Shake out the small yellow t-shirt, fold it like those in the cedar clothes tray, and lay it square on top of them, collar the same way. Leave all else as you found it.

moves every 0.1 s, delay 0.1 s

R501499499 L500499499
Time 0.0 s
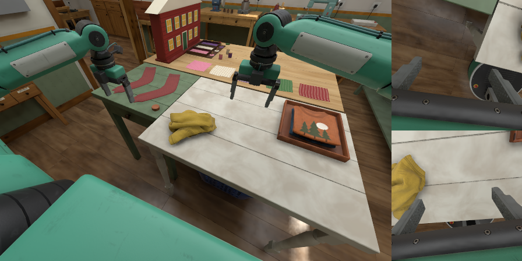C547 R548577360501600500592499461110e612534293 L424585376500600500593500462110e360547310 E523547

E490499
R500499498 E465495
L501498498 E432490
E404486
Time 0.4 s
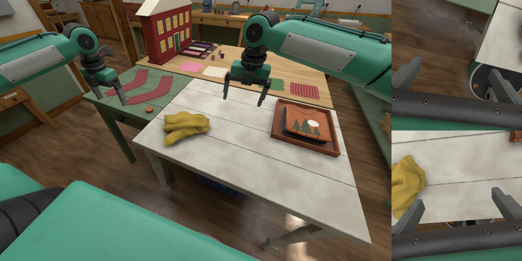C546 R532577364501600500596499472110e604534306 L407585365500600500597500474110e351547292 E516546

R501499499 E392485
E400486
E427490
hold
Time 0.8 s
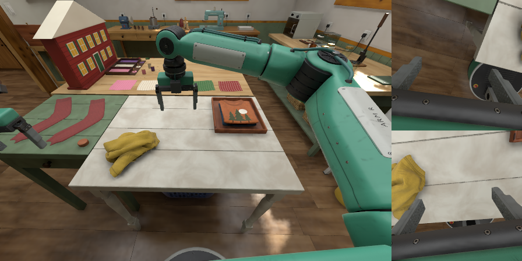C542 R474579364501600500599499515110e563535341 L360587313500600500599500516110e339548223 E491543

hold
hold
hold
hold
hold
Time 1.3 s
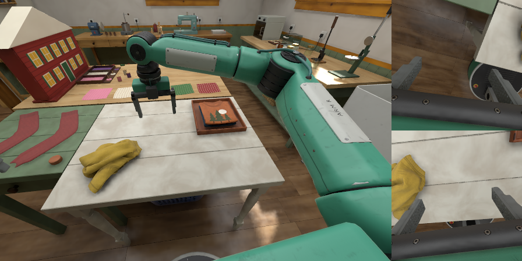C542 R466579362501600500598499521110e556535345 L355587304500600500597500522110e340548213 E488542

hold
E509501
E531504
E559508
E578511
E576510
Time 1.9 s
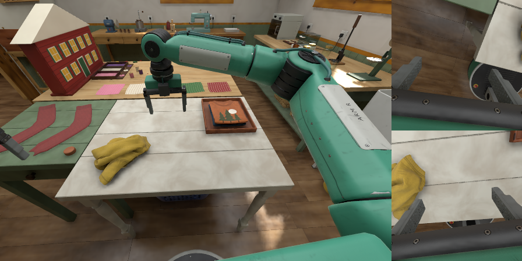C543 R486578367501600500600499506110e573535336 L368586326500600500600500507110e339548238 E497543

L501499499 E553507
hold
hold
hold
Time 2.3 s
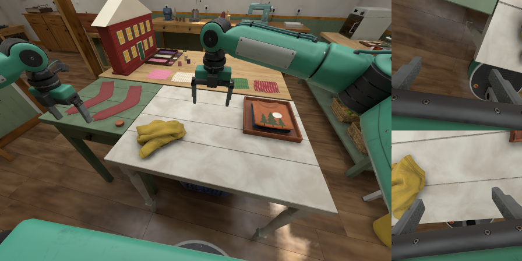C545 R517578367501600500599499483110e595534317 L392586353500600500599500485110e345547274 E510545

hold
hold
hold
L510499500500504500497
L519499502500508500493
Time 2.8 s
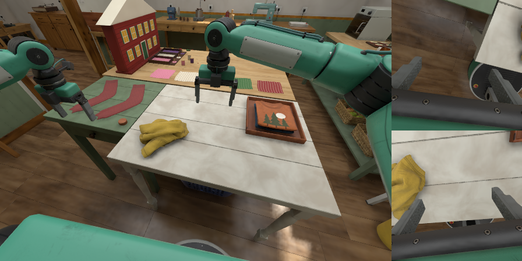C545 R518578367501600500598499483110e595534317 L395586354500600500598500482107e346547276 E510545

L526500503500510500500
L529500503500512500495
L531500504501513500500
L534500504501514500495
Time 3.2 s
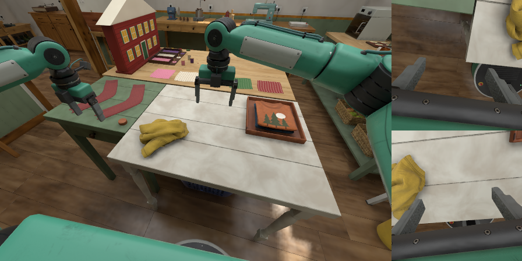C545 R518578367501600500598499483110e595534317 L406586356499600500594501465098e349542283 E510545

L537500504500516500500e515481524
L539500504500516499494
L539500505500516499500
L540501505500517500495
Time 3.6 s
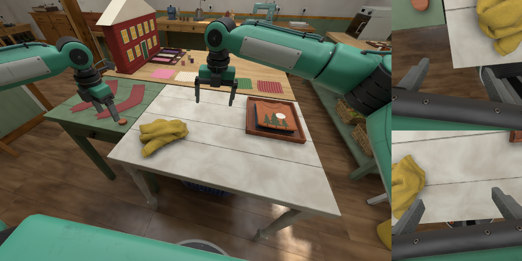C545 R518578367501600500598499483110e595534317 L423587359500600500582500443087e356535294 E510545

L539500505500517500500
L539500505500516499495e523486526
L537500504500515499500e523486524
L535500504501515500496
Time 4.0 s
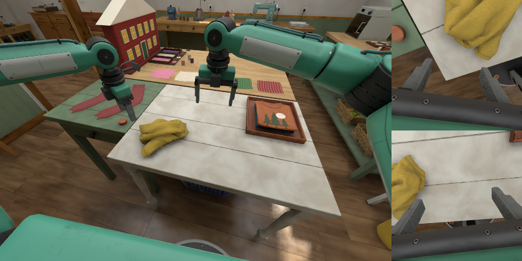C545 R518578367501600500598499483110e595534316 L439588361500600500566500425077e365529305 E510545

L533500504501514500500
L529500503500512500497
L525500503500510499500
L521500502500509499500
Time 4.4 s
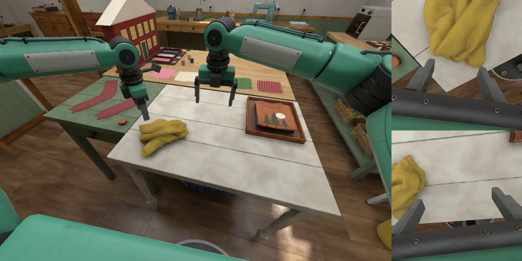C545 R518578366501600500598499483110e595534316 L452588363500600500551500414070e374526313 E510545

L513499500
hold
L501499499
hold
hold
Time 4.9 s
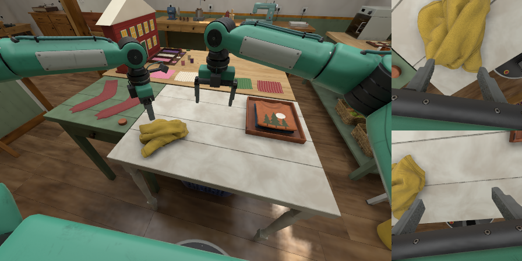C545 R518578366501600500598499483110e595534316 L455588364500600500547500412070e376526315 E510545

hold
hold
L501498498
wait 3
L503503496503501502497
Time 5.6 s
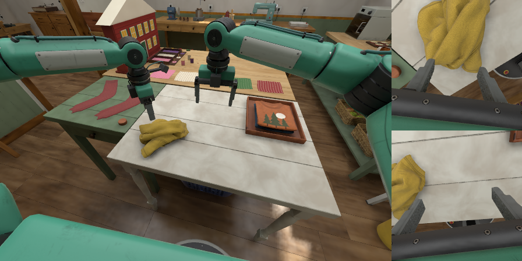C545 R518578366501600500598499483110e595534316 L455588364500600500547500412070e376526315 E510545

L506507493506501503500e505495502
L509510491507500504500
L510511491508499504494
L510513490509500505500
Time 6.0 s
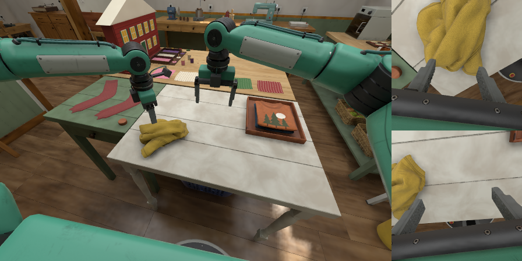C545 R518578366501600500598499483110e595534316 L458592361495600508546509412060e378524316 E510545

L511514489510500505496
L512515488510500505500
L512515488510500505496
L512515488511500506500
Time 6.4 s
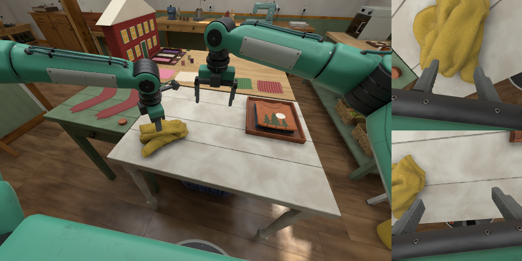C545 R518578367501600500598499483110e595534316 L462599357488597523545526415052e383523320 E510545

L512516488511499506497e525495515
L512515488511499505500e527495515
L511514488510500505497
L510513489509500505500
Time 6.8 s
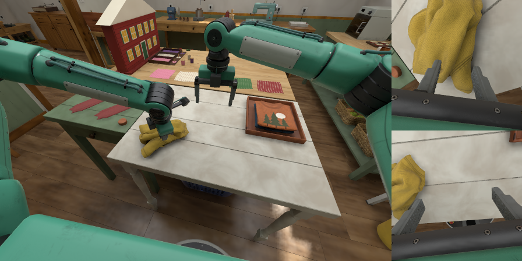C545 R518578367501600500598499483110e595534316 L467606352480590539543544421047e394521326 E510545

L509512490508500505500
L509510491507500504500
L507508493506500503500
L504504496
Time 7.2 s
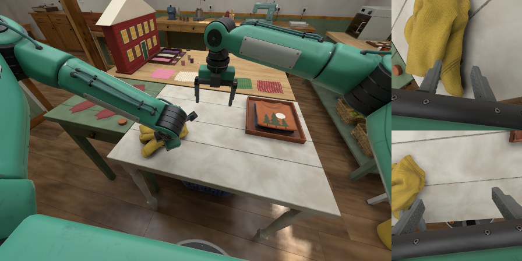C545 R517578366501600500598499483110e594534316 L471611349474583549539555427047e405522332 E510545

L501501497501500501497
hold
L500499499
hold
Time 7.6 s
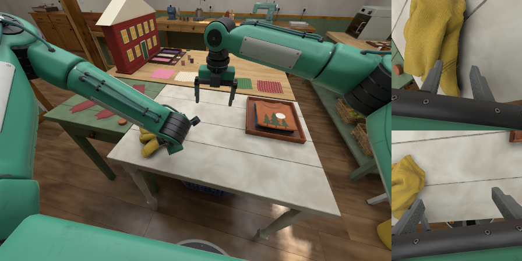C545 R517578366501600500598499483110e595534316 L471612348473582550539557428044e406522332 E510545

hold
L499501502501500500500
L498504505
L497506507502500501500
L497506508503500501500
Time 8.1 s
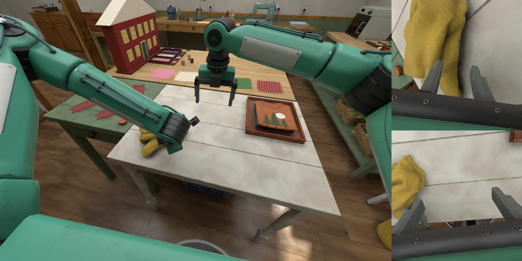C545 R518578367501600500598499483110e595534316 L471614350472581552538559429044e406523333 E510545

L497507509503500501500
L496508509502500502500
L496508509502500502500
L497507508503500501500e499511503
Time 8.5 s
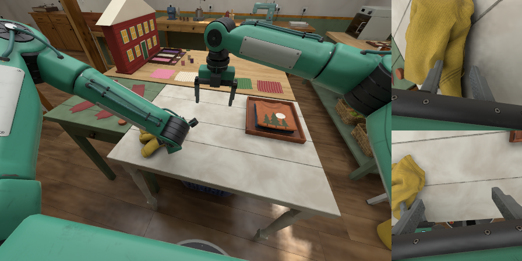C545 R518578366501600500598499483110e595534316 L469618355470578555537562431044e407526334 E510545

L497505507e496513502
L497504505502500501500e495514503
L498502503e497510502
hold
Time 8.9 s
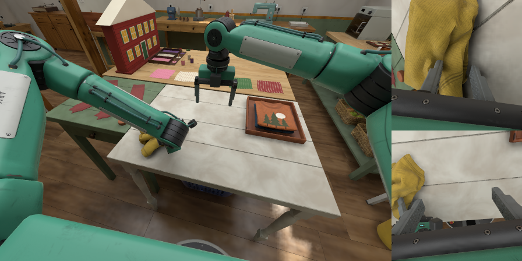C545 R518578366501600500598499483110e595534316 L468620358470577557536564433044e405530335 E510545

hold
hold
hold
L501500498500500500494
L501500498500500500487
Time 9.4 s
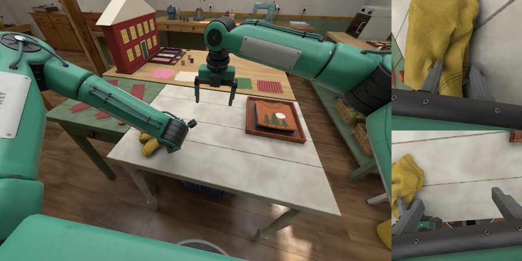C545 R518578366501600500598499483110e595534316 L468620358470577557536564433039e405530335 E510545

L501500498
L501500498500500500494
L501500498
L501500498500500500494
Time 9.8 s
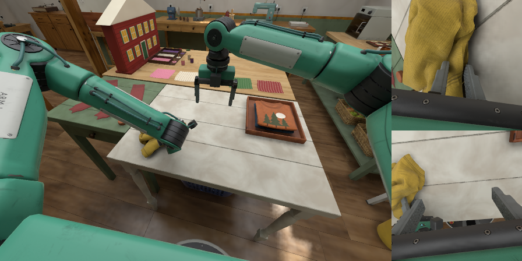C545 R518578366501600500598499483110e595534316 L468620357470577557536564433025e405531335 E510545

L501500498
L501500498500500500494
hold
L501500498500500500495
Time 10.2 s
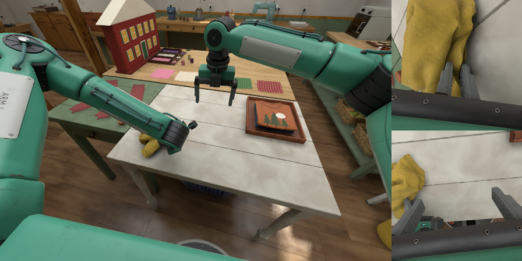C545 R517578366501600500598499483110e595534316 L468620357470577557536564433013e406531335 E510545

hold
L501500498500500500495
L501500498
L501500498
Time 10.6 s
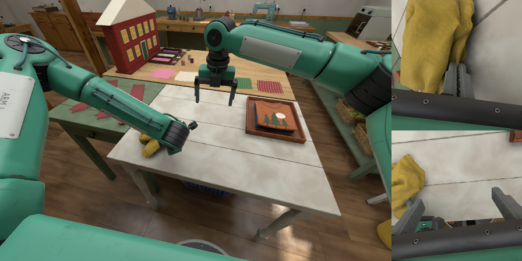C545 R518578366501600500598499483110e595534316 L468621356470577556536564432002e406531335 E510545

hold
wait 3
L500491500498501499500
L499482501496503498500
L499476501495504498500
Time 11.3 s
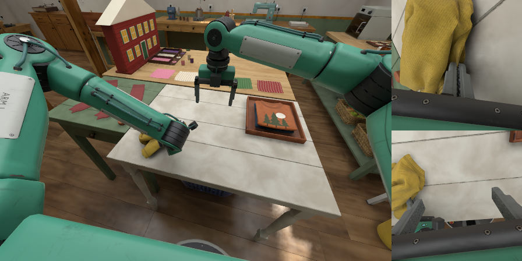C545 R517578366501600500598499483110e594534316 L468619356471578555536562431002e403529333 E510545

L499474501494504497500
L499472503493505497500
L499471504493506497500e480485484
L499469503492506497500
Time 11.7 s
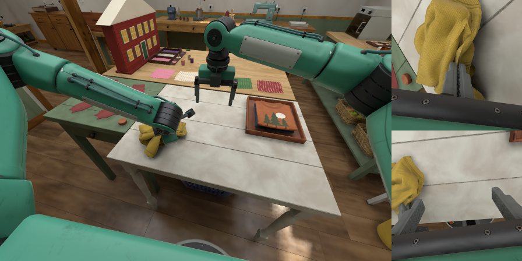C545 R518578366501600500598499483110e595534316 L468607358478584549533554422002e393523327 E510545

L499467503492506497500
L498467504492507497500
L498467505491508498500
L497467506491508498500
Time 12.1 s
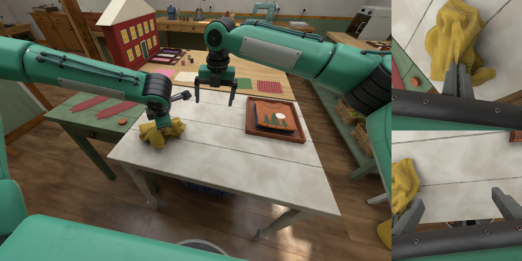C545 R518578367501600500598499483110e595534316 L467594360487591540527542413002e385520320 E510545

L497467506491509499500
L497467506491510500500e495493492
L498468506491510500500e498493495
L497468506492510499500e499496497
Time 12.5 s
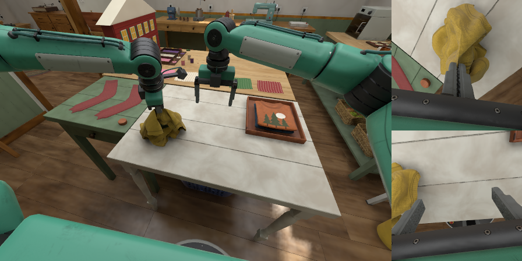C545 R518578367501600500598499483110e595534316 L465579363493596528515528405002e382517316 E510545

L497470507492510499500e501495498
L497471507492509500500e503496500
L497473506492509500500e506497503
L497475506492508500500
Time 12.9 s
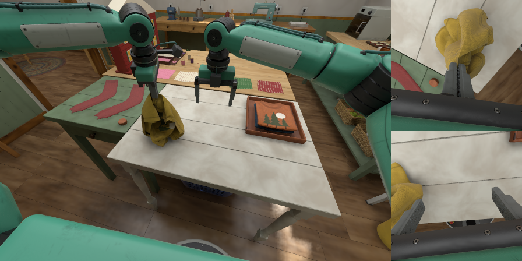C545 R518578366501600500598499483110e595534316 L464567366498599516501516401002e382515315 E510545

L497477506493508500500
L498479505494507499500
L498482505494506499500
L498483505495506500500
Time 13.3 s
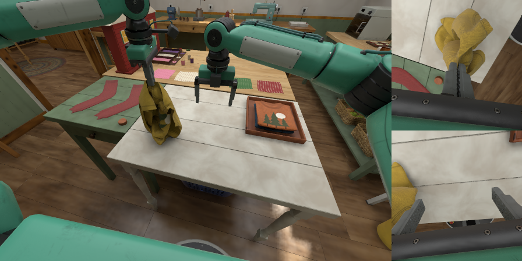C545 R518578366501600500598499483110e595534316 L462557369500600505490505401002e384514316 E510545

L498486503496505500500
L499492501498503500500
hold
L501498499
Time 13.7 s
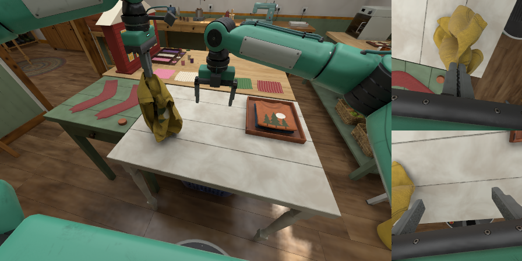C545 R518578366501600500598499483110e595534316 L461553370500600500484500401002e386514317 E510545

hold
hold
hold
hold
hold
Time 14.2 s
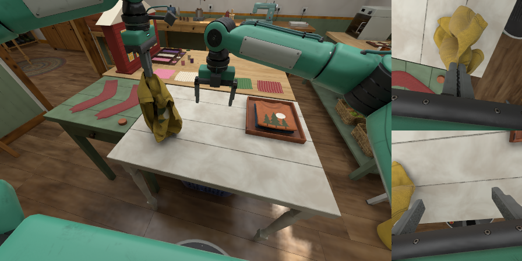C545 R518578366501600500598499483110e595534316 L461553370500600500484500401002e386514317 E510545

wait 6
R501495499e499497501 L501495498e503494501
R501489499e499492501 L501489498e503488501
R501484498e499486501 L501483498e503484502
R501480498e499482501 L501480499e503481502
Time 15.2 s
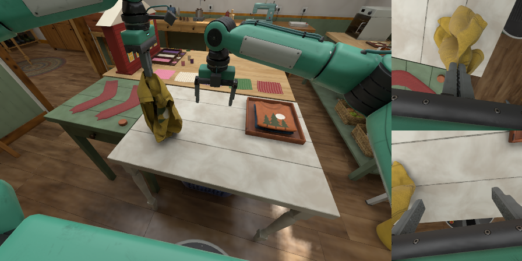C545 R518578366501600500598499483110e595533316 L461553370500600500484500401002e386512317 E510545

R501475499e499479500 L501476499e503479502
R501473499e498478500 L501473499e504479502
R500476498e498481501 L501475498e503480502
R500479498e499482501 L501478498e502480502
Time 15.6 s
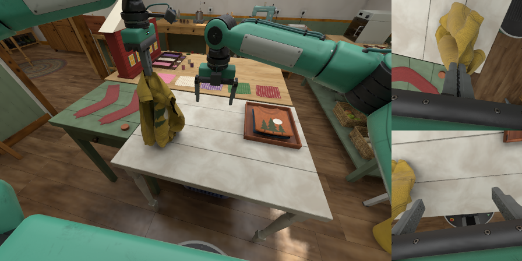C545 R518576366501600500598499482110e594532316 L461551370500600500484500401002e386511316 E510545

R501479499e499481501 L500480499e502480502
R501478499e499480501 L500479499e503480502
R501480499e499481501 L501479498e503481503
R501479498e499481501 L501478498e503480503
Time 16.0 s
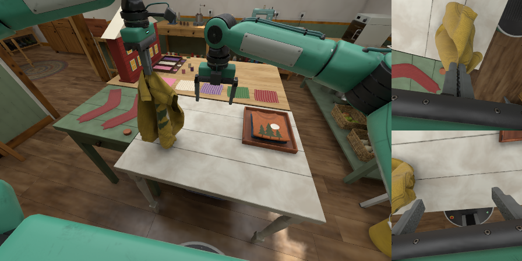C545 R518576366501600500598499483110e594532316 L461551370500600500484500401002e386511316 E510545

R501479498e499481501 L501478498e503480502
R501480499e499482501 L501479498e503481502
R501480499e499482501 L501480499e503481503
R501477499e499481501 L501478499e503480503
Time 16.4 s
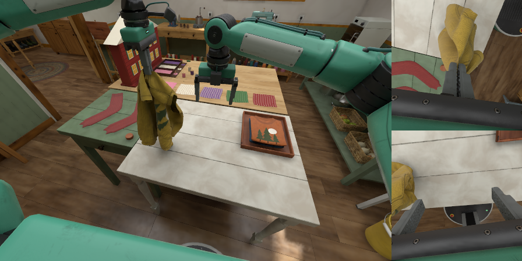C545 R518576366501600500598499483110e595532316 L461551370500600500484500401002e386511316 E510545

R501477498e499480501 L501478498e503479502
R501479498e499481501 L501478498e503480502
R501480498e499482501 L501478498e503481503
R501479499e499481501 L501479499e503481503
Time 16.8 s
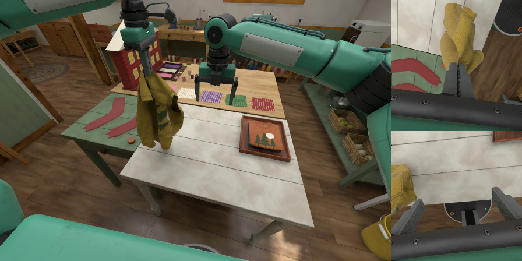C545 R518576366501600500598499483110e595532316 L461551370500600500484500401002e386511316 E510545

R501479499e499481501 L501480499e503480502
R501481499e499482501 L501481498e502481502
R500486498e499484501 L501484498e502483503
R501491498e499491501 L501490498e502489503
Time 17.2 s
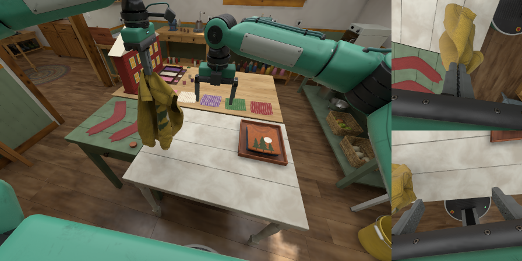C545 R518577366501600500598499483110e595533316 L461552370500600500484500401002e386512316 E510545

hold
L501499499
hold
hold
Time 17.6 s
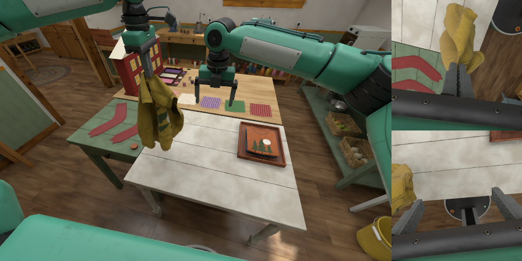C545 R518578366501600500598499483110e595534316 L461553370500600500484500401002e386513316 E510545

hold
hold
hold
hold
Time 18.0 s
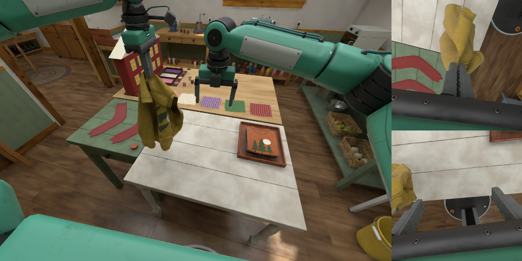C545 R518578366501600500598499483110e595534316 L461553370500600500484500401002e386513316 E510545

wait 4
R500501499503497502500
R500504499505495504496
R500505499507494505500
R500506499507493505494
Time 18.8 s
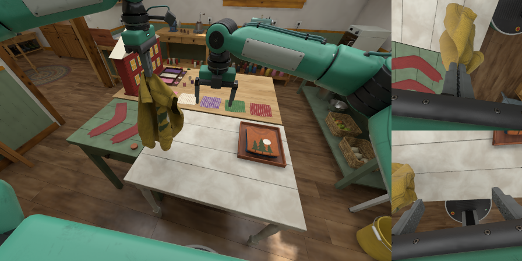C545 R517579366497600505599504488110e599536315 L461553370500600500484500401002e386513316 E510545

R500506500508492505500
R499506500508491506500
R499507499508491507500
R499507499509491507493
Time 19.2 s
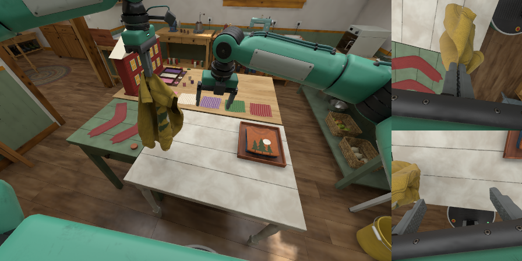C545 R517582367487598515599513501104e605541313 L461553370500600500484500401002e386513316 E510545

R499507500510490507500
R499508500511489507497
R498508499511489508500
R498508499511489508497e518516491
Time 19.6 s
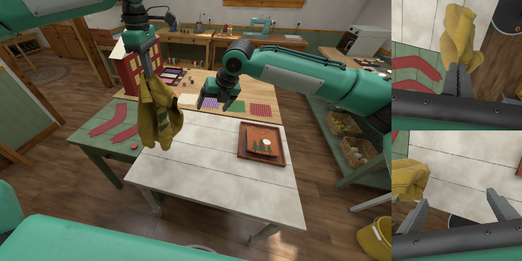C545 R516586368474593527596522519094e613548310 L461553370500600500484500401002e386513316 E510545

R499508499511489508500
R498508499512488508496
R498509499512488509500
R498508499512488509496
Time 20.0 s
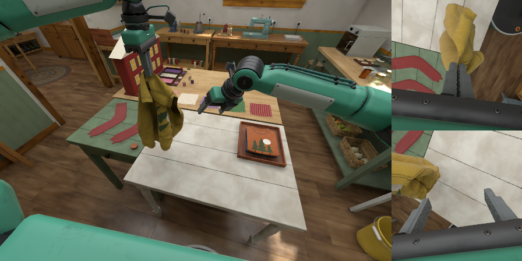C545 R514590368457583536587528540087e621556305 L461553370500600500484500401002e386513316 E510545

R498508498512488509500
R498508498512487509496
R498508498512487509500
R498508498512488509497
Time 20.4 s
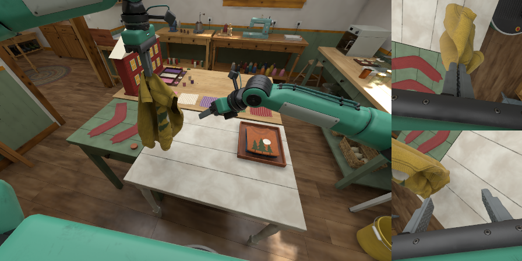C545 R513594368440569540574529561079e628567300 L461553370500600500484500401002e386513316 E510545

R498508497512488508500
R498508497512488508496
R498507497512489509500e505522489
R498507497511489508500
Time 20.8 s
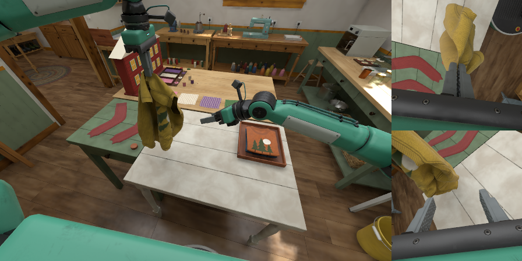C545 R512598367424553538557525578072e632577294 L461553370500600500484500401002e386513316 E510545

R499507497511489507500
R499507497510489507494
R499507497510490507500
R499506497510491507500
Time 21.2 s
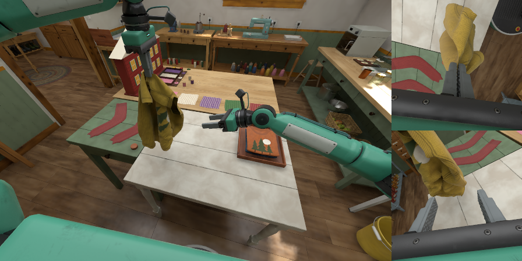C545 R512602366413539532541518590066e631589290 L461553370500600500484500401002e386513316 E510545

R499505497510491507500
R500505497509491506496
R499505496508492506500
R499505496508493505500
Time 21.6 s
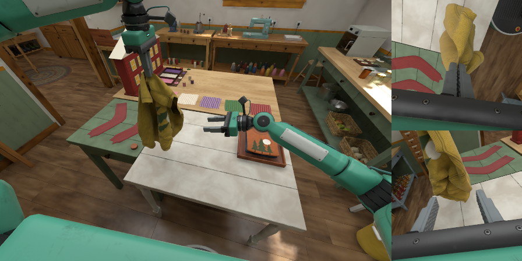C545 R511605365406526524526508596062e627603286 L461553370500600500484500401002e386513316 E510545

R499504497507493505500
R500503498506494504500
R500502498504497502500
R500500498501499501497
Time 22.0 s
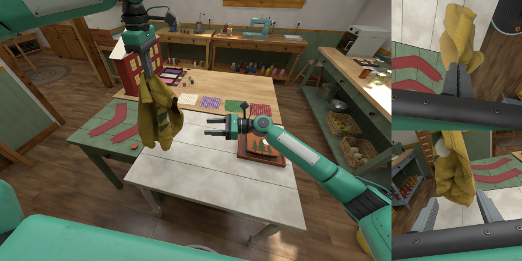C545 R511607365403518516517500599062e623611284 L461553370500600500484500401002e386513316 E510545

R500499498500500500497
hold
hold
hold
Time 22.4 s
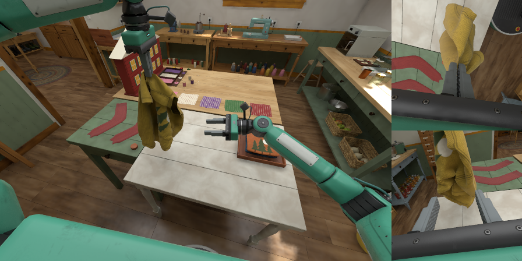C545 R511607364403517516517500599059e623611284 L461553370500600500484500401002e386513316 E510545

hold
hold
R501498498
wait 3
R494500503500498500500
R489502508500496500497e485500514
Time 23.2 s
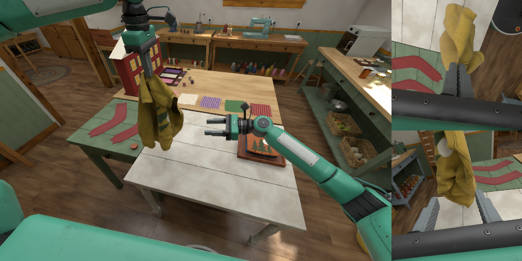C545 R511607365403517516516500599059e622611285 L461553370500600500484500401002e386513317 E510545

R485503511500495500500e480500518
R482503512500494500500e476501520
R480503514500494500500e472501521
R481504515500494500495e470499521
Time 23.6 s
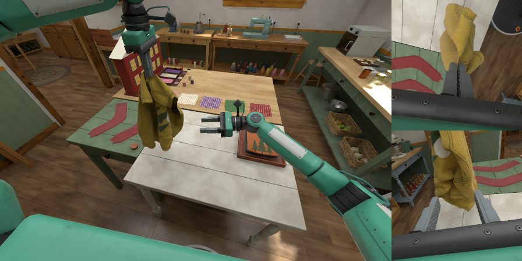C545 R504609370402517508508500600056e612611293 L461553370500600500484500401002e386513316 E510545

R481504514500494500500e471497520
R482504513501494500500
R485504511500495500500
R488502509500496500500
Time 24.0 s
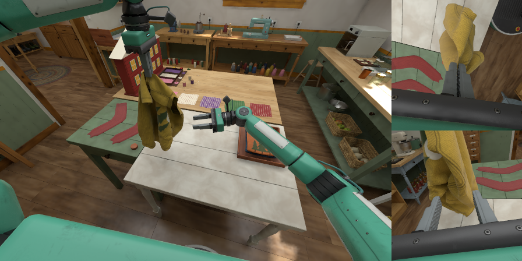C545 R496611376401517498498500600051e600610300 L461553370500600500484500401002e386513316 E510545

R494500504
hold
hold
hold
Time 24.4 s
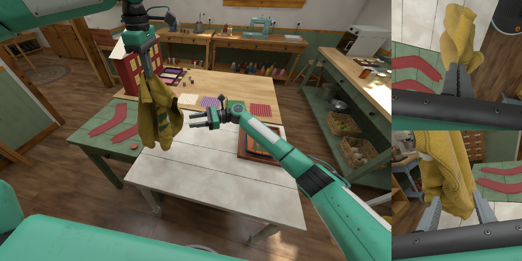C545 R493612378402517496496500600051e597609302 L461553370500600500484500401002e386513316 E510545

hold
hold
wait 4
R496500499
R491500499
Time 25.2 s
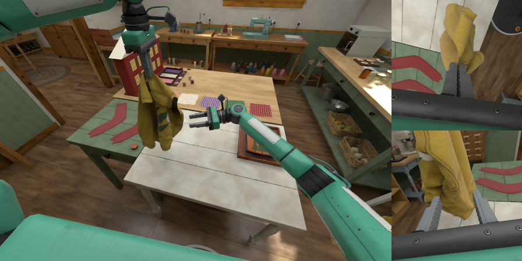C545 R493612378402517496496500600051e597610302 L461553370500600500484500401002e386513316 E510545

R487500499
R486500499
R485500499
R486501499
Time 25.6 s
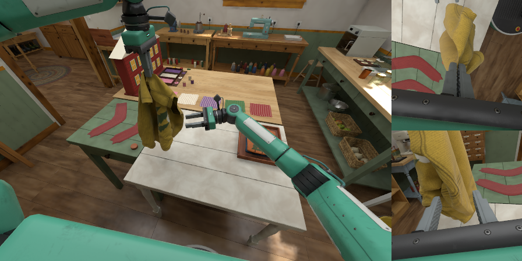C545 R487612379402517496496500600051e592610304 L461553370500600500484500401002e386513316 E510545

R488501500
R490500499e492497505
R494499498
hold
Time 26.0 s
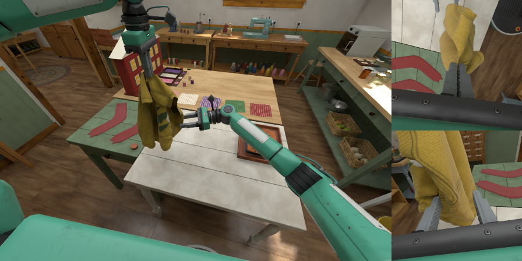C545 R482613379402517496496500600051e590609305 L461553370500600500484500401002e386513316 E510545

hold
R502499499500500500489
hold
hold
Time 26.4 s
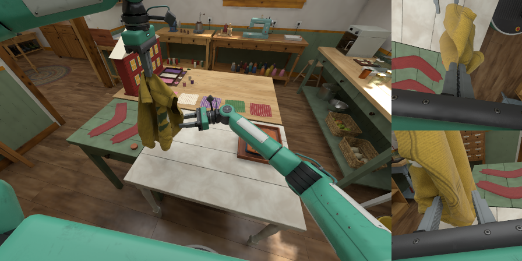C545 R482613379402517496496500600040e590609305 L461553370500600500484500401002e386513316 E510545

hold
R501498499500500500490
hold
hold
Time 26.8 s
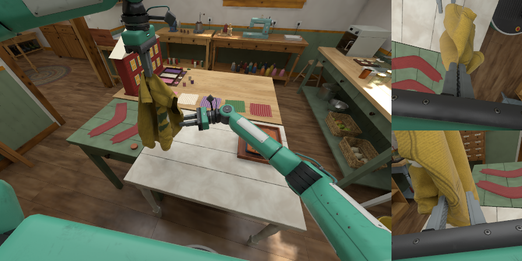C545 R482613379402517496496500600030e590609305 L461553370500600500484500401002e386513316 E510545

R500499498500500500490
hold
R501499498
R501499499501500500490
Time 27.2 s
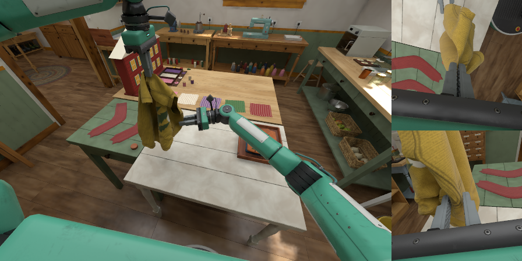C545 R482613379402517496496500600020e590609305 L461553370500600500484500401002e386513316 E510545

R501499499
R501499498500500500500
hold
hold
R501498499500500500495
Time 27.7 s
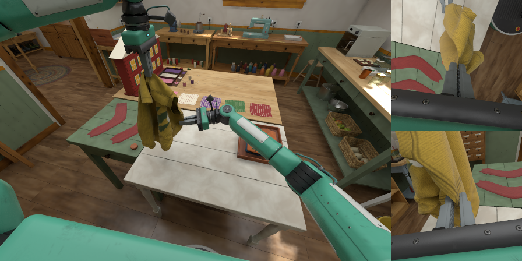C545 R482613379402517496496500600010e590609305 L461553370500600500484500401002e386513316 E510545

R501498499500500500495
hold
hold
hold
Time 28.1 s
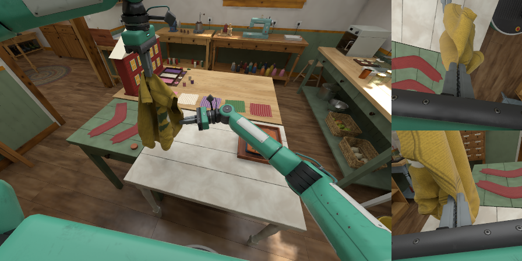C545 R482613379402517496496500600003e590609305 L461553370500600500484500401002e386513316 E510545

hold
hold
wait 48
R506497498501501498500 L501498499
R510494498501502495500 L501498500501500500500
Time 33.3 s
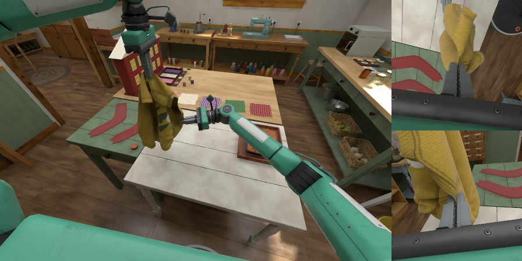C545 R483612379402519496496500600003e591609305 L461553370500600500484500401002e386513316 E510545

R513492498501502493500 L501498501502500500500
R514491497501501493500 L501497501502500500500
R515490498501502492500 L501497501502500500500
R515489498501502491500 L501498502502500500500
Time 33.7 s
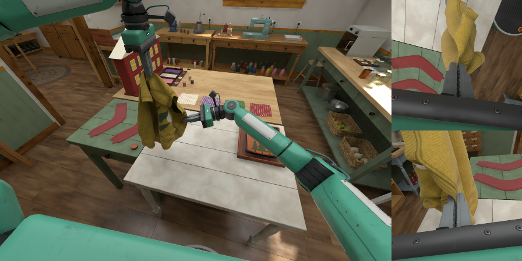C545 R488609379404530500499499600003e598603306 L461552371501600503484503401002e386513316 E510545

R515487497502502491500 L501498502502501500500
R516487497502503490500e518475503 L501497502503501500500
R516487497501503490500e518473503 L501497502503500499500
R517485497501503490500 L501497502503500499500
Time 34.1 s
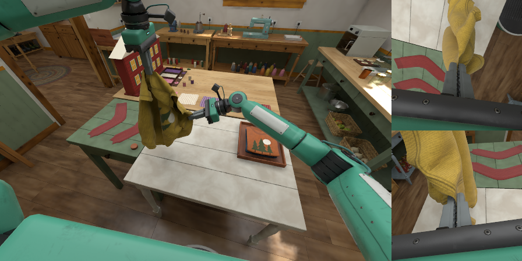C545 R495604378410543505503496600003e607592307 L461552373501600507483507402002e385513316 E510545

R517484497502503489500 L500497503503500500500
R517482498502503488500 L501496503503500500500
R516483497502503488500 L501497503503500499500
R516482497502503488500 L501497503503500499500
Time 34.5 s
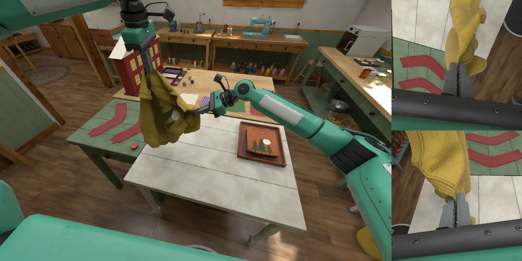C545 R502597377419558510507493599003e613579308 L461551375502599511484511402002e385513316 E510545

R516481497502504488500 L500497503503500500500
R516480497502504487500 L500497503503500500500
R516479498502503487500e504465502 L501497503503500499500
R515478497501503487500 L501496504504500499500
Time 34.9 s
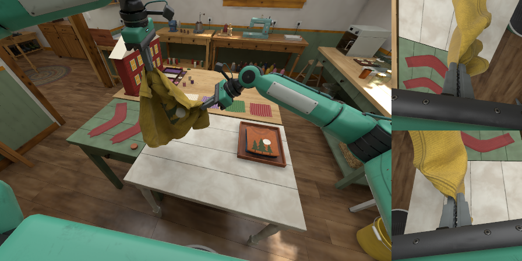C545 R509588377432572517511488599003e616564309 L461550377503599515484515403002e385513315 E510545

R514478497501504487500 L500496504504500500500
R514477497502504487500 L500497503503500500500
R513477497502503487500 L501497503503500499500
R512478497502503488500 L501497503504500499500
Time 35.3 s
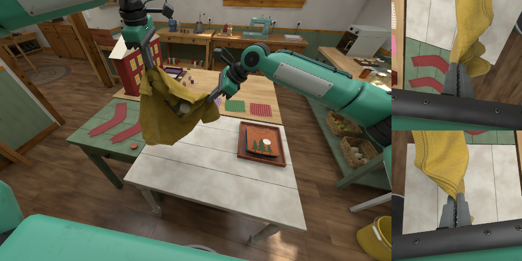C545 R515579376448583522514483598003e616551309 L461549379504598520484520403002e384513315 E510545

R511477498502504488500 L500497503504500500500
R511477497502504488500 L500497503503500500500
R511477497502503487500 L501497503503500500500e502497501
R510477498501503488500 L501497503503500499500
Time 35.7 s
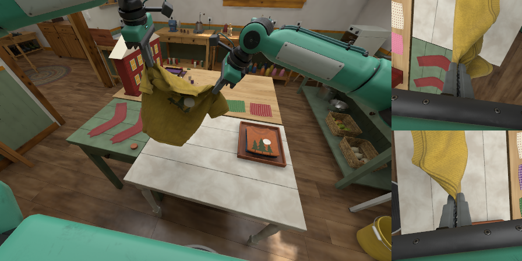C545 R520569376466590527515477596003e613539309 L461548381504597525484525404002e384513315 E510545

R508477498501503489500 L501496503503500499500
R507479498502503489500 L500497503503500500500
R506479498502503489500e487476499 L501497503503500500500
R506480497502503490500e487477499 L501497502503500500500
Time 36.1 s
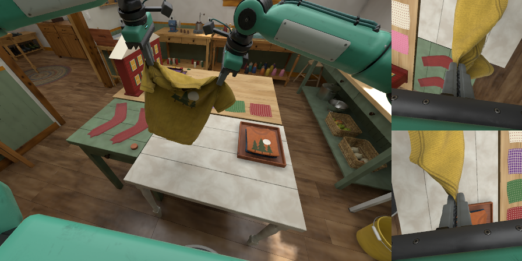C545 R522560375483594530516473595003e608528309 L461548383505596528485529406002e384513314 E510545

R506480498502503491500e487480499 L501497501
R505481498501503491500 L501498501502500500500
R504482498501503492500 L501498502503500499500
R503484498501502492500 L501498502
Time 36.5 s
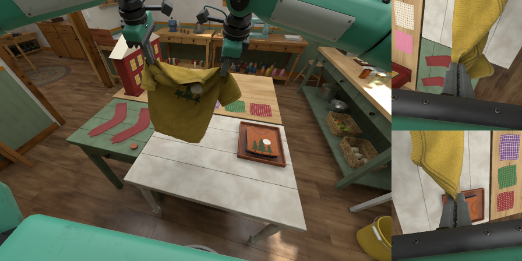C545 R524552375496595532516469594003e602519308 L461547385505595532485532407002e383513314 E510545

R503485498501502493500 L501498501502500500500
R502486498501502494500 L501497501
R502491498
R502497498501500499500
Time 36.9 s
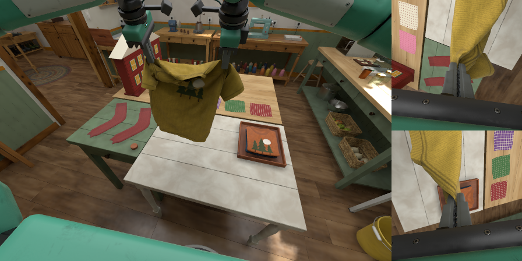C545 R525546375505594533516466593003e599515308 L461546386505594533485534407002e384513314 E510545

hold
hold
L501499498
hold
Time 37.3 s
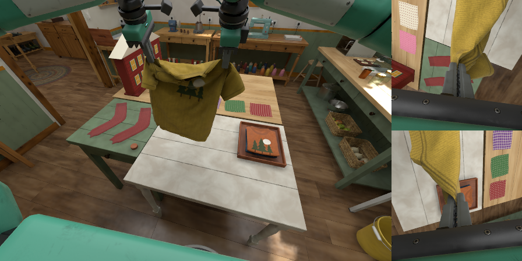C545 R525547375505594534515466593003e599515307 L461546386505594533485534407002e383513314 E510545

hold
L501499497
hold
hold
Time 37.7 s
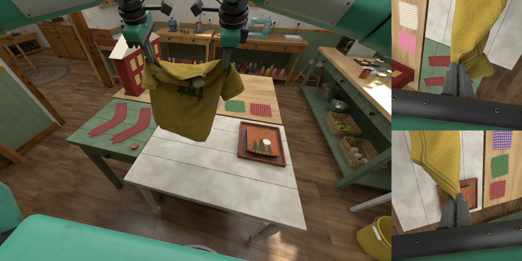C545 R525547375505594534515466593003e599515307 L461547385505594533485534407002e383513314 E510545

hold
hold
hold
hold
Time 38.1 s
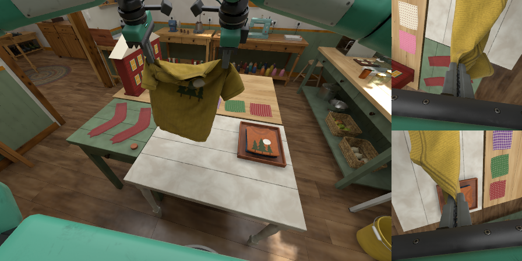C545 R525547375505594534515466593003e599515307 L461547385505594533485534407002e383513314 E510545

hold
hold
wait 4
R501489493495500501500 L499489494496501501500
R502478487490500502500 L496478488491501501500
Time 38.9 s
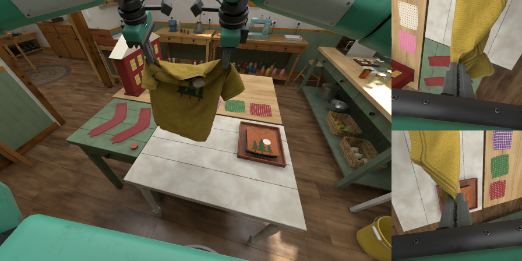C545 R525545374505595531516469594003e598514307 L461545385505595531484531406002e384512314 E510545

R500466477489500502500 L494466477489500502500e509484497
R499461470490500501500 L494461471490500502500e508481494
R499472477494500501500 L497472478494500502500
R502497498501500500500 L500497498501500500500
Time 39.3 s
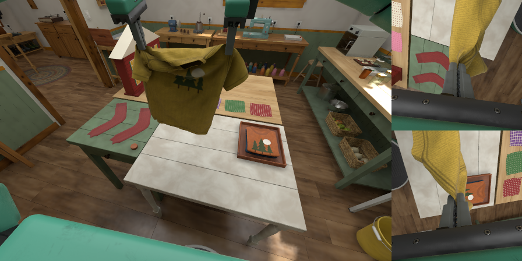C545 R524532365502598518516482597003e596509306 L459532376503598518484518403002e386506312 E510545

R509544544518501497500e509519506 L508544544518499497500
R514577578532501494500e515534511 L514577578532499495500
R511558559525499496500e511527509 L511558559525501496500
R503513513507499499500 L504512512508501498500
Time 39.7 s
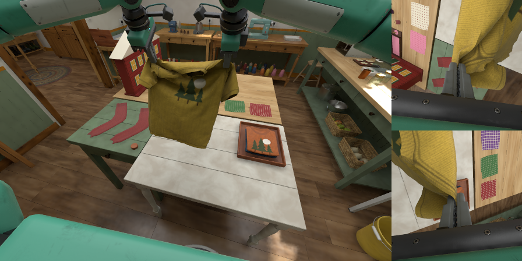C545 R528554387508588547514453587003e600518307 L462554398508588547485547413002e383516315 E510545

R494455453484500503500 L493454453485500502500
R487419416469500506500 L487418416469500506500e514463487
R490437435476499504500 L492436435475501505500e516470493
R499486484493500501500 L500485484492500502500e509493502
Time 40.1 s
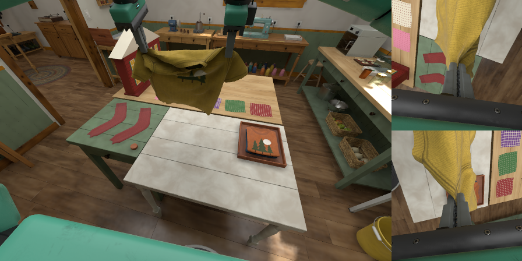C545 R525532365503598520516480597003e596509307 L459531376503598521484521404002e385507313 E510545

R509545548516501497500 L509546548515499497500e497521512
R515580584532500495500 L515580584531500495500e491537517
R510558559524499496500 L511558559525501496500e493527511
R503516515508499499500 L504516515510501498500
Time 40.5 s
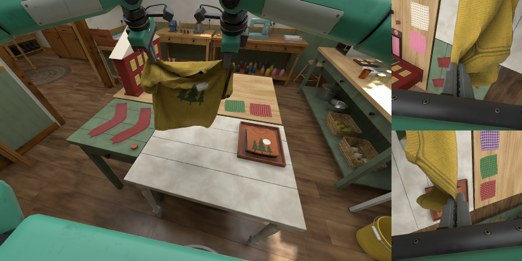C545 R528555387508588546515453587003e600519307 L462555398507588546485547413002e383516314 E510545

R499485487494500501500 L499485487494500501500
R499476481485500503500 L499477481484500503500
R500486491483500503500 L501486491483500503500
R501499501486500503500 L502498501487500502500
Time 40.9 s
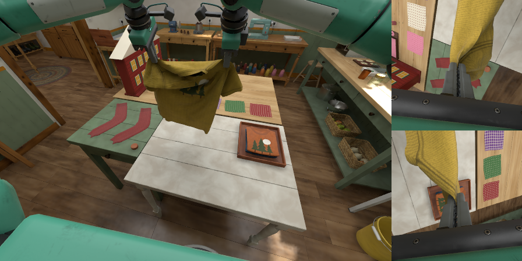C545 R528549385505595532516468593003e596518312 L462549396505595532484532407002e389514320 E510545

L501502504493500501500
R501499499498500500500
R501496495
hold
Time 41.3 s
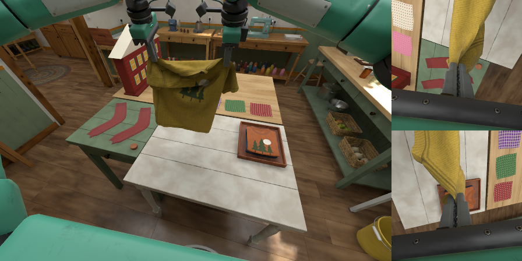C545 R528549384504597525516475595003e594518310 L462549395505597526484526405002e390514319 E510545

hold
hold
R502501501 L502501502
R503501501 L502501502
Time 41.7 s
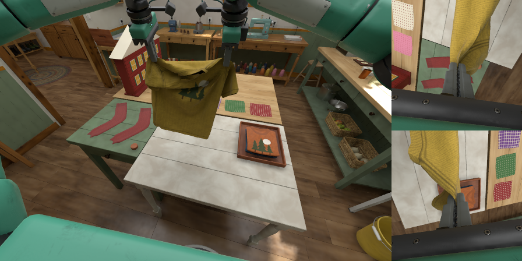C545 R528549385504597525516475595003e594518311 L462549396505596526484526405002e391514320 E510545

hold
hold
hold
hold
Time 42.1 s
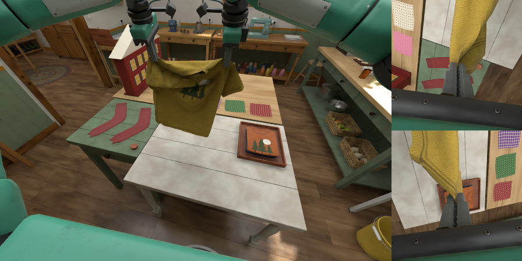C545 R528550385504597525516475595003e594519311 L462550396505596526484526405002e391514320 E510545

hold
hold
hold
hold
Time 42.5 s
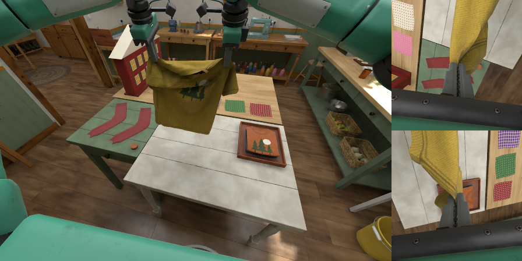C545 R528550385504597525516475595003e594519311 L462550396505596526484526405002e391514320 E510545

hold
hold
hold
hold
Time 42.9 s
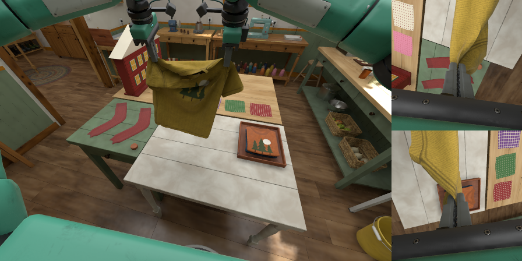C545 R528550385504597525516475595003e594519311 L462550396505596526484526405002e391514320 E510545

hold
hold
hold
hold
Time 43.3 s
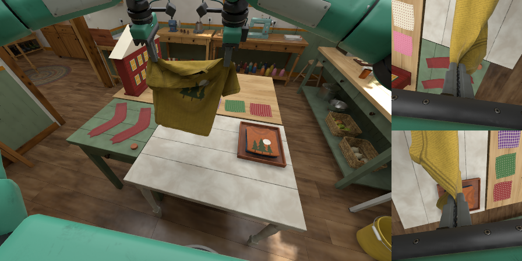C545 R528550385504597525516475595003e594519311 L462550396505596526484526405002e391514320 E510545

hold
hold
hold
hold
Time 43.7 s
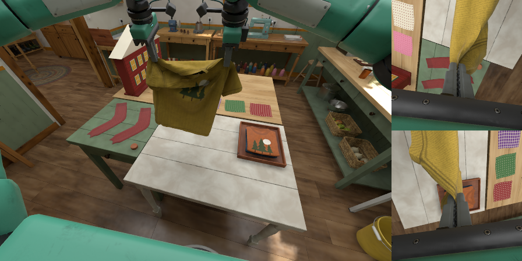C545 R528550385504597525516475595003e594519311 L462550396505596526484526405002e391514320 E510545

hold
hold
hold
hold
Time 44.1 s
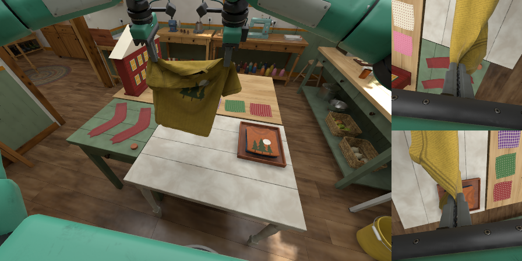C545 R528550385504597525516475595003e594519311 L462550396505596526484526405002e391514320 E510545

hold
hold
hold
hold
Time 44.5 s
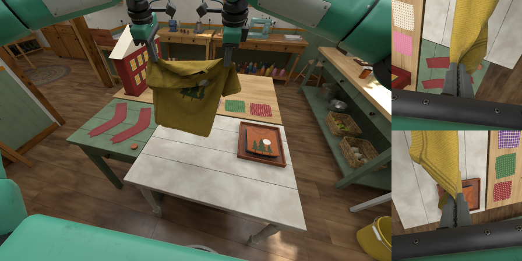C545 R528550385504597525516475595003e594519311 L462550396505596526484526405002e391514320 E510545

hold
hold
hold
hold
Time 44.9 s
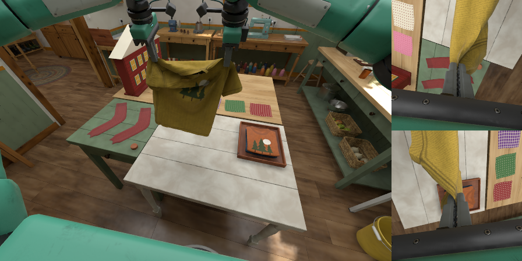C545 R528550385504597525516475595003e594519311 L462550396505596526484526405002e391514320 E510545

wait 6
R502499497 L502498497 B501501500
R503499495 L503498496 B502502500
R504499495e503498498 L504499495 B503504500
R504499494 L505499494499500500500 B504505500
R505499493 L505499493 B505506500
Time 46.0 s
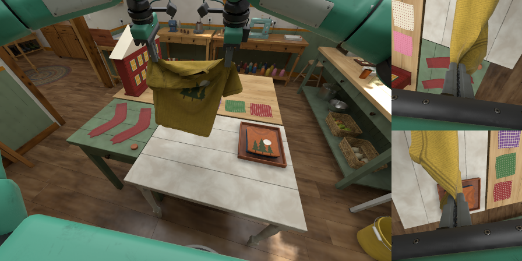C545 R529550384504597525516474595003e595518310 L463550395505596526484526405002e391514321 E510545

R506499492 L506499492 B505506500
R508499491 L508499491 B506507500
R509499489 L509498489 B507508500
R509499488 L509498489e504495500 B508510500
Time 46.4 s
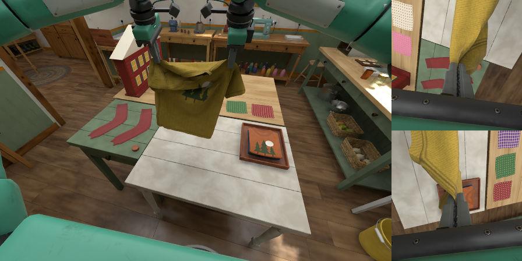C545 R532550381504597525516474595003e599518309 L466550392505597525484526405002e391513321 E510545

R509499489 L509499489 B509510500
R509499488 L509499488 B509511500
R510500488 L510499488 B509511500
R511499487 L511499486 B510512500
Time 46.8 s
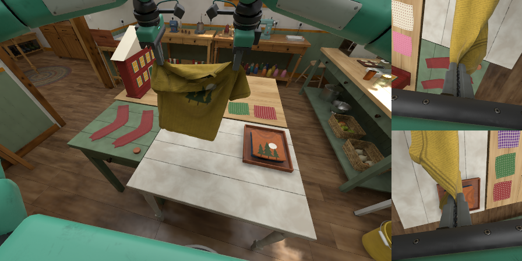C545 R536550376504597525516474595003e605518306 L470550387505597525484526405002e391511320 E510545

R511498486 L511498485 B511512500
R511499486 L511499486 B511513500
R511499486 L511499487 B510513500
R511499486 L511499486 B510513500
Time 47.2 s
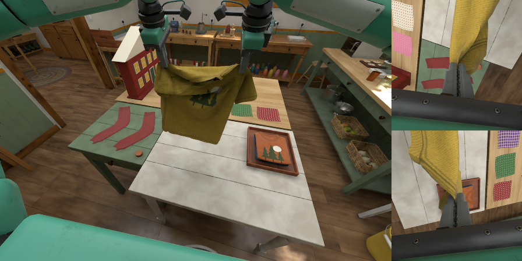C545 R540550371504597525516474595003e611519303 L474550382505597525484526405002e392510320 E510545

R511499485e511499492 L510498485 B511512500
R511499485 L511498486 B511512499
R511499487 L511499487e507495501 B510512499
R511499488 L511500487e507494500 B510512500
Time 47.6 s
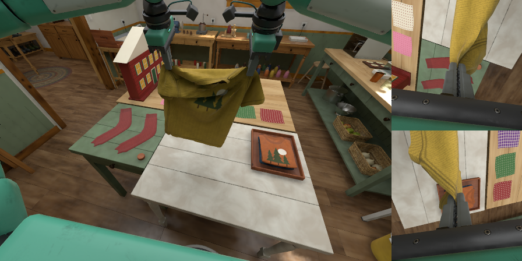C545 R545550365504597525516474595003e617518299 L479549377505597525484526405002e394508320 E510545

R510499487 L510499487 B510511500
R509499488 L509498488 B509511500
R509499489 L509498489 B508510500
R508499489 L508499489 B507509500
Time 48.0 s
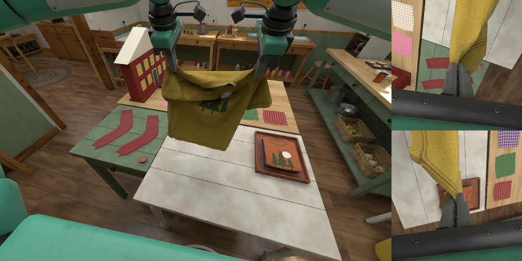C545 R549549361504597525516474595003e621519296 L483549372504597525484526405002e396506320 E510545

R507499490 L507499490 B507508500
R507499491 L507499491 B507508500
R506499493 L506499493 B506507500
R504499494 L504499494 B504505500
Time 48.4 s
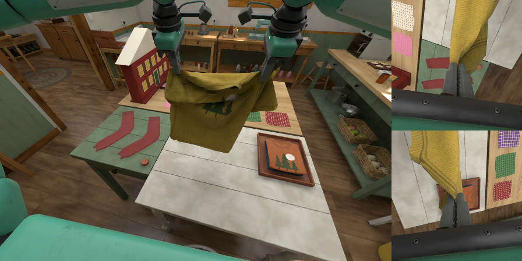C545 R552549357504597525516474595003e625519294 L486549368504597525484526405002e397506320 E510545

R503499494 L503499494 B503504500
R503499494 L503498494 B503503500
R502499496 L502498496 B502502500
R501499498
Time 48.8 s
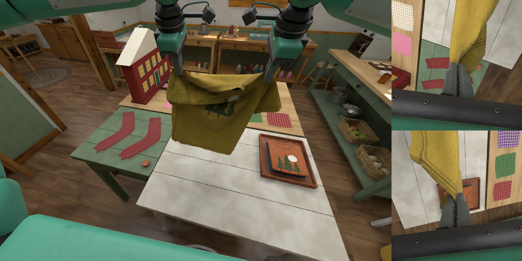C545 R553549355504597525516474595003e626520292 L487549367505597525484526405002e398505320 E510545

L501500499
hold
L500499498
hold
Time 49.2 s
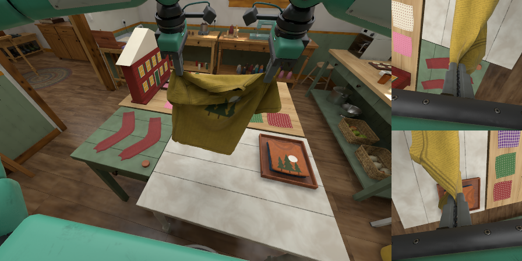C545 R554549355504597525516474595003e626520292 L488549367505597525484526405002e398505320 E510545

hold
hold
hold
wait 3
R501499510502500500500 L501499510502500500500
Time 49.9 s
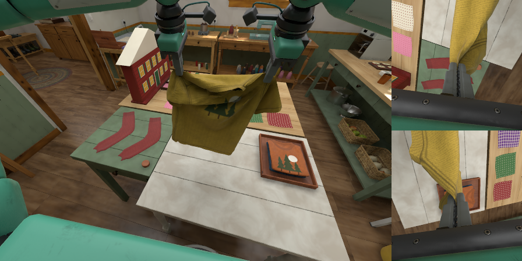C545 R554549355504597525516475595003e626520292 L487549367505597525484526405002e398505320 E510545

R502499522504500499500 L502499521504500500500
R503501529505500499500 L503501528505500499500
R503502530505500499500 L503502530505500499500e509504507
R503501531505500499500 L503502530505500499500e510503507
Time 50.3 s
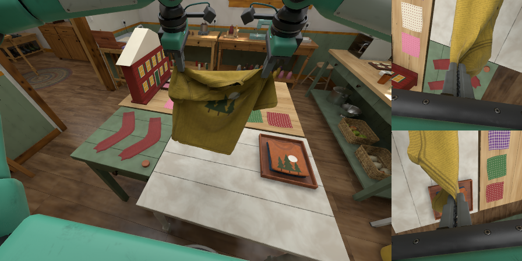C545 R555550367505595531516469594003e623521295 L489550378505595531484532406002e401507322 E510545

R503501531506500499500 L503501530506500499500
R503503531506500499500 L503502532506500499500
R504504533506500499500e489504510 L504504534506500499500
R505504535506500499500e489505510 L505506535506500499500
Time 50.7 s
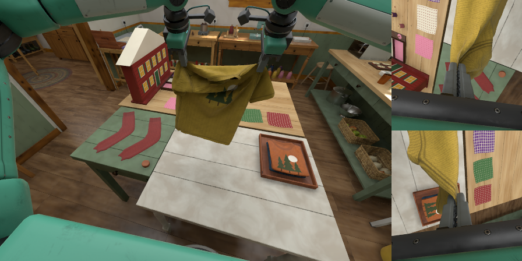C545 R556552382506592538515461591003e619522299 L490551393507592538485539409002e405510326 E510545

R505505536506500499500e488506511 L505505536506500499500
R505506537507500499500 L505506536507500499500
R506507538507500499500 L506507538507500499500e518510511
R508511542507500499500 L507511542507500499500e523512513
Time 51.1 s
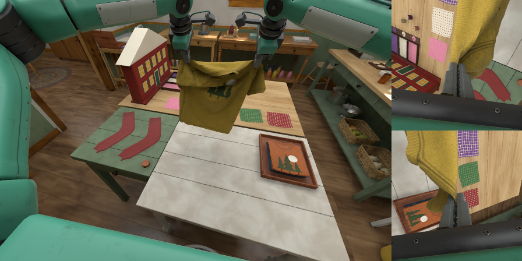C545 R559555399508588546514453587003e614525304 L493555410508588546485547413002e412513330 E510545

R508515546507500499500 L508515546507499499500e526517515
R507519544507500499500 L508520544507500499500e525520515
R506523538507500499500 L506524537507500499500
R504527520506500499500 L503527520506500499500
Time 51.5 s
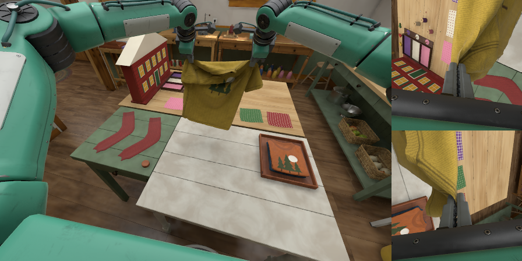C545 R562563418509583554514445582003e607532310 L496563429509584554486555418002e421521335 E510545

R500531501504500499500 L500530501505500499500
R498536484503500500500e515516496 L498535484e488512502
R496540474503500500500e520516492 L496541473502500500500e484510500
R495543469503500500500e520518492 L495543469502500500500e483511499
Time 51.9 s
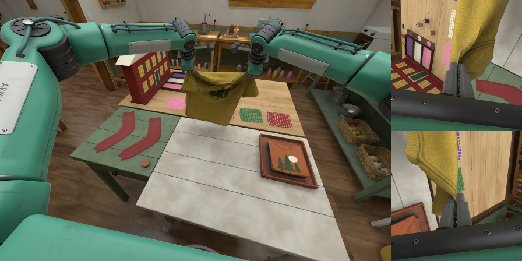C545 R561580414510580559513441579003e613539308 L495580425510580559487560421002e415525336 E510545

R495542469e517518493 L495542469e485512499
R495541469501500500500 L495540469501500499500e486513500
R495539468501500500500 L495538468e487512500
R494537466501500500500 L494537466501500500500
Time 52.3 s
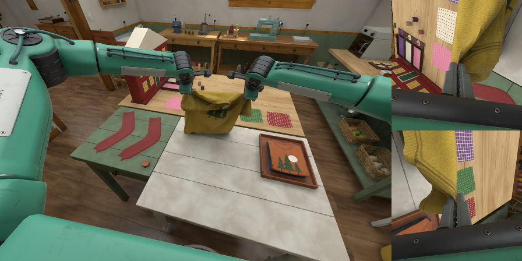C545 R559598401510579561513438578003e621545304 L493598412510579560487561422002e408530335 E510545

R494535465 L494535465
R494535464501500500500 L494535464501500500500
R494535463 L494535463
R494534464 L494534463501500500500e494516501
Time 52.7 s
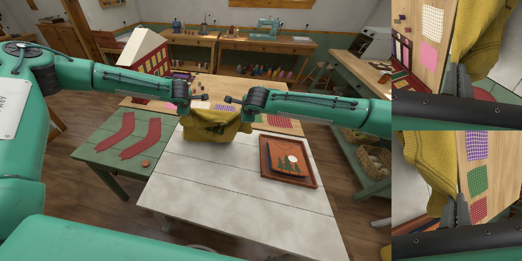C545 R557614386510578562513437577003e627553301 L491614397511578562487563423002e402536335 E510545

R494534464501500500500 L494534463501500500500e494516501
R494533464 L494533464501500500500e496519502
R494532465 L494532465501500500500e497521502
R494532465501500499500 L494532466501500500500e497523502
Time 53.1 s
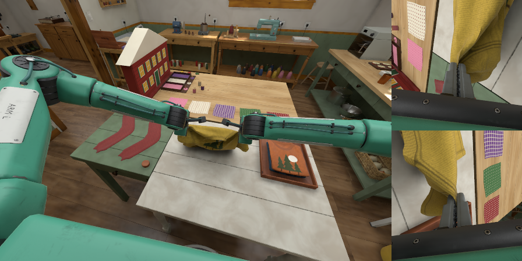C545 R554629371510577563513436576003e629562299 L488629382511577563488564424002e400544336 E510545

R494532466 L494532467501500500500e498524502
R495531467 L494531467502500500500e500526502
R495530468501500500500 L495531467e501527502
R495530468 L495530468501500500500
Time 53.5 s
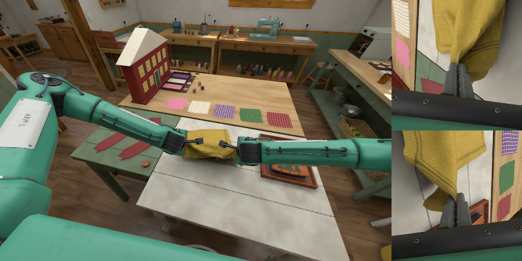C545 R552643357511576565512435575003e630571297 L486643368511576565488566426002e399555336 E510545

R495529469501500500500e496522498 L495529469501500500500
R495526470e496520498 L495527470501500500500e497534497
R495525470501500500500e496521497 L494525470501500500500e495537494
R495524471e496521497 L494523470e498530494
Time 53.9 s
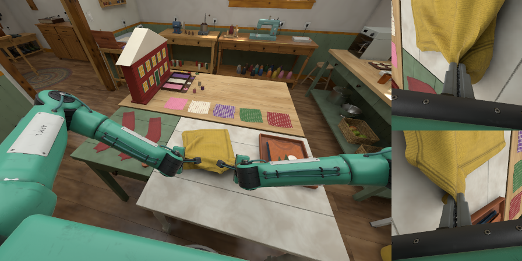C545 R550655344511575566512433574003e629580296 L483655355511575565488566426002e398569335 E510545

R495522471e496520497 L495521471e502523496
R495519471e496519496 L496520472e503521497
R495517472e496518496 L496518473e498526493
R495516473e495517496 L495516473e494531489
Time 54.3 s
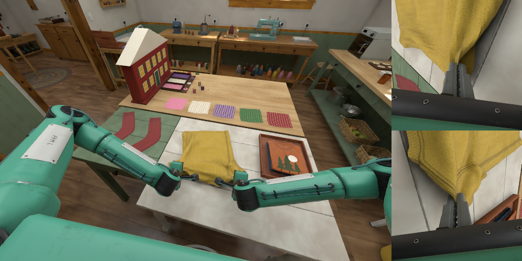C545 R547664332511574566512433573003e627589294 L482665343511575566488567426002e398580333 E510545

R495515474e496516496 L495514473
R496513475e496515496 L495512474
R497511477 L496511477
R498506486 L498507486
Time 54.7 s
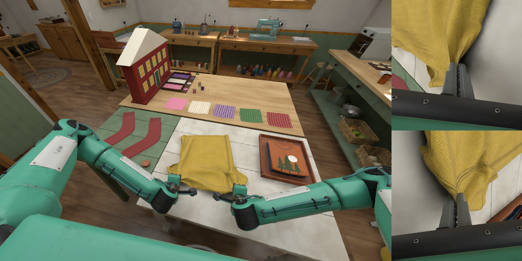C545 R546670321511574566512433573003e625596292 L480670332511575566488567426002e397589330 E510545

hold
hold
hold
hold
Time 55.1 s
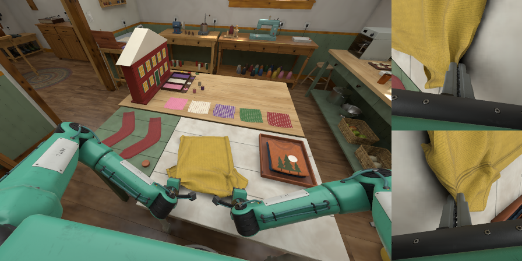C545 R546671320511575566512433574003e625597292 L480671331511575566488567426002e397590329 E510545

L500499499501500500500
R498498498 L499498498
hold
hold
hold
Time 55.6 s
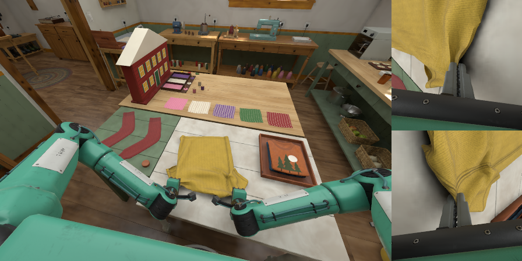C545 R545671320511575566512433574003e625597292 L479671331511574566488567427002e397590329 E510545

hold
E497503
E483518
E465535
E458543
E467533
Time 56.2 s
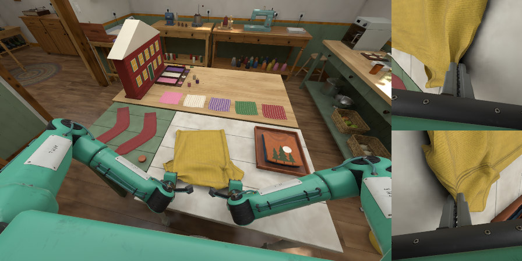C550 R537669325505575566506433574003e619595304 L471669330505574567494567426002e389588321 E505550

hold
hold
hold
hold
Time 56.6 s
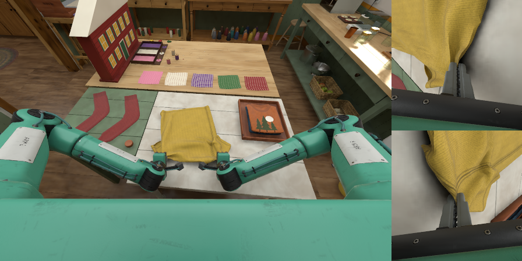C555 R529668329499575567499433575003e612594315 L462668328500574567501567426002e382587313 E500555

hold
hold
L500499499500500500517
hold
hold
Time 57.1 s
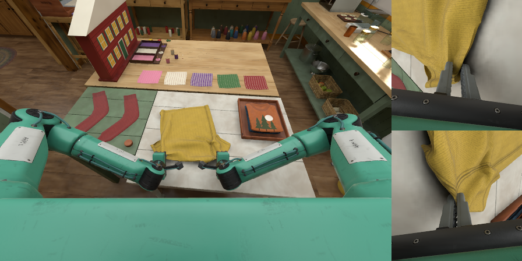C555 R529668329499575567499433575003e612594315 L462668328500574567501567426019e382587313 E500555

hold
L500499499500500500513
hold
L500500498500500500512
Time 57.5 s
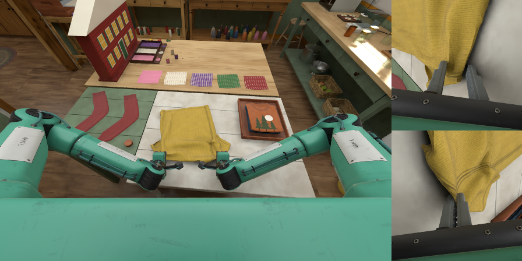C555 R529668329499575567499433575003e612594315 L462667328500574567501567426032e382587313 E500555

L499496495
L499496488499500500503
L498491487
L497487488
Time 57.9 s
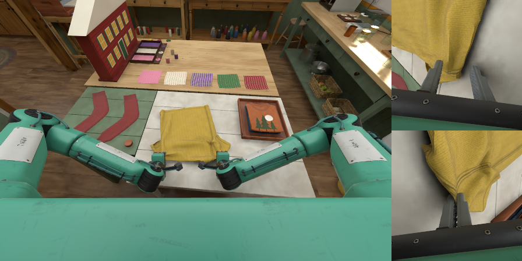C555 R529668329499575567499433575003e612594315 L462665325500574567501567426045e381586312 E500555

L497485487
L498485487
L498485487e497494501
L498486487
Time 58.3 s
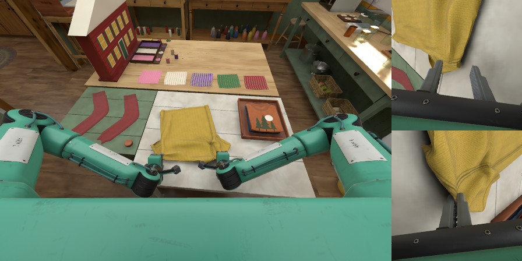C555 R529668329499575567499433575003e612594315 L461658320500574567501567426045e379585311 E500555

L498488489
L498490491
L499494495
hold
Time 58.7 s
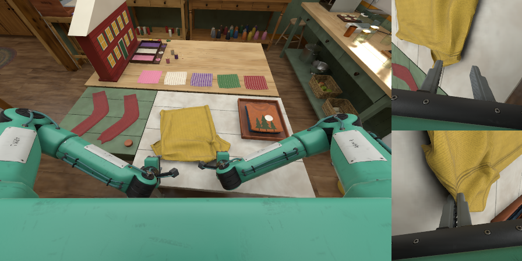C555 R529668329499575567499433575003e612594315 L460654317500574567501567426045e378584311 E500555

hold
L498498502498504501500e488494493
L495497505497508501497e477489485
L493496507496511500500e474480484
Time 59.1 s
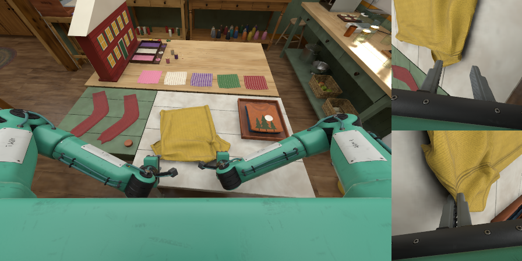C555 R529668329499575567499433575003e612594315 L459654318503576565496565424042e373583307 E500555

L492496508495512501500e473478483
L491496509494514502500e472480477
L491497510494515501500e473480475
L491497511494516501500e477475480
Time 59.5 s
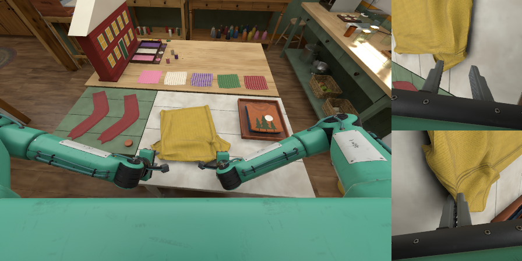C555 R529668329499575567499433575003e612594315 L455653322514581556479558421042e362573298 E500555

L491498512493517502500e480476482
L491499512493517502500e485480484
L490500512493517503500e490480490
L490501513494517504500e494484494
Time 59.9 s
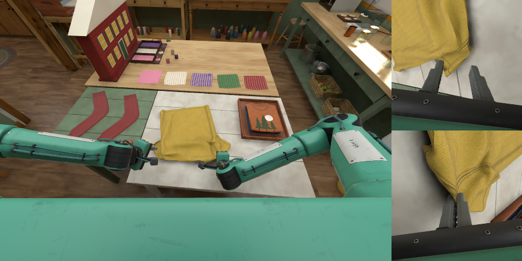C555 R529667329499575567499433575003e613594315 L451653328523588542457548424042e355564292 E500555

L491502513495517504500e498485499
L492503512495516505500e501489503
L492504511495515505500e504494505
L493505510495514504500e503496505
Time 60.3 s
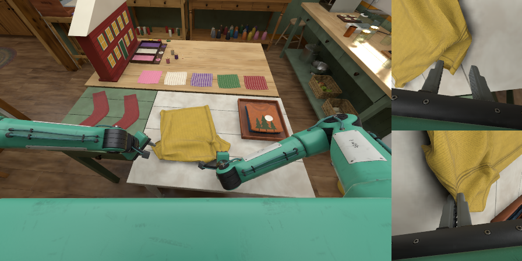C555 R529668329499575567499433575003e613594315 L447655333526592529436539434042e355559292 E500555

L494505510496513504500e504499506
L495504509497512503500e504499506
L496504506497510503500
L498502503498505502500
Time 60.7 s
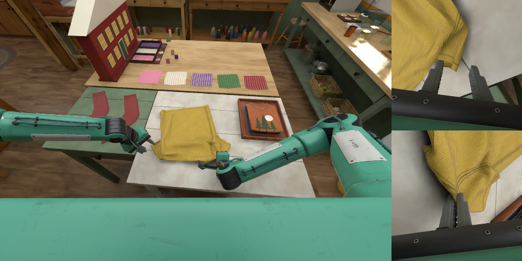C555 R529668329499575567499433575003e613594315 L444657338526595519423532444042e357558294 E500555

hold
hold
hold
hold
L501504500500500500497
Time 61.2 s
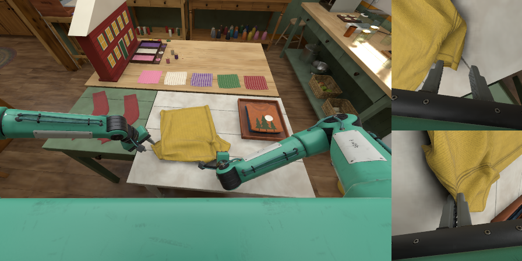C555 R529668329499575567499433575003e613594315 L444657338525595518423531445042e357558295 E500555

L502510500500500500496
L503514501
L503515502
L503515501
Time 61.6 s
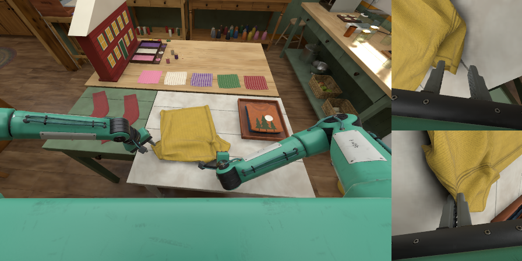C555 R529668329499575567499433575003e613594315 L445663339525595518423531445038e359561297 E500555

L503515501
L503513500
L502510501500500500497
L501505500
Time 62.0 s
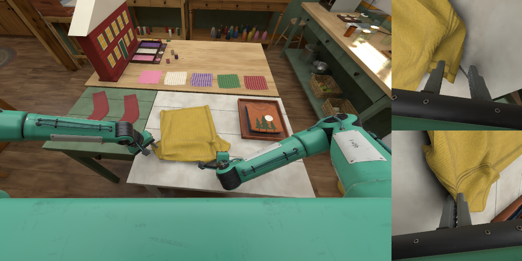C555 R529668329499575567499433575003e613594315 L446669340526595518423531444034e361565299 E500555

hold
hold
L501499499501500500492
hold
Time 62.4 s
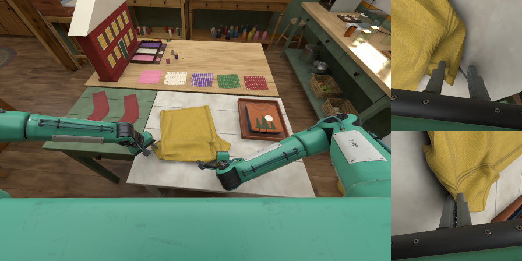C555 R529668329499575567499433575003e613594315 L446670340526595518423531445027e361565299 E500555

hold
L500499499
L500499499500500500491
hold
hold
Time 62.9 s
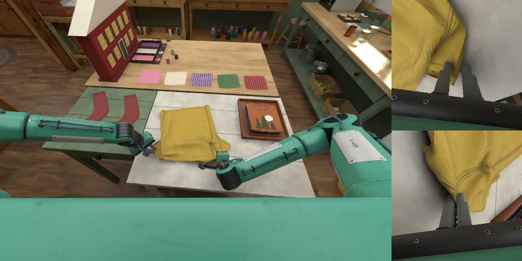C555 R529668329499575567499433575003e613594315 L446670340526595518423532445018e361565299 E500555

hold
L500499499500500500491
hold
hold
hold
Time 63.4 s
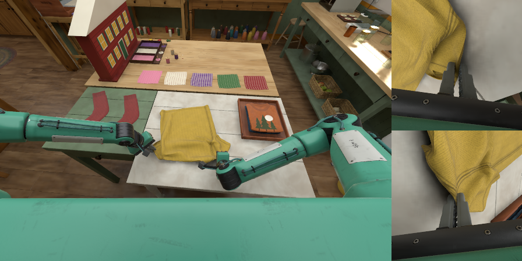C555 R529668329499575567499433575003e613594315 L446670340526595518423532445008e361565299 E500555

L501499499500500501495
hold
L501499499500500500500
hold
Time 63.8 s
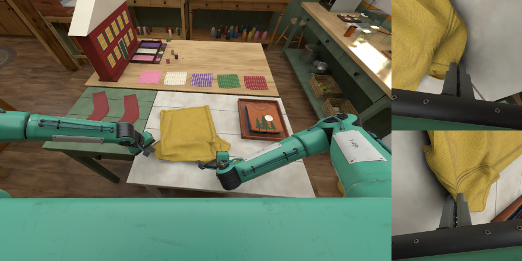C555 R529668329499575567499433575003e612594315 L446669340525595518423531445002e361565299 E500555

hold
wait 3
R500497499 L500494498501498499500
R501494500501499500500 L498489497502495498500
R501491500 L497486496503493497500
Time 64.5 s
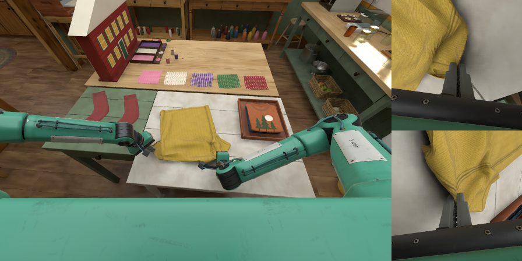C555 R529667329499574567499433574003e613593315 L445667339526594520425533442002e359565297 E500555

R500490500501499500500 L498485495504492497500
R500490501 L498484494504491496500
R501489501501499500500 L498484494504491496500
R501488501 L498484494504490496500
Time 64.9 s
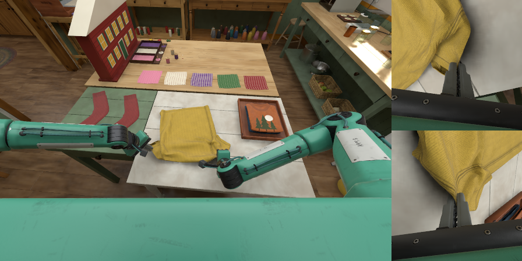C555 R529662330498574568498432574003e614591316 L444661337528592529435540435002e354565289 E500555

R501488502501499500500 L499484494504489496500
R501488502501498500500e503490503 L499486493505489496500
R501487501e501490503 L500487493506489496500
R501487501501499500500e503491502 L501488492506489496500
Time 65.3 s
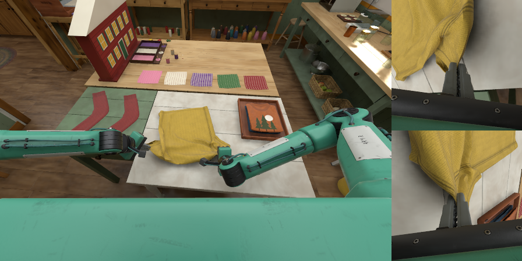C555 R529657331497573568496432573003e615587317 L444655335528587540450549429002e350567281 E500555

R500487501501499500500e503493501 L500488492506489497500
R500487501501498500500e503492501 L500489493506489497500
R501487502e503491501 L501489493506489497500
R501489501501499500500e502493501 L501491493506490497500
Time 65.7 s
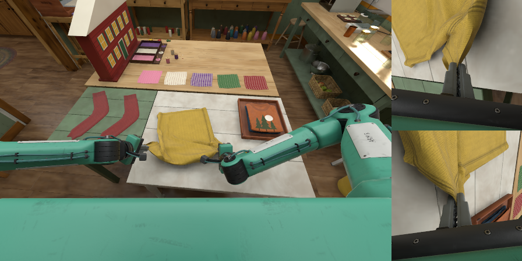C555 R529652332495572569495431572003e617584317 L444650332524582552465558426002e348570276 E500555

R501489501501499501500e503493500 L501492493506491498500
R501489501501499501500e503491501 L501494493505491498500
R501491501501499500500e502493501 L502495494504492498500
R501492500 L502496495504493498500
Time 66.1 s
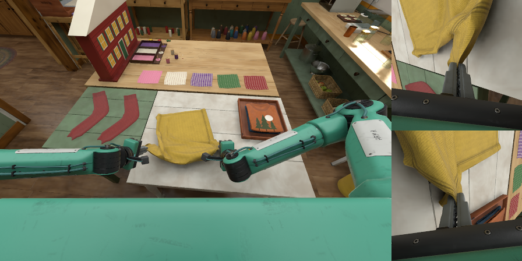C555 R529647333494571570494430571003e618581318 L444647329519577561476564427002e348574275 E500555

R501493500501499500500 L502497495504494499500
R500495500 L501498496
hold
hold
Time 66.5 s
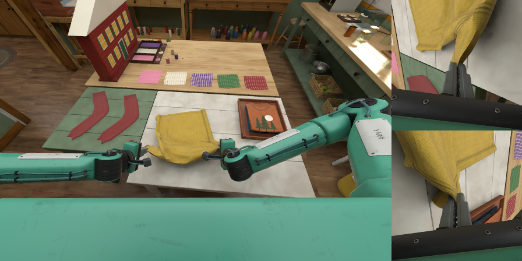C555 R529646333493571570493429570003e618580318 L444647328517574565481567428002e349576275 E500555

hold
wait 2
R501492504499501500500 L501491505499499500500
R502484509498501500500 L500483510498498500500
R503480512497501500500 L500479513497498500500e503485511
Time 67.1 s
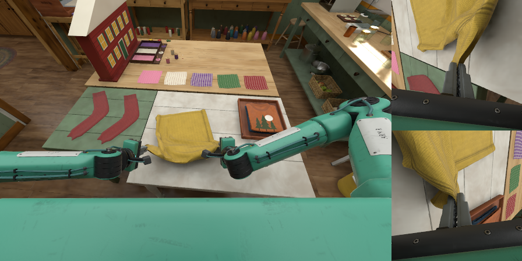C555 R529642335494572569494430572003e619577318 L444644331516575564482566427002e349574276 E500555

R503478514496502500500 L500478515497497501500e501485512
R503475515496502500500 L501475516496497501500
R503473515496502499500 L500473517496497501500
R503471516496502499500 L500470518496497501500
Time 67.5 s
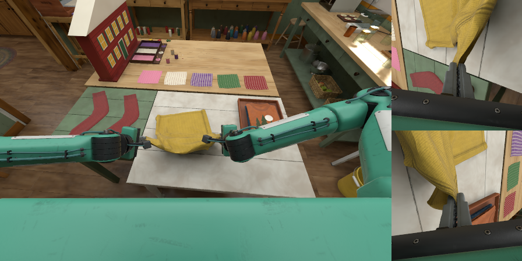C555 R530632342496576565496435576003e621568318 L444633338513579560484561422002e349568281 E500555

R503469517495502500500e505472500 L500469518496497501500
R504468517495502500500e505472499 L500467518496497501500
R504466517495502500500 L500465519496496501500
R503464517495502500500 L500463519495496501500
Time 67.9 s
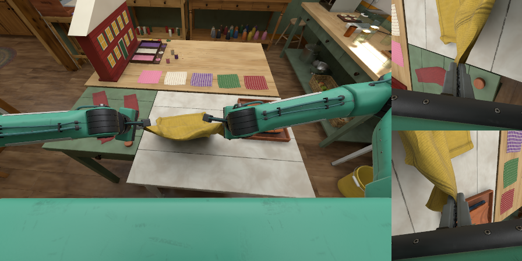C555 R532618349498581559498441581003e624556318 L443619346509583555487556418002e351560286 E500555

R503463517495502499500 L500463518495497501500
R503463517494501499500 L500462518495497500500e507479514
R503462516494501500500 L501461518495497500500
R503461515494500500500 L501460518495497500500
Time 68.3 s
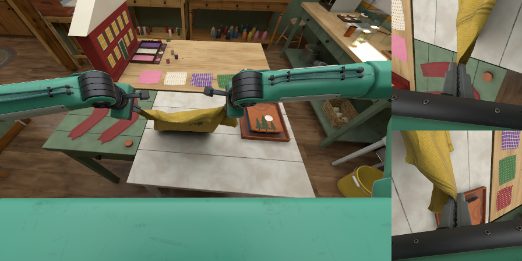C555 R533603357500586551499449586003e624546317 L443603354506587548491549413002e354552291 E500555

R503461515494500500500 L501461517494497501500
R503461515494500500500e496480499 L501460516494497501500
R503462515495500500500e495480499 L502460515495498500500e513481514
R503462513495500500500 L502461515496498500500e513480513
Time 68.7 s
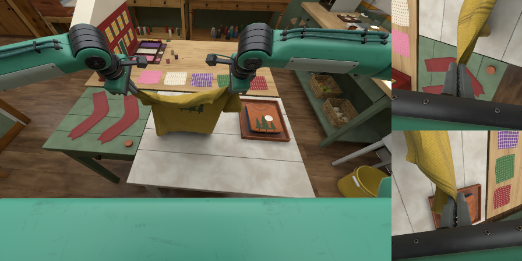C555 R534585364499590543499457590003e623536316 L444585362503591540494541409002e359544297 E500555

R502462512495500500500 L502462514496497500500
R502463511495500500500 L502463513495497501500
R502466511495500500500 L502465512495498501500
R502467510495500499500 L502467510496498500500
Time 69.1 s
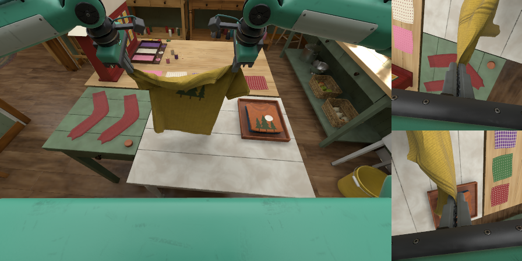C555 R534569369499594535499465594003e620530316 L444570368501594534497534406002e365536302 E500555

R502469508496500499500 L502468509497498500500
R501471506496501500500 L502470508497498501500e514483509
R502473506496501500500 L502473507497498501500
R502475505497500500500e490488502 L502475506497499500500
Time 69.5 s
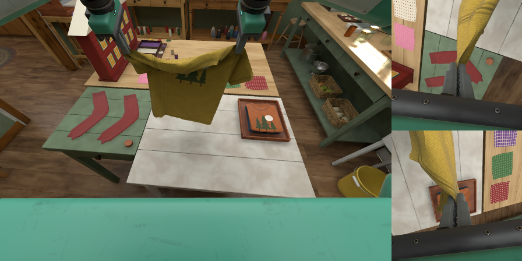C555 R535556373500596528499472596003e616525317 L445556372500596529500529404002e370529306 E500555

R501479504498500500500e492489501 L502479505497499500500
R500487502499500500500 L501487502
hold
hold
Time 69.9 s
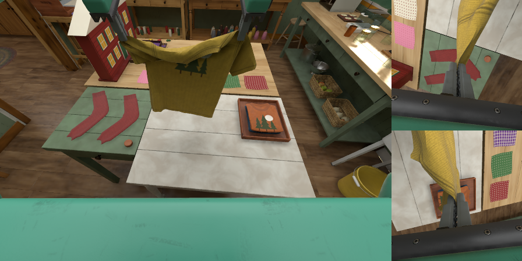C555 R535551374500597526499474597003e614521317 L445551374500597526501526403002e373526307 E500555

hold
hold
hold
hold
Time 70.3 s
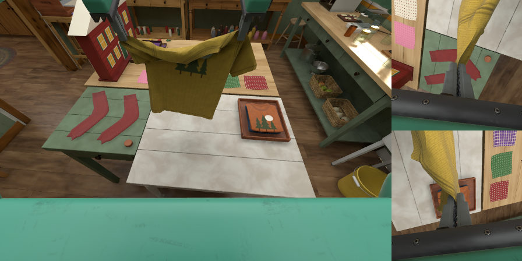C555 R535551374500596526499474596003e614521317 L445551374500597526501526403002e373526307 E500555

hold
hold
hold
hold
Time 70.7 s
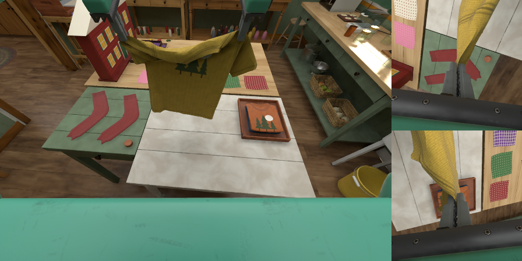C555 R535551374500596526499474596003e614521317 L445551374500597526501526403002e373526307 E500555

hold
hold
hold
hold
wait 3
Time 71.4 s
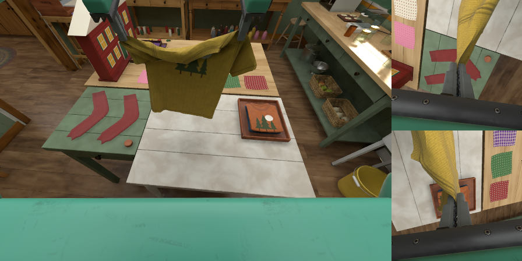C555 R535551374500596526499474596003e614521317 L445551374500597526501526403002e373527307 E500555

hold
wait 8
R500498498499500500500 L500506498499500497500
R498498498 L499514498499501494500
R496497498499500500500 L498519498499501492500
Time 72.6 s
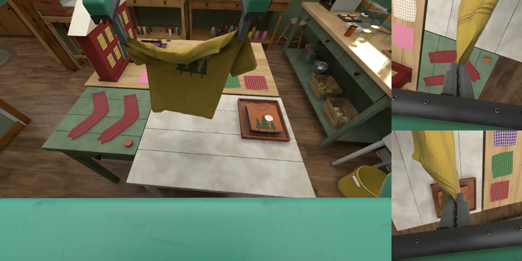C555 R535551374500597525499475597003e613521318 L445554373504597525501525403002e371529306 E500555

R496497498 L499519498499501491500
R497496497499500500500 L501521497499501491500
R497496497 L502523497499501490500
R497496497499500500500 L503524497498501489500
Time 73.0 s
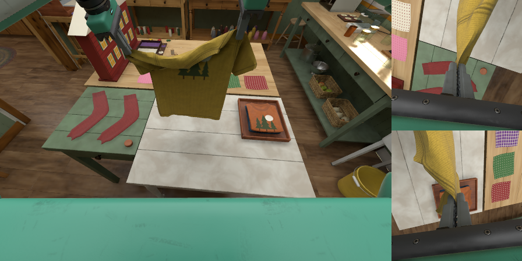C555 R533549374500597524499476597003e612521318 L445564373518595523503523403002e366538303 E500555

R496497497498500500500 L504525497498501489500e490519493
R495497497498500500500 L505526497498501489500e490518492
R495496497 L507527497498502488500e491519492
R496495497499500500500 L509528497498502487500e492523493
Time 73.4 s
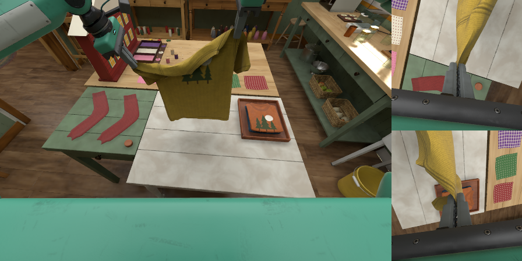C555 R531548373500598522499478598003e610520319 L448576372535592520505519402002e361545299 E500555

R496495497498500500500 L511527497499502486500e493523493
R495496497498500500500 L512527497499501486500e494522494
R495497497498500500500 L513527496498501487500
R496495497 L515526497498502486500
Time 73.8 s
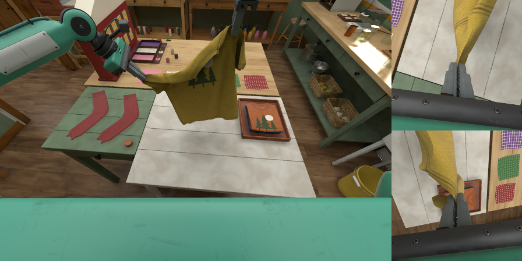C555 R528546372500598519499481598003e607518320 L453588371554583516506516401002e358555296 E500555

R496495496498500500500 L517527497498502486500
R495495496 L519525497498502486500
R495496497499500500500 L520523497498502486500
R495496497498500500500 L521522497498501486500
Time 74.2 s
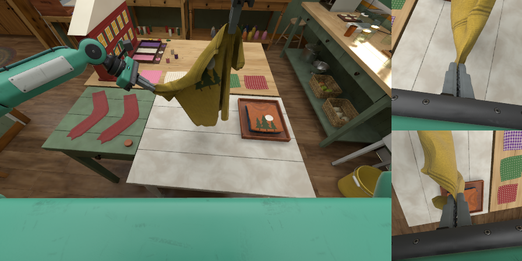C555 R526545371500599517499483599003e605517321 L461599371571570512505511401002e358566295 E500555

R496496497 L521521496498501486500
R496496497498500500500 L522519496498502486500
R495495496 L523517497498502487500
R495496497499500500500 L523516497498501487500e512524505
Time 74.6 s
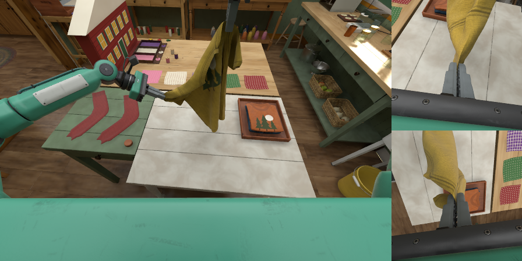C555 R523543371500599514499486599003e602516322 L470608370584554507504507400002e361577296 E500555

R496496497498500500500 L522513498498501487500
R497496497 L523512497499501488500
R497496497499500501500 L522511497499501489500
R497496497499500501500 L521509497498502490500
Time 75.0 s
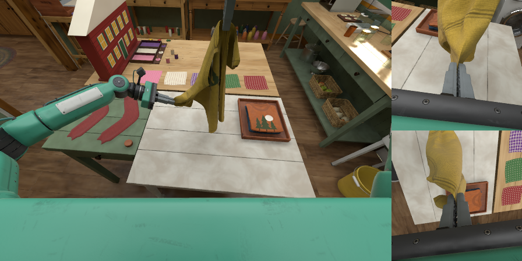C555 R522542370500599512499488599003e600516322 L480615369593537505504504400002e366589296 E500555

R497497497499500500500 L521507498498501490500
R497497497499500500500 L520505498499501490500
R497497497499500500500 L517505497499501491500e515519503
R497497497499500500500e494494500 L516504497499501492500
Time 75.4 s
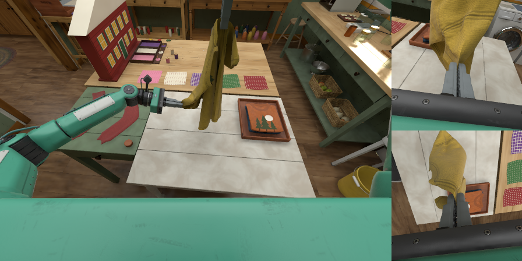C555 R520541369500600510499490600003e598516323 L488618369597523502502501400002e373599297 E500555

R498497498499500500500e495491498 L514503498499501494517
L509501498500500496500
hold
L501499499500500500500
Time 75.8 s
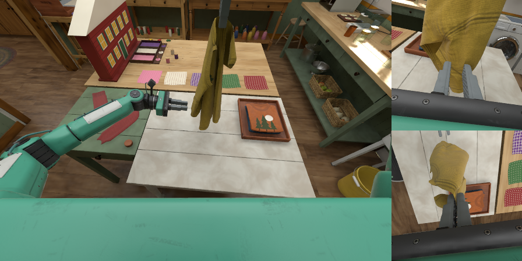C555 R519541369500600509499491600003e598513322 L492619369599517501501500400019e376603297 E500555

L500499499500500500521
L498499499
L494498499500500501510
R500499498 L485493499
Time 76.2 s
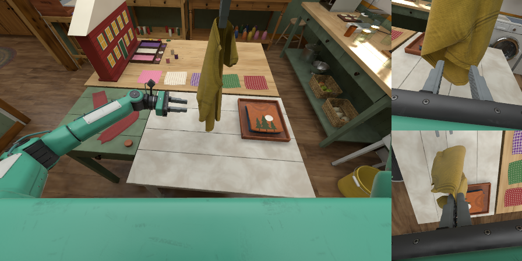C555 R519541369500600509499491600003e598513322 L490619369598517501501500400049e375603297 E500555

L477487499
L472480498
L473475498
L478471499e487484496
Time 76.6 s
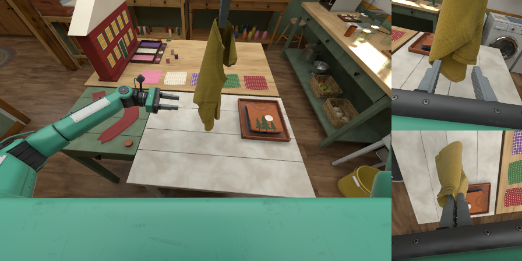C555 R519541369500600509499491600003e598513322 L479611368598518501501500400049e368598293 E500555

L485471499e490484499
L491476499e494488501
L495481499e497493502
L498489499e500497502
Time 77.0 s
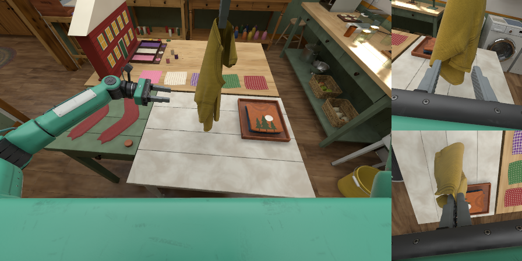C555 R519541369500600509499491600003e598513322 L474601368598518501501500400049e364592292 E500555

Le502500502
hold
hold
hold
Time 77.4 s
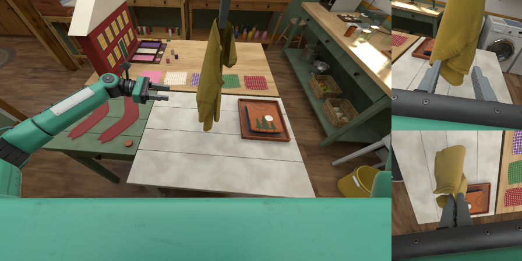C555 R519541369500600509499491600003e598513322 L474600368598518501501500400049e364592292 E500555

hold
R502499498
L502498499
hold
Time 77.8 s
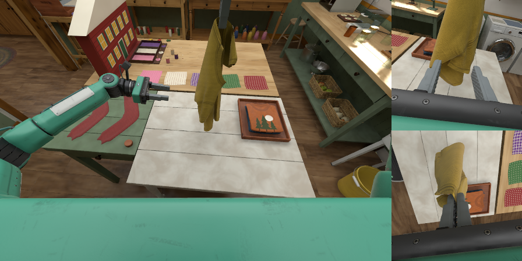C555 R519541369500600509499491600003e598513322 L474600369598518501501500400049e364592292 E500555

hold
R501499498
hold
hold
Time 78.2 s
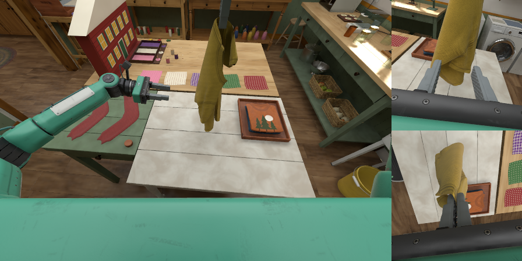C555 R519541369500600509499491600003e598513322 L474600369598518501501500400049e364592292 E500555

hold
hold
hold
hold
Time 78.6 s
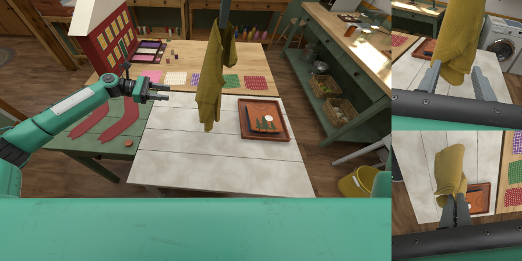C555 R519541369500600509499491600003e598513322 L474600369598518501501500400049e364592292 E500555

hold
hold
hold
hold
R501499499500504500500 L502499498500498500500
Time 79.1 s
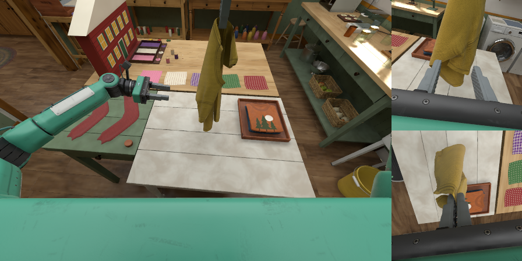C555 R519541369500600509499491600003e598513322 L474600369598518501501500400049e364592292 E500555

R501499499500508500500 L504499497500497500500
R501499498500510501500 L505499497500496500500
R501499498500511501500 L506498498500495500500
R502499498499511501500 L506498497500495500500
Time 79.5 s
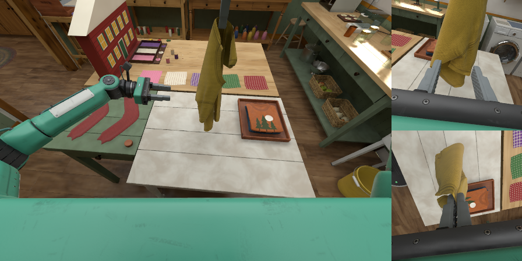C555 R519541369500600509513491599003e598513322 L476600368598517507507500400049e363592290 E500555

R502499499499512500500 L506499497501495500497
R501499499500513500500 L506499497500494500500
R501499499500514501500 L506499497500494500500
R501498498500515501500e498496498 L507499497500494500500
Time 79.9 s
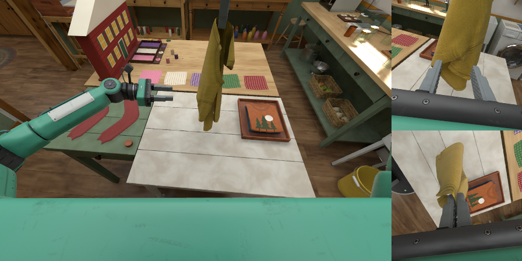C555 R519541369501600508532492594003e597512322 L478600367597517515516500401046e362592289 E500555

R502498499500515501500 L508498497500493500500e497495500
R501499499500516501500 L507497497500493500500
R501500498499517501500 L507498497500493500497
R501499498499517501500 L508499497500492500497
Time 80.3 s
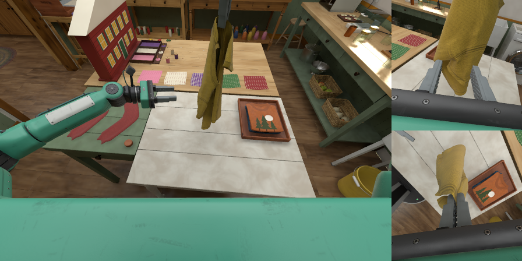C555 R519541369502600507554493584003e597510321 L481599366595517525526500403046e360589288 E500555

R501499499500517501500 L508498497501492500500
R501499499500517501500 L508498496501492501500
R502499498500518501500e497495499 L508498496500492501500
R502499498500518500500 L509498496500492500500
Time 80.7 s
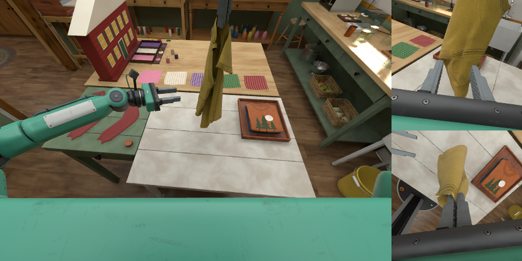C555 R519541369502600506575495566003e596509320 L484599365591518537538500407043e359582290 E500555

R501499498499518501500 L510497496500492499500
R501499499499519501500 L511496495500493499497
R502499499500519501500 L509497496500493500500
R501499498500519501500 L507498496500492500500
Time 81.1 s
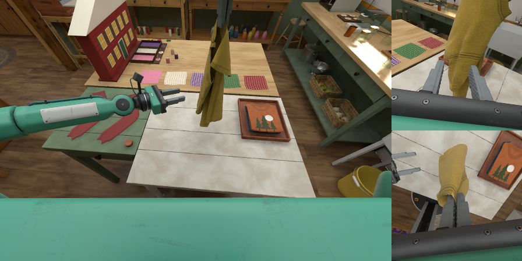C555 R519541369503600504590496542003e596507320 L488598364586516548548499412040e360564298 E500555

R501499498500518501500e497495499 L506499496500491501500
R501499498500518501500e498496499 L507499496500491501500e516469519
R501498498500518501500 L507499496500492501500e516477517
R501499499499518501500 L508499496500492501500
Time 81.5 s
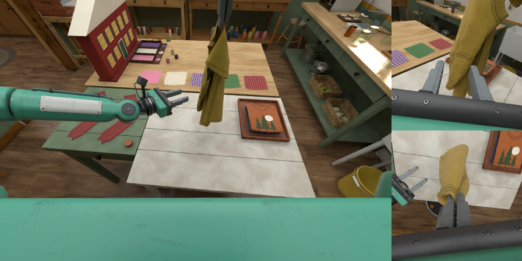C555 R520541369502600503599497516003e596506319 L490598363579517558559500420040e366550305 E500555

R500499499499518501500 L508499497500492500497
R500499499500517501500 L507498497500493500500
R500499498500516501500e498495498 L506498496500493500500
R501499498500516501500 L506498496500493500500
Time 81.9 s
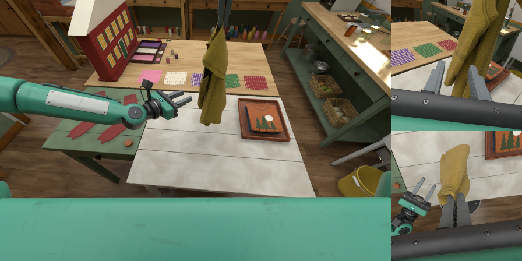C555 R519541369502600502599499489003e595504318 L493598362572517567568500427037e371547310 E500555

R501499498500516500500 L506499496500493500500
R501499499499515500500 L506499496500493500500
R500499499499514501500 L506499496500494500500
R500499499500513501500 L506499497500494500500
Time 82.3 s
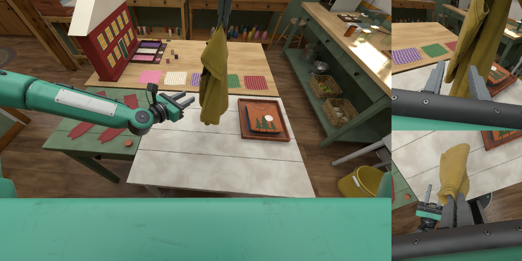C555 R519541369501600500594499467003e595503318 L495597361565517574575500434037e377546315 E500555

R501499498500512501500 L505498497500494500497
R501499498500511501500 L504498496500495500500
R500499498500511500500 L504499496500495500500
R500499498500510500500 L504499497500495500500
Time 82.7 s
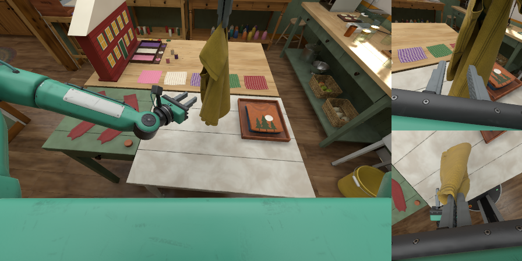C555 R519541369500600500587500451003e595502317 L497597360559517579580500441034e382546319 E500555

R500499499500509500500e498497499 L504498498500496500500
hold
R500498498500502500500
R500499498
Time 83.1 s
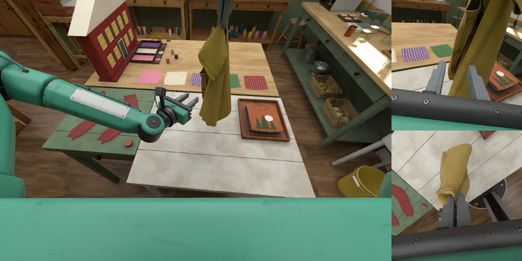C555 R519541369500600500582500443003e594501317 L498597360556517581582500443034e384547320 E500555

hold
hold
hold
hold
hold
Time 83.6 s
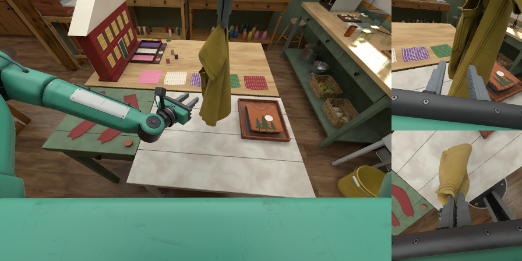C555 R519541369500600500582500443003e594501317 L498597360556517581582500443034e384547320 E500555

hold
hold
hold
hold
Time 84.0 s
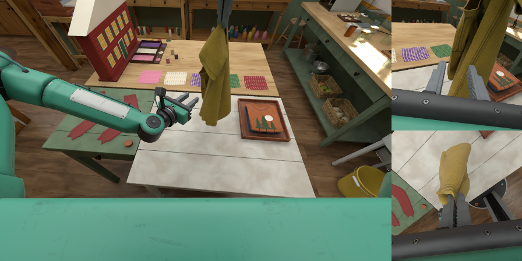C555 R519541369500600500582500443003e595501317 L498597360556517581582500443034e384547320 E500555

hold
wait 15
L502499502
L504499506500500500496
L505499509
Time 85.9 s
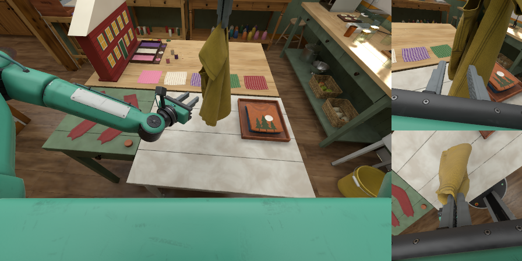C555 R519541369500600500582500443003e595501317 L499597361556517581582500443034e385547321 E500555

L505499510500500500494
L505498511e508494504
L506498511e507495504
L506499512e507496504
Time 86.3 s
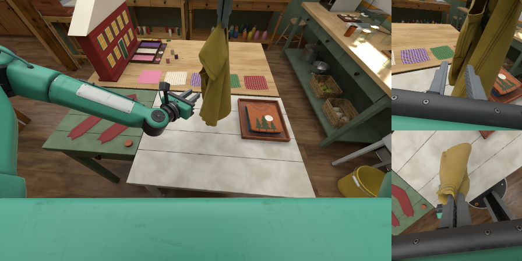C555 R519541369500600500582500443003e594501317 L501597367556517581582500443028e388545322 E500555

L505499511500500500496e508495504
L504498510e509492504
L503498507e508491503
L502499503e505494502
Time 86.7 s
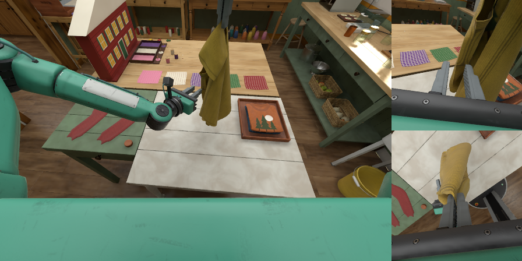C555 R519541369500600500582500443003e594501317 L503596371556517581582499443024e391542324 E500555

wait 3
L500499499
hold
hold
L503500502e506497503
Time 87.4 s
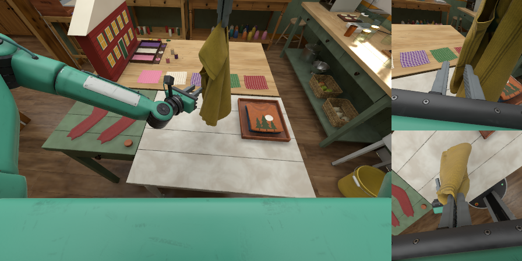C555 R519541369500600500582500443003e594501317 L503596372556517581582500443024e391541324 E500555

L506500505e512493505
L509501508e518489507
L510502509e521487507
L510501509e523485507
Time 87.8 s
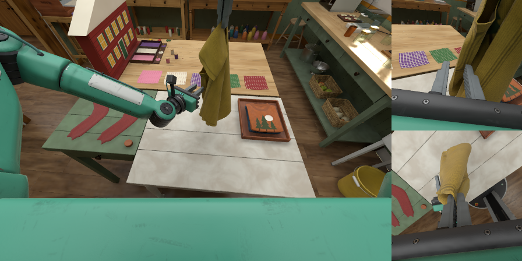C555 R519541369500600500582500443003e594501317 L505598375556517581582499443024e398537326 E500555

L509501509e524483506
L508501508e524483505
L506501506e521485503
L503499503e514490502
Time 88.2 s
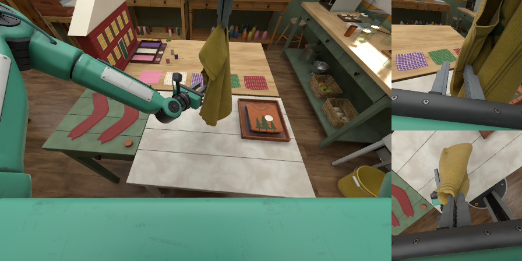C555 R519541369500600500582500443003e594501316 L509598379556517581582500443024e408529328 E500555

L501500500
L500499499
hold
hold
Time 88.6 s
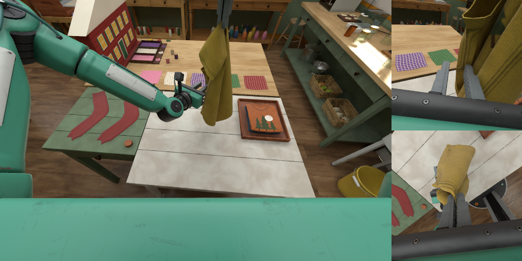C555 R519541369500600500582500443003e594501317 L510599380556517581583500444024e409528329 E500555

hold
hold
hold
hold
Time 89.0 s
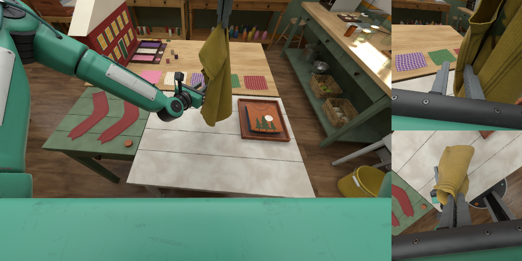C555 R519541369500600500582500443003e594501317 L510599380556517581583500444024e409528329 E500555

hold
hold
hold
hold
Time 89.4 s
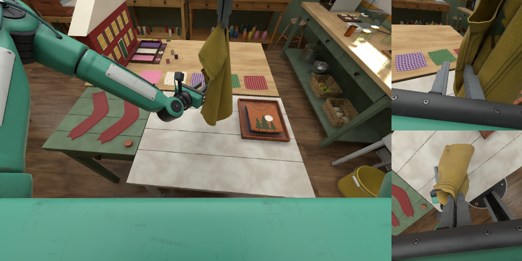C555 R519541369500600500582500443003e594501317 L510599380556517581583500444024e409528329 E500555

hold
hold
hold
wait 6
L497498495500503500500e488503497
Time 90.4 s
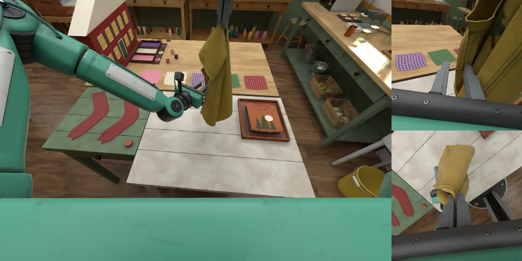C555 R519541369500600500582500443003e594501317 L510599380556517581583500444024e409528329 E500555

L493497491500507500503e478507494
L490496489501509500500e473505492
L489496489501510500503
L491497490500511500500
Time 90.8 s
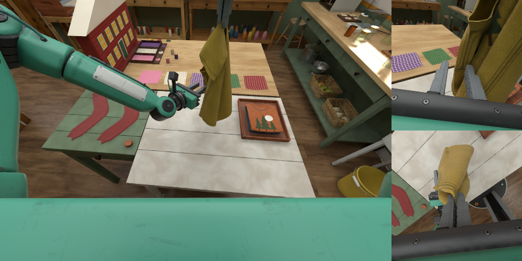C555 R519541369500600500582500443003e595501317 L506598376565517574575500434027e399530325 E500555

L494497491500512500500
L496497494500513500500
L497498496500514500500
L497499496500515500500e470529488
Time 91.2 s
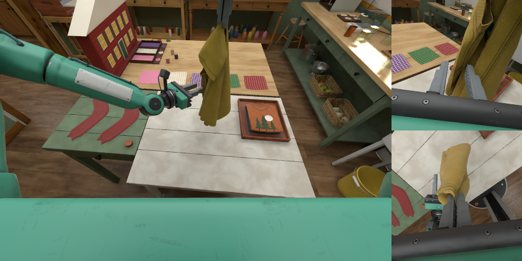C555 R519541369500600500582500443003e594501317 L504597373578517560561500421027e388533320 E500555

L497499497500515499500
L497499498500513499500
L498499498501511500500e483535491
L499499499501510500500e488526493
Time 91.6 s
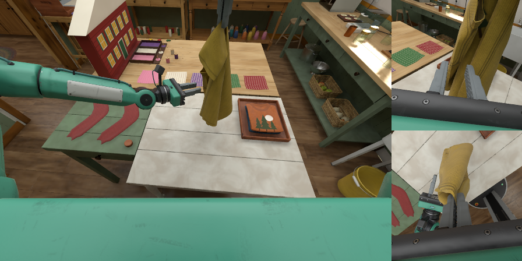C555 R519541369500600500582500443003e595501317 L503597373589517543544500410027e377548315 E500555

L500499500500509500500
L500499500500509500503
L502498499500510500500
L502499500500511500500
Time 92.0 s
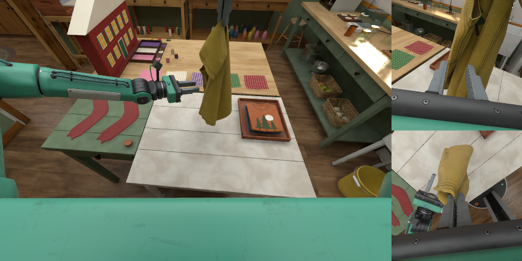C555 R519540369500600500582500443003e595501316 L502596374594517531531500405030e379542316 E500555

L502499502500510500500
L501499503500509500500e519485510
L500499502500506500500
hold
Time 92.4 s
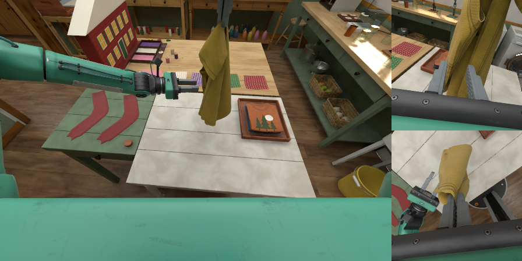C555 R519541369500600500582500443003e594501316 L502597376597517518519500402030e386535320 E500555

L500500498
hold
hold
hold
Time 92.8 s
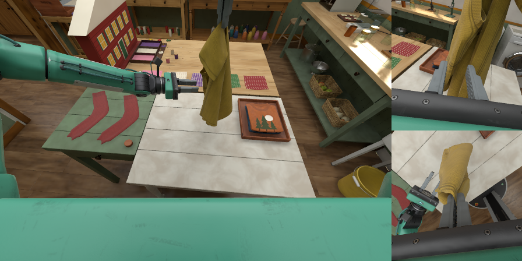C555 R519541369500600500582500443003e595501317 L502597375597517518519500402030e386535320 E500555

hold
hold
hold
hold
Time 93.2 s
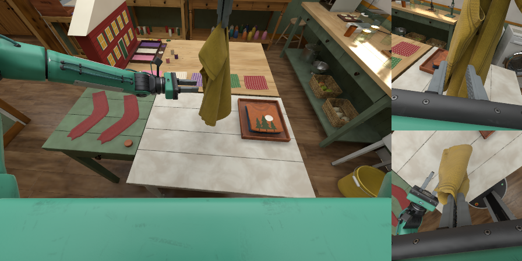C555 R519541369500600500582500443003e595501316 L502597375597517518519500402030e386535320 E500555

hold
hold
hold
hold
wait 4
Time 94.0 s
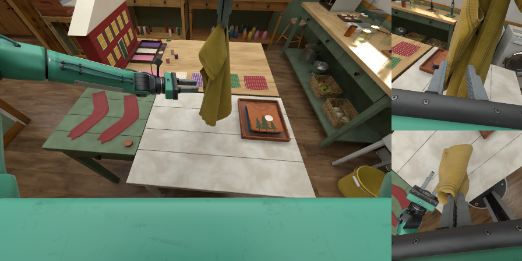C555 R519541369500600500582500443003e595501316 L502597375597517518519500402030e386535320 E500555

hold
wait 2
L503499501500500500503e504503503
L506500504500500500508e506506505
L509501505e507509506
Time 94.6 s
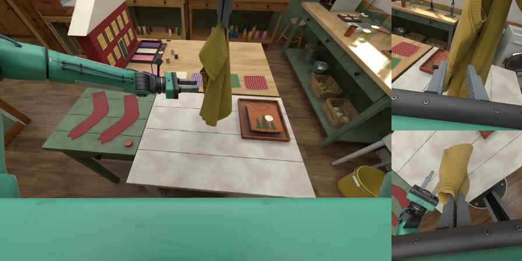C555 R519541369500600500582500443003e595501317 L503597377597517518519500402038e387536321 E500555

L510501506e507510506
L511501504e510507507
L512501503e511505507
L512501502e511505507
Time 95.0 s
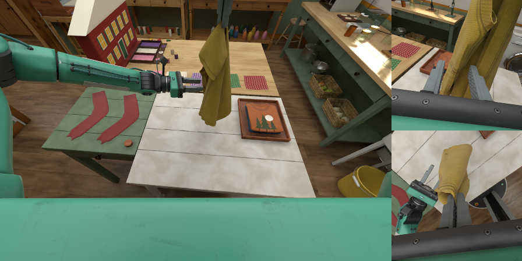C555 R519541369500600500582500443003e595501316 L508598379597517518519500402038e390539323 E500555

L512501501e510505506
L511501500e510505506
L509501499e509503505
Le505502503
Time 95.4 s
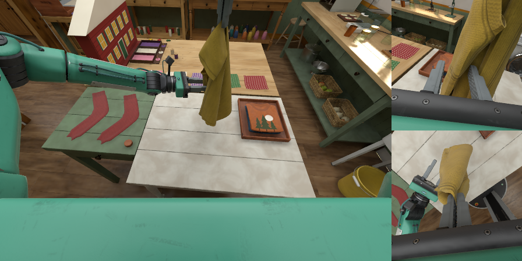C555 R519541369500600500582500443003e594501316 L513599380597517518519500402038e393541325 E500555

hold
L500499499
hold
hold
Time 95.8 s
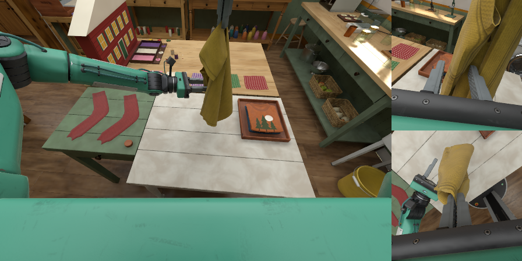C555 R519541369500600500582500443003e595501317 L513599380597517518519500402038e393542325 E500555

L500499499500500501491
hold
hold
L501499498
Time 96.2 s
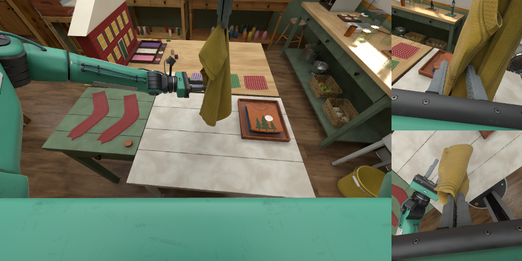C555 R519541369500600500582500443003e595501317 L513599380597518518519500402029e393541325 E500555

L501499498501500500490
hold
hold
L500499499
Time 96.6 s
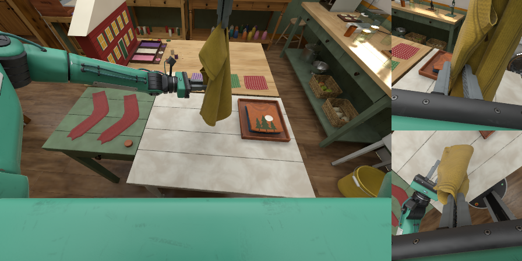C555 R519541369500600500582500443003e595501316 L513599380597517518519500402019e393541325 E500555

L500499499500500500490
hold
hold
hold
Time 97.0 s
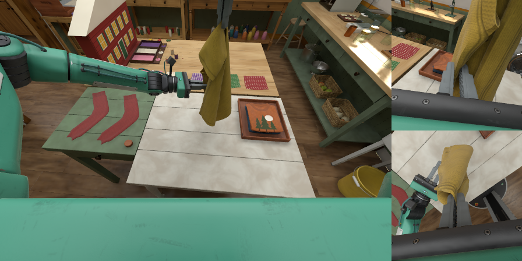C555 R519541369500600500582500443003e595501316 L513599380597518518519500402009e393541325 E500555

L500499499500500500495
L500499499500500500495
hold
hold
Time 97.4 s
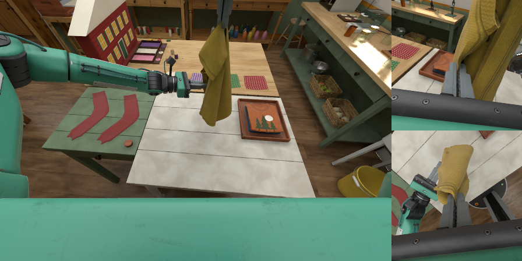C555 R519541369500600500582500443003e595501316 L513599380597518518519500402002e393541325 E500555

hold
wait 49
R501499499500496500500 L496499498500501502500
R502500499500492500500 L491498498499501505500
R502500499500490500500 L488497499499501506500
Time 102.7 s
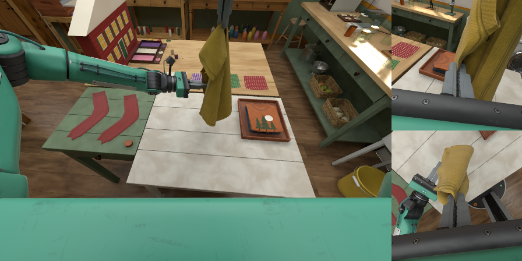C555 R520541369500600500586499448003e595502317 L511599380596521517518500402002e393537324 E500555

R502500499500489500500 L487498499500501507500e501484497
R502500500500489500500 L486497499500501507500e499486496
R502501500501489500500 L486497499499500508500e498485495
R502501500501488500500 L486496499499501508500e500482495
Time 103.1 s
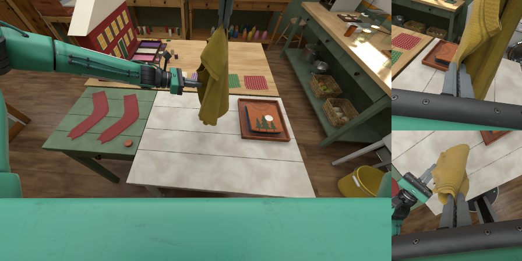C555 R520542369500600500593500463003e596503317 L505598380594531517517501401002e392530322 E500555

R502500499500487500500 L485495498499501508500e502481495
R502500499500486500500 L485495498499501509500e502479494
R502501500500485500500 L485494498499501510500e504478494
R503501500500485500500 L484493498499501510500e506476494
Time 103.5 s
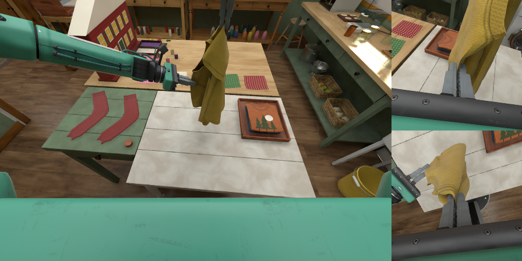C555 R521542370500600500599500484003e596505318 L498596380589544515515502401002e392521318 E500555

R503501500500485500500 L483492498499502510500e507476493
R503501499500485500500 L484491498499502510500e508476493
R503501499500484500500 L484491498499501510500e509477493
R503500500500484500500 L484489498500501511500e509476492
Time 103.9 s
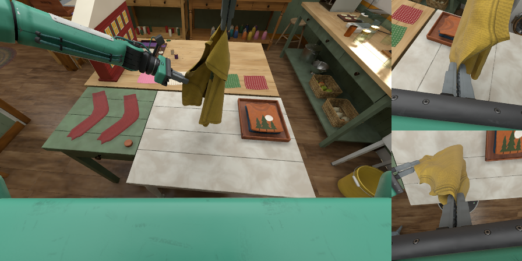C555 R522543370500600500600500507003e597507319 L490593379582556512513502401002e394510314 E500555

R502501500500484500500 L483488498500501511500e510477491
R502501500500483500500 L484488497499501511500e508481492
R503501500500482500500 L484487497499501511500e504485492
R503501500500483500500 L484486498499502512500e503487493
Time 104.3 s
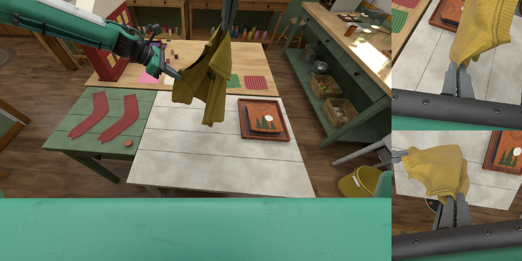C555 R523544371500600500594500533003e598510320 L483587379571569511512503401002e396500309 E500555

R502502500500483500500 L484485497499502512500e504488493
R502501500501483500500 L486484497499501511500e505488493
R503501500501483500500 L486484497499501511500e506488493
R503501499500483500500 L487483496499501511500e507489494
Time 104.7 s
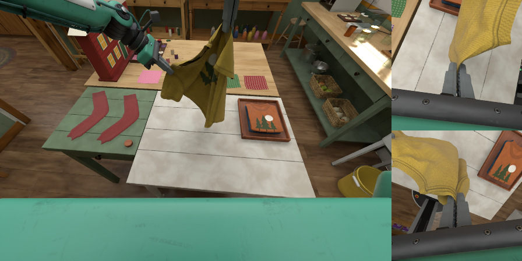C555 R524545372500600500583499556003e599512321 L476581378559581508509504400002e397494305 E500555

R503501500500483500500 L488482496499501511500e508489495
R503501500500483500500 L489482497499502511500e510489496
R503501500500483500500 L490482497499502511500e511490496
R503501500500483500500 L491482496499501511500e511490496
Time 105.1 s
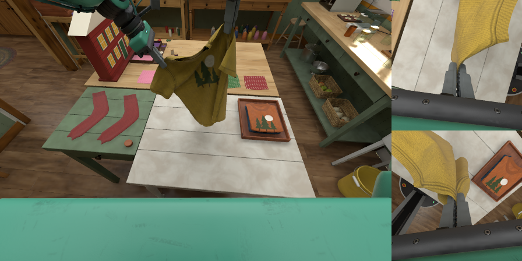C555 R525546372500600500565500576003e600514322 L471573377545589506506503400002e400488301 E500555

R503501500500484500500 L491481496499501511500e509492497
R502501500500485500500 L492481496499501510500e507495499
R502501500500485500500 L493481496499501510500e505498500
R502500500500485500500 L494481497499501510500e505499502
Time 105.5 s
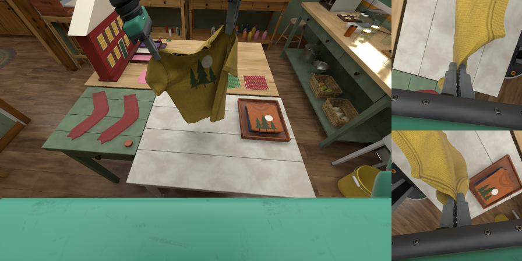C555 R526547373500600500545500589003e600515322 L467565376530595504505502400002e403484299 E500555

R502500499500485500500 L494482497499501509500e505500503
R502501499500486500500 L495483496499501509500e504501503
R502501500500487500500 L496483496499501509500e504502504
R502501500500488500500 L498483496499501508500e504502505
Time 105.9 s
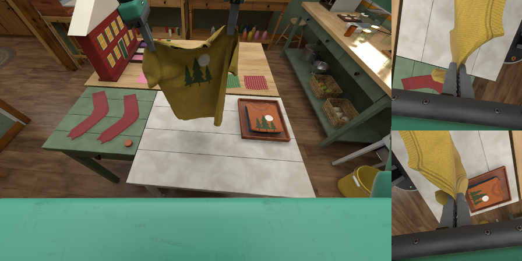C555 R527547373500600500525500597003e601517323 L465558375516599502503501400002e404483299 E500555

R502501499501488500500 L498484497499501507500e504503506
R502500499501488500500 L498485497500501507500e505502505
R501500500500489500500 L498485496500501507500e507501504
R501500500500490500500 L499485496499501507500e509500504
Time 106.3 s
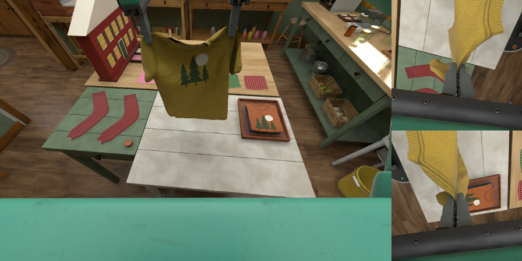C555 R528548374500600500507500600003e601518323 L464551374506600501502501400002e405483299 E500555

R501500499500492500500 L500488497499501506500e508501505
R501499499500495500500 L500493498
hold
hold
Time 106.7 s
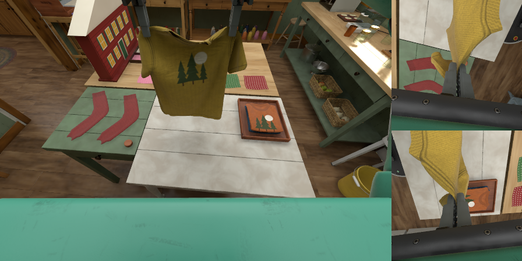C555 R528548374500600500499500600003e601519323 L464548373500600500501500400002e407483300 E500555

hold
hold
hold
R500500498
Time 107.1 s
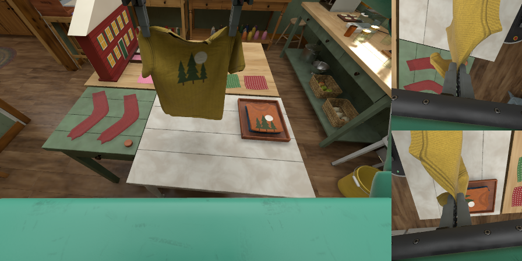C555 R528548374500600500499500600003e601519323 L464548373500600500501500400002e407483300 E500555

hold
hold
hold
hold
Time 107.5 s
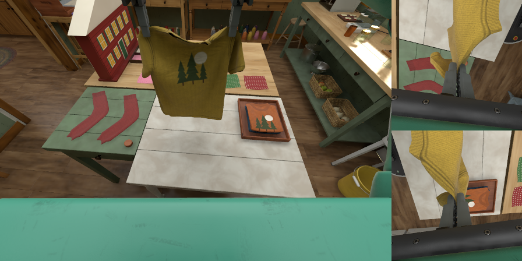C555 R528548374500600500499500600003e601519323 L464548373501600500501500400002e407483300 E500555

hold
hold
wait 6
R500499510503500500500 L499499510504500500500e500508509
R500499521507500500500 L498499522507500501500e498514514
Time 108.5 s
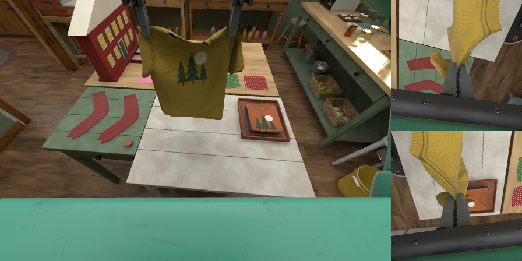C555 R528548374500600501499499600003e601519323 L464548374500600501501501400002e406484301 E500555

R500501528509500500500 L497501528508500500500e497518517
R500501529509500500500 L497502529509500500500e498518516
R501501529509500500500 L497502530510500500500e502514514
R501502530510500500500 L498502530510500500500e503515515
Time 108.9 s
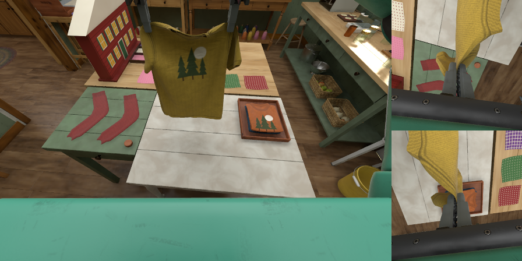C555 R528549387500599513499487599003e598519324 L463549386500599513501513401002e405490306 E500555

R501503531510500500500 L499502530510500500500e502518516
R501504533510499500500 L498504533510500500500e505516516
R500504535511500500500 L498505535510500500500
R500505536511500501500 L499506536511500500500
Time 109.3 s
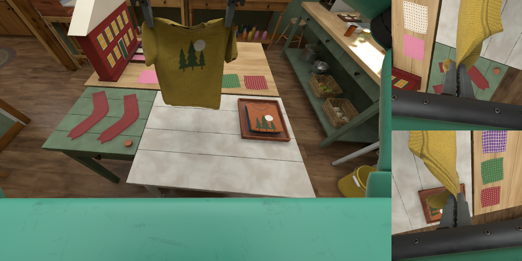C555 R528551402500596527499473596003e595521326 L462551401500596527501527404002e407496312 E500555

R500507539511500501500e487509507 L500508539512500500500
R500509543512500500500e483508508 L500509543512500500500
R500512545513500500500e482512510 L500512545512500500500
R499515544512500500500e482516509 L500516543512500500500
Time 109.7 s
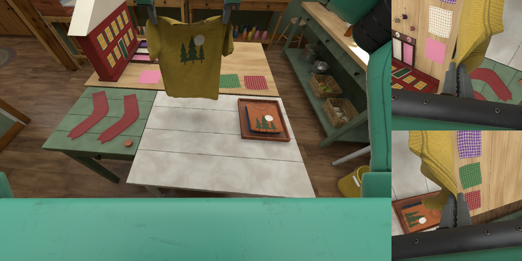C555 R528555420500590543499457590003e589525330 L462555420500590543501543410002e412502318 E500555

R500519532509500500500e486516508 L500520531509500500500
R500523516506500500500 L500523516506500500500e504521513
R500530497 L499529498e492519508
R500537483 L500537484e487513503
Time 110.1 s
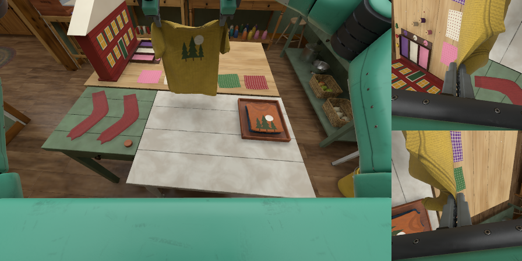C555 R528565432500585552499448585003e588531331 L462565431500585552501552415002e412510322 E500555

R501541475501500500500 L501541475e483513501
R501542472 L500542471e481515501
R500541471 L500541470e483515501
R499538470499500500500 L500539470e482520502
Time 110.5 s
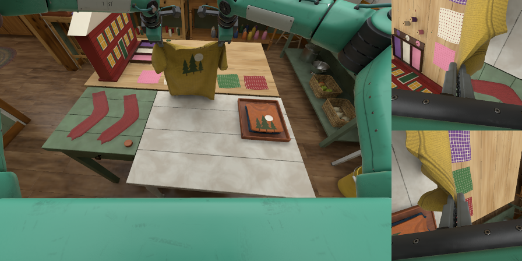C555 R528583422500585553499447584003e598537329 L462583421500585553501553415002e404514321 E500555

R500537468498500500500 L500536469499500500500e483521502
R500535466498500500500 L500535467498500500500e482524502
R501535465498500500500 L500534465498500500500e483523501
R501534464497500500500 L500534463498500500500e483527501
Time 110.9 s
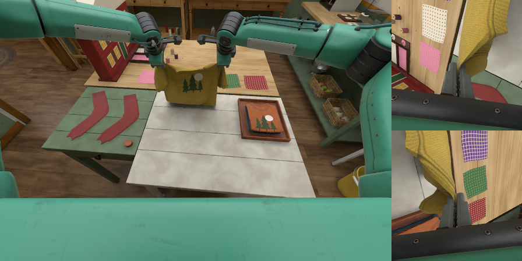C555 R528600408500586552499448586003e606543327 L462600408500586551501551414002e395523321 E500555

R500533463497500500500 L501533463497500500500e483532501
R500532462497500500500 L500533463497500500500e484532500
R500532463497500500500 L499532462497500500500e485532499
R500532462497500500500 L500531462e485534498
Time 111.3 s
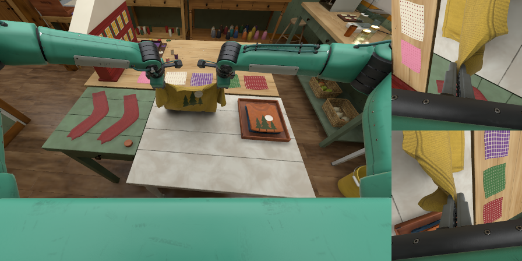C555 R528615393500588548499452588003e611549325 L462615392500588548501548412002e386535320 E500555

R501531463497500500500 L500531463498500500500e486537497
R501530464497500500500 L500530464497500500500e487537496
R500529464497500500500 L500529465497500500500e488544495
R500528465497500500500 L500529465497500500500e488552491
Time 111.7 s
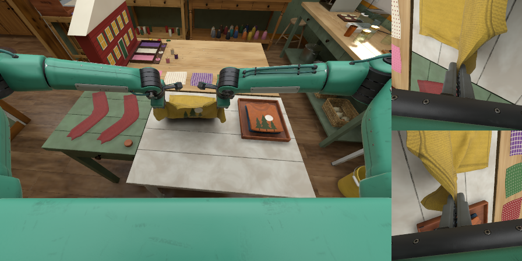C555 R528629377500589545499455589003e613556324 L462629377500589545501545411002e380552317 E500555

R501528465497500500500 L500528465497500500500e488552488
R500525466497500500500 L500525466497500500500e490548486
R500525465497500500500 L500526465497500501500e493547485
R501524466497500500500 L500525467498500501500e495543484
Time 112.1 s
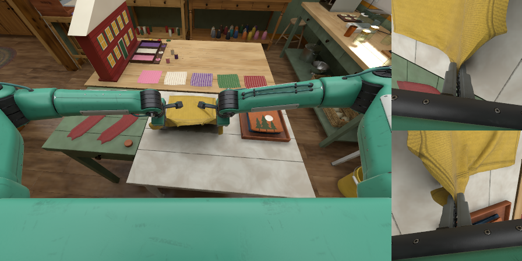C555 R529641362500591541499459591003e615562323 L462641362500591540501540409002e375574311 E500555

R501523467497500500500 L501523467498500500500e495541482
R500522468 L500522468e496537481
R500521469499500500500 L500521469499500500500e497535480
R500520470499500500500 L500520470e498533479
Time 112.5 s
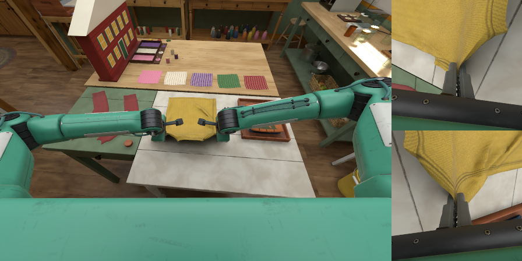C555 R529651349500592538499462592003e615569322 L462651348500592538501538408002e373590303 E500555

R501518470 L500518470e498531479
R500516471 L501516470e499529479
R500516475 L501517474e500525480
R500518479 L500518480e501520483
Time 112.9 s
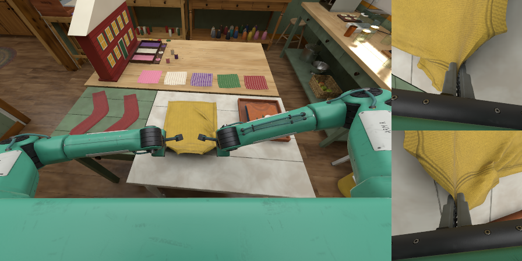C555 R529659336500593538499462593003e615576321 L463659336500593538501538407002e372603293 E500555

R500521485 L499521486e501516486
R501522490 L500522490e502513489
R501514495 L500514494
hold
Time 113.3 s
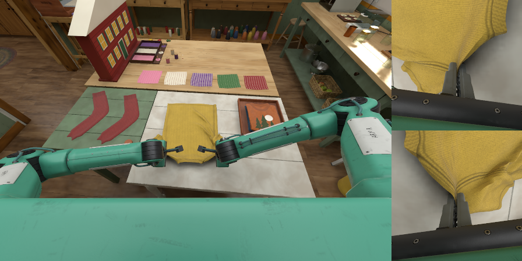C555 R529669331500593537499463593003e614582319 L463669330500593538501538407002e372608288 E500555

L500500499
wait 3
R500499500
L500499500
R500499500
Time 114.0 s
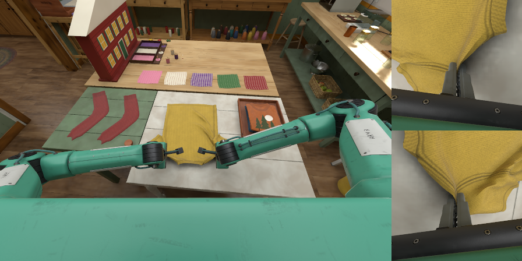C555 R529669331500593537499463593003e614582319 L463669330500593538501538407002e372608288 E500555

hold
hold
hold
R500500499500500500512 L500499499500500500512
hold
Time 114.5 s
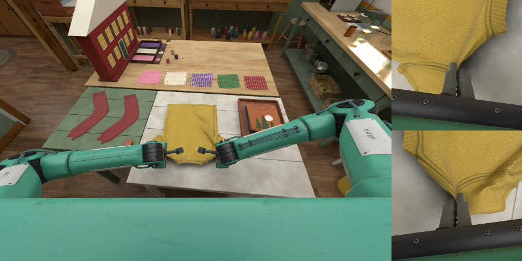C555 R529669331500593537499463593008e614582320 L463669330500593538501538407008e372608288 E500555

hold
hold
R500498499500500500513 L500499498500500500513
R500497498 L500498497
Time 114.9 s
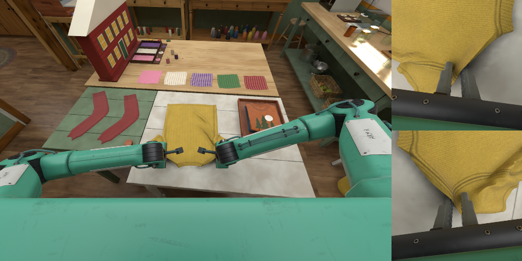C555 R529669331500593537499463593028e613582320 L463669330500593538501538407027e372608288 E500555

R501494496 L500494496499501500500e499501498
R501489495499500500500 L498487495498502500500e498503494
R502484495498500500500 L496481494497504500500e495499494
R503480494497500500500 L494477494497505500500
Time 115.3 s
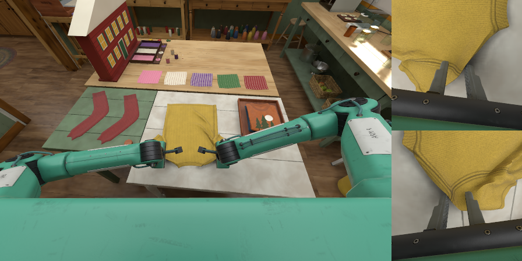C555 R529665329500593536499464593028e615580320 L461664328501594535498535406027e371608286 E500555

R504476494496501500503 L493475496496505501503
R506475496494503500500 L490474498494505501500
R509475499493504501500 L487473500493505501500
R511474500492505501500 L484473503493506501500
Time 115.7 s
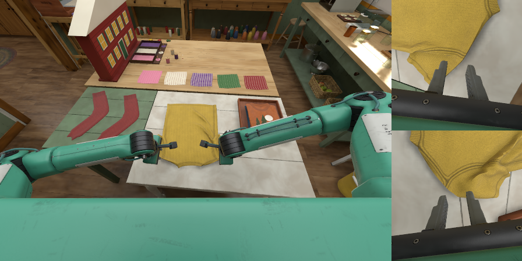C555 R532654328500596528503472596031e619573319 L457653328503596527490527404030e366601287 E500555

R513474501492505501500 L482474505493506501500
R515475503493505500500 L479476507492506501500e487475501
R517477505493505500500 L478478510493505501500e489476501
R517480506493505500500 L478481512494505501500
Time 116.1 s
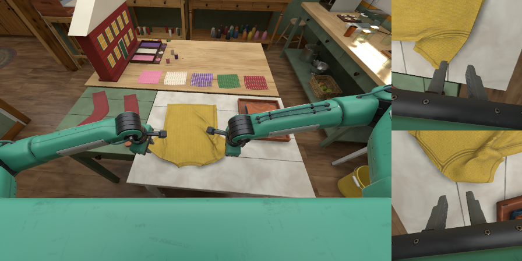C555 R538644330501599517511483598031e627565315 L448643331503599516481516403030e360591287 E500555

R516482506494504500500 L479484513494504501500
R515484507495504500500 L481487512495504501500
R511490505497503500500 L486491509497503501500
R505495502 L494495504
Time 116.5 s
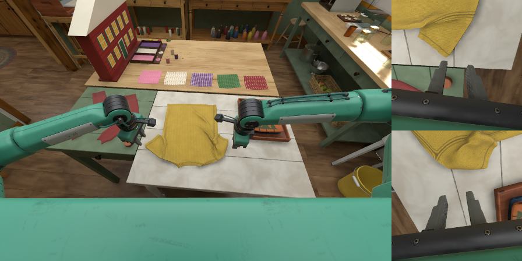C555 R544637332502600509516491598031e632560311 L440637336503600509475509404030e357585286 E500555

R501499500500500500500
hold
hold
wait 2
L500500498
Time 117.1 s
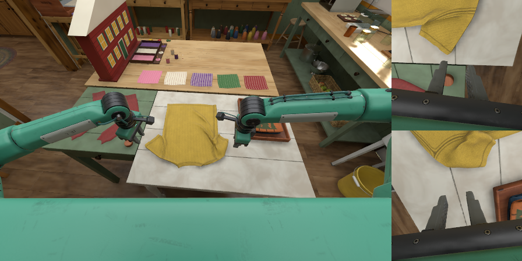C555 R544637333502600509516491598031e632560311 L440637337502600509475509404030e357585286 E500555

hold
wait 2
R501499499
L502500498499500499500
L506502496498501497500
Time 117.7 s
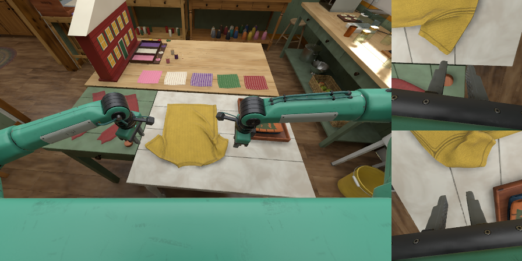C555 R545637333502600509516491598031e632560310 L440637336503600508475508404030e357585286 E500555

R500499499 L511503495496501495500e502499504
L516504493495502493500e502498505
L520504491493502491500e503500505
L523504489492502489500e504501505
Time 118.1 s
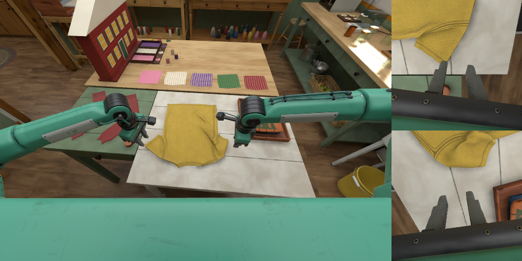C555 R545637333502600509516491598031e632560310 L446639334513599500473503404030e358585287 E500555

L527504487491502486500e504499506
L531502487490501484500e504499507
L534499488489500483500e506501508
L537496489488499481500e506502508
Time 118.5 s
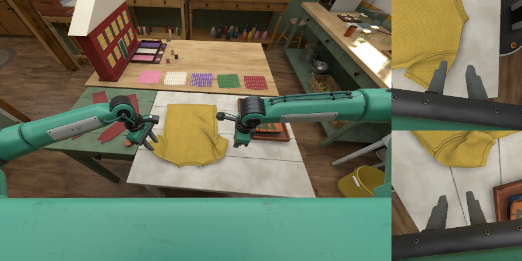C555 R545637333502600509516491598031e632560310 L460641328535592485471495404030e360585290 E500555

L539492492488497480500e507502509
L540488497489495479500e507500510
L541483504490493477500e508499511
L541479512490491476500e509499512
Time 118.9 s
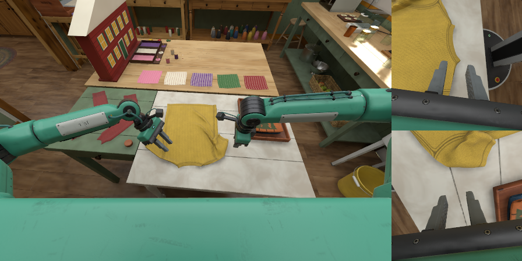C555 R544637333502600509516491598031e632560310 L477636328563573474475487404030e362585294 E500555

L540476521491488476500e510499513
L538474531493485477500e511499514
L534473541495482479500e512498515
L529473551496479480500e514498516
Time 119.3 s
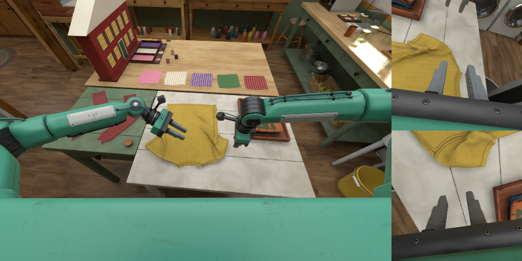C555 R544637333502600509516491598031e632560310 L493625341588544483490482402030e367584300 E500555

L523476560497477482500e515497517
L516480566498474486500e516497517
L508486571498472490500e516495517
L500493572497471493500e517495517
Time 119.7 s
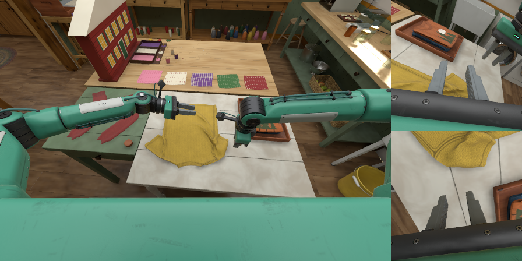C555 R544637332502600509516491598031e632560310 L501617369596524517523477405030e373582308 E500555

L493500572496470497500e517495516
L485508569495470501500e517494516
L479514564493470505500
L474520557491472508500
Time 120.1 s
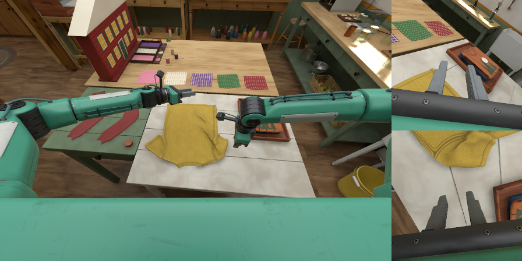C555 R544637332502600509516491598031e632560310 L495620400580527554560470426030e380579314 E500555

L470523549490474510500e518492515
Re499497501 L467525540489476512500e517493513
L467528530487478513500e518493513
L467527521486480514500e518491513
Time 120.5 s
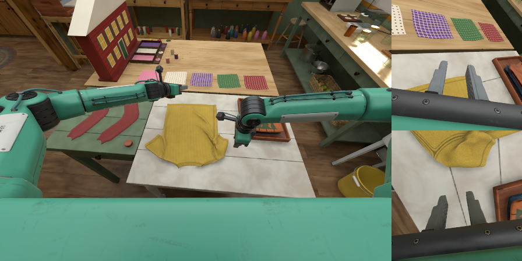C555 R544637332502600509516491598031e632559310 L481631418550549571587473458030e387575320 E500555

L468527512485483514500e517491512
L472523506484486513500e517491511
L474521500483488512500
L478517494484490511500
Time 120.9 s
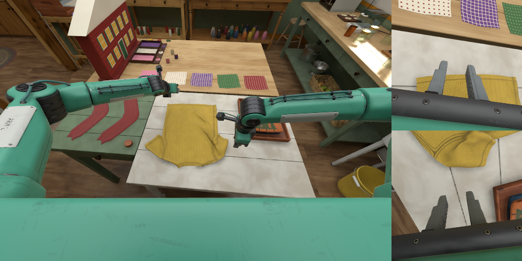C555 R544637332502600509516491598031e632559310 L469643422523573564597484484030e393571324 E500555

L480514491484492509500
L484511489485494508500
L487508488486495507500
L491505487487496506500e511494505
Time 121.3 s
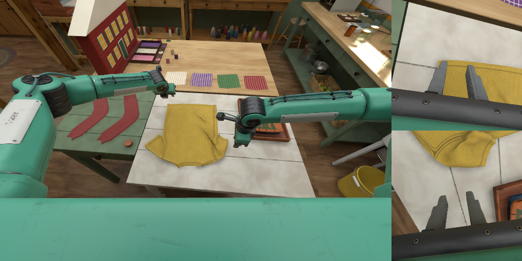C555 R544637332502600509516491598031e632559310 L461648418507588547600494496030e397568327 E500555

L493503488489497504500e510493505
L494502490491498503500e510496505
L496501491492499503500e510498504
L497500493494499502500
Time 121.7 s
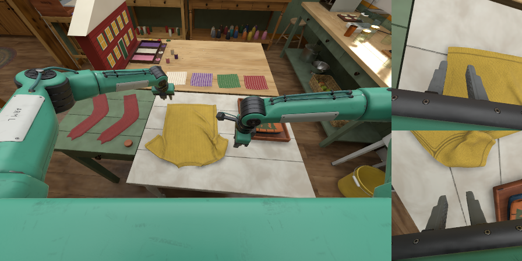C555 R544637332502600509516491598031e632559310 L459650413501594534600499500030e401565328 E500555

L498499495
L499499497499500500500
hold
hold
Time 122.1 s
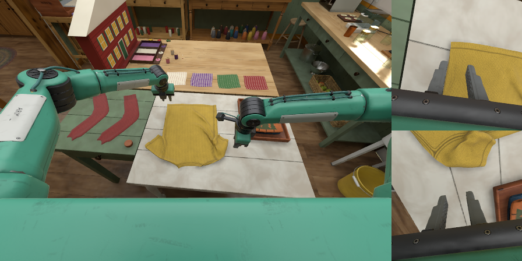C555 R544638332502600509516491598031e632559310 L458650412500595531600500501030e401565329 E500555

R498499499500501500500
R491500499500503502500 L499500499
R484501499500506503500 L499501499
R478501499501509503500 L499502500
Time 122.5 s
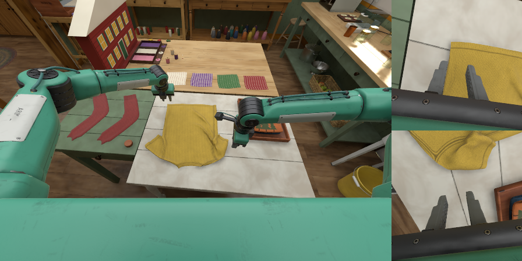C555 R541638332500600509521492597031e629561312 L458651412500595531600500501030e401566329 E500555

R475501500501510504500 L500502500
R473502500501510505500 L499502499499500500500
R471503499501511505500 L499502499
R468503500501512505500 L500502499
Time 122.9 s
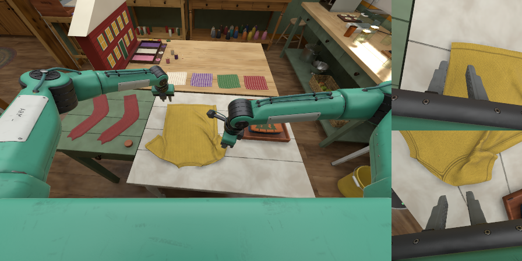C555 R529639333495599511537492593031e622565317 L458652413500595530600500501030e401567329 E500555

R466504500501513505503e476510516 L500503500500500500503
R464504501502513506500 L500503500
R462504502502514506500 L500503500
R460505501501514507500 L500502500
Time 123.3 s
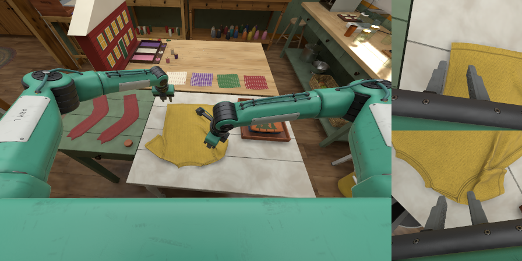C555 R514641333489598515556494583034e611570324 L458653413500595530600500501033e402567329 E500555

R459506501501514507500 L499503500
R458506502502515507500 L499503500499500500500
R457506502502516506500e464518510 L500503500
R457507502501516504503e458516510 L500503500500500500503
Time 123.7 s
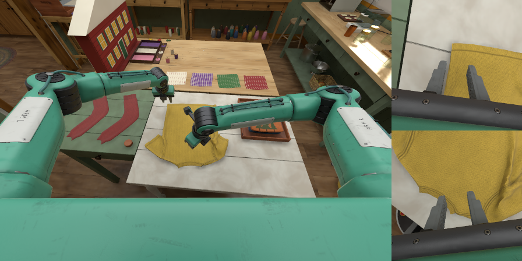C555 R495644335484597520574499568034e596579329 L458655414500596529600500500033e403569329 E500555

R457508503501516502500e455516509 L499503500
R457509503501516501500e453517506 L499504499
R458509503500516501500e452516503 L500503499
R459509504500516500500e453513501 L500503500499500500500
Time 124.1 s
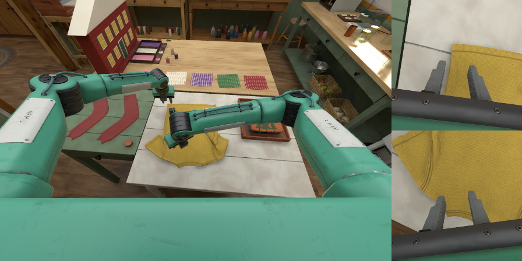C555 R476648336487596524588500547037e575586331 L458657414500596529600500501036e404570329 E500555

R460510504500515500500e453514498 L500503500
R461510504501514500500e455512496 L500502500
R462510504501514500500e456511494 L501502499
R464509505500513501500e459509492 L501502499
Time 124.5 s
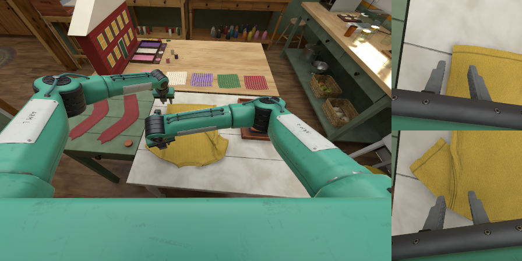C555 R459653339494596527596499526037e554591330 L458659414500596528600500501036e405571329 E500555

R466509504500512501503e461508491 L501502500500500500503
R469509504501512500500e462508489 L501501500
R472509504501511500500e465506489 L501501499
R474507503500509501500 L500501499
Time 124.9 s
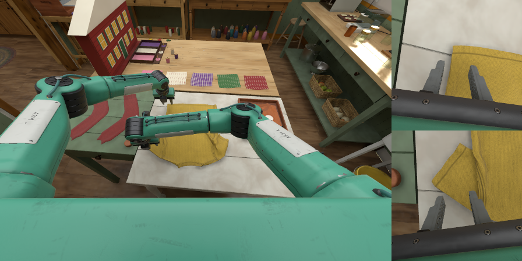C555 R444658341498596527600499508040e537594325 L458660415500596528600499501039e406572329 E500555

R478506502500508501500 L500501499
R487503501 L501500499
hold
hold
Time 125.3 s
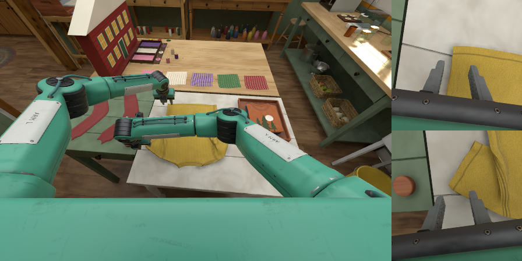C555 R438660342500596527600500501040e530595322 L458661415500596528600499501039e407572329 E500555

hold
hold
hold
hold
L501498499
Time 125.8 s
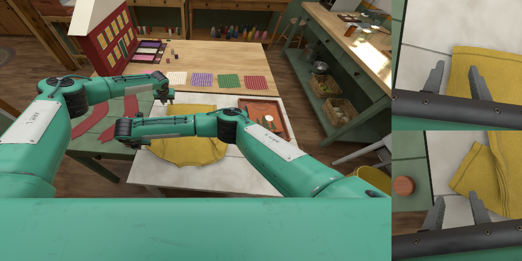C555 R438660342500596527600500501040e530595322 L458660415500596528600500501039e406572329 E500555

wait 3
R501502500 L500501499
R501506502 L500505500
R501509503 L501508501
R501510503 L501508502e511506503
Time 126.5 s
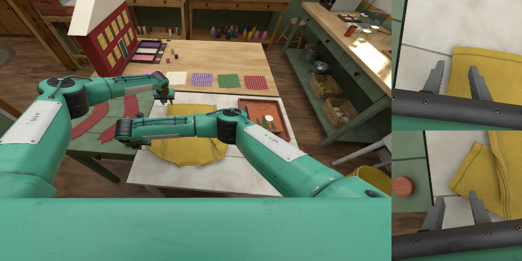C555 R438662343500596527600500501040e530596322 L458662415500596528600500500039e408574329 E500555

R502511503 L500509502
R502511503 L501509502500500501500
R501511504 L500510502
R501510503 L500509502
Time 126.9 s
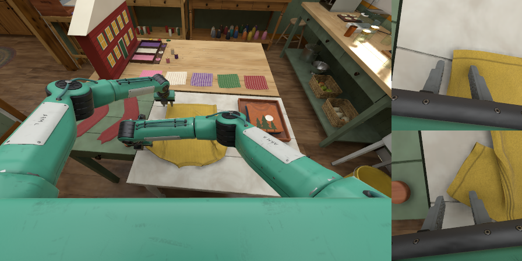C555 R438667344500596527600500501040e529598320 L458667417500596528600500501039e411576330 E500555

R502508503 L500508501
R501506502 L501505501
R501504500 L501502500
L501502499
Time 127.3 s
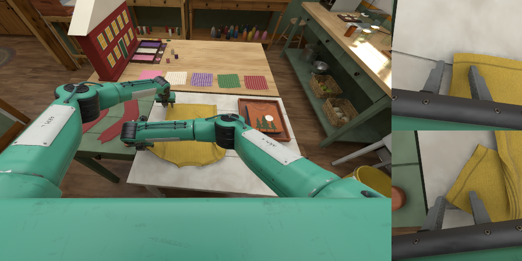C555 R438671346500596527600500501040e529600319 L457670418500596528600500500039e413579330 E500555

hold
R501499500
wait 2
R501499499500501500494 L501502498500500500495
R502499499500501500489 L501502498500500500489
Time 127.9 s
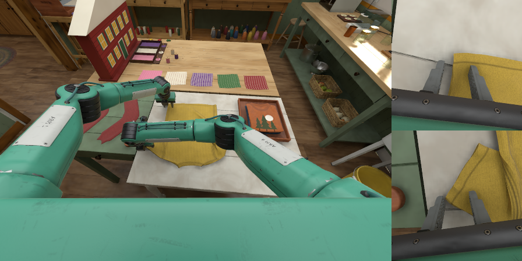C555 R439671346500596527600500501040e529600319 L457670418500596528600500500039e413579330 E500555

L502502499
R502499500500500500494 L501501499500499501494
R502499500 L502501498
R503499500500500500495 L502501498500500500495
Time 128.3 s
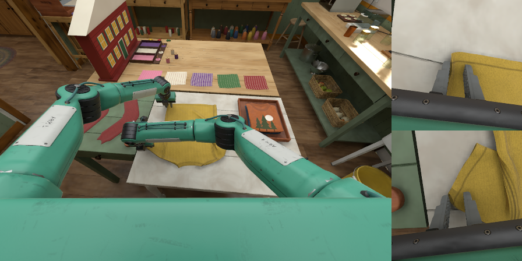C555 R439671346500596527600500500023e529600320 L458670418500596528600500501022e413579330 E500555

Re501497501
R502500499500500500494 L501501498500500501494
R502500499 L502501498
R502500499500500500496 L502501498500500500496
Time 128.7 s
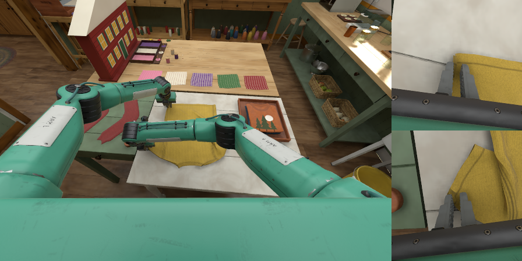C555 R440671346500596527600500501012e530599320 L458670418500596528600500501011e414579330 E500555

R503499499 L502501499
R503499499500500500495 L502501499500500500495
hold
L502501498
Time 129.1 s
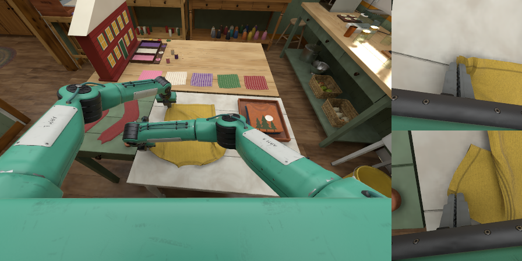C555 R440671346500596527600500501002e530599320 L459670418500596528600500501002e414579330 E500555

R501500499 L502501498
hold
L502501498
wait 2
R504491499500500503500 L503497498500500502500
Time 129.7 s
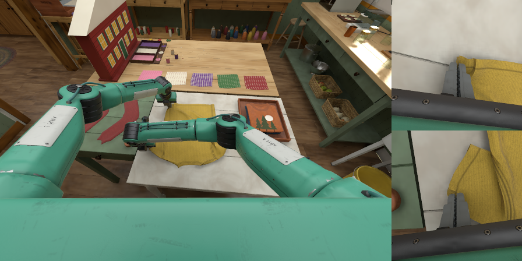C555 R440671346500596527600500501002e530599320 L459670418500596528600500501002e414579330 E500555

R507482499500500505500 L504493498500500505500
R510478500500500505500 L505491499501500506500
R512478500500500505500 L505490499501500505500
R513479499500500505500e523493510 L504490499501500505500
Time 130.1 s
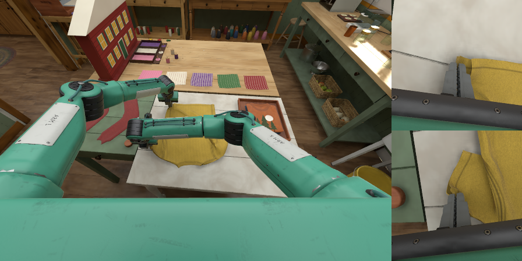C555 R444663346493596527600507500002e539598324 L461667418493596528600507501002e416576331 E500555

R514480499500500505500 L505490498500500505500
R516481500500500505500 L507491498500501505500
R518483500500500505500 L507492499501501505500
R520484499500500505500 L508492499501500506500
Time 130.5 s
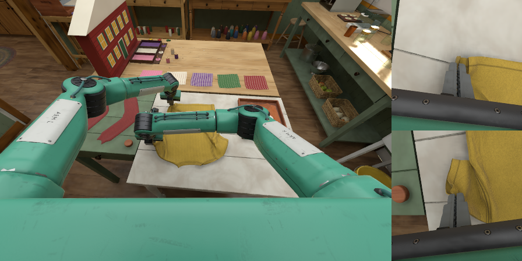C555 R451655346486595527599515500002e551596327 L463664418486595529599514500002e420574332 E500555

R521485499500500505500 L508493499500500506500
R523486500500500505500 L509493499500500505500e518497503
R524488500500500505500 L508494499501500505500e516497502
R524490499500500505500 L510494499501500505500e517499501
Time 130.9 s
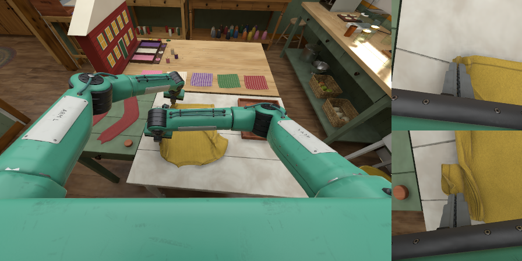C555 R460649346479594527598522501002e564595328 L466661418479593530598522500002e425572334 E500555

R524491499500500505500 L509495499501500505500e519501502
R525493499500500505500 L510496499501500505500
R525496499500500505500e533499496 L509496498501500505500
R525498500500500505500 L509497498500500505500
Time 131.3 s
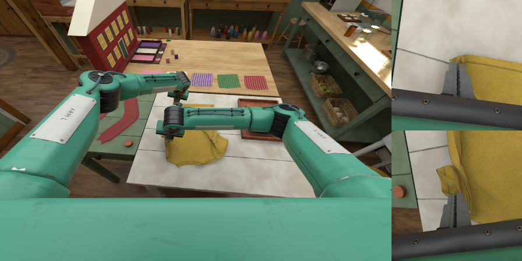C555 R471647346471592528596530501002e579595327 L470660418472591531596529501002e432571335 E500555

R525499500500500505500 L509498499500501505500
R525501499500500505500 L510500498500501506500
R525503499500500505500 L509500499501500506500
R524505500500500505500 L508500499501500505500
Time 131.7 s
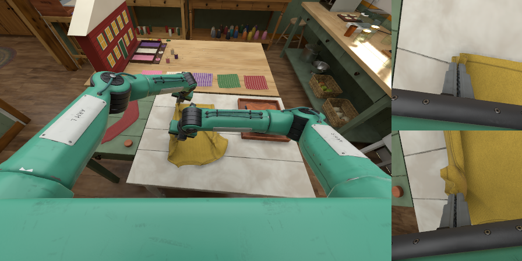C555 R481647346465589527593537500001e593597323 L474660418465588531593537500002e440573335 E500555

R523507500500500505500 L508501498501500505500
R521508499500500505500e527501487 L507502498501500505500
R520510499500500505500 L507503498501500505500
R519512499500500505500 L506503499501501505500
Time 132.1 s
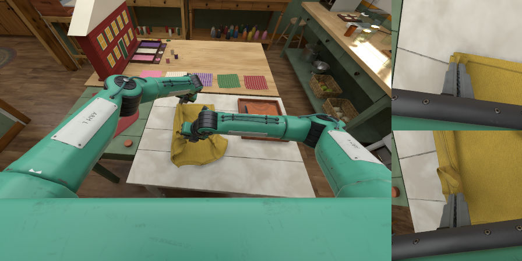C555 R491651347458586527590544500001e605598316 L477661418458585532590544501002e447576334 E500555

R517513499500500505500 L506503499501501505500
R516514500500500505500 L506504498500500505500
R514515500500500505500 L504505498500500505500
R512517499500500505500 L503505499501500505500
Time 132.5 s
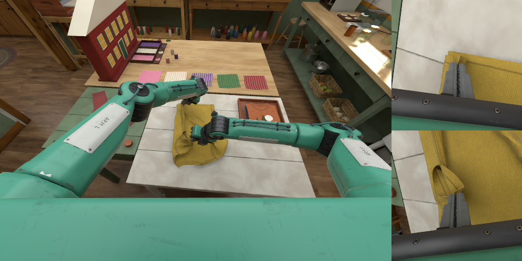C555 R498658347451583527586550500001e614601309 L480664418452582532586550500002e456580331 E500555

R510517499500500505500 L503505499501500505500
R508518499500500505500 L503505498501501505500
R506517499500500505500 L501505497501500505500
R503510499 L499502497501500503500
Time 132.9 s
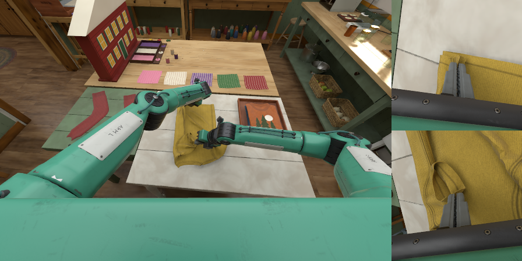C555 R502666347445579527582557501001e619604303 L482667419446578533582557501002e467586327 E500555

hold
hold
hold
hold
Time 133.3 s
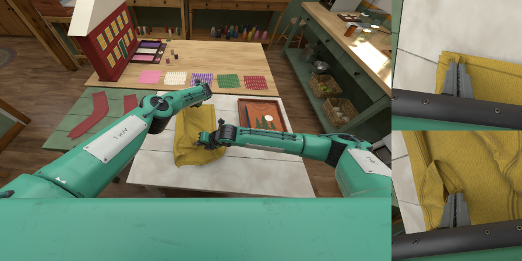C555 R503667347445579527582557500001e619605303 L482667419446577534582557501002e467587326 E500555

hold
R499499499 L499498497
R498499499
hold
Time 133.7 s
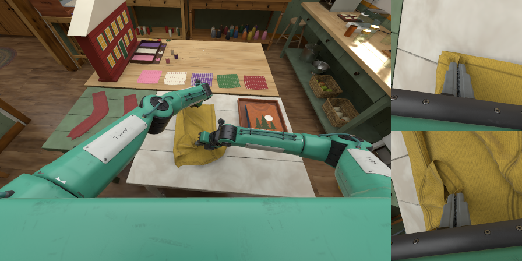C555 R502667347445579527582557501001e619605303 L482667419446577534582557501002e467587326 E500555

hold
hold
R499499499500500500510 L498498497500500500510
R499498499500500500523 L498497497500500500522
R499497499e500496503 L499496498
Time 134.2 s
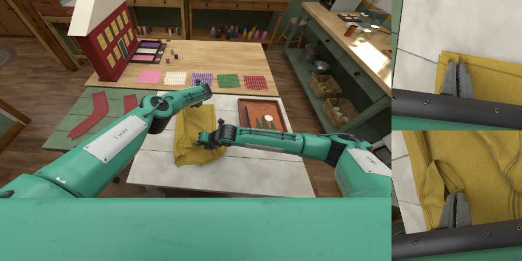C555 R502667347445579527582557500021e619605303 L482667418446577534582557501021e467586327 E500555

R500496498501500500506e500496503 L500495497500500499506
R503493496501500498500 L504492494500500498500
R507489493500500496500 L507489491500500496500
R509484493500500496500 L509485488500500494500
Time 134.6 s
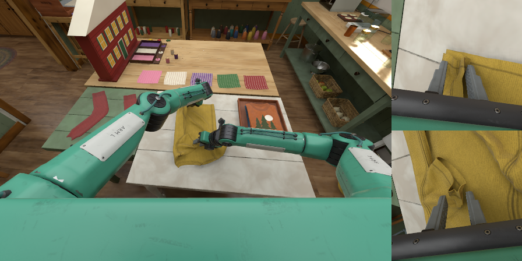C555 R503664346446580527583556501030e620602303 L483665417447578534583556501030e462582329 E500555

R511483494500500495500 L509482488500500493500
R513484496500500494500 L506482487500500492500
R515484500500500494500 L502483487499500491500
R519485504500500493500 L497484487499499490500
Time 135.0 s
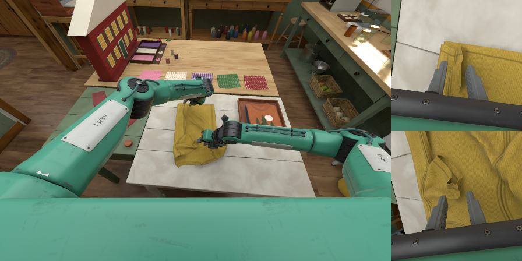C555 R509657344452584527587549501030e624597304 L487658412456583534588547501030e448572334 E500555

R523485509500500492500 L493484486498499490500
R526485514500500491500e509477505 L488483486498499489500
R529485518500500491500e508476505 L483483486498500488500
R529486522500500491500e507478504 L480484485498500488500
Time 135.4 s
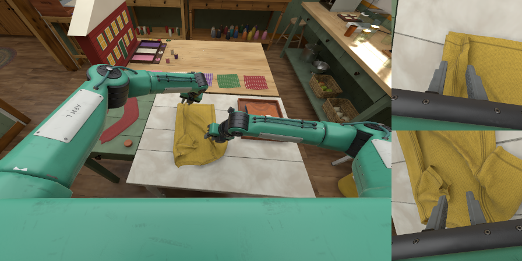C555 R520651350463589527592539501030e628588305 L484651407469590532595532501030e429565336 E500555

R529487526500500491500 L478485484498499488500
R527488529500500490500 L477486483498499488500
R522491529500500490500 L478488483498499488500e455494489
R514494529500500491500 L480490482498499487500e459495488
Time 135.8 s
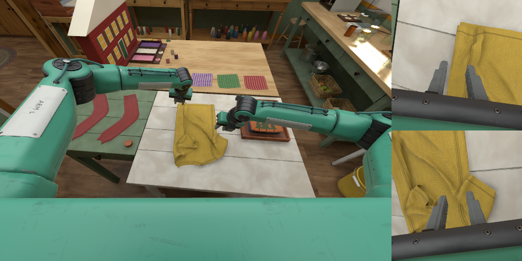C555 R533646361475593527597525501030e629580308 L474645400486595529599515501030e408560332 E500555

R509497528501500492500 L484492480498500488500
R504498528501500494500 L487493477499505492500
R501500528500500495500 L490496475499510497500
R500500530500500496500 L491496474500512499500
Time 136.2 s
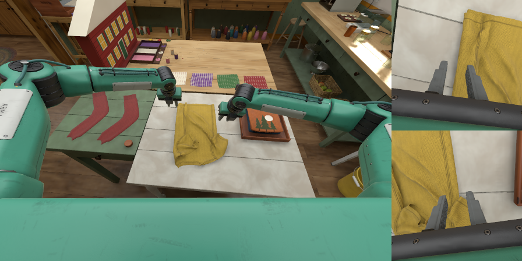C555 R537645374485595527599515501030e623579314 L468642391501596528600500496030e393559325 E500555

R499502529501500496500 L492496473500512500500
R498503529501500496500e478498516 L492496471500511500500
R496504529501500496500e476497517 L493497470500511500500
R495504529501500496500 L494498470500511500500e484495490
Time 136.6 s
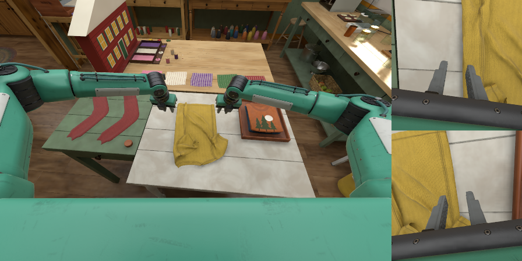C555 R536646388491596527600509501030e614578320 L465641379506596527598500478030e383558320 E500555

R495505528500500497500 L495497470499510500500
R494506527500500497500 L496497470499510500500
R493507526501500497500 L497498471500509500500
R491507525501500497500 L498499472500508500500
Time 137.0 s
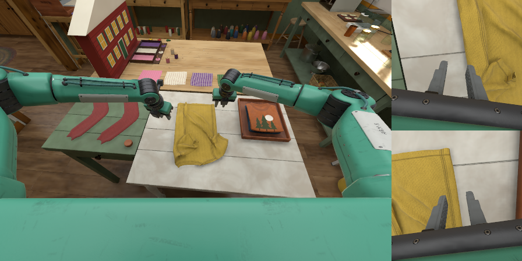C555 R533649400496596527600504501030e603578326 L463640366511596526593500463030e376556315 E500555

R491507523 L499499474500508500500
R491507521500500498500 L499499476500507500500e493498494
R492507518500500498500 L500499479500506500500e495495496
R495504510 L501499487500504500500e498499498
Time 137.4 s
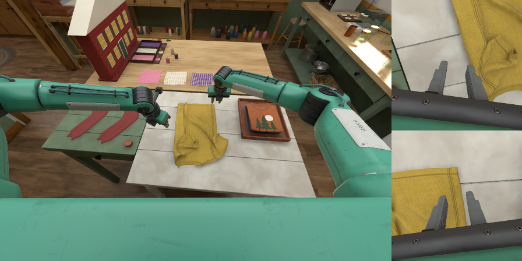C555 R529652411499596527600501501030e591580330 L462640356513596525588500453030e372555311 E500555

R499501502501500499500
hold
R501499498
L500499499
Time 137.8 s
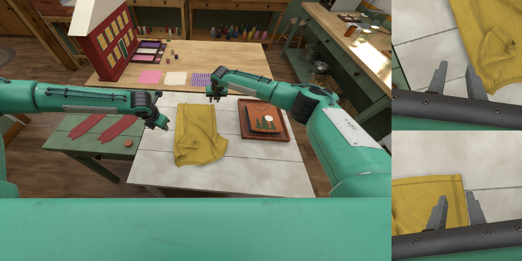C555 R528654412500596527600500501030e590581330 L462640354514596524587500451030e372555311 E500555

hold
R501498499
hold
R501499499
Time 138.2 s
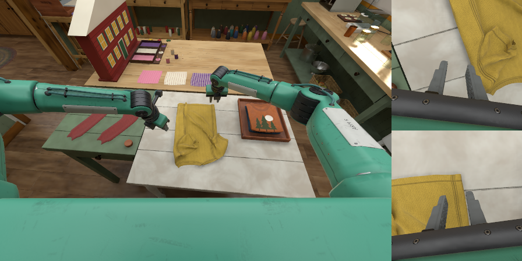C555 R529653413500596527600500501030e590580330 L462640354514596524587500451030e372555311 E500555

hold
hold
hold
R501500499 L510500498500498500500
L520501497500497500500
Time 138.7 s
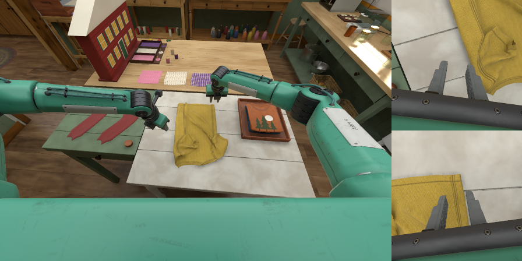C555 R529654413500596527600500501030e590581330 L464640354514596524588500452030e373556312 E500555

R501501500 L526503496500496501500
R500502500 L528503496500495501503
R500502500 L531504496500495500500e527505519
R500502499500500500503 L534505495500494500500
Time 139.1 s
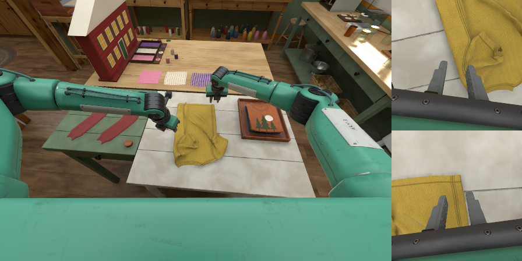C555 R529655413500596527600500501030e589581330 L476642352511596525591500458033e383558320 E500555

R500502499 L536505495500494500500
R500502500 L538505496500493500500
R500502500 L539506496500493500500e538512517
R499502499 L541507496500493500500e541512516
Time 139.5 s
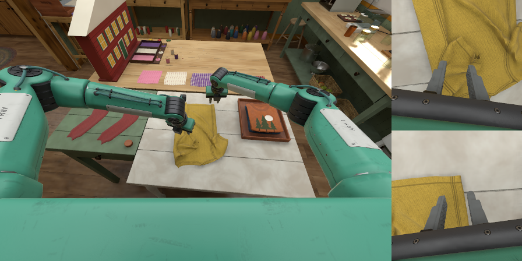C555 R528656413500596527600500501033e588582330 L492645351509596526595500468033e399563328 E500555

R500503499 L542508496500493500503e543512514
R500503500500500500503 L541508497500493500500e542513511
R500502500 L541508498501492500500e543513509
R499502500500500500503 L540509498501492499500e542514506
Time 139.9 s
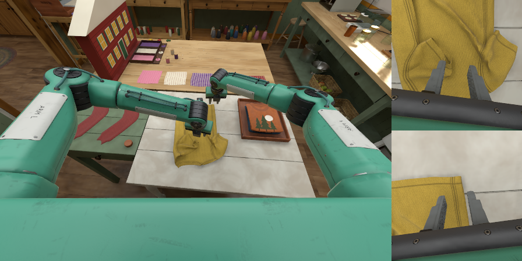C555 R528658414500596527600500501036e587583330 L510649350505596527598500479036e418568333 E500555

R500503500 L539509498500492499500e541513504
R500502499 L537509498500493500500
R499502499 L535509498500493500503
R499501500 L532508498500493500500
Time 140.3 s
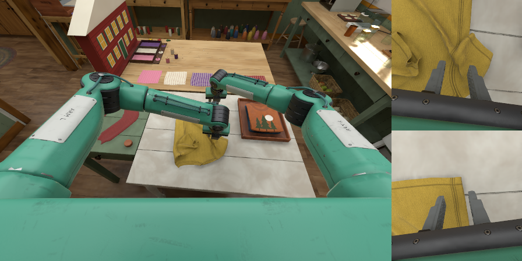C555 R528659414500596527600500501037e586583330 L527653350502596527600500490039e436574334 E500555

R499502499 L529508498500494500500
R499502499501500500503 L527507499501495500500e530508496
R499501499 L524507499501496499500e527506496
R499501499 L520506499500496499500
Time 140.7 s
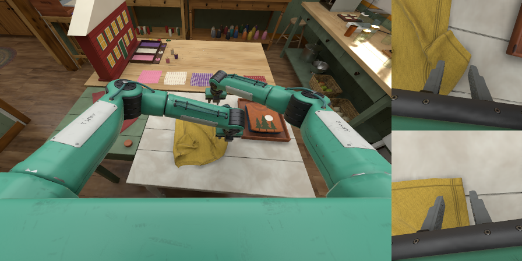C555 R528661414500596528600500501040e586584330 L539657350500596527600500499039e449578333 E500555

L511503499
hold
L498499499501500500500
hold
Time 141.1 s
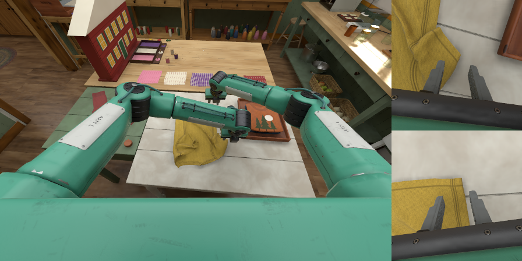C555 R528661414500596528600500501040e586584330 L542658350500596527600500501039e453579332 E500555

hold
L500499499
hold
hold
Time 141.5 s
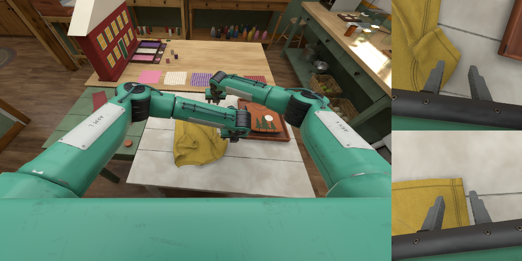C555 R528661414500596528600500501040e586584330 L542658350500596528600500501039e453579332 E500555

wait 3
L498499500
R498498499
L498499499
hold
hold
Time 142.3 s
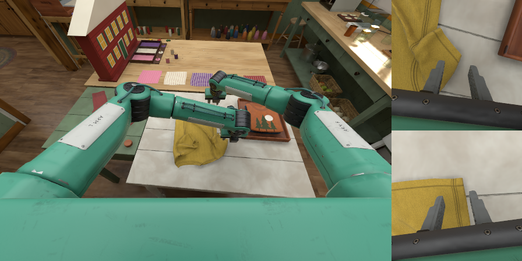C555 R527661414500596528600500501040e586584330 L542658350500596528600500501039e452579332 E500555

R500502499 L499503499
R500505500 L499507500
R500508500 L499510501
R500508501 L498512501
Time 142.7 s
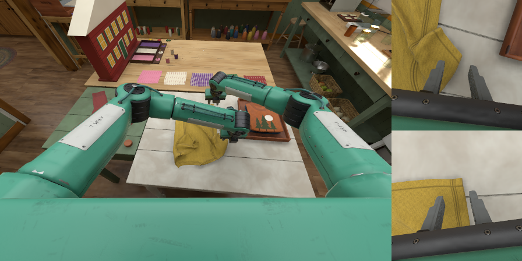C555 R528663415500596528600500501040e585585330 L542660350500596528600500501039e453581332 E500555

R501509501 L498513501
R501510501 L499513501
R501510500 L499513501
R501509501e490504501 L499512501
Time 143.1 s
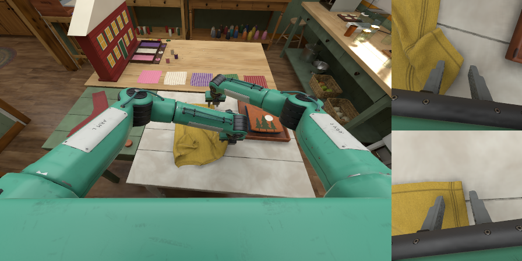C555 R528667416500596528600500501040e583588329 L541666351500596528600500501039e453584330 E500555

R500507501e490502501 L499510501
R500505500 L499508500
L499504499
R500500499
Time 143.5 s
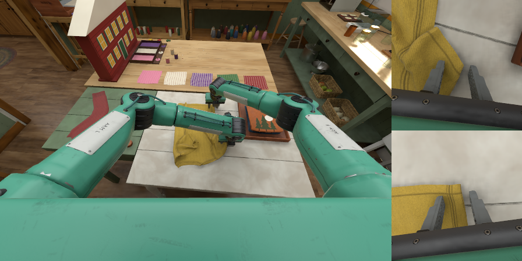C555 R529671416500596528600500501040e581589329 L541671352500596528600500501039e454587330 E500555

hold
hold
R499499499500500500494 L498502499500500500495
R499499499500500500488 L498502499500500500489
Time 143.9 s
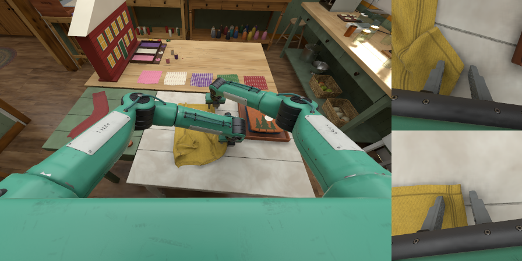C555 R529671416500596528600500501039e581589329 L541671352499596528600500501038e454587330 E500555

R498499499
R498500499500500500495 L498502499499500499495
R498500499
R498499499500500500494 L498502499500500499494
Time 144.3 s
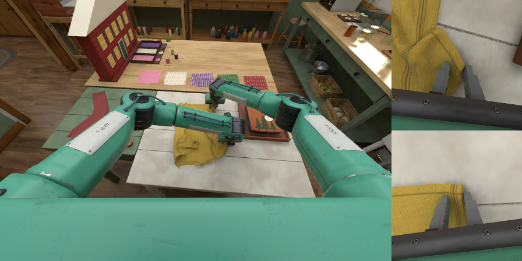C555 R528671416500596528600500501023e580589330 L541671352500596527600500501023e453587330 E500555

hold
R498500499500500500494 L498501500500500500494
hold
R498500499500500500497 L498501499500500500496
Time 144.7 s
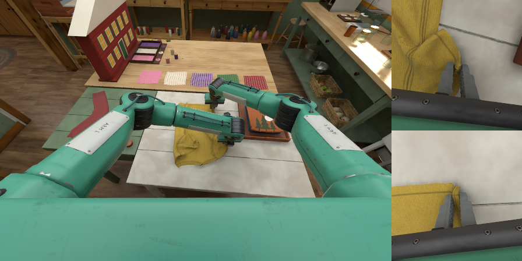C555 R528671416499596528600500501011e580589330 L540670352500596528600500500012e453587330 E500555

L497501499
R498500499500500500495 L497501499500500500495
R497500499
hold
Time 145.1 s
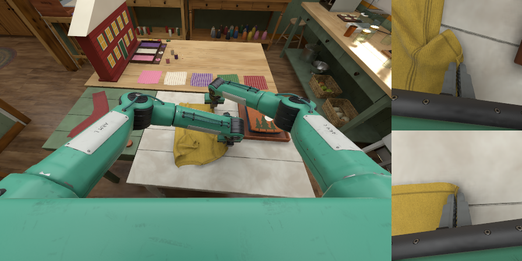C555 R527671417499596528600500501003e579589330 L540671352500596528600500500004e453586330 E500555

L498501499
hold
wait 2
R498497499501500497500 L496493499500499498500e493495503
R497494499501500495500 L494484499500499496500e485491505
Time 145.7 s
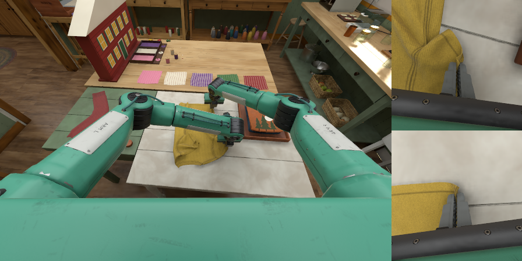C555 R527671416501596528600499501003e579589330 L539669352501596528600499501004e451585331 E500555

R496491499501500495500 L492480499500500495500e480491505
R496491499501500495500 L490480498500500495500e480490505
R497492498501500495500 L490480498500500495500e478492504
R497492498501499495500 L489481497500500495500e477493503
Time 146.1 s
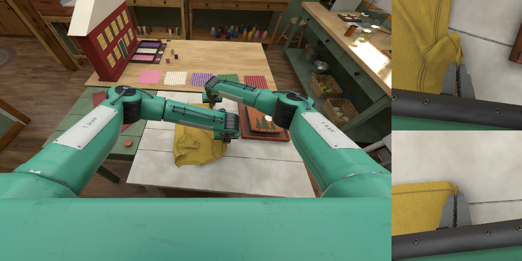C555 R525667416508595529600491501003e577586331 L536661351508596528600491501004e442581333 E500555

R495492499502499495500 L487482498500500495500
R494493499502500495500 L486483498500500495500
R494493499501500495500 L484485497500500495500
R494494499501500495500 L483486497500500495500
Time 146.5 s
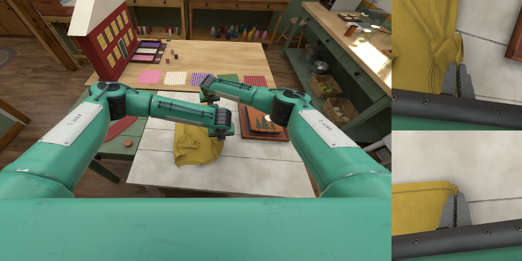C555 R523665416514594531599484502003e574585332 L530654350515595528599484501004e431578333 E500555

R494494499501500495500 L482487497500500495500
R494495499501499495500 L482488497500500495500
R494495499501499496500 L481489497500500495500e471496496
R493495499502500496500 L481491496500500495500e470496495
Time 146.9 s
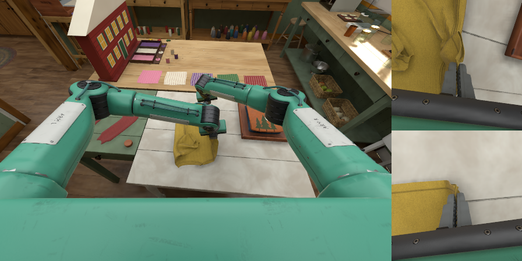C555 R521663416521592533597478502003e569583333 L522649349523593528597476501003e419577332 E500555

R493496499502500495500 L480493496500500495500e471497494
R493497498501500495500 L480494497500500495500
R493497499501500495500 L479496497500500495500
R493497499501499495500 L480498496500500495500
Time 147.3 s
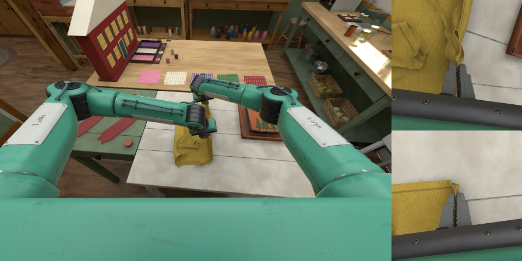C555 R518662417527590535596470501003e564583333 L513646348530591528595469501003e406576328 E500555

R493498498501499495500 L480500496500500495500
R494499499502500495500 L480501496500500495500
R494500499502500495500 L481503497500500495500e474503487
R494501499501500495500 L482505497500500495500e476503487
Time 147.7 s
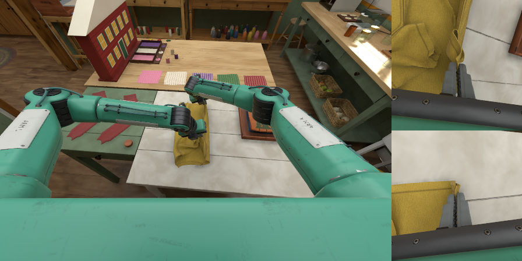C555 R515662417534587537593463501003e557583333 L504647347537589528592462501003e394577323 E500555

R494501498501499496500 L483507497500500495500e478504487
R496502498501499496500 L484508496500500495500
R496502499501500495500 L485509497500500495500
R496503499501500495500 L486510497500500495500
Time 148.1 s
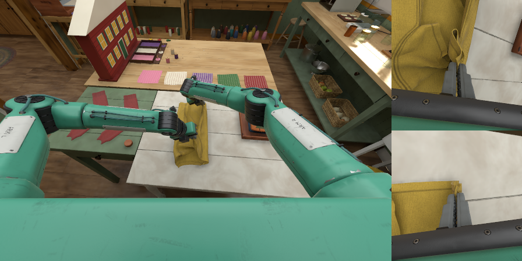C555 R512663417539584538590457501003e550584332 L497651346543586528589455501003e384580317 E500555

R496503499502499495500 L487512497500500495500
R497503499502500495500 L489513497500500495500
R497504498501500496500 L491514498500500495500
R498504498501499496500 L492515498500499495500
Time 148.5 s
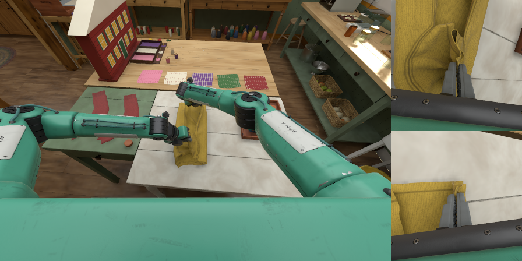C555 R510665417545580539587451501003e543586330 L492657346550582527585448501003e378584310 E500555

R500504499502499495500 L493516498501500495500e493507491
R500504498501500495500 L495514498501500496500e495506493
R500502498501500497500 L498508498500500497500
L500503498
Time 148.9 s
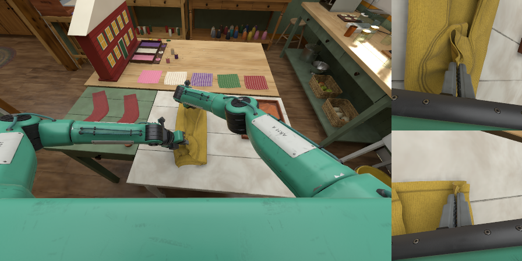C555 R510667417550576541584445501003e537589327 L490663345555579528582442501003e376587307 E500555

hold
hold
hold
hold
R502498498 L502498499
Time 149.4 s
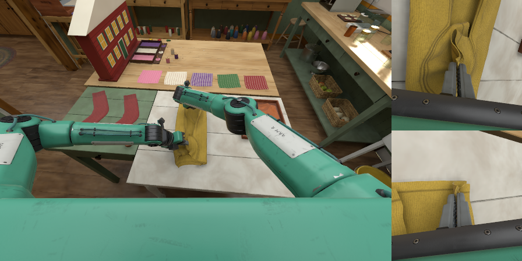C555 R510667417550576541584445501003e537589327 L489663345555579528582442501003e375587306 E500555

R503498498 L503498499
L503499499
hold
hold
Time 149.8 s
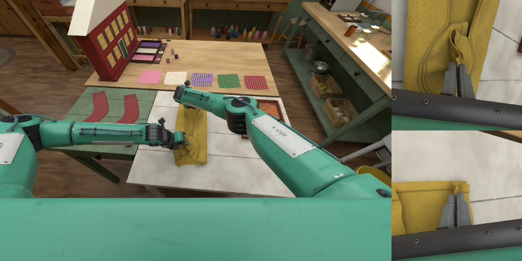C555 R510667417550576541584445501003e538589328 L490663345555579528582442501003e376587307 E500555

hold
R498499498
R495499497500500500510 L501499499500500500510
R496498497
R499497498500500500518 L501498499500500500512
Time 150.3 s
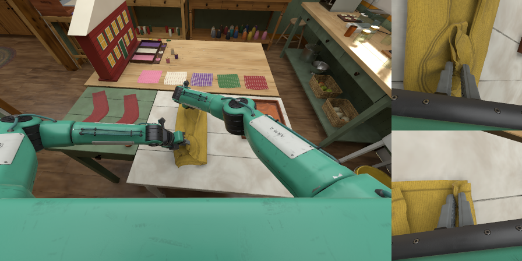C555 R508667417550576541584445501013e536589327 L490663345555579528582442501013e376587307 E500555

R501496499 L501497499
R501494497500500501510 L500495498500500501509
R498490491499500503500 L494489495500500503500
R494486486499501506500e522487510 L489483492500500504500
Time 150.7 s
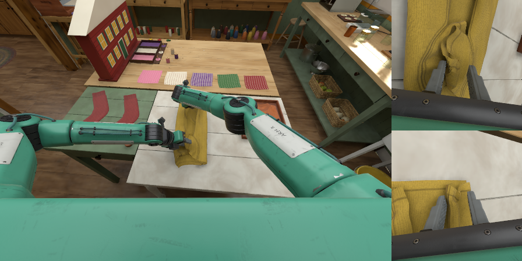C555 R508665415548578541585447501034e539587328 L489660344554580528583444501035e375585306 E500555

R491482484498501508500 L487479492500500505500
R490480486497501508500 L485479493500501506500
R494482491496497507500 L485481497500505506500
R499483496496493506500 L485483501500509505500
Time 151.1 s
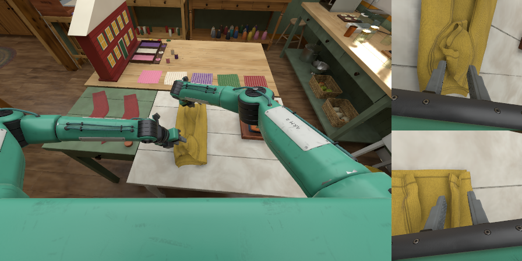C555 R503657410539584538590457504034e550581333 L482652342548584526587451498035e370577306 E500555

R505484499495491507500 L485484504500512505500
R508485500494490507500 L484485507500513505500e495468503
R512485500494488507500 L483484511499514505500
R514484500494488507500 L481485515499514505500
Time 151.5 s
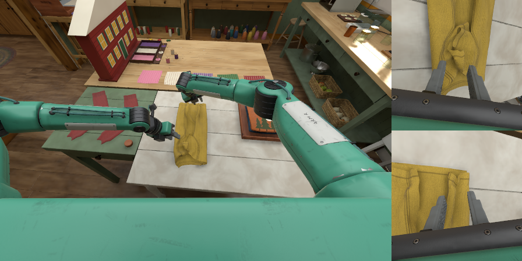C555 R506651410524590536592467521034e563577335 L474645345546587517588457481035e368564306 E500555

R516485500494488507500 L480486518500515505500
R517486499494487507500 L480487521500516506500
R518486500494487508500e531493497 L481487524500516506500
R519486500493487508500 L483488526500516506500
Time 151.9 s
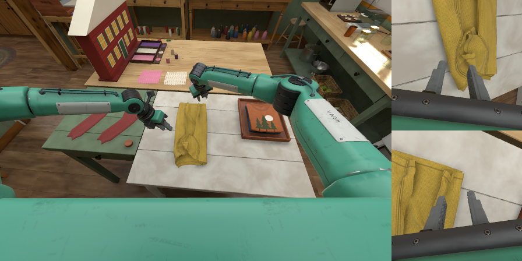C555 R513645411508595530589480541034e578574334 L465640355541591506585464461035e367557307 E500555

R517487500493486508500 L484489528499517506500
R513489500493486508500 L486491529499517506500
R509490500494486508500 L489493529500517506500
R505490500494485507500 L491494528501517506500
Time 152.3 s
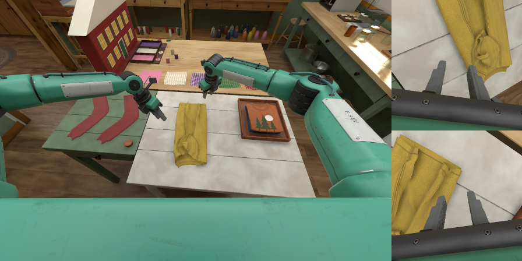C555 R518640411491598520579495561034e587573333 L459636368534594495575470441035e373556312 E500555

R502491500496484503500 L495495527502517505500e522496518
R501492500499484500500e494497502 L499496526504516504500e523498518
R500492500500483499500 L502495526505516503500e522501516
R500490501500483499500e491496502 L504496526506516502500
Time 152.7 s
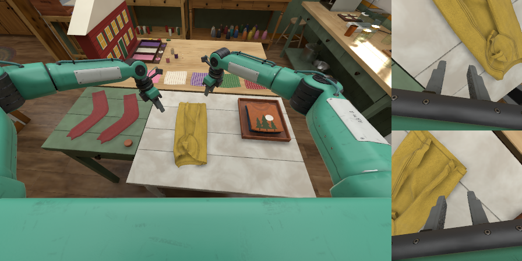C555 R519636412485598513562499579034e587572333 L457633380526596492559477423035e381554318 E500555

R499493500500483499500e489497503 L506497527506516502500
R499492502500484500500 L507496528506515502500
R499496500500484500500 L508499525506515502500
R499494501500485499500 L510498526506515501500
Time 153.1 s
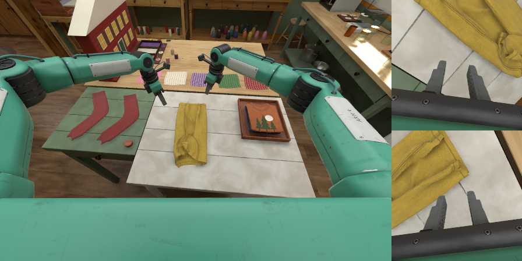C555 R518634413482598508540500592034e584571333 L460633392522597494539486409035e391556324 E500555

R498494501500486499500 L512497525505513501500
R497495501500486499500 L512498524505513502500
R498496501500487499500 L513499522505512502500
R498496501500488500500 L514498521505511501500
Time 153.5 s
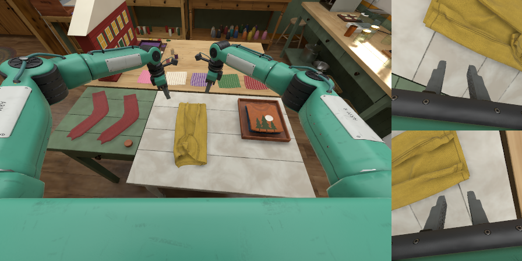C555 R517633414483598504520500598034e579570334 L465633403519598497521493402035e403558329 E500555

R497497500500489500500 L514498520504511501500
R497498500500490499500 L513499519504510501500
R497498500500490499500 L513499517504509501500
R497498500500491500500 L511499515503508501500
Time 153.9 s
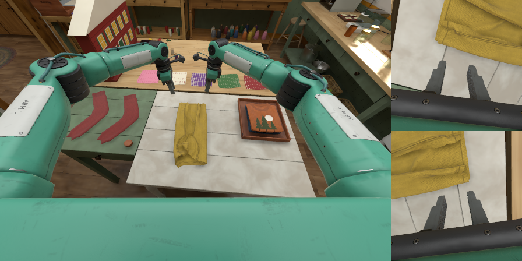C555 R515632414483598500503500600034e575570335 L471632412518598499505498400035e414561333 E500555

L507499508
L503499501501501500500
hold
hold
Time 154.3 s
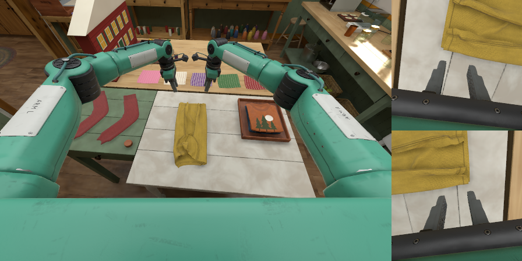C555 R515632414482598500499500600034e574570335 L473633415517598500501500400035e418561334 E500555

hold
hold
R500499499
R500500499
hold
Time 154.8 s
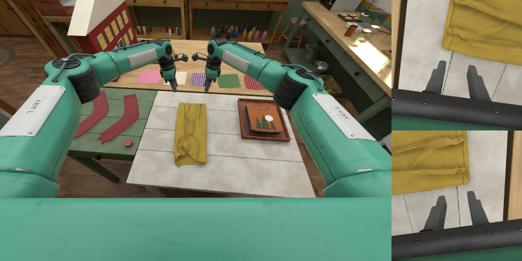C555 R515632415482598500499500600034e574570335 L473633415517598500501500400035e418561334 E500555

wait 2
R500500498 L500500499
R500506498e493506501 L500506499e507508501
R500515499e493514501 L500515498e507516501
R501522499e493521501 L500522498e506523501
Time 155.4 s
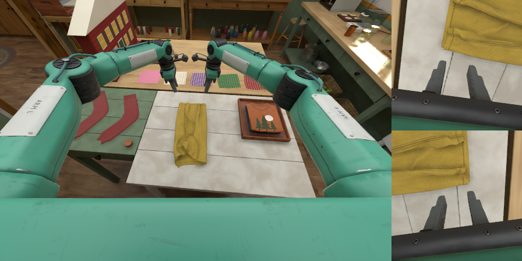C555 R515633415483598500499500600034e573571335 L473633415517598500501500400035e419562334 E500555

R500524499e493524500 L500524499e507526501
R500521498e494523500 L500521499e506525501
R500519498e494522500 L500520498e505524501
R501519498e494522500 L500520498e505524501
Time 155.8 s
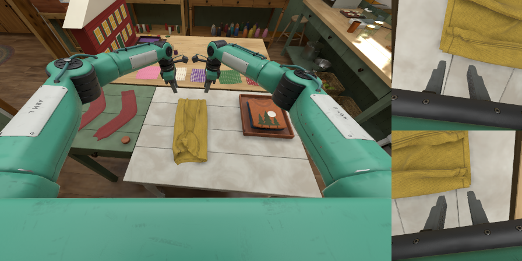C555 R515634415482598500499500600034e573571335 L473634415517598500501500400035e419563334 E500555

R500519498e494522500 L500519498e506524501
R500518498e494521500 L500517499e506523501
R500513498e495518501 L500513499e505519501
R500506498e495511501 Le504512501
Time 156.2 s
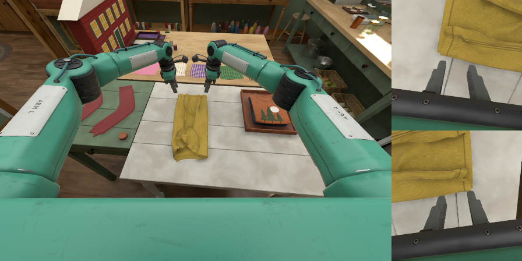C555 R515634415482598500499500600034e573571335 L473634415517598500501500400035e419562334 E500555

R501500499
hold
R500499498
hold
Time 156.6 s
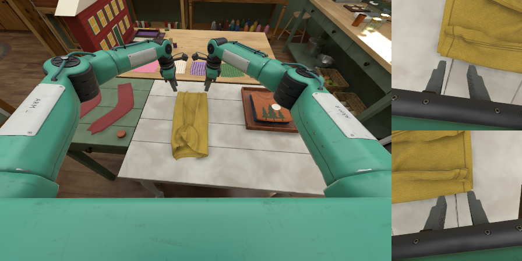C555 R515632415482598500499500600034e574569336 L473632415517598500501500400035e418560334 E500555

R500500499
R500502501 L502502501
R499504502500500500503 L504503504500500500503
R499507504 L506505507
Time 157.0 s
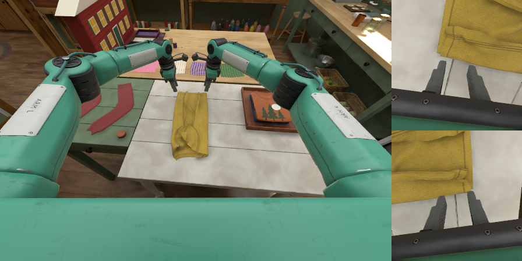C555 R515633416482598500500500600035e572570336 L474633416517598500501500400035e421562334 E500555

R499508505 L507506508
R498509505 L506508507
R498510504501500500504 L506509506501500500503
R499511503 L506510505
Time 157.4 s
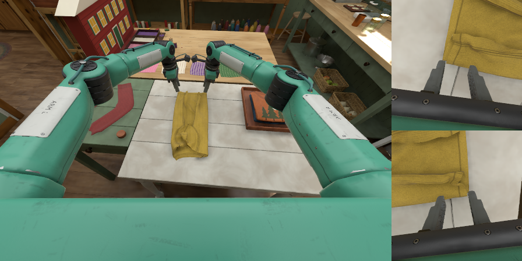C555 R514637418482598500500500600042e565572335 L476636420518598500501499400041e430565335 E500555

R499511502 L505510504
R499512500 L504511503
R499512499 L504511501
R499511499 L503511499
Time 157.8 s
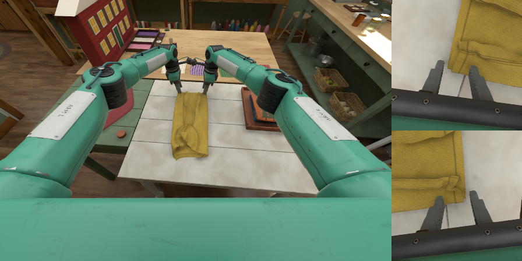C555 R513643420482598500500500600041e560574335 L479642423518598500501500400041e440570335 E500555

R499510498 L502511498
R500509498 L500509497500500501500
R500507498 L501507496e535510494
L500504495e526508495
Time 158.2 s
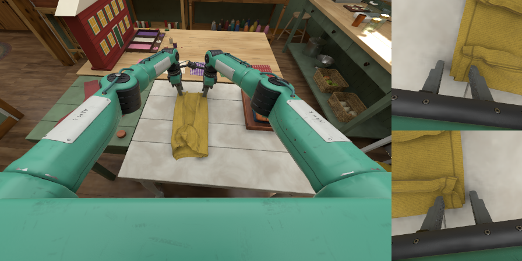C555 R513648420482598500499500600041e556576334 L479647423517598500501500400041e451574333 E500555

hold
hold
R500500497
hold
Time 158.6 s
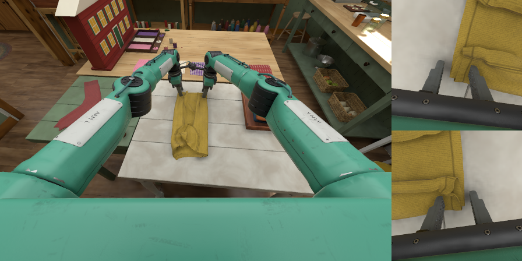C555 R513648421482598500499500600041e556576334 L479647424517599500501500400041e454574333 E500555

R501499497500500500494 L500501495501500500495
Le490502502
R500500497500500500495 L499501494500500499494
R500500496 L499501494
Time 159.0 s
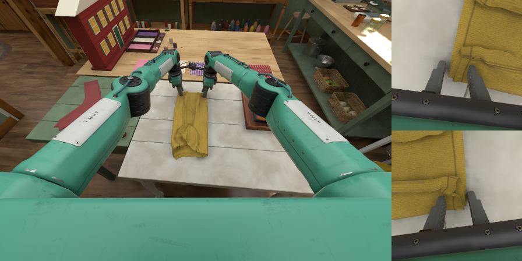C555 R513648420482598500499500600030e555576335 L480647424517599500500500400030e451574334 E500555

R500500496500500500494 L499501493501499500495
R501500496
R500500496500500500494 L499501494500500500494
L500501494
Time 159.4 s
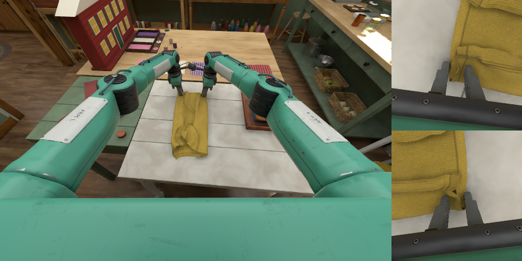C555 R513648420482598499499500600018e557577335 L480647422517599500501500400019e444574334 E500555

R501500496501500500494 L500502495501500500494
L499502495e496499501
R500501496500500500496 L499502495500500499495
L500502494
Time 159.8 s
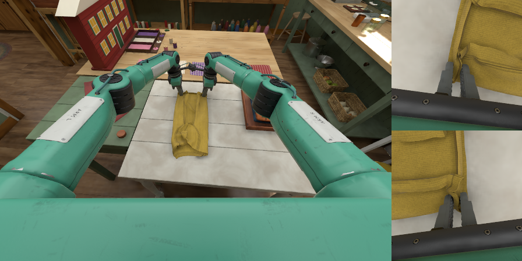C555 R513648419482598500499500600008e559577335 L479647421517599500501500400007e440572335 E500555

R500501496500500500495 L500502494500500500500
hold
R501501496 L500502495
L499502495
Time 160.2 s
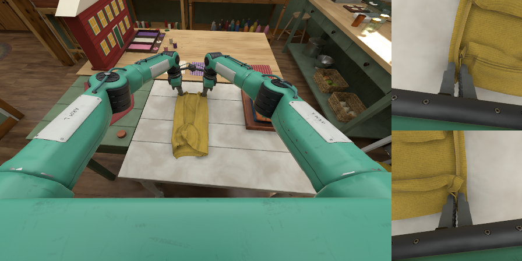C555 R513648419483598500499500600004e561577335 L480647421517599500501500400007e437572335 E500555

hold
hold
R500490495501500500500 L500491494502500500500
R500479492503500500500 L500480492504500500500
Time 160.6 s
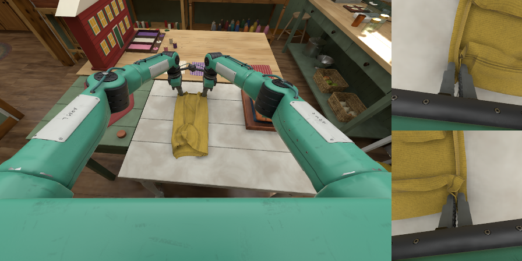C555 R512648418482598500499500600004e563577335 L480647420517599500501500400007e433571335 E500555

R500474490505500500500e530488501 L499474490505500500495
R500474488505500500500 L500474488504500500500
R501476487504500500500 L500475487504500499500e478481499
R500477487504500501500 L500477487504500499500
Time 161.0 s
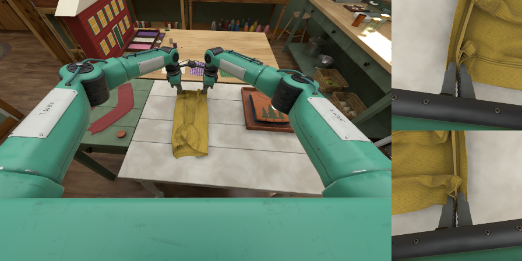C555 R513638414483598507499493600004e578571335 L480637416517598507501507400004e419561334 E500555

R499478486504500501500 L500478486504500500500
R500478484504500500500 L500478485504500500500
R500479482504500500500 L499478483504500500500
R500481481504500500500 L499480481504501500500
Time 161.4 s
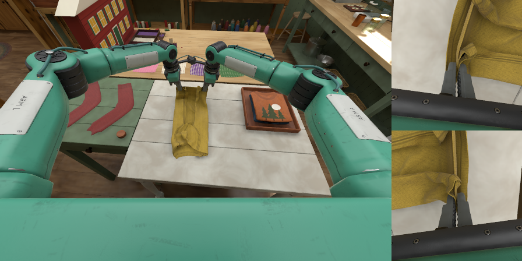C555 R513628408483598514500486599004e588568333 L479628410517598514501514401004e409553332 E500555

R500481481504499500500 L500482480504501500500
R500482480504499500500e516491496 L500482479504500500500
R500483478504500500500e517490495 L500482478504500500500
R500484477504500500500e516491495 L500483478504500500500
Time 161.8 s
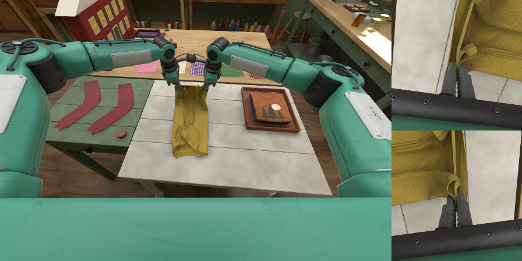C555 R512621400483596520499480598004e596563331 L479620401517597520501520402004e400547328 E500555

R500485476504500500500 L500485476504500500500e487485493
R499487475504500500500 L500487475504500500500
R500488475504500500500 L500487475505500500500
R500489474504500500500 L500489474504500500500
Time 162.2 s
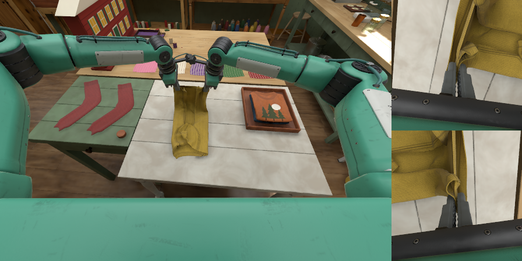C555 R512615390483595526499473596004e603560329 L479614391517595526501527404004e393540325 E500555

R500490474504500500500 L500491474504500500500
R499492474504500500500 L500492474504500500500
R499494474504500500500 L500494473504500500500
R500496473505500500500 L500495473504500500500e490493493
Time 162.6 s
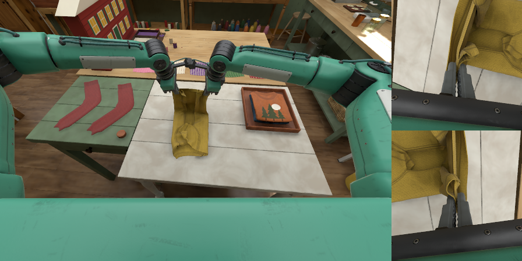C555 R512611379483593532499467594004e608559327 L479610380517593533501533406004e387538321 E500555

R500497473505500500500 L500496473504501500500e492493494
R500498472504500501500 L500498473504500500500e491496494
R500500473504500500500 L500501473504500500500
R500502474504500500500 L500501474505500500500
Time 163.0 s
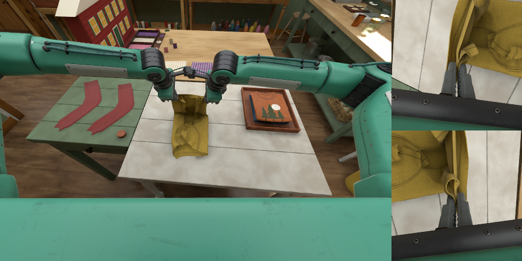C555 R512610367482590539500461592004e612559325 L479610369517591539501539408004e384535318 E500555

R499503474504500500500 L500502474505500500500
R499505473504500500500e504503498 L500504474504500500500
R500506474504500500500e501501499 L500506474504500500500
R500507476504500500500e501505499 L499508475504500500500
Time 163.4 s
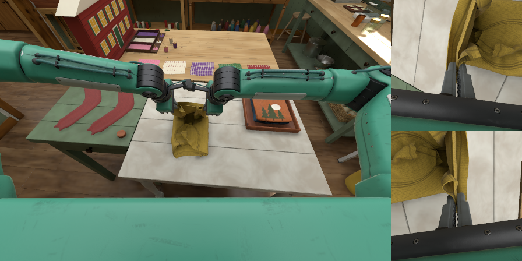C555 R512613356482588545500455589004e614560324 L479612358517588545501545411004e381537317 E500555

R500509477504499500500 L499510476504500501500
R500510477504499500500 L500510477504500501500
R500512477504500500500 L500512478504500500500
R499513479505500500500 L500513479504500500500e501512503
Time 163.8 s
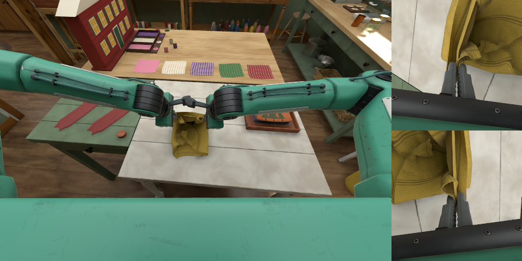C555 R512617346482585550499449586004e614565323 L479616348517585550501551414004e381541318 E500555

R499514480505500500500 L499514480505500500500e504512504
R500515481504500500500 L500516481505500500500
R500516483504500500500 L500516482504500500500
R500517484505500500500 L500517484504500500500
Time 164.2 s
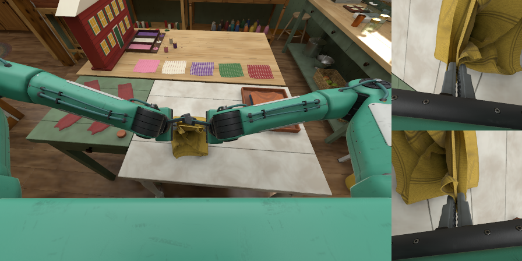C555 R512623338482581555499444583004e612571323 L478623340517581556501556417004e383548320 E500555

R500518485505500500500 L500518485505500500500
R500518486504500500500e494515499 L500519486505500500500
R500519488504500500500e494514499 L500519488505500501500
R500520490504500500500 L500520490504500501500
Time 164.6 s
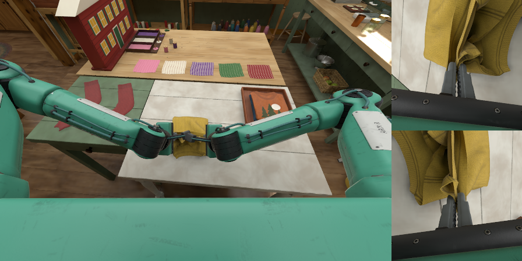C555 R512632332482577561499438579004e609579323 L478631334517577561501562422004e385558322 E500555

R500520491505500500500 L500520491504500500500
R500519492504500500500 L500519493504500500500e506518502
R500511496503500500500 L500511495503500500500
R500503498
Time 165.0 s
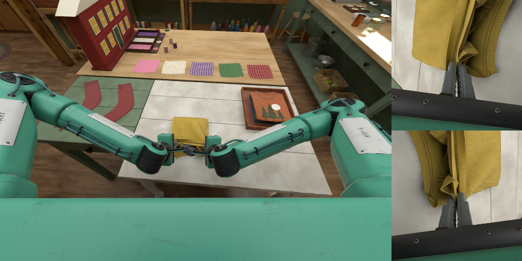C555 R511640329482573565499433575004e608585322 L478640331517574566501566425004e388565323 E500555

hold
R500499499
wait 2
L500500500
R500500500 L499500500
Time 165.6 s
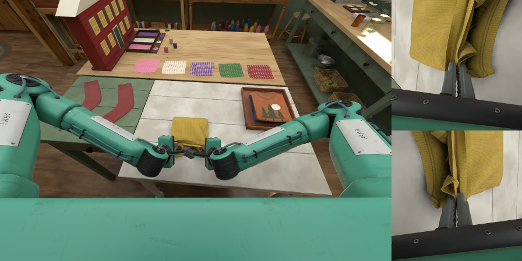C555 R511641329482573566499433574004e608585322 L478640331517573566501567426004e388565323 E500555

hold
hold
hold
R500500497499500500500 L501500497499500500500
R500501496498500500500 L501502494498500500500
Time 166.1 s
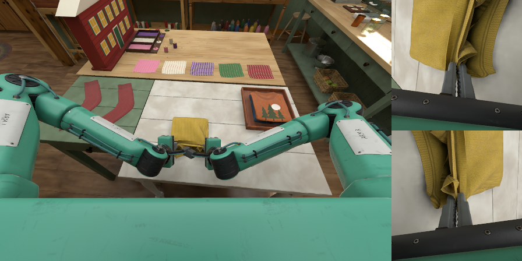C555 R511641329482573566499433574004e608586322 L478640331517573566501567425004e388565322 E500555

R500501495497500500500 L501503492497500500500
R500501494496500500500 L501502491497500500500
R500501494497500500500 L501502492497500500500
R500501495497500500510 L501502493497500500510
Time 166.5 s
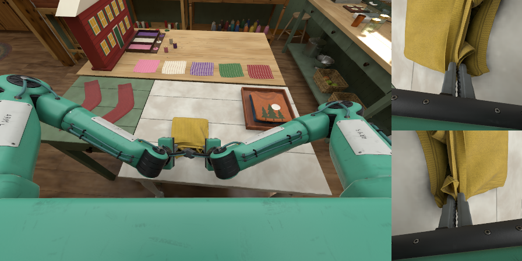C555 R511642327482576562499437578004e608586321 L478641328517576562501563423004e388566322 E500555

R499500497
R500499498500500500514 L500499498499500500512
R500497498499500500500 L500497498
R500495497498500500506 L500494496498500500506
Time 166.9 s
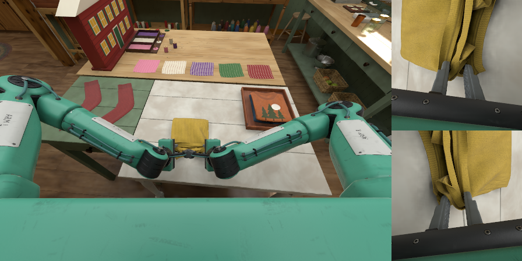C555 R511642326482578560499439579026e608586321 L479642326517578560501561421025e388566322 E500555

R500491494496500500500 L500491493496500500500
R501488490494500500509 L500488491494500500509
R500486488493500500500 L501486488492500500500
R500485487492500499509 L501485487492500500510e497481501
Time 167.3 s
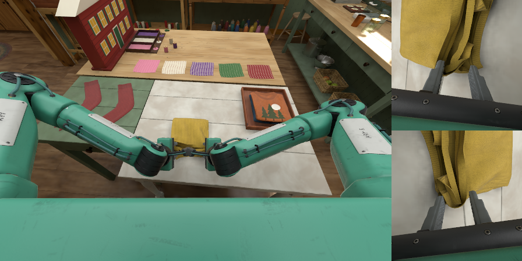C555 R511638323482582554499445583041e608583322 L478638323517582554501555417040e387562322 E500555

R500487489492500499500e500489504 L500487488492500500500
R500490490493500500505e501488503 L500489491493500500504
R500493492495500500500e502494501 L500492493495500500500
R500495495497500500500e502498500 L500496495497500500500
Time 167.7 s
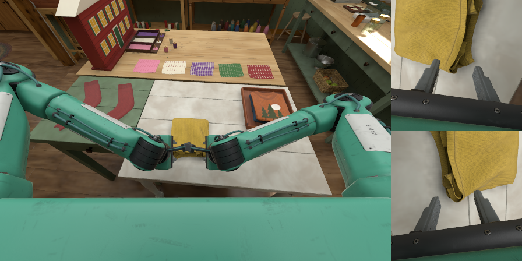C555 R511633319482588545499454589054e608579324 L479633319517588545501546411054e386556322 E500555

R500497497 L501498497
hold
L500499499
hold
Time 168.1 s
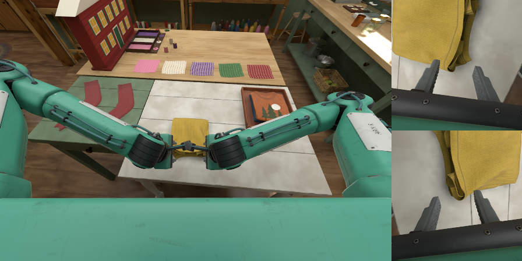C555 R511632318482588543499456590054e608579324 L479632318517589543501544410054e386555322 E500555

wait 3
R500501502498500500500 L501500501498500500500
R499502504496500500500 L502502502496500500503
R499503505495500500500 L502504503496500500500
R498505505494500500500 L502506504495500500500
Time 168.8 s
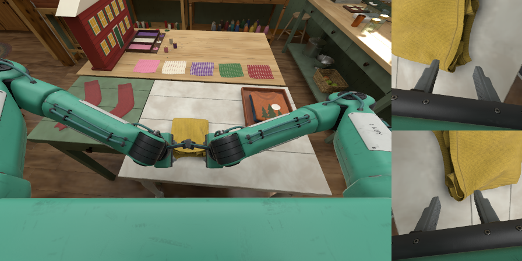C555 R511633320482590540499459591054e609578323 L479633319517590540501540409057e385555322 E500555

R498508505494500500500 L502508504494500500500
R498510505494500500500 L503510504494500499500
R499512504495500500500 L502512503495500500500
R499513503496500500500 L501513503495500500503
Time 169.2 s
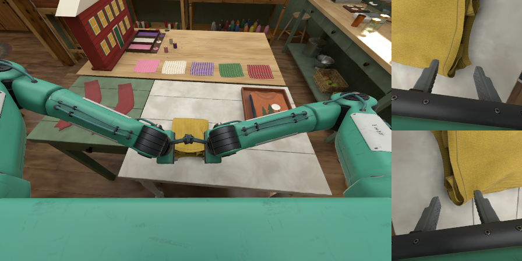C555 R510637322482593531499468595054e610579322 L480637321517593532501533405057e385556322 E500555

R499515503497500500500 L501514502496500500500
R500516502497500500500 L501515501497500500500
R500515501 L501515501498500500500
R500513501499500500500 L501512500
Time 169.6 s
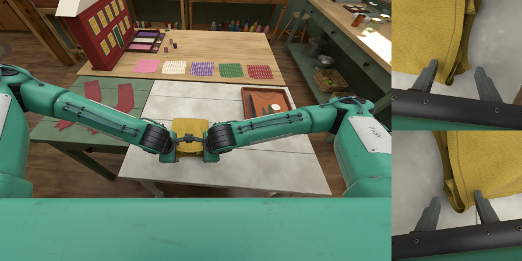C555 R510644324483595526499473596054e610583321 L480644322517595527501527404060e386559322 E500555

R499508500499500500500 L500507500499500500500
hold
R500499499
L500499499
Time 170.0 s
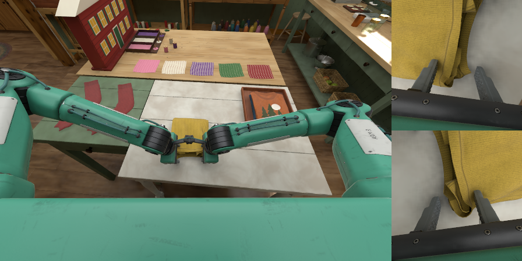C555 R510647324483595525499474597054e610584321 L481646323517595525501526403060e386561322 E500555

hold
hold
R500501499 L500501499
R500502499500500500494 L500502499500500500493
hold
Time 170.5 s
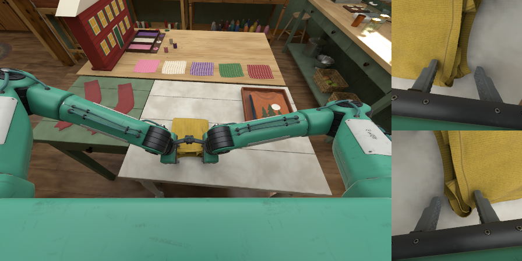C555 R510647324483595525499474597049e610584321 L480647323517595525501526403053e386561322 E500555

hold
hold
R500501499500500500494 L500502500501500500494
hold
R500500500 L501501500500500500497
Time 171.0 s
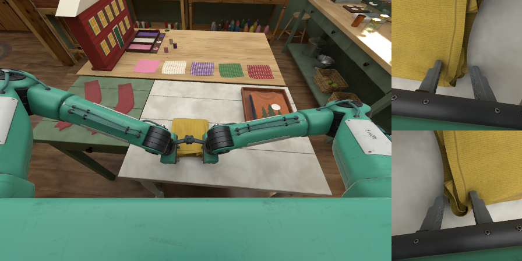C555 R510648324483595525499475597042e610584321 L480647323517595526501526403047e386561322 E500555

hold
hold
hold
R500500500501500501494 L500501500501500500496
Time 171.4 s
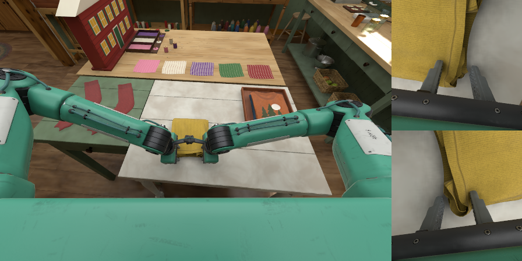C555 R510648324483595525499475597043e610584321 L481647323517595525501525403044e386561322 E500555

hold
R500500500 L500501500
hold
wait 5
R500500499
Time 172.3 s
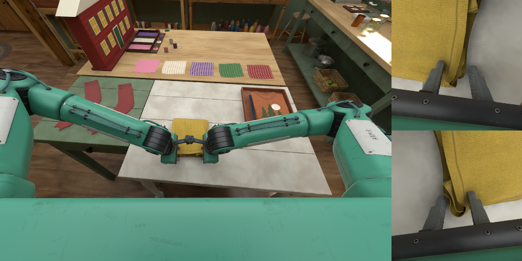C555 R510648324482595526499474597036e611584321 L481647323517595525500526403040e386561322 E500555

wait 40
R500500500500500500494 L500501500500500499493
L500501501
R500500501500500500495 L500501502500500500492
R500500501
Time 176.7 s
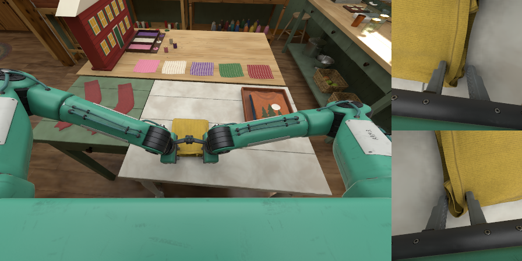C555 R510648325482595525499474597025e611584321 L480647324517595525500525403027e386561322 E500555

R500500501500500500493 L501500501501500500493
R500500501 L500500501
R500500501500500500493 L500501501500499500493
R500500502 L500501502
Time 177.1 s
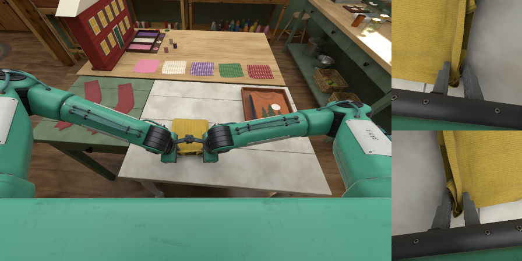C555 R510648325482595525499474597013e611584321 L481647324517595526501526403015e386561322 E500555

R500500502500500500495 L500501502500500500494
R500500502 L500501502
R500501503 L500501502500500500495
R501501503e499497501 L500501502500500500495
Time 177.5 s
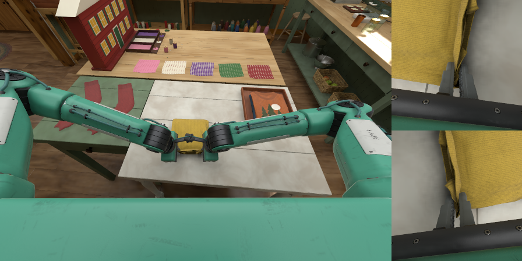C555 R509648326482595525499474597009e611584321 L481647326517595526501526404006e386561322 E500555

R501501502e499497501 L500501502
hold
hold
hold
R500494501501501499500 L500494500e501493501
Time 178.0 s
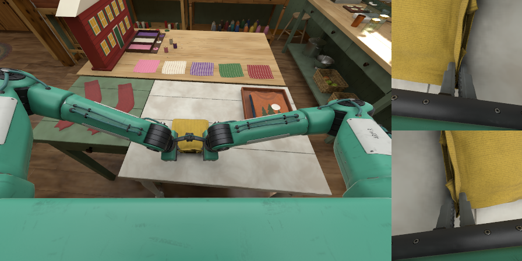C555 R510648327482595525499474597009e611583321 L481647326517595526501526404006e386561322 E500555

R500486502502501499500 L500487501501500500500
R500482502503500500500 L500482502502500500500
R501480502 L500479503503500500500
R500478503502500500500 L501477504
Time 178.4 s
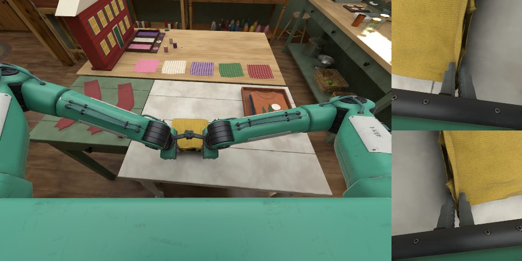C555 R510642328482594528499472596007e611579322 L480641327517595528501528404005e385555321 E500555

R500476505502500500500 L500477504502500500500
R500476506 L500476506
R500476507501500500500 L500475507501500500500
R500475509e501482503 L500475510e498479497
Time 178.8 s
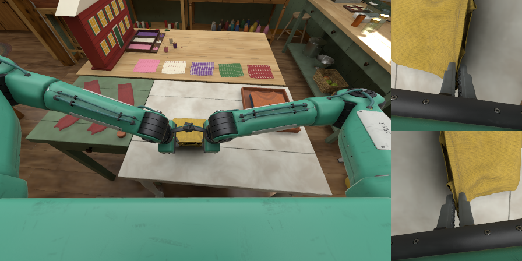C555 R510632330482594530499470595007e611574323 L481631329517594530501530405005e383549320 E500555

R500475512500500500500e502480503 L501475513500500500500
R500476516498500500500 L501475516498500500500
R501477519497500500500 L500476519497500500500
R501476522497500500500 L500476522497500500500
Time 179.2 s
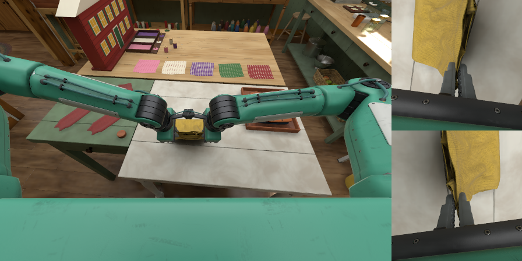C555 R510621337482594528499471596007e612566324 L481621336517594528501529404005e382540319 E500555

R500475522497500500500 L501476522497500500500
R500475521496500500500 L501475521497500500500
R501474520496500500500 L500474520496500500500
R501474518496500500500 L501474517496500500500
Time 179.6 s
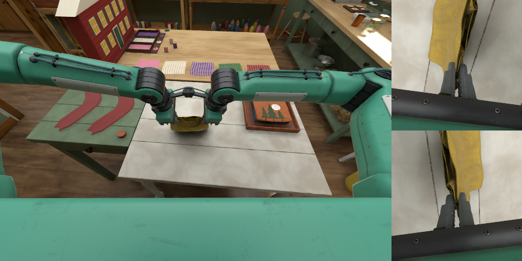C555 R510611346482596522499477597007e611560325 L481610346517596523501523403005e382535317 E500555

R501473515496500500500 L501474515496500500500
R502474513496500500500 L502473513495500500500e504489500
R502474512496500500500 L502473512495500500500e506489501
R502474511495500500500 L502474511495500500500e507492502
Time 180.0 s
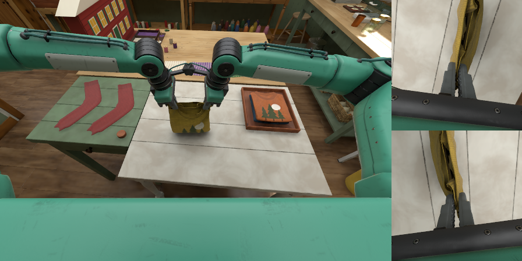C555 R510599353482597516499484599007e610554326 L481599352517597516501516401005e384530317 E500555

R503474510495500500500 L503475510495500500500e506493502
R503476509495500500500 L503476509495500500500e508494503
R503477508495500499500 L503477507495500500500e509495504
R502478506495500499500 L502478506495500500500e507495503
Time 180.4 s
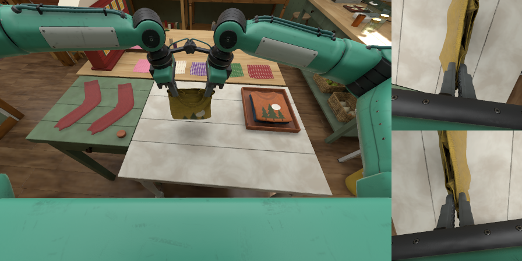C555 R511588358482598508499492600007e608549327 L482588357517598508501508400005e387526318 E500555

R502480505496500500500 L502480506495500500500
R503482504496500500500 L502482505496500500500
R502484504496500500500 L502484503496500500500
R501490502 L501490501
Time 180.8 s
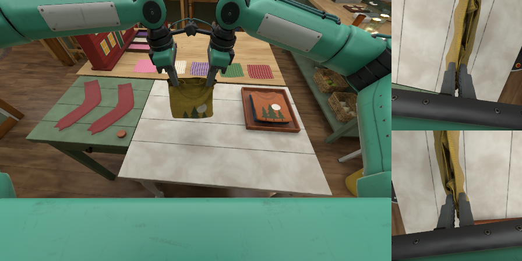C555 R513580360483598501499499600007e606546327 L483580360517598501500501400005e389525319 E500555

hold
hold
hold
hold
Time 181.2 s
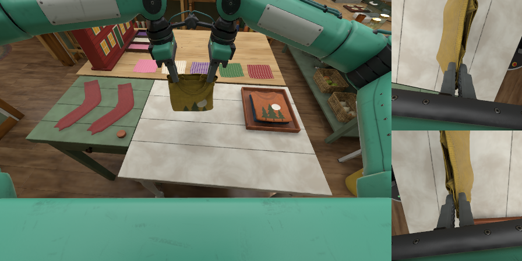C555 R513579361483598500499500600007e606546328 L483578360517598500501500400005e390524319 E500555

hold
R500500498
hold
hold
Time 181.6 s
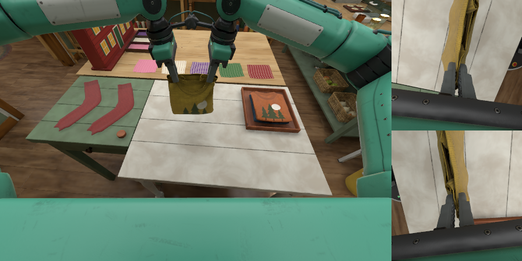C555 R513579361483598500499500600007e606546327 L483578360517598500501500400005e390524319 E500555

hold
hold
hold
hold
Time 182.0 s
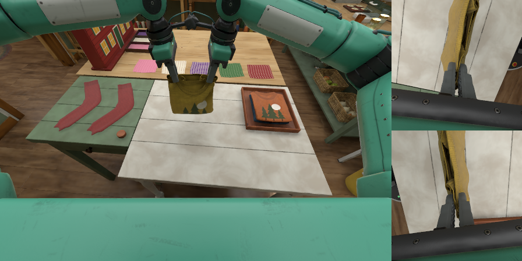C555 R513579361483598500499500600007e606546327 L483578360517598500501500400005e390524319 E500555

hold
hold
hold
hold
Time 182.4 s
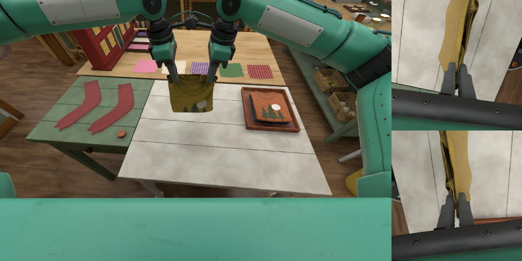C555 R513579361483598500499500600007e606546327 L483578360517598500501500400005e390524319 E500555

hold
hold
hold
hold
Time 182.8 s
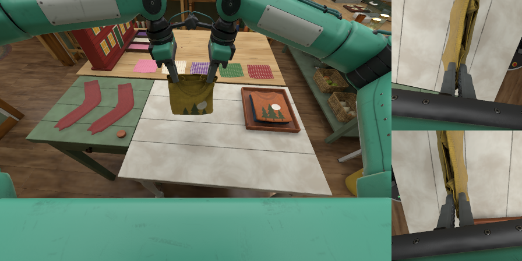C555 R513579361483598500499500600007e606546327 L483578360517598500501500400005e390524319 E500555

hold
hold
hold
hold
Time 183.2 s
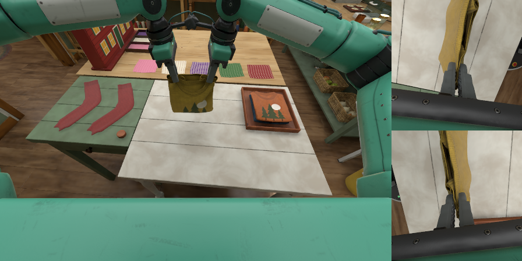C555 R513579361483598500499500600007e606546327 L483578360517598500501500400005e390524319 E500555

hold
hold
B500499500
B500493499
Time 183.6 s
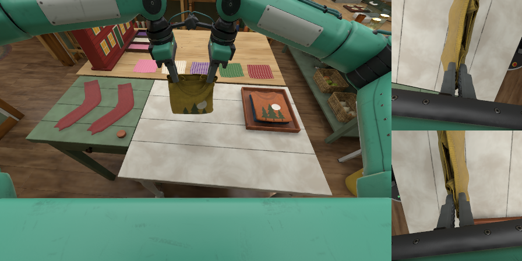C555 R513579361483598500499500600007e606546328 L483578360517598500501500400005e390524319 E500555

B501483498
B501471497
B502460495
B502451493
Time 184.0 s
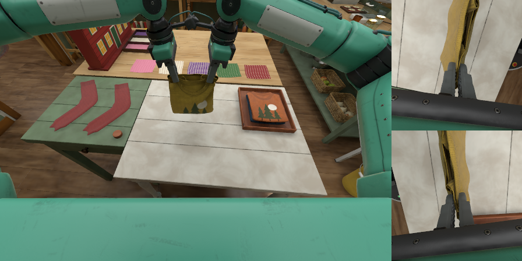C555 R513579361483599500499500600007e611546327 L484578360518598500501500400005e395524320 E500555

B502445493
B502439493
B503436492
B503435492
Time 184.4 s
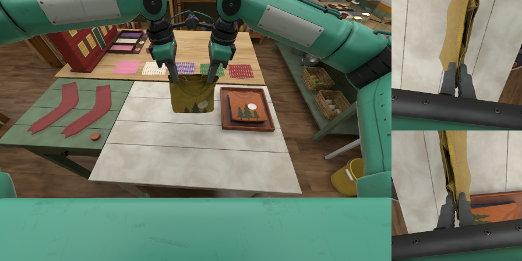C555 R513579361483599500499500600007e610546327 L484578360517598500501500400005e394524320 E500555

B502437492
B502440492
B502445492
B502452494
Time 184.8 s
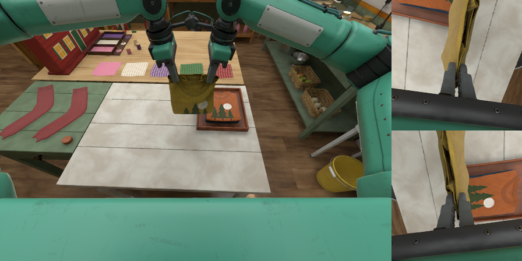C555 R512579361482598500499500600007e609546327 L483578360517599500501500400005e392524319 E500555

B501461495
B501471496
B501482497
hold
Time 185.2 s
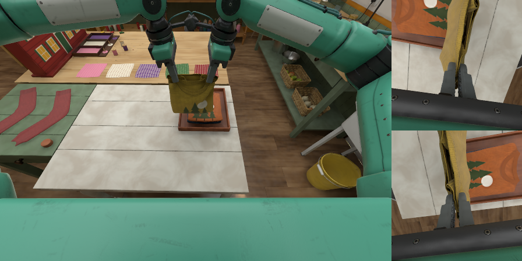C555 R512579361482598500499500600007e605546328 L483578360517599500501500400005e389524319 E500555

hold
hold
hold
hold
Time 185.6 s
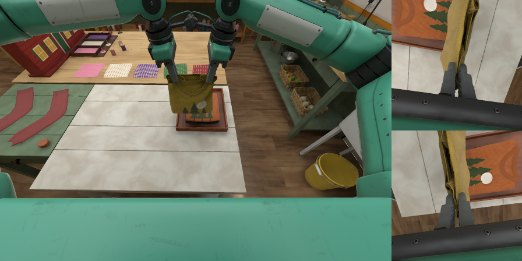C555 R513579361483599500499500600007e607546328 L483578360518598500501500400005e390524319 E500555

hold
hold
hold
hold
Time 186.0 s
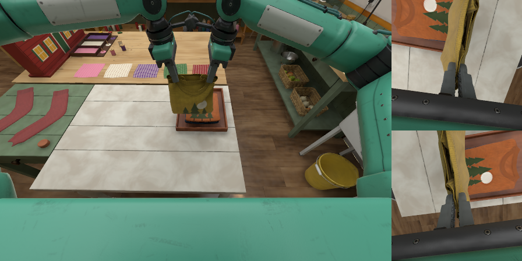C555 R513579361483598500499500600007e606546327 L483578360517598500501500400005e390524319 E500555

hold
hold
hold
hold
hold
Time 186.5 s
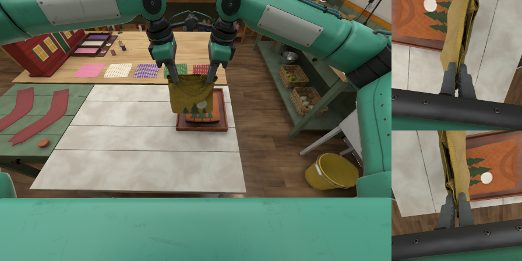C555 R513579361483598500499500600007e606546328 L483578360517598500501500400005e390524319 E500555

hold
R506501500498500500500 L505500499498500500500
R512502501495499500500 L511502499496499500500
R516504502494499500500 L515504500494499500500
R516506502494500500500 L516505501493499500500
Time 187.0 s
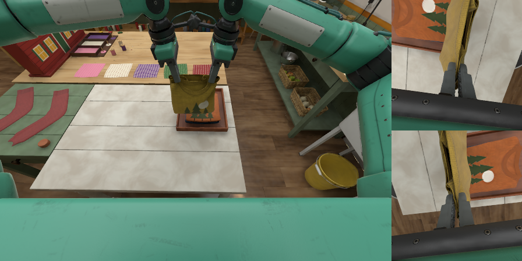C555 R516580361483598495498504600007e608548327 L487579360517598496502496400005e394526322 E500555

R515507503493500500500 L515506501493499500500
R514508503493499500500 L514508502494500500500
R512509504494499499500 L511510503494500500500
R510511504494500499500 L509511503493499499500
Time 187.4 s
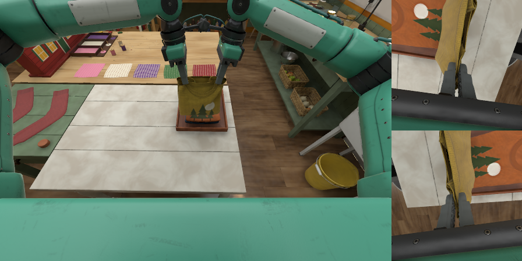C555 R522584363483597485497515599007e610551326 L493583361517598486502486401005e401529326 E500555

R506512506494500500500 L506512505494499499500e513511508
R504513507495499500500 L504513507495500500500e513509507
R503514508496499499500 L503514508496500500500
R502513509496500500500 L502514509496499500500
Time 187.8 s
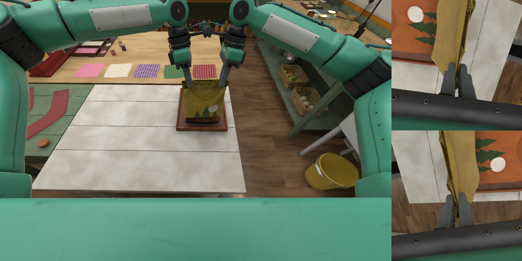C555 R525589366483596477496523597007e608554327 L495589364518596478503477403005e406533329 E500555

R500512509497500500500 L500513509497500500500
R500511508498500500500 L499510508498500500500
R500506504 L499506503
hold
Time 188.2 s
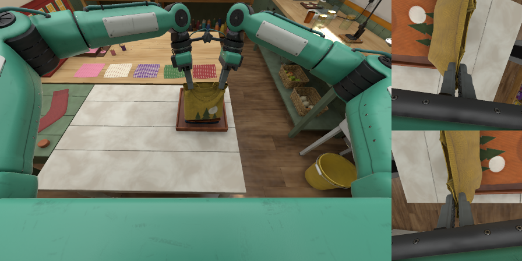C555 R525595370483595472497528596007e606557327 L496594368518595474503473404005e408537330 E500555

L500498498500500500500
L500498499
hold
hold
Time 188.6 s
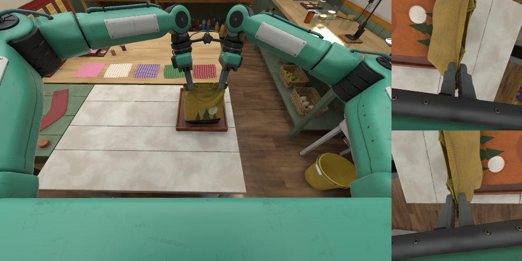C555 R525595370483595473497527596007e606557328 L496594369518595474503473404005e408537331 E500555

hold
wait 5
R499499499
hold
hold
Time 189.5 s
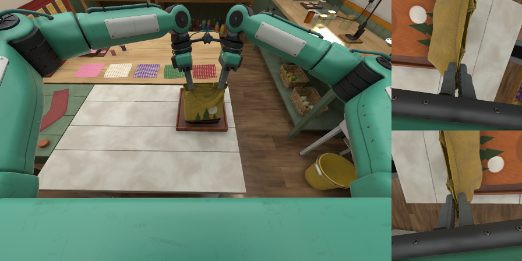C555 R525595370483595473497527596007e606557328 L496594368518595474503473404005e408537330 E500555

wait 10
R500498498 L500499498
R500496493499500500500 L500497492499500500500
R500495487 L500494487
R501495484499500500500e506497497 L500494485499500500500
R501495486 L500495486
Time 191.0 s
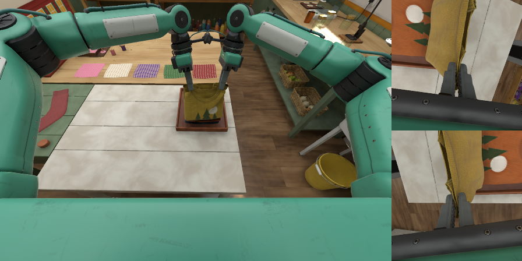C555 R525594367483594472497528596007e608556327 L496593365518595473503472404005e407536330 E500555

R500497490499500500500 L500497490499500500500
R499499494 L500499494
R500502500 L499502499
R500505504 L499506504
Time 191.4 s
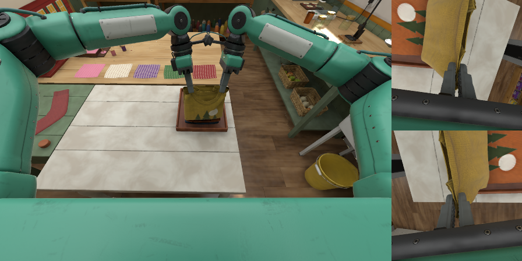C555 R526594364483594471497529596007e609557326 L496593362518594472503471404005e406537330 E500555

R499509509 L499510509
R499512512 L499512512e509508504
R500512514 L499511514e510507504
R500510513 L499510514e510507504
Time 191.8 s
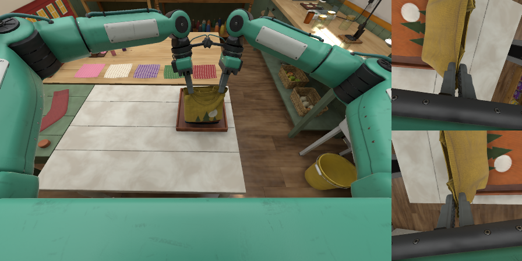C555 R525598369483594470497529596007e606559327 L496597367518594472503471404005e408539331 E500555

R499508513 L499509513e510507504
R499508514 L499508514
R499508516501500500500 L499507515
R499508516 L500508516501500500500
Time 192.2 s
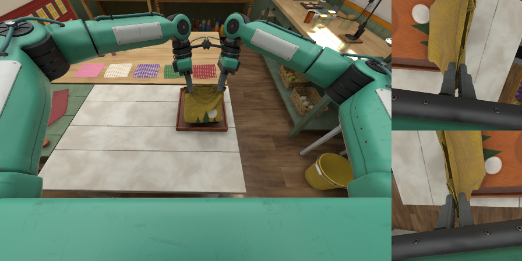C555 R525602375483594470497529596007e602560329 L496601373518594472503471404005e412542332 E500555

R499507516501500499500 L499508516
R500508516 L499508516501500500500
R499509516501500500500 L499508515
R499509515e487501504 L499510515501500500500
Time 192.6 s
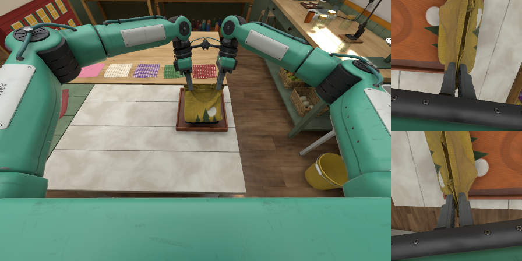C555 R525606383484594471497529596007e597561331 L496605381518594473503472404005e416545334 E500555

R499510515502500500500 L499511515
R500510515 L499511514501500500500e515506503
R499511514 L499511514
R499511514 L499511514501500500500
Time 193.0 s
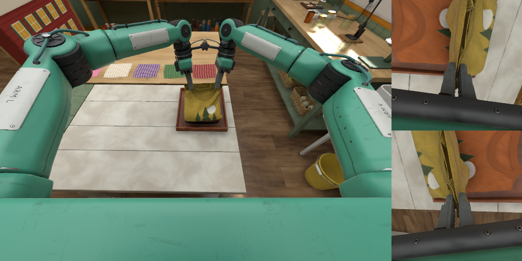C555 R525611390484595472496527596007e592562333 L495610388518595474503473404005e422548335 E500555

R499512514501500500500 L498512513
R499512513 L498511513501500500500
R499512512 L499512512
R500512511 L499512511
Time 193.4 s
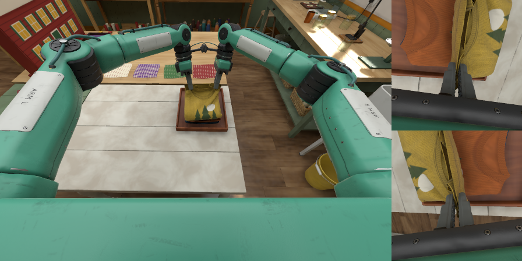C555 R524616396483595473496527596007e585564334 L495615394519595474503474404005e427552336 E500555

R500512511501500500500 L499512510
R499511510 L499512510
R499511509 L500512509
R500511509 L499511508
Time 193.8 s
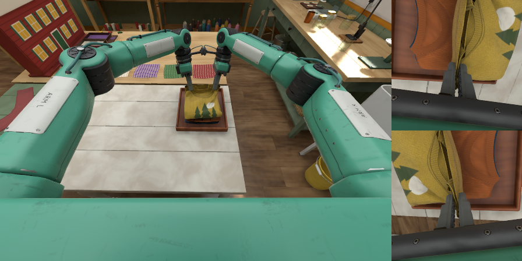C555 R524622402483595473496526596007e579566335 L495621400519595475503474404005e434557336 E500555

R500511508 L499511507
R500510507 L499511507
R499510506 L499510506
R500510506 L499510505
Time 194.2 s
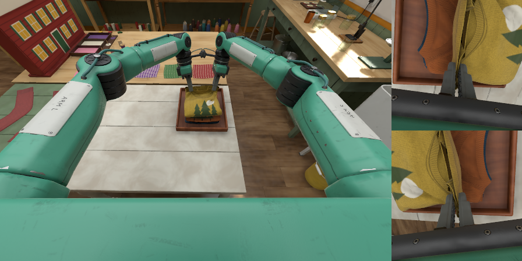C555 R524627406483595473496526596007e572568336 L495626404519595475503474404005e441561336 E500555

R499509505 L499509505
R500509504 L499509504501500501500
R500508503501500499500 L499508503
R500507502 L499507501
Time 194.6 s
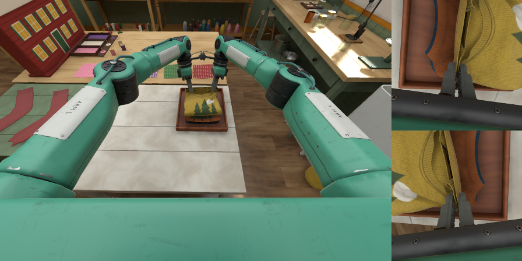C555 R524632409483595473496526596007e565569336 L495631407518595475503474403005e449565335 E500555

hold
R500500498 L499500497
hold
hold
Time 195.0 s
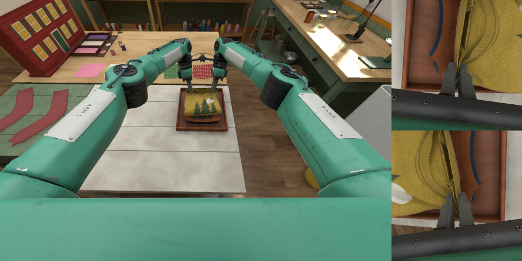C555 R524633410484595474497526597008e563570336 L495633408518595475503474403005e454566334 E500555

hold
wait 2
R500499496
hold
R501499497
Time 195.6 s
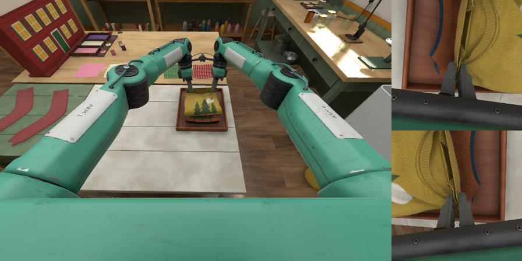C555 R524633410484595474497526597008e564570336 L495633408518595475503474403005e453566334 E500555

hold
hold
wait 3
R500499498501500500500 L499499497
R500499500502500500500 L499500498501500500500
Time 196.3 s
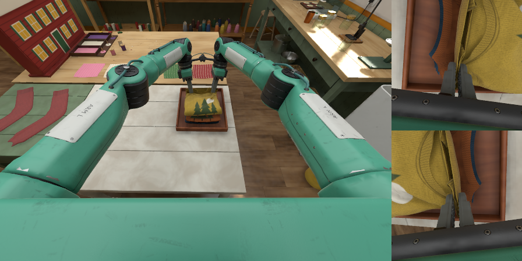C555 R524633410484595474497526597008e564570336 L495633409518595475503474403005e455567334 E500555

R500500501502500500500 L500500499503500500500
R500500502502500500500 L498499500503500500500
R499500502503500500500 L497500501503500500500
R500500503503500500500 L499501501503500500500
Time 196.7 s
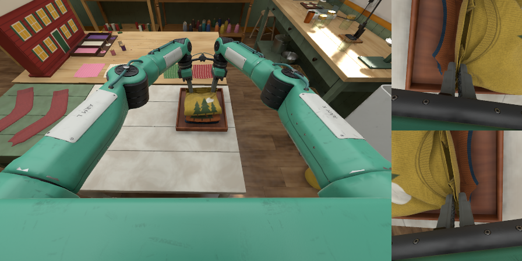C555 R524634411484596477496523597008e564570336 L495633410518596478503477403006e454567334 E500555

R501500503503500500500 L499500501503500500500
R500500502503500500500 L499500501503500500500
R500500502503500500500 L499500500503500500500
R500501501 L499500500
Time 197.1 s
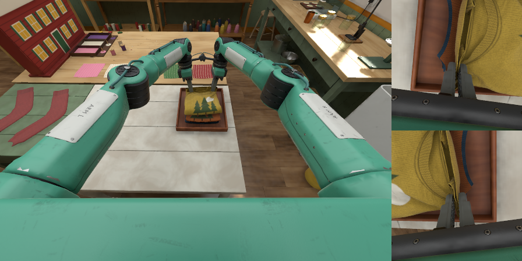C555 R524634413483597481496519598008e564570336 L495633412518597482503481402006e453566335 E500555

R500500500502500500500
hold
hold
L499500497501500500500
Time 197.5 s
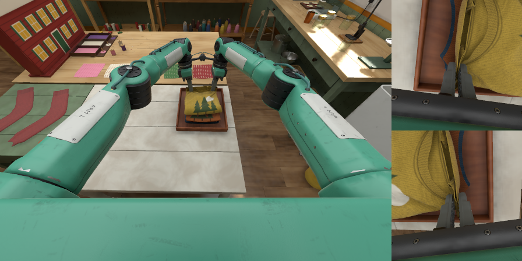C555 R524634414483597483496517598008e564570336 L495633413518597483503482402006e455567334 E500555

hold
hold
L499500496
hold
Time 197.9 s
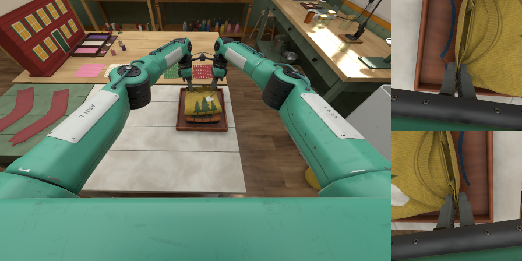C555 R524634414483597482496517598008e565570336 L495633413518597483503482402006e454567334 E500555

hold
R500495496500500500500 L499495495
R500488494 L499489493
R500483493500500500500e508492501 L499483491500500500500
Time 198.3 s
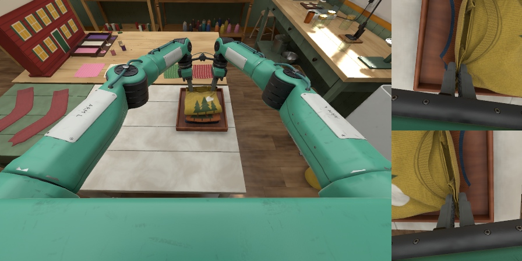C555 R524633413483597482496517598008e567569336 L495632412518597483503482402005e448565335 E500555

R500480491499500500500e507489501 L499479490e486486503
R501478489 L499478489499500500500e490485502
R500477489499500500500 L500477488
R501477488 L501476487498500499500
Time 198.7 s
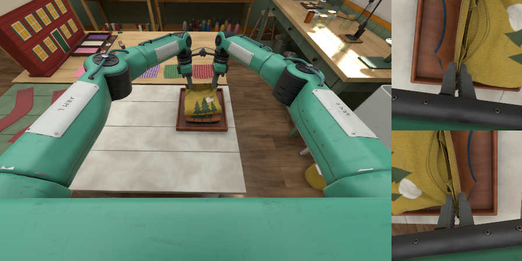C555 R524624410483597481496518598007e574565336 L495624409517597483503482402005e439557336 E500555

R500476486499500500500 L499475487
R500475485498500500500 L499475486499500500500
R500475484 L500475484498500500500
R500475483499500500500 L500474482
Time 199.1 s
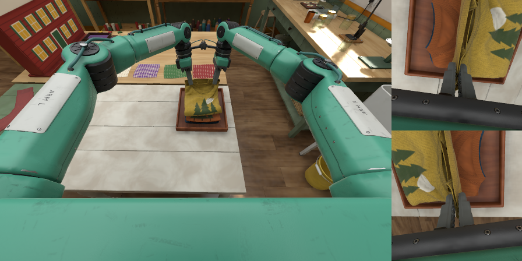C555 R524614405484596479496520598007e582561335 L495614403518597481503480402005e431551336 E500555

R501474481498500500500e512489498 L501474481498500500500e489485498
R501473479498500500500e513487498 L501473480498500500500e489484497
R501473477498500500500 L500473478498500500500e488485497
R501475476498500500500 L500474476498500500500e487488497
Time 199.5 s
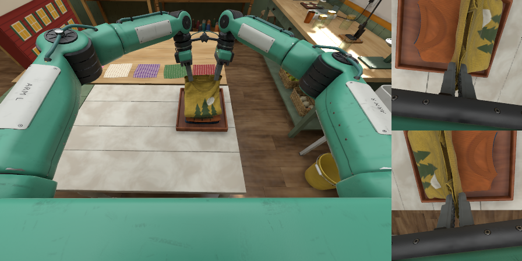C555 R525603397484596478497522597007e590556333 L495603395518596479503478403005e424543335 E500555

R500476476498500500500 L500475475498500500500e487487496
R500479475498500500500 L500479474498500499500e488488497
R501481474498500500500 L501482475498500499500
R501485474 L501485474498500500500
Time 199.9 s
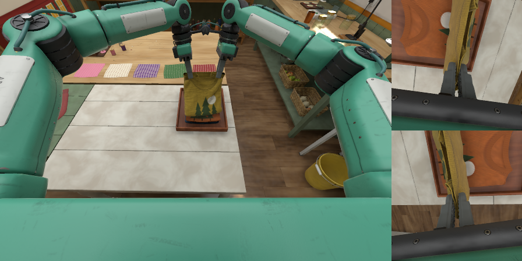C555 R525594386484596475497524597007e597553331 L495593385518595477504476403005e416537332 E500555

R501488474498500500500 L501487474498500500500
R501490474 L500489474
R500490474498500500500 L500491474498501500500
R500491474 L500491475e491495496
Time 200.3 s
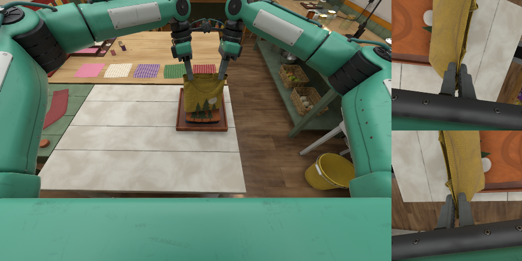C555 R525589375484595474497526596007e604552329 L496588374518595475504474404005e410534330 E500555

R501493475 L501492475498500500500e492494496
R501494476499499500500 L501494476e493496497
R500495477498500500500 L501496477e494499498
R500497480 L500496480e494500498
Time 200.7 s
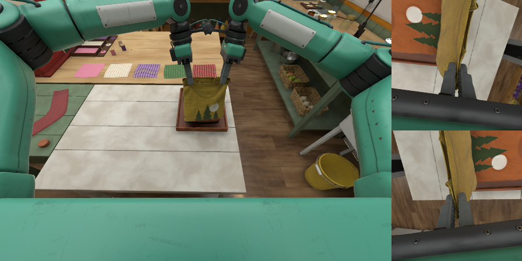C555 R525586365484595472497528596007e608552327 L496586364518595473504472404005e406532329 E500555

R501498482 L500497482499500500500e495499498
R500498487 L500498487
hold
R500499498499499500500 L500499498
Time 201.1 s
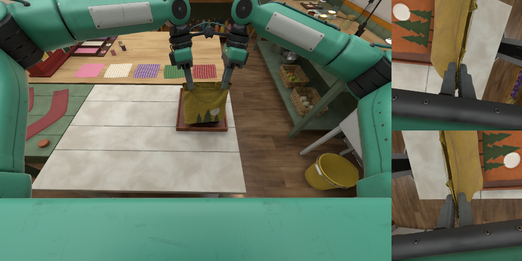C555 R526586359484594472497528596007e611552325 L496585357518594472504471404005e404531328 E500555

hold
hold
hold
hold
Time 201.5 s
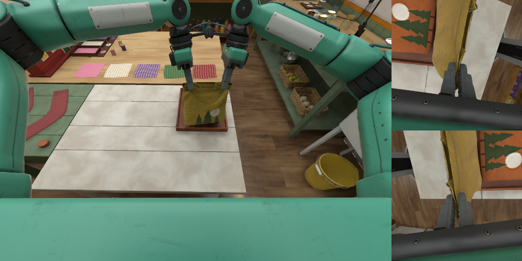C555 R526586359484594470496529596007e611553325 L496585357518594472504471404005e404531328 E500555

hold
L499499499
hold
hold
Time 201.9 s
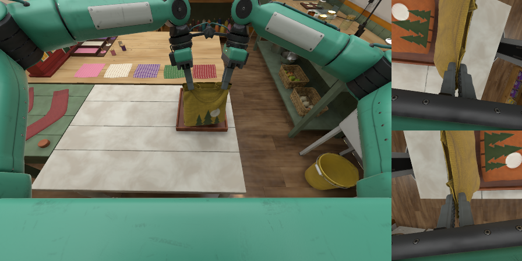C555 R526586359484594470496529596007e611552325 L496585357518594472504471404005e404531328 E500555

hold
hold
hold
hold
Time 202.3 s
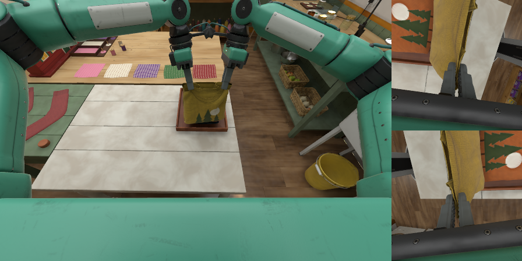C555 R526586359484594470496529596007e611552325 L496585357518594472504471404005e404531328 E500555

hold
hold
hold
hold
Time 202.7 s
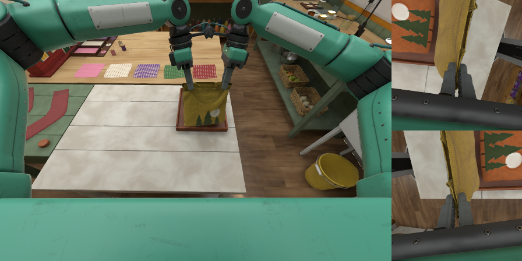C555 R526586359484594470496529596007e611552325 L496585357518594472504471404005e404531328 E500555

hold
hold
hold
hold
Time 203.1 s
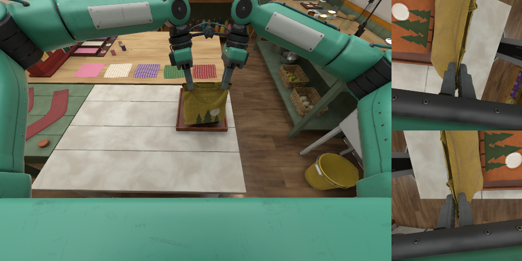C555 R526586359484594470496529596007e611552325 L496585357518594472504471404005e404531328 E500555

hold
hold
hold
hold
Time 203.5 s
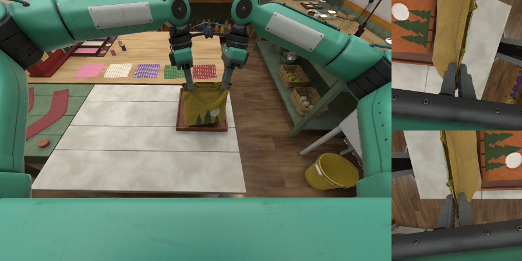C555 R526586359484594470496529596007e611552325 L496585357518594472504471404005e404531328 E500555

hold
R499502501 L499502501499500499500
R499506504499500500500 L499505504
R499508507 L499507507499500500500
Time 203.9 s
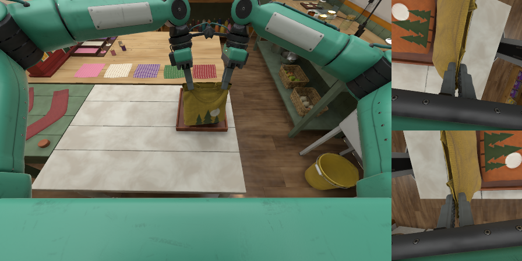C555 R526587360484594470496529596007e610553326 L496586358519594471503470405005e404532328 E500555

R500507507499500500500 L499508507499500500500
R500507507499500500500 L500508507498500500500
R499508508499500500500 L500508508
R499508509499500500500 L499508508
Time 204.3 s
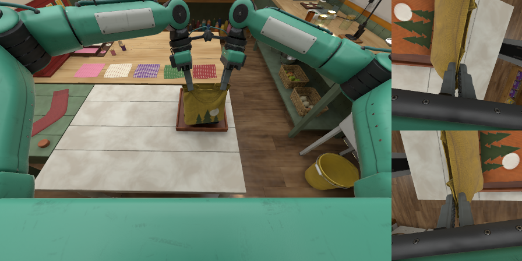C555 R526590363484594468496531595007e608555327 L496590362519593469503468405005e406535330 E500555

R499509509 L498509509499500500500
R499509510 L499509510
R499509511 L499509511
R499509512e491501504 L499509512e510505504
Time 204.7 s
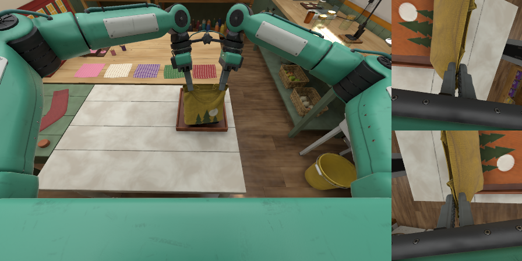C555 R525595368484593467496532595007e605557328 L496594366519593468503467406005e409539331 E500555

R499509513 L499509513e511505504
R500508514 L499509514e511507504
R500508514 L499509514
R499509515 L499509515
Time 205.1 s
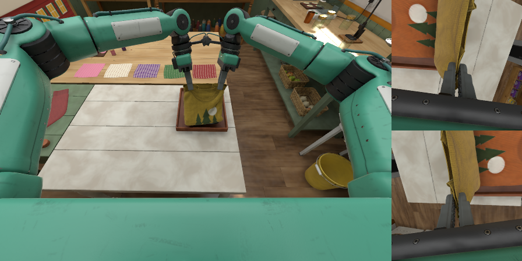C555 R525599374484593467496532595007e601558330 L496598373519593468503467406005e413541332 E500555

R499509515 L499509515
R499509515 L499510515
R500510515 L499510515
R500511515 L499510515
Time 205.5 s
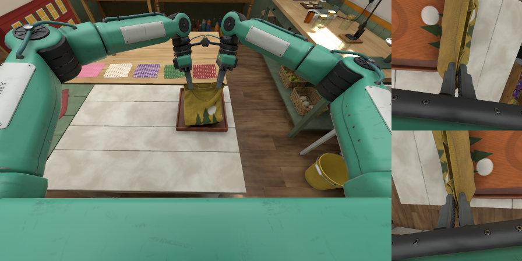C555 R525603382484593467496533594007e596560331 L495603380519593468503467406005e417545334 E500555

R499511514 L500511514501500500500
R499511514 L499512514
R499512514 L499512513
R500513514502500500500 L499513513501500500500e517509503
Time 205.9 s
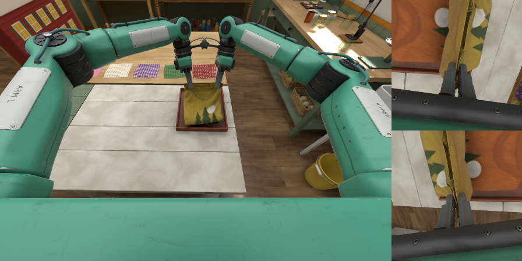C555 R525609388484593467496533594007e590562333 L495608387519593469503468405005e423549335 E500555

R500513513 L499513513502500501500e517506502
R500512512 L500512512
R499512512502501500500 L499512512502500500500
R499512512 L499513511
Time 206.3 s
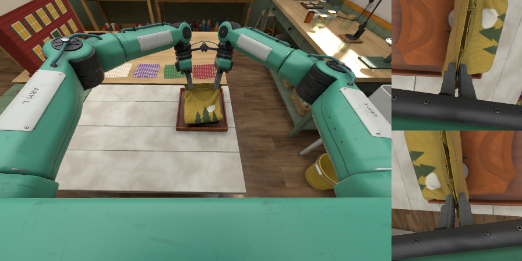C555 R525615395484594469496531595007e585564334 L495614393518594470503469405005e428552336 E500555

R499513511502500500500 L499513511
R500513510 L499512510501500500500
R500512510 L499512509
R499512509501500500500 L499512509502500500500
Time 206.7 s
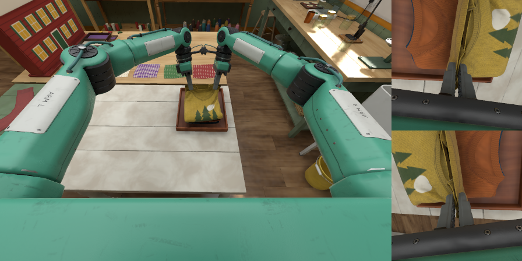C555 R524621400483594471497529596007e579566335 L495620398519594472503471404005e434556336 E500555

R499512508 L499512508
R500511507502500499500 L499512507
R500510507 L500511506501500501500
R500510507501500500500 L499510506
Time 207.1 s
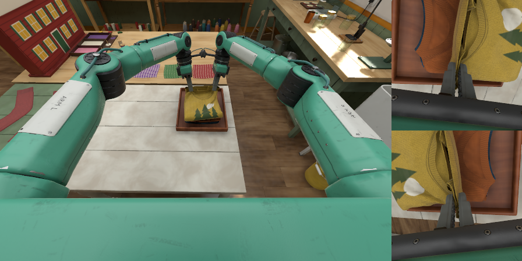C555 R524626404484595472497528596007e573568336 L495626403519595473503472404005e440560336 E500555

R499510506 L499510505501500500500
R500509505501500500500 L499509505
R500509504502500500500 L499509504501500500500
R501508503 L500508502
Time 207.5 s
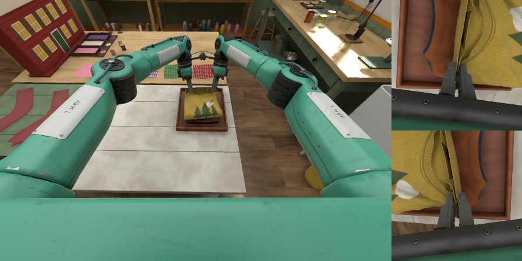C555 R524631408483595473496527596007e568570336 L495630406519595474503473404005e448565335 E500555

R500507502 L499507501501500501500
R499503501
hold
hold
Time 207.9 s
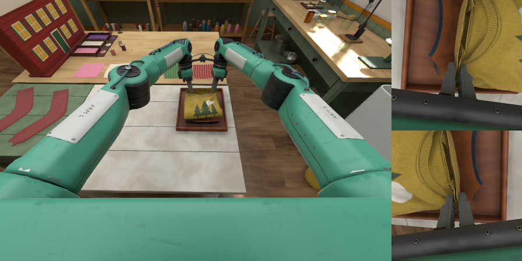C555 R524634410483595474496526596008e563570336 L495633408518595475503474404005e454567334 E500555

hold
hold
L499499496
hold
L499500496
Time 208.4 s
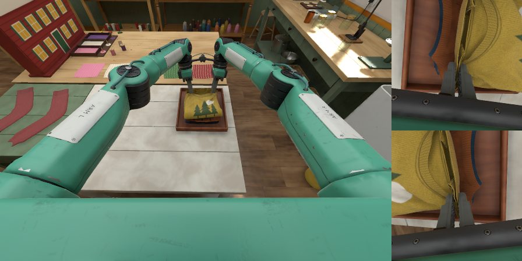C555 R524634410483595474496526596008e563570336 L495633408518595475503474404005e455567334 E500555

R502502498 L500502497e524506494
R503504499500500500510 L501504496501500500512e533511492
R502503500501500500500 L502502497502500500500e520509495
R501501501503500500518 L500501499502500500514e499501500
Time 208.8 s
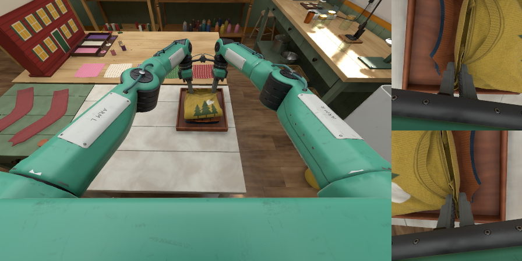C555 R525635410483595474496526596018e562571336 L495635409518595475503474403017e464570332 E500555

R500499502504500500500 L498498502504500500500e485496505
R499497505505500500504 L497498504505500500504e477494506
R498495508508500500500e504495501 L497495506508500500500e465490509
R499493510511500500500 L497493508511500500500
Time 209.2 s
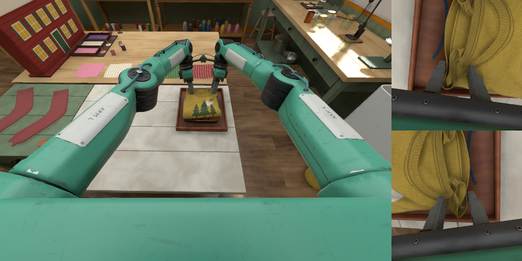C555 R524635413483597480496520598036e566569336 L495634412517597481503480402035e453565334 E500555

R499490511513500500500 L498489510513500500500
R499488510513500501500 L499487510513500500500
R500482508511500501500 L500482508512500500500
R500477504510500501504 L500477504510500500505
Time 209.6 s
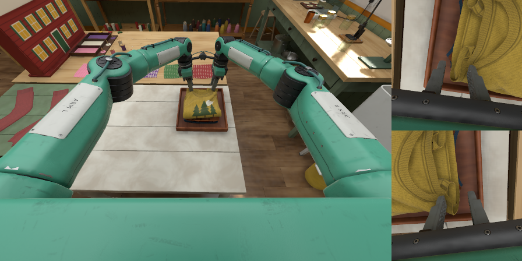C555 R524631418483598498496501600036e576567335 L494630417517599500504499400035e439558336 E500555

R499471499508500500500 L500471498508500500500
R501466494506500500510 L498466493506500500510e482476500
R507462490504500500500 L494461489504500500500e480473498
R514461486501500501512e524481495 L488460484501500500512e476476496
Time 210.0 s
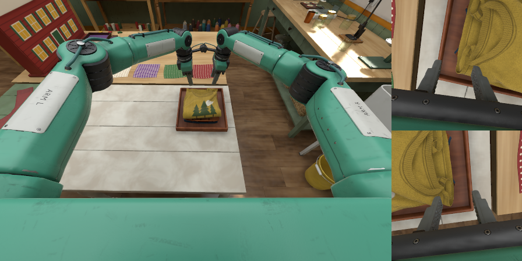C555 R525618418483598509496490599050e587560334 L494617416517598511503510401050e428547335 E500555

R521464481 L482463478e469478493
R526467476500500500512 L477467473500500499512e464476491
R528472473 L475472470
R529475473500500500512 L474476469499500500512
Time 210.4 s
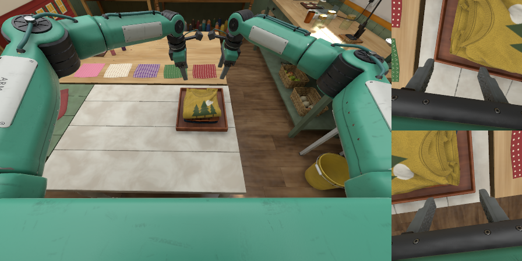C555 R534603409482598510496489599074e603553329 L486602406517598512504512401074e411535330 E500555

R528481475499500500500 L476481471
R524486479499500500512 L479486475499501500512
R517491485 L485491482
R511495490 L490495488
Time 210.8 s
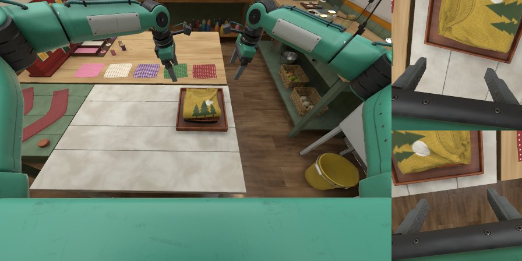C555 R546595400482598510497489599098e615551323 L476595395517598511503511401098e398531325 E500555

R505497494 L495497494
hold
R499499499
hold
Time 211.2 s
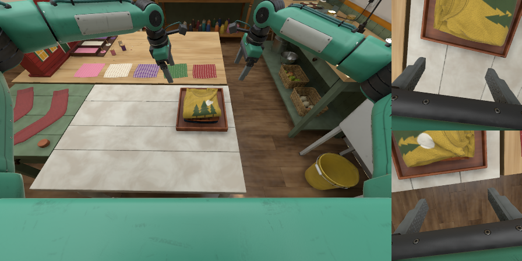C555 R548594398482598510497490599098e617551322 L474594393517598511503511401098e396530324 E500555

hold
hold
R499499500
hold
hold
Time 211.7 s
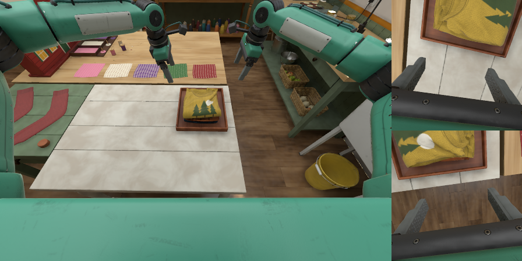C555 R548595398482598510497490599098e617551322 L474594393517598511503510401098e396530324 E500555

R501499498 L499499497
R502497490 L495498490e495497497
R504496481500500500503 L490496482500500500503e487494492
R505494474 L485494476
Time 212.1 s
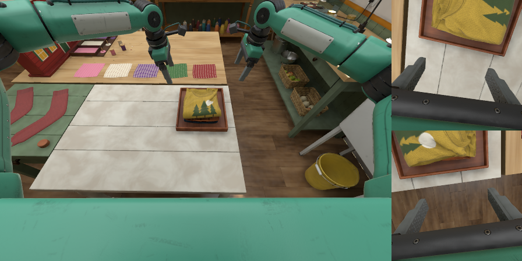C555 R548594394482598510497490599101e620551320 L472594389517598511503510401100e393529322 E500555

R506494471e517496487 L483494472500500500503
R507493468 L482494469e476496484
R508493466500500500504 L480495467e474495482
R508493464 L480493466e473496480
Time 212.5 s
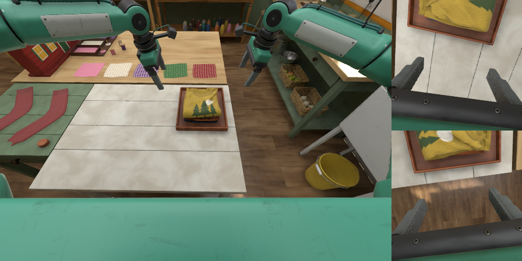C555 R552592381482598510497489599105e629548312 L464591377517598511503511401103e381526314 E500555

R509495463 L479495465500500500504e474500479
R508493464 L479493466e475500478
R508493465499500500504 L480494466e476499477
R507493468 L482494469
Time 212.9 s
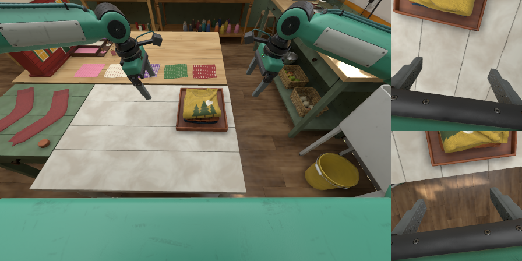C555 R555589366482598510497489599109e638548304 L455589362517598512503511401107e369526303 E500555

R507494471 L483495471
R506495474 L485495475
R505496478 L488496480
R503497487 L493498488
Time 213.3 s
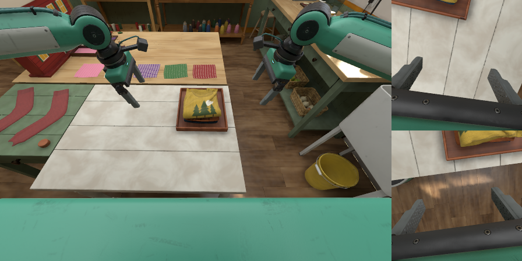C555 R558587355482598510497489599109e643548297 L449587352517598512503511401107e361527295 E500555

L498499496
R500500500
hold
hold
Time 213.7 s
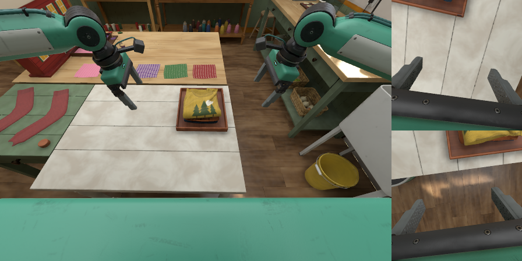C555 R558587354482598509497490599109e644548297 L449588351517598511503511401107e361527294 E500555

hold
L500498498
hold
L500499498
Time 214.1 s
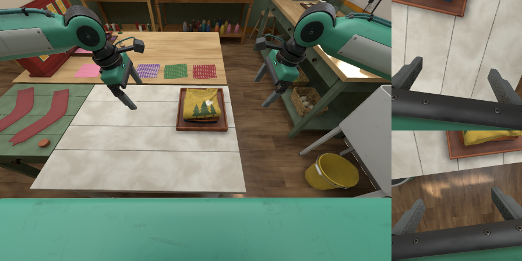C555 R558587354482598509497490599109e644548297 L449587351517598511503511401107e361527294 E500555

hold
hold
hold
hold
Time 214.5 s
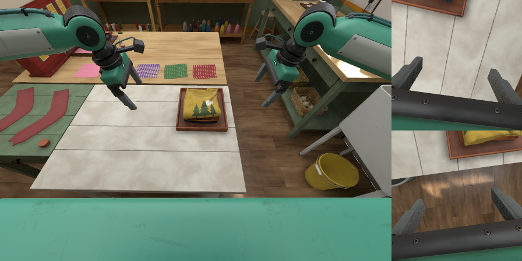C555 R558587354482598509497490599109e644548297 L449587350517598511503511401107e361527294 E500555

hold
hold
hold
hold
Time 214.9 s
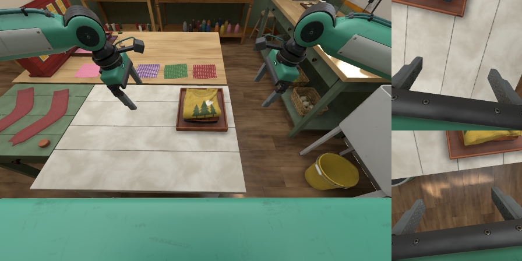C555 R558587354482598509497490599109e644548297 L449587350517598511503511401107e361527294 E500555

done
